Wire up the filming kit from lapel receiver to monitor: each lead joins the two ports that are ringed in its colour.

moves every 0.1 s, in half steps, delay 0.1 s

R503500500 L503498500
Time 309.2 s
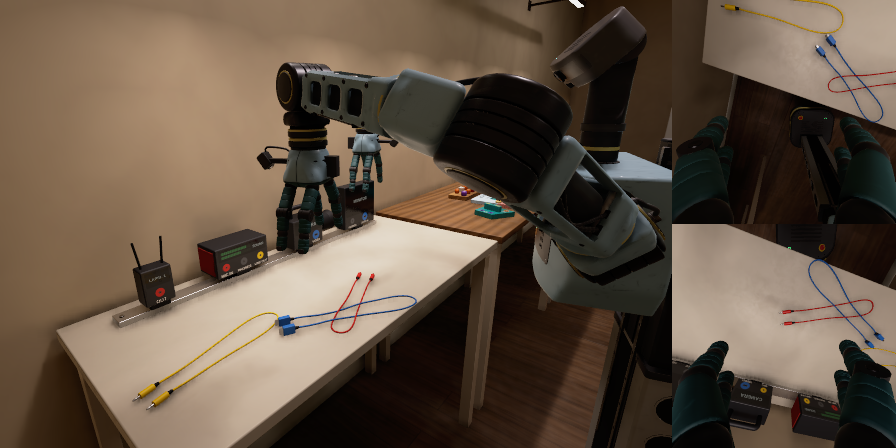C517 R520550503500600500460500409112t519434631i519566631m481566631r481434631e595508514 L488547394500600500540500591112t519566631i519434631m481434631r481566631e537508336

B503499498
B510496492
B519491484
B528487475
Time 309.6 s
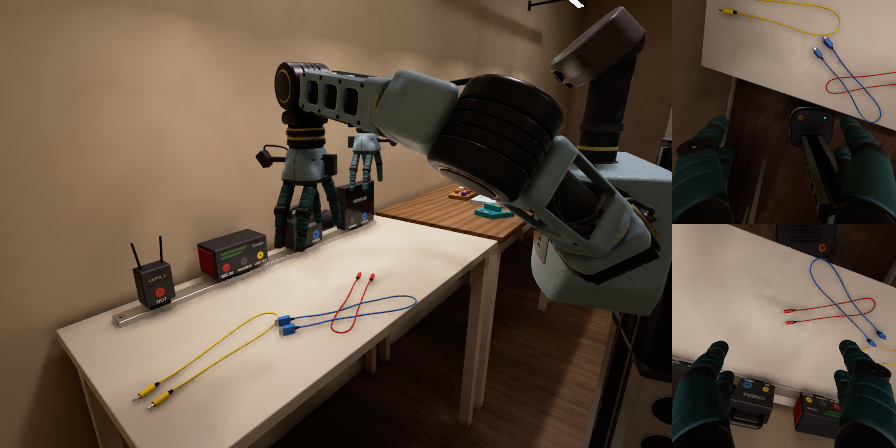C517 R520549508500600501457501410112t519434631i519566631m481566631r481434631e594509518 L485547399500600501543499591112t519566631i519434631m481434631r481566631e532508342

B537483468
R501502507 B544480463
B548478460
B550476457
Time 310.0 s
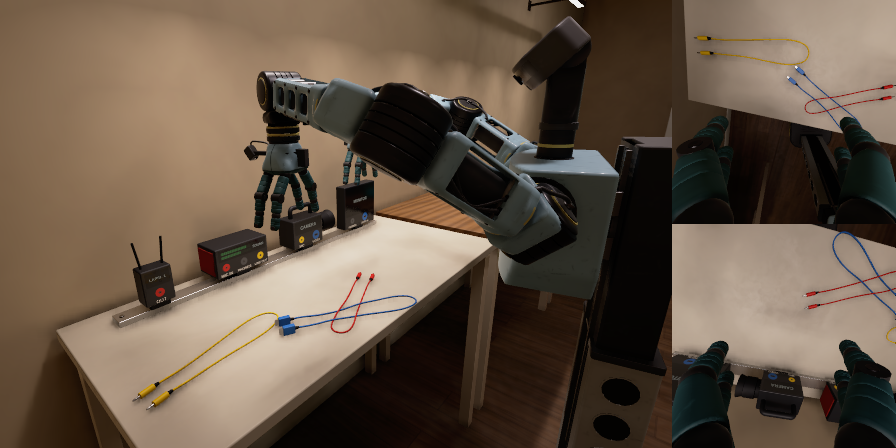C517 R517550535500600500448500415112t519434631i519566631m481566631r481434631e593509536 L471548430500600500552500585112t519566631i519434631m481434631r481566631e512507367

B550476457
B549477458
B546478460
B541480464
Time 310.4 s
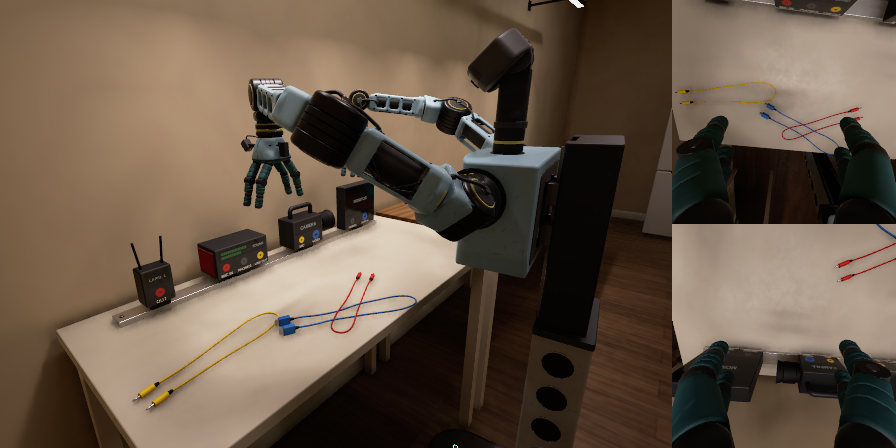C517 R520550569500600500437500423112t519434631i519566631m481566631r481434631e595508557 L460547472500600500563500577112t519566631i519434631m481434631r481566631e493508400

B534484471
B526489478
B517493485
B508497493
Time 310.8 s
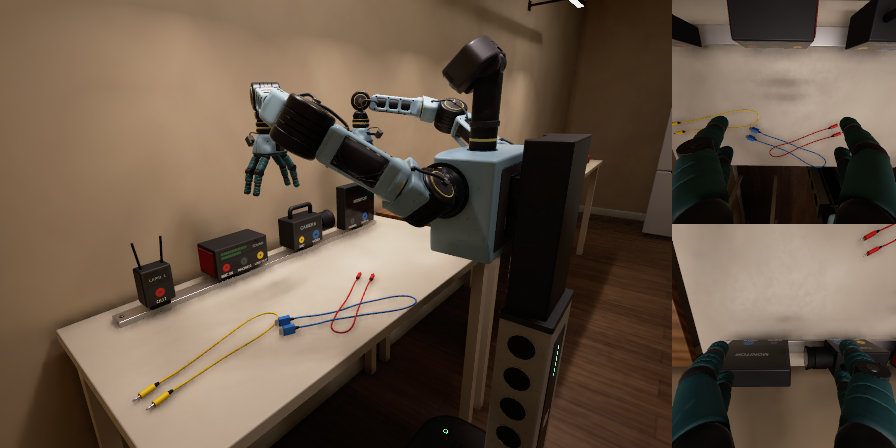C517 R522550584500600500432500426112t519434631i519566631m481566631r481434631e597508569 L457547490500600500568500574112t519566631i519434631m481434631r481566631e484507419

hold
hold
hold
hold
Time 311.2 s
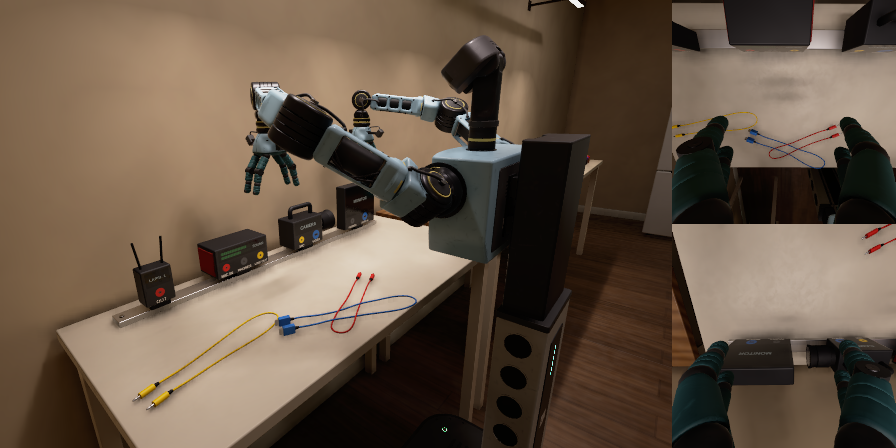C517 R523549582500600500432500426112t519434631i519566631m481566631r481434631e597508570 L457547489500600500568500574112t519566631i519434631m481434631r481566631e484508419

hold
hold
hold
hold
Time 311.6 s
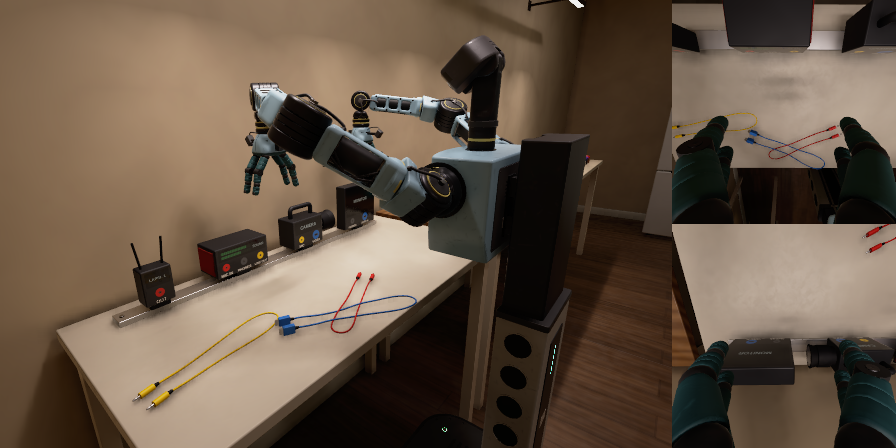C517 R522550583500600500432500426112t519434631i519566631m481566631r481434631e597508570 L456547490500600500568500573112t519566631i519434631m481434631r481566631e484508420

hold
hold
hold
hold
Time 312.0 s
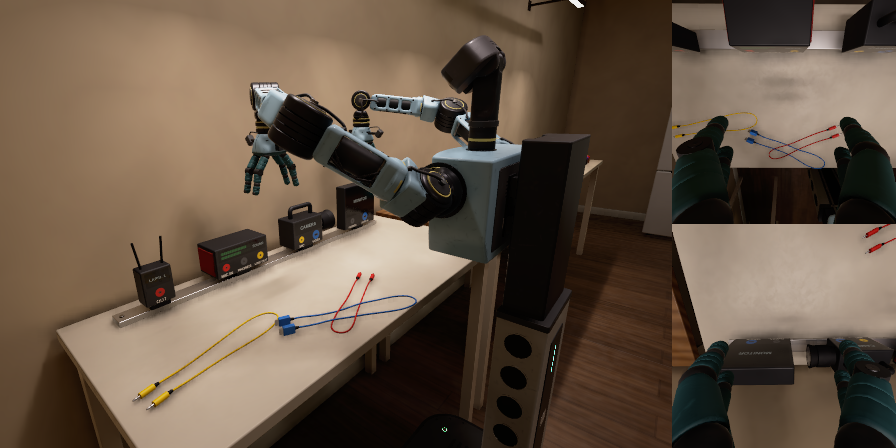C517 R522550583500600500432500426112t519434631i519566631m481566631r481434631e597508570 L456547490500600500568500573112t519566631i519434631m481434631r481566631e484508420

hold
hold
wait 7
L503502503503502500500
L504506513508504500500
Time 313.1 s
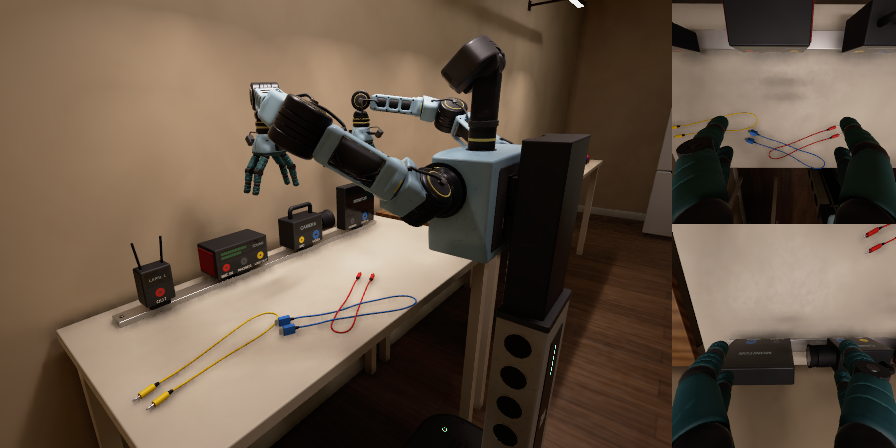C517 R522550583500600500432500426112t519434631i519566631m481566631r481434631e597508570 L457547490500600500568500573112t519566631i519434631m481434631r481566631e484508420

L503512525516506499500
L504516538524508496500
L503520551531510494500e493514499
L504522564540510494500e492516494
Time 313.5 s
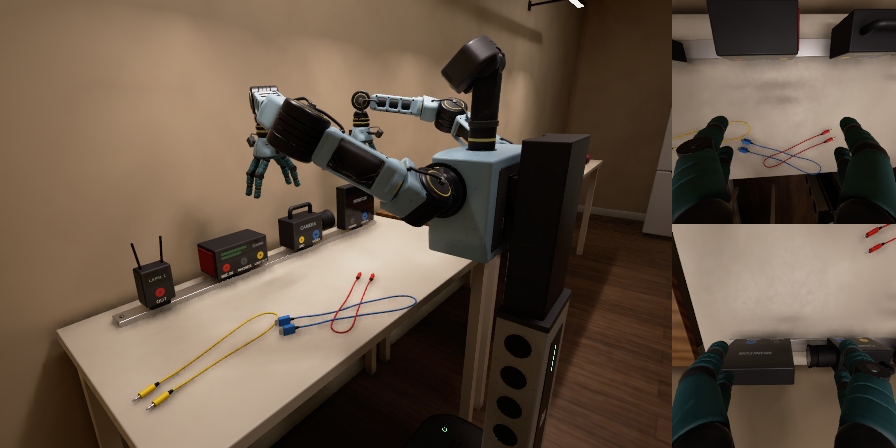C517 R522550583500600500432500427112t519434631i519566631m481566631r481434631e597508570 L457550496502599512571490570112t519566631i519434631m481434631r481566631e483510419

L504522575548512494500e492520492
L507516583557512494500e489526489
L504510592564510496500e487530484
L503500596571506497500e486534483
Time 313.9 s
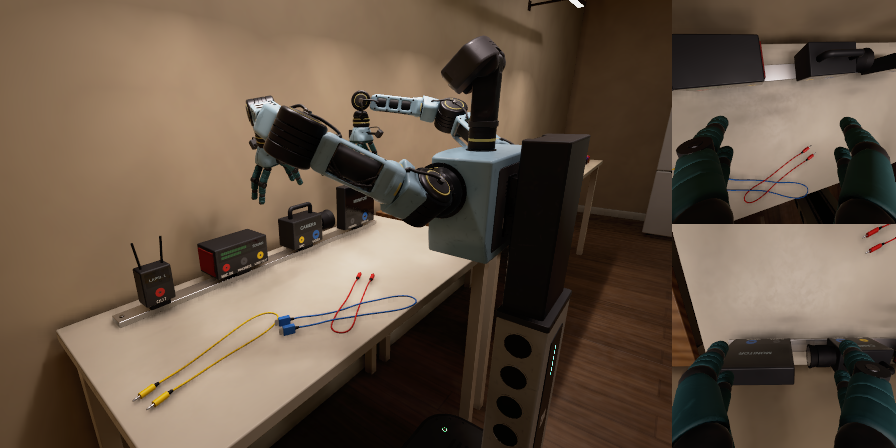C517 R522550583500600500432500426112t519434631i519566631m481566631r481434631e597509570 L457553510507591540575469559112t519566631i519434631m481434631r481566631e481513418

L496488598578502499500e486538480
L489474593583496501500e487542476
L475460585588488503500e489544475
L459446569591478506500e490546473
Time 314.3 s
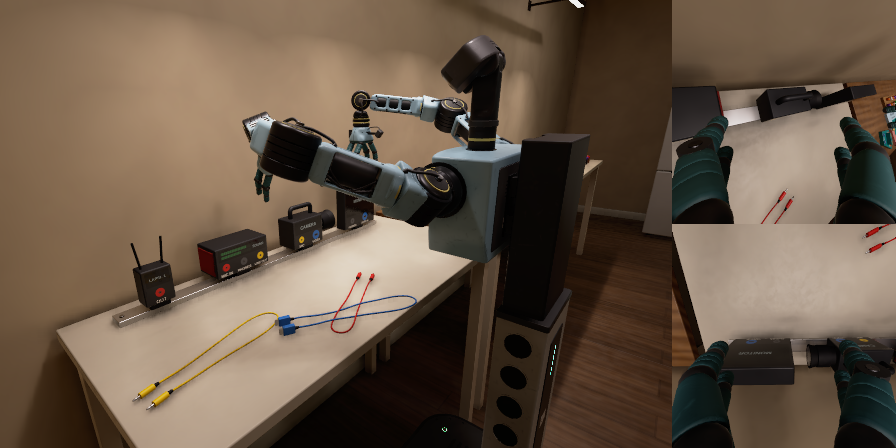C517 R522550583500600500432500426112t519434631i519566631m481566631r481434631e597508570 L455549529506560580574444537112t519566631i519434631m481434631r481566631e479519414

L441436548592468507500e492548472
L422432521591456509500e494550466
L402432490588444511500
L385440456582432511500e500550463
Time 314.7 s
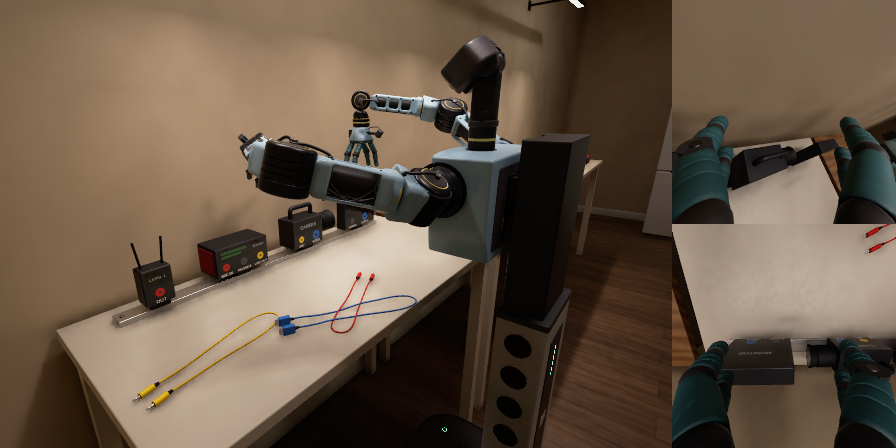C517 R522550583500600500432500426112t519434631i519566631m481566631r481434631e597508570 L443538534486520597570433524112t519566631i519434631m481434631r481566631e478527409

L373452418575420513500e503550463
L366470380565406511500e506548463
L366490340555396510500
L376512302545386506500
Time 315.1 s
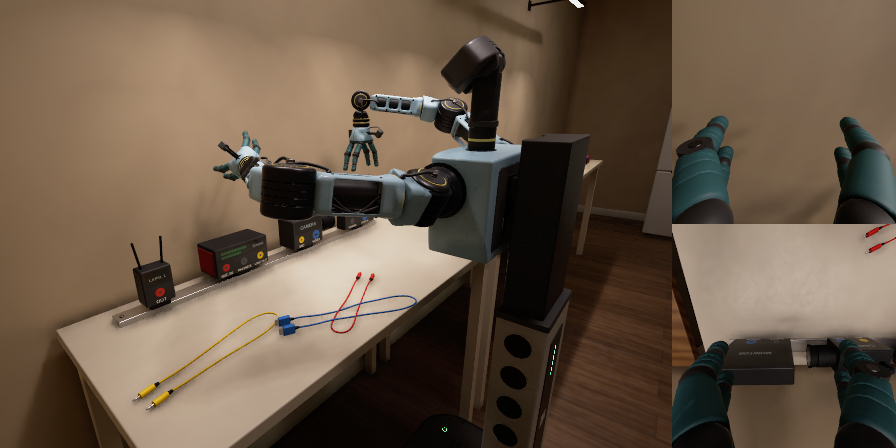C517 R522550583500600500432500426112t519434631i519566631m481566631r481434631e597509570 L417531513435478573560426531112t519566631i519434631m481434631r481566631e479535402

L390530268538378499500
L405538233538370493500
L418534195550362487500
L431516145582354492500
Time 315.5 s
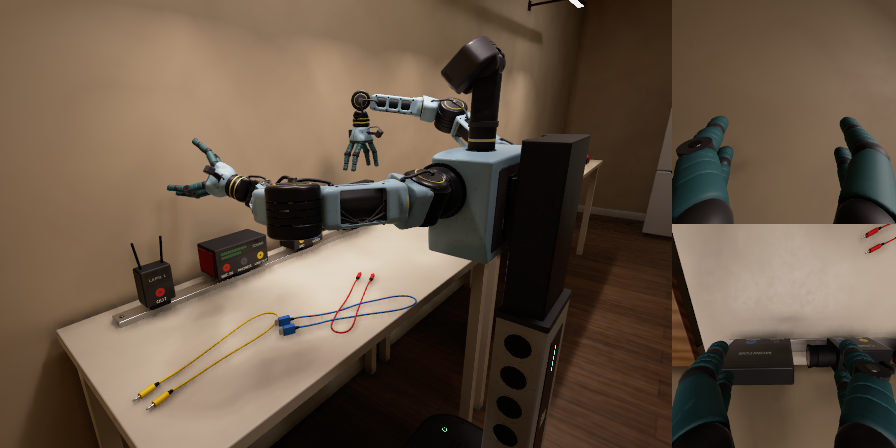C517 R522550583500600500432500426112t519434631i519566631m481566631r481434631e597509569 L401536473405472516532417545112t519566631i519434631m481434631r481566631e482541395

L451496105626348507500
L482490105657352530500
L514508149665360544500
L541542224660374541500e494476514
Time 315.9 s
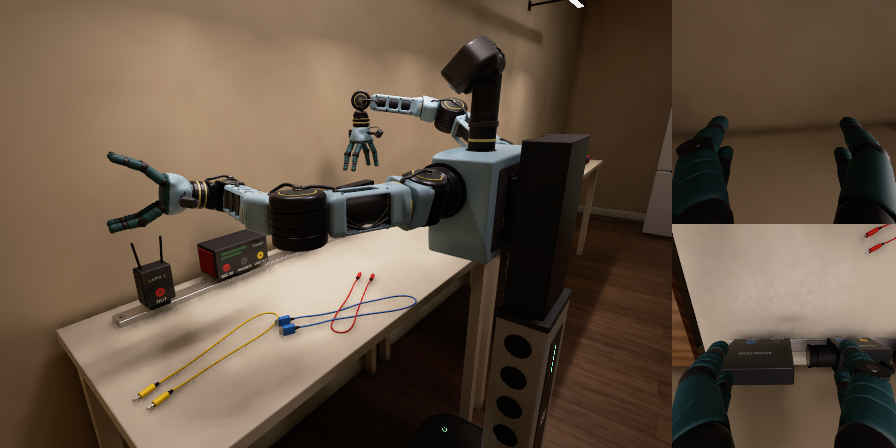C517 R522550583500600500432500426112t519434631i519566631m481566631r481434631e597509569 L394536407433492426524403489112t519566631i519434631m481434631r481566631e484541392

L554570305648392530500e492474514
L557580378639410520500e494474511
L552580436626424513500e494480511
L547570479616436509500e497480508
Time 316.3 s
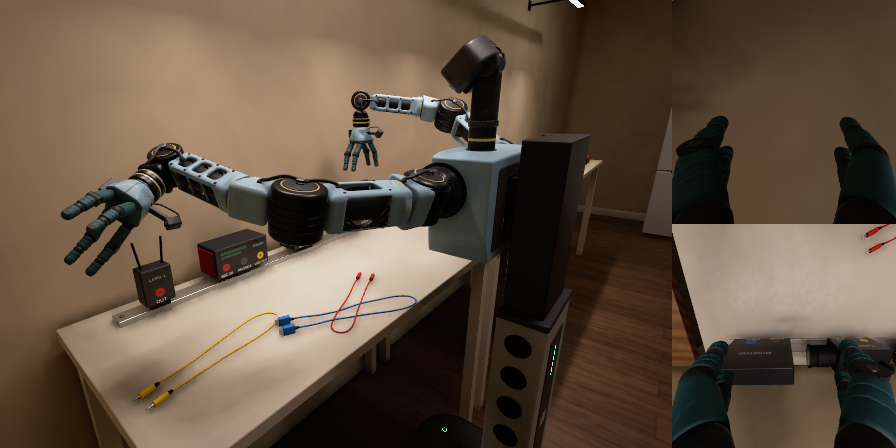C517 R522550583500600500432500427112t519434631i519566631m481566631r481434631e597509570 L404552380481561423559445441112t519566631i519434631m481434631r481566631e483538393

L540556508606444504500e496478510
L534540525596452503500
L530524535586458501500
L524514538576464500500
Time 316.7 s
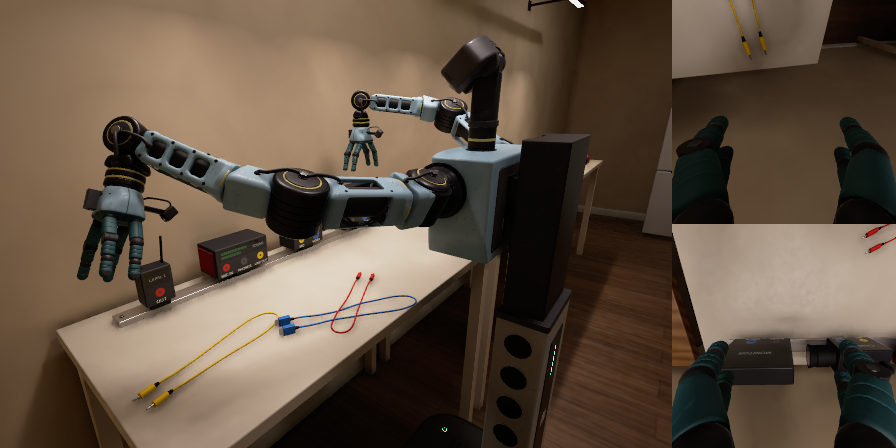C517 R522550583500600500432500426112t519434631i519566631m481566631r481434631e597508570 L409560384495591459576477439112t519566631i519434631m481434631r481566631e483535394

L521504538564470499500
L517498534554476497500
L514494528544480499500
L510494521533486499500
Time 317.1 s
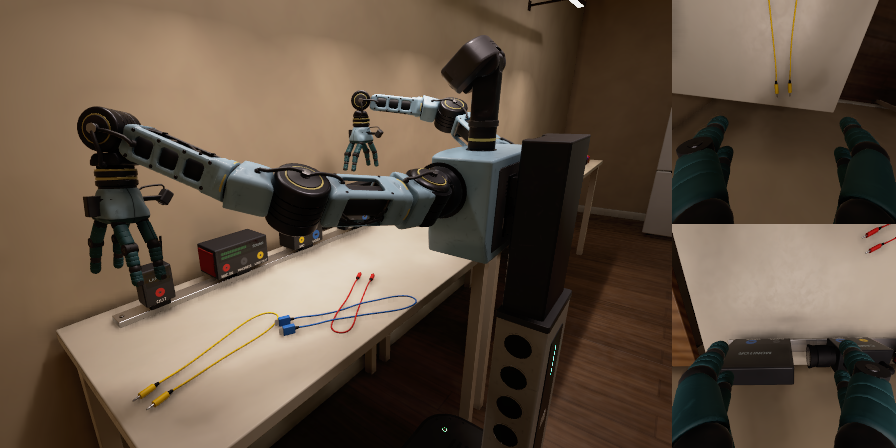C517 R522550583500600500432500427112t519434631i519566631m481566631r481434631e597508570 L412560391500600494585497448112t519566631i519434631m481434631r481566631e483534394

L507494513520492500500
hold
hold
L504498501
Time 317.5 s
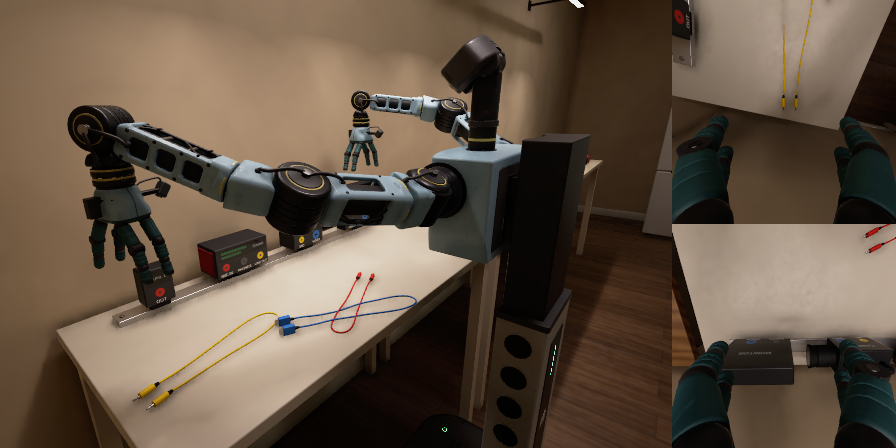C517 R522550583500600500432500426112t519434631i519566631m481566631r481434631e597508570 L412560393500600500587500450112t519566631i519434631m481434631r481566631e483534394

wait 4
L506498500
L508496500
hold
hold
hold
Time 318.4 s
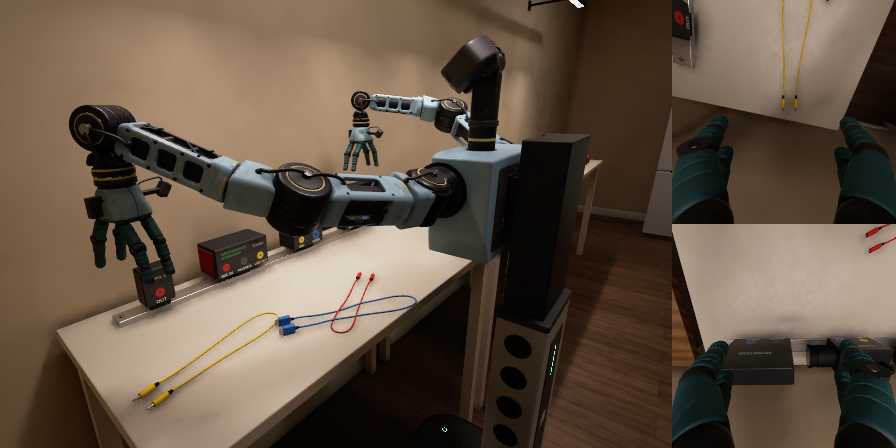C517 R522550583500600500432500426112t519434631i519566631m481566631r481434631e597508570 L413560393500600500587500450112t519566631i519434631m481434631r481566631e484534393

hold
R517500497 L504512501t500489500i500511500m500511500r500489500
R534500494 L504528501t500488500i500512500m500512500r500488500
R566498490 L504558501t500489500i500511500m500511500r500489500
R595498484 L504582501501500499500t500489499i500511499m500511499r500490499
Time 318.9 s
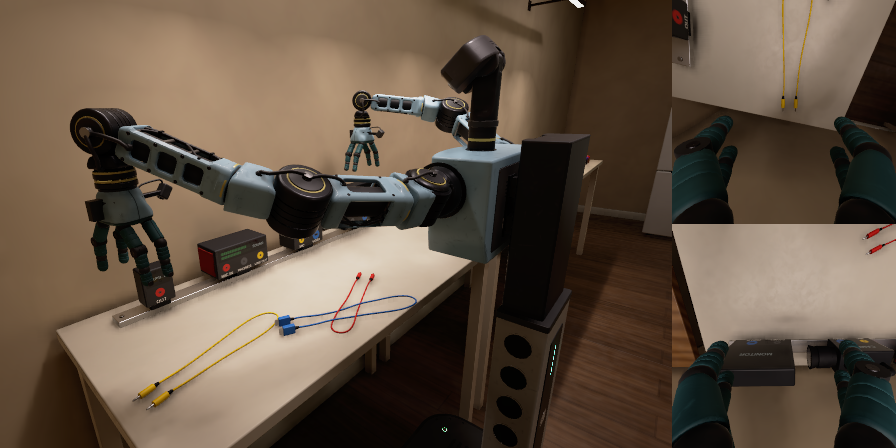C517 R526550582500600500432500426112t519434631i519566631m481566631r481434631e602508571 L413564393500600500587500450094t519555631i519445631m481445631r481555631e485536391

R616498480 L504604501t500489499i500511500m500511500r500489500
R626500479 L504614501503500500500t500489494i500511496m500511496r500489496
R629500479 L504618501t500486486i500512488m500512488r500488489
R630500477 L504620501503500500500t500484483i500515484m500515484r500485484
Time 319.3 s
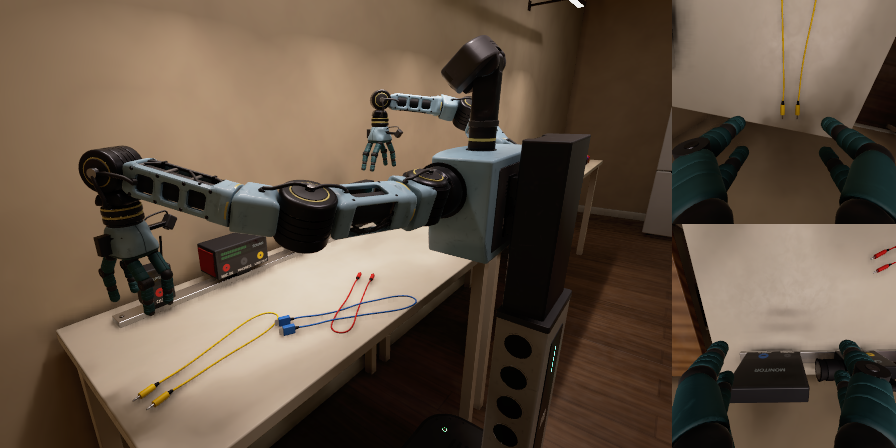C517 R543550580499600501432500427112t519434631i519566631m481566631r481434631e622509575 L413580393501600500586499450071t519543628i519456630m481456630r481545630e488541387

R630500477 L503620503t500487486i500515484m500515484r500485484
R629500479 L504618501503500500500t500491490i500512487m500512487r500488487
R616500480 L504606501503500500500t500492494i500509491m500509491r500491491
R600500484 L504592501t500493497i500508495m500508495r500492495
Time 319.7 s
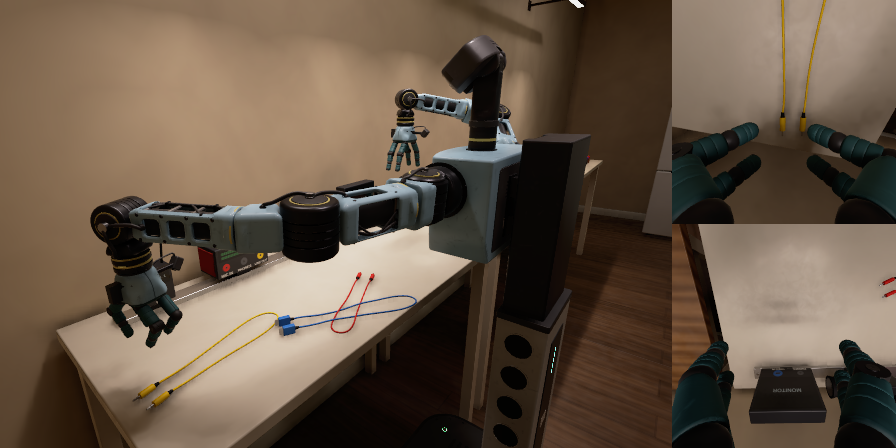C517 R564550576499600501432500427112t519434631i519566631m481566631r481434631e641516576 L413601394502600501587499450038t519526611i519472612m481472612r481528613e488544386

R578500487 L501570501t500496499i500503498m500503498r500496498
R558500490 L501550501t500497500i500504499m500504499r500497499
R537498494 L501530501501500501500t500498499i500503498m500503498r500497498
R523498497 L503516500t500493496i500511494m500511494r500489494
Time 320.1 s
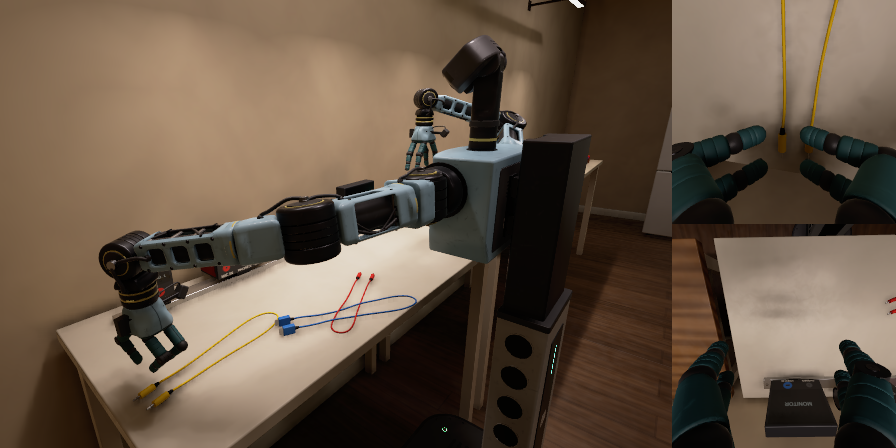C517 R577550574499600500432500427112t519434631i519566631m481566631r481434631e649522575 L413612394502600502587499450027t519521609i519477609m481477609r481523609e488545387

L503506500t500497499i500504498m500504498r500496498
Lt500501501i500500501m500500501r500500501
hold
hold
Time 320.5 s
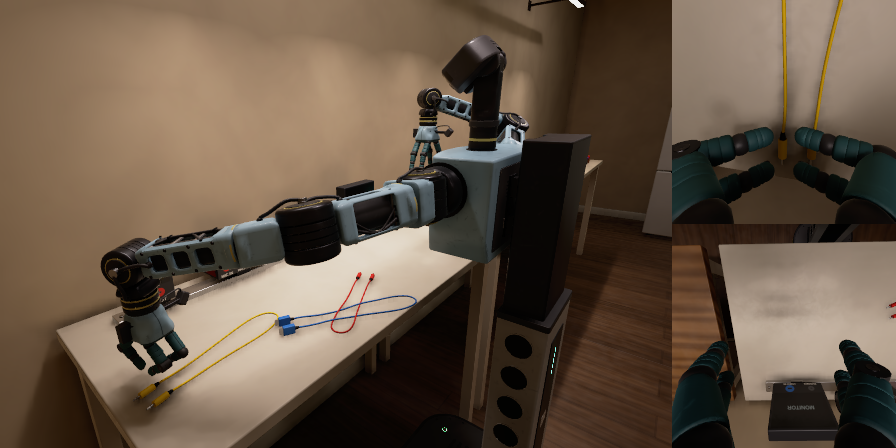C517 R578550574500600500432500426112t519434631i519566631m481566631r481434631e650522575 L413614394501600502587500450020t519518608i519482607m481482607r481518607e488546387

hold
Li500499501m500499501
hold
R506500500
R507500499
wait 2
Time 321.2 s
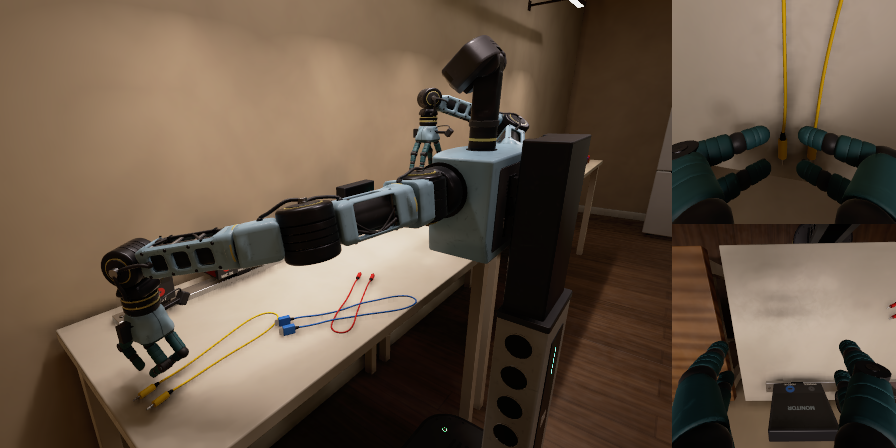C517 R579550574500600500432500427112t519434631i519566631m481566631r481434631e650522575 L413614394501600502587500450023t519520609i519480609m481480609r481520609e488546387

hold
hold
L501506499
L501516499
L500532497
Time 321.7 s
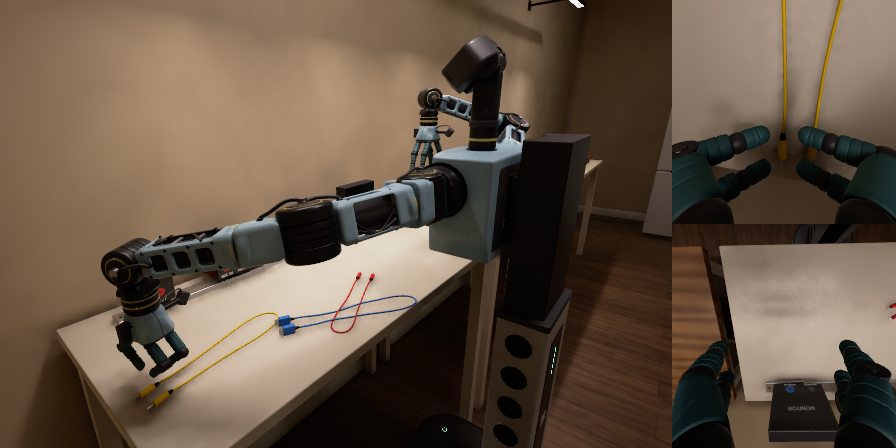C517 R579550573500600500432500427112t519434631i519566631m481566631r481434631e650522575 L413615394501600502587500450023t519520609i519480609m481480609r481520609e487546387

L497542497500502500500
L499540496
L500530497
L501516499
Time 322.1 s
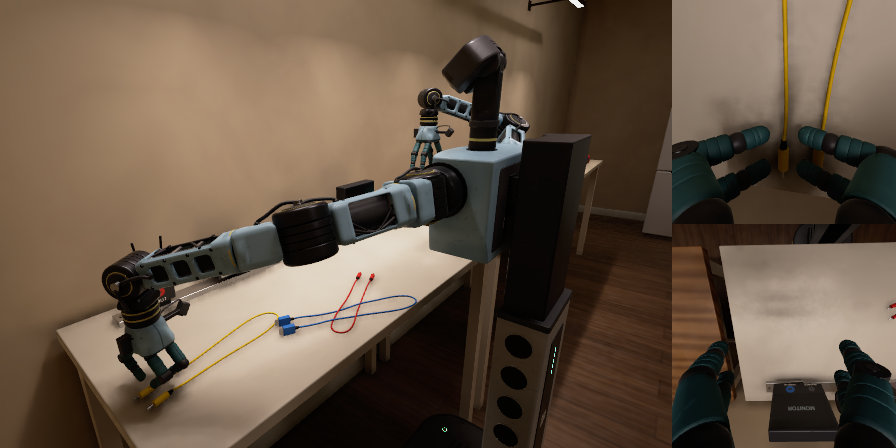C517 R579550573500600500432500427112t519434631i519566631m481566631r481434631e650522575 L412622393502600502586499449023t519520609i519480609m481480609r481520609e486547390

hold
hold
hold
hold
hold
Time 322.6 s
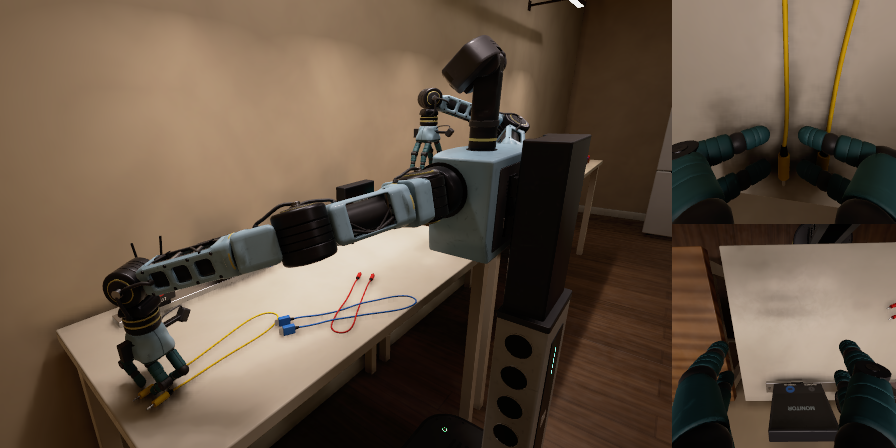C517 R579550573500600500432500427112t519434631i519566631m481566631r481434631e650522575 L412623393502600502586500449023t519520609i519480609m481480609r481520609e485548390

hold
L501498501
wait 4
L504500499500502503500
L504502499
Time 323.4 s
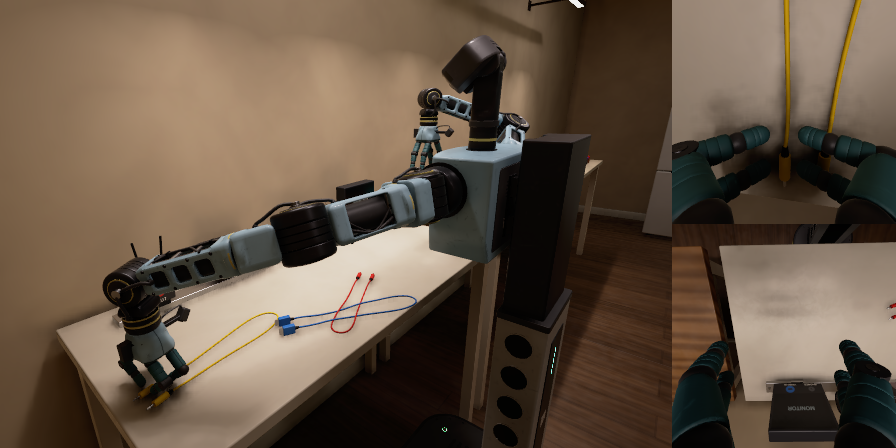C517 R579550573500600500432500427112t519434631i519566631m481566631r481434631e650522575 L412623393501600502586500449023t519520609i519480609m481480609r481520609e485548390

L504506499
L504506499
L503508500
L503506500
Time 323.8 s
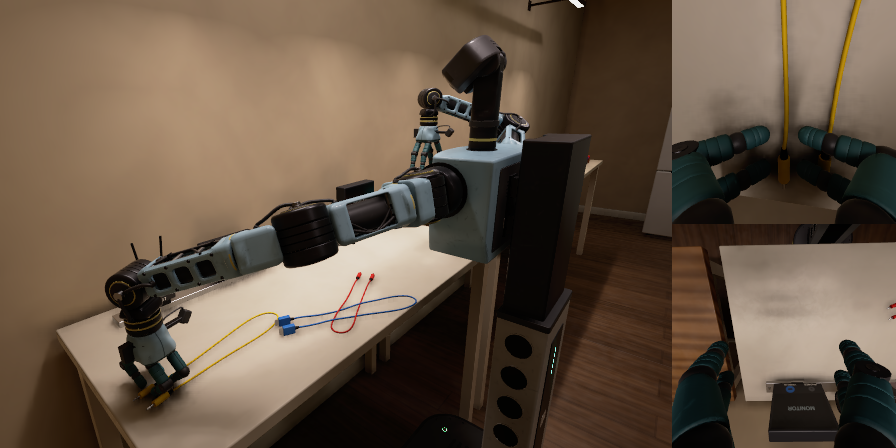C517 R579550573500600500432500427112t519434631i519566631m481566631r481434631e650522575 L412624393501600502586501448023t519520609i519480609m481480609r481520609e486548389

L503508500
L503498500
hold
Lr500501501
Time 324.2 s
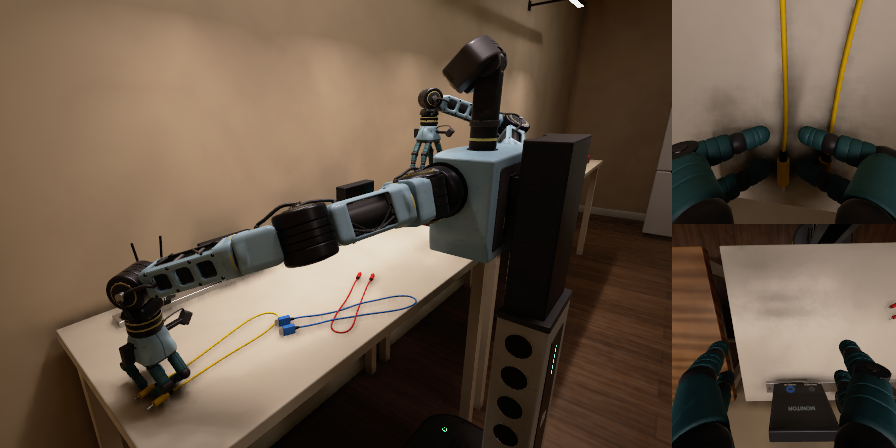C517 R579550574500600500432500427112t519434631i519566631m481566631r481434631e650522575 L413624393500600502586501448023t519520609i519480609m481480608r481520608e486548389

Lr500501501
hold
Lr500501501
L503500500t500495500i500505500m500505500r500496501
L503506500
L501508499t500495500i500505500r500495500
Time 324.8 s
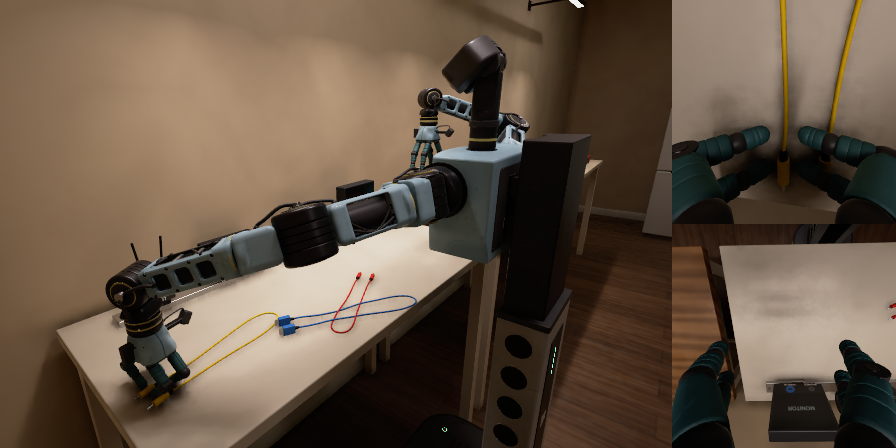C517 R579550574500600500432500427112t519434631i519566631m481566631r481434631e650522575 L413624393501600502586501448017t519516609i519483609m481483609r481518609e486548389

Lt500495500i500505500m500505500r500495500
Lt500495500i500505500m500504501r500496501
L500506500t500495500i500505500m500504501r500496501
Lt500496500i500505500m500504501r500496501
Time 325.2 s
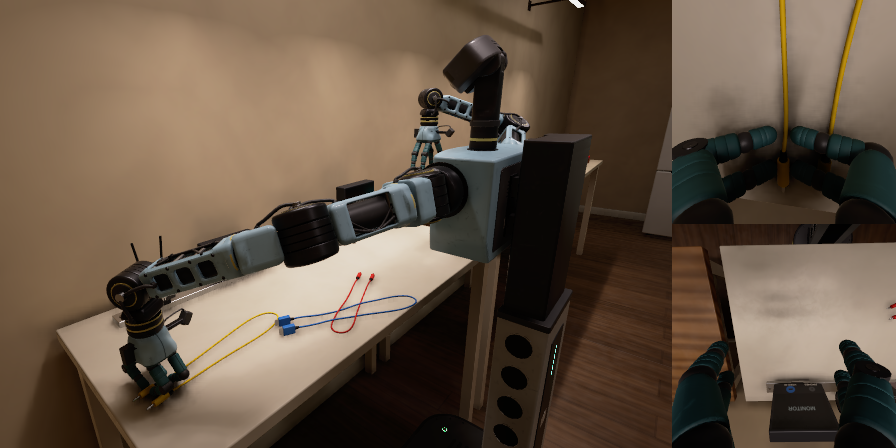C517 R579550574500600500432500427112t519434631i519566631m481566631r481434631e650522575 L412624393500600502586501448006t519510609i519488609m481488608r481513608e486548390

Lt500496500i500505500m500499501r500501501
Lt500495500i500505500
Lt500495500i500505500
Lt500495500i500505500
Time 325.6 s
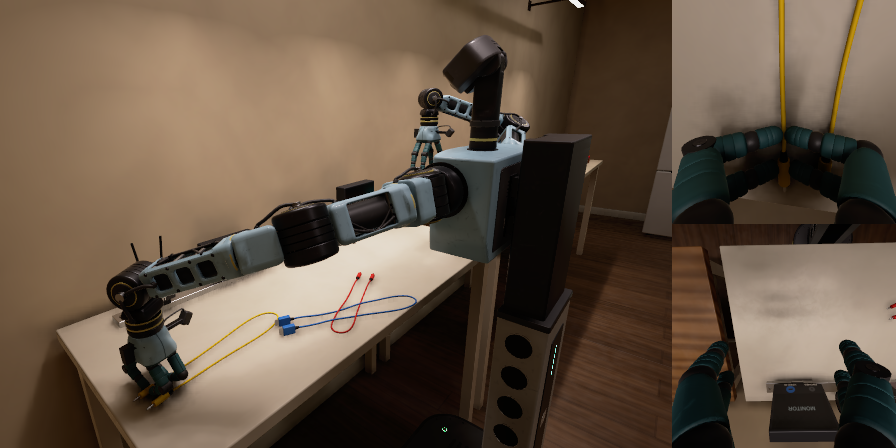C517 R579550574500600500432500427112t519434631i519566631m481566631r481434631e650522575 L412624393500600502586501448000t519507609i519492609m481488608r481513608e486548390

Lt500498498i500504497m500504498r500496498
Lt500493494i500511491m500512493r500488493
Lt500489489i500517484m500518486r500483486
Li500518484m500517486r500483486
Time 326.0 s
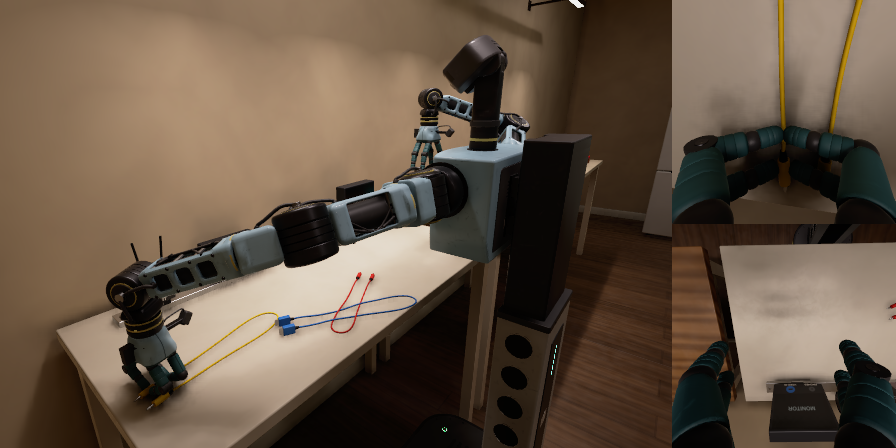C517 R579550574500600500432500427112t519434631i519566631m481566631r481434631e650522575 L413625393500600502586501448000t519506608i519493608m481489607r481511607e486548390

Lr500484487
Li500515486
L503496500
L503486500500500497500
L504466504500502497500
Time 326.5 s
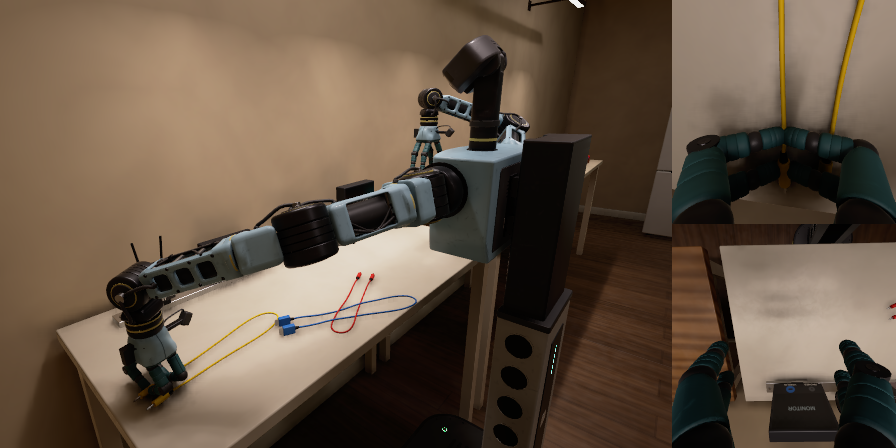C517 R579550574500600500432500427112t519434631i519566631m481566631r481434631e650522575 L413625393501600502586501448000t519505607i519495607m481490607r481510606e486548389

L507444510
L520432531500508500500
L535430555500516500500
L549438581500526500500
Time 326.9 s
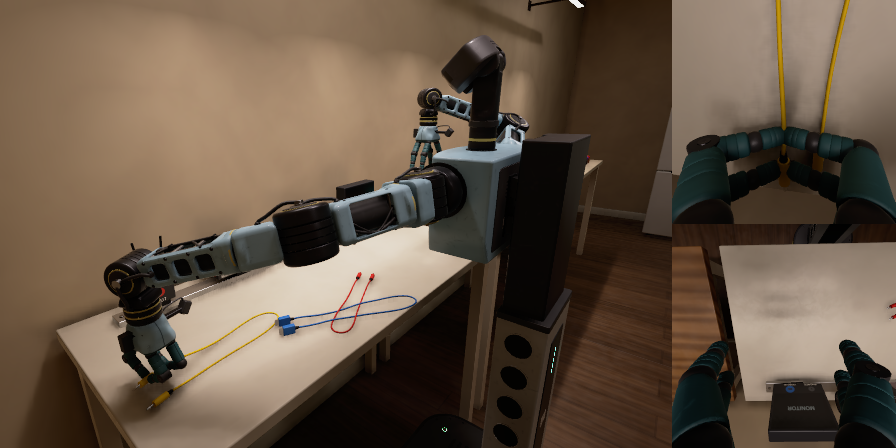C517 R579550573500600500432500427112t519434631i519566631m481566631r481434631e650522575 L414616396501600502584500446000t519505607i519495607m481490607r481510607e489545385

L557446596500532500500
L562458605500536500500
L565468608500540500500
L565478608500544500500
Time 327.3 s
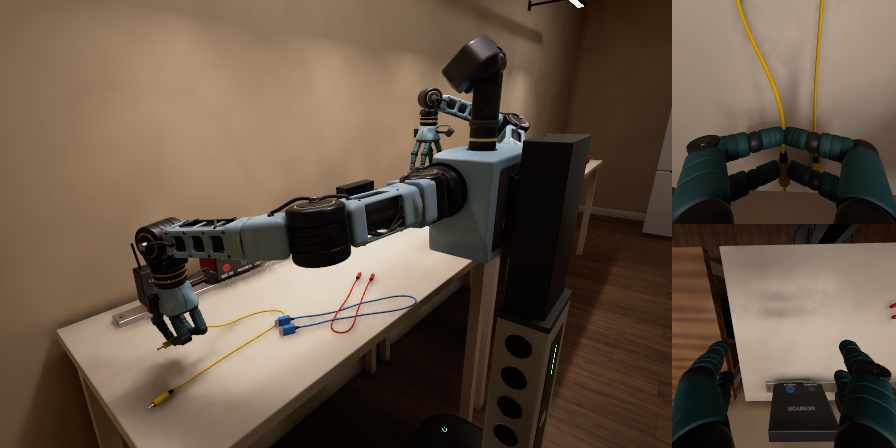C517 R579550573500600500432500427112t519434631i519566631m481566631r481434631e650522575 L423608412501600501573500432000t519505607i519495607m481490607r481510607e493544381

L565486605501546499500
L564490603501548499500
L564494603501548499500
L564494603501548499500
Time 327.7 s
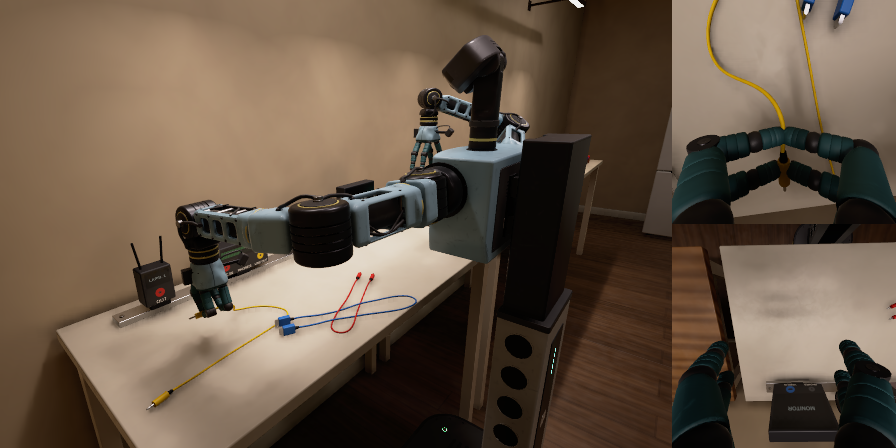C517 R579550574500600500432500427112t519434631i519566631m481566631r481434631e650522575 L433605429501600500553500415000t519505607i519495607m481490607r481510607e492544382

L562492602501548499500
L562492602501548499500
L561492600500548500500
L559494599500548500500
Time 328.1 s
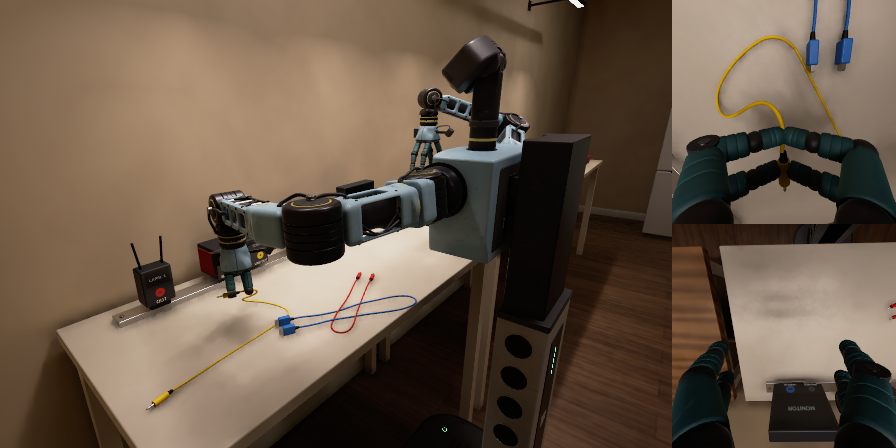C517 R579550574500600500432500427112t519434631i519566631m481566631r481434631e650522575 L443604447501600500527500404000t519505607i519495607m481490607r481510607e488544386

Re500500500 L558496598500548500500e466500548
L558498598501548499500
L557496596503548500500
L557498596503548500500
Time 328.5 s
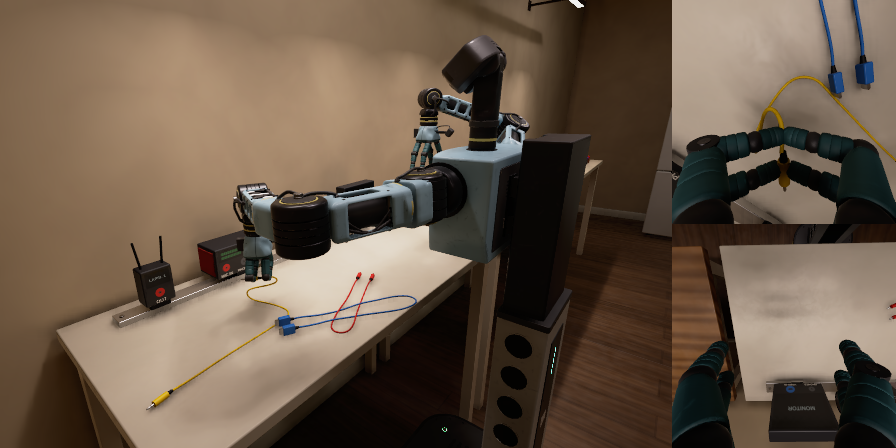C517 R579550574500600500432500427112t519434631i519566631m481566631r481434631e650522575 L454603466501600500496500400000t519505607i519495607m481490607r481510607e482545395

L555498595501546501500
L554500596500546500500
L554500596500546500500
L554500599503548500500e473498586
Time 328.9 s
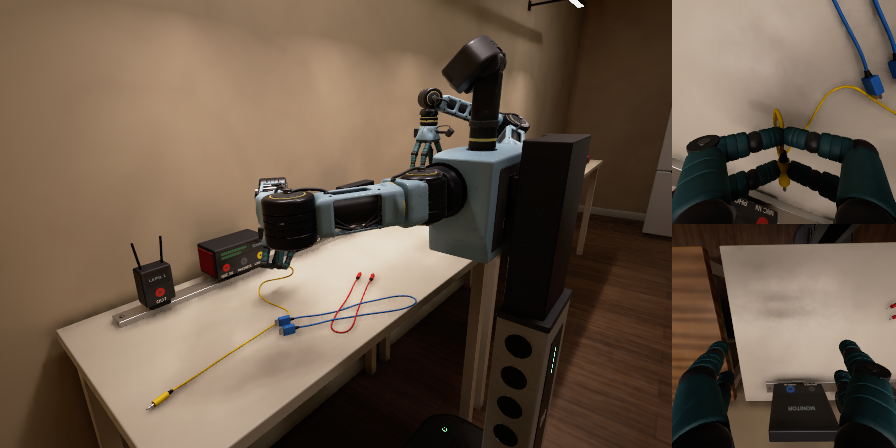C517 R579550574500600500432500427112t519434631i519566631m481566631r481434631e650522575 L462603480500600499472499404000t519505607i519495607m481490607r481510607e477546407

L554500599503546500500
L555502603503544500500
L557506605501538501500
L558510609501532501500
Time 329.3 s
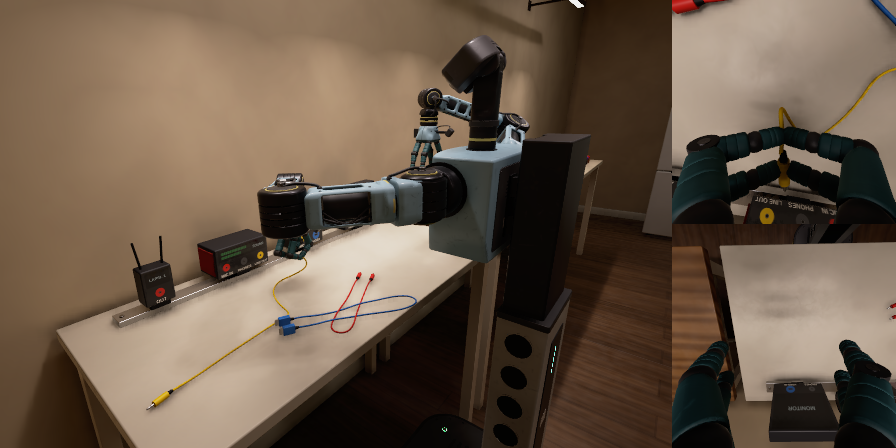C517 R579550574500600500432500427112t519434631i519566631m481566631r481434631e650522575 L470604497500600500448500415000t519505607i519495607m481490607r481510607e473546423

L559514610503526500500
L559516613503522500500
L557518613503520500500e518506615
L545520607501518501500
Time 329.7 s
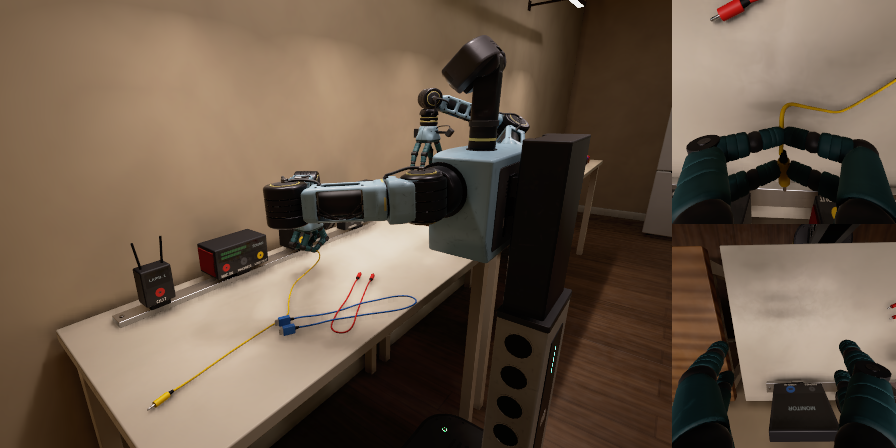C517 R579550574500600500432500427112t519434631i519566631m481566631r481434631e650522575 L480606516500600500435500424000t519505607i519495607m481490607r481510607e474548443

L528520596501514501500
L508518576503510500500
L490514552
L480510531
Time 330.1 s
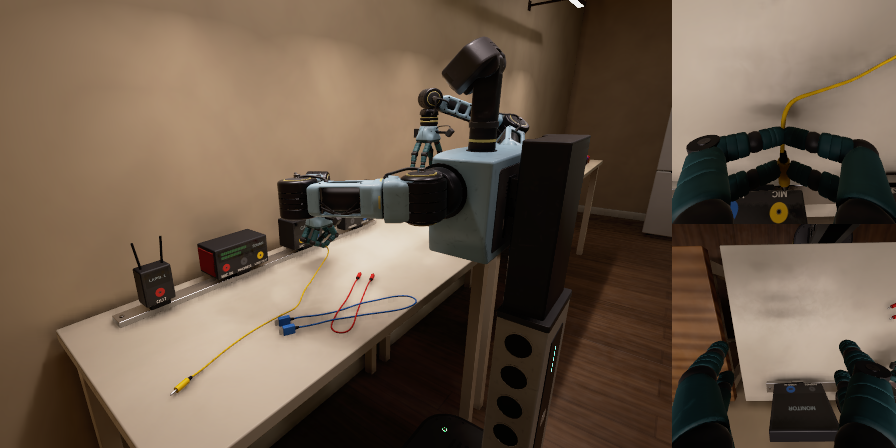C517 R579550574500600500432500427112t519434631i519566631m481566631r481434631e650523575 L485610532500600500429500430000t519505607i519495607m481490607r481510607e479549457

L482506516
hold
hold
hold
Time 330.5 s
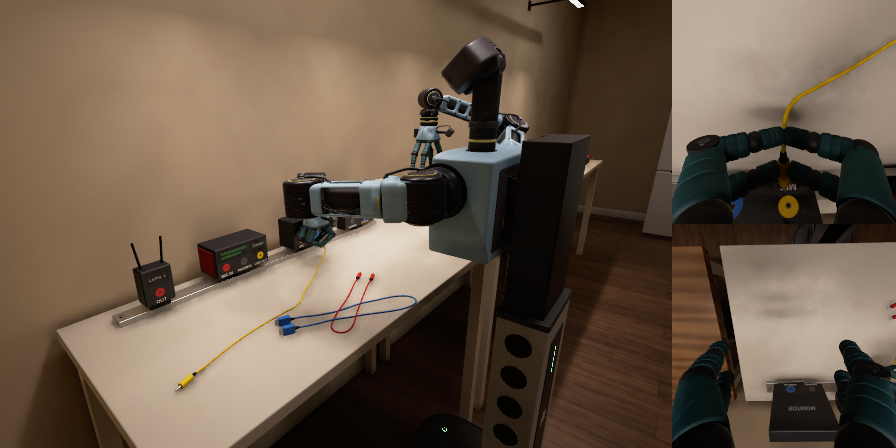C517 R579550574500600500432500427112t519434631i519566631m481566631r481434631e650523575 L482611536500600501428501430000t519505607i519495607m481490607r481510607e480549459

hold
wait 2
L499500496
L497500494
hold
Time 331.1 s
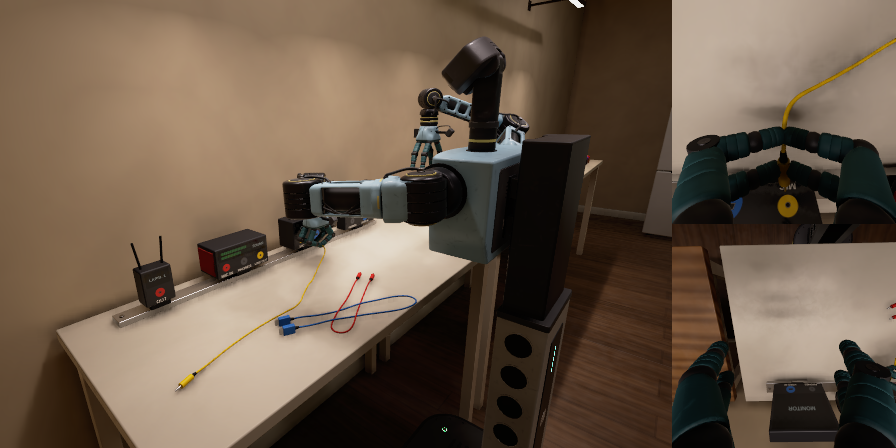C517 R579550574500600500432500427112t519434631i519566631m481566631r481434631e650523575 L482611536500600501429501430000t519505607i519495607m481490607r481510607e480549459

hold
hold
hold
L492498506500498503500
L482500513
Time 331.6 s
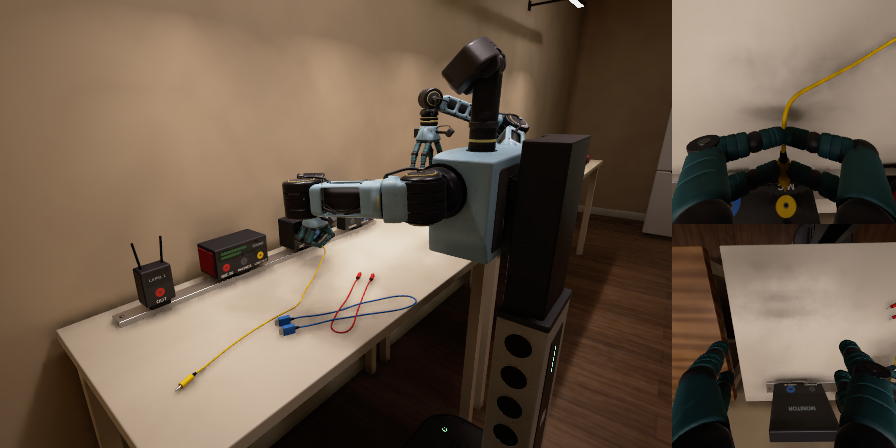C517 R579550574500600500432500427112t519434631i519566631m481566631r481434631e650523575 L481611536500600501429500430000t519505607i519495607m481490607r481510607e480549459

L479500516
L480500514
L486498511
L489498508
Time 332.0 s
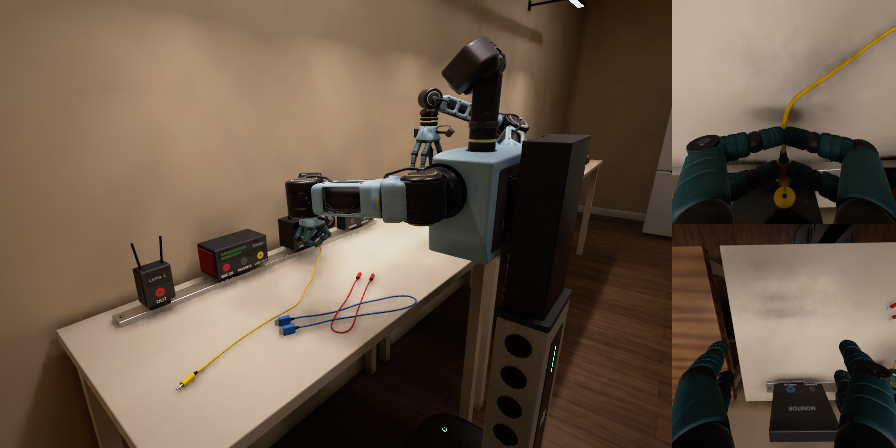C517 R579550574500600500432500427112t519434631i519566631m481566631r481434631e650523575 L478611539499600500429500429000t519505607i519495607m481490607r481510607e481550462

L490498507
L493498504
hold
L497498500
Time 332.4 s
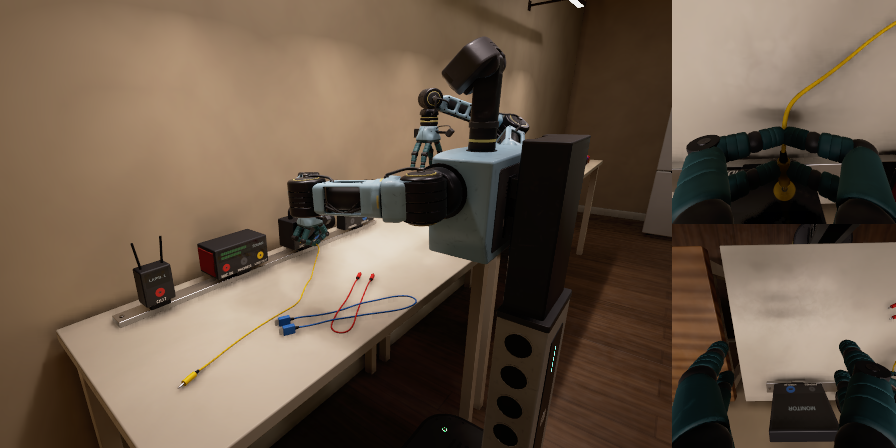C517 R579550574500600500432500427112t519434631i519566631m481566631r481434631e650523575 L477611540499600500429500429000t519505607i519495607m481490607r481510607e482550463

hold
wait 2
L494500503
L489500506
L486500508
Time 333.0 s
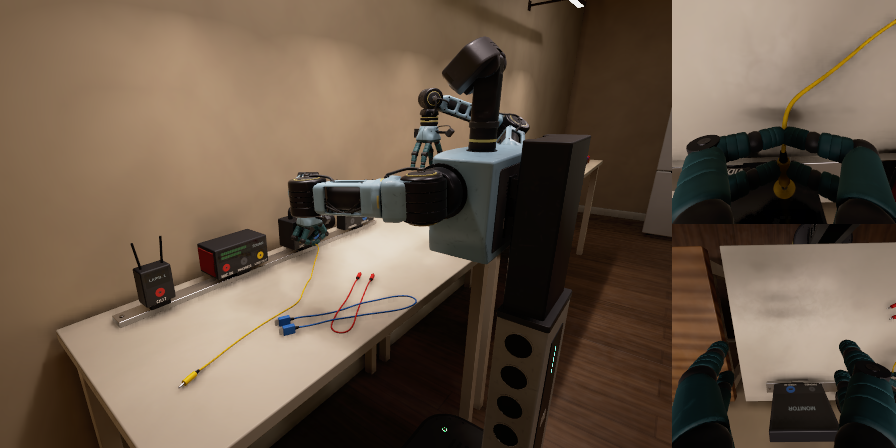C517 R579550574500600500432500427112t519434631i519566631m481566631r481434631e650523575 L476611540499600501429500429000t519505607i519495607m481490607r481510607e483550464

L486500508
L486500511
L484500510
L487500507
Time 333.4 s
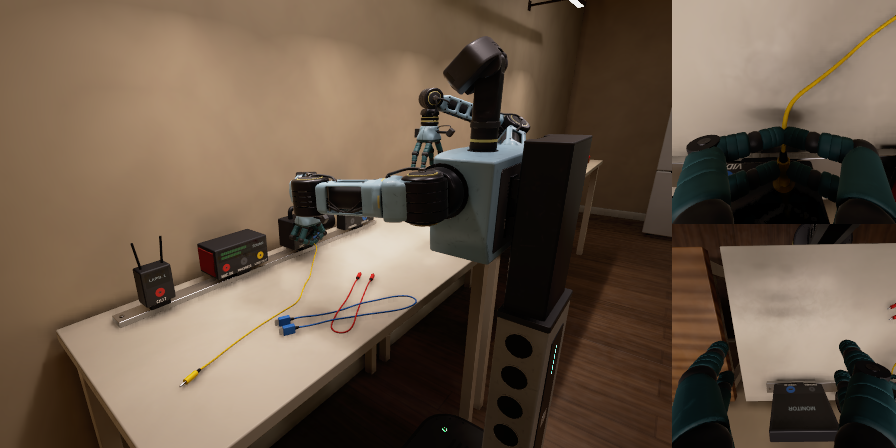C517 R580550574500600500432500427112t519434631i519566631m481566631r481434631e650523575 L474611542499600500429500429000t519505607i519495607m481490607r481510607e484550466

hold
L493500501
L496500499
hold
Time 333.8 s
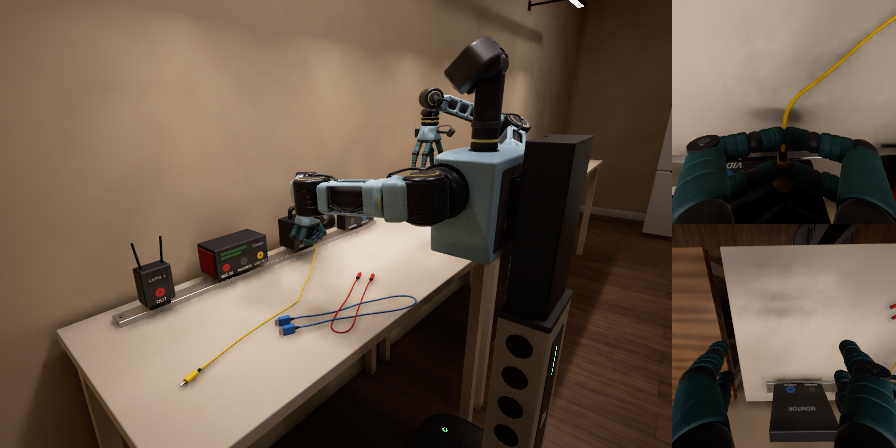C517 R580550574500600500432500427112t519434631i519566631m481566631r481434631e650523575 L474611542498600501429500429000t519505607i519495607m481490607r481510607e484550466

hold
hold
L496500499
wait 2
L499500499t500492493i500513488m500514488r500487489
L500500497t500501498i500503495m500506495r500495496
Lt500511501i500490501m500495501r500506501
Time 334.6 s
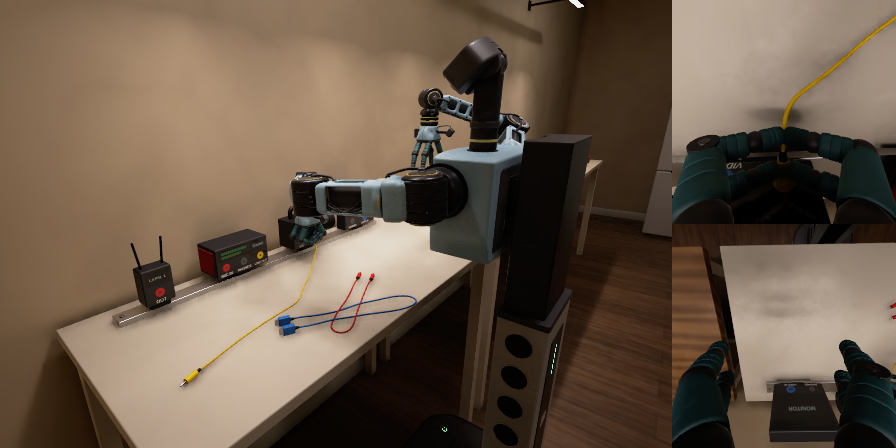C517 R579550574500600500432500427112t519434631i519566631m481566631r481434631e650523575 L475611542499600501429500429000t519506607i519494607m481490607r481510607e483550465

Lt500514502i500485502m500490502r500510502
Lt500514502i500484502m500490502r500510502
Lt500508501i500491501m500492501
L501498496t500502500i500497500m500497500r500503501
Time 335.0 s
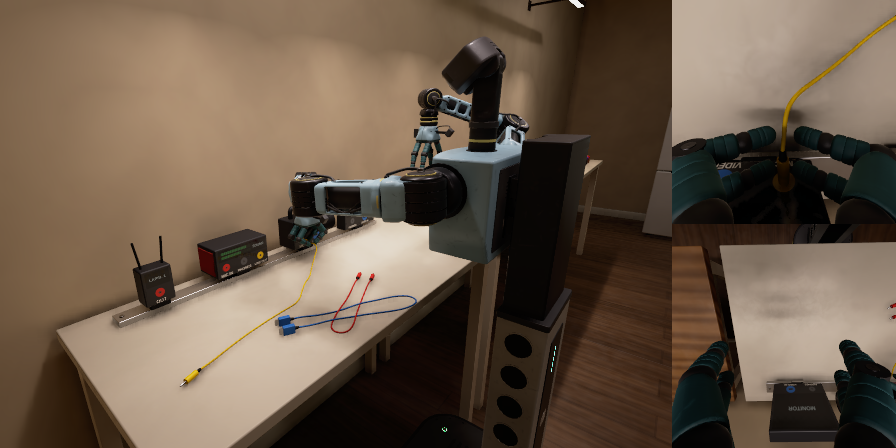C517 R579550574500600500432500427112t519434631i519566631m481566631r481434631e650523575 L474611542499600501429500429022t519520609i519481609m481481609r481519609e483550465

hold
hold
L503484494
L503468489500498500500
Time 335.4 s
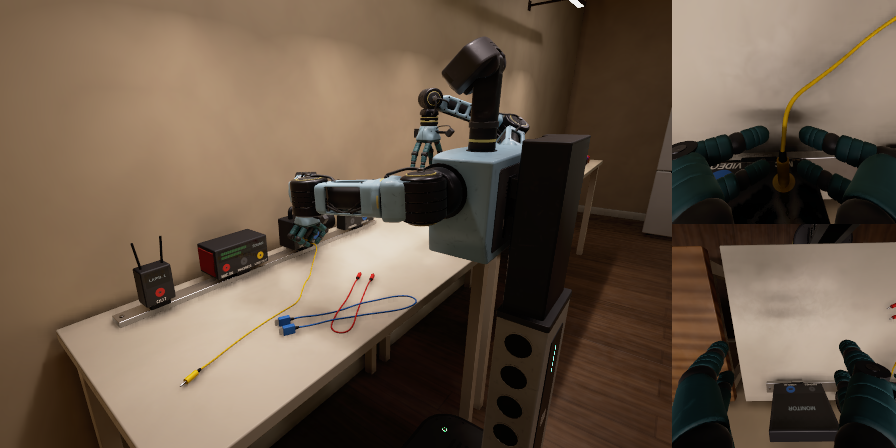C517 R579550574500600500432500427112t519434631i519566631m481566631r481434631e650523575 L474611542499600501429500429024t519520609i519480609m481479609r481521609e483550465

L501452467501492499500e480472469
L496446442501486499500e469470443
L486460412499478499500
L475480393499470499500
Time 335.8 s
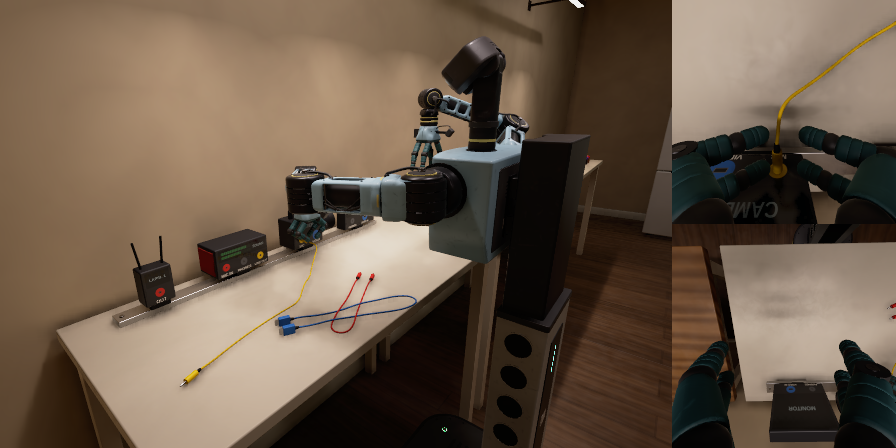C517 R579550574500600500432500427112t519434631i519566631m481566631r481434631e651522575 L474604536499600501433500426024t519520609i519480609m481479609r481521609e479545457

L469496384499462499500
L468500383499458499500
L469498387499454499500
L469496390499452499500
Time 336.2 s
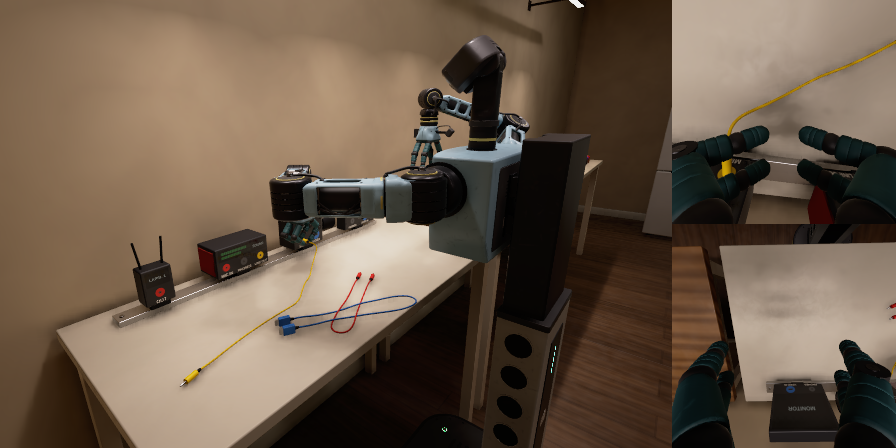C517 R579550574500600500432500427112t519434631i519566631m481566631r481434631e651522575 L469602515499600501453500412024t519520609i519480609m481479609r481521609e473546438

L470494394499452499500
L469494395499452499500e501494405
L470494397497452497500e507494408
L470494397497452497500e511492412
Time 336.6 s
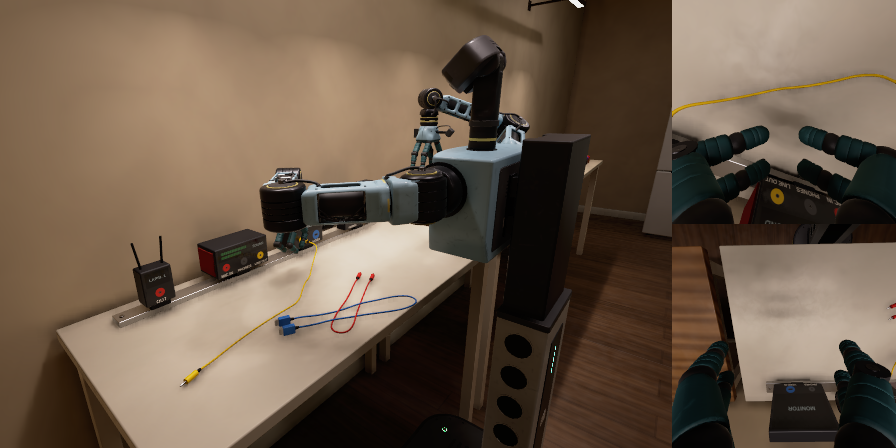C517 R579550574500600500432500427112t519434631i519566631m481566631r481434631e651522575 L464602500499600501476501403024t519520609i519480609m481479609r481521609e473545421

L469494398499454499500
L469494398499454499500
L468494400499454499500
L469496401499452499500
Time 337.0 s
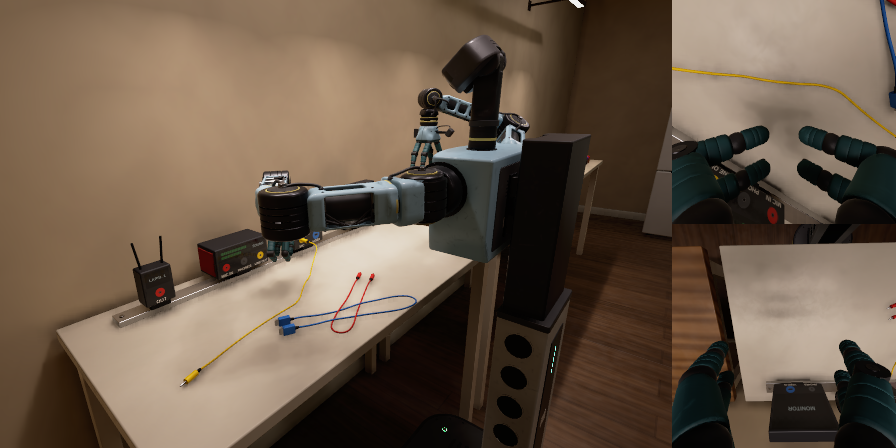C517 R579550574500600500432500427112t519434631i519566631m481566631r481434631e651522575 L459601483500600501503501400024t519520609i519480609m481479609r481521609e477545406

L469496401499452499500
L469498401499452499500
L468498402500454500500
L468500402500454500500
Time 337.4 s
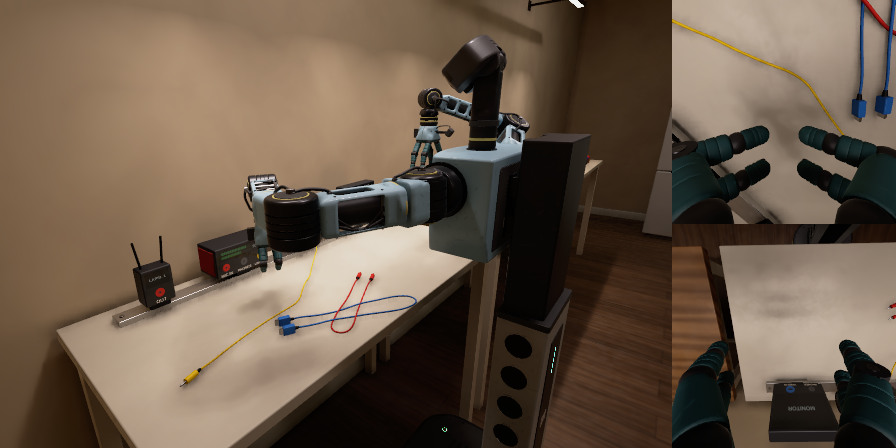C517 R579550574500600500432500427112t519434631i519566631m481566631r481434631e651522575 L453600467501600501531500405024t519520609i519480609m481479609r481521609e483544394

L468498402500454500500
L466498401499454499500
L466500401499452499500
L465502400499452499500
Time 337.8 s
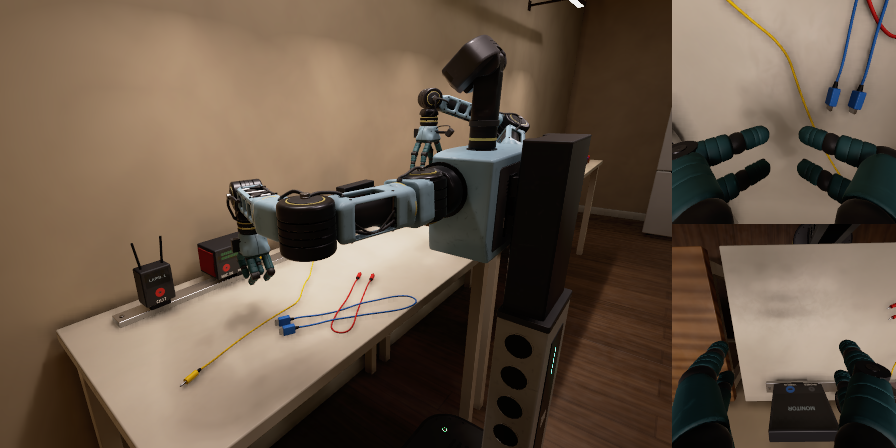C517 R579550574500600500432500427112t519434631i519566631m481566631r481434631e650522575 L447600450501600501555500416024t519520609i519480609m481479609r481521609e489544385

L462508394500454500500
L462514388500458500500
L462524385499464501500e534502466
L463534384499470501500e530502470
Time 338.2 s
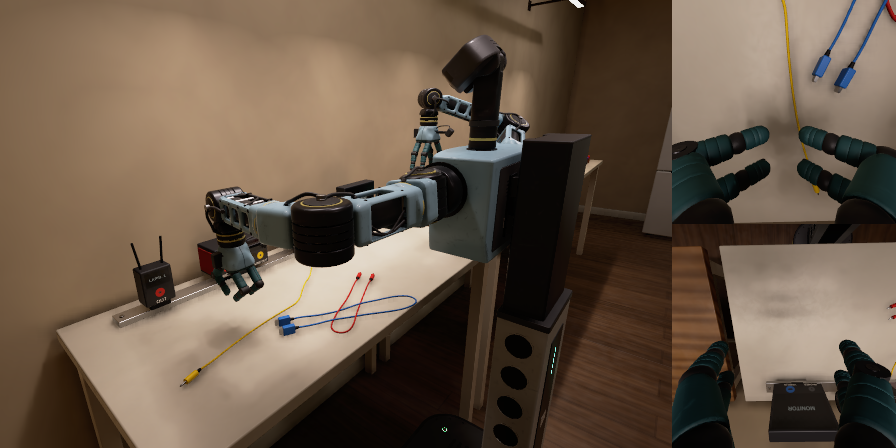C517 R579550574500600500432500427112t519434631i519566631m481566631r481434631e650522575 L441602432502600502575500434024t519520609i519480609m481479609r481521609e496543378

L465544385500476500500e524504476
L465548388500480500500e517500483
L469546398500482500500e513500490
L473538411499486501500e506502494
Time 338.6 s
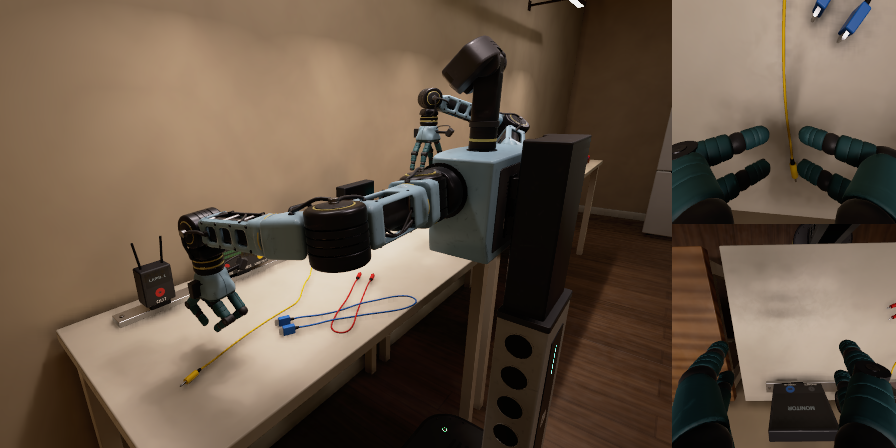C517 R579550573500600500432500426112t519434631i519566631m481566631r481434631e650522575 L434609413502600503584500445024t519520609i519480609m481479609r481521609e499543375

L480530432499490501500
L487522450499492501500
L493512470
L497506483
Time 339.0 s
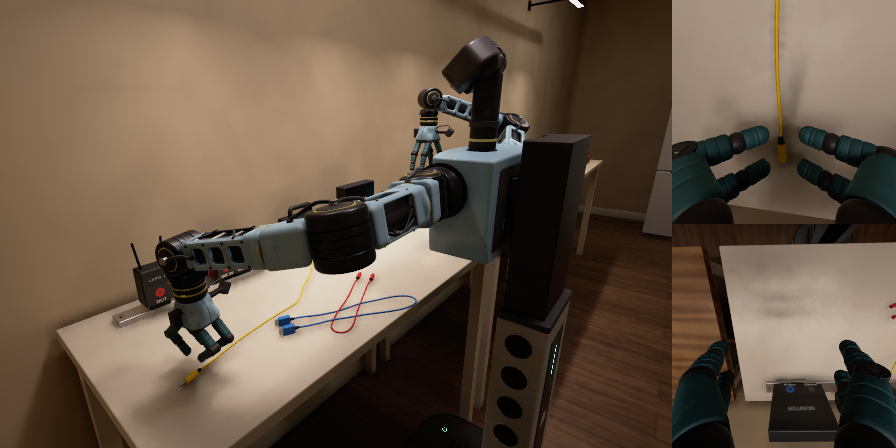C517 R579550573500600500432500427112t519434631i519566631m481566631r481434631e650523575 L430615402502600503587500451024t519520609i519480609m481479609r481521609e500544375

hold
L500500497
hold
hold
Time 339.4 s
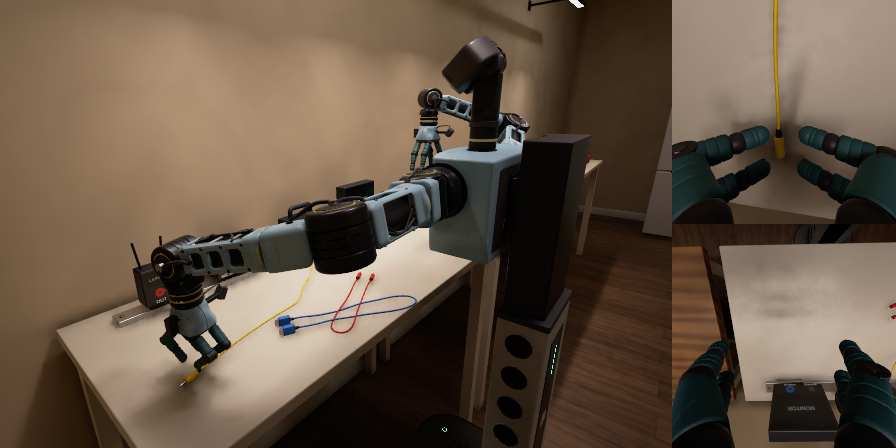C517 R579550573500600500432500427112t519434631i519566631m481566631r481434631e650523575 L430615400501600502587500451024t519520609i519480609m481479609r481521609e500544375

hold
hold
hold
L506496503
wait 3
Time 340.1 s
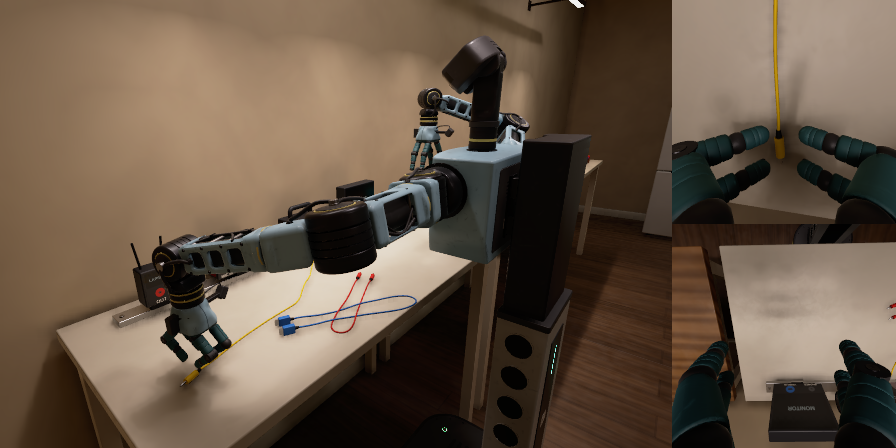C517 R579550573500600500432500427112t519434631i519566631m481566631r481434631e650523575 L430615401501600502587500451024t519520609i519480609m481479609r481521609e500544375

hold
L497516506500492500500
L494534511500486500500
L494544511500486500500
L499540507
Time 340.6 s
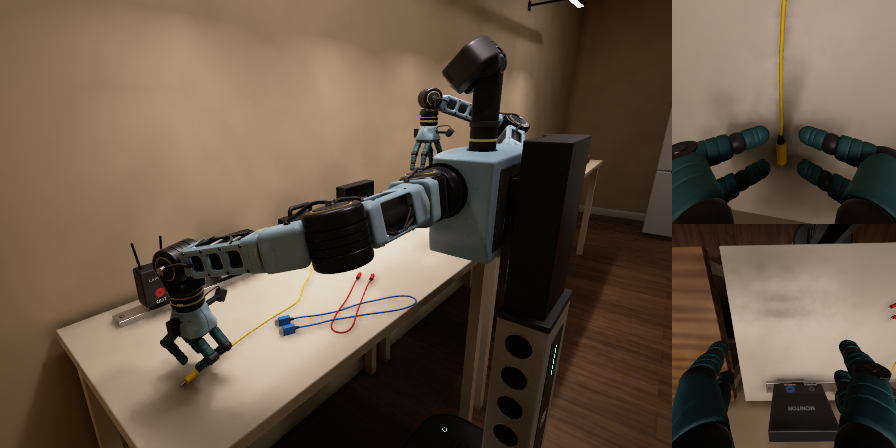C517 R579550573500600500432500427112t519434631i519566631m481566631r481434631e650523575 L429620402502600502590499456024t519520609i519480609m481479609r481521609e498544376

L501532501
L503524500
L503516500
L503508500
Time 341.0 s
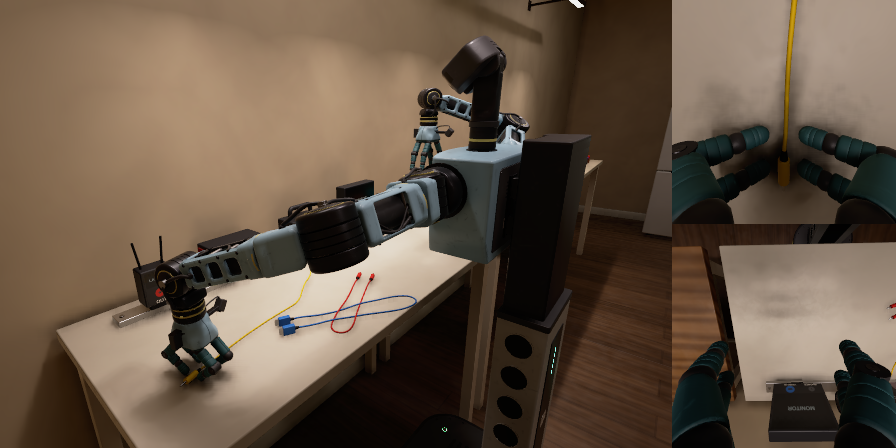C517 R579550573500600500432500427112t519434631i519566631m481566631r481434631e650523575 L429624402501600502591500458024t519520609i519480609m481480608r481520609e497544377

L503506500
Lr500500501
Lm500500501
hold
Lm500501502r500500502
hold
L501506499t500495500i500505500m500504501r500496501
L501510499m500504501
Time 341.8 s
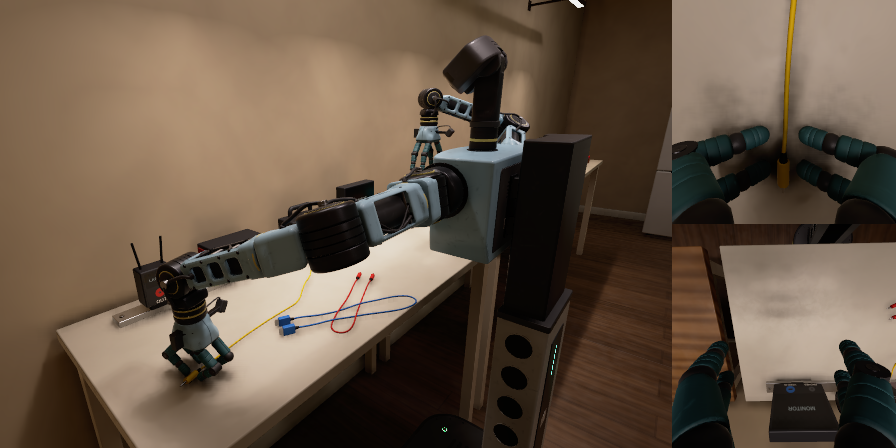C517 R579550574500600500432500427112t519434631i519566631m481566631r481434631e650522575 L429624403501600502591500458024t519520609i519480609m481481608r481520608e497544377

Lm500504501r500496501
Lt500495500i500505500m500504501r500496501
Lm500504501r500496501
Lt500496500i500504500m500504501r500496501
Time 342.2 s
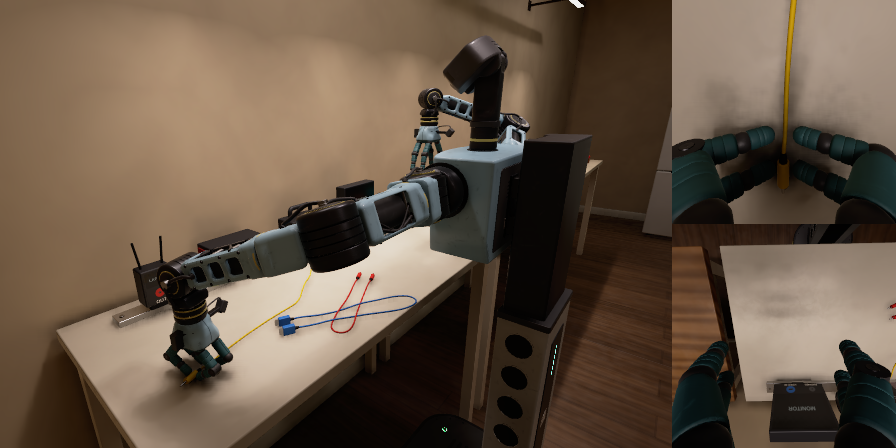C517 R579550574500600500432500427112t519434631i519566631m481566631r481434631e650522575 L429625403501600502591500458012t519513608i519486608m481486608r481515608e497545377

Lt500496501i500504501m500503502r500496502
L501508499t500496501i500504501m500498502r500501502
Lt500496501i500504501
Lt500495500i500505500
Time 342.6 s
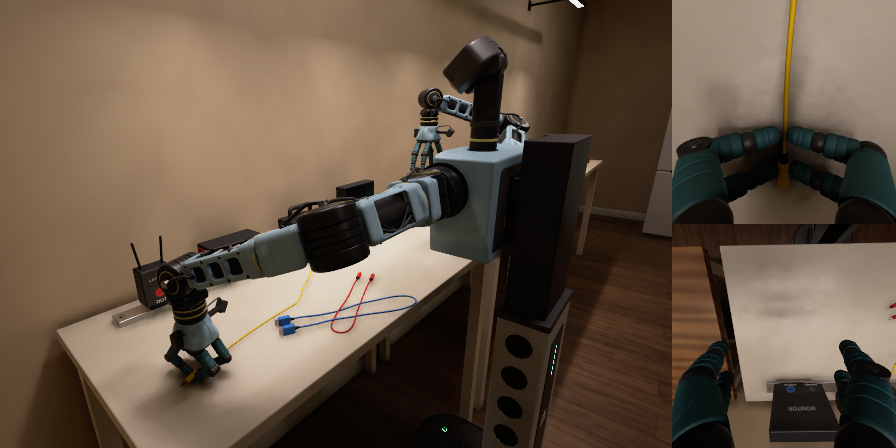C517 R579550574500600500432500427112t519434631i519566631m481566631r481434631e650522575 L429625403501600502591500458002t519508609i519490609m481488608r481512608e497545377

Lt500495500
Li500505500
Lt500498498i500503498m500502499r500498499
Lt500494495i500511492m500510494r500490494
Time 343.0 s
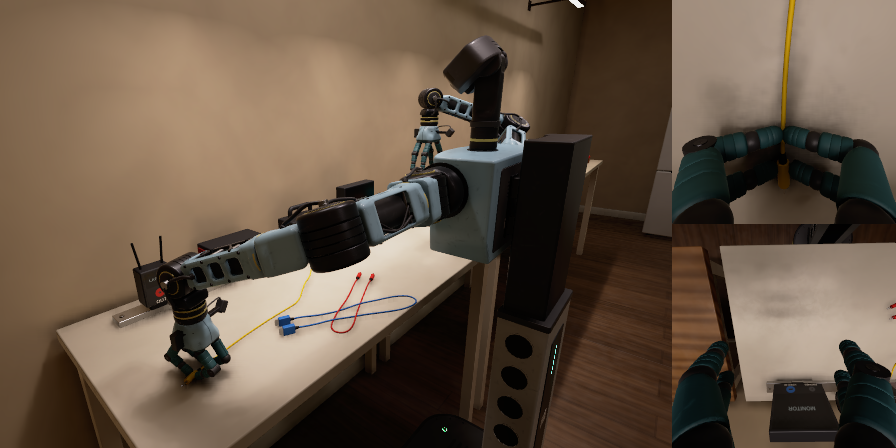C517 R579550574500600500432500427112t519434631i519566631m481566631r481434631e650522575 L429624403501600502591500458000t519506609i519492609m481487608r481512608e497544377

Lt500490491i500516486m500516488r500484488
Lt500489490i500518484m500517487r500483487
Li500517485r500485488
hold
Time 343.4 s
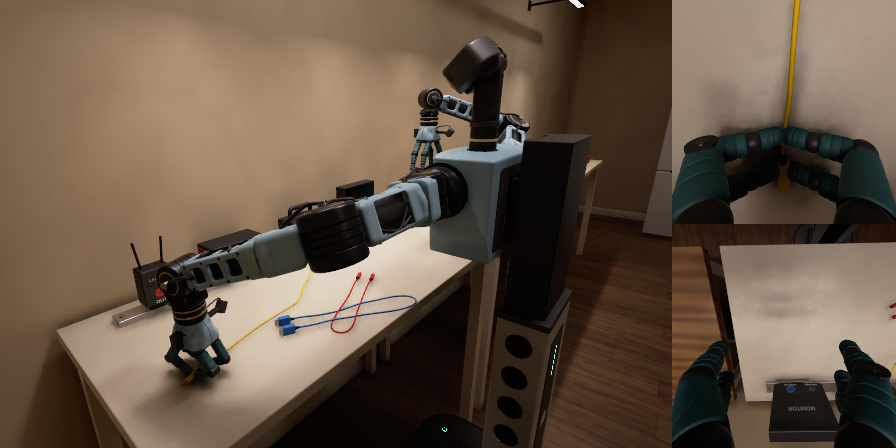C517 R579550574500600500432500427112t519434631i519566631m481566631r481434631e650522575 L429625403501600502591500458000t519505608i519493608m481489606r481510606e497545377

Li500516486
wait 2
L501492499
L501480499
L503458503500502500500
L507436513500506500500
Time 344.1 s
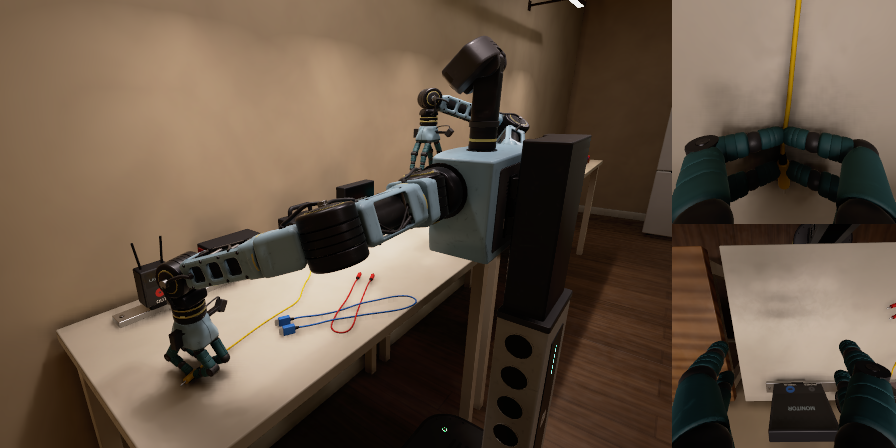C517 R579550573500600500432500427112t519434631i519566631m481566631r481434631e650523575 L429622403501600502590500457000t519505608i519494608m481489607r481510607e497544377

L517424537500516500500
L524424561500528500500
L528436576500538500500
L530452583500544500500
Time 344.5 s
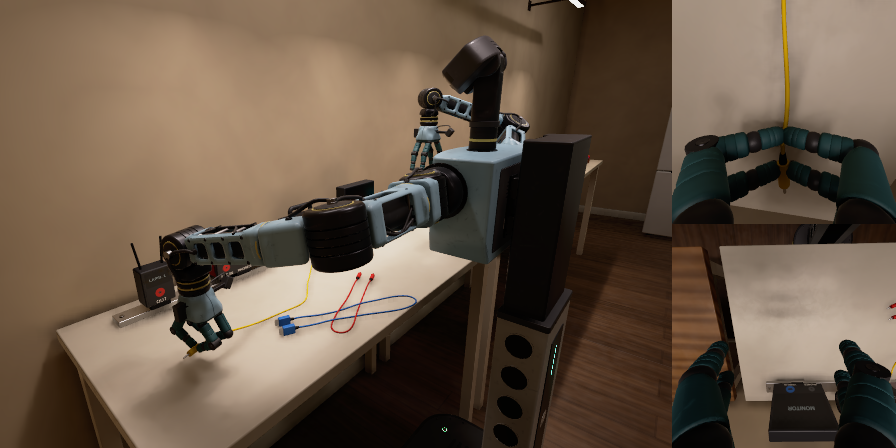C517 R579550573500600500432500427112t519434631i519566631m481566631r481434631e650522575 L432610411501600502584500446000t519505608i519494608m481489607r481510607e499543375

L530468581500546500500
L530478575500546500500
L528486571500546500500
L528490568500548500500
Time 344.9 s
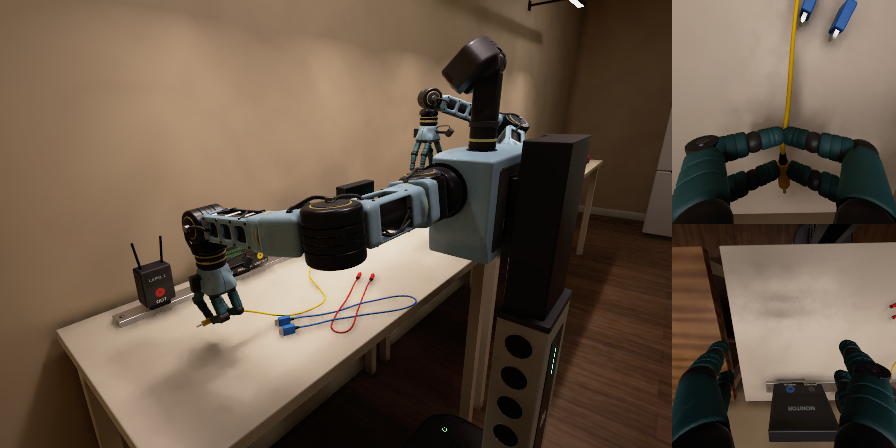C517 R579550574500600500432500427112t519434631i519566631m481566631r481434631e650522575 L437606425501600501564500423000t519505608i519494608m481489607r481510607e497543377

L527492566500548500500
L525492565500548500500
L524492564500546500500
L525492565500546500500
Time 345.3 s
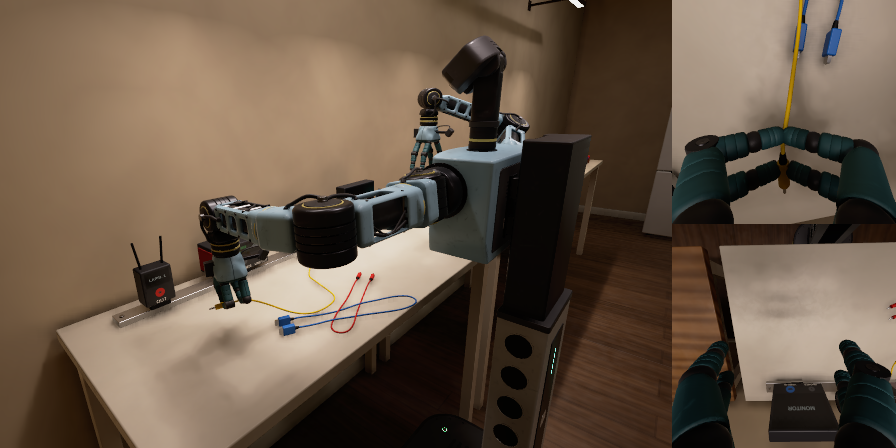C517 R579550574500600500432500427112t519434631i519566631m481566631r481434631e650522575 L441605435501600500543500410000t519505608i519494608m481489607r481510607e493544380

L524494564501546501500
L524494564501548501500
L521496564501548501500
L521496564500548500500
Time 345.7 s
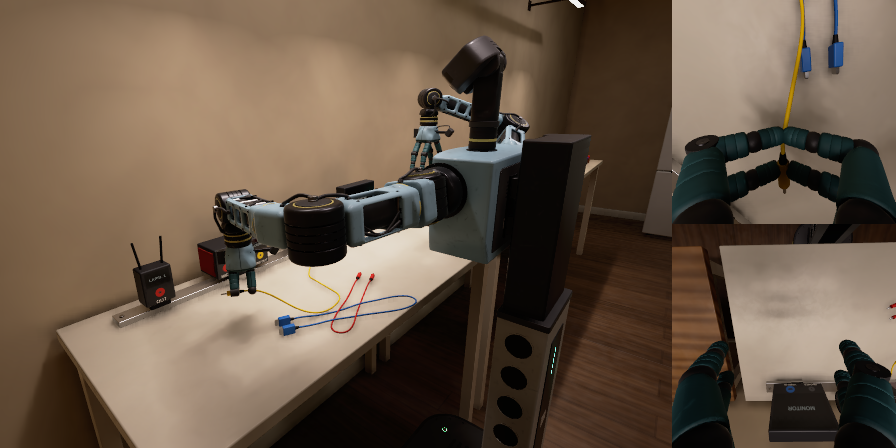C517 R579550574500600500432500427112t519434631i519566631m481566631r481434631e650523575 L444604446501600500517500401000t519505608i519494608m481489607r481510607e489544384

L520496562500548500500
L520498562500546500500
L520498562501546501500
L520498562503546500500
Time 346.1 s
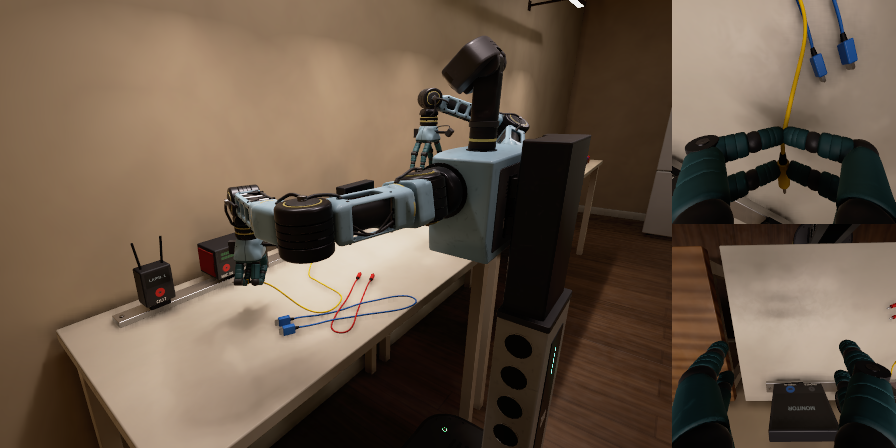C517 R579550574500600500432500427112t519434631i519566631m481566631r481434631e650523575 L447604457500600500489500401000t519505608i519494608m481489607r481510607e485545390

L520498562503548500500e473500541
L520500562501548501500e475498542
L520502568501548501500
L520504574501546501500
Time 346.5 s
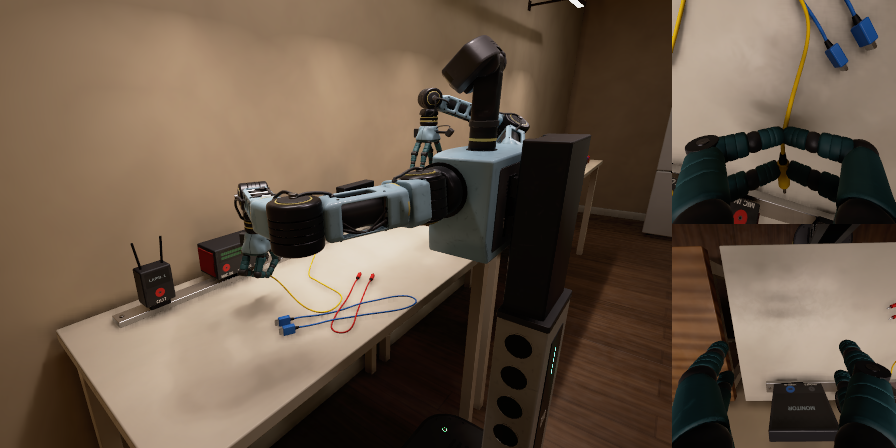C517 R579550574500600500432500427112t519434631i519566631m481566631r481434631e650522575 L450604468500600500462500408000t519505608i519494608m481489607r481510607e481546397

L521508583501546501500
L524512595501546501500
L527518606501542501500
L525524610501536501500
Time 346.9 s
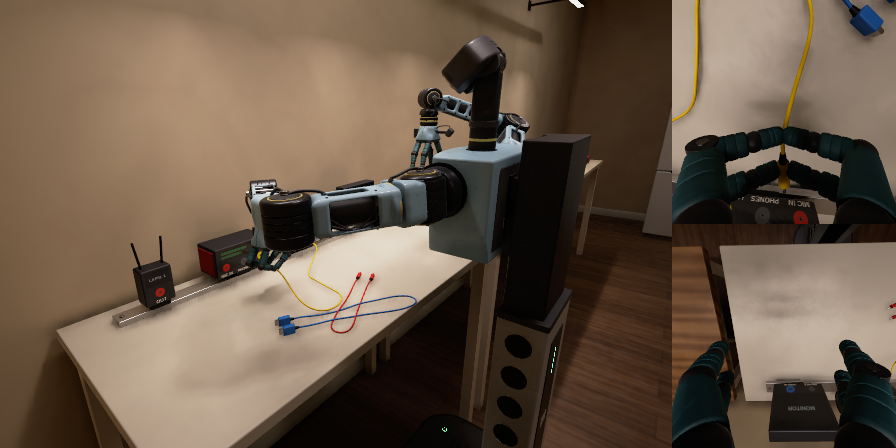C517 R579550574500600500432500427112t519434631i519566631m481566631r481434631e650522575 L454606486500600500437500423000t519505608i519494608m481489607r481510607e476547410

L516526603501526501500
L503524591501520501500e487506589
L490518566
L480512545
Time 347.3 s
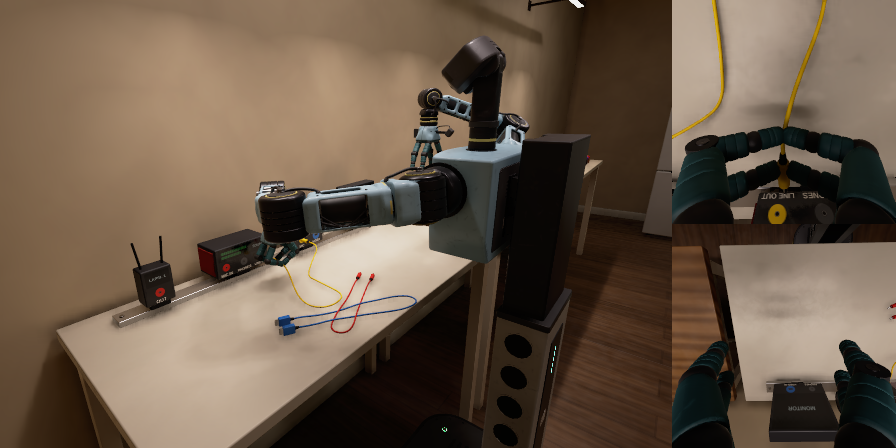C517 R579550574500600500432500427112t519434631i519566631m481566631r481434631e650523575 L455610501500600500429500430000t519505608i519494607m481489607r481510607e473549425

L480508523
L486504511
hold
hold
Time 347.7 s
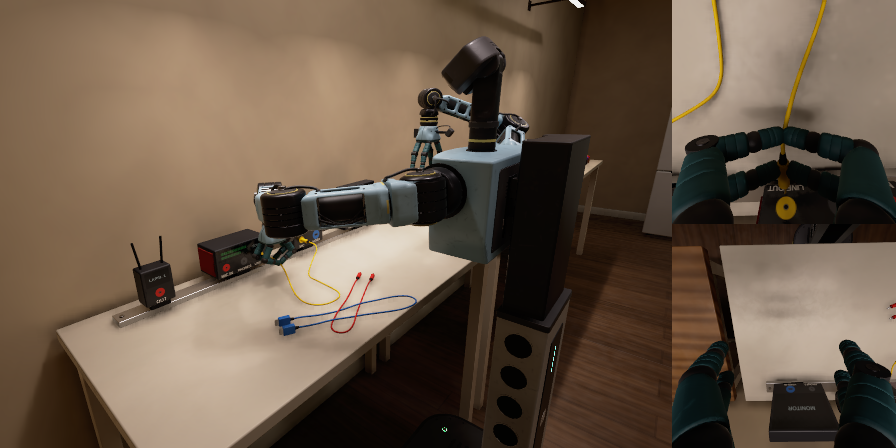C517 R579550574500600500432500427112t519434631i519566631m481566631r481434631e650523575 L452611503500600501428500430000t519505608i519494608m481489607r481510607e473549429

hold
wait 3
L499500496
hold
hold
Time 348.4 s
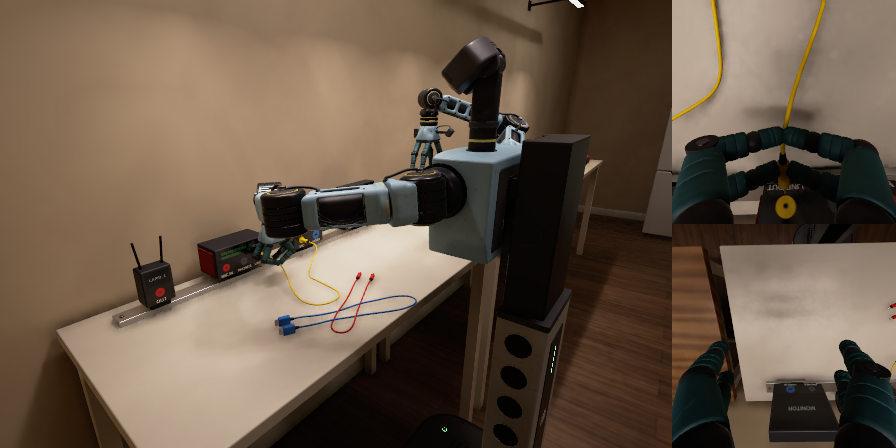C517 R579550574500600500432500427112t519434631i519566631m481566631r481434631e650523575 L452611503499600501429500430000t519505608i519494608m481489607r481510607e473549429

hold
hold
L494498506
L489498511497498500500
L484498516
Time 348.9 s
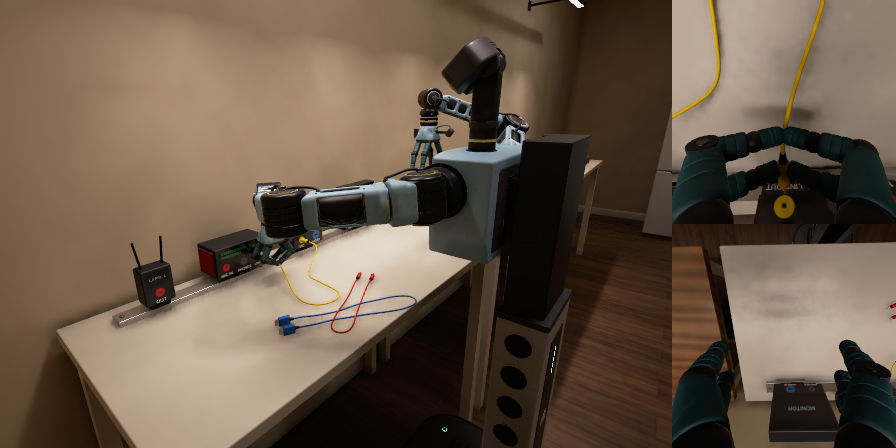C517 R579550574500600500432500427112t519434631i519566631m481566631r481434631e650523575 L451611503500600501429500430000t519505608i519494608m481489607r481510607e473550430

L486498514
L487498513500498500500
L490498510
L492498508
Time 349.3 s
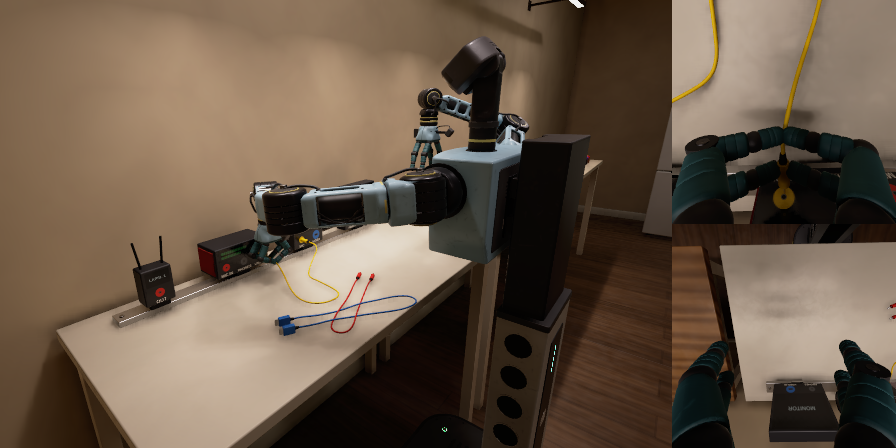C517 R579550574500600500432500427112t519434631i519566631m481566631r481434631e650523575 L448611506500600500430500429000t519505608i519494608m481489607r481510607e473550434

L493498507
hold
hold
hold
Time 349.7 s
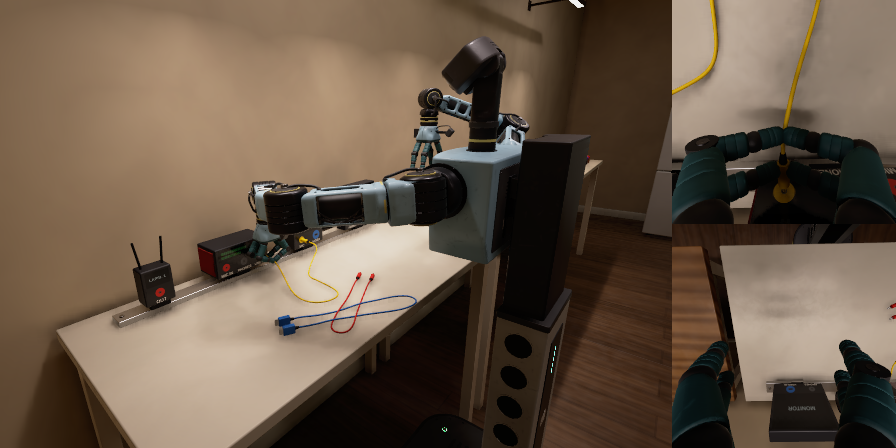C517 R579550574500600500432500427112t519434631i519566631m481566631r481434631e650523575 L448611507500600500430500429000t519505608i519494608m481489607r481510607e473550435

L494500503
L490500507
L487500510
L486500511
L486500511
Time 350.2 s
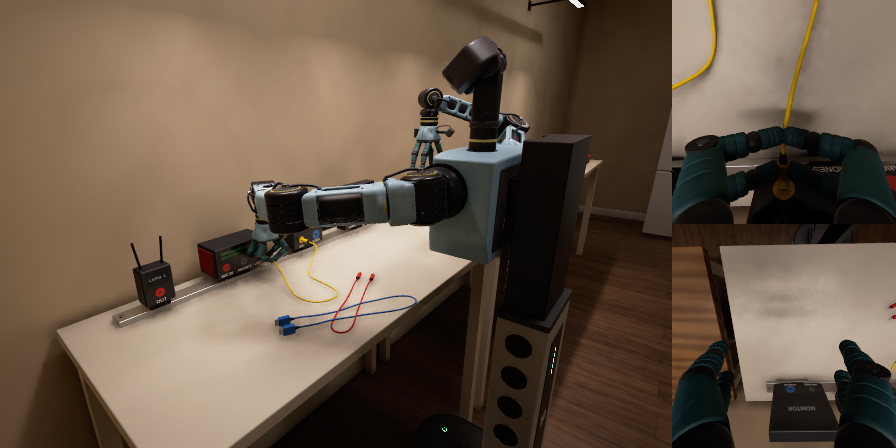C517 R579550574500600500432500426112t519434631i519566631m481566631r481434631e650523575 L446611508500600500430500429000t519505608i519494608m481489607r481510607e474550437

L486500511
L487500510
hold
L496500501
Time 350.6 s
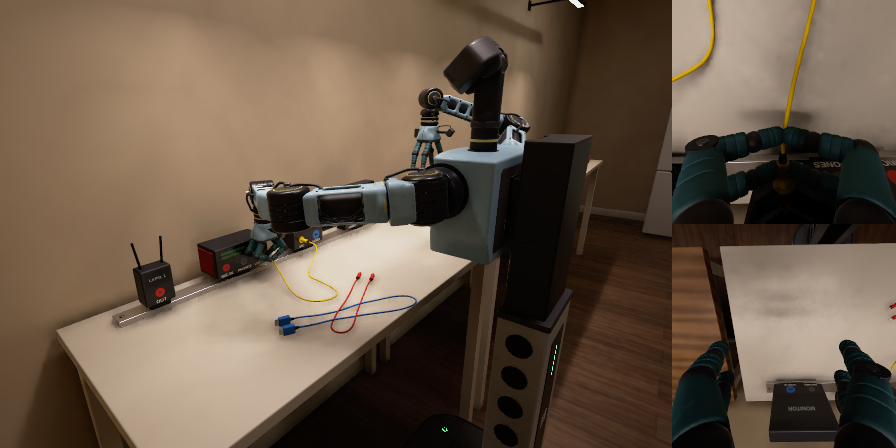C517 R580550573500600500432500426112t519434631i519566631m481566631r481434631e650523575 L445611509499600500430500429000t519505608i519494608m481489607r481510607e474550439

L499500499
hold
hold
L497500500500500500500
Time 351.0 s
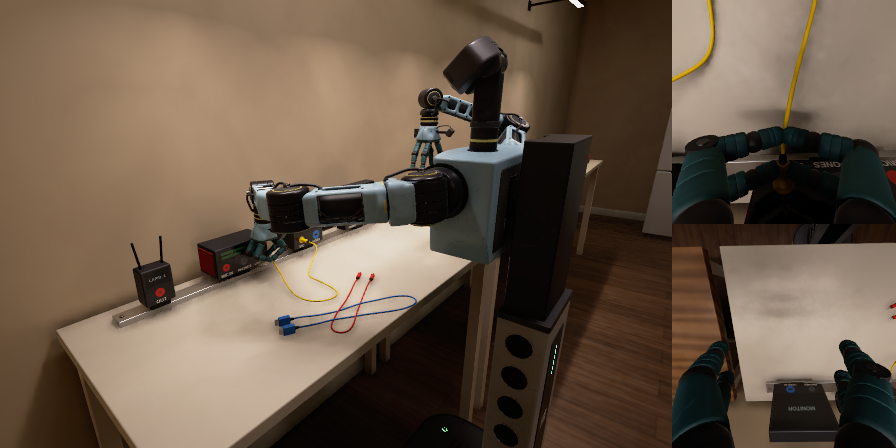C517 R579550574500600500432500427112t519434631i519566631m481566631r481434631e650523575 L445611509499600500430500429000t519505608i519494608m481489607r481510607e474550438

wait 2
L499500499t500490491m500515488
L500500497t500495495i500510491m500510492r500490492
Lt500506499i500497498m500500498r500501499
Lt500514501i500487501m500492502r500509502
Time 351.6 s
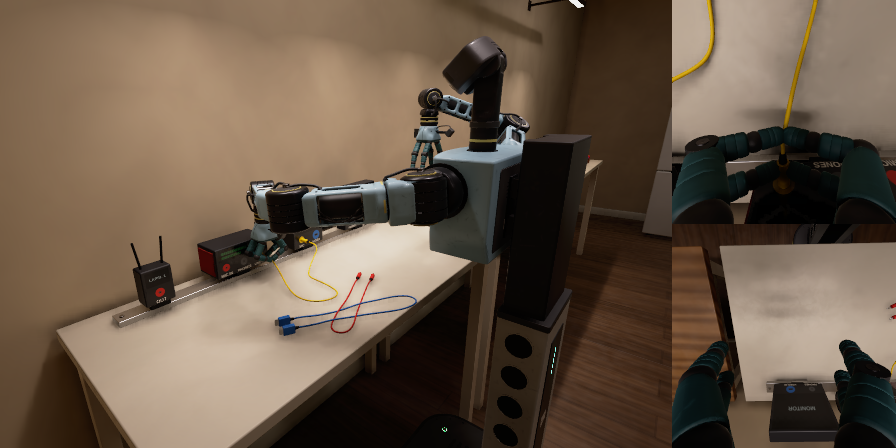C517 R579550574500600500432500427112t519434631i519566631m481566631r481434631e650523575 L445611509499600500430500429000t519506607i519494607m481489607r481510607e474550437

Lt500515502i500485502m500491502r500511502
Li500487502m500491502r500511502
Lt500504501i500494501m500495501r500505501
hold
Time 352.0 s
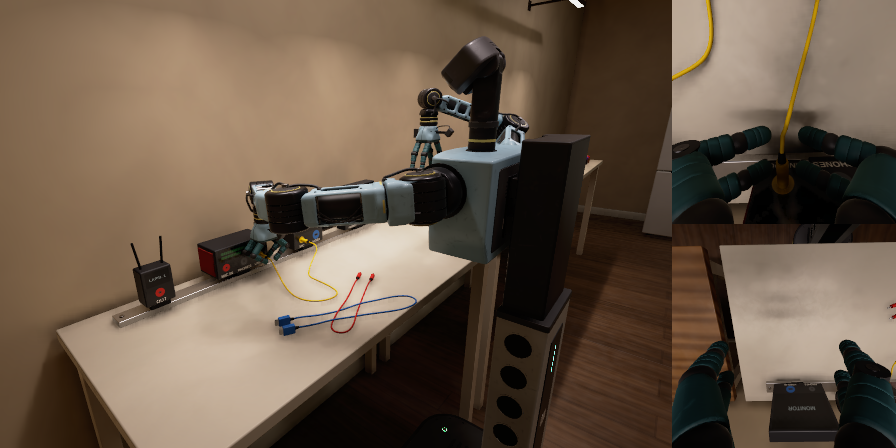C517 R579550574500600500432500427112t519434631i519566631m481566631r481434631e650523575 L445611509499600500430500429025t519521609i519480609m481480609r481521609e474550437

Lm500500501r500499500
L503498497t500504500i500496500m500496500r500504500
L504484496
L507470490i500496501m500496500r500504501
L517452472501492499500
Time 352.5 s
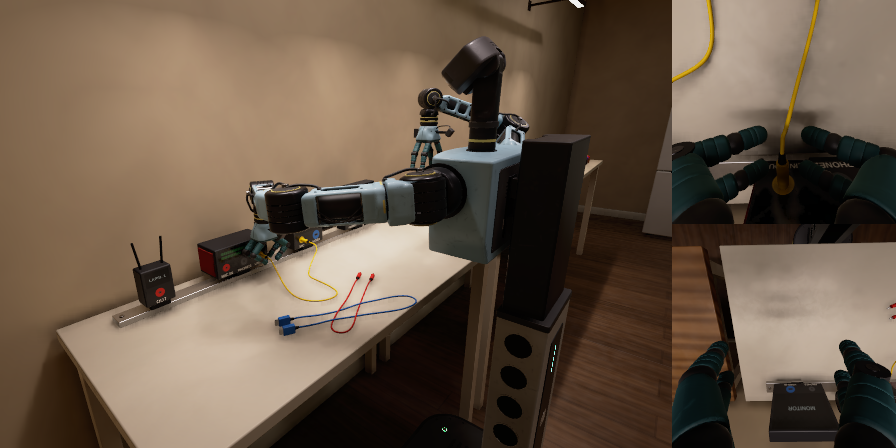C517 R579550574500600500432500427112t519434631i519566631m481566631r481434631e650523575 L446610509499600500430500429031t519524609i519476609m481476609r481524609e473549437

L527446448501484499500
L537458424499472499500
L540476410499464499500e503486409
L541490405499456499500
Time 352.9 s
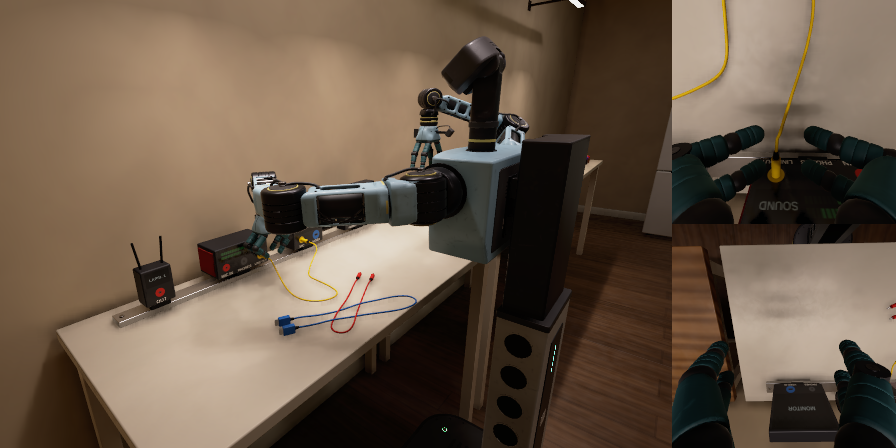C517 R579550574500600500432500427112t519434631i519566631m481566631r481434631e650523575 L450603500499600501437500422033t519525609i519475610m481475609r481525610e473547424

L540494407499454499500
L538494411499452499500
L537492412499452499500
L537492415500452497500
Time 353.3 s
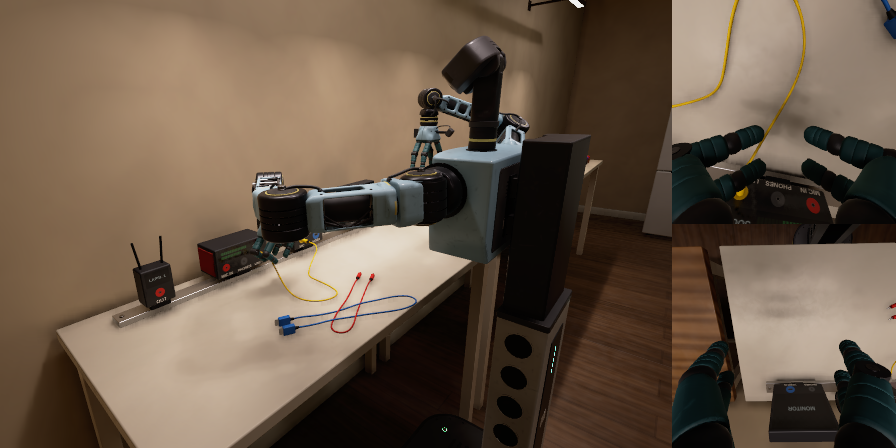C517 R579550574500600500432500427112t519434631i519566631m481566631r481434631e650523575 L456601485499600500460500408033t519525609i519475610m481475609r481525610e476546409

L535494417500452497500
L535494417500452497500
L534496418499452499500
L534498418499452499500
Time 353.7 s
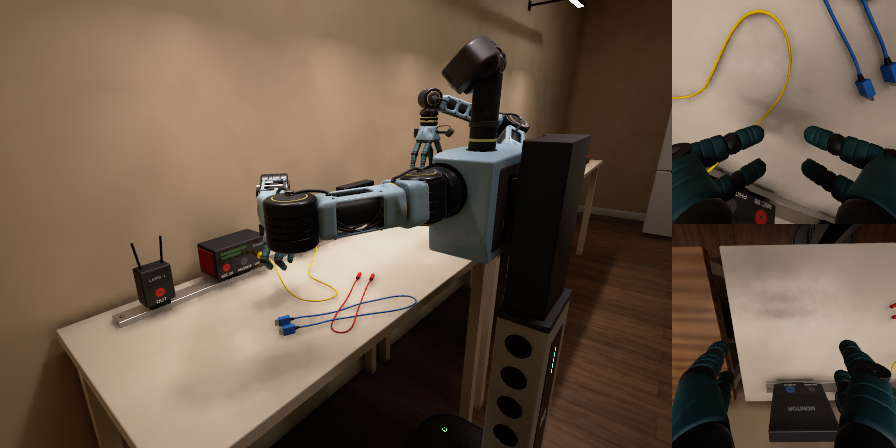C517 R579550574500600500432500427112t519434631i519566631m481566631r481434631e650523575 L462600469499600501490501401033t519525609i519475610m481475609r481525610e482545395

L533500417499452499500
L534504412499452499500
L535510408499452499500
L538524402499456499500
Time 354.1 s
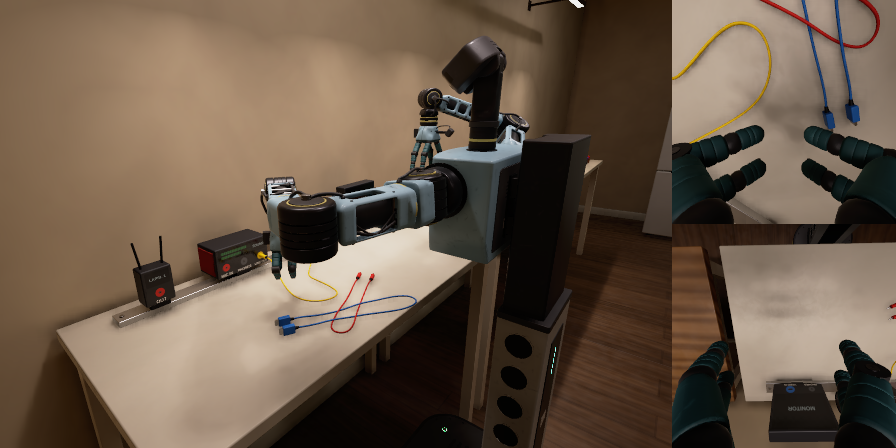C517 R579550574500600500432500427112t519434631i519566631m481566631r481434631e650523575 L467601457499600500514500401033t519525609i519475610m481475609r481525610e492544382

L538536400499462499500e582492426
L535544405499470499500e582494438
L530546419499478499500
L524540439499486499500
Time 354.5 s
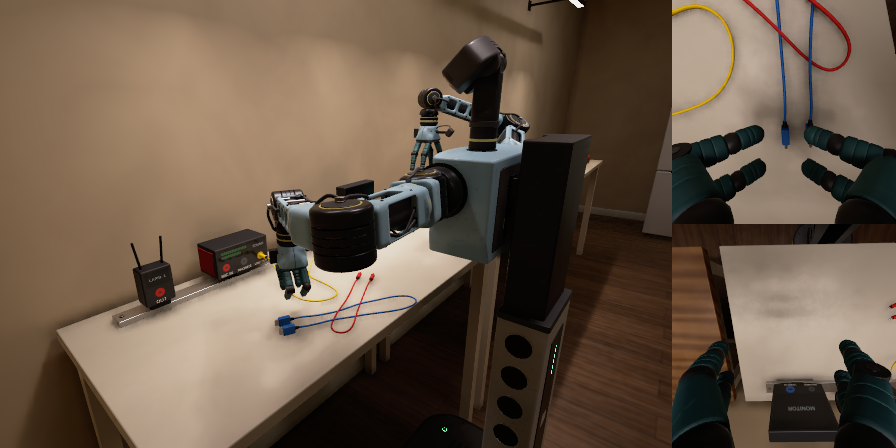C517 R579550573500600500432500427112t519434631i519566631m481566631r481434631e650522575 L473607441500600500535500406033t519525609i519475610m481475609r481525610e506542371

L517530455500490500500
L511518472
L506510483
L504504493
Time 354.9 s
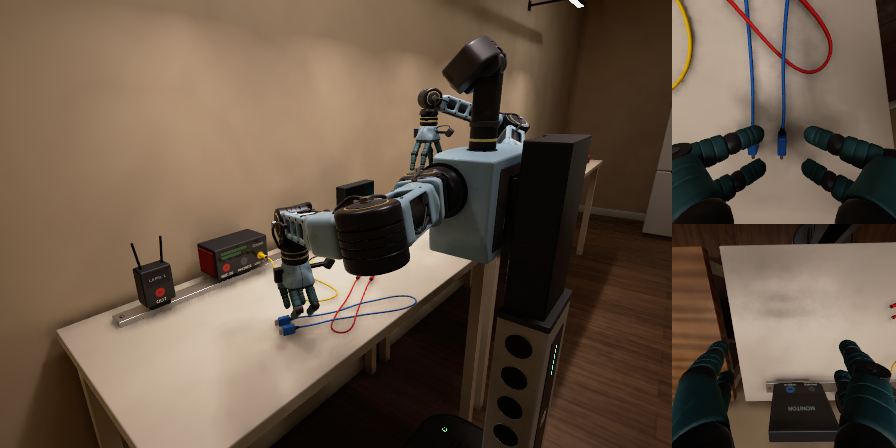C517 R579550574500600500432500427112t519434631i519566631m481566631r481434631e650522575 L476612434500600500541500409033t519525609i519475610m481475609r481525610e511541368

hold
hold
hold
L501514499
L500530497500502500500
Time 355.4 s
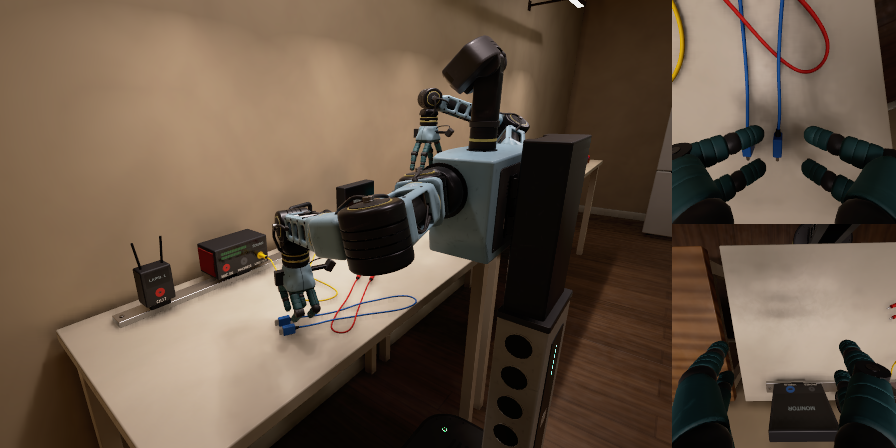C517 R579550574500600500432500427112t519434631i519566631m481566631r481434631e650522575 L476612433500600500541500409033t519525609i519475610m481475609r481525610e511541368

L500542497
L501544496
L506534492
L508522483
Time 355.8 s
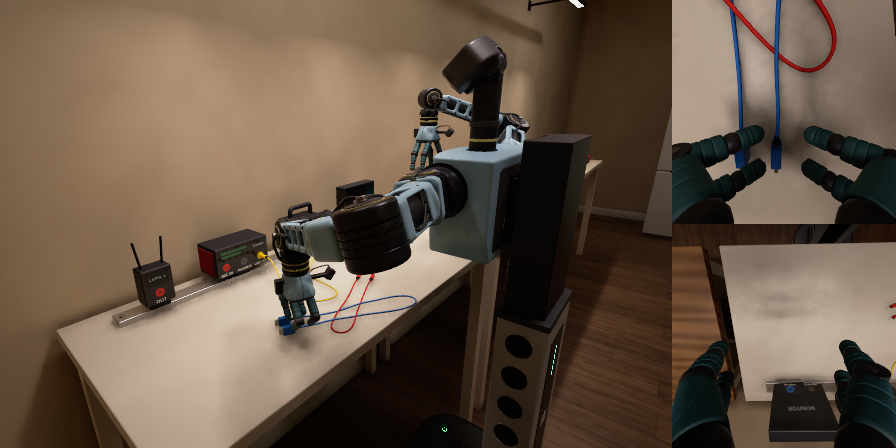C517 R579550574500600500432500427112t519434631i519566631m481566631r481434631e650522575 L476619433500600500540500408033t519525609i519475610m481475609r481525610e510541368

L511510477500500500500
L511504475
L513502473
L513500476
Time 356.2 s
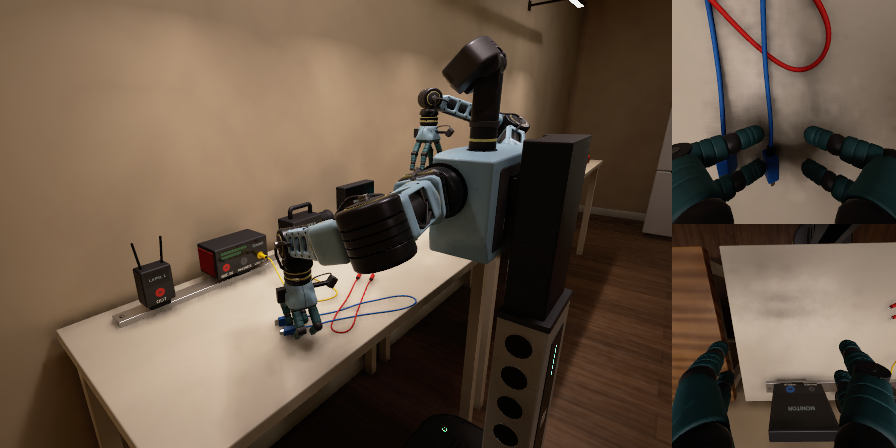C517 R579550574500600500432500427112t519434631i519566631m481566631r481434631e650522575 L477621429500600500540500408033t519525609i519475610m481475609r481525610e513540367

L508494486
L501488499
L496482513
L492482520
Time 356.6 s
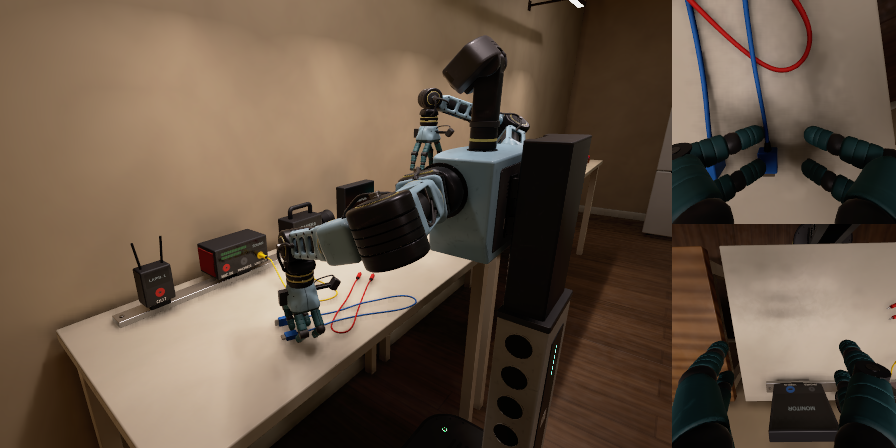C517 R579550574500600500432500427112t519434631i519566631m481566631r481434631e650522575 L478620427500600500540500408033t519525609i519475610m481475609r481525610e515539366

L494488517
L496494510
L500500503
hold
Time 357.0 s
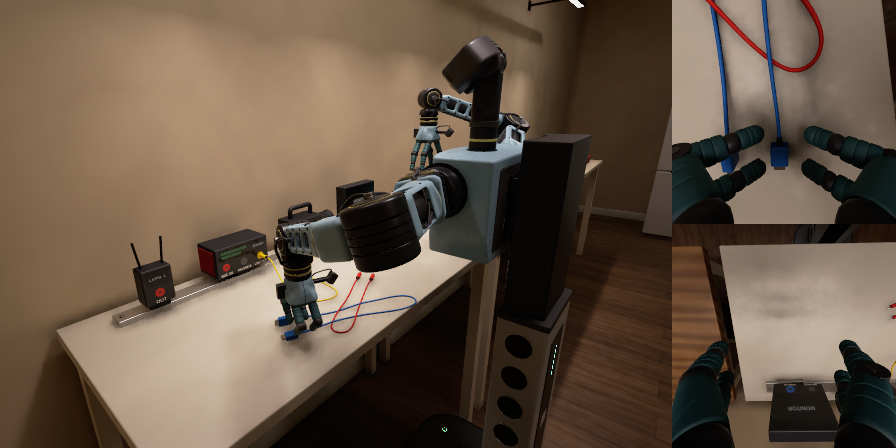C517 R579550574500600500432500427112t519434631i519566631m481566631r481434631e650522575 L477618430500600500540500408033t519525609i519475610m481475609r481525610e513540367

hold
hold
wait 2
L500492500
L500482503e504506496
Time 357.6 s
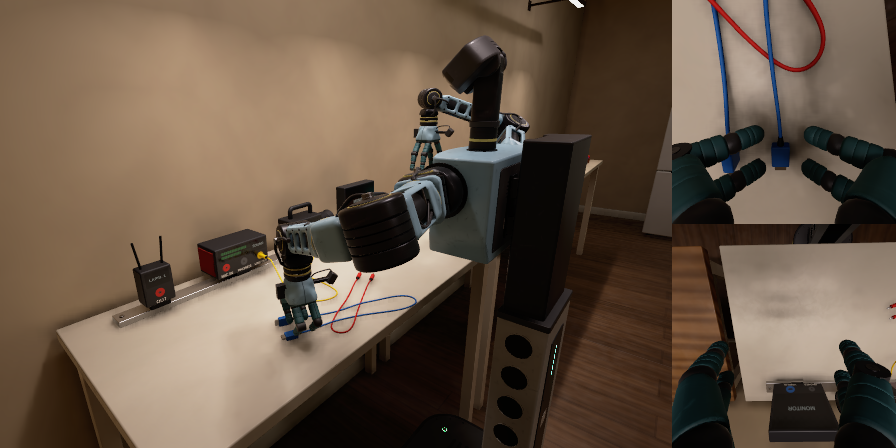C517 R579550574500600500432500427112t519434631i519566631m481566631r481434631e650522575 L477619430500600500540500408033t519525609i519475610m481475609r481525610e512540367

L493476521500504500500e484514507
L486474542
L477478559500508500500
L476480566500508500500
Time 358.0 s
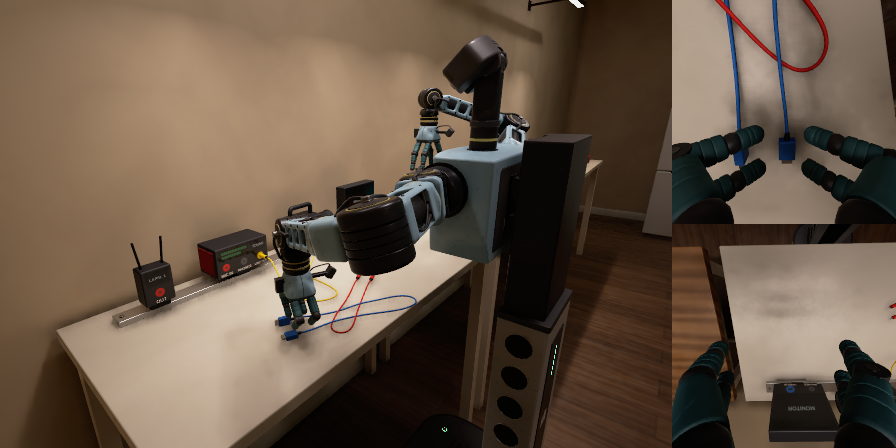C517 R579550573500600500432500427112t519434631i519566631m481566631r481434631e650522575 L475615434500600500538499408033t519525609i519475610m481475609r481525610e508542370

L477486559
L484488547501504501500
L492492528501504501500
L496496516
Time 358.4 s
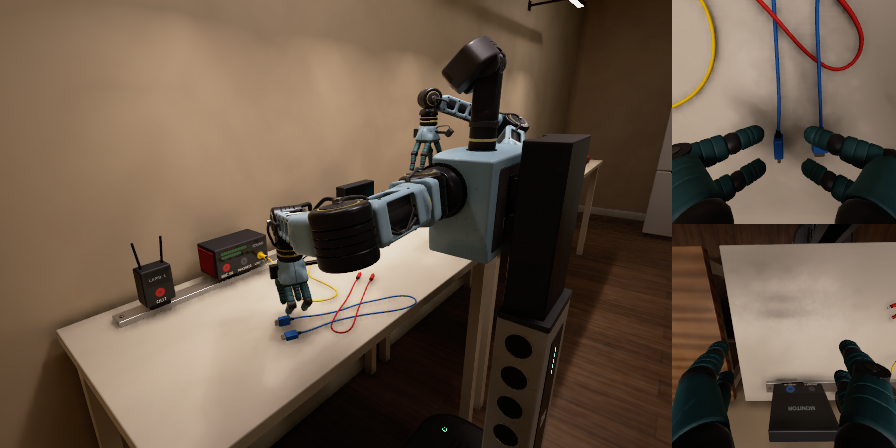C517 R579550574500600500432500427112t519434631i519566631m481566631r481434631e650522575 L471613444500600500535499406033t519525609i519475610m481475609r481525610e499543375

hold
hold
hold
hold
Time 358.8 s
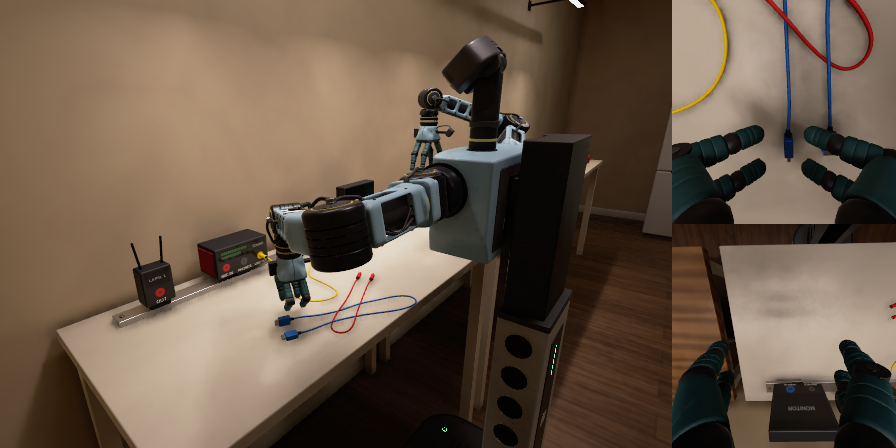C517 R579550574500600500432500427112t519434631i519566631m481566631r481434631e650522575 L471613445500600500534500406033t519525609i519475610m481475609r481525610e499543376

L500514500500494500500
L496528501500490500500
L496540501500490500500
L497542503
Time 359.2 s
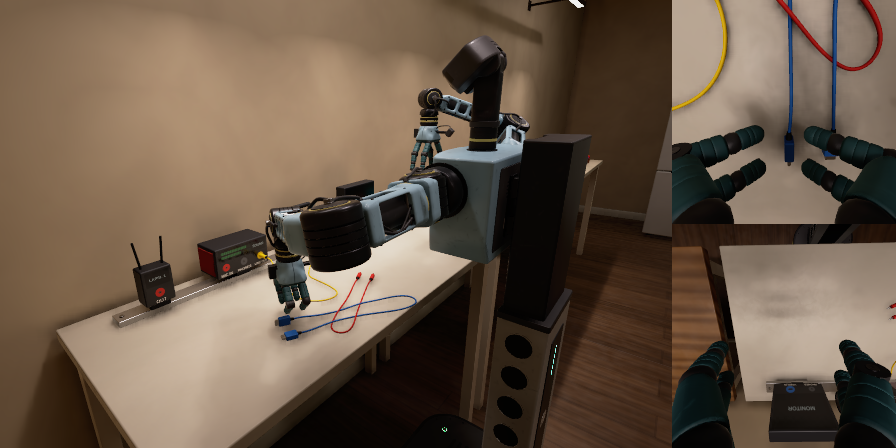C517 R579550574500600500432500427112t519434631i519566631m481566631r481434631e650522575 L470616446500600500538500407033t519525609i519475610m481475609r481525610e497544377

L499534507
L497522514
L494512520
L492504523
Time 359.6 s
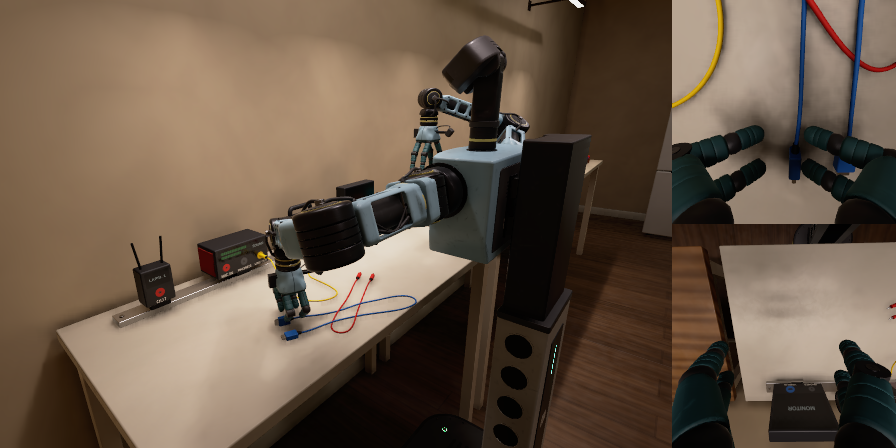C517 R579550574500600500432500427112t519434631i519566631m481566631r481434631e650522575 L469621448500600500539500408033t519525609i519475610m481475609r481525610e495545379

L490500527
L490498524
L496494513
L503488497
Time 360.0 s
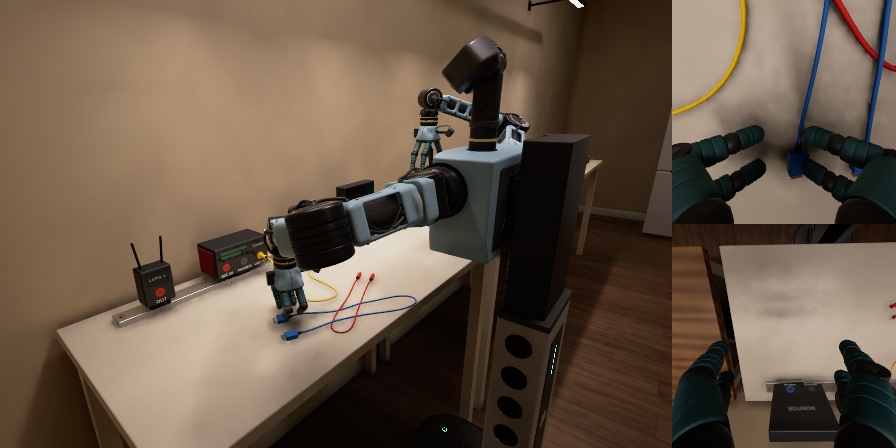C517 R579550574500600500432500427112t519434631i519566631m481566631r481434631e650522575 L468621452500600500539499408033t519525609i519475610m481475609r481525610e492545382

L507484484
L510482479
L510488482
L506494489
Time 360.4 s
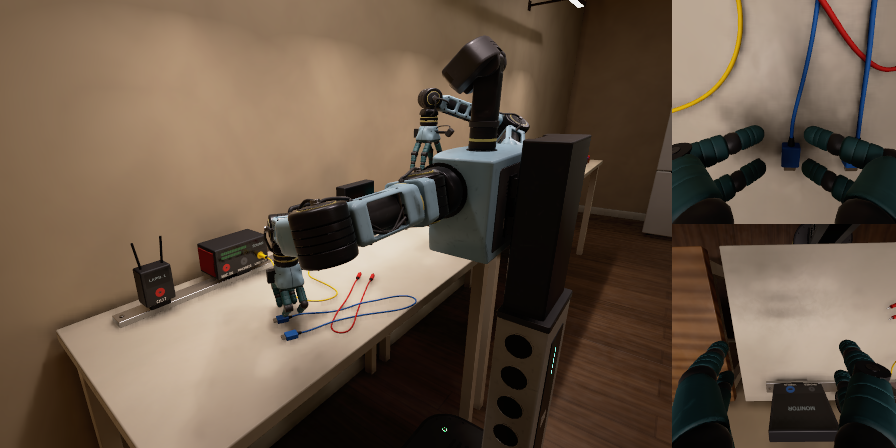C517 R579550573500600500432500427112t519434631i519566631m481566631r481434631e650523575 L469618449500600500539500408033t519525609i519475610m481475609r481525610e494545379

hold
hold
L501502499
hold
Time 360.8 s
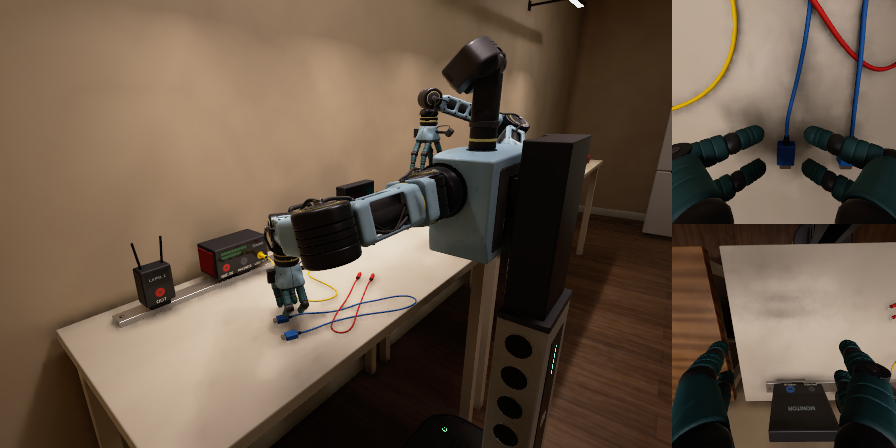C517 R579550574500600500432500427112t519434631i519566631m481566631r481434631e650522575 L469619449500600500539500408033t519525609i519475610m481475609r481525610e495544379

hold
hold
L506500497501502501500
L510506496501506501500
L510516496
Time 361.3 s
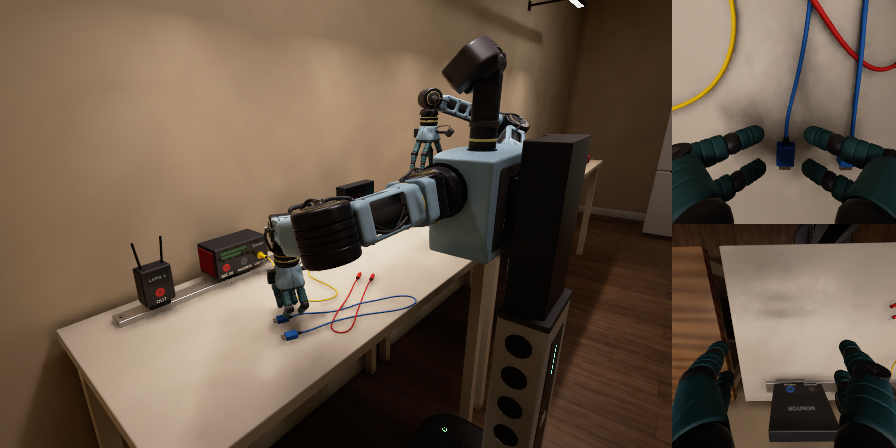C517 R579550574500600500432500427112t519434631i519566631m481566631r481434631e650522575 L469619448500600500538500407033t519525609i519475610m481475609r481525610e495544379

L506526497
L501528499
L501524499
L501516499
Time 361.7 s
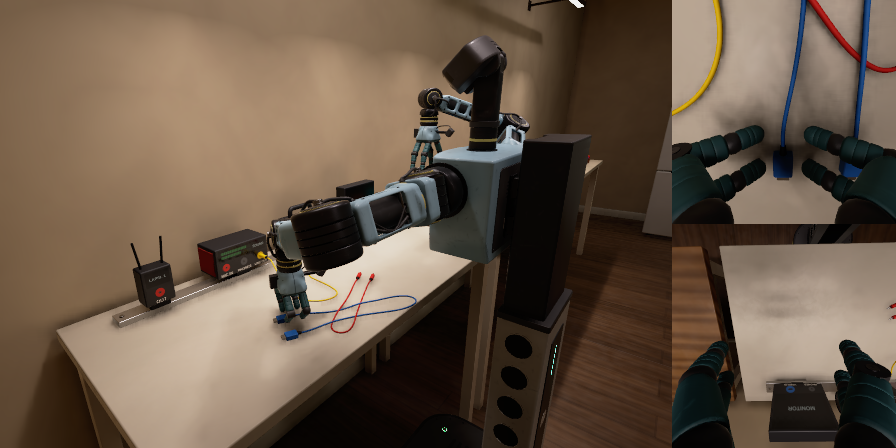C517 R579550574500600500432500427112t519434631i519566631m481566631r481434631e650522575 L470623448500600500536500407033t519525609i519475610m481475609r481525610e494545379

L503510500
hold
hold
hold
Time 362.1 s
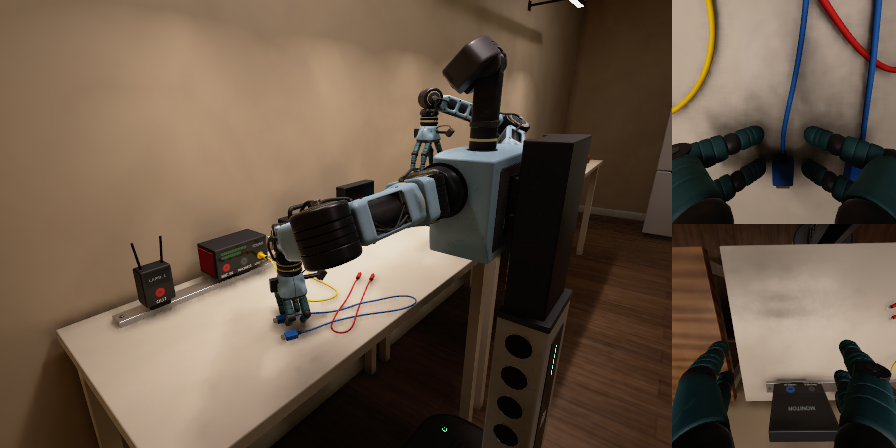C517 R579550574500600500432500427112t519434631i519566631m481566631r481434631e650522575 L470624448500600500536500407033t519524609i519475609m481475609r481525609e494545380

L501506499t500495500i500505500m500505500r500495500
L501508499
Lt500495500i500505500m500505500r500495500
Lt500495500i500505500m500505500r500495500
Li500505500m500505500r500495500
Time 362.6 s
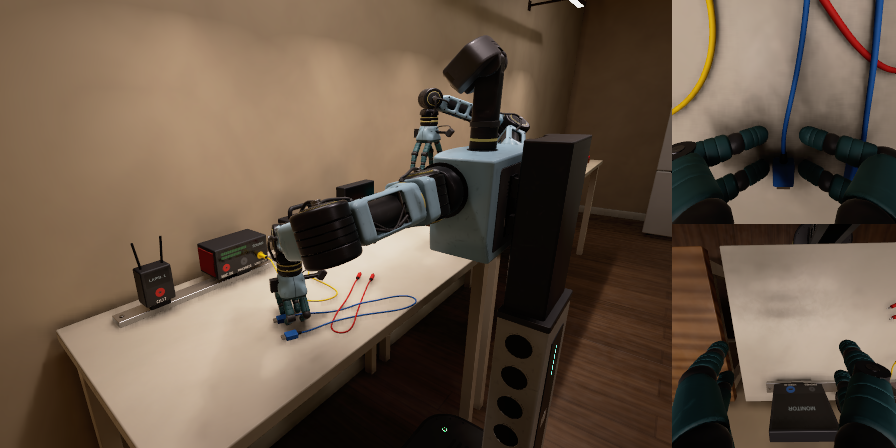C517 R579550574500600500432500427112t519434631i519566631m481566631r481434631e650522575 L470624448500600500536500407022t519519608i519480609m481480609r481520608e494545380

Lt500496501
Lt500496501i500504501m500504501r500496501
Lt500496501i500504501m500499501r500501501
Lt500496501i500504501
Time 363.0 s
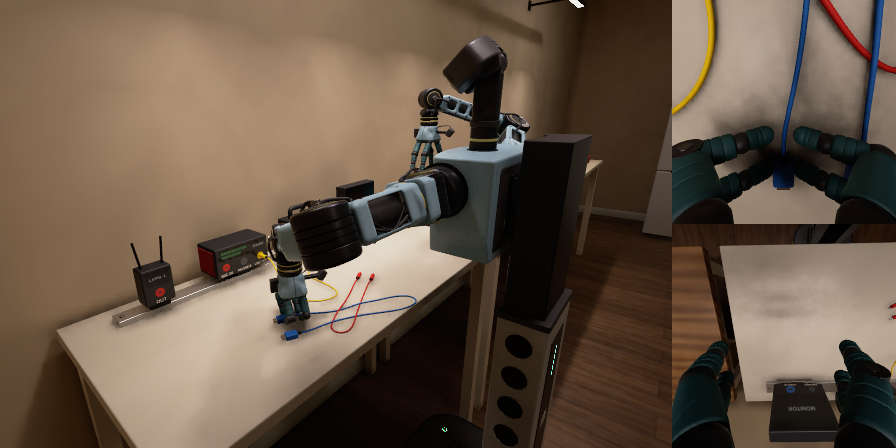C517 R579550574500600500432500427112t519434631i519566631m481566631r481434631e650522575 L470624448499600500536500407013t519514609i519485609m481483609r481517609e494545380

Lt500496500i500505500
Lt500496501i500504501
Lt500496501i500504501
Lt500496501i500504501
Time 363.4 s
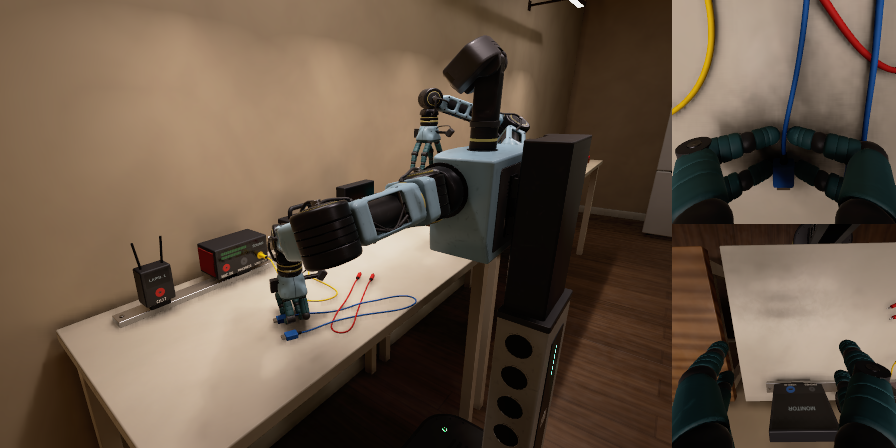C517 R579550574500600500432500427112t519434631i519566631m481566631r481434631e650522575 L470625448499600500536500407003t519509608i519490608m481483608r481517608e494545380

Lt500496501i500504501
Lt500499500i500501500
Lt500494495i500510493m500511494r500489494
Lt500488489i500519483m500520484r500480484
Lt500484484i500523474m500525476r500476476
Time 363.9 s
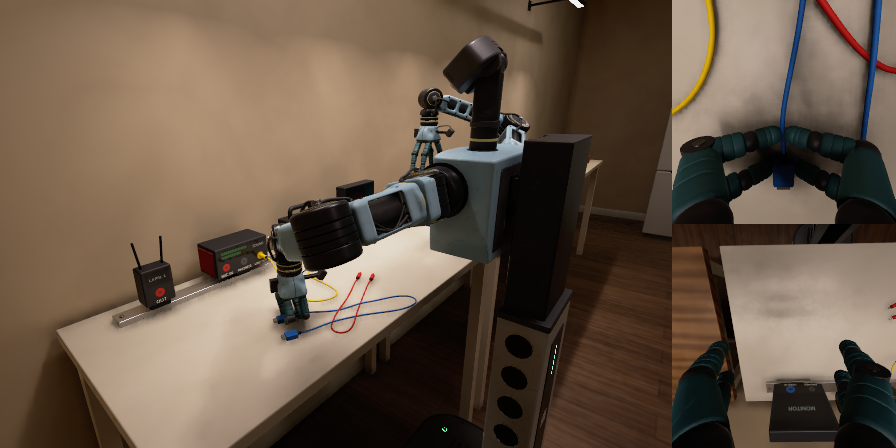C517 R579550574500600500432500427112t519434631i519566631m481566631r481434631e650522575 L470625448500600501536501407000t519507608i519491608m481484608r481516608e494545380

Li500522476m500523478r500477478
Lt500486486i500521477
Lt500487488i500519480
hold
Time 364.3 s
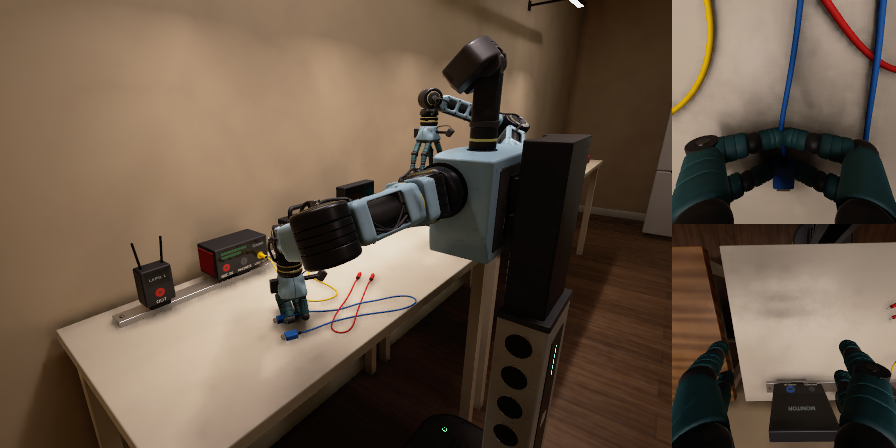C517 R579550574500600500432500427112t519434631i519566631m481566631r481434631e650522575 L470625448499600500536501407000t519504606i519494606m481485607r481515607e494545380

hold
L501490499
L501480499
L501460504499504499500
L501446516499514499500
L499442538500532500500
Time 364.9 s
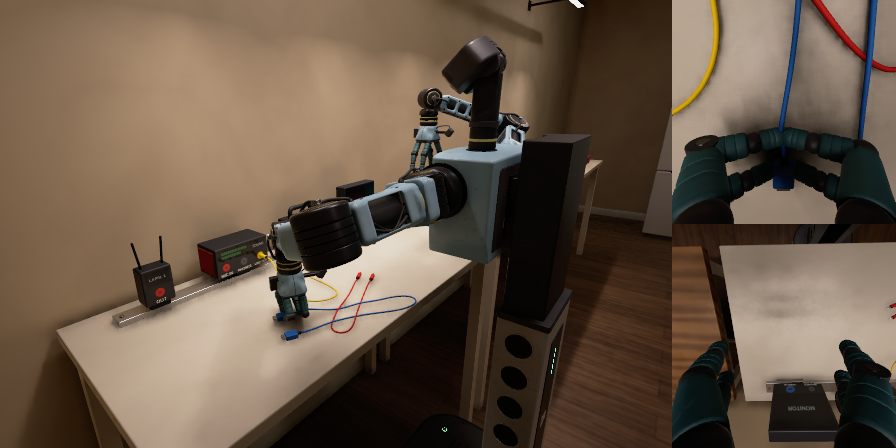C517 R579550574500600500432500427112t519434631i519566631m481566631r481434631e650522575 L470621448500600500535500406000t519504606i519494606m481485607r481515607e494544379

L497446559500550500500
L496456578500566500500
L499464586500574500500
L508472591501578499500
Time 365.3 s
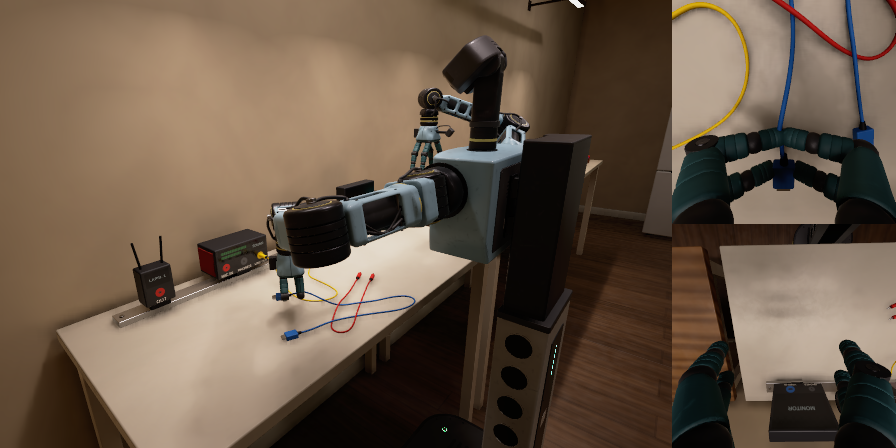C517 R579550574500600500432500427112t519434631i519566631m481566631r481434631e650522575 L469612458500600500506500400000t519504606i519494606m481485607r481515607e487546387

L517476591500580500500
L528482588500580500500
L537488588501580501500e460504576
L545494585503580500500
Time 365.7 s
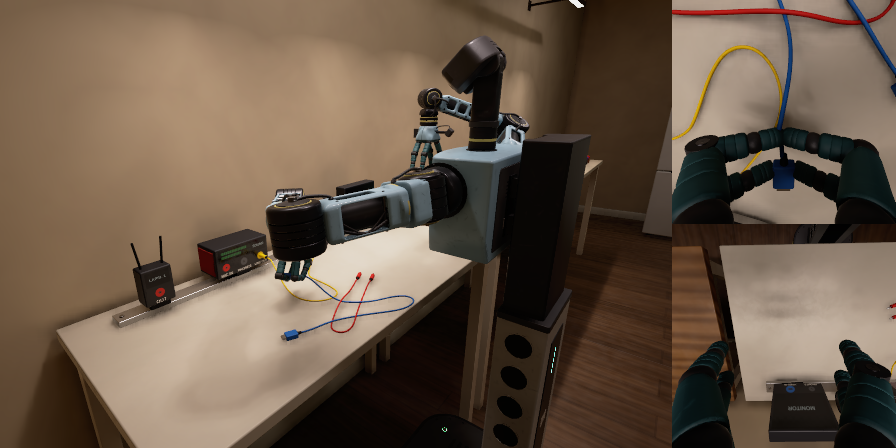C517 R579550574500600500432500427112t519434631i519566631m481566631r481434631e650522575 L472609474500600499461499408000t519504606i519494606m481485607r481515607e480548400

L551498585503578500500
L557502582501576499500
L559508579500574500500
L565516574500570500500
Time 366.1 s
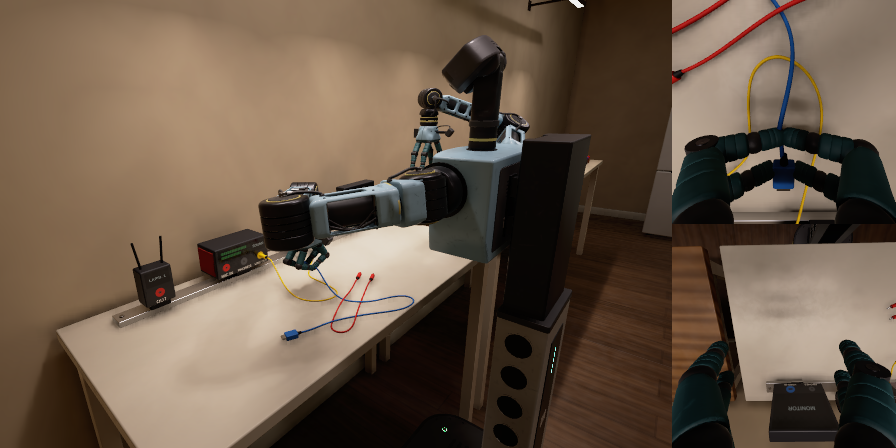C517 R579550574500600500432500427112t519434631i519566631m481566631r481434631e650522575 L480609488500600500424500435000t519504606i519494606m481485607r481515607e475549414

L569524569501566501500
L572532566503562500500e494514585
L571538565501558499500
L559544557501548499500
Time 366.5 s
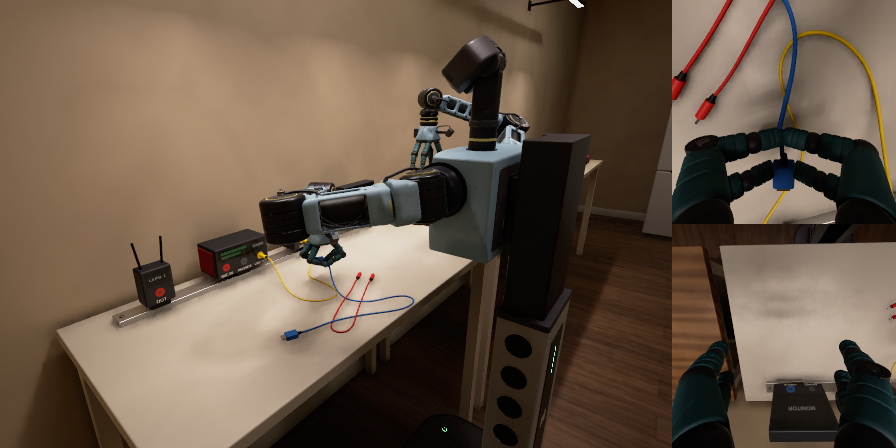C517 R579550574500600500432500427112t519434631i519566631m481566631r481434631e650522575 L493614502500600500404500473000t519504606i519494606m481485607r481515607e473552429

L547550544501538499500
L530548527503524500500
L516542513
L506530503
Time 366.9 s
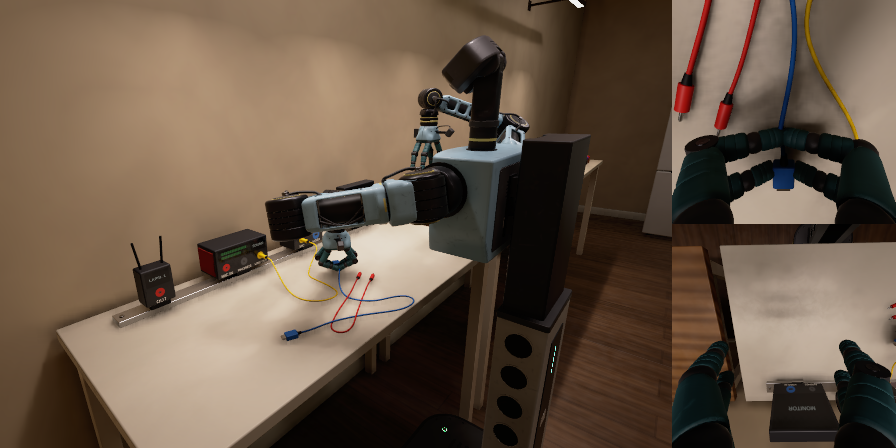C517 R579550574500600500432500427112t519434631i519566631m481566631r481434631e650522575 L499621508500600500401500489000t519504606i519494606m481485607r481515607e474555437

hold
L501508499500500500500
hold
hold
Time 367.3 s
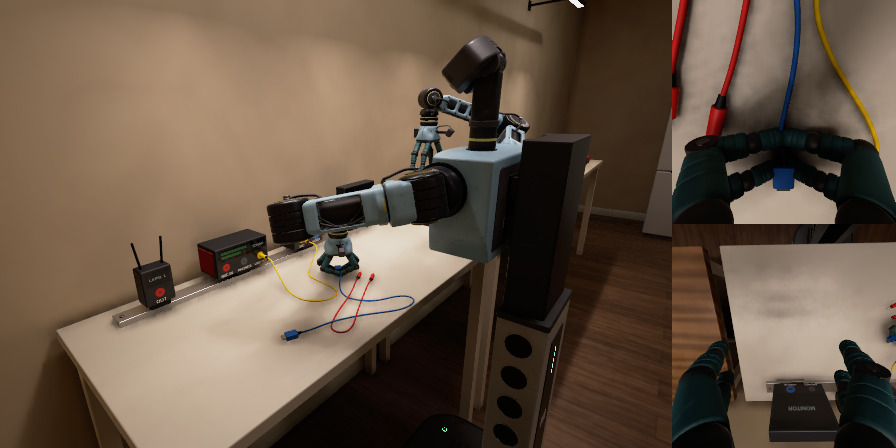C517 R579550574500600500432500427112t519434631i519566631m481566631r481434631e651522575 L499624508500600500400500490000t519504606i519494606m481485607r481515607e475557437

hold
L500498497t500487489i500519481m500522480r500478480
L500498497501500501500t500494494i500512489m500517487r500483487
L500496497t500509501i500495500m500503498r500497498
Lt500519503i500482503m500491502r500509502
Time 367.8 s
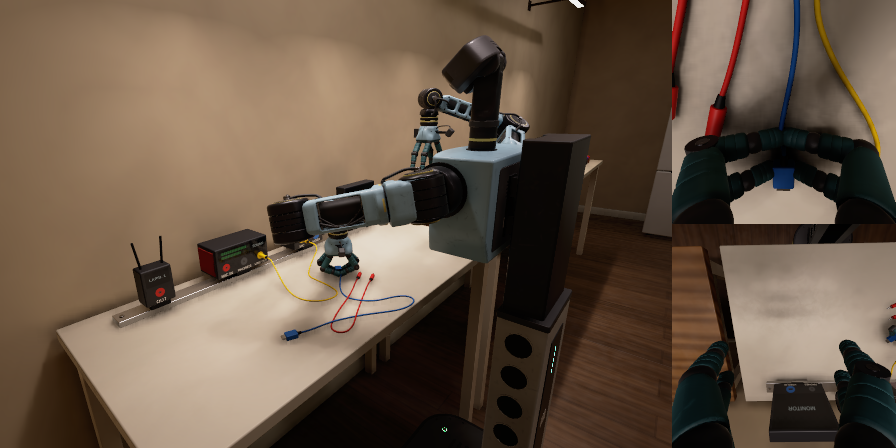C517 R579550574500600500432500427112t519434631i519566631m481566631r481434631e650522575 L499624508500600500400500490000t519506606i519494606m481485607r481515607e475556437

Lt500521504i500479504m500489503r500511503
L501496499i500479503m500489502r500511502
L501490499t500506501i500489502m500494501r500506501
L501480499t500501500i500496501m500498500r500502500
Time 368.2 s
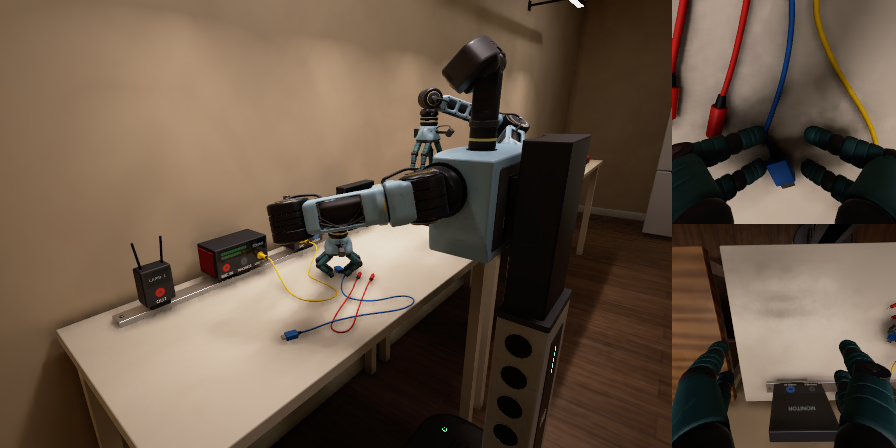C517 R579550574500600500432500427112t519434631i519566631m481566631r481434631e650522575 L499623508500600500400500490034t519525610i519475609m481474610r481525610e474556437

L501466499i500499500
L501458499m500501500
L501460499m500501500
L499468499m500501500
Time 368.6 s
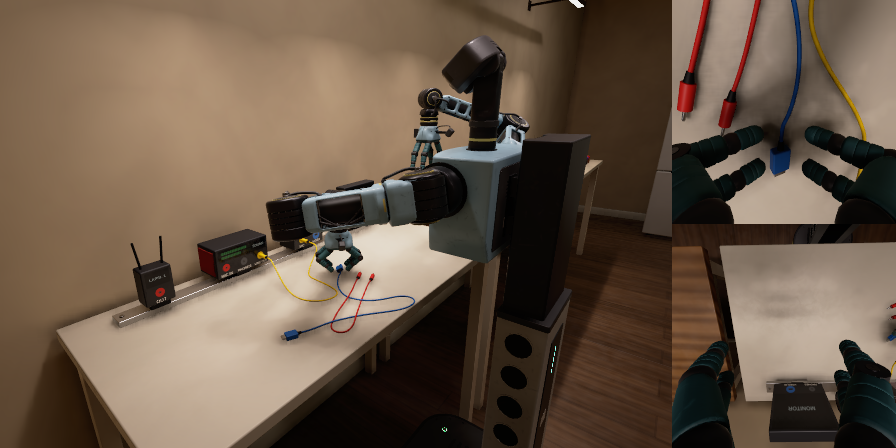C517 R579550574500600500432500427112t519434631i519566631m481566631r481434631e650522575 L499618508500600500400500490034t519525610i519475609m481475610r481525610e474554437

L499480499m500499500
Lm500499500
hold
hold
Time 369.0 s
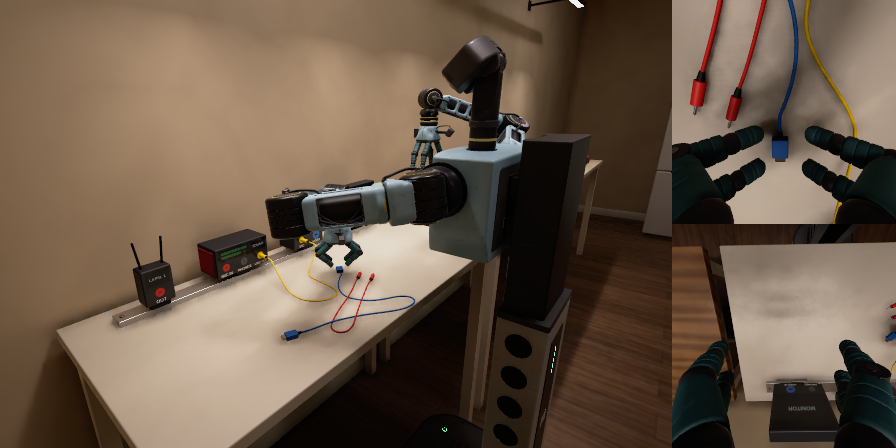C517 R579550574500600500432500427112t519434631i519566631m481566631r481434631e650522575 L499615509500600500400500490034t519525610i519475609m481475610r481525610e474553436

L501500499
hold
L506498494500504500500t500496500i500505500m500504500r500495500
L511492489500508500500
L518486482499516499500t500496500
L527482473497526500500t500497498i500503498m500504498r500497498
L534482469497536500500t500493496i500510494m500511494r500490494
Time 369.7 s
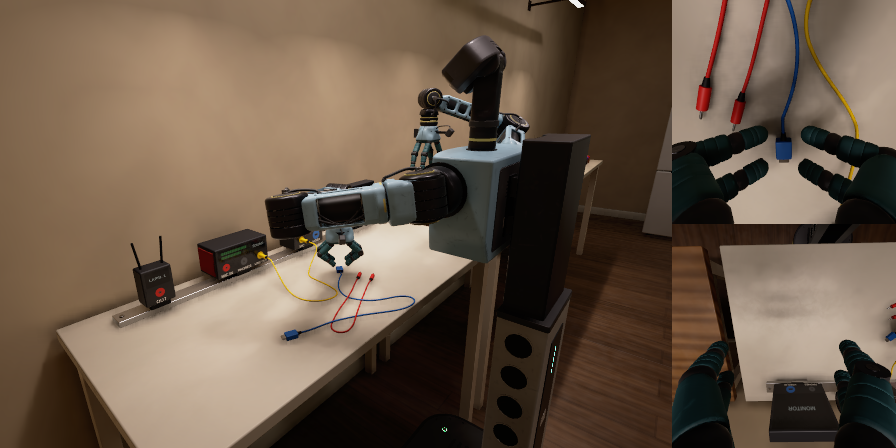C517 R579550574500600500432500427112t519434631i519566631m481566631r481434631e650522575 L501614507500600500400500496026t519521610i519479609m481478610r481521609e474552435

L538484465497540500500t500499500i500501500m500501500r500499500e497486492
L540492463497540500500i500499501m500499501r500501501
L538500465497536500500
L534510469497530500500
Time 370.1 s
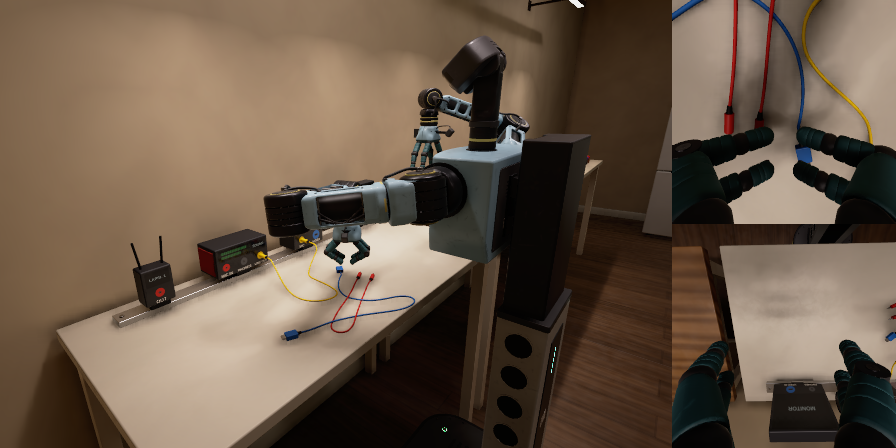C517 R579550574500600500432500427112t519434631i519566631m481566631r481434631e650523575 L507612501499600499402500518021t519519609i519482608m481481608r481518608e473551434

L527518476499520499500
L520520483499512499500
L514514489
L507508493
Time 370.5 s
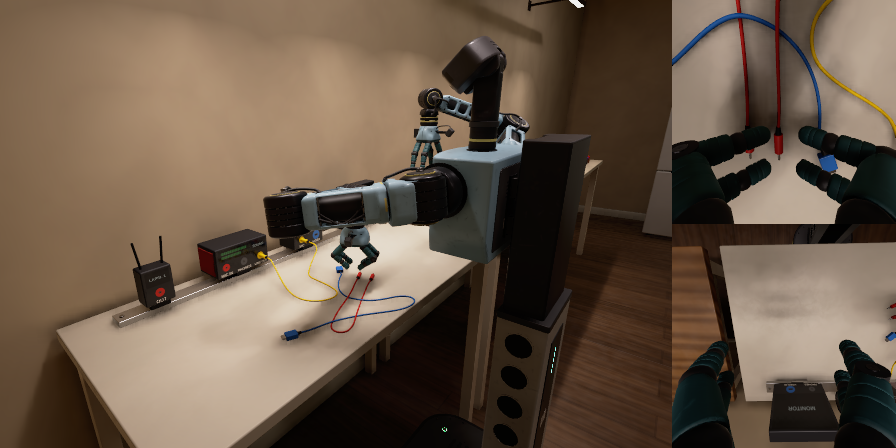C517 R579550574500600500432500427112t519434631i519566631m481566631r481434631e650523575 L512615498499600498405500530023t519520609i519481608m481480609r481520609e474552433

hold
hold
L501500499
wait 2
L503516497500496500500
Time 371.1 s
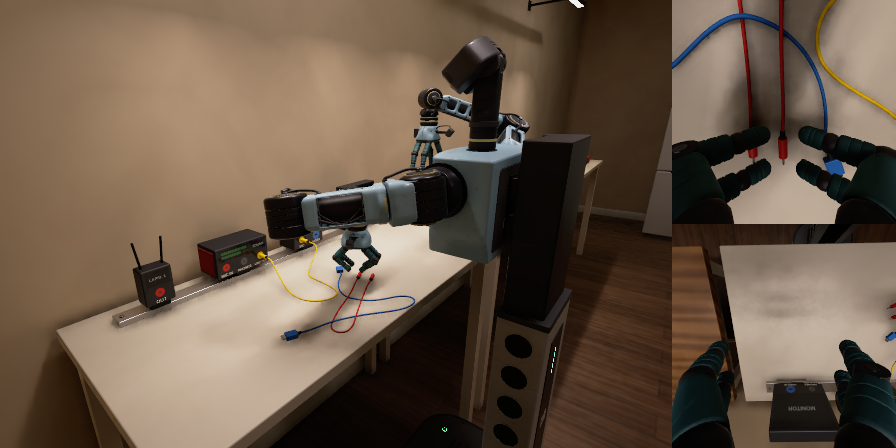C517 R579550574500600500432500427112t519434631i519566631m481566631r481434631e650523575 L512615497500600497405500530023t519520609i519481608m481480609r481520609e474552433

L504532493500492503500
L503542494
L501542496
L500534497500498500500
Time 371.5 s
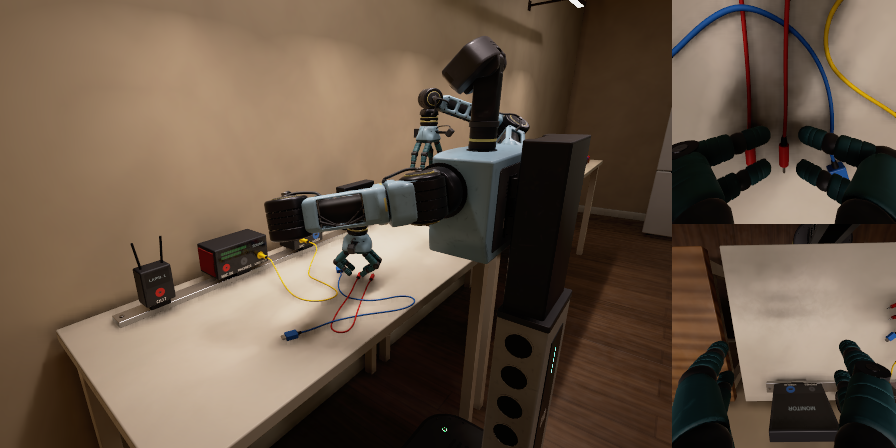C517 R579550574500600500432500427112t519434631i519566631m481566631r481434631e650523575 L513620497499600497404499527023t519520609i519481608m481480609r481520609e474555434

L500526497
L503516497
L501510499
hold
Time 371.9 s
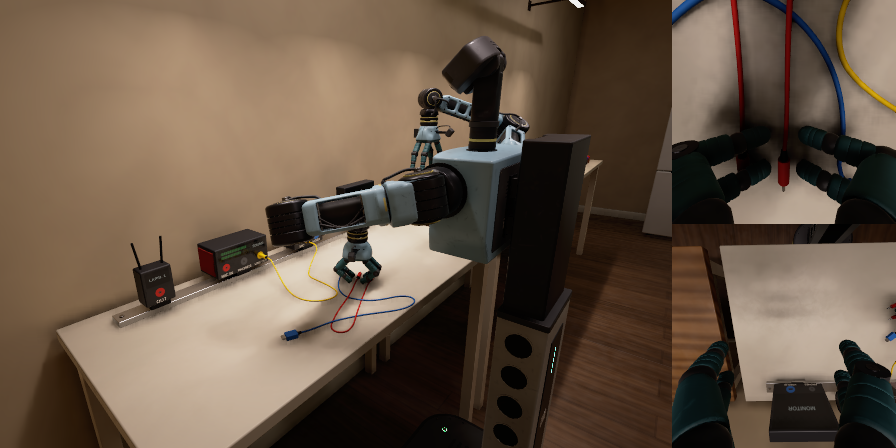C517 R579550574500600500432500427112t519434631i519566631m481566631r481434631e650523575 L513624497499600497404500527023t519520609i519481608m481481608r481520608e474557434

hold
L500506497r500501501
Lm500499502r500501502
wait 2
L500508497t500495500i500504500m500504501r500496501
hold
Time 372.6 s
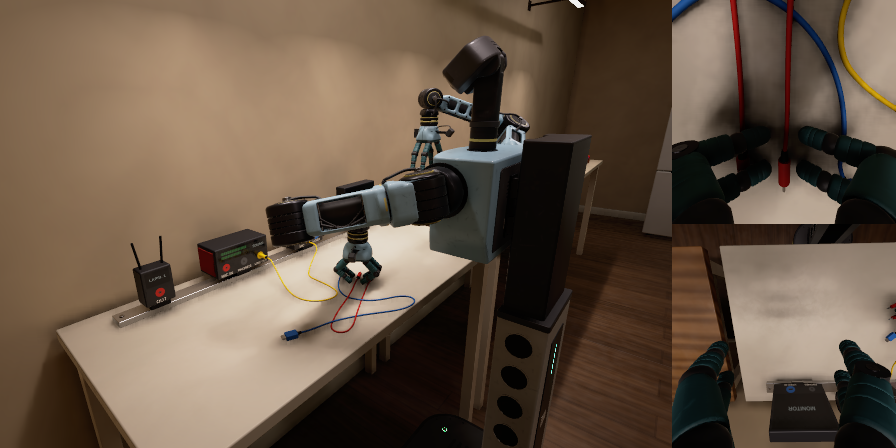C517 R579550574500600500432500427112t519434631i519566631m481566631r481434631e650523575 L513624497499600498404499527023t519520609i519481608m481481608r481520608e474557434

Lt500495500i500504500
Lt500496501i500504501m500504502r500496502
Lt500496501i500504501
Lt500496501i500504501m500503502r500496502
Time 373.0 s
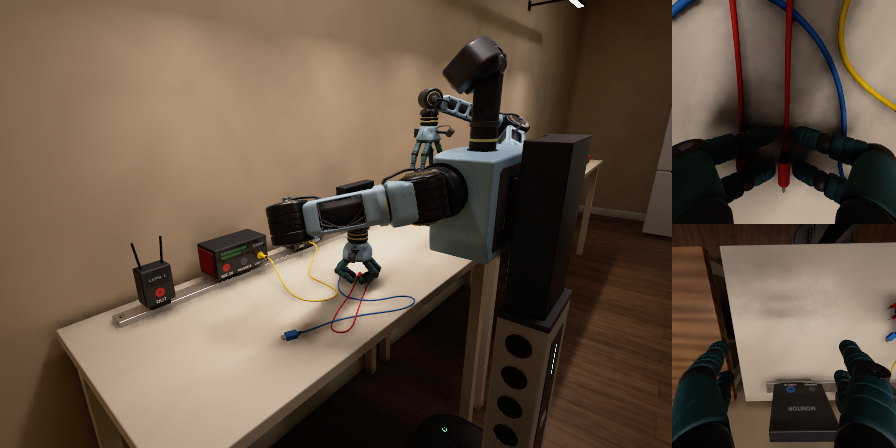C517 R579550574500600500432500427112t519434631i519566631m481566631r481434631e650523575 L513625497499600498404499527012t519513609i519486608m481486608r481515608e474557434

L500508497t500495500i500504500m500504501r500496501
Lt500495500i500505500m500502501r500501501
Lt500495500m500499501
Lt500495500i500504500
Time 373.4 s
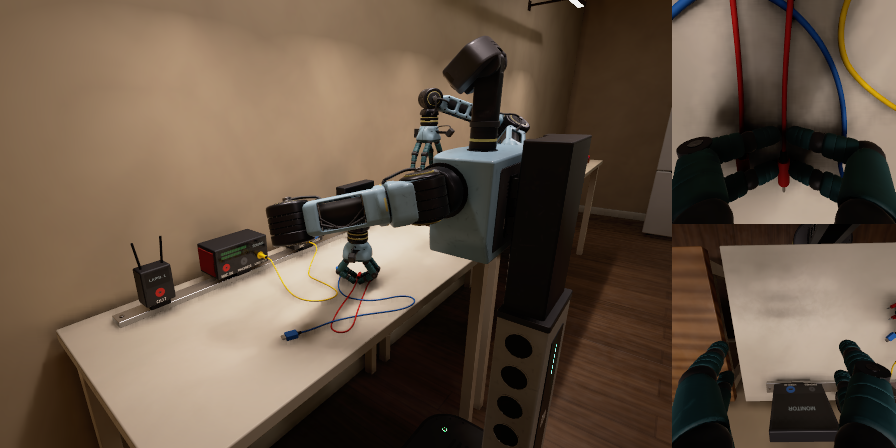C517 R579550574500600500432500427112t519434631i519566631m481566631r481434631e650523575 L513625497499600498404499527000t519507609i519491608m481488608r481513608e474557434

Lt500495501i500504501
Lt500500501
Lt500498498i500504498m500503499r500497499
Lt500493494i500511491m500511493r500489493
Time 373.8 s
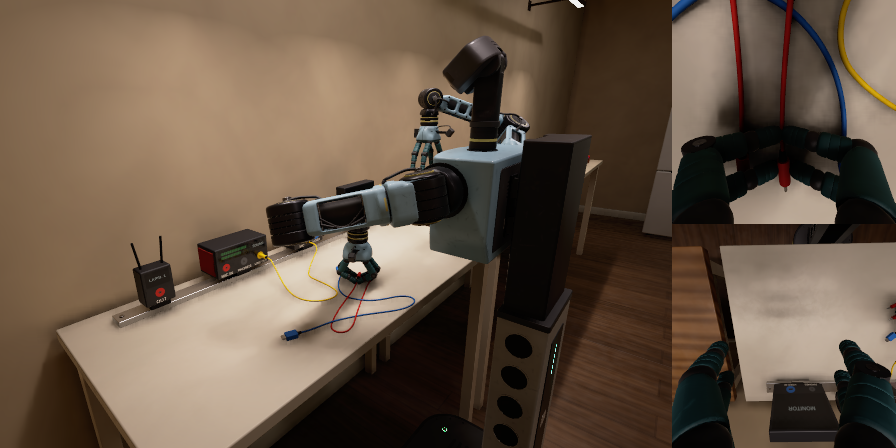C517 R579550574500600500432500427112t519434631i519566631m481566631r481434631e650523575 L513624497499600497404500527000t519506609i519492609m481488608r481513608e474557434

Lt500489490i500516485m500516487r500483487
Lt500488490i500517485m500516487r500483487
Lt500489491r500485488
Lm500515489
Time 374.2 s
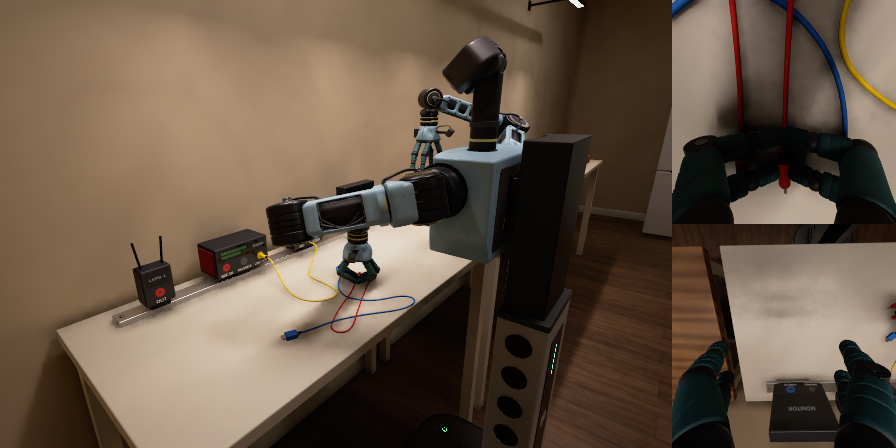C517 R579550574500600500432500427112t519434631i519566631m481566631r481434631e650523575 L513625497499600498404500527000t519504607i519493607m481490606r481510606e474557434

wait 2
L500490497
L500478497
L497454497500498500500
L489434494501496499500r500485488
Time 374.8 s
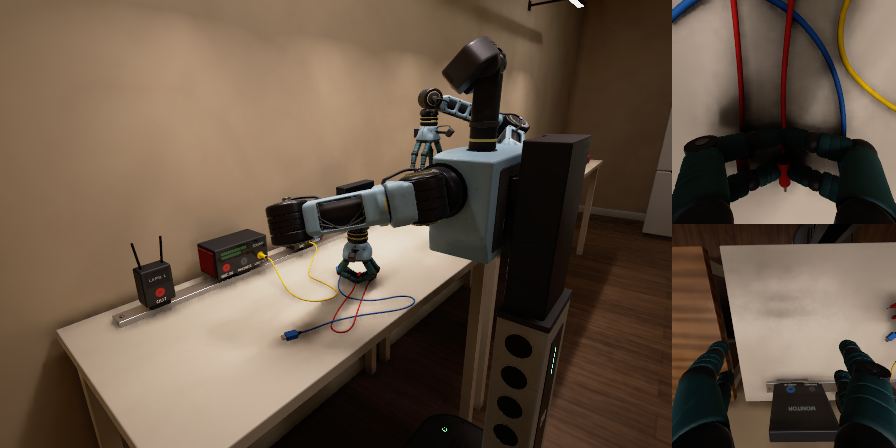C517 R579550574500600500432500427112t519434631i519566631m481566631r481434631e650523575 L513623497499600497404500527000t519504607i519493607m481490607r481510607e474556433

L465422487501488499500m500515488
L439420479500480500500
L417434473500468500500
L402450467500460500500
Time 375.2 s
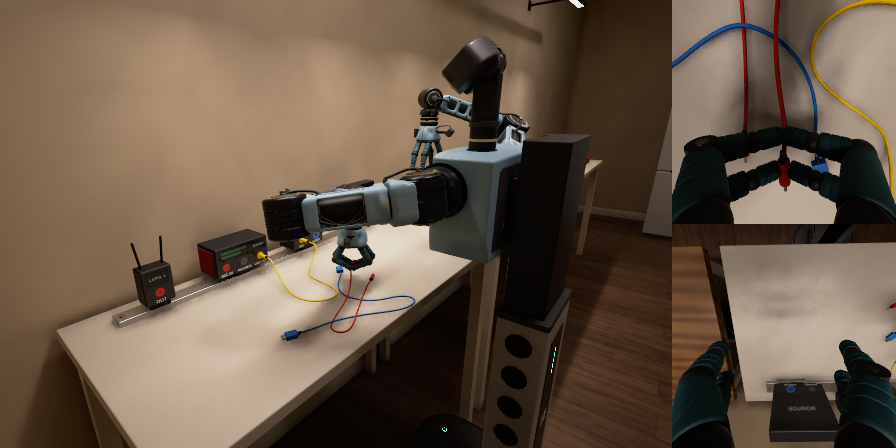C517 R579550574500600500432500427112t519434631i519566631m481566631r481434631e650523575 L504609494500600498401500516000t519504607i519493607m481490607r481510607e473550426

L397466467501456499500
L397478467500454500500
L401486469501452501500
L401490469501450501500
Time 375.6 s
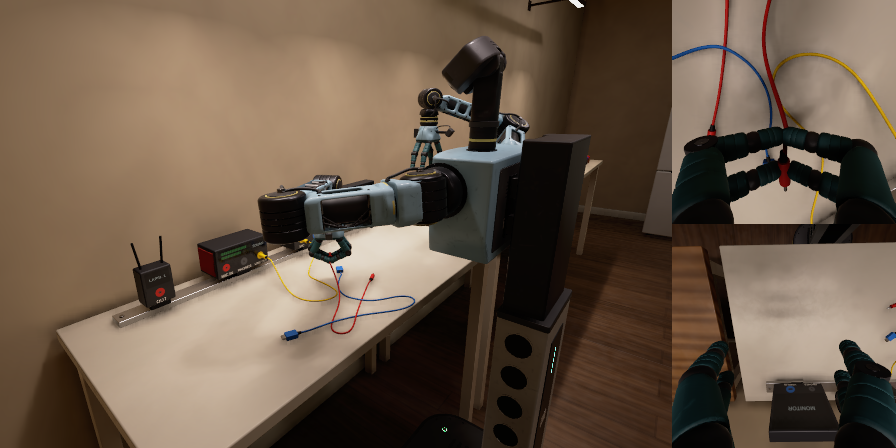C517 R579550574500600500432500427112t519434631i519566631m481566631r481434631e650523575 L489605490501600499400501493000t519504607i519493607m481490607r481510607e475548414

L402492470501450501500
L402494470501452501500
L404498472500452503500e506490477
L401500472500452503500
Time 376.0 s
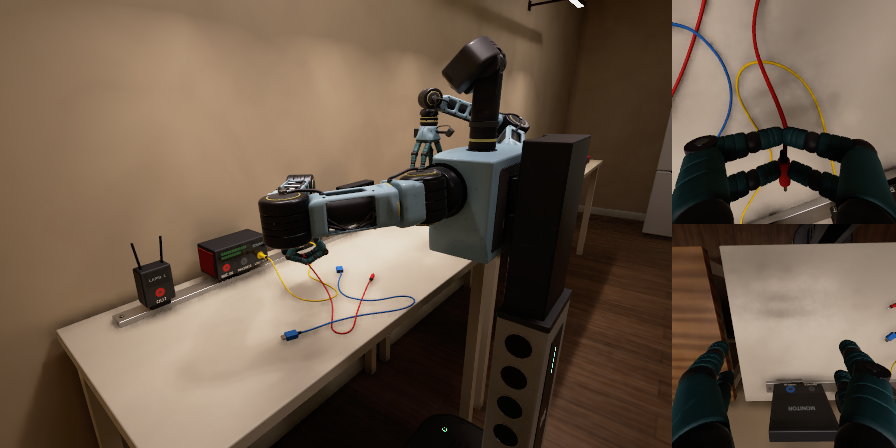C517 R579550574500600500432500427112t519434631i519566631m481566631r481434631e650523575 L472604485501600500406501465000t519504607i519493607m481490607r481510607e476547408

L395504472500452503500
L391510470503456503500
L385520470503462503500
L384528472501468504500
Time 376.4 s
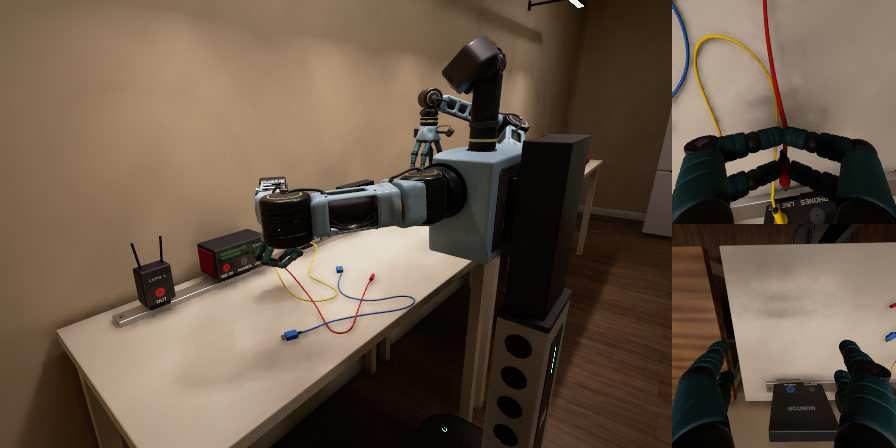C517 R579550574500600500432500427112t519434631i519566631m481566631r481434631e650523575 L454605481501600500419501441000t519504607i519493607m481490607r481510607e477547407

L391530482500476503500
L407528497500484503500
L431524510
L453516518
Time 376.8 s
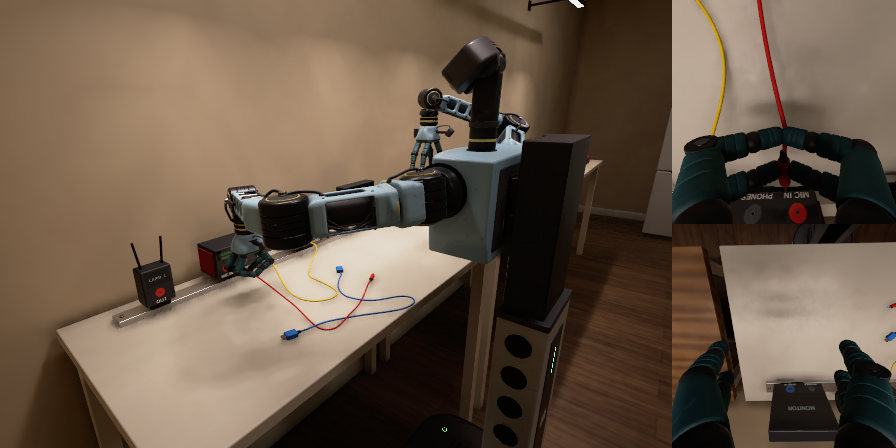C517 R579550574500600500432500427112t519434631i519566631m481566631r481434631e650523575 L436610478501600501428501431000t519504607i519493607m481490607r481510607e475549413

L473510518
L486504514
hold
hold
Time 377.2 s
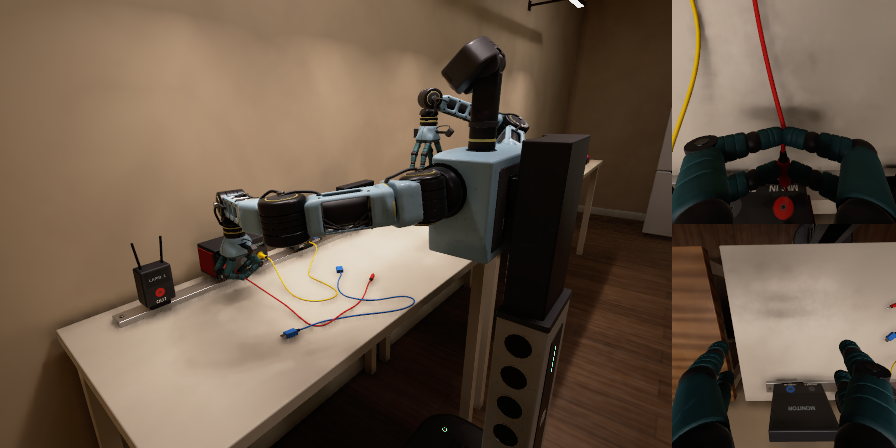C517 R579550574500600500432500427112t519434631i519566631m481566631r481434631e650523575 L431612481500600501428500430000t519504607i519493607m481490607r481510607e474549417

hold
hold
hold
L497498508
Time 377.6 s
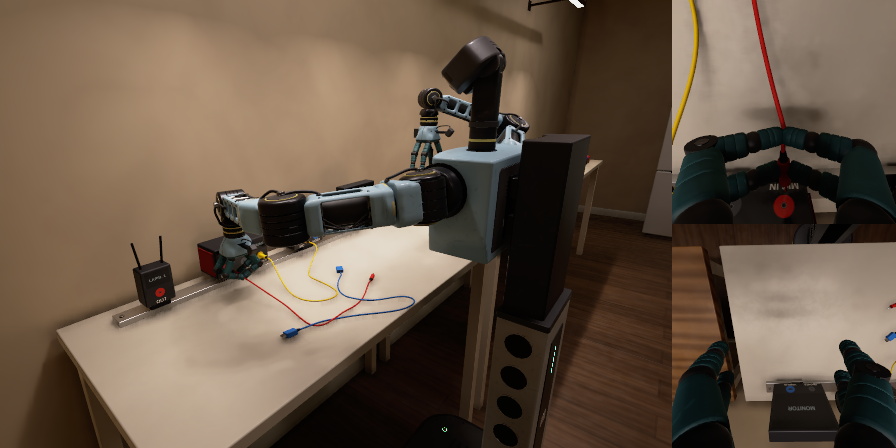C517 R579550574500600500432500427112t519434631i519566631m481566631r481434631e650523575 L431612481499600501428500430000t519504607i519493607m481490607r481510607e474549417

L492496517
L489496520
L487496518
L487498513
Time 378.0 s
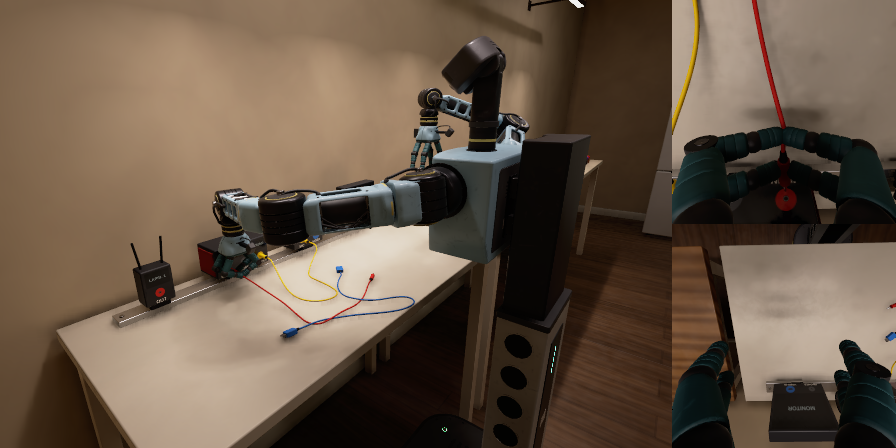C517 R579550574500600500432500427112t519434631i519566631m481566631r481434631e650523575 L429611484500600501428500430000t519504607i519493607m481490607r481510607e474550421

L490498510
L490498507
L493498507
hold
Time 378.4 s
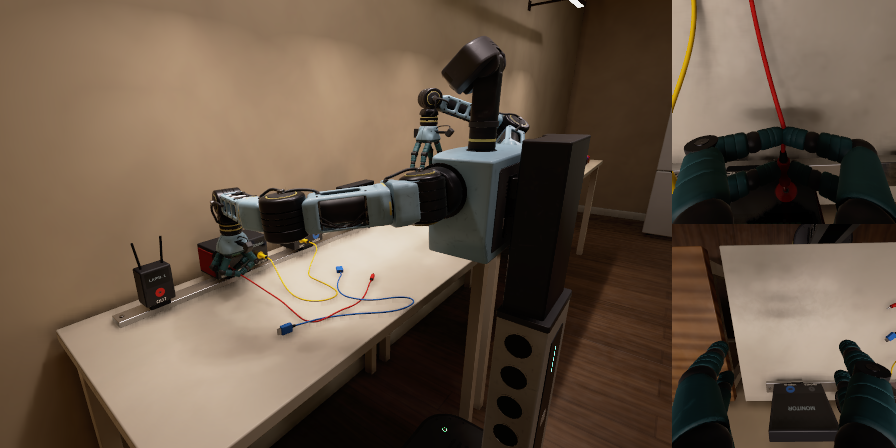C517 R579550574500600500432500427112t519434631i519566631m481566631r481434631e650523575 L427611485500600501428500430000t519504607i519493607m481490607r481510607e473550424

hold
hold
L496500504
L492500508
L487500513
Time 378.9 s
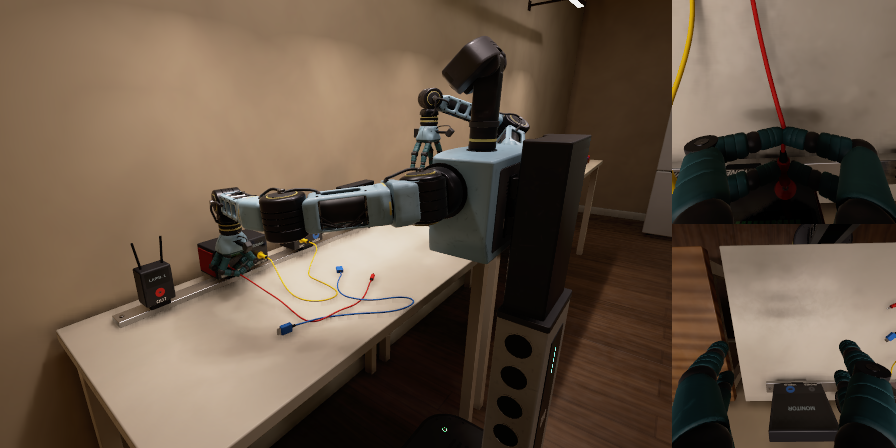C517 R579550573500600500432500427112t519434631i519566631m481566631r481434631e650523575 L426611486499600501428500430000t519504607i519493607m481490607r481510607e473550425

L487498513
L487498513
L486498514
hold
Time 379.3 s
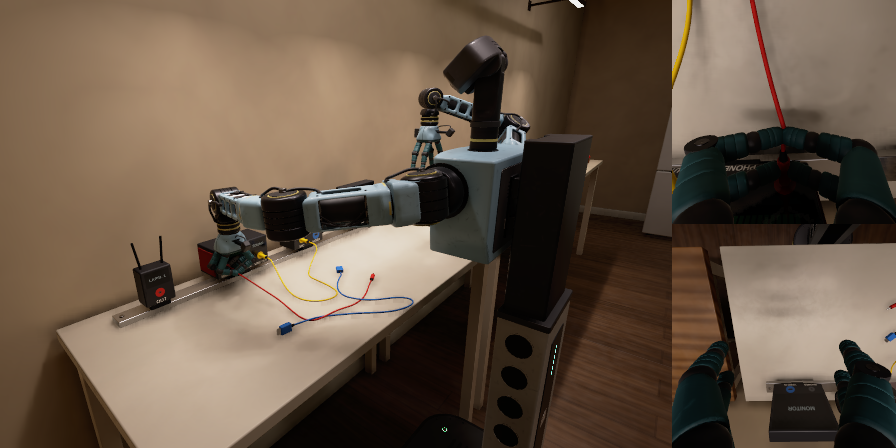C517 R579550573500600500432500426112t519434631i519566631m481566631r481434631e650523575 L425611487499600501428500430000t519504607i519494607m481490607r481510607e473550428

hold
L496500504e499492507
L499500501
hold
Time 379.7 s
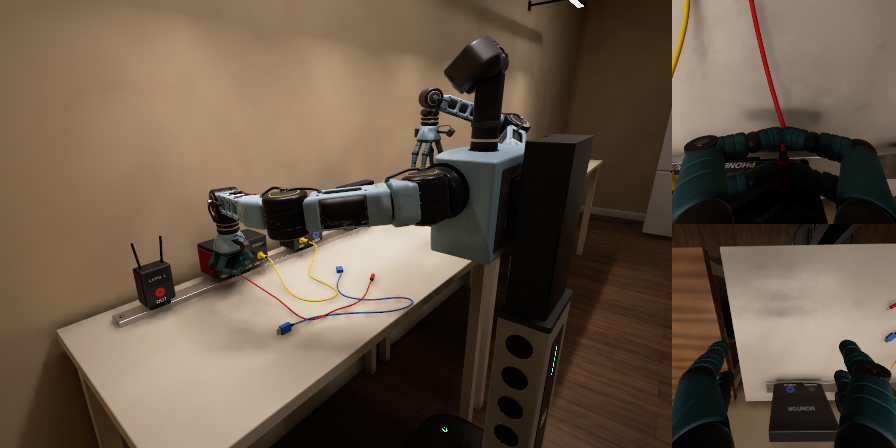C517 R579550573500600500432500426112t519434631i519566631m481566631r481434631e650522575 L425611487499600501428500430000t519504607i519494607m481490607r481510607e473550428

hold
hold
hold
L501500501t500492493i500513489m500514489r500487489
L503500500t500501498i500503496m500505496r500495496
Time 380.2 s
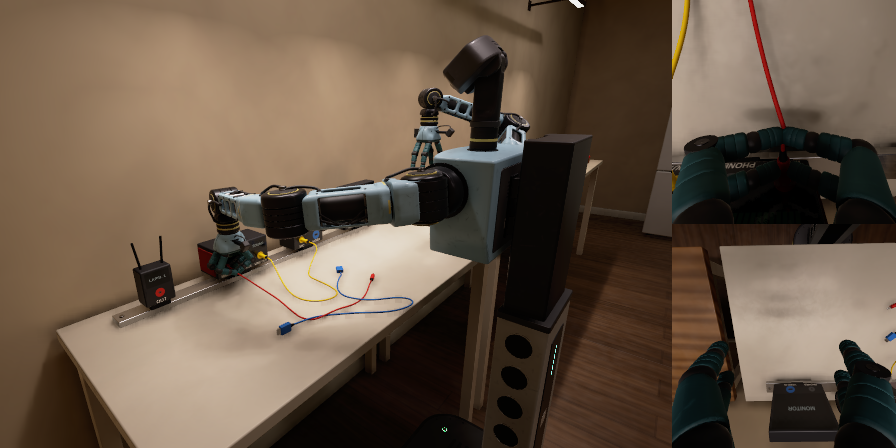C517 R579550573500600500432500427112t519434631i519566631m481566631r481434631e650522575 L425611487499600501428500430000t519504607i519493607m481490607r481510607e473549428

Lt500512501i500491501m500494501r500506501
Lt500515502i500487502m500490502r500509502
Lt500515502i500485502m500489502r500510502
L503498497t500508501i500491502m500492502r500508502
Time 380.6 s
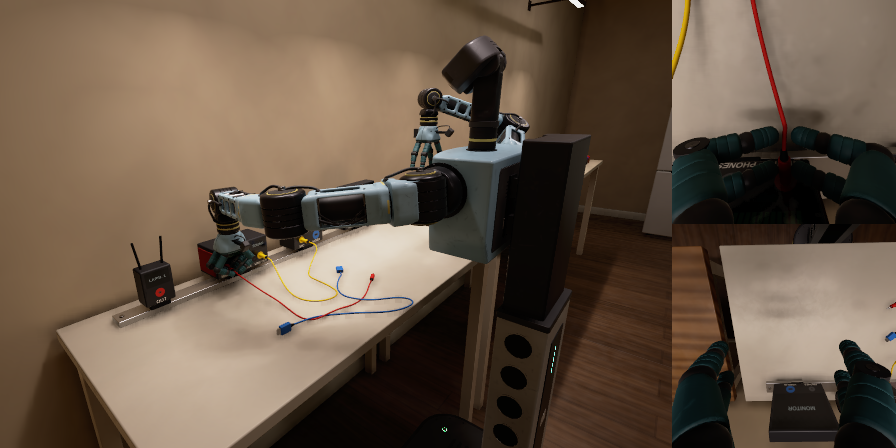C517 R579550574500600500432500427112t519434631i519566631m481566631r481434631e650523575 L425611488499600501428500430019t519518609i519483609m481482608r481518608e473549428

L504498496t500502500i500496501m500497501r500503501
hold
Lm500501500r500499500
L503492497t500504500i500496500m500496500r500504500
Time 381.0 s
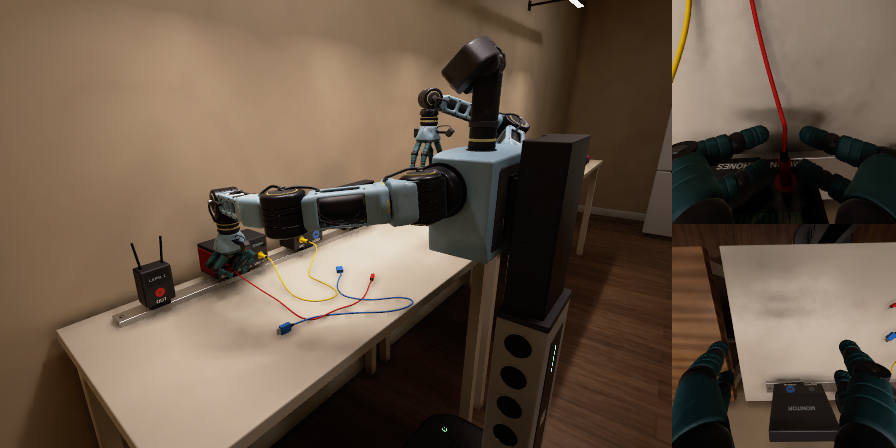C517 R579550574500600500432500427112t519434631i519566631m481566631r481434631e651523575 L425611487499600501428500430025t519520609i519479609m481479609r481521609e473549427

L504476496
L520460497499502501500
L544448501499506501500
L574452509500514500500
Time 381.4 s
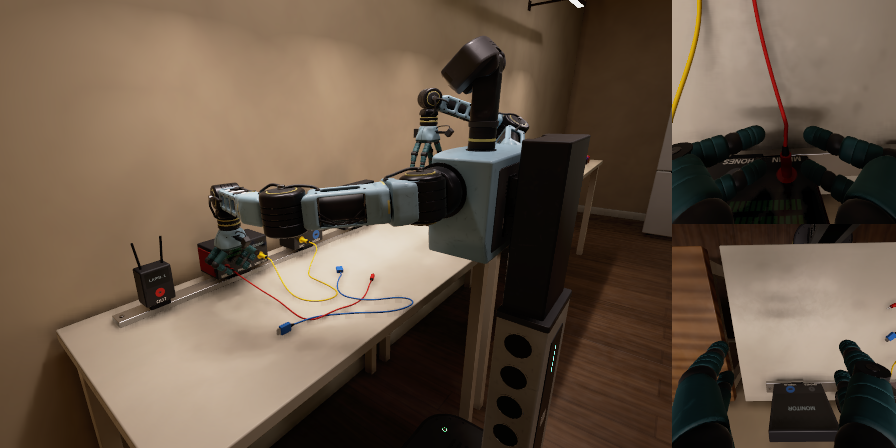C517 R579550574500600500432500427112t519434631i519566631m481566631r481434631e650523575 L428606487499600500427499431033t519524609i519476609m481476609r481525609e473547425

L599468520500522500500
L613482528499530499500
L620490533499534499500
L623492535500538497500e499492501
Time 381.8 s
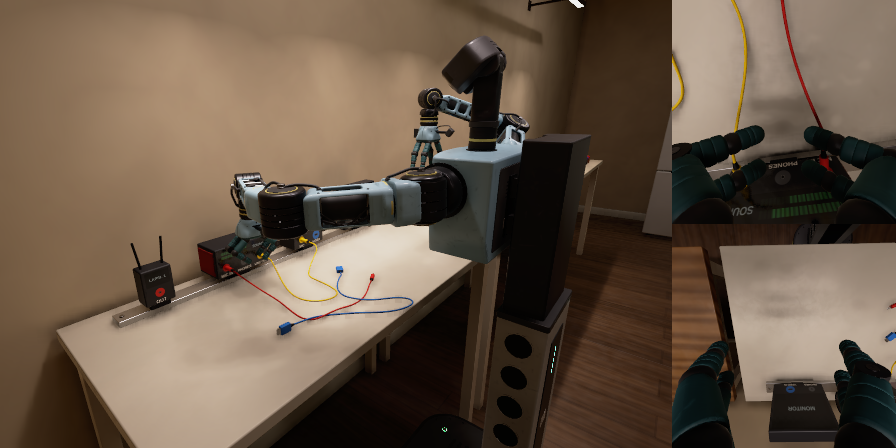C517 R579550574500600500432500427112t519434631i519566631m481566631r481434631e650523575 L445602491498600500418498443033t519525609i519475609m481475609r481525609e474547420

L623490535500538497500e499494510
L624492534500538497500e497494517
L623494533500540497500
L622500534500538497500
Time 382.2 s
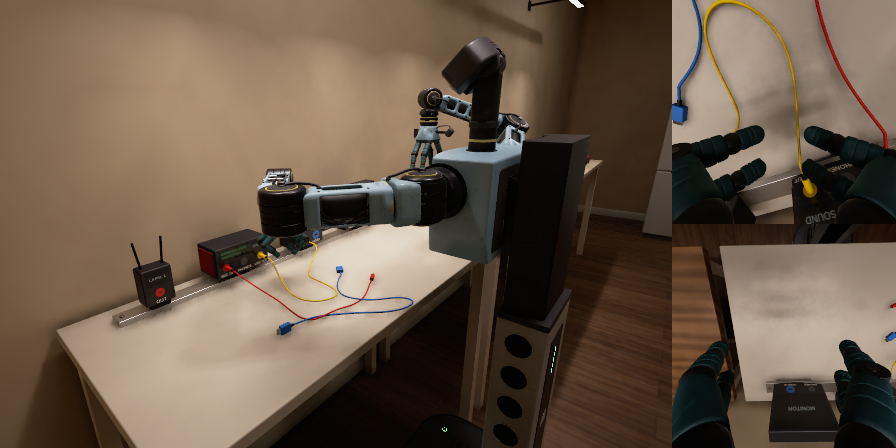C517 R579550574500600500432500427112t519434631i519566631m481566631r481434631e650523575 L465601497498600500408499462033t519525609i519475609m481475609r481525609e473545421

L622508537499538496500
L620524535499534496500
L616542534499528499500
L606554530500522500500
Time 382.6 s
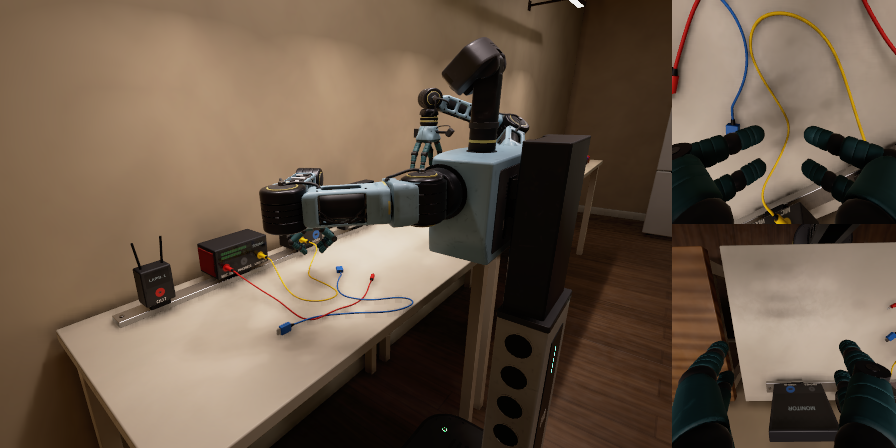C517 R579550574500600500432500427112t519434631i519566631m481566631r481434631e650523575 L485604504499600500402499481033t519525609i519475609m481475609r481525609e473547428

L591560525501516499500
L571554520501510499500
L552542513500506497500
L535528507
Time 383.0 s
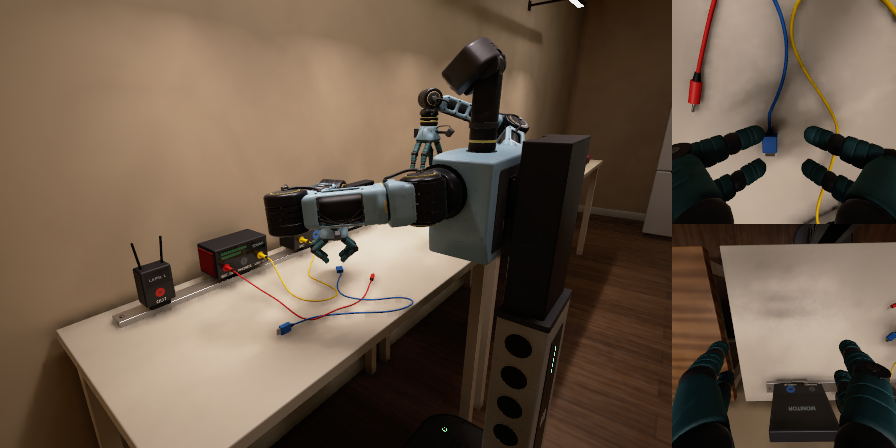C517 R579550574500600500432500427112t519434631i519566631m481566631r481434631e650523575 L499614508499600499401499489033t519525609i519475609m481475609r481525609e474552436

L521516504501502499500
hold
L504504499
hold
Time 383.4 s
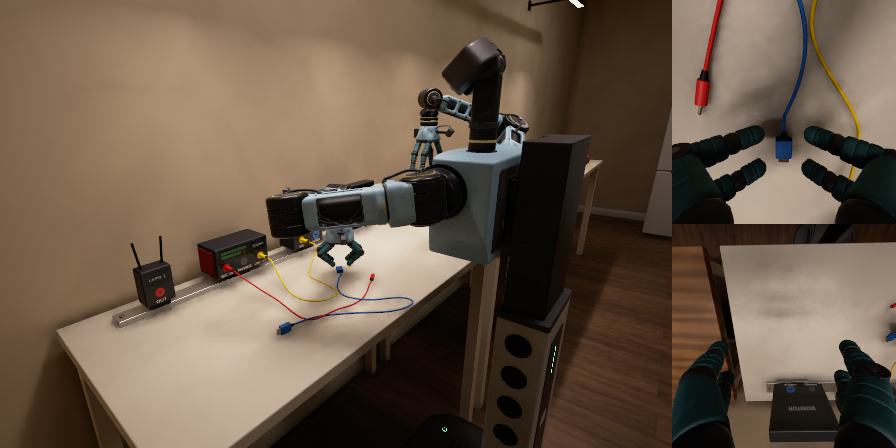C517 R579550574500600500432500427112t519434631i519566631m481566631r481434631e650523575 L500615509500600500401500490033t519525609i519475609m481475609r481525609e474553437

hold
hold
L500514497
L500528497
L500538497e503510503
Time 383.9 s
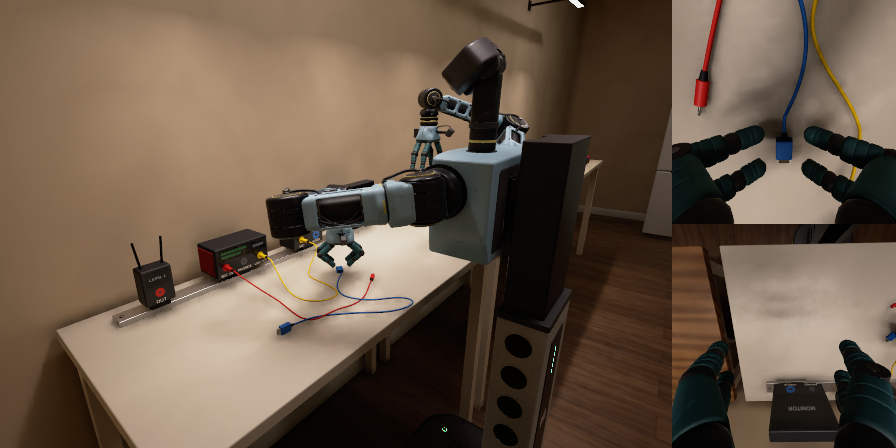C517 R579550574500600500432500427112t519434631i519566631m481566631r481434631e650523575 L500617508500600500401500489033t519525609i519475609m481475609r481525609e474554437

L500538497e503510503
L501534496e503510503
L501526496e503512503
L500516497e501506501
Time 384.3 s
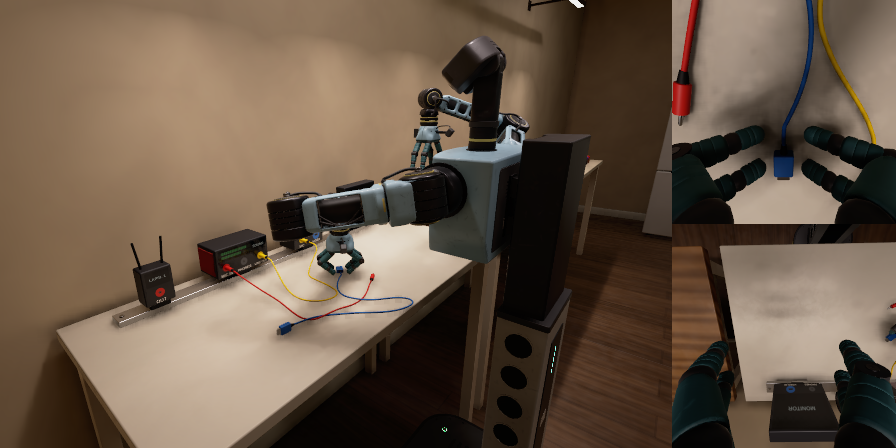C517 R579550574500600500432500427112t519434631i519566631m481566631r481434631e650523575 L500623508500600500401500490033t519525609i519475609m481475609r481525609e474556438

L500510497
hold
hold
hold
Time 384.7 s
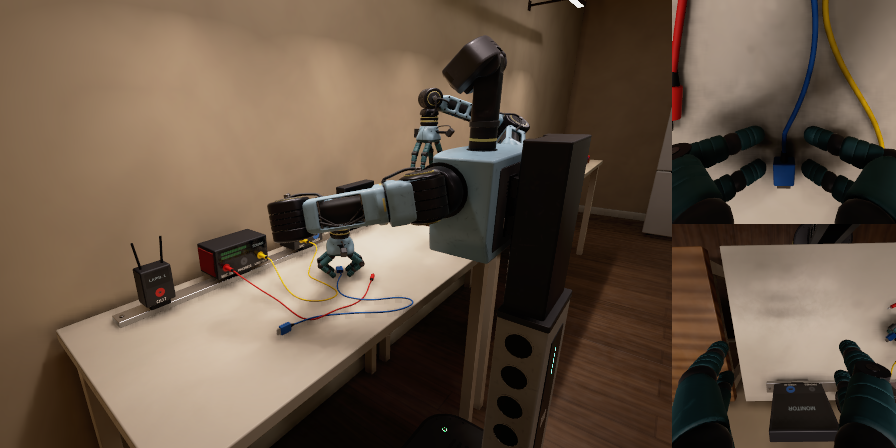C517 R579550574500600500432500427112t519434631i519566631m481566631r481434631e650523575 L500624508500600500401500490033t519525609i519475609m481475609r481525609e474556438

L500508497t500495500i500505500m500505500r500495500
L500510497
Lt500495500m500505500r500495500
Lt500495500i500505500m500505500r500495500
Lt500496501i500504501m500504501r500496501
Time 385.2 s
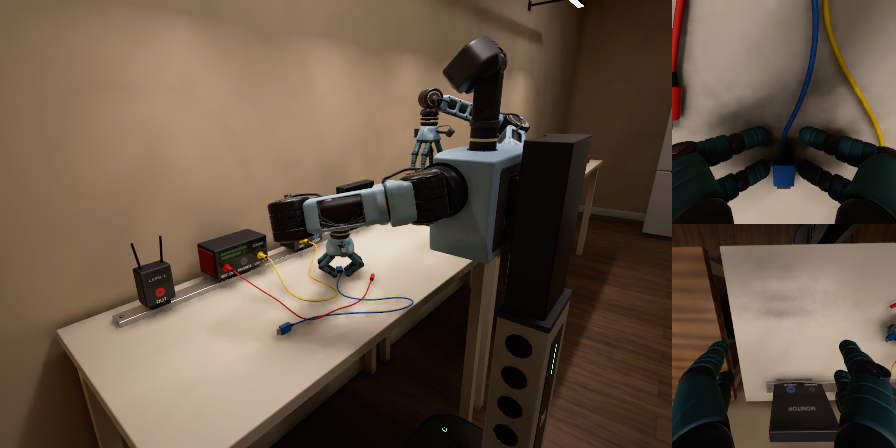C517 R579550574500600500432500427112t519434631i519566631m481566631r481434631e650522575 L500624508500600500401500490021t519518608i519481608m481481608r481519608e475556438

Lt500496501i500504501m500504501r500496501
L500508497t500496501i500504501m500504501r500496501
Lt500496501i500504501m500499501r500501501
Lt500496501i500504501
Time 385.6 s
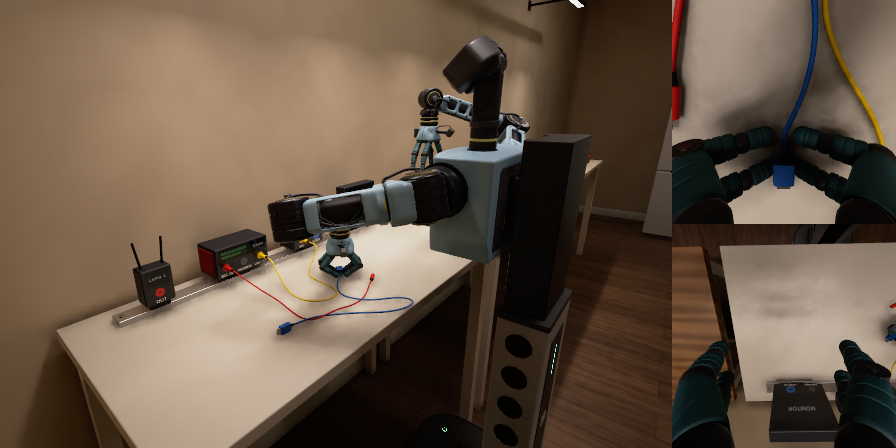C517 R579550574500600500432500427112t519434631i519566631m481566631r481434631e650523575 L500624508500600500401500490011t519513609i519486608m481483608r481517609e475556438

Lt500495500i500504500
Lt500496501i500504501
Lt500496501i500504501
Lt500496501i500504501
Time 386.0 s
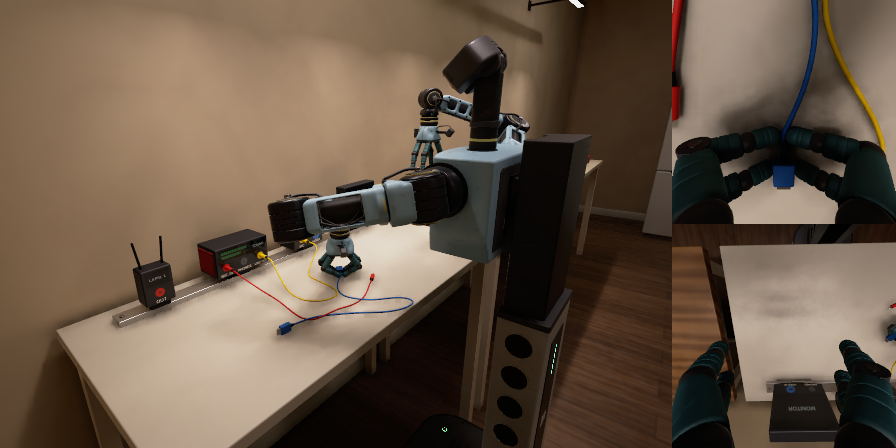C517 R579550574500600500432500427112t519434631i519566631m481566631r481434631e650522575 L500624508500600500401500490001t519508609i519490609m481483608r481518608e475556438

Lt500496501i500504501
Lt500499501i500500501
Lt500494495i500510493m500511494r500489494
Lt500488489i500519483m500520485r500480485
L501506499t500484483i500523474m500524476r500476476
Lt500485485i500522476m500523478r500477478
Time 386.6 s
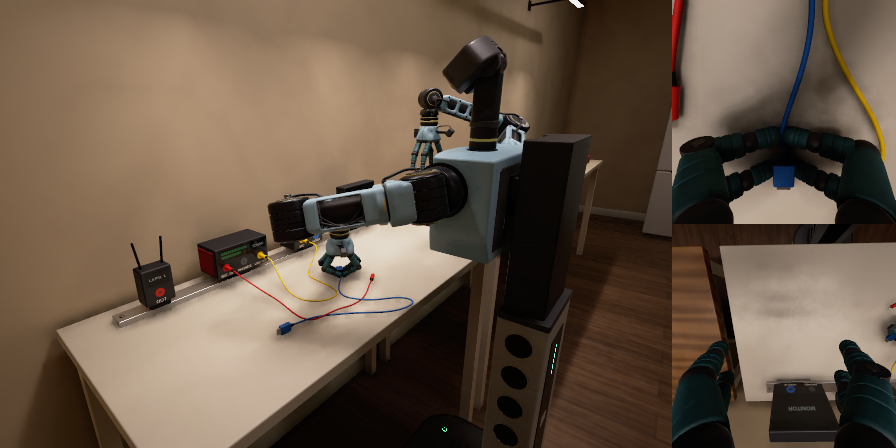C517 R579550574500600500432500427112t519434631i519566631m481566631r481434631e650523575 L500625508500600500401500490000t519506608i519492607m481485607r481515607e475556438

Li500521478m500522479
Lt500486487
Lr500478479
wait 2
L500490497
L503480497
L503458497
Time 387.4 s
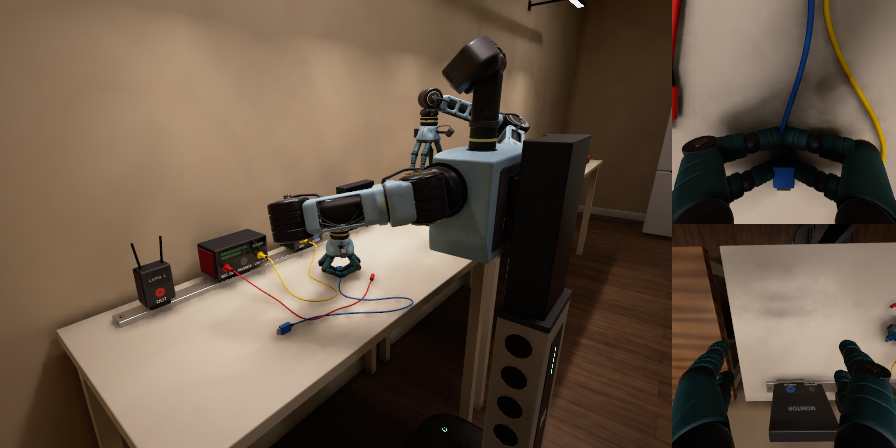C517 R579550574500600500432500427112t519434631i519566631m481566631r481434631e650523575 L500624508500600500401500489000t518506607i519493606m481485607r481515607e474556438

L508440497500502500500
L525422494
L548414489500504500500
L571416486500506500500
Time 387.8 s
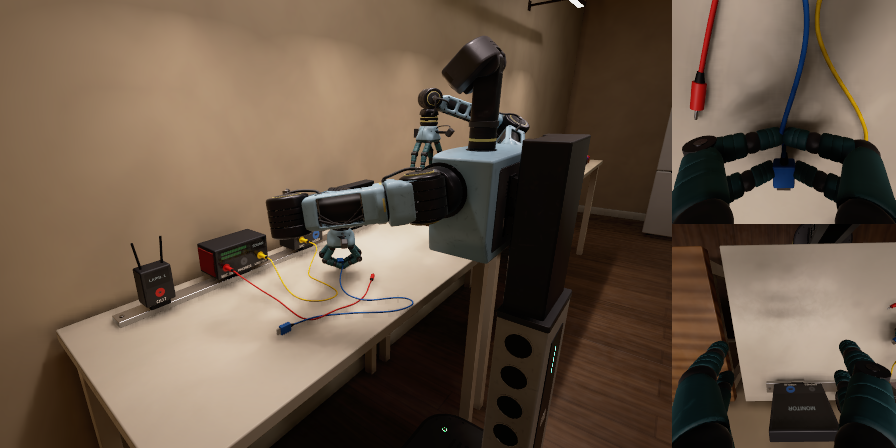C517 R579550574500600500432500427112t519434631i519566631m481566631r481434631e650523575 L503614508500600500400500490000t518506607i519493606m481485607r481515607e474552438

L588424483497506500500
L600440482497506500500
L609454482499506499500e511478557
L612472482
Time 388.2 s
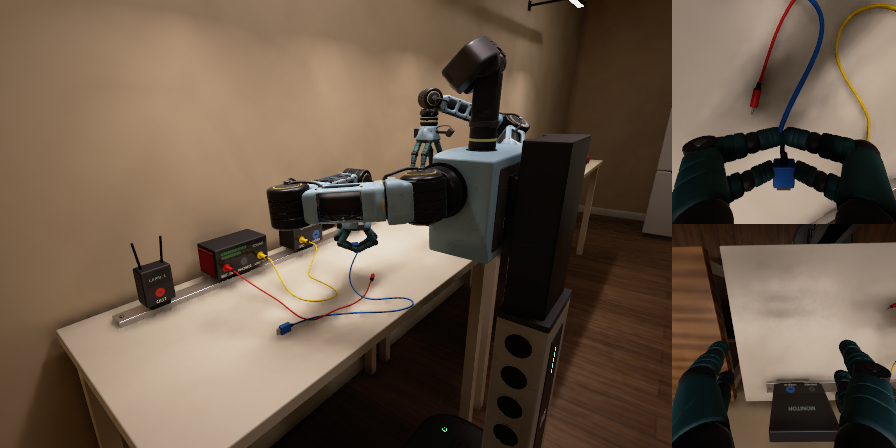C517 R579550574500600500432500427112t519434631i519566631m481566631r481434631e650523575 L517602506499600500400499493000t518505607i519493606m481485607r481515607e475548444

L605484483
L583494487500502500500
L559496489
L533498493
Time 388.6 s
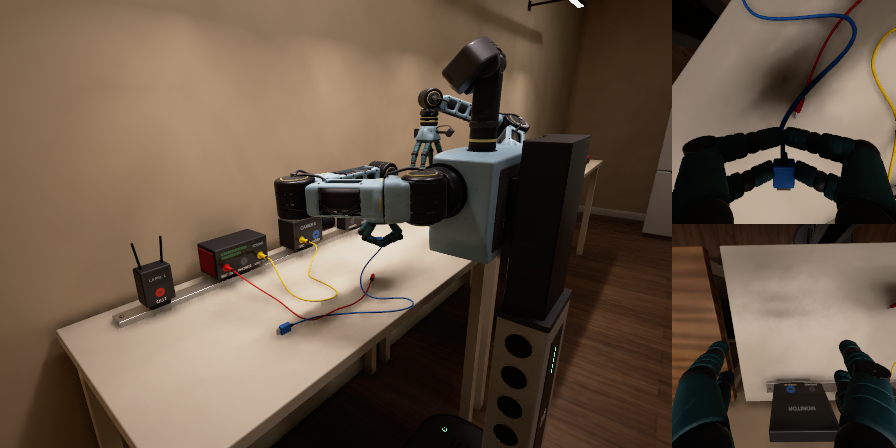C517 R579550574500600500432500427112t519434631i519566631m481566631r481434631e650523575 L533599504499600500400499495000t518505607i519493606m481485607r481515607e477547453

hold
hold
hold
hold
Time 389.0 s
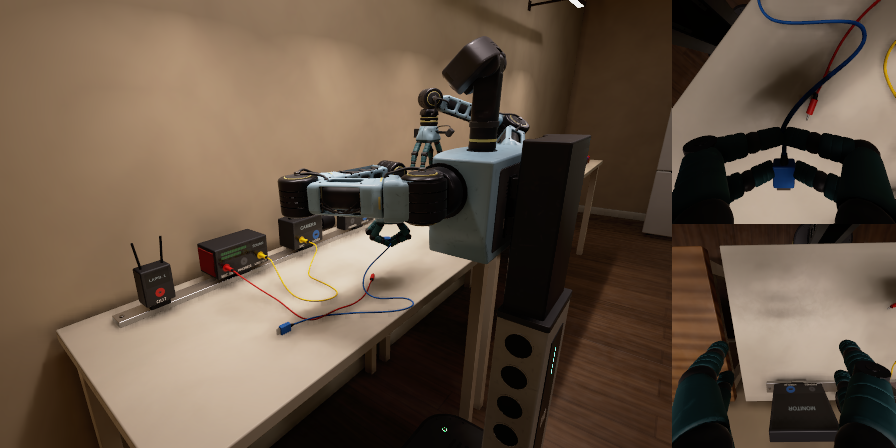C517 R579550574500600500432500427112t519434631i519566631m481566631r481434631e650523575 L536599503499600500400499496000t518505607i519493606m481485607r481515607e478547455

hold
B500500499
B501500497
B501499495
B501499493
B501499491
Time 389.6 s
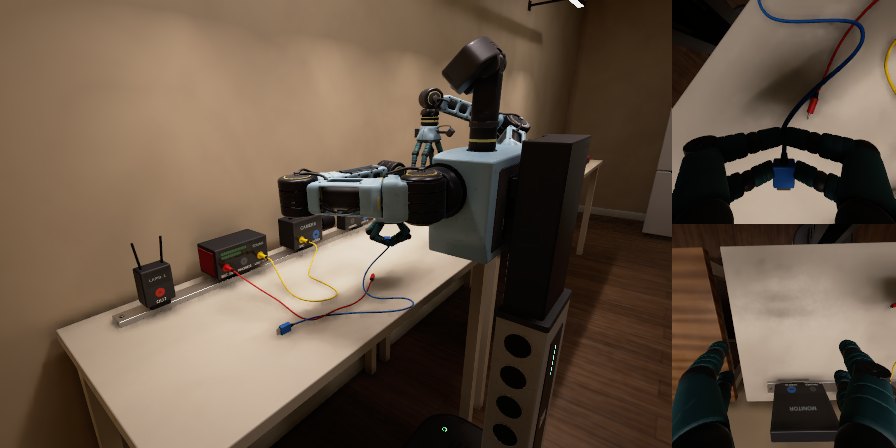C517 R580550574500600500431500427112t519434631i519566631m481566631r481434631e652523574 L536599504499600500400499497000t518505607i519493606m481485607r481515607e478547456

B502499489
B503499488
L500500497 B503498486
B503498485
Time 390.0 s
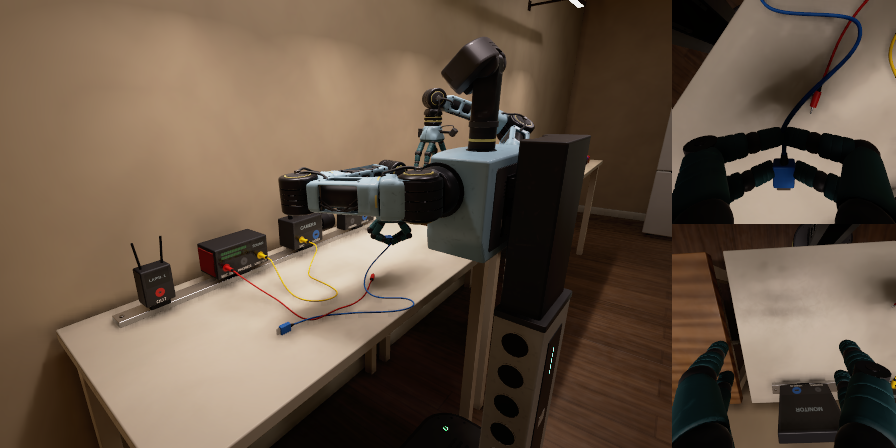C517 R584550576500600500429500430112t519434631i519566631m481566631r481434631e655523573 L538599507499600500400499500000t518505607i519493606m481485607r481515607e477547462

B503498484
B503498484
B503498483
B503498482
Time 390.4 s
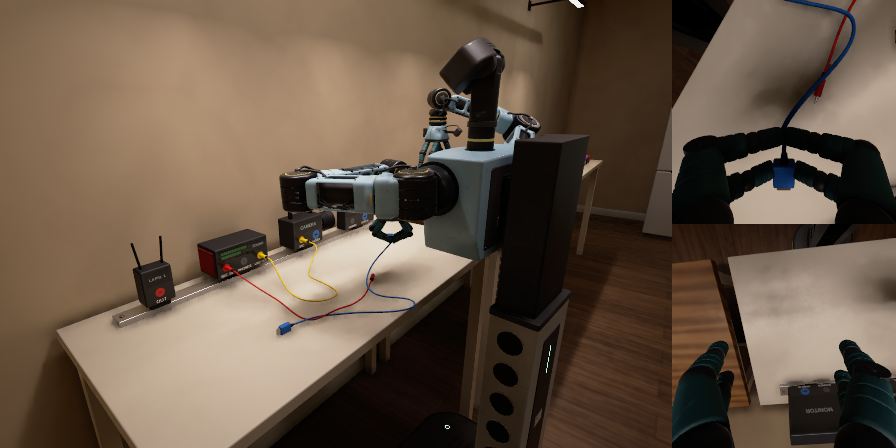C517 R589550578500600500426500433112t519434631i519566631m481566631r481434631e661523572 L540599511499600500400499505000t518505607i519494606m481485607r481515607e477547469

B503498482
B503498483
B503498484
B503498484
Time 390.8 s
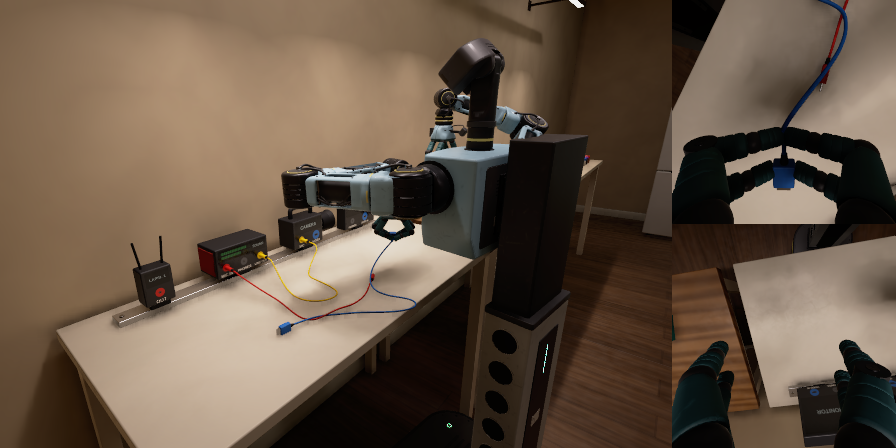C517 R595550579500600500422500437112t519434631i519566631m481566631r481434631e666523570 L542599515499600500400499510000t518505607i519494606m481485607r481515607e477547477

B503499485
B502499486
B502499488
B502499489
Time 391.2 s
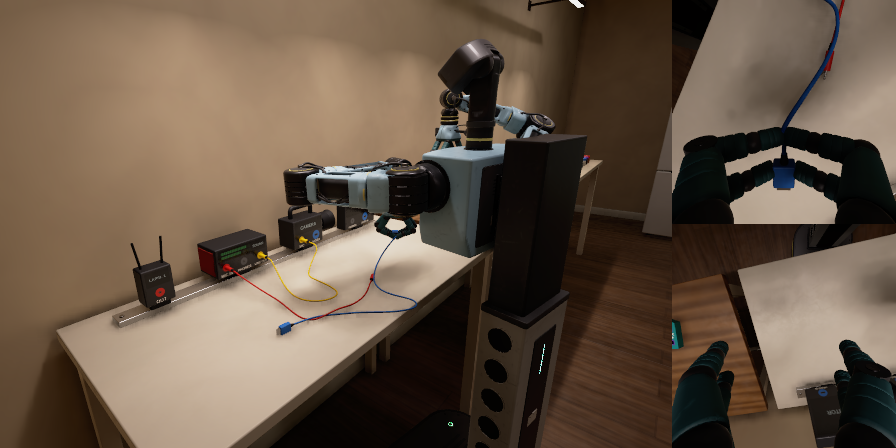C517 R599550580500600500420500440112t519434631i519566631m481566631r481434631e670523568 L544599519499600500401499514000t518505607i519494606m481485607r481515607e478547483

B502499491
B501499493
B501499495
hold
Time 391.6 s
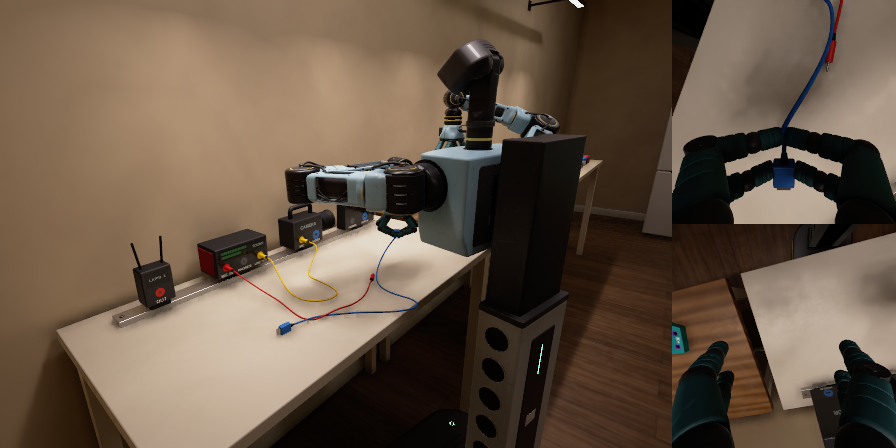C517 R602550581500600500418500442112t519434631i519566631m481566631r481434631e672523567 L545599521499600500401499517000t518505607i519494606m481485607r481515607e478547486

B500500499
B500500498
B501500497
B501499495
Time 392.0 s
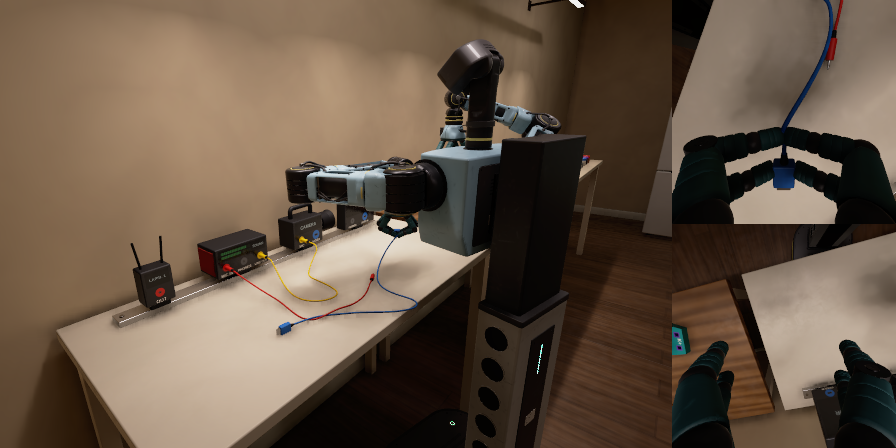C517 R603550581500600500418500443112t519434631i519566631m481566631r481434631e673523566 L545599521499600500402499517000t518505607i519494606m481485607r481515607e478547487

B501499493
B501499491
B502499490
B502499489
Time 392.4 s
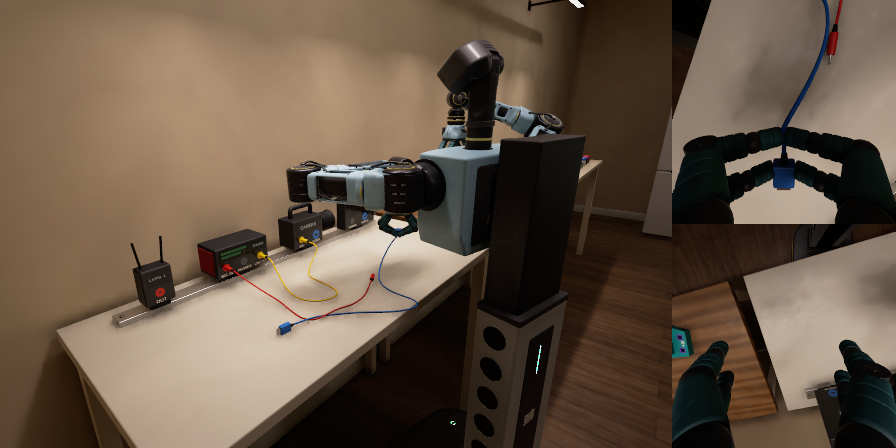C517 R606550581500600500417500445112t519434631i519566631m481566631r481434631e675523565 L547599523499600500402499519000t518505607i519494606m481485607r481515607e479547490

B503499487
Lt500487488i500519480 B503498485
B503498484
B503498484
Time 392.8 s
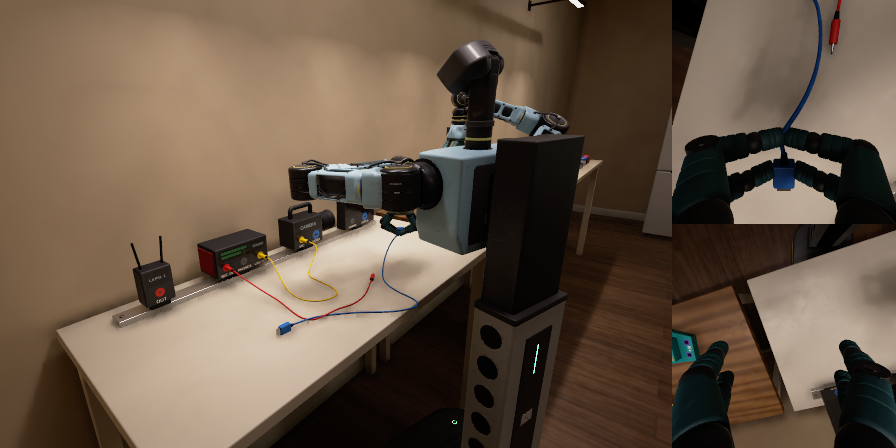C517 R610550582500600500414500448112t519434631i519566631m481566631r481434631e679523563 L549599526499600500403499523000t519505606i519495606m481485607r481515607e480547497

B503498483
B503498483
B503498483
B503498483
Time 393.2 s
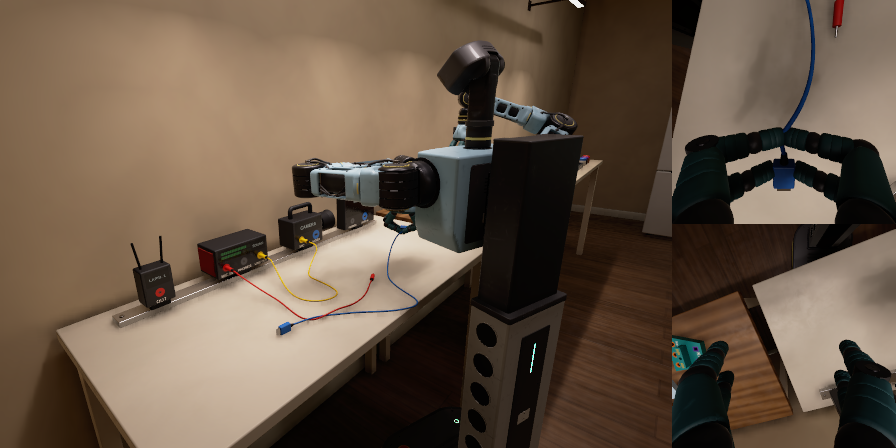C517 R616550583500600500412500453112t519434631i519566631m481566631r481434631e684523560 L552599530499600500404499528000t519505606i519495606m481485607r481515607e481547504

B503498482
B503498482
B503498483
B503498485
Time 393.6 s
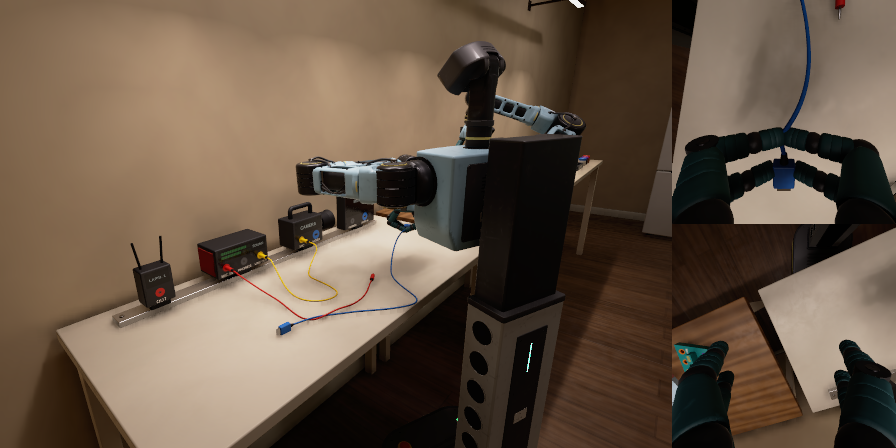C517 R622550583500600500410500457112t519434631i519566631m481566631r481434631e689523557 L555599534499600500406499533000t519505606i519495606m481485607r481515607e483547511

B503499486
B503499487
B502499488
B502498489
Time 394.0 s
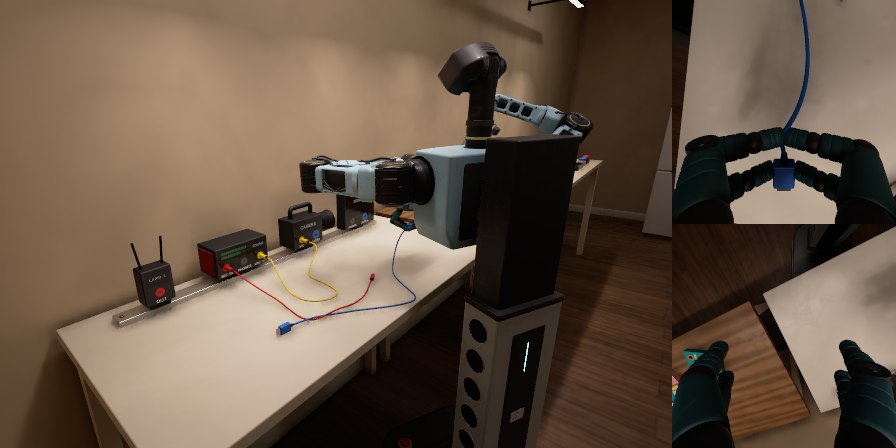C517 R626550583500600500408500461112t519434631i519566631m481566631r481434631e692523554 L558599536499600500407499537000t519505606i519495606m481485607r481515607e485547517

B501499491
B501499493
B501499495
B501499496
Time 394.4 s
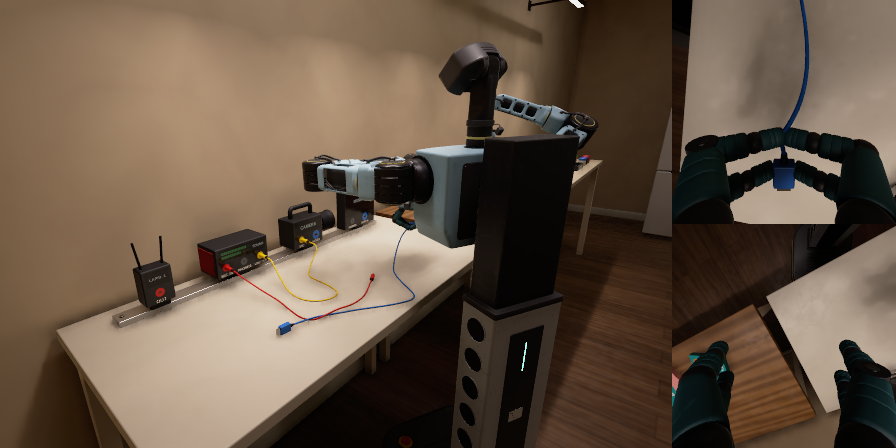C517 R629550583500600500407500463112t519434631i519566631m481566631r481434631e694523553 L560599538499600500408499540000t519505606i519495606m481485607r481515607e486547520

hold
B501500493
B503498482
B505497475
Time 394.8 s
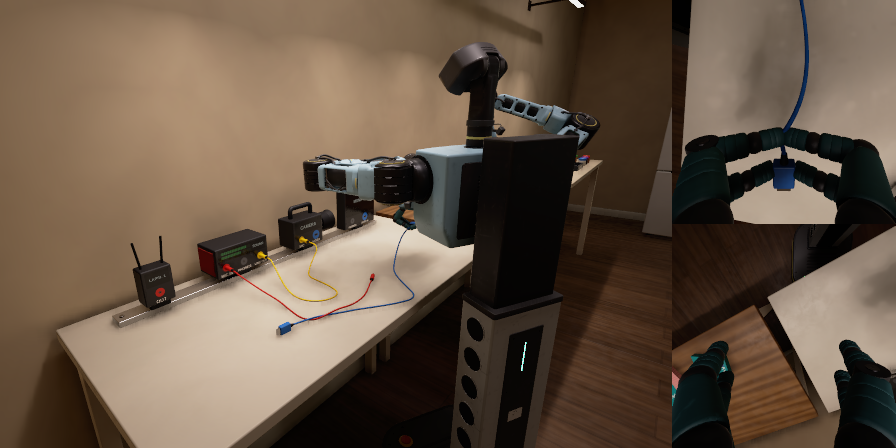C517 R631550583500600500406500465112t519434631i519566631m481566631r481434631e696523551 L561599539499600500409499541000t519505606i519495606m481485607r481515607e487547524

B504498480
hold
hold
hold
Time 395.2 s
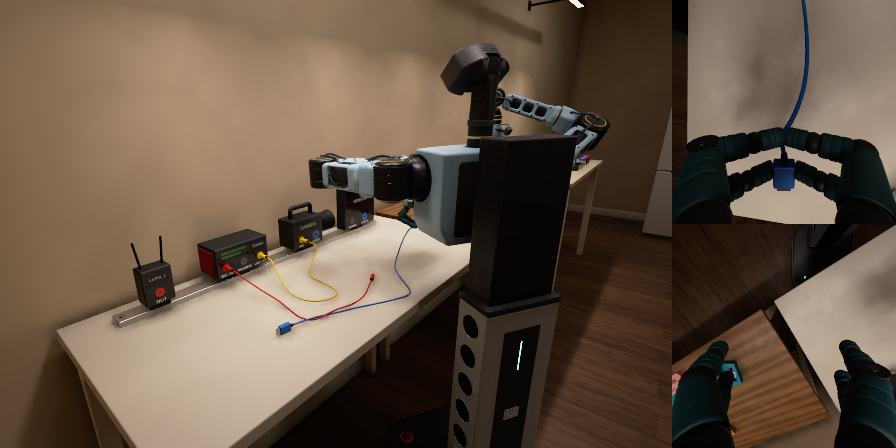C517 R637550583500600500405500470112t519434631i519566631m481566631r481434631e699523548 L565599543499600500411499545000t519505606i519495606m481485607r481515607e489547529

hold
hold
hold
hold
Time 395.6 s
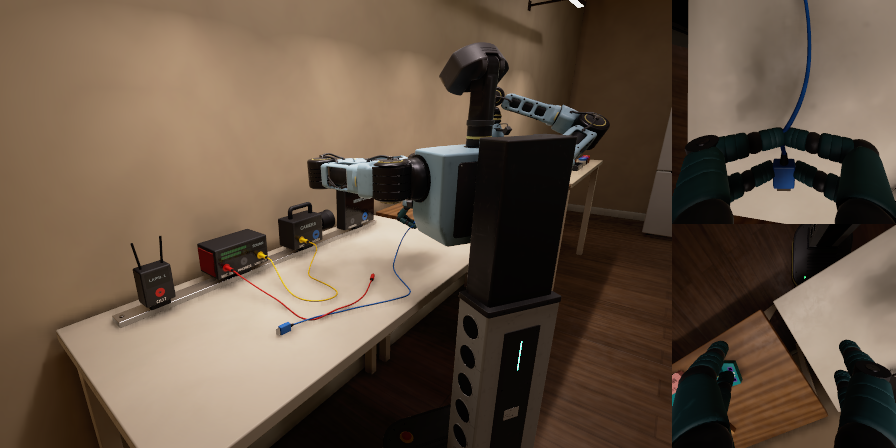C517 R636550582500600500405500469112t519434631i519566631m481566631r481434631e699523548 L564599542499600500411499545000t519505606i519495606m481485607r481515607e489547528

hold
hold
L497502503500494500500
L496504513499488499500
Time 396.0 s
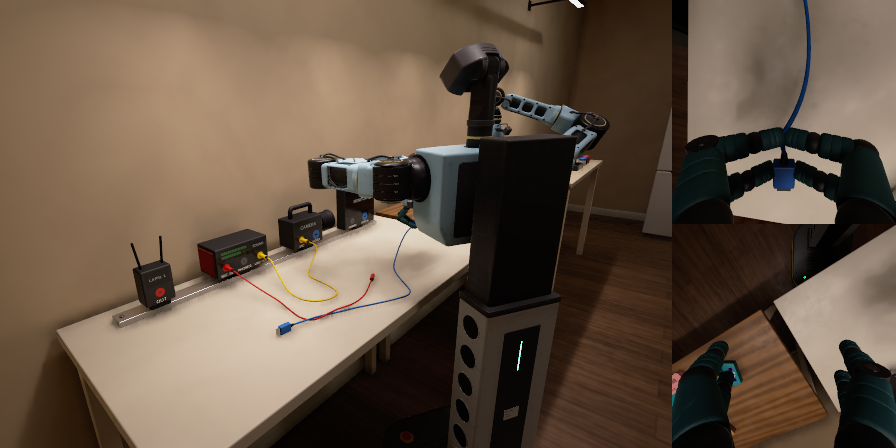C517 R636550582500600500405500469112t519434631i519566631m481566631r481434631e699523548 L564599542499600500411499545000t519505606i519495606m481485607r481515607e489547528

L493510527500478497500
L490516538501468499500
L489520548503460500500
L487522552503454500500
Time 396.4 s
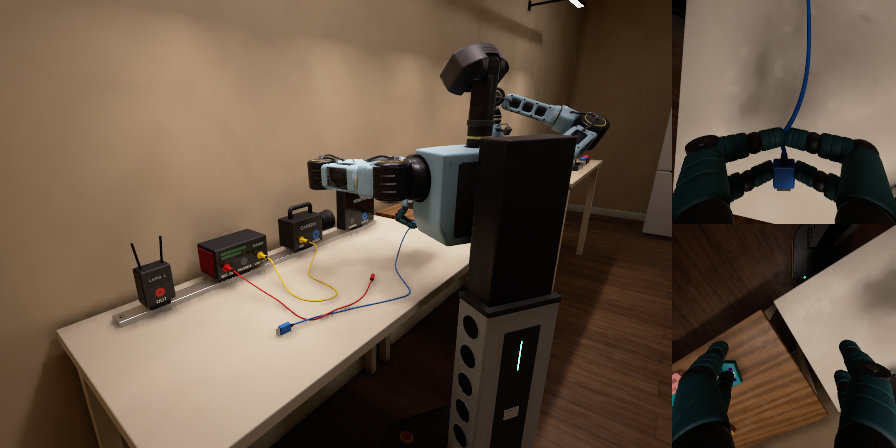C517 R636550582500600500405500469112t519434631i519566631m481566631r481434631e699523548 L563601547500600500405500533000t519505606i519495606m481485607r481515607e489548528

L489522554503454500500
L487522555501454499500
L487520558500454500500
L486520559501452501500
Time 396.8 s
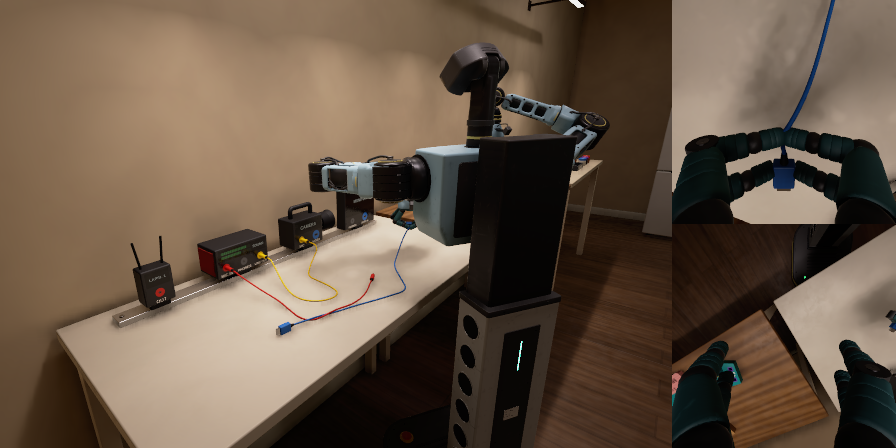C517 R636550582500600500405500469112t519434631i519566631m481566631r481434631e699523548 L561605558500600500400500503000t519505606i519495606m481485607r481515607e490550529

L484518561503452500500
L483516562503452500500
L479514564503454500500
L476512566503454500500
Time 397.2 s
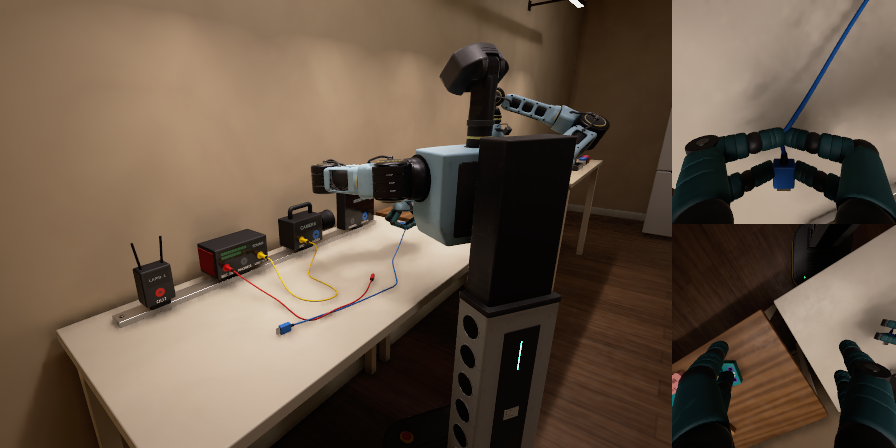C517 R636550582500600500405500469112t519434631i519566631m481566631r481434631e699523548 L559608567500600500402500478000t519505606i519495606m481485607r481515607e492552530

L473510569503454500500e513496510
L472506571503454500500
L467504572501454501500
L466504574501454501500
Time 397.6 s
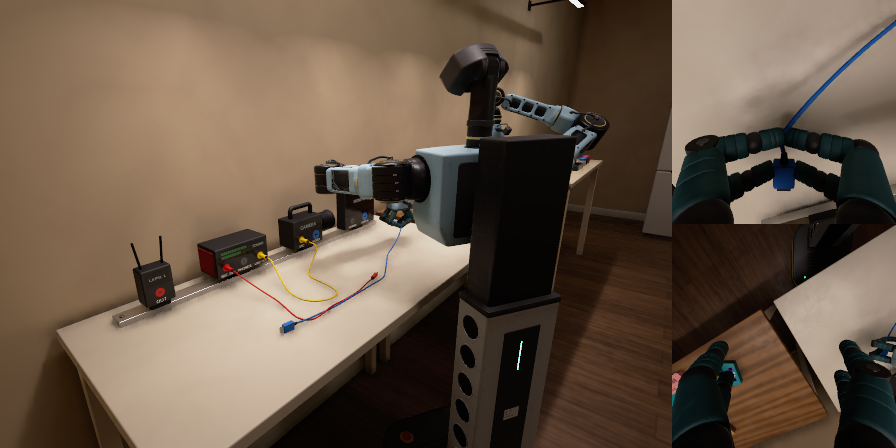C517 R636550582500600500405500469112t519434631i519566631m481566631r481434631e699523548 L554610579499600500412500453000t519505606i519495606m481485607r481515607e495552532

L462504578504454501500
L458504579504456501500
L455504574503464500500
L455504562503474500500
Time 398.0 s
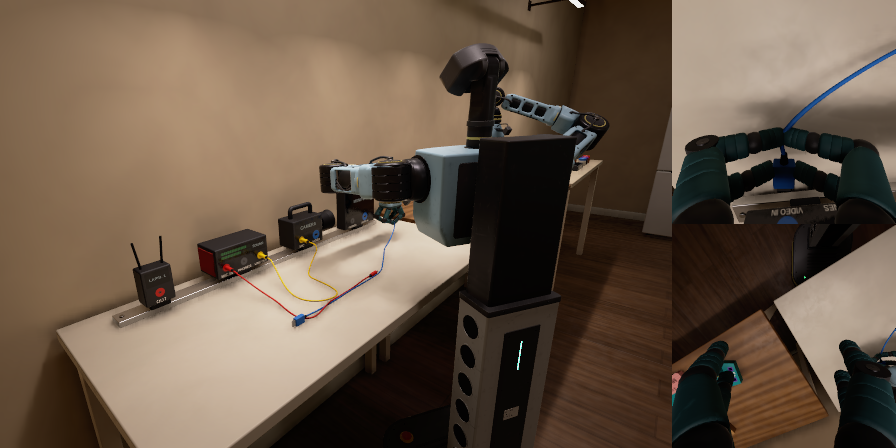C517 R636550582500600500405500469112t519434631i519566631m481566631r481434631e699523548 L548611593498600501427499431000t519505606i519495606m481485607r481515607e499552535

L459504547
L467502533501494501500
L479502518
L487500510
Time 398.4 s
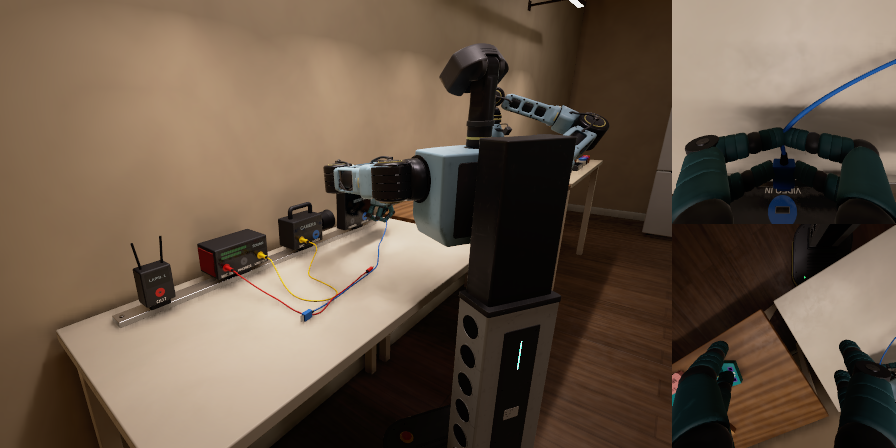C517 R636550582500600500405500469112t519434631i519566631m481566631r481434631e699523548 L542612601498600501434499425000t519505606i519495606m481485607r481515607e502552536

hold
hold
hold
hold
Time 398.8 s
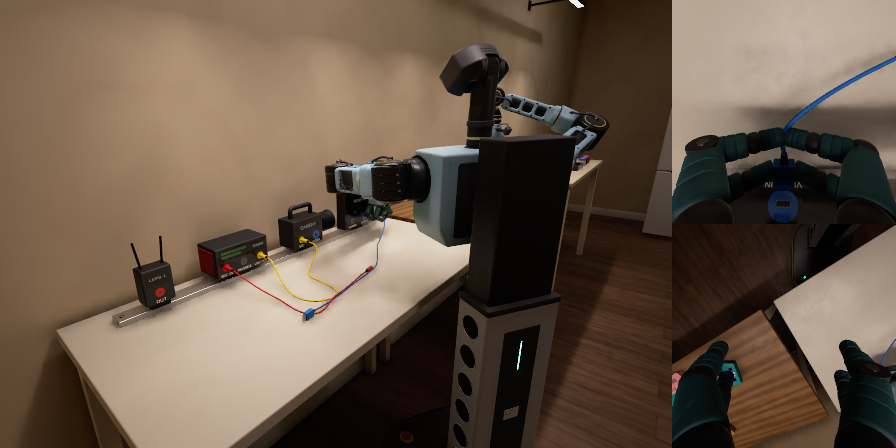C517 R636550582500600500405500469112t519434631i519566631m481566631r481434631e699523548 L541612602498600501434499425000t519505606i519495606m481485607r481515607e502552536

L490498504501502499500
L482496510
L477496514501502499500
L480496514
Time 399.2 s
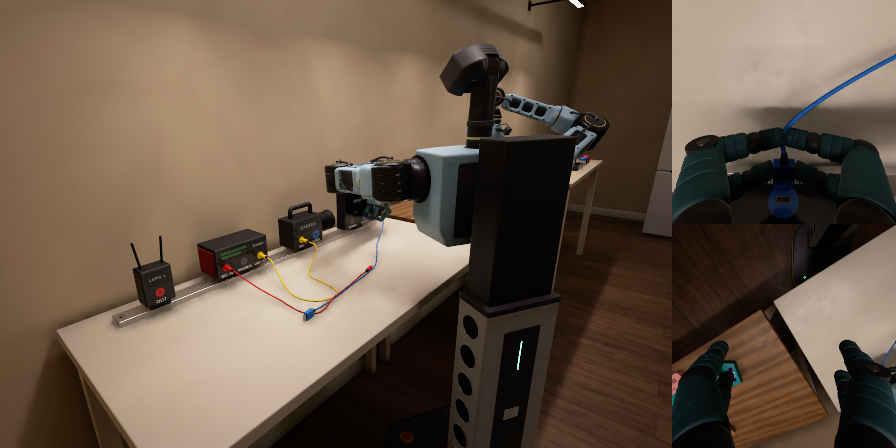C517 R636550582500600500405500469112t519434631i519566631m481566631r481434631e699523548 L538612604499600501433500426000t519505606i519495606m481485607r481515607e502552536

L484498510
L487498510
L487498507
L487500507i500519481
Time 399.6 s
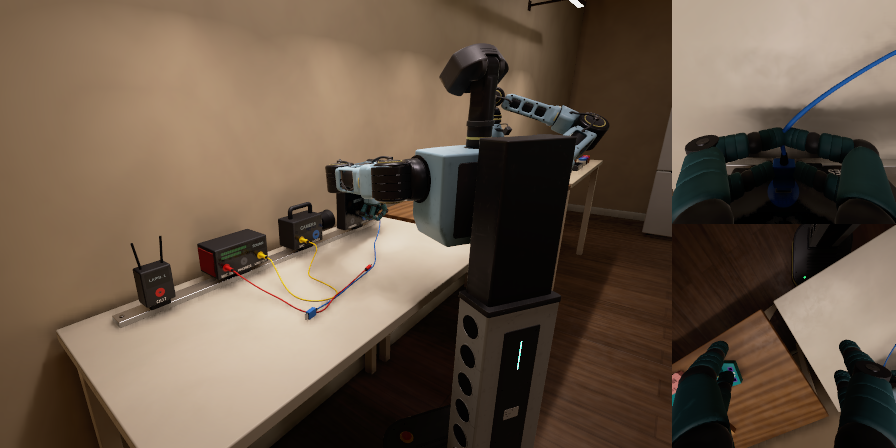C517 R636550582500600500405500469112t519434631i519566631m481566631r481434631e699523548 L536611606499600501433500426000t519505606i519495606m481485607r481515607e503552536

L486500508
L483500511
L480500514
L479500516
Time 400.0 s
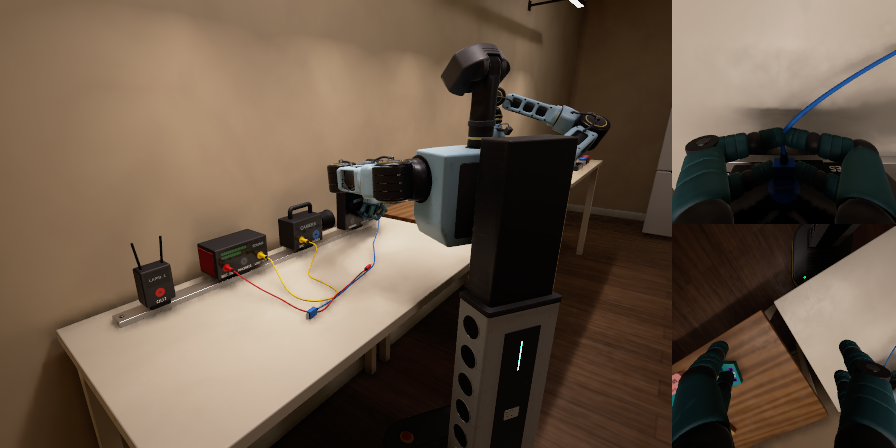C517 R637550582500600500405500469112t519434631i519566631m481566631r481434631e699523548 L536611607499600502433500426000t519505606i519495606m481485607r481515607e504552537

L479500513
Lr500477479
L489500506
L493500501
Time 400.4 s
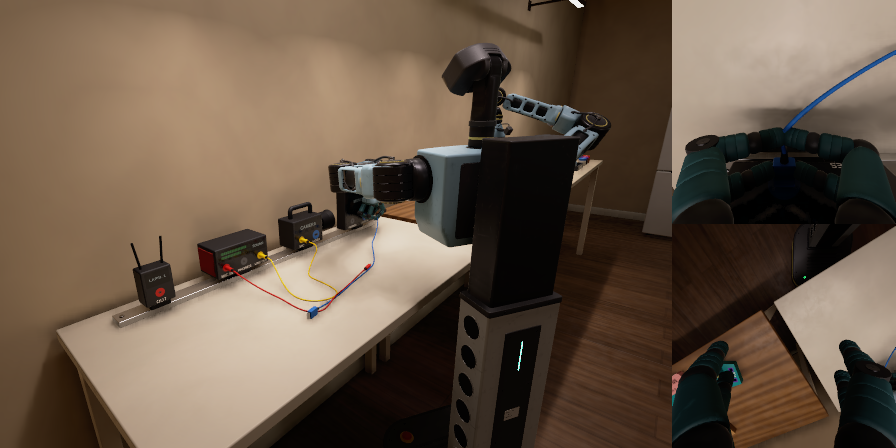C517 R637550582500600500405500469112t519434631i519566631m481566631r481434631e698523548 L535611608498600502433500426000t519505606i519495606m481485607r481515607e504552537

hold
hold
hold
hold
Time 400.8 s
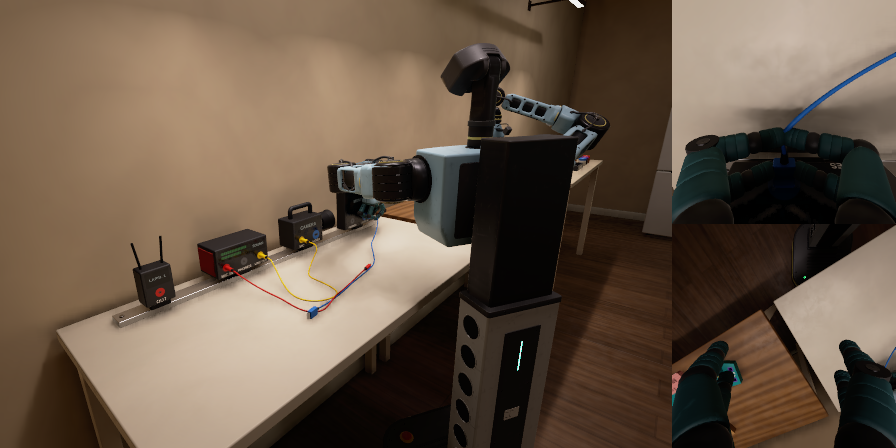C517 R637550582500600500405500469112t519434631i519566631m481566631r481434631e698523548 L535611607498600502433500426000t519505606i519495606m481485607r481515607e504552537

L496500499
L497500497t500494493i500512488m500516486r500483486
Lt500508500i500495499m500503497r500496497
L497498497t500519503i500482503m500491502r500508502
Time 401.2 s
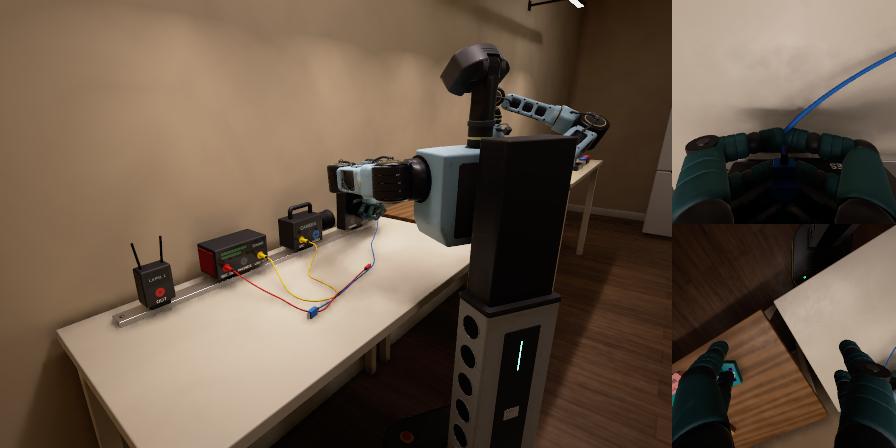C517 R636550582500600500405500469112t519434631i519566631m481566631r481434631e698523548 L535611607498600502433500426000t519509606i519493605m481484607r481516607e503552537

Lt500520503i500479504m500490502r500510502
Lt500517503i500480504m500489503r500511503
Lt500506501i500491502m500494502r500506502
Lt500500501i500498501m500498501r500502501
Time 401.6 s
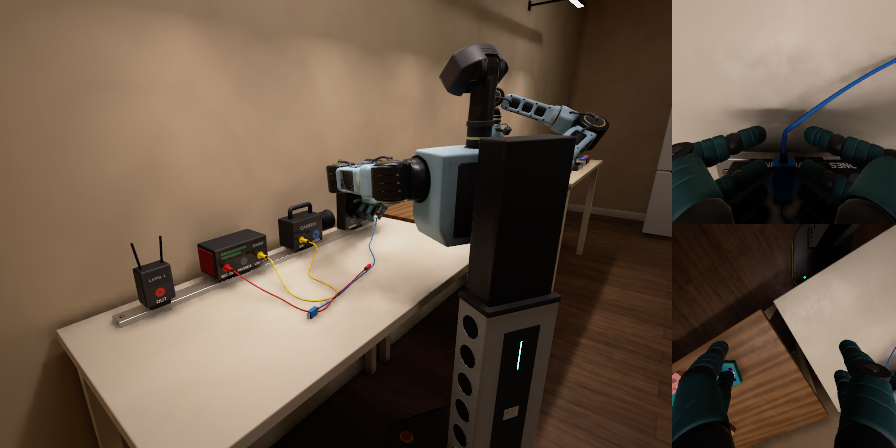C517 R636550583500600500405500469112t519434631i519566631m481566631r481434631e699523548 L535611607499600502433500426034t519525609i519475609m481475610r481526610e503552537

Lr500499500
Lm500501500
L499500496e501492501
hold
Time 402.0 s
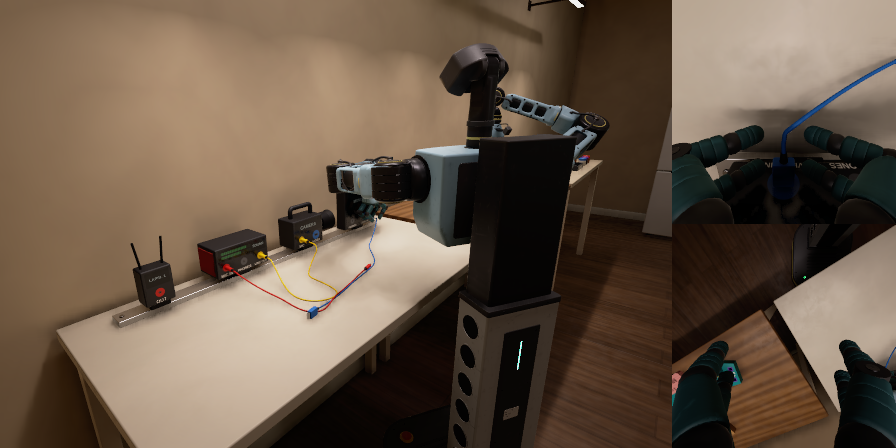C517 R636550582500600500405500469112t519434631i519566631m481566631r481434631e699523548 L535611607499600501433500426034t519525610i519475610m481475610r481525610e503552537

hold
hold
hold
L500486494
L503472492
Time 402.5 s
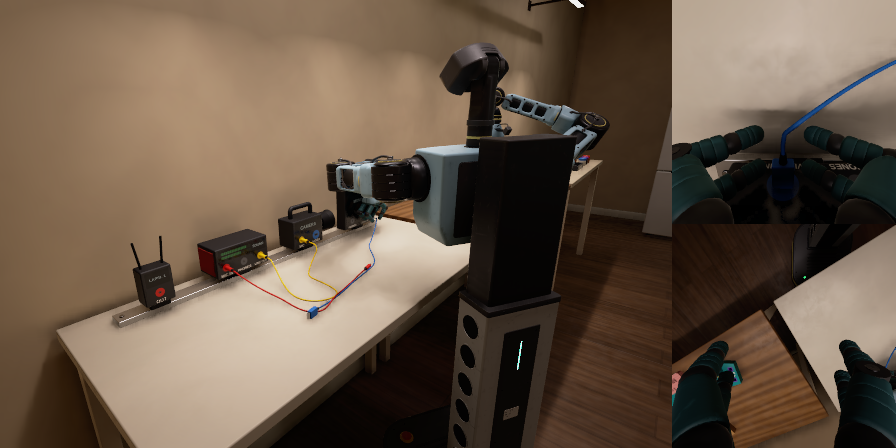C517 R636550582500600500405500469112t519434631i519566631m481566631r481434631e699523548 L535612607499600501433500426033t519525610i519475610m481475610r481525610e503551537

L511450486
L523438475
L542446458
L561466442
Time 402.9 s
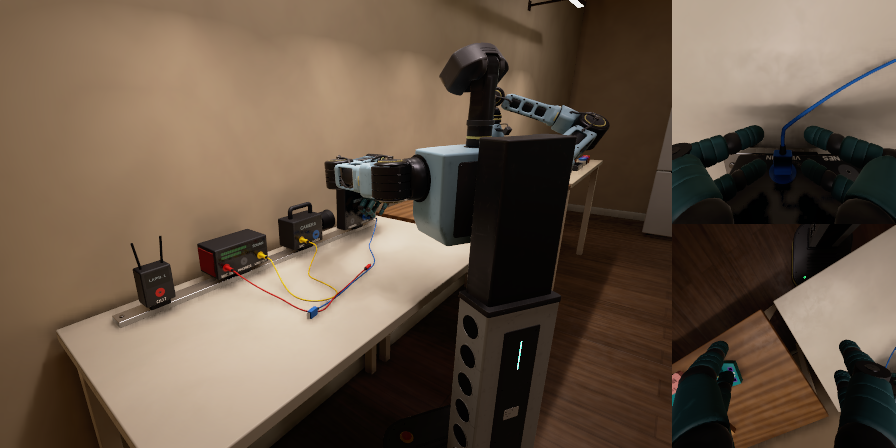C517 R636550582500600500405500469112t519434631i519566631m481566631r481434631e699523548 L537604605499600502433500426033t519525610i519475610m481475610r481525610e501548536

L568486435
L566498434
L552502448
L537504463
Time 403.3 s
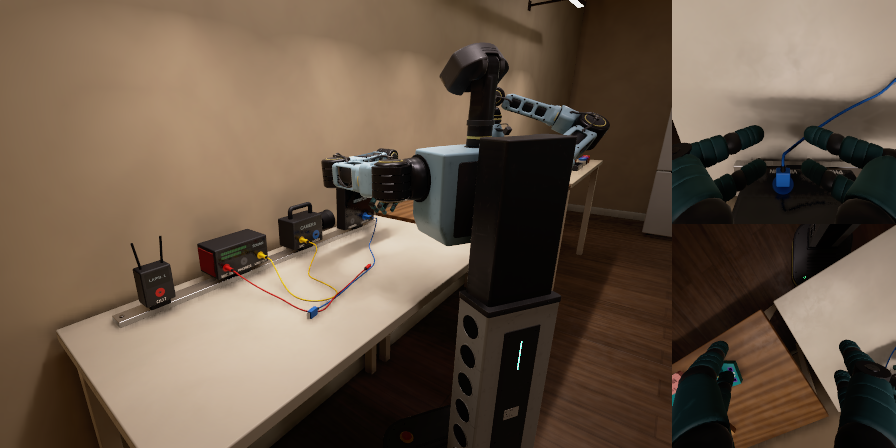C517 R636550582500600500405500469112t519434631i519566631m481566631r481434631e699523548 L548601595498600502433500426033t519525610i519475610m481475610r481525610e499548535

L518504479
hold
hold
L500500497
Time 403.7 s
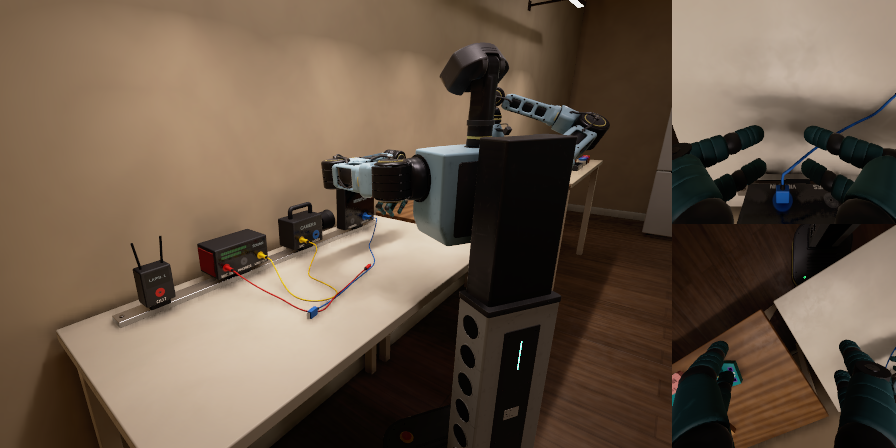C517 R636550582500600500405500469112t519434631i519566631m481566631r481434631e699523548 L552602591499600502433500426033t519525610i519475610m481475610r481525610e500549535

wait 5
L499500499
hold
hold
hold
B500500503
B498498514
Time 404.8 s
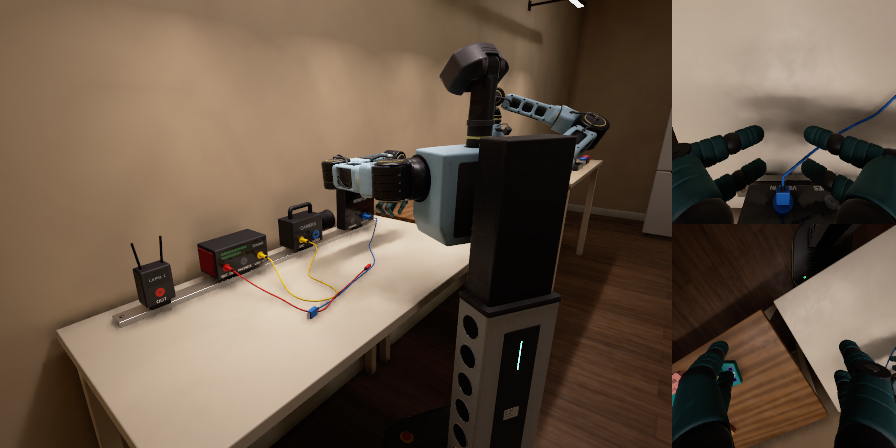C517 R636550582500600500405500469112t519434631i519566631m481566631r481434631e699523548 L552602591499600501433500426033t519525610i519475610m481475610r481525610e500549535

B497496528
B495495543
R499498496 B494494554
B493492564
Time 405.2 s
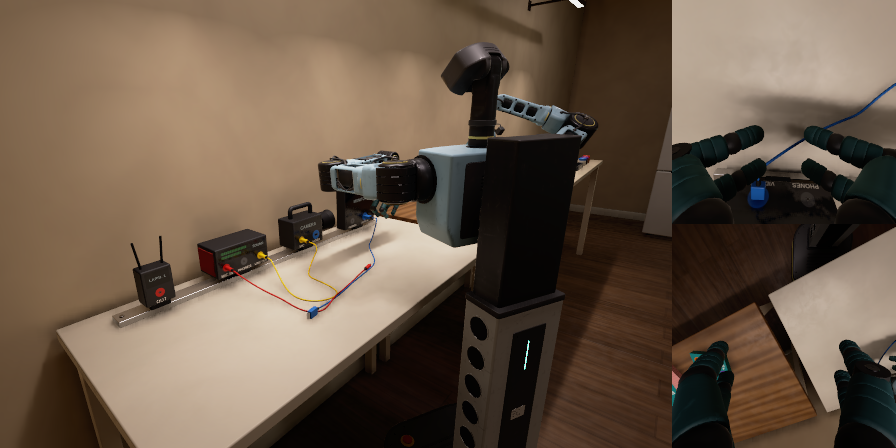C517 R626550586500600500409500458112t519434631i519566631m481566631r481434631e692523559 L541602585498600501442500419033t519525610i519475610m481475610r481525610e496549522

B493491571
B492491574
B492491573
B492491570
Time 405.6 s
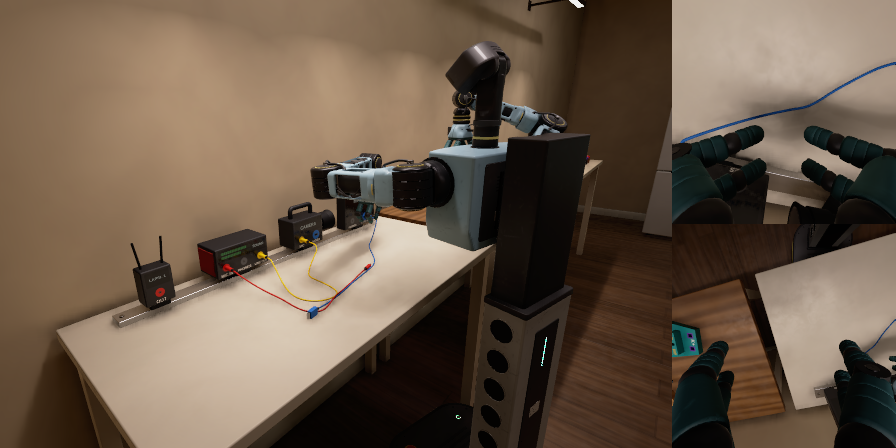C517 R607550588500600500420500440112t519434631i519566631m481566631r481434631e677523576 L524602569498600501461500408033t519525610i519475610m481475610r481525610e493549499

B493492564
B494493554
B496495541
B497497528
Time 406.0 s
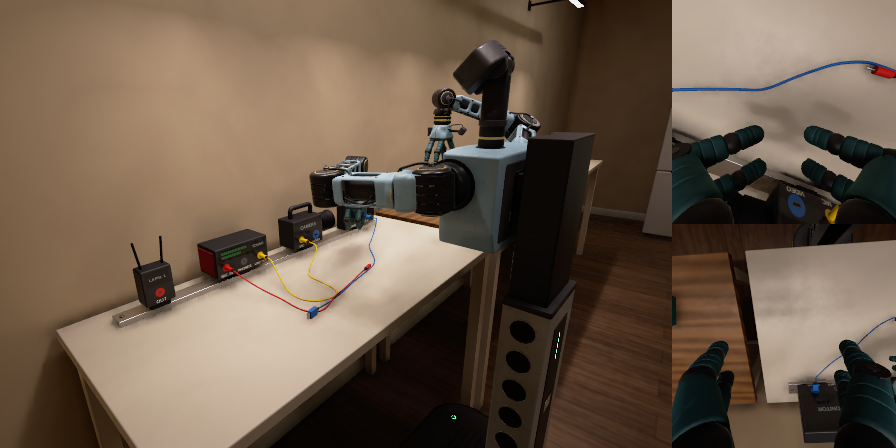C517 R592550587500600500431500428112t519434631i519566631m481566631r481434631e663523587 L513602555498600501476500403033t519525610i519475610m481475610r481525610e495549480

B499498513
hold
hold
hold
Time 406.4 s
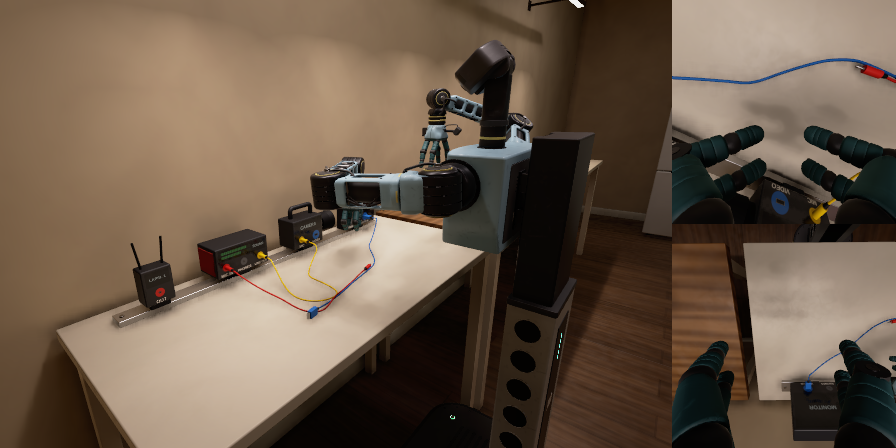C517 R590550587500600500433500426112t519434631i519566631m481566631r481434631e661523588 L512602553498600501479500402033t519525610i519475610m481475610r481525610e495549478

hold
hold
L497500483500496500500
L493502467500492500500
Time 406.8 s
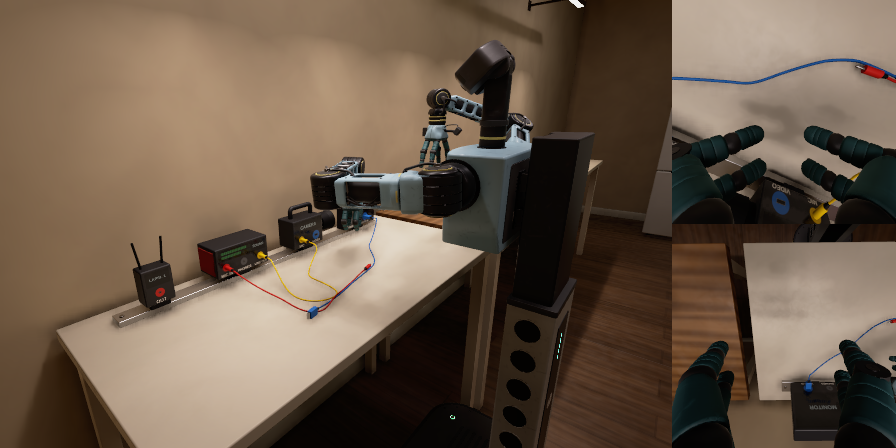C517 R590550587500600500433500426112t519434631i519566631m481566631r481434631e661523588 L512602553498600501479500402033t519525610i519475610m481475610r481525610e495549478

L487504436500482500500
L480504409500474500500
L476502391499464499500
L473498383499458499500
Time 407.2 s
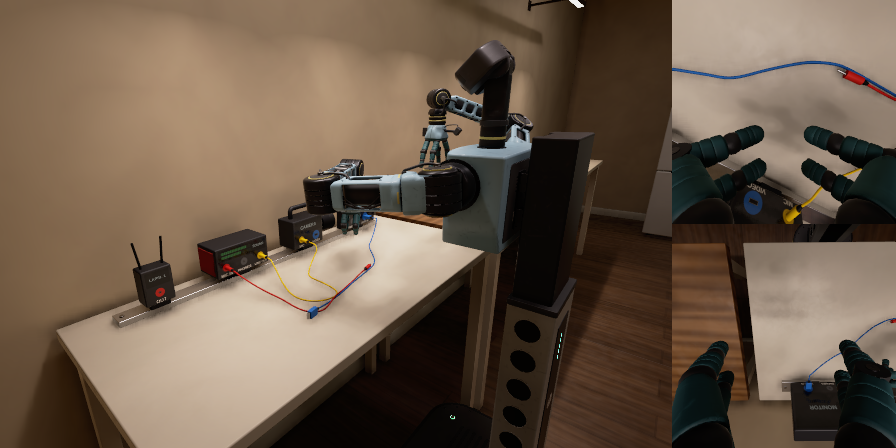C517 R590550587500600500433500426112t519434631i519566631m481566631r481434631e661523588 L509603538498600501495501400033t519525610i519475610m481475610r481525610e489550466

L473494383499454499500
L473492383499452499500e479494388
L472492384499452499500e487492388
L470492385499450499500e494490384
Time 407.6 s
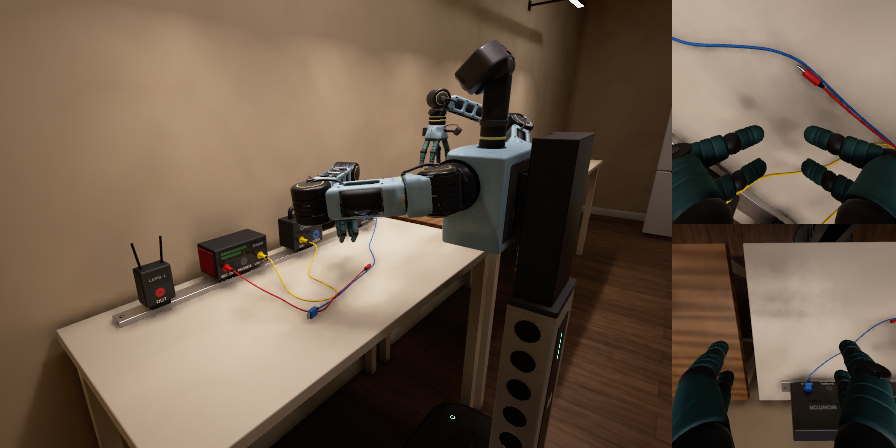C517 R590550587500600500433500426112t519434631i519566631m481566631r481434631e661523588 L504602521498600501519501402033t519525610i519475610m481475610r481525610e485550447

L472492387499450499500
L470494388499450499500
L469494390499452499500
L468498391497452497500
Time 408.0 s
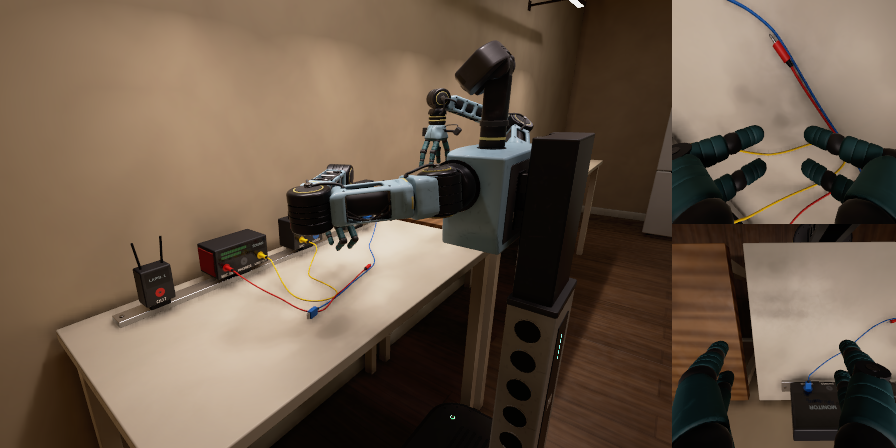C517 R590550587500600500433500426112t519434631i519566631m481566631r481434631e661523588 L499601503499600501546501411033t519525610i519475610m481475610r481525610e486549427

L468498388499452499500
L466502387499452499500
L466508384499454499500
L469518381499456499500
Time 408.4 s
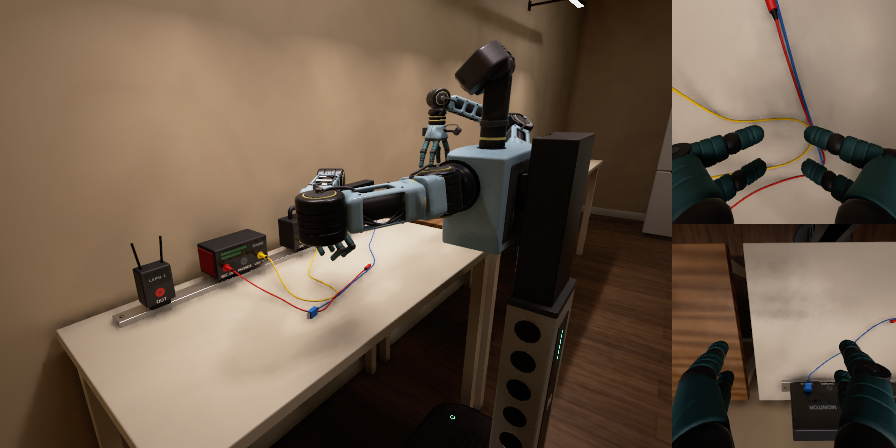C517 R590550587500600500433500426112t519434631i519566631m481566631r481434631e661523588 L493601484500600501568501427033t519525610i519475610m481475610r481525610e494547407

L470530380499464499500
L475540381497470500500
L479544391499478501500
L483542407499484501500
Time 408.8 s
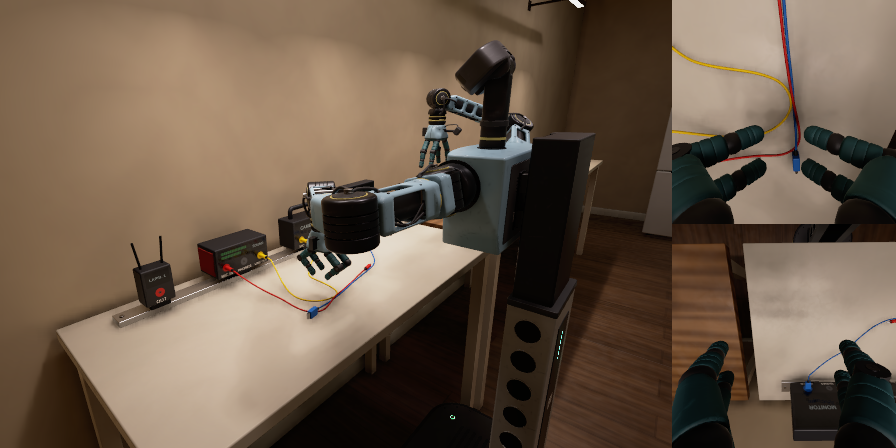C517 R590550587500600500433500426112t519434631i519566631m481566631r481434631e661523588 L489607464500600500581500442033t519525610i519475610m481475610r481525610e508543391

L487534428500488500500
L492524449
L496514467
L499508482499498501500
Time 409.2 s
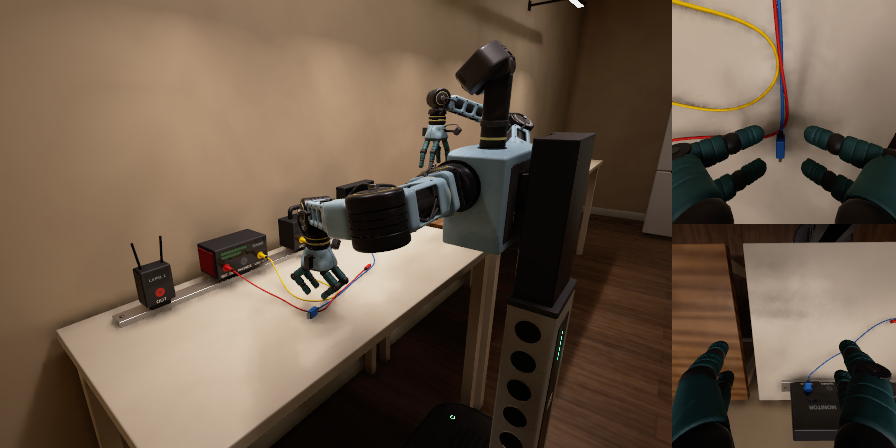C517 R590550587500600500433500426112t519434631i519566631m481566631r481434631e661523588 L487612454500600501584500446033t519525610i519475610m481475610r481525610e515541385

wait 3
L501498499
hold
L501506499
L503522503500504497500
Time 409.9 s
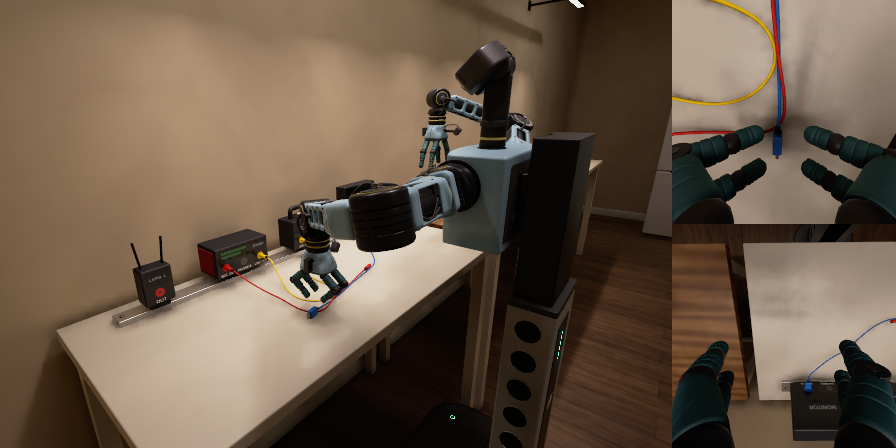C517 R590550587500600500433500426112t519434631i519566631m481566631r481434631e661523588 L487612453500600500584500446033t519525610i519475610m481475610r481525610e516540385

L503536503
L503542503
L506538497
L513528493
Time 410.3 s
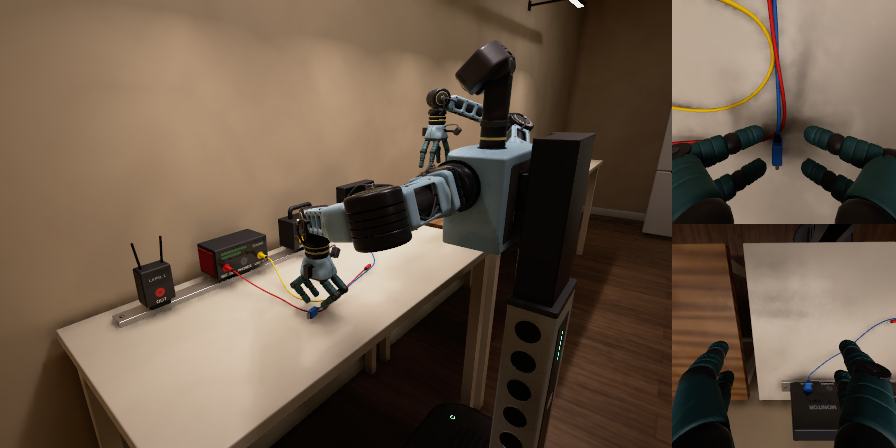C517 R590550587500600500433500426112t519434631i519566631m481566631r481434631e661523588 L487618454501600500583499445033t519525610i519475610m481475610r481525610e514541386

L520516489
L523506486e517498486
L524502484e521498484
L525500483
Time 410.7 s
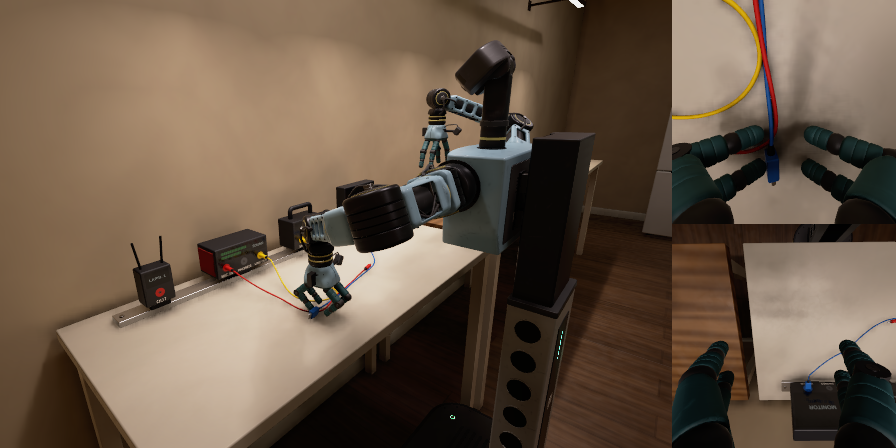C517 R590550587500600500433500426112t519434631i519566631m481566631r481434631e661523588 L489621452501600500583499445033t519525610i519475610m481475610r481525610e516541385

L520496486
L508490494500500500500
L494486503
L484482510
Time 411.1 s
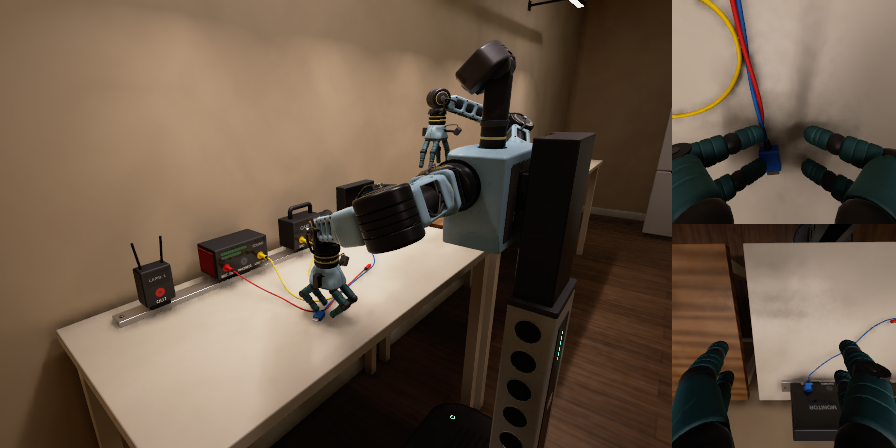C517 R590550587500600500433500426112t519434631i519566631m481566631r481434631e661523589 L492620451501600500583500445033t519525610i519475610m481476610r481525610e518540383

L483486511
L489490508
L496498504
hold
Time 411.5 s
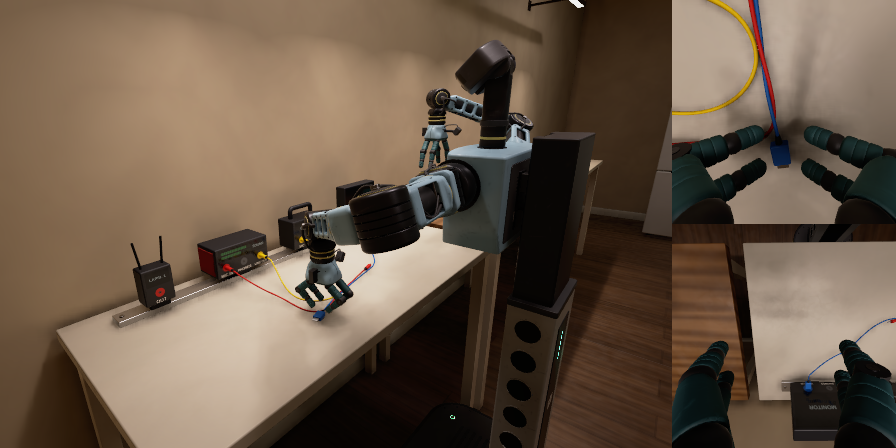C517 R589550587500600500433500426112t519434631i519566631m481566631r481434631e661523589 L489618452501600500583499445033t519525610i519475610m481475610r481525610e516541384

L500502500
hold
hold
hold
hold
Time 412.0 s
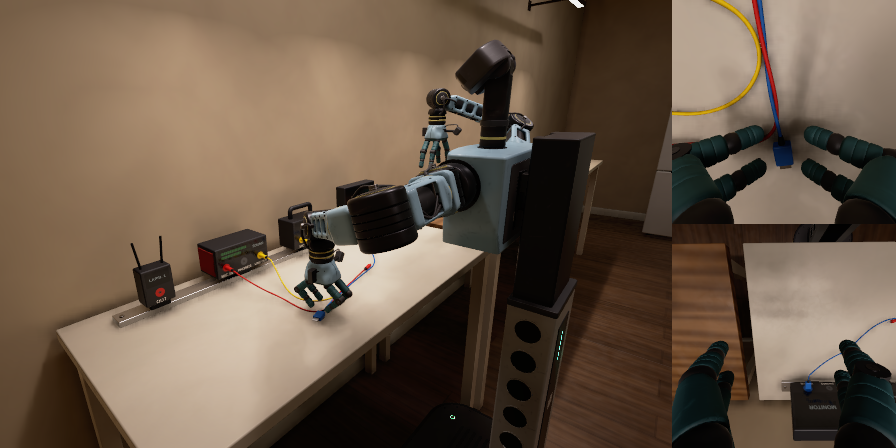C517 R590550587500600500433500426112t519434631i519566631m481566631r481434631e661523588 L489619453501600500583499445033t519525610i519475610m481475610r481525610e516541385

hold
hold
L503500500
hold
hold
L503498500
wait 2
L499500493500498500500
L496502487501494501500
L490504476500486503500
L484506467499482501500
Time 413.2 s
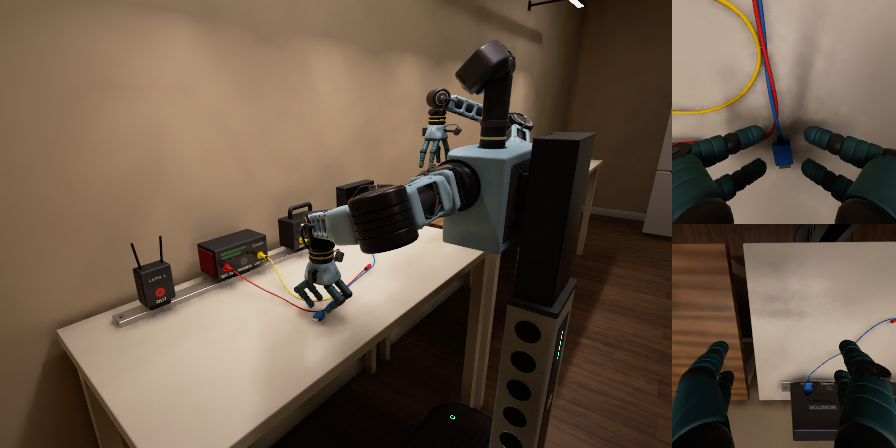C517 R590550587500600500433500426112t519434631i519566631m481566631r481434631e661523589 L489619451500600500584500446033t519525610i519475610m481475610r481525610e517540384

L480510460499480501500
L479514462500480500500
L487522476
L499524496
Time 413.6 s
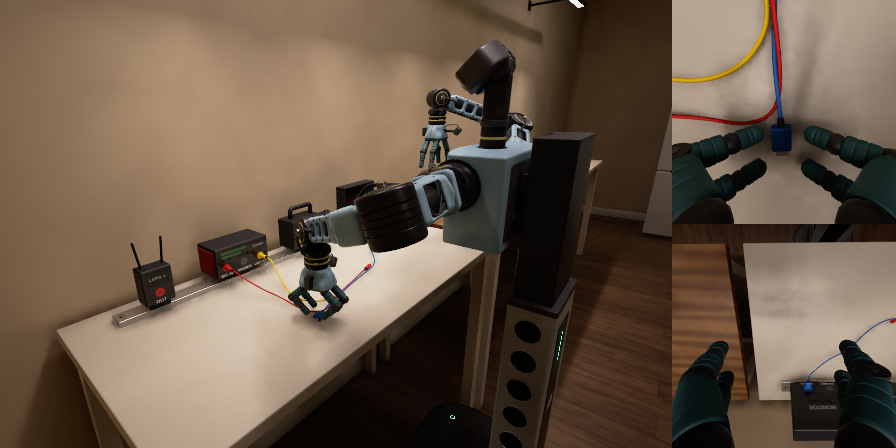C517 R590550587500600500433500426112t519434631i519566631m481566631r481434631e661523589 L485621445500600500590500456033t519525610i519475610m481475610r481525610e520539382

L511520520
L521510538
L524502547
L523500545
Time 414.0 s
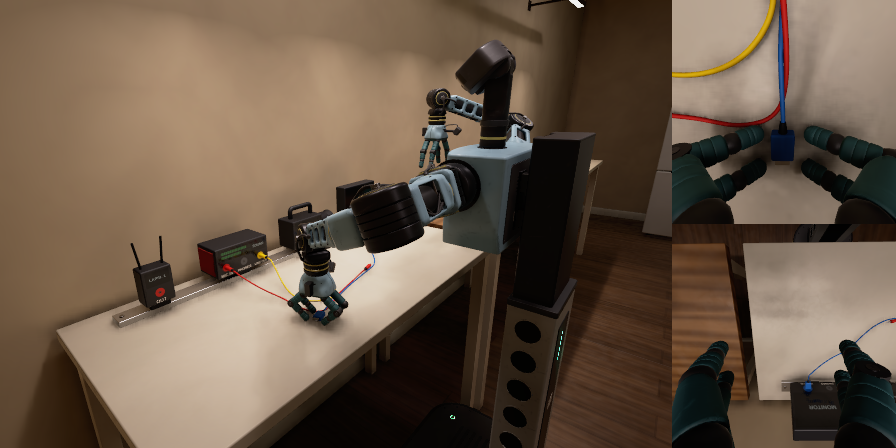C517 R589550587500600500433500426112t519434631i519566631m481566631r481434631e661523589 L487624450500600500591500458033t519525610i519475609m481475610r481525610e516540385

L518500535
L513500524
hold
L501500501
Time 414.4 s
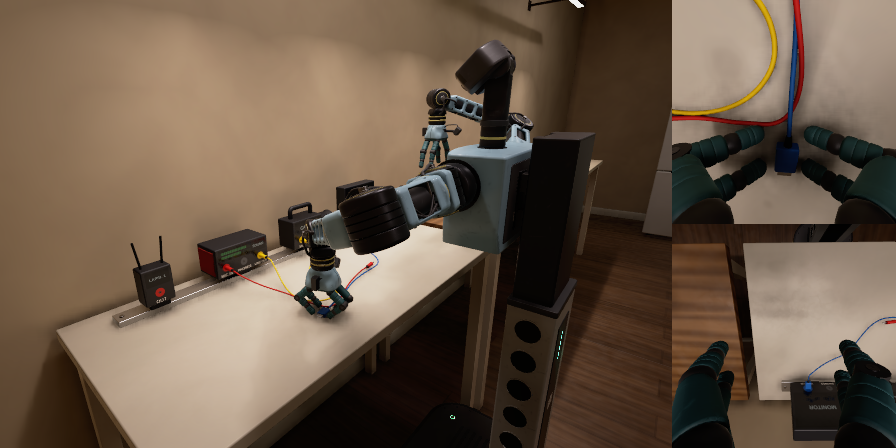C517 R590550587500600500433500426112t519434631i519566631m481566631r481434631e661523589 L489624455500600500591500458033t519525610i519475609m481475610r481525610e512542387

L497500494
L496500490
L496500490
L499502493
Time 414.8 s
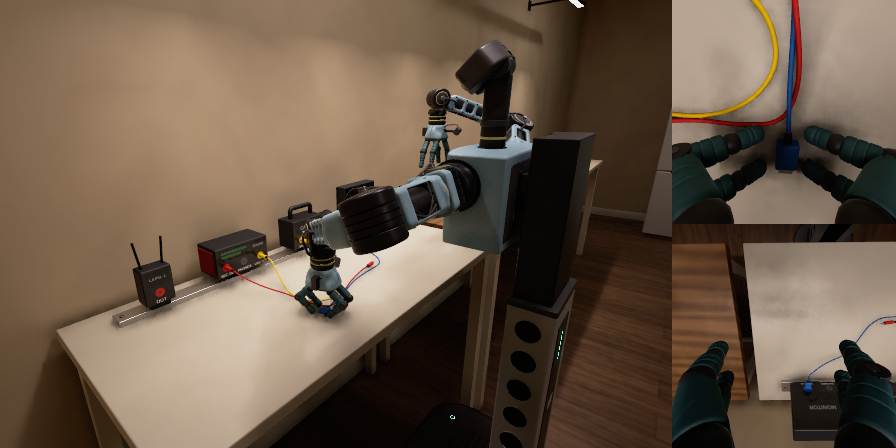C517 R590550587500600500433500426112t519434631i519566631m481566631r481434631e661523589 L489624454500600500591500458033t519525610i519475610m481475610r481525610e513542387

L500504497
L501506499t500500499
hold
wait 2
Lm500499500
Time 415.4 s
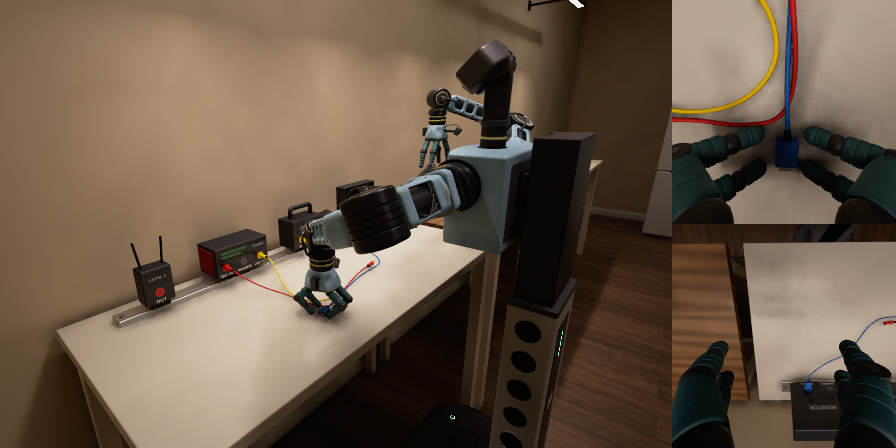C517 R590550587500600500433500426112t519434631i519566631m481566631r481434631e661523589 L489624454500600500591500458033t519525609i519475609m481476609r481524609e513541387

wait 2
L501500499511500494500t500498499i500503499m500503499r500497499
L501494499524500487500t500492496i500512494m500512494r500489494
L503490500533500484500t500487492i500519487m500519487r500481487e540494475
L506488503533500484500t500485490i500521484m500521484r500479484
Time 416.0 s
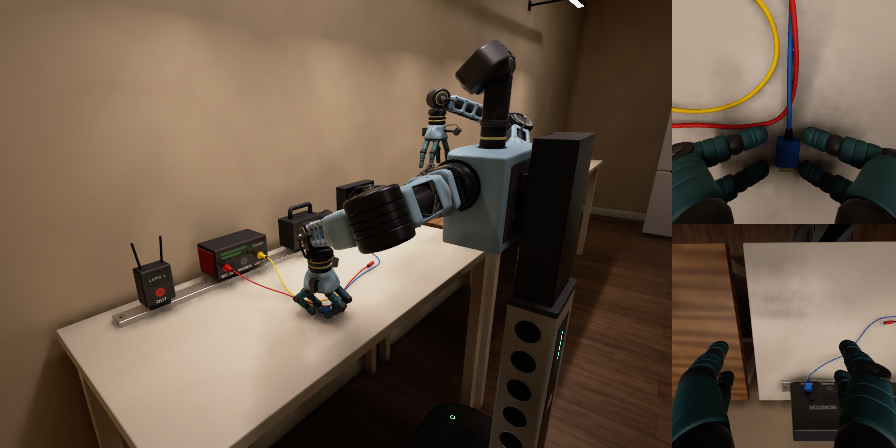C517 R589550587500600500433500426112t519434631i519566631m481566631r481434631e661523589 L489624454505599510591499458018t519519607i519485605m481485604r481516604e517540384

L513492516524500490500t500503502i500493505m500493505r500506505
L517496525t500506503i500488508m500488508r500513508
L518500527t500508503i500486508m500485508r500515509
L514502523t500504501i500493503m500493503r500508504
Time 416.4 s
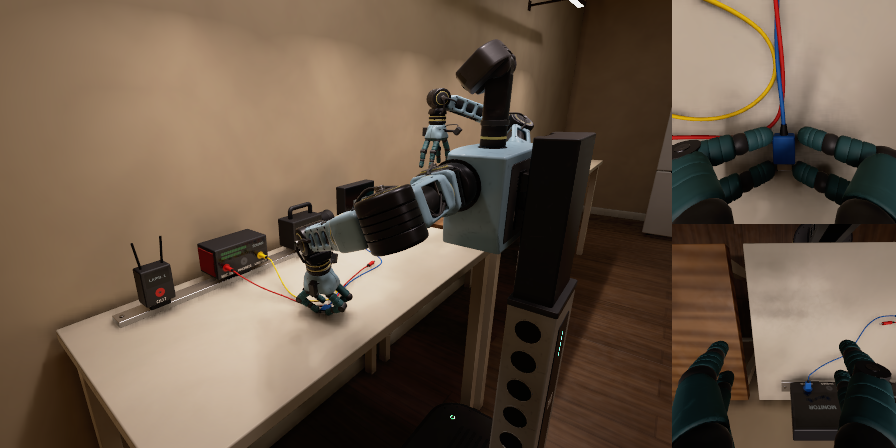C517 R590550587500600500433500426112t519434631i519566631m481566631r481434631e661522589 L491623457509597520591500458027t519522609i519479609m481479609r481521609e518541383

L510504513t500501500i500499500m500498500r500502500
Lt500499500
Lm500501500
Lr500500501
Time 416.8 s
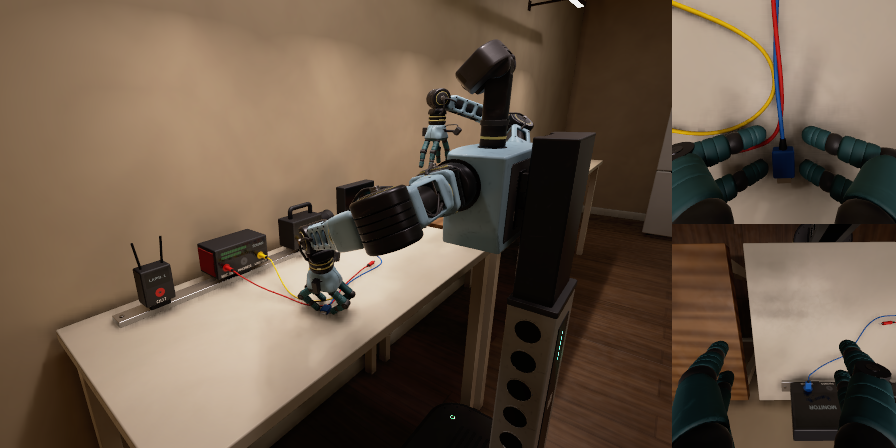C517 R590550587500600500433500426112t519434631i519566631m481566631r481434631e661522589 L492623459509597520591500458028t519522609i519477609m481478608r481522609e517541384

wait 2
Lt500495500i500505500m500505501r500496501
hold
Lt500495500i500505500r500495501
Lt500495500i500505500m500505501r500495501
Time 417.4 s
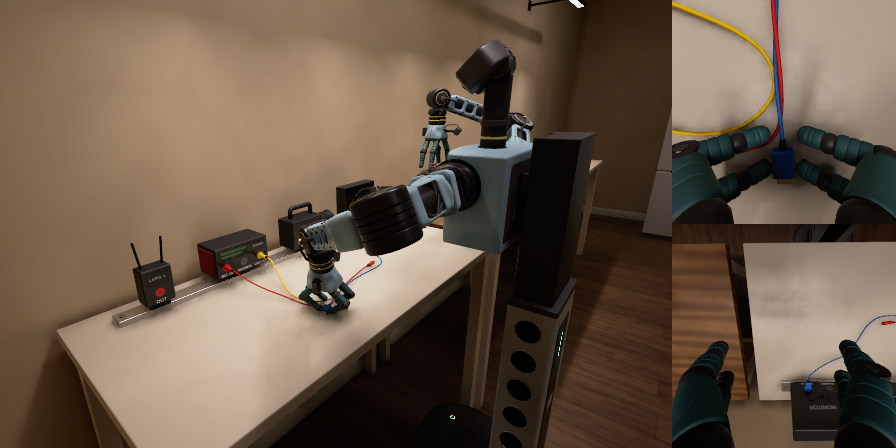C517 R590550587500600500433500426112t519434631i519566631m481566631r481434631e661522589 L492623459509597520591500458019t519517609i519482609m481482609r481519609e517541384

Lt500495500i500505500m500505500r500495500
Lt500495500i500505500m500499500r500501500
Lt500495500i500505500m500499500r500501500
Lt500495500i500505500
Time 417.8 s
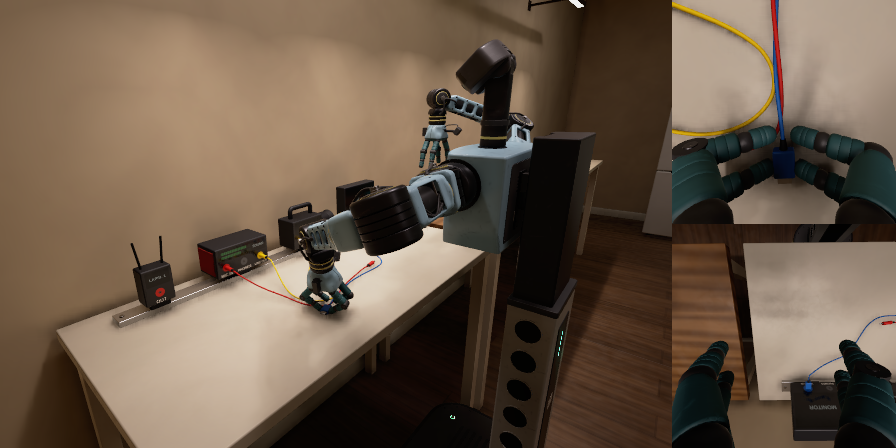C517 R590550587500600500433500426112t519434631i519566631m481566631r481434631e661522589 L492623459509597520591500458008t519512609i519487609m481483609r481518609e517541384

Lt500495500i500505500
Lt500495500i500505500
Lt500496500i500505500
Lt500499499i500501499m500501500r500499500
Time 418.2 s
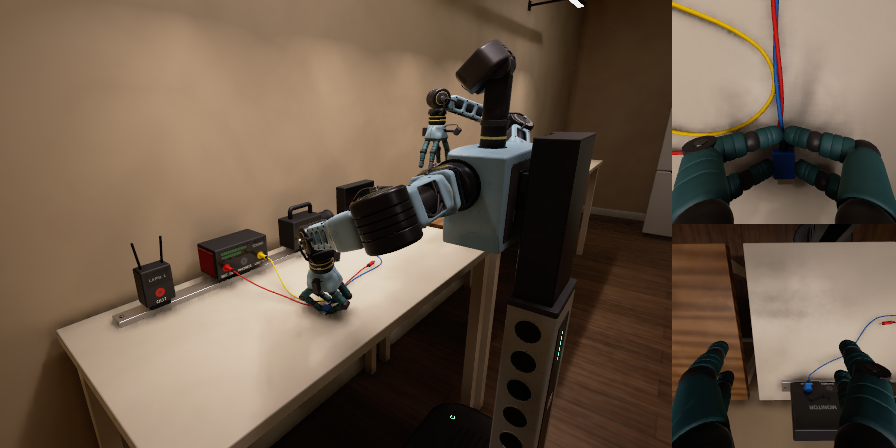C517 R590550587500600500433500426112t519434631i519566631m481566631r481434631e661522589 L492623459509597520591500458000t519506610i519492610m481483609r481518609e517541384

Lt500496496i500506494m500508496r500492496
Lt500499498i500502497m500504498r500496498
Lt500500499i500501499m500502499r500498499
L501502496
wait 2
L500498497
L500488497
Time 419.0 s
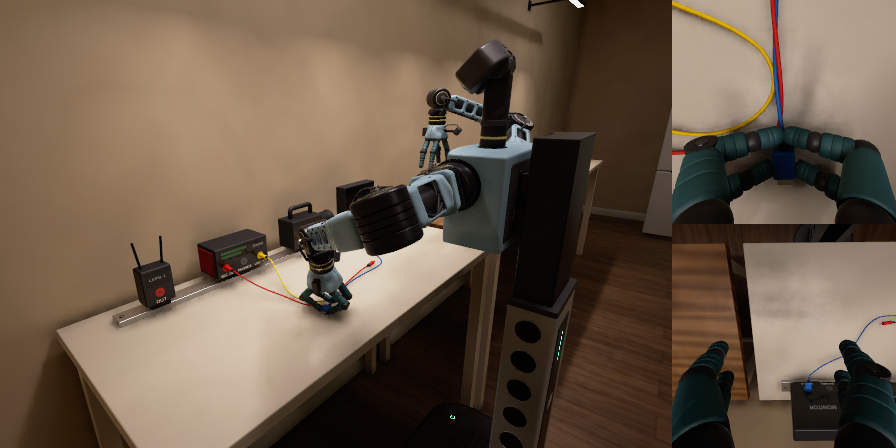C517 R590550587500600500433500426112t519434631i519566631m481566631r481434631e661523589 L492623459509597520591500458000t519506608i519493608m481483608r481517608e517541384

L499474501500506500500
L497456508500516500500
L492450523500534500500
L483454537500554500500
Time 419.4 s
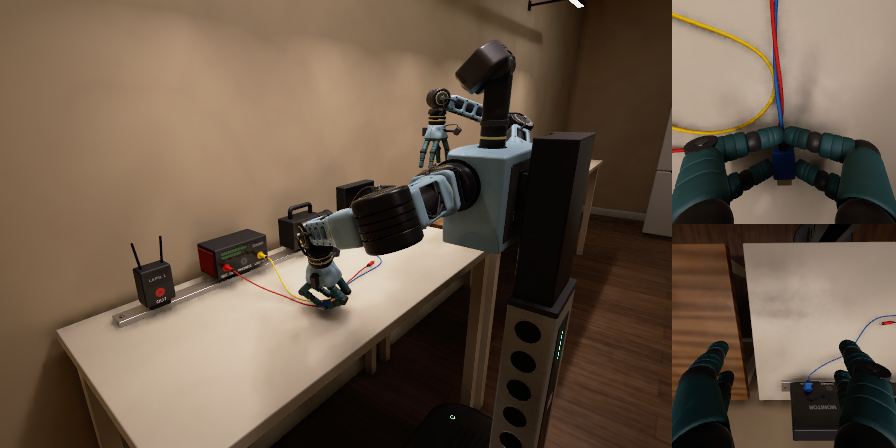C517 R590550587500600500433500426112t519434631i519566631m481566631r481434631e661522589 L491617460511597519587500450000t519506608i519493608m481483608r481517608e517541384

L480464548500572500500
L479474555501582499500
L483480559501586499500
L489484559500586500500
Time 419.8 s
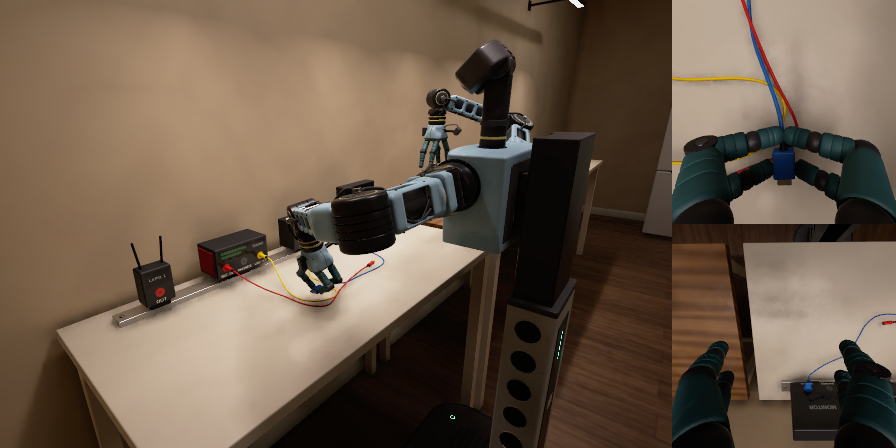C517 R589550587500600500433500426112t519434631i519566631m481566631r481434631e661522589 L487612470520597512552500414000t519506608i519493608m481483608r481517608e506544392

L496486561500588500500
L500490562500588500500
L504492564500588500500
L506496565501586501500e450514583
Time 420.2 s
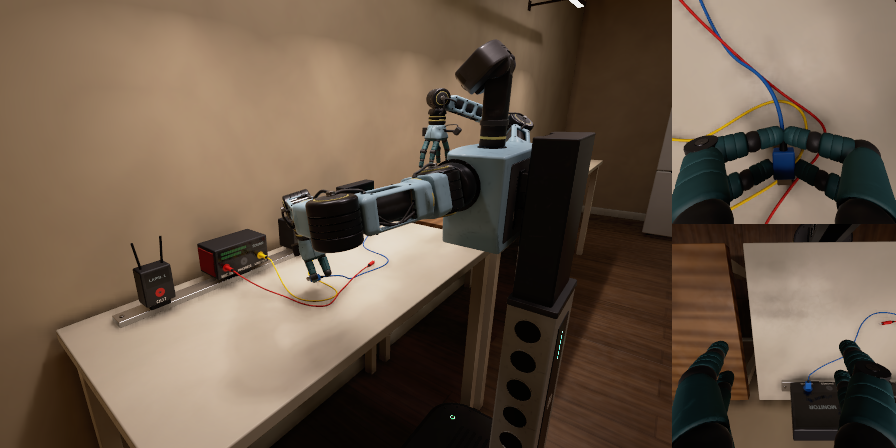C517 R590550587500600500433500426112t519434631i519566631m481566631r481434631e661523589 L487611479523597501509499400000t519506608i519493608m481483608r481517608e495548405

L508498565501586501500e456512586
L511500562501586501500e462508586
L517504562500588500500e467510586
L520508562500588500500e473510586
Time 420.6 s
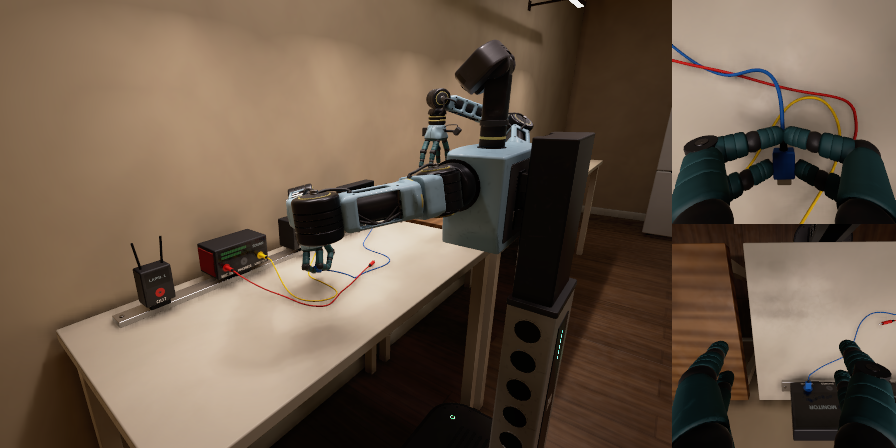C517 R590550587500600500433500426112t519434631i519566631m481566631r481434631e661523588 L489611490521597490459500409000t519506608i519493608m481483608r481517608e489549420

L524512561500588500500e479510586
L527516561503586500500e484510583
L531520562503586500500
L533524564503586500500
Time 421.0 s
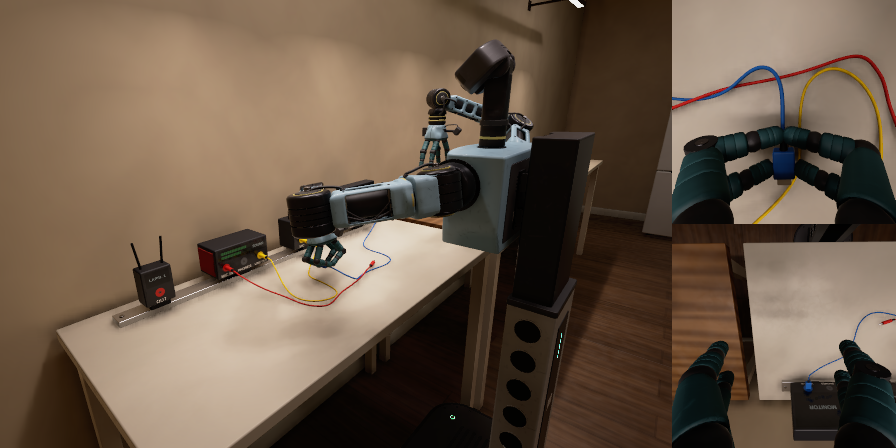C517 R590550587500600500433500426112t519434631i519566631m481566631r481434631e661523588 L492613500514597482420500440000t519506608i519493608m481483608r481517608e485551434

L531528565501580501500
L527534564500570500500
L518536555501552501500
L511536537501534501500
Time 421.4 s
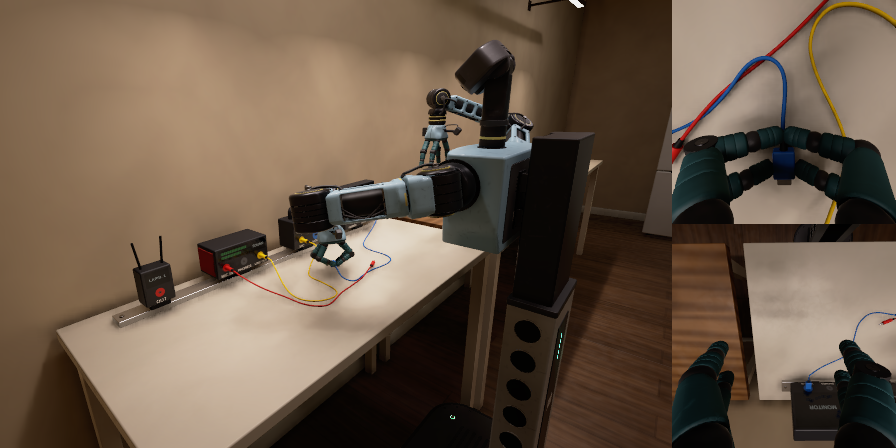C517 R590550587500600500433500426112t519434631i519566631m481566631r481434631e661523588 L497619511505597477402500479000t519506608i519493608m481483608r481517608e486554448

L506530520
L503522506
hold
hold
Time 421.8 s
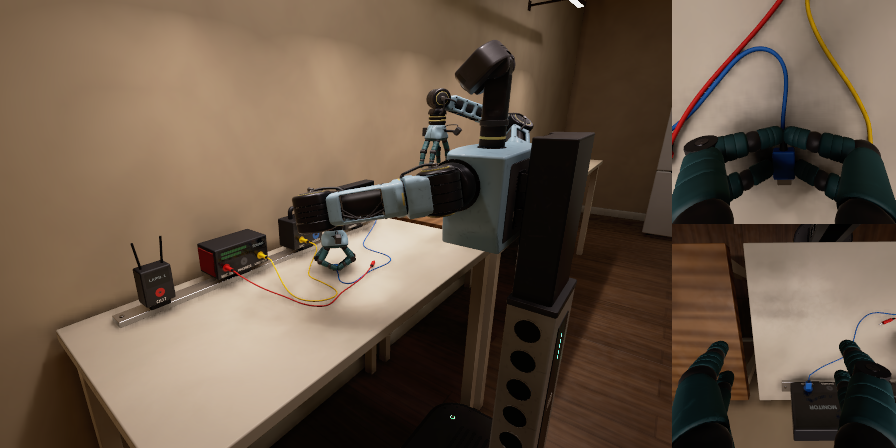C517 R590550587500600500433500426112t519434631i519566631m481566631r481434631e661523588 L497623514503597477401500486000t519506608i519493608m481483608r481517608e486556451

L501502499501500499500
hold
hold
hold
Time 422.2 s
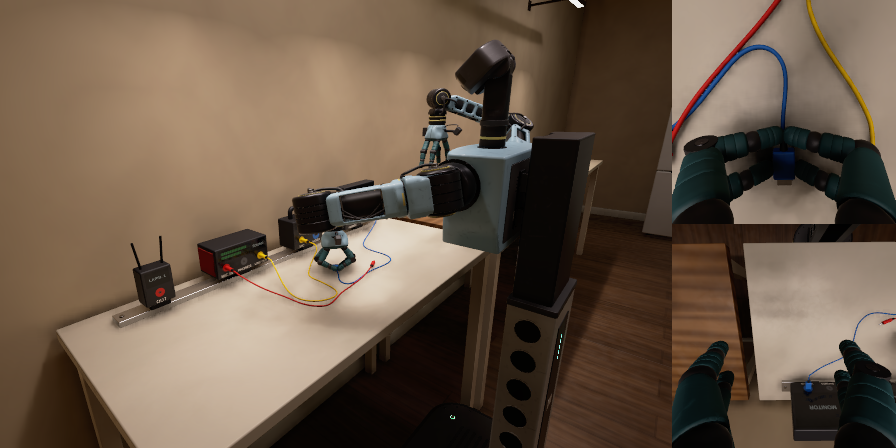C517 R590550587500600500433500426112t519434631i519566631m481566631r481434631e661523588 L497623514504597478401501486000t519506608i519493608m481483608r481517608e486556451

L500500497t500501500i500499500m500501500r500499500
L500500497499500501500t500508501i500493500m500497500r500502500
L500498497t500515501i500485501m500493501r500506501
Lt500516501i500484501m500492501r500507501
L501498496506500500500m500493501r500507501
L503498494513498501500m500494501r500506501
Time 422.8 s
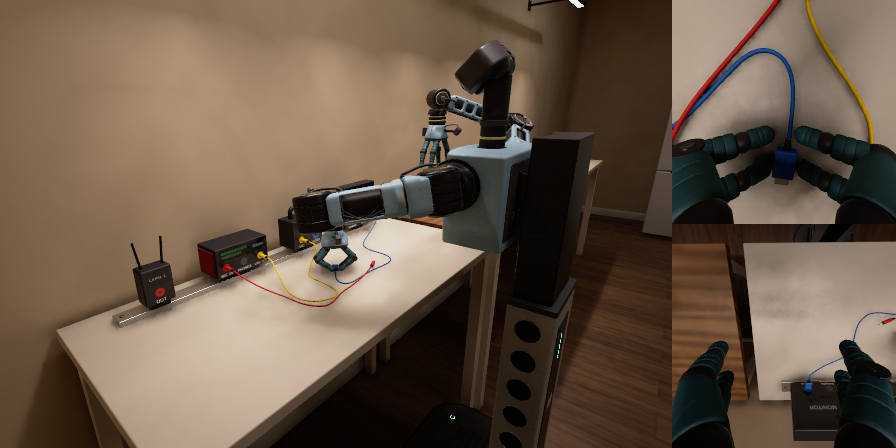C517 R590550587500600500433500426112t519434631i519566631m481566631r481434631e661523588 L497623514503597477401500486025t519521609i519479609m481478609r481522609e486556451

L503502489523496503500t500502500m500495501r500503501
L503504486530494504500m500499501r500501501
L501506487530496504500
L503506492527498504500
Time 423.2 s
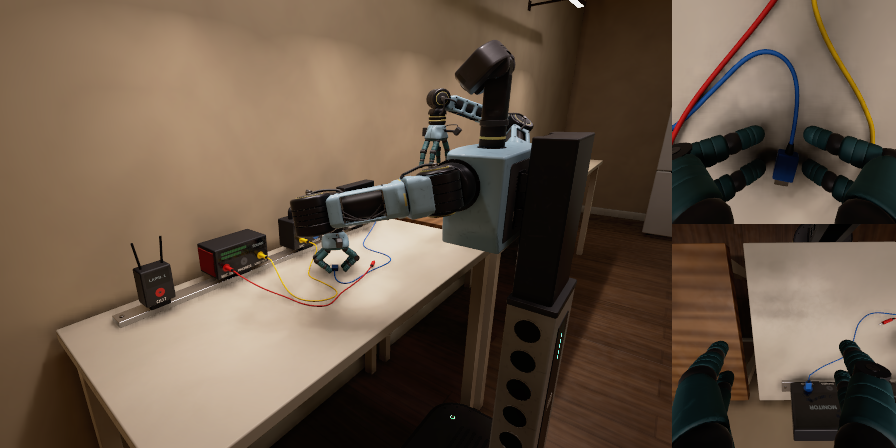C517 R590550587500600500433500426112t519434631i519566631m481566631r481434631e661523588 L497623513502600490401500484033t519524610i519475610m481475610r481525609e486556442

L503506494m500501500r500499500
L501506496
L500506497
L500508497
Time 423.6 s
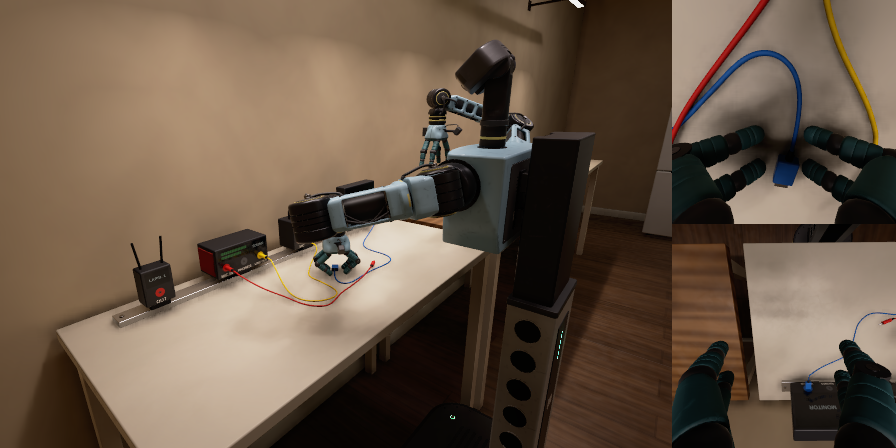C517 R590550587500600500433500426112t519434631i519566631m481566631r481434631e661523588 L498624512500600500401500483033t519524609i519475609m481475609r481525609e486556438

L500508497500500500500
hold
hold
L496502499499516499500e499494504
L492496497499530499500
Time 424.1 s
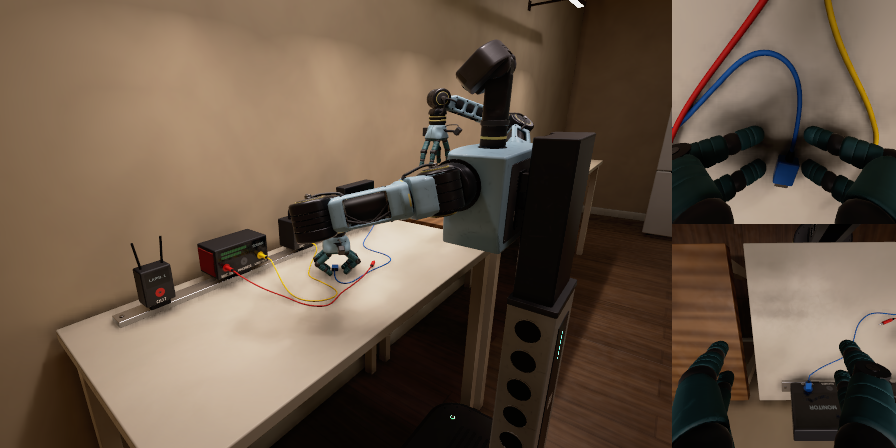C517 R590550587500600500433500426112t519434631i519566631m481566631r481434631e661523588 L498624512500600500401500485033t519524609i519475609m481476609r481525609e486556438

L492494497500530500500
L493496496t500501500
L497502497
L500508497
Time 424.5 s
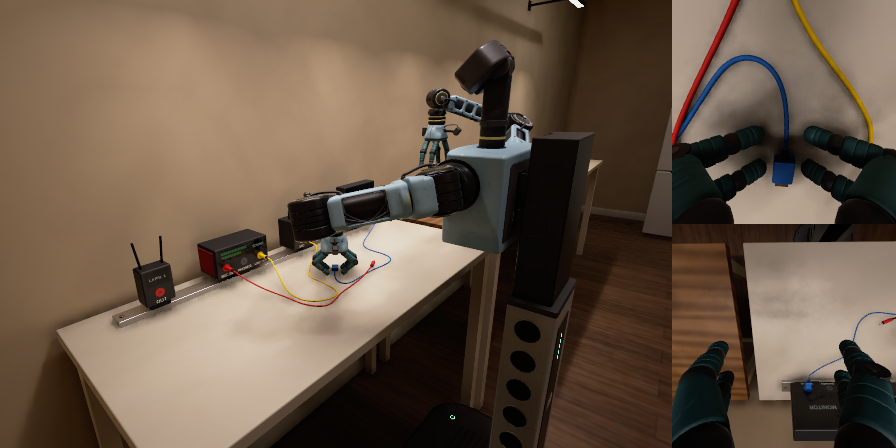C517 R590550587500600500433500426112t519434631i519566631m481566631r481434631e661523588 L496624512500600500400500498034t519525609i519475609m481476609r481524609e486555437

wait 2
Lm500499500r500501500
hold
Lt500500501
Lm500499501
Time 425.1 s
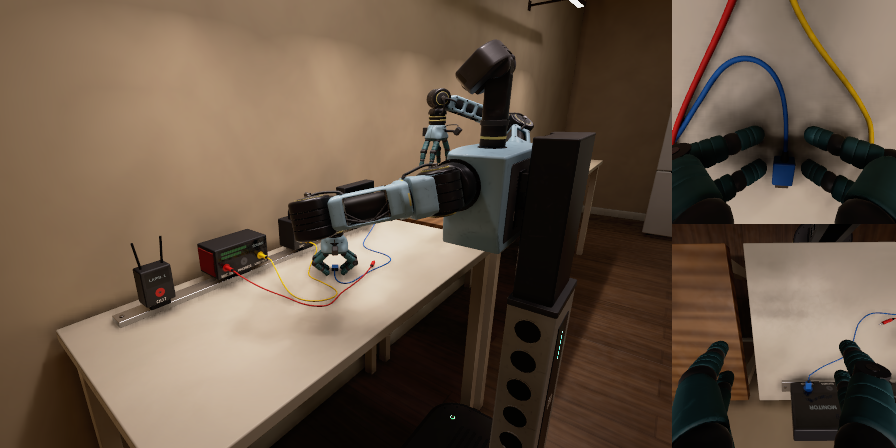C517 R590550587500600500433500426112t519434631i519566631m481566631r481434631e661523589 L496624512500600500400500498033t519525609i519475609m481476609r481525609e486555437

L499508499t500495500i500505500m500505500r500495500
L499510499
L500512497t500495500i500505500
Lt500495500i500505500m500505500r500495500
Lt500496501i500504501m500504501r500496501
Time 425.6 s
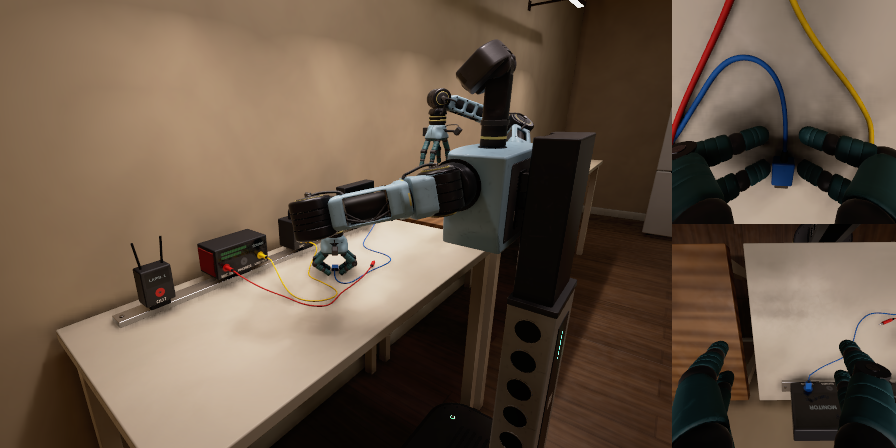C517 R590550587500600500433500426112t519434631i519566631m481566631r481434631e661523589 L496624512500600500400500499022t519519608i519480608m481481608r481520608e486556438

L500510497t500496501i500504501m500504501r500496501
Lt500496501i500504501m500504501r500496501
Lt500496501i500504501m500499501r500501501
Lt500496501i500504501
Lt500496501i500504501
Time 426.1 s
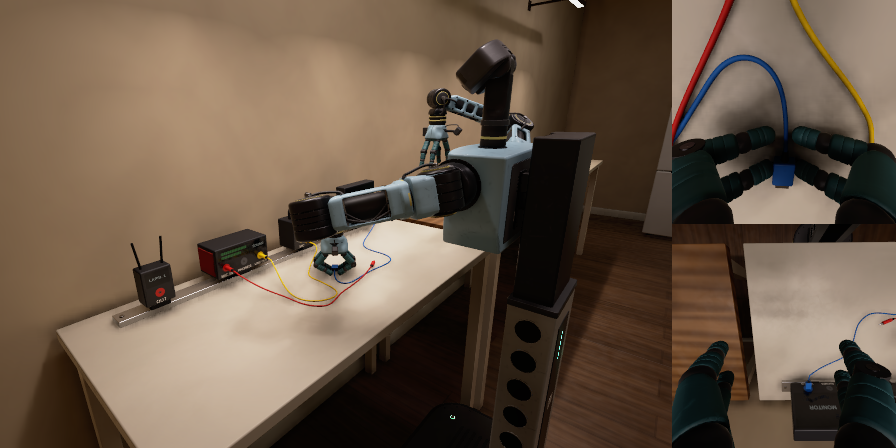C517 R590550587500600500433500426112t519434631i519566631m481566631r481434631e661523589 L496624512500600501400500499011t519513608i519486608m481483608r481517608e486556437

Lt500496501i500504501
Lt500496501i500504501
Lt500496501i500504501
Lt500496501i500504501
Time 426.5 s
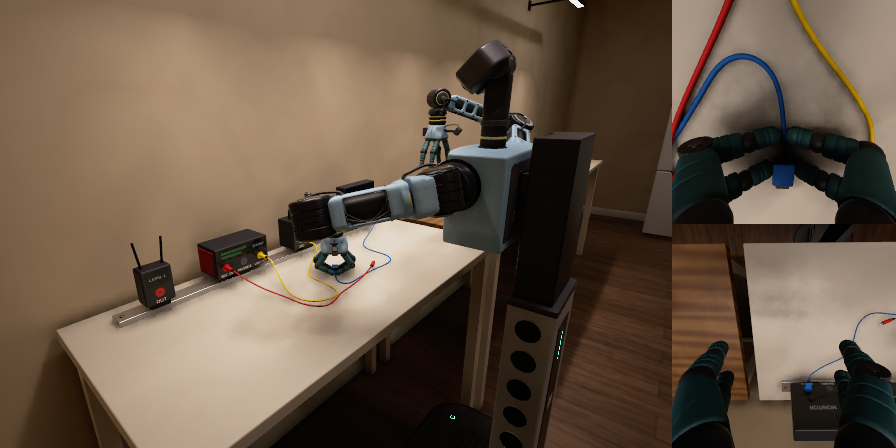C517 R590550587500600500433500426112t519434631i519566631m481566631r481434631e661523589 L496625512500600500400500499000t519507608i519491608m481483608r481517608e486556437

Lt500496501i500504501
Lt500500501i500504501
Lt500494495i500509493m500510494r500490494
L500510497t500488489i500518483m500520485r500480485
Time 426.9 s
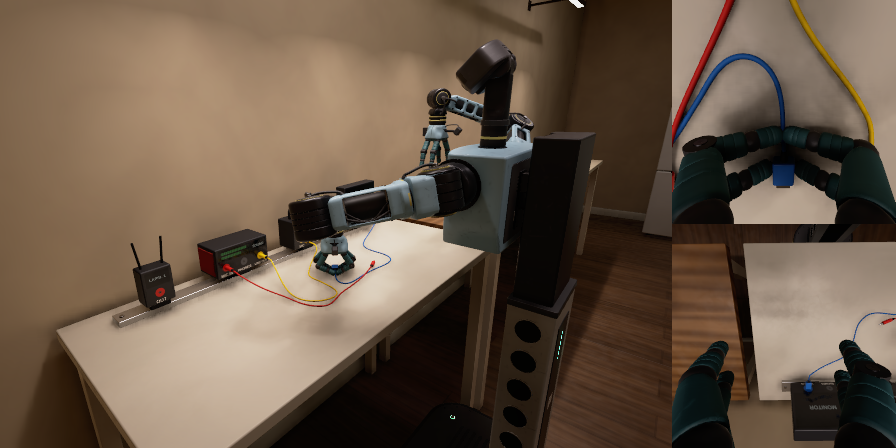C517 R590550587500600500433500426112t519434631i519566631m481566631r481434631e661523588 L496624512500600500400500499000t519506609i519492609m481483608r481517608e486556438

L500508497t500484483i500522474m500524476r500475476
Lt500485485i500522476m500523478r500477478
Lt500486486i500521477r500478479
Lt500486487i500520478m500522480
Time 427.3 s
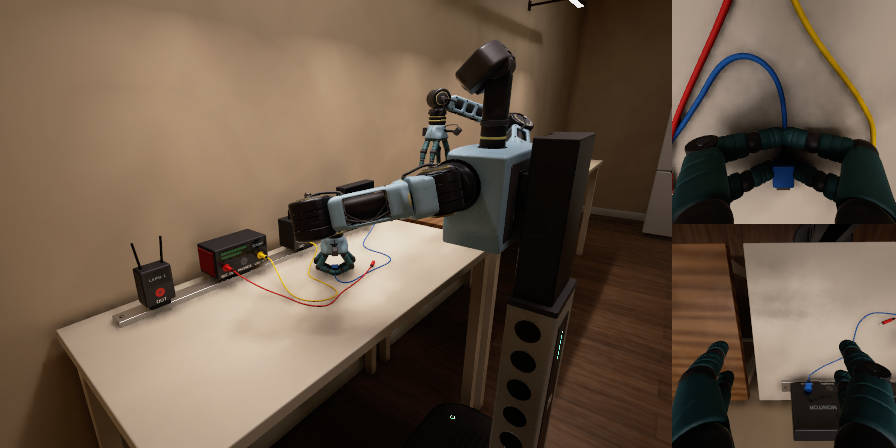C517 R590550587500600500433500426112t519434631i519566631m481566631r481434631e661523588 L496625512500600500400500498000t519505607i519494607m481485607r481515607e486556437

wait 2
L500490497m500522479
L500480497
L500456500
L501438504500496500500
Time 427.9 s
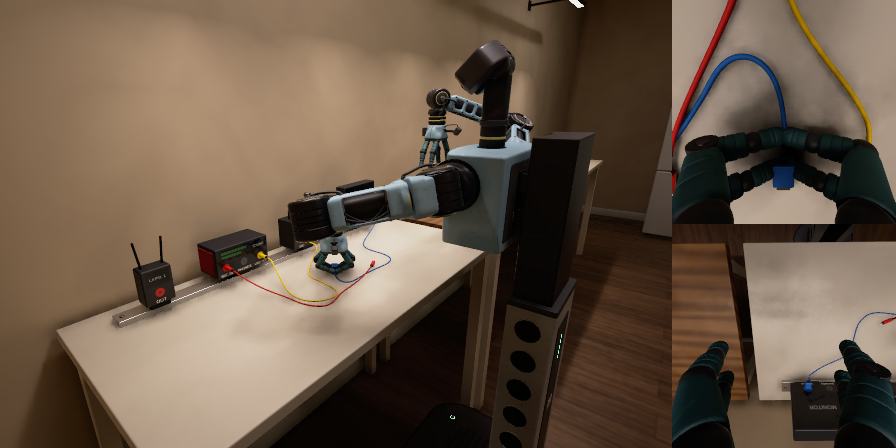C517 R590550587500600500433500426112t519434631i519566631m481566631r481434631e661523588 L496622512500600500400500498000t519505607i519494607m481485607r481515607e486555437

L503422517500488500500
L503418531500478500500
L503432542500468500500
L504452549500460500500
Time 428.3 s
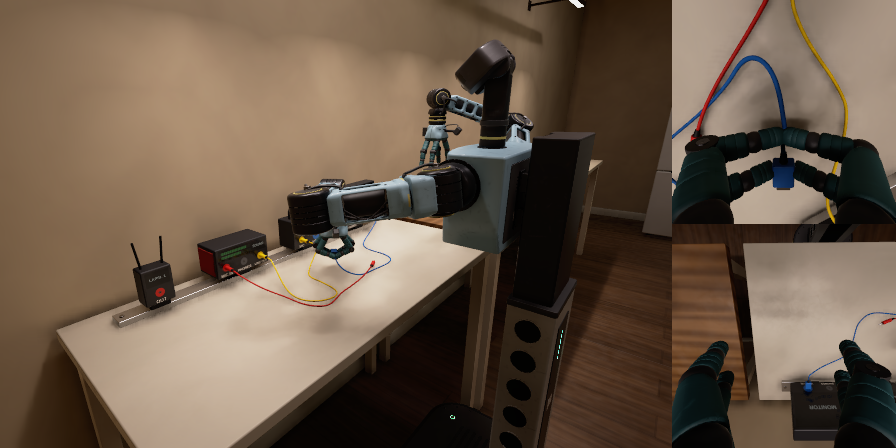C517 R590550587500600500433500426112t519434631i519566631m481566631r481434631e661523588 L496609517500600500401500488000t519505607i519494607m481485607r481515607e485551441

L506472551500456500500
L506482551500456500500
L506488551501454501500
L504492552501454501500e506492551
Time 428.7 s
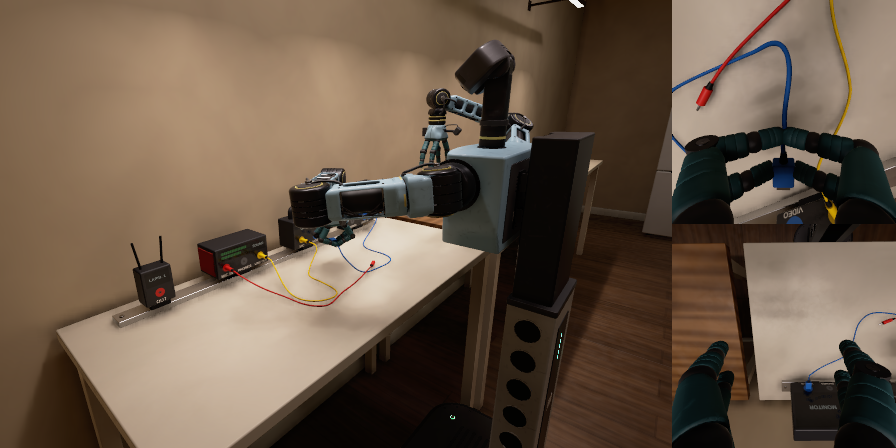C517 R590550587500600500433500426112t519434631i519566631m481566631r481434631e661523588 L497605526500600500407500463000t519505607i519494607m481485607r481515607e485550450

L504494552501454501500
L504498555501456501500
L504506561501456501500
L501516566501458501500
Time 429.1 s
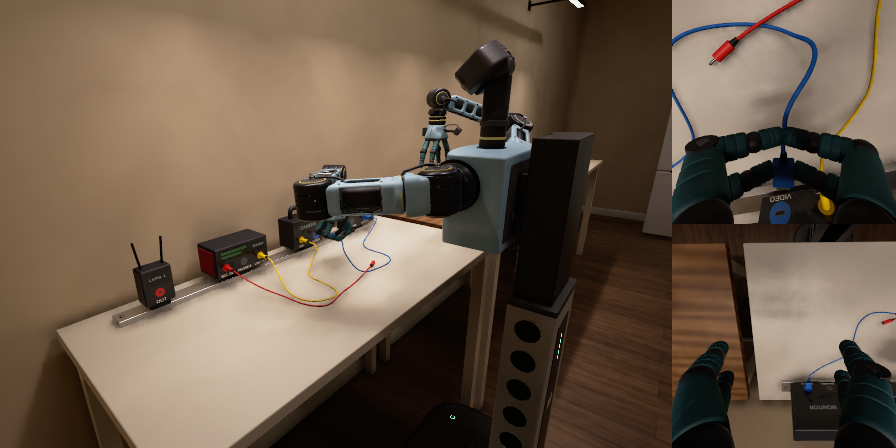C517 R590550587500600500433500426112t519434631i519566631m481566631r481434631e661523588 L497605535499600500420499440000t519505607i519494607m481485607r481515607e487550459

L491528568503466500500
L480536565503476500500
L472532551
L472522537
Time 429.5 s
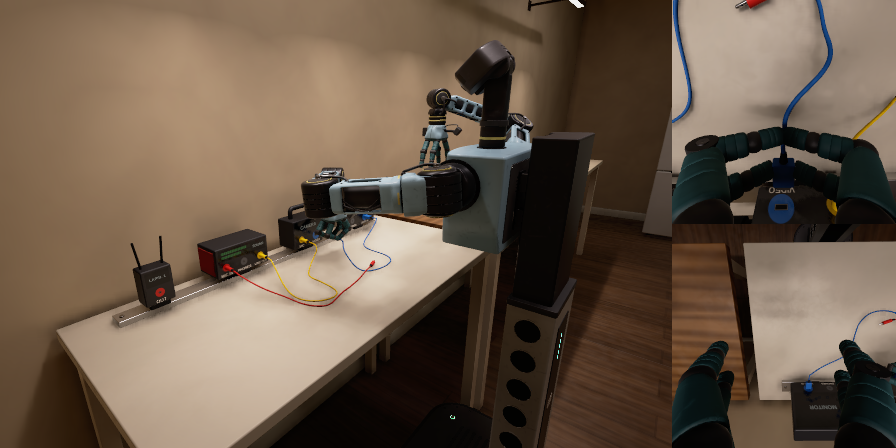C517 R590550587500600500433500426112t519434631i519566631m481566631r481434631e661523588 L495610547500600500431500427000t519505607i519494607m481485607r481515607e491552470

L477510520503498503500
L487504510
hold
hold
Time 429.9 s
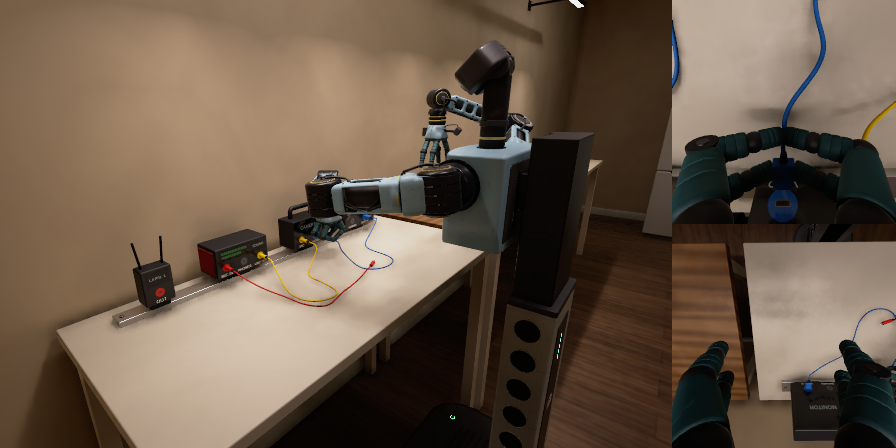C517 R590550587500600500433500426112t519434631i519566631m481566631r481434631e661523588 L492612550499600501432500427000t519505607i519494607m481485607r481515607e492553472

L499500499
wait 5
L500498494
hold
hold
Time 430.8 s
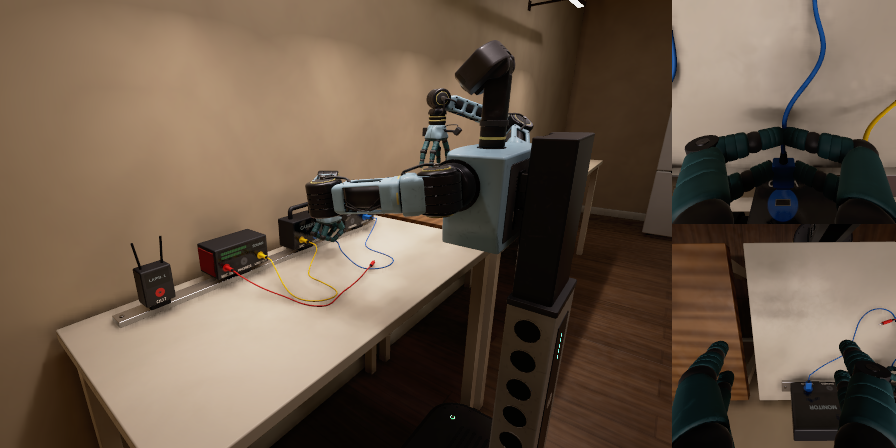C517 R590550587500600500433500426112t519434631i519566631m481566631r481434631e661523588 L492612549499600501432500427000t519505607i519494607m481485607r481515607e492553472

hold
hold
hold
L494498506500502500500
L489496511
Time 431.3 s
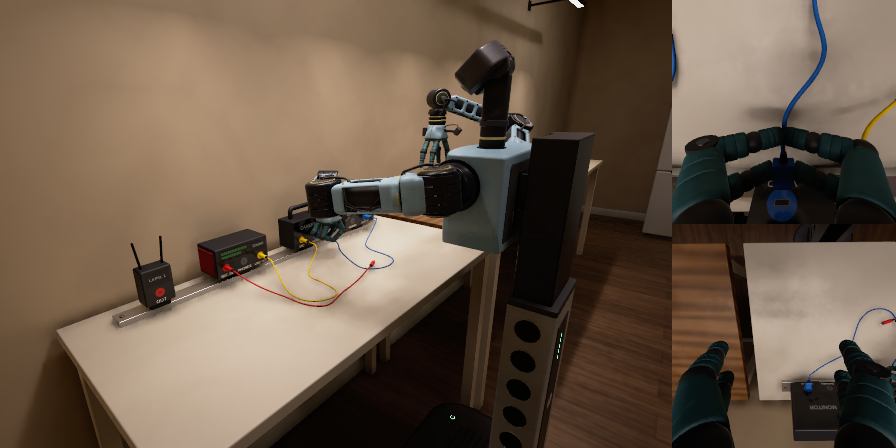C517 R590550587500600500433500426112t519434631i519566631m481566631r481434631e661523588 L491612550499600501432500427000t519505607i519494607m481485607r481515607e492553472

L486496514
L484496513500502500500
L487498510
L489498508
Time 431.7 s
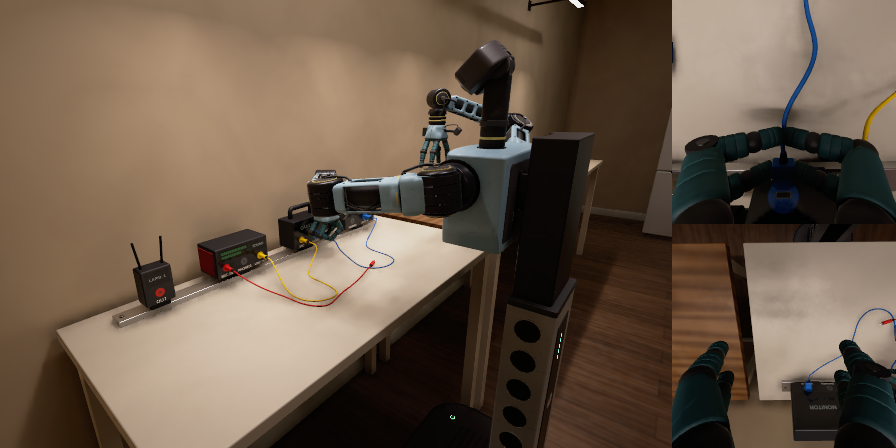C517 R590550587500600500433500426112t519434631i519566631m481566631r481434631e661523588 L489611552499600500431500428000t519505607i519494607m481485607r481515607e494553475

L489500508
L489500508
L489500508
L486500511
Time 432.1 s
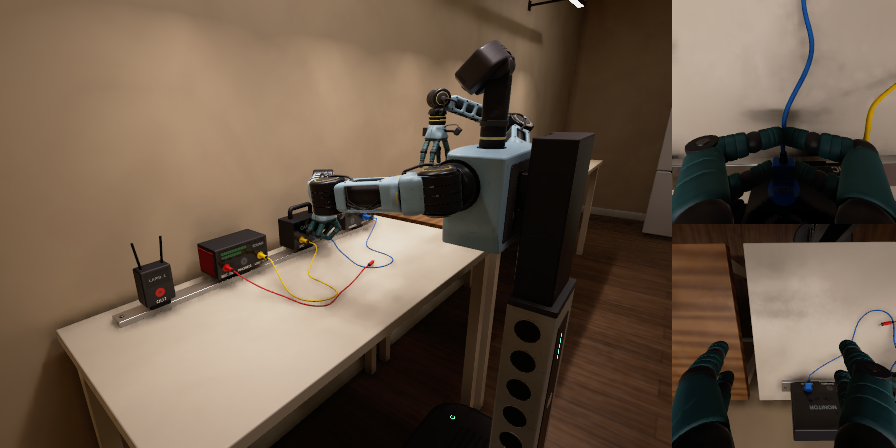C517 R590550587500600500433500426112t519434631i519566631m481566631r481434631e661523588 L488611553499600500431500428000t519505607i519494607m481485607r481515607e495553477

L483500514
L482500516
hold
L489502508
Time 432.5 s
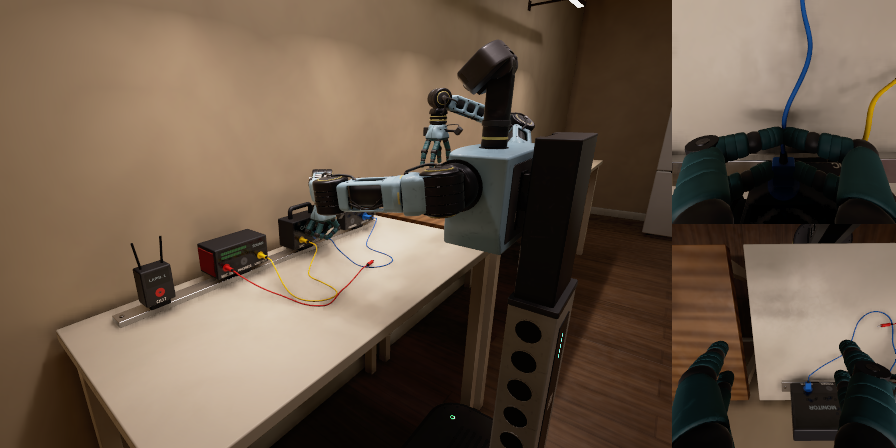C517 R590550586500600500433500426112t519434631i519566631m481566631r481434631e661523588 L486611555499600501431500428000t519505607i519494607m481485607r481515607e496553479

L492500503
L496500499
hold
L497500500
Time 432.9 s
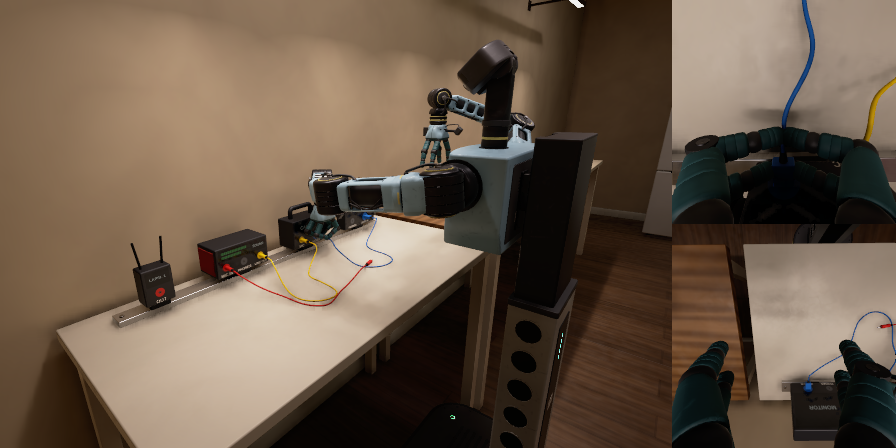C517 R590550587500600500433500426112t519434631i519566631m481566631r481434631e661523588 L486612555498600501431500428000t519505607i519494607m481485607r481515607e496553478

hold
hold
L499500499m500522480r500479480
Lt500493493i500513486m500517487r500484487
L500500497t500508500i500497498m500503498r500497498
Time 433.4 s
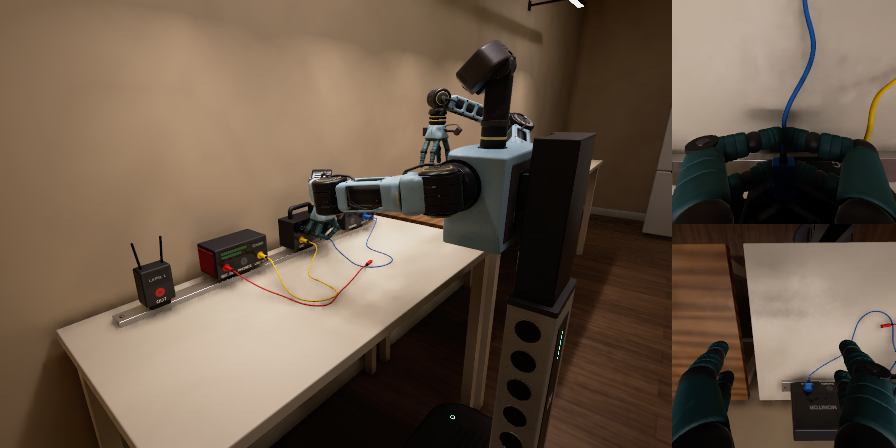C517 R590550587500600500433500426112t519434631i519566631m481566631r481434631e661523589 L487612555498600501431500428000t519505607i519494607m481485607r481515607e495553478

Lt500519502i500483502m500492502r500509502
Lt500520503i500480502m500490502r500510502
L500500497t500515503m500490503r500511503
Lt500506501i500492501m500494501r500506501
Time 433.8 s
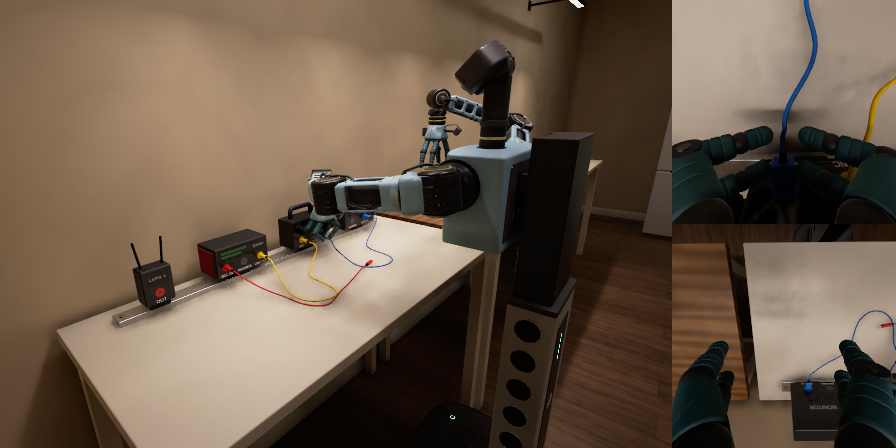C517 R590550587500600500433500426112t519434631i519566631m481566631r481434631e661523588 L486612555499600501431500428030t519524609i519477609m481477609r481523609e495553478

Lt500501501m500498501r500502501
hold
L500496497t500495500i500505500m500505500r500495500
L501484496501500499500t500496499
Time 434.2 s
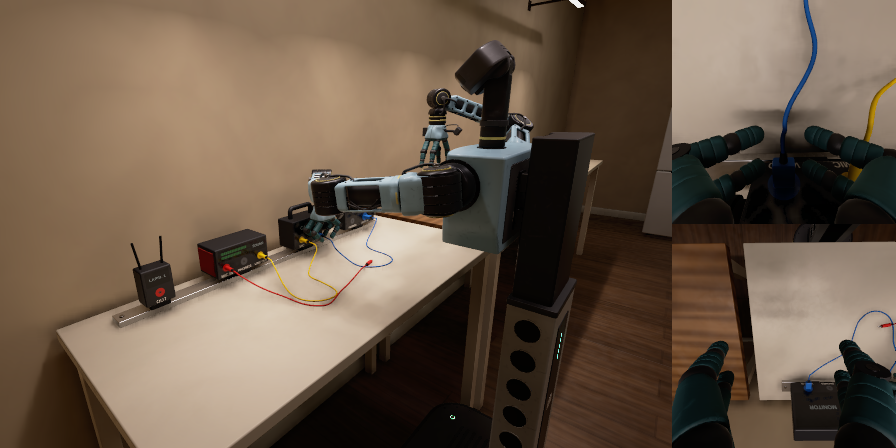C517 R590550587500600500433500426112t519434631i519566631m481566631r481434631e661523588 L486612555499600501431500428032t519524610i519476609m481475610r481525610e495553478

L507470490501502499500t500496499
L521454476501512499500t500497498i500503498m500503498r500497498e484478479
L537448460500526500500t500493496i500508495m500508495r500492495e477474463
L551458446499548499500t500499500i500500501m500501500r500499500
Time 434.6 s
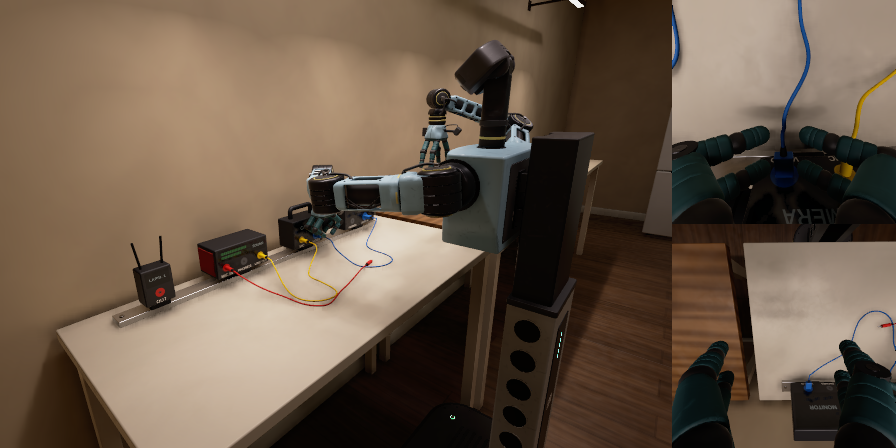C517 R590550587500600500433500426112t519434631i519566631m481566631r481434631e661522588 L490604551499600501425500434018t519517607i519483607m481483607r481517607e493550474

L559472438499568499500m500499501r500501501
L562484435497580497500t500503502
L559486435497584497500i500498501
L557488438496586499500
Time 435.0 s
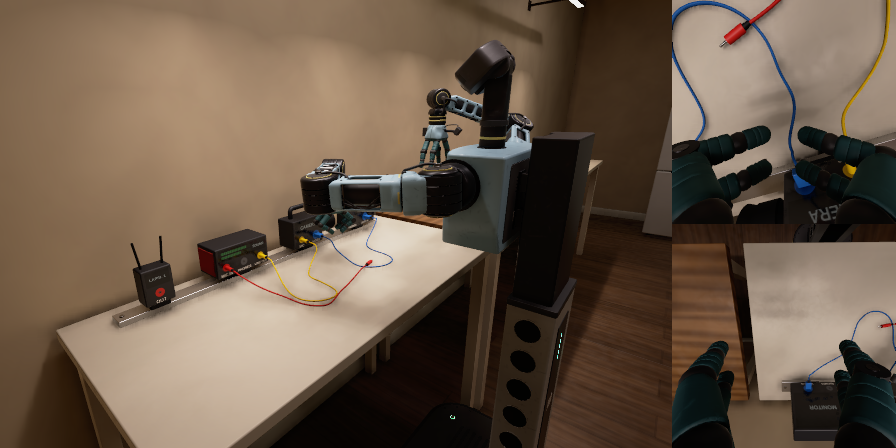C517 R590550587500600500433500426112t519434631i519566631m481566631r481434631e661523588 L499601542500600501405500468023t519520609i519480609m481481609r481519609e489549465

L557490441496586499500e487492462
L557496443497586500500
L557504443497586500500
L561524442496582499500
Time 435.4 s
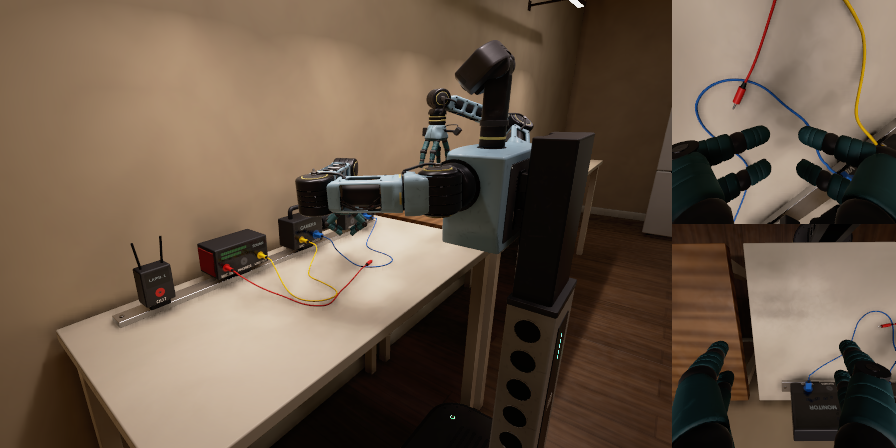C517 R590550587500600500433500426112t519434631i519566631m481566631r481434631e661523588 L508600533499600500401499517023t519520609i519480609m481480609r481520609e487548459

L562544443496572499500
L558558451497554500500
L548562460499536499500
L537554469499522499500
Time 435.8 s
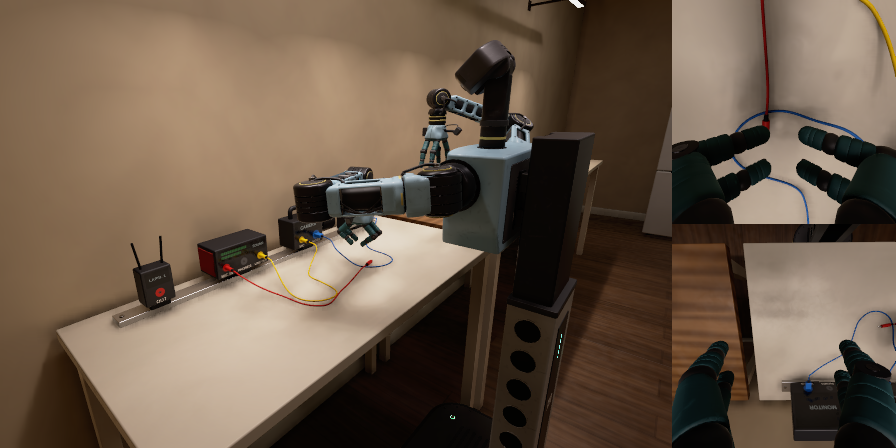C517 R590550587500600500433500426112t519434631i519566631m481566631r481434631e661523588 L518609525499600499413499550023t519520609i519480609m481480609r481520609e486552456

L525542477499514499500
L516528484
L508516492500504500500
hold
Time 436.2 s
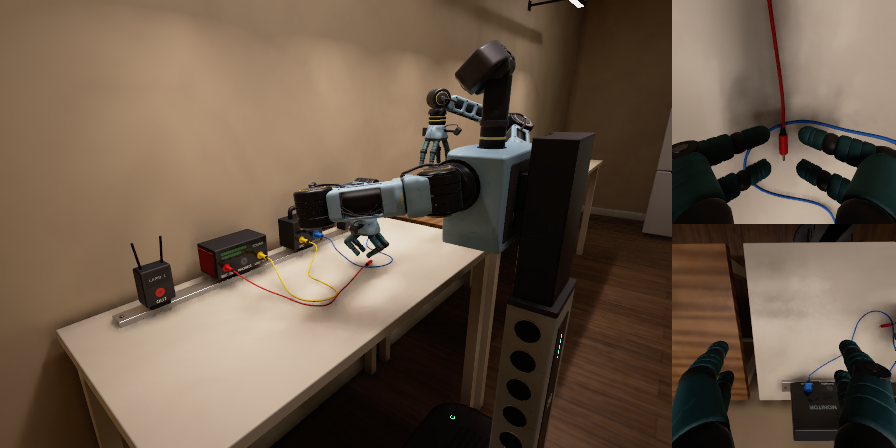C517 R590550587500600500433500426112t519434631i519566631m481566631r481434631e661523588 L521615522499600498417500555023t519520609i519480609m481480609r481520609e487554455

L503502497
hold
hold
L497516494499496501500
L494534492499494501500
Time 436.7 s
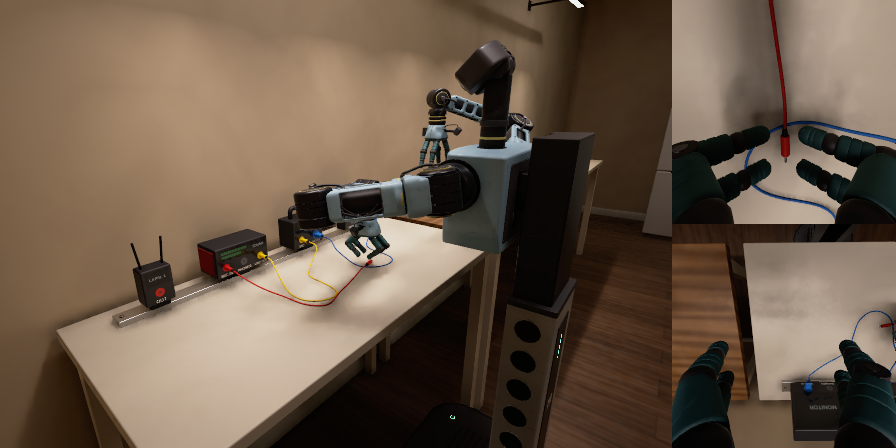C517 R590550587500600500433500426112t519434631i519566631m481566631r481434631e661523588 L521616522499600498417500555023t519520609i519480609m481480609r481520609e487555455

L494544492499494501500
L496542493
L499534496
L500526497
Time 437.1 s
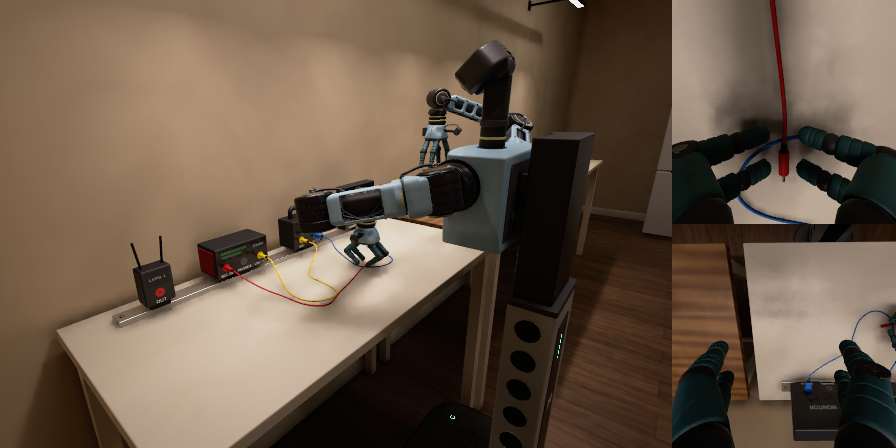C517 R590550587500600500433500426112t519434631i519566631m481566631r481434631e661523588 L521623521498600497415500553023t519520609i519480609m481480609r481520609e487558455

L501516499
L501510499
hold
Lm500499501r500501501
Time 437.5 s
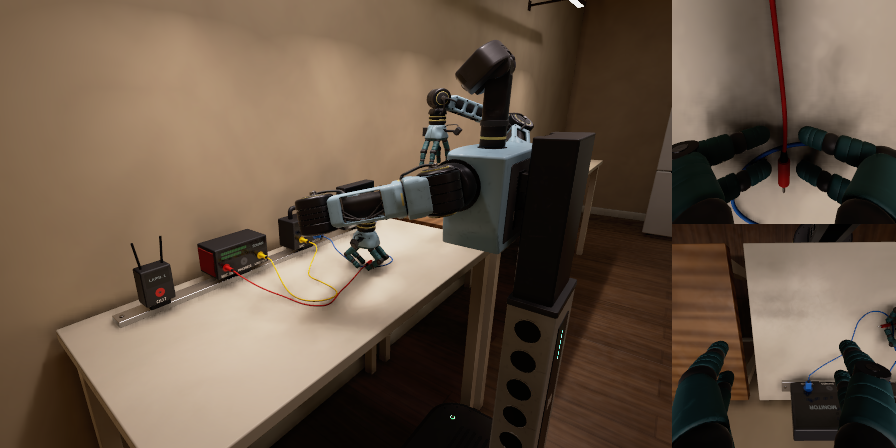C517 R590550587500600500433500426112t519434631i519566631m481566631r481434631e661523588 L521624521498600498415500553023t519520609i519480609m481481608r481520608e487559455

L500506497
Lm500499502r500501502
hold
hold
L500508497t500495500i500505500m500504501r500496501
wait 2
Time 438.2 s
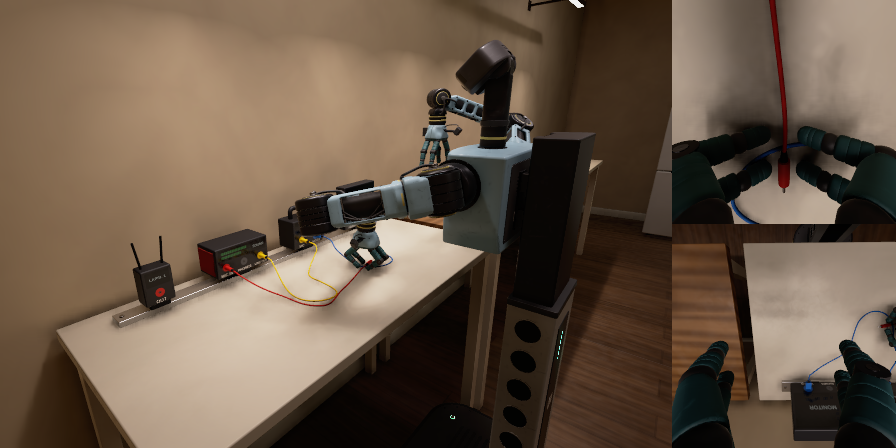C517 R590550587500600500433500426112t519434631i519566631m481566631r481434631e661523588 L521625521498600498415500553015t519516608i519484608m481484608r481517608e487559454

Lt500496500i500504500m500504501r500496501
Lt500496501i500504501
Lt500496501i500504501m500503502r500497502
Lt500496501i500504501m500503502r500497502
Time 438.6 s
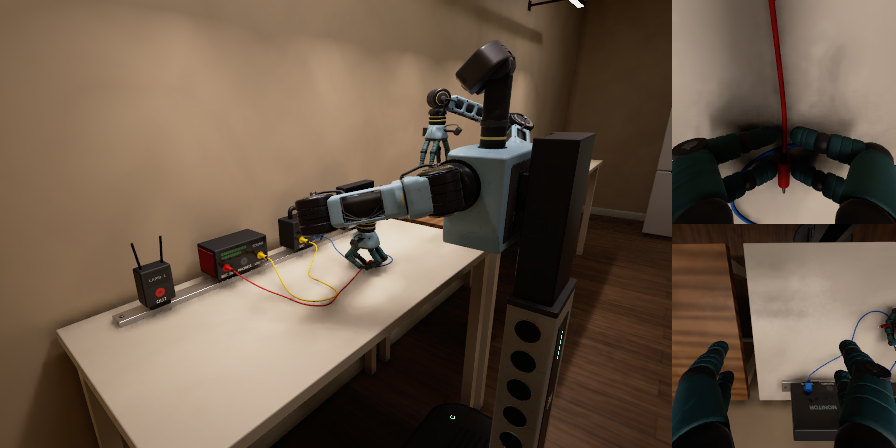C517 R590550587500600500433500426112t519434631i519566631m481566631r481434631e661523588 L521625521498600498415500553006t519511609i519488608m481487608r481513608e487559454

Lt500496501i500504501m500503502r500497502
Lt500495500i500505500m500498501r500502501
Lt500495500i500505500
Lt500495500i500505500
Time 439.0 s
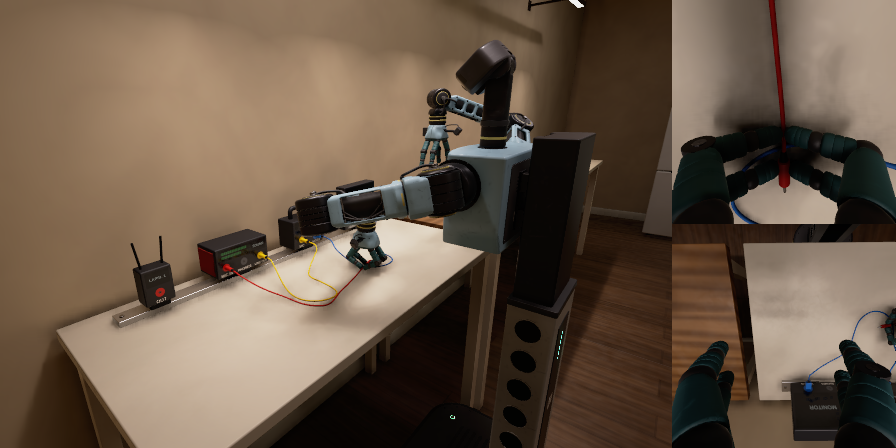C517 R590550587500600500433500426112t519434631i519566631m481566631r481434631e661523588 L521625521498600498415500553000t519507609i519492609m481488608r481513608e487559454

Lt500500499i500501500m500500501r500500501
Lt500496496i500507494m500508496r500492496
Lt500491492i500514488m500514490r500486490
Lt500488490i500517484m500517487r500483487
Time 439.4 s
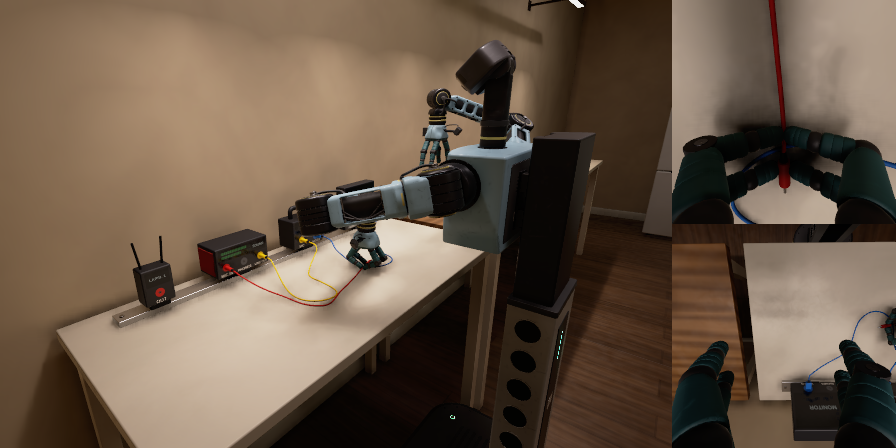C517 R590550587500600500433500426112t519434631i519566631m481566631r481434631e661523588 L521625521498600498415500553000t519506608i519494607m481489606r481511606e487559455

Li500516486
hold
L500506497
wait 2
L500490497
L500478497
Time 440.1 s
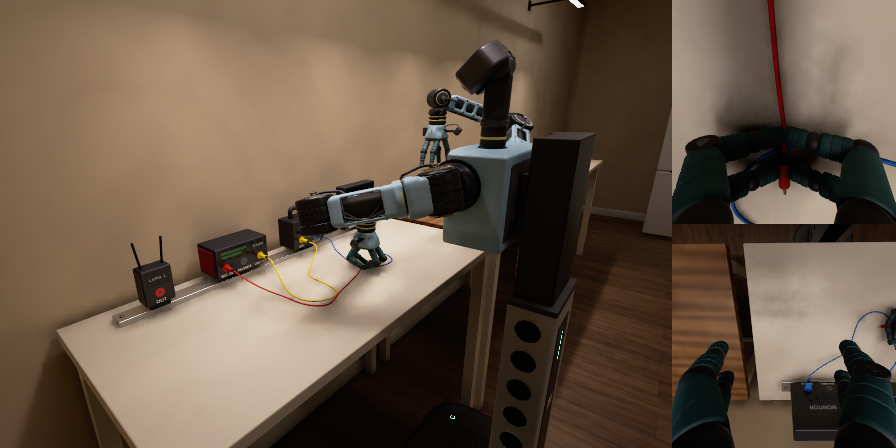C517 R590550587500600500433500426112t519434631i519566631m481566631r481434631e661523588 L521625521498600498415500553000t519505607i519494607m481490606r481510606e487559454

L499456496500498500500
L496436490500496500500
L483420475500490500500
L467412459500482500500
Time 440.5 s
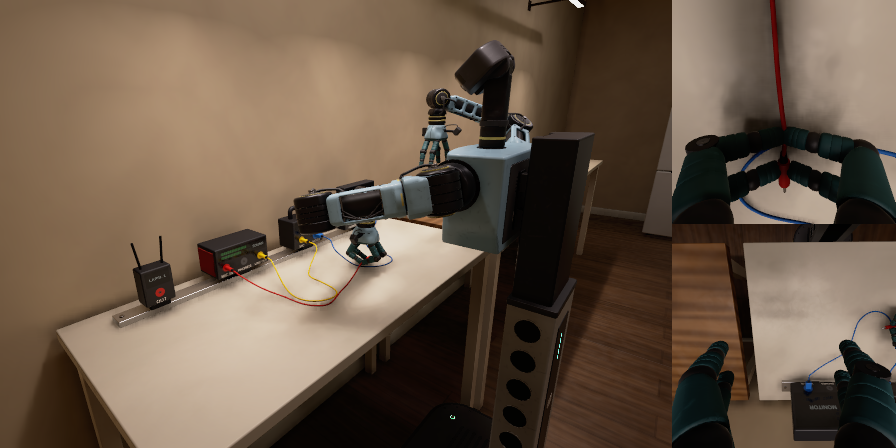C517 R590550587500600500433500426112t519434631i519566631m481566631r481434631e661523588 L520617520498600498414500552000t519505607i519494607m481490607r481510607e486555452

L452422443500470500500
L443440432501460499500
L442460428500456500500
L443474429500454500500
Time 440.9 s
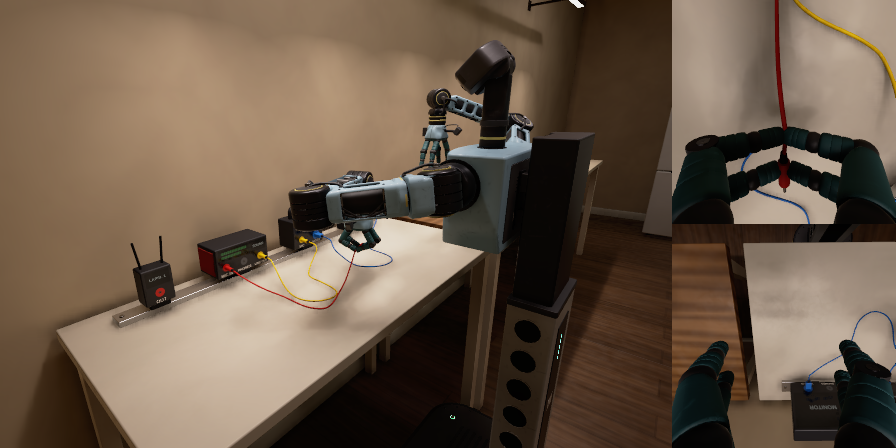C517 R590550587500600500433500426112t519434631i519566631m481566631r481434631e661523588 L512605511499600498407500536000t519505607i519494607m481490607r481510607e485550439

L445482431500454500500
L445488434500452500500
L446492435500452500500
L448494436500452500500
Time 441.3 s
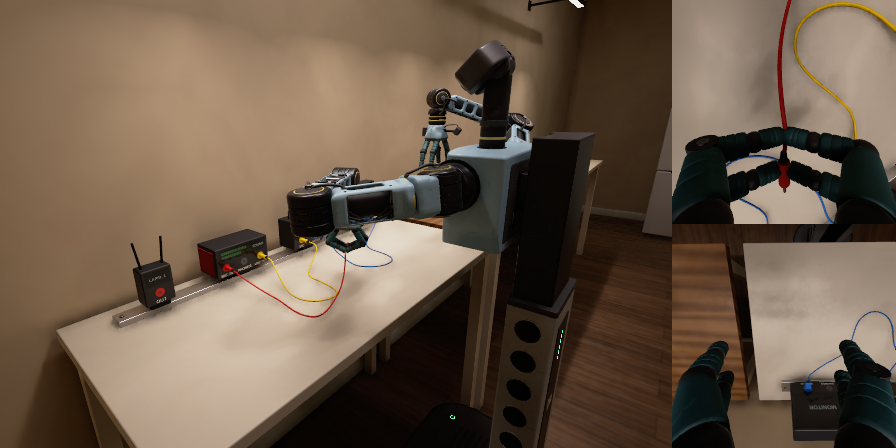C517 R590550587500600500433500426112t519434631i519566631m481566631r481434631e661523588 L503602500500600499400500510000t519505607i519494607m481490607r481510607e487549424

L449496438500454500500
L449496438500454500500
L449498438500454500500t500490492
L448498436500454500500
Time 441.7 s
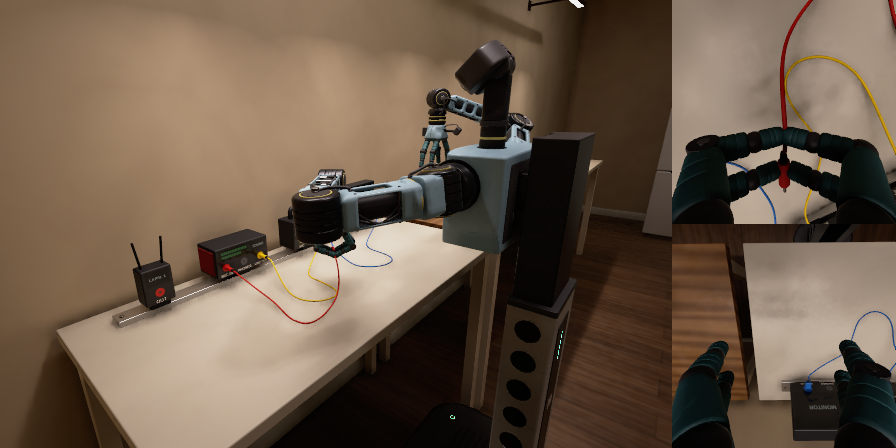C517 R590550587500600500433500426112t519434631i519566631m481566631r481434631e661523588 L494602489501600499402500482000t519505607i519494607m481490607r481510607e492547412

L441500432499454501500
L435500426499456501500
L432500424499462501500
L432498426501470501500
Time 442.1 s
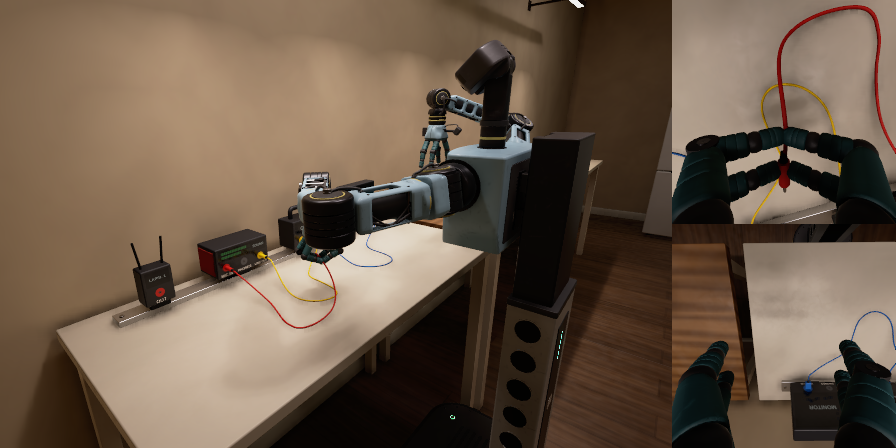C517 R590550587500600500433500426112t519434631i519566631m481566631r481434631e661523588 L484602478501600499410500457000t519505607i519494607m481490607r481510607e498546402

L446498441501478501500
L462498456
L479500476499494501500
hold
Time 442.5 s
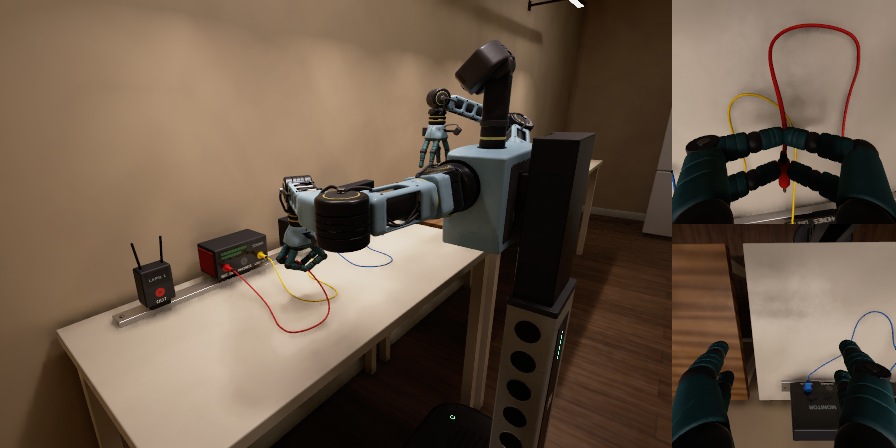C517 R590550587500600500433500426112t519434631i519566631m481566631r481434631e661523588 L475601469501600500416501446000t519505607i519494607m481490607r481510607e502544397

hold
hold
L504498499
hold
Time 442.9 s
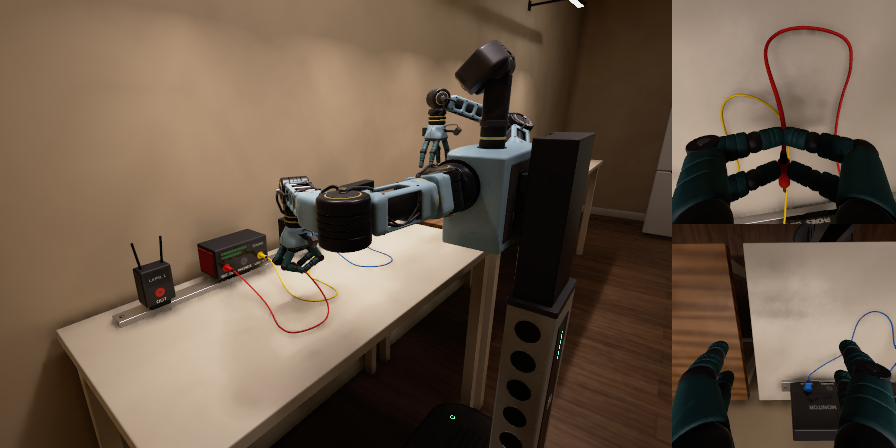C517 R590550587500600500433500426112t519434631i519566631m481566631r481434631e661523588 L474602468500600500416500446000t519505607i519494607m481490607r481510607e502544397

B501504500
B505515500
B510529500
B515542500
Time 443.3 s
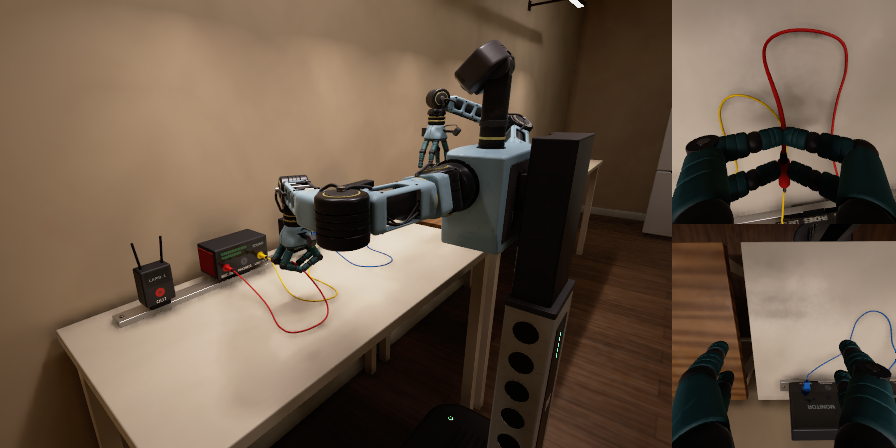C517 R586550585499600500433499426112t519434631i519566631m481566631r481434631e655523585 L470601466499600499416499446000t519505607i519494607m481490607r481510607e496544394

B518551500
B519553500
B517549500
B513540500
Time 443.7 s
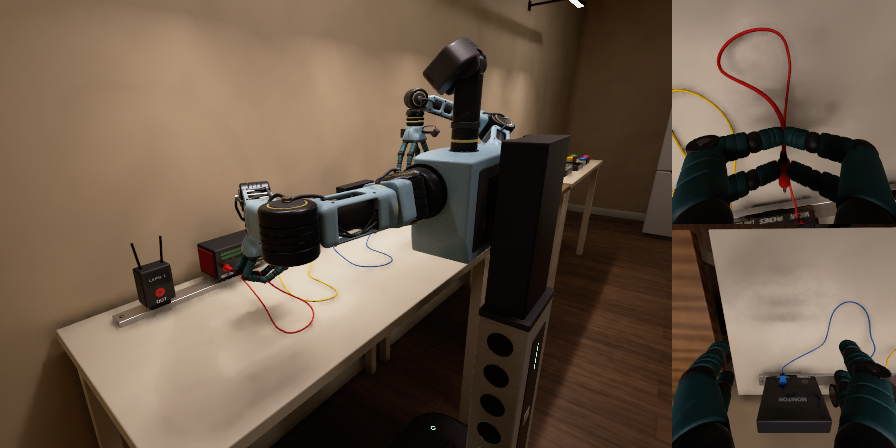C517 R562550572501600500433501426112t519434631i519566631m481566631r481434631e635523575 L447602453501600500416501446000t519505607i519494607m481490607r481510607e476544383

B509526499
B504511500
hold
hold
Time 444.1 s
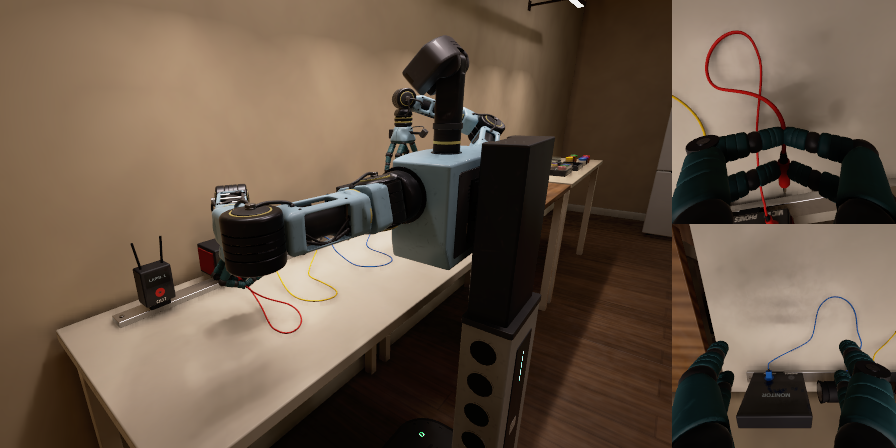C517 R557550569500600500433500426112t519434631i519566631m481566631r481434631e629523571 L442602450500600500416500446000t519505607i519494607m481490607r481510607e470544379

hold
L496502496
hold
hold
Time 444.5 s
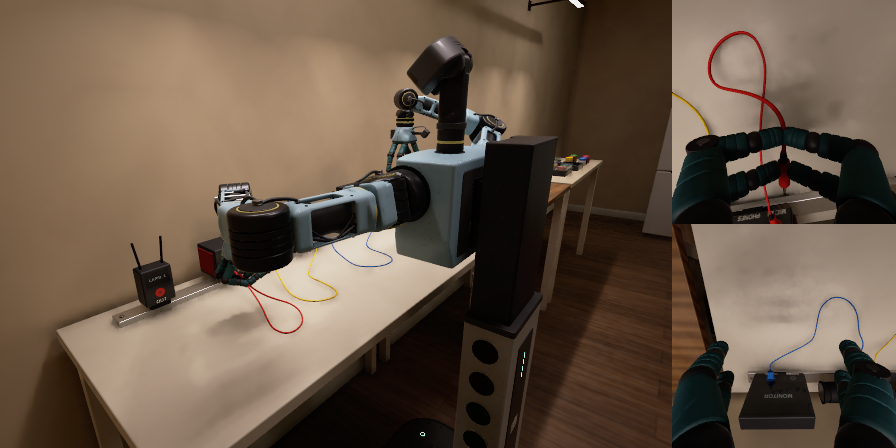C517 R557550569500600500433500426112t519434631i519566631m481566631r481434631e629523571 L442602450500600500416500446000t519505607i519494607m481490607r481510607e470544379

hold
hold
hold
hold
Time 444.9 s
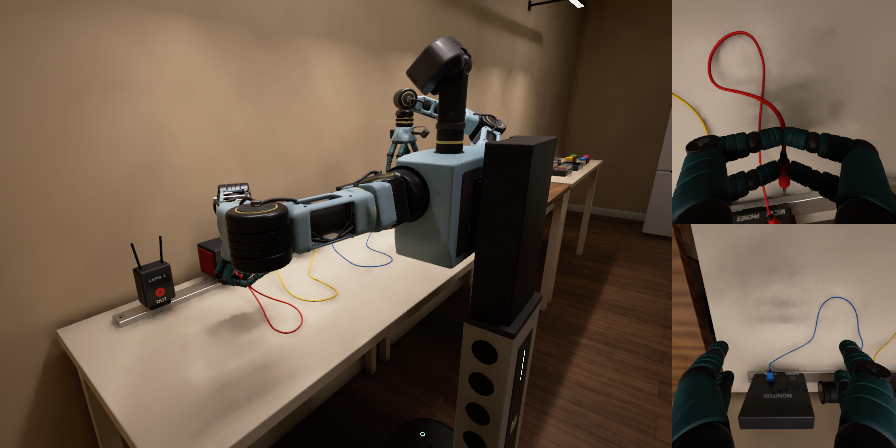C517 R558550569500600500433500426112t519434631i519566631m481566631r481434631e629523571 L442601450500600500416500446000t519505607i519494607m481490607r481510607e470544379

hold
L487502496500498500500
L472504492500496500500
L442506484501490501500
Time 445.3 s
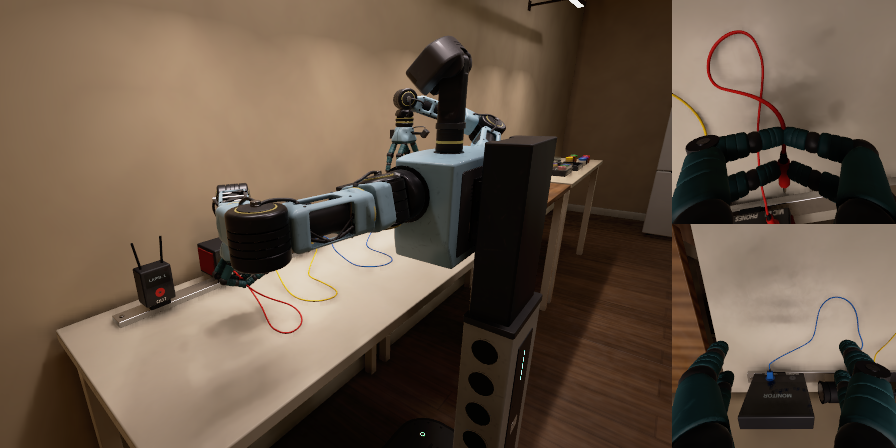C517 R558550569500600500433500426112t519434631i519566631m481566631r481434631e629523571 L440602450500600500416500445000t519505607i519494607m481490607r481510607e469545380

L415508477501484501500
L395508472503480503500
L384510469503476503500
L381516469501478504500
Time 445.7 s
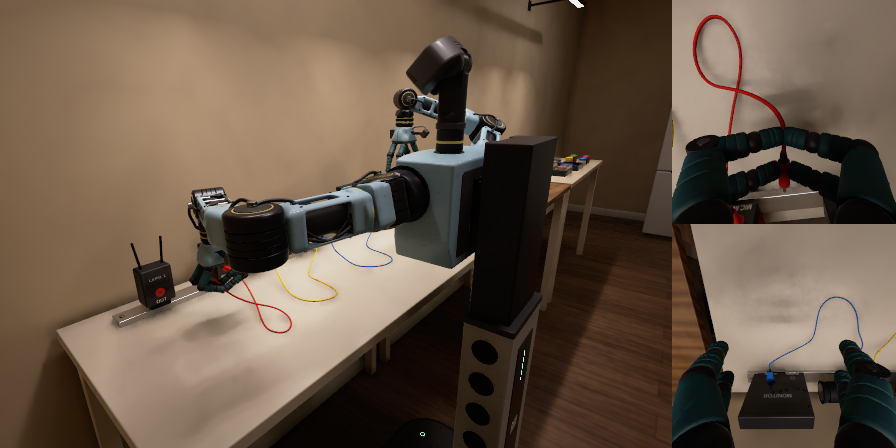C517 R557550569500600500433500426112t519434631i519566631m481566631r481434631e629523571 L424604446500600501422501437000t519505607i519494607m481490607r481510607e467545382

L384526472501480504500
L397534484501486504500
L414536499500490503500
L436528513
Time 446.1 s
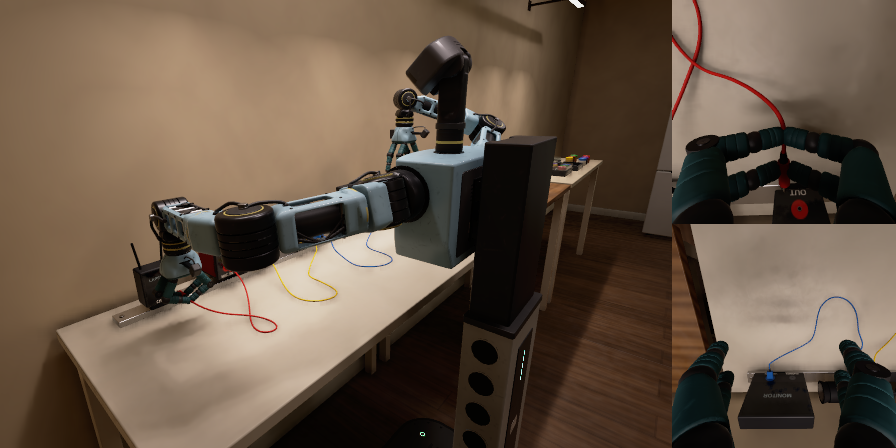C517 R557550569500600500433500426112t519434631i519566631m481566631r481434631e629523571 L404609443500600502429501429000t519505607i519494607m481490607r481510607e462548390

L456518521
L475510520
L487504513
hold
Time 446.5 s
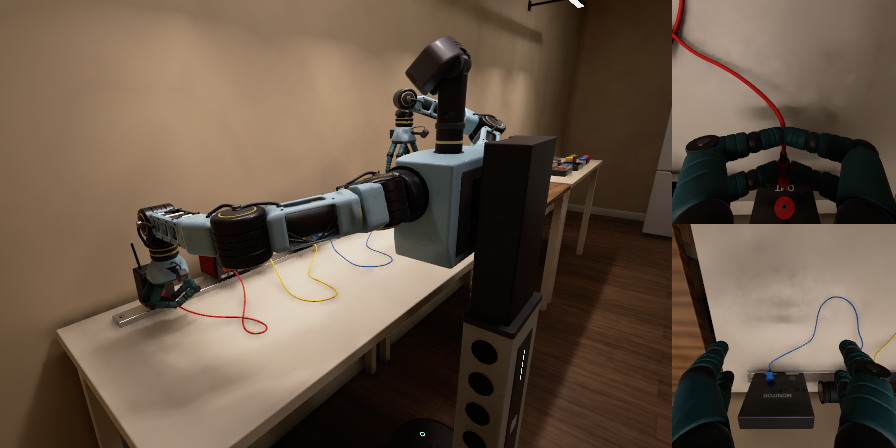C517 R557550569500600500433500426112t519434631i519566631m481566631r481434631e629523571 L400612446499600501429500429000t519505607i519494607m481490607r481510607e459550396

hold
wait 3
L501498501
L503498503
hold
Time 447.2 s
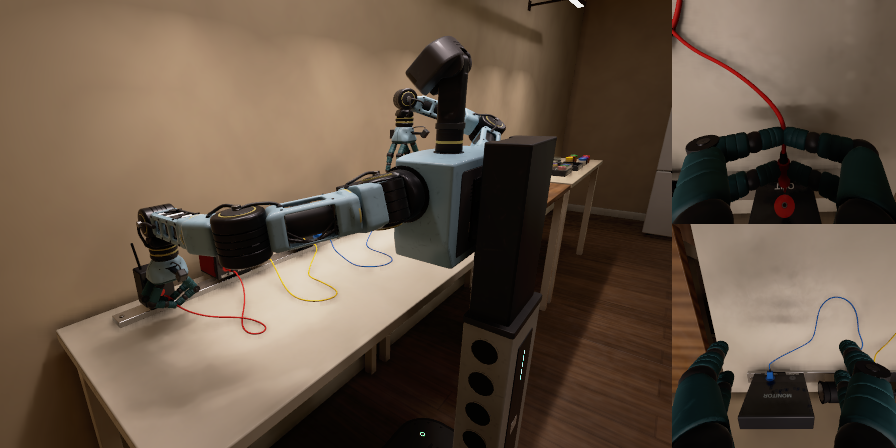C517 R557550569500600500433500426112t519434631i519566631m481566631r481434631e629523571 L399612446499600501429500429000t519505607i519494607m481490607r481510607e459550397

hold
hold
L497498506500498500500
L492496511500496500500
L487496516
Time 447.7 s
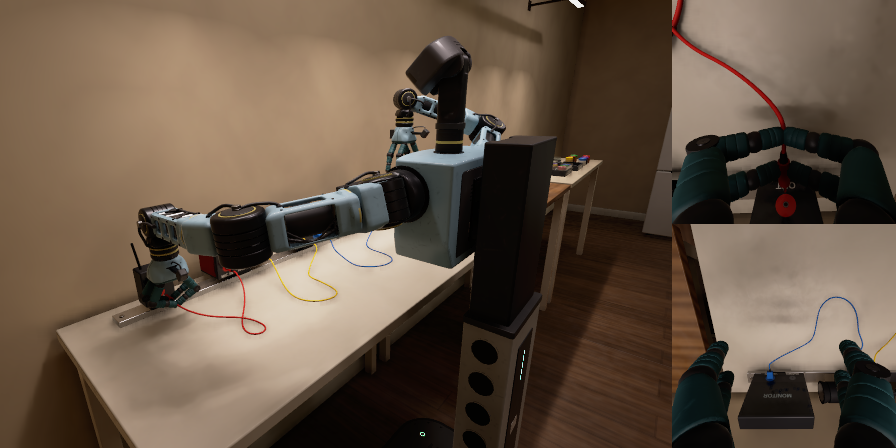C517 R557550569500600500433500426112t519434631i519566631m481566631r481434631e629523571 L399612447499600501430500429000t519505607i519494607m481490607r481510607e458550398

L487496516
L489498514
L490498510
L492498508
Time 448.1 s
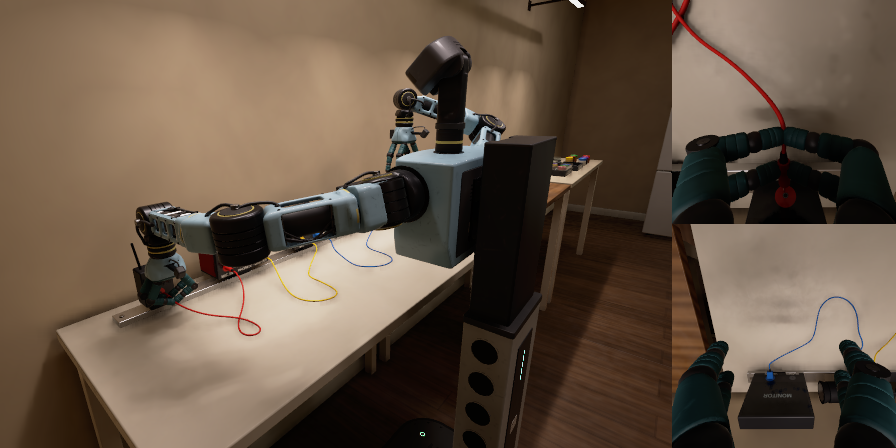C517 R557550569500600500433500426112t519434631i519566631m481566631r481434631e629523571 L396611450499600501431500428000t519505607i519494607m481490607r481510607e457551402

L493498507
hold
hold
hold
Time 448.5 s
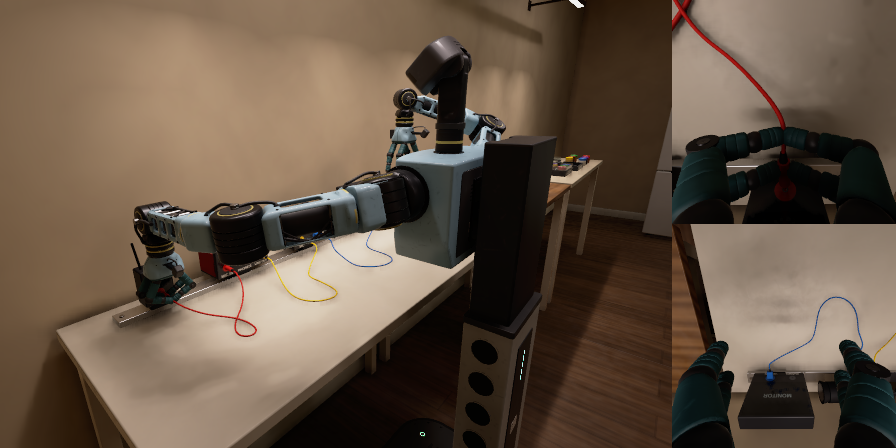C517 R557550569500600500433500426112t519434631i519566631m481566631r481434631e629523571 L395611451499600501431500428000t519505607i519494607m481490607r481510607e456551403

L496498504
L492500508
L489500511
L489500514
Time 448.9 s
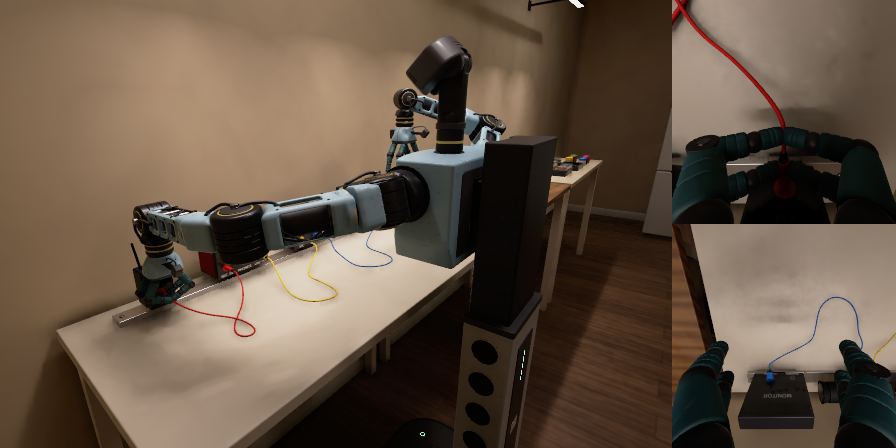C517 R558550569500600500433500426112t519434631i519566631m481566631r481434631e629523571 L394611451499600501431500428000t519505607i519494607m481490607r481510607e456551405

L489498514
L487498513e493494524
L490500513
hold
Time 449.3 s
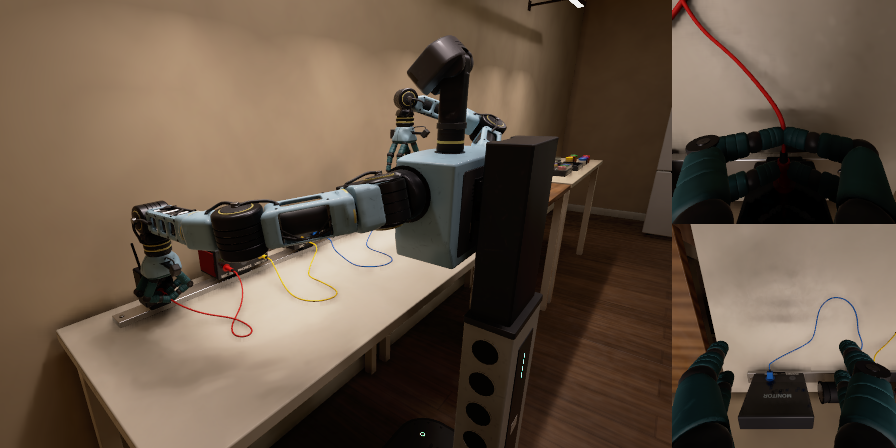C517 R558550569500600500433500426112t519434631i519566631m481566631r481434631e629522571 L393611452499600501431500428000t519505607i519494607m481490607r481510607e455551407

L497500506
L500500503i500515487
hold
L500498503
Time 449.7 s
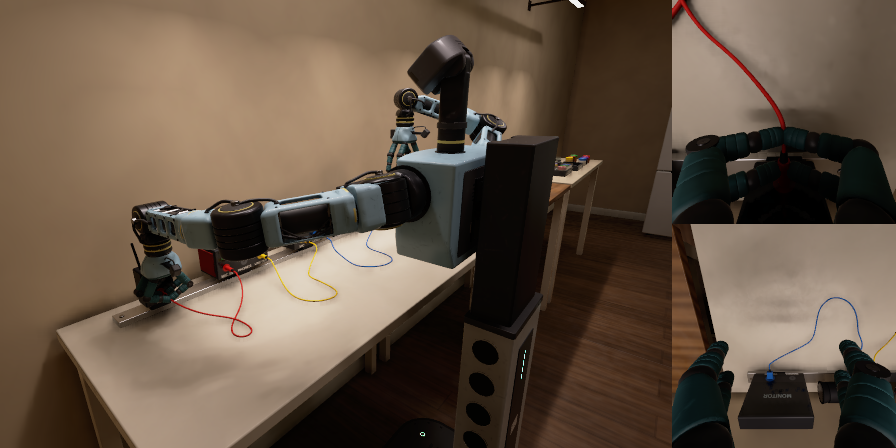C517 R558550569500600500433500426112t519434631i519566631m481566631r481434631e629522571 L393611452498600501431500428000t519505607i519494607m481490607r481510607e455551407

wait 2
L501500504r500485488
L503500503t500496495i500509492m500510492r500490492
Lt500507500i500496499m500499499r500501499
Lt500514502i500487502m500491502r500509502
Lt500515502i500485502m500490502r500510502
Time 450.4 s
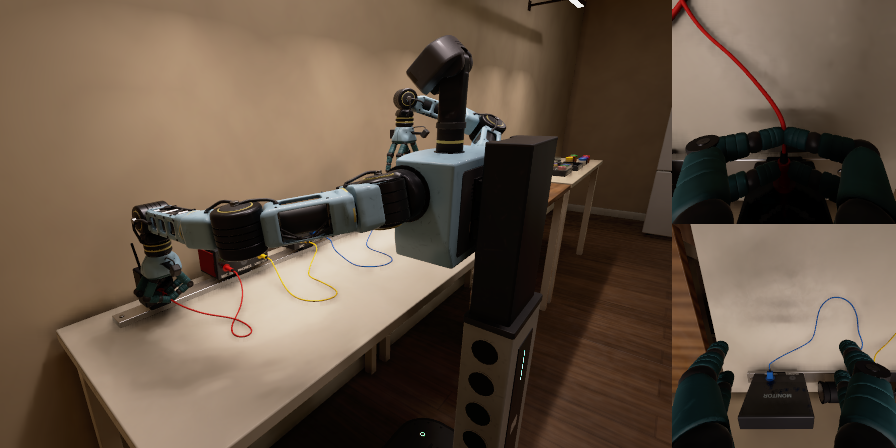C517 R557550569500600500433500426112t519434631i519566631m481566631r481434631e629523571 L393611452499600501431500428000t519508607i519493607m481489607r481512607e455551406

Lt500512502i500486503m500489503r500509503
Lt500504501i500494501m500495502
Lr500501500
Lm500501500
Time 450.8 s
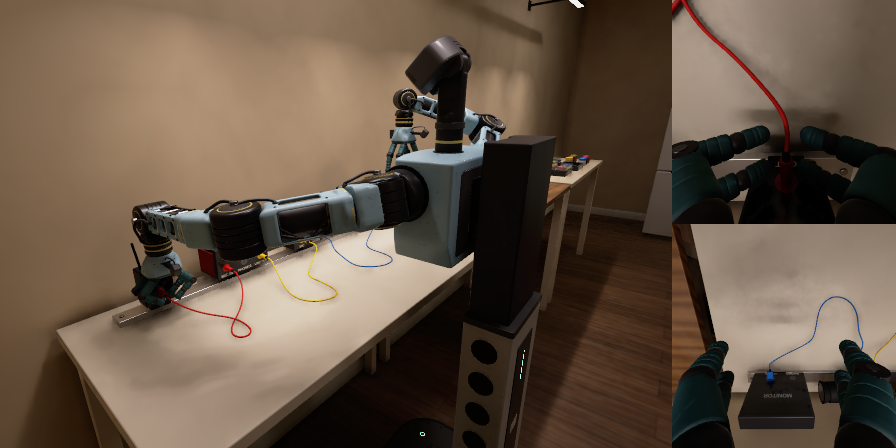C517 R557550569500600500433500426112t519434631i519566631m481566631r481434631e629523571 L393612453499600501431500428026t519521609i519479609m481479609r481521609e455551406

L503498497r500499500
L503498497
hold
L503498497
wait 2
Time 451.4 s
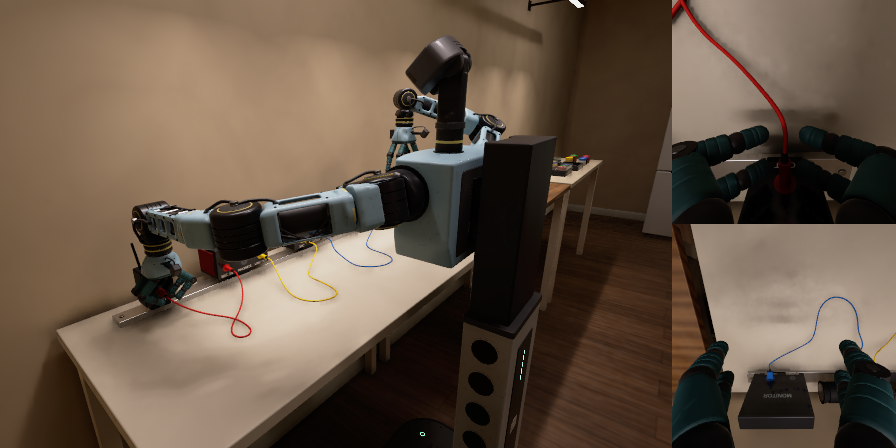C517 R557550569500600500433500426112t519434631i519566631m481566631r481434631e629523571 L393611452499600501431500428025t519521609i519479609m481480609r481520609e455551406

hold
L504486496
L508470494
L518444484
L531428472
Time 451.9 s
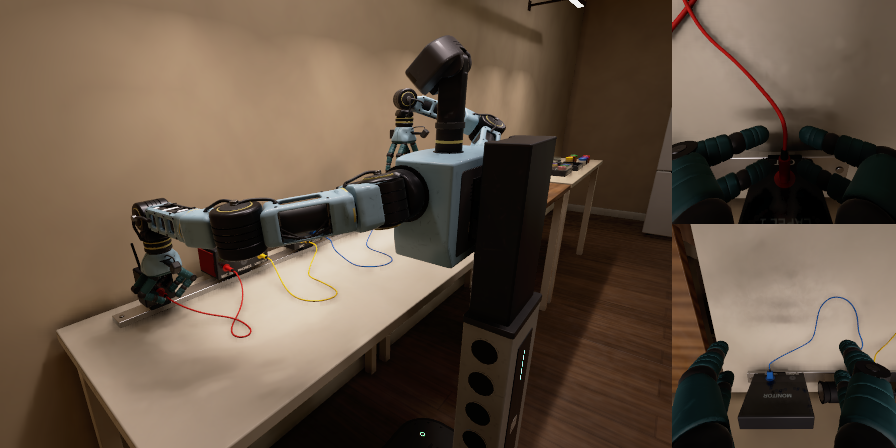C517 R557550569500600500433500426112t519434631i519566631m481566631r481434631e629523571 L394607451499600501431500428025t519521609i519479609m481480609r481520609e456549404

L552428453
L571440438499500499500
L582450426
L585454424
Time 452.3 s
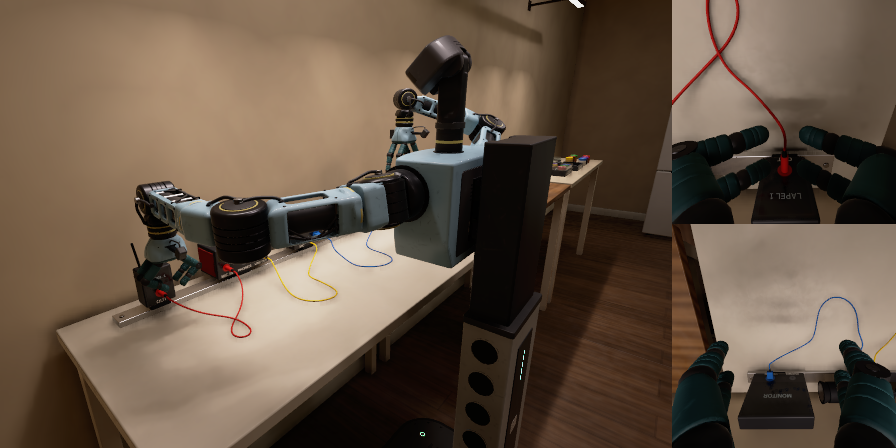C517 R558550569500600500433500426112t519434631i519566631m481566631r481434631e629523571 L404597442498600501431499428025t519520609i519479609m481480609r481520609e462546390

L582458426499500496500
L576464432
L561472448
L542480463
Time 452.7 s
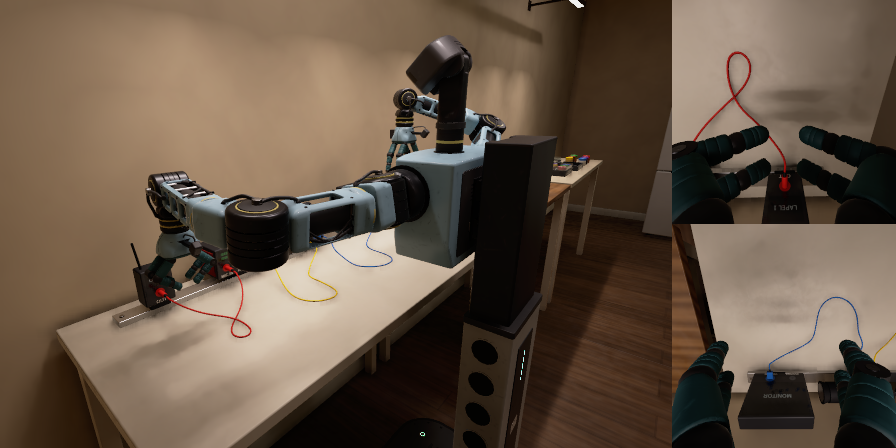C517 R558550569500600500433500426112t519434631i519566631m481566631r481434631e629523571 L417590430499600500431499428025t519520609i519479609m481480609r481520609e471543377

L525488480
hold
hold
hold
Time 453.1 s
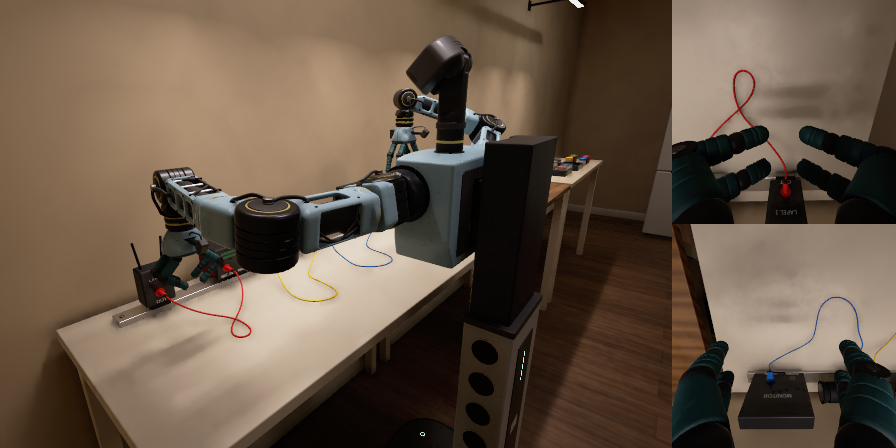C517 R557550569500600500433500426112t519434631i519566631m481566631r481434631e629523571 L419589429500600500431500428025t519520609i519479609m481480609r481520609e474542375

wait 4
L500500500
hold
hold
hold
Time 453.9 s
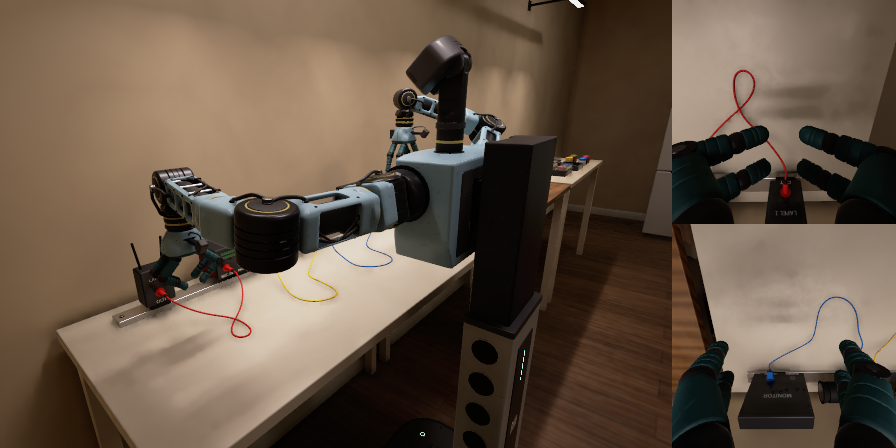C517 R557550569500600500433500426112t519434631i519566631m481566631r481434631e629523571 L419589429500600500431500428025t519520609i519479609m481480609r481520609e473542375

L503498500
hold
hold
hold
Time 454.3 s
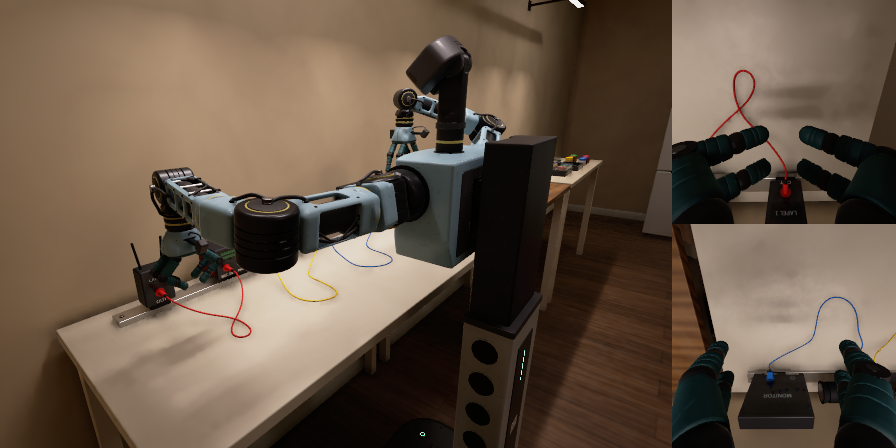C517 R557550569500600500433500426112t519434631i519566631m481566631r481434631e629523571 L419589429500600500431500428025t519520609i519479609m481480609r481520609e473542375

hold
hold
hold
hold
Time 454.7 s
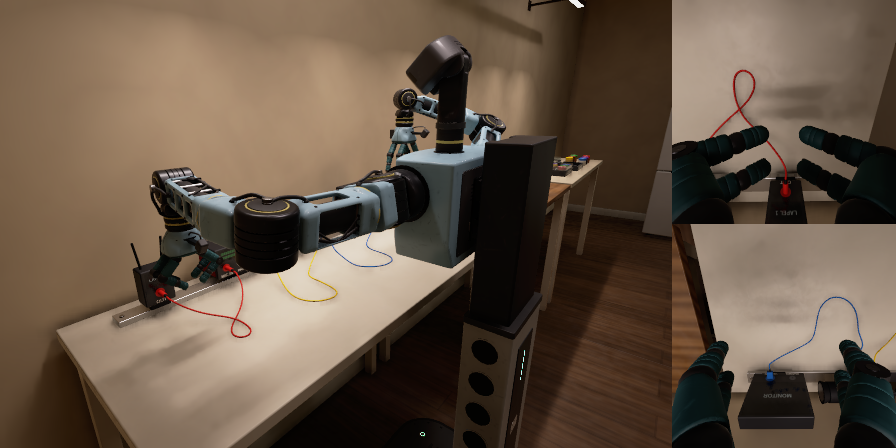C517 R557550569500600500433500426112t519434631i519566631m481566631r481434631e629523571 L419589429500600500431500428025t519520609i519479609m481480609r481520609e473542375

done
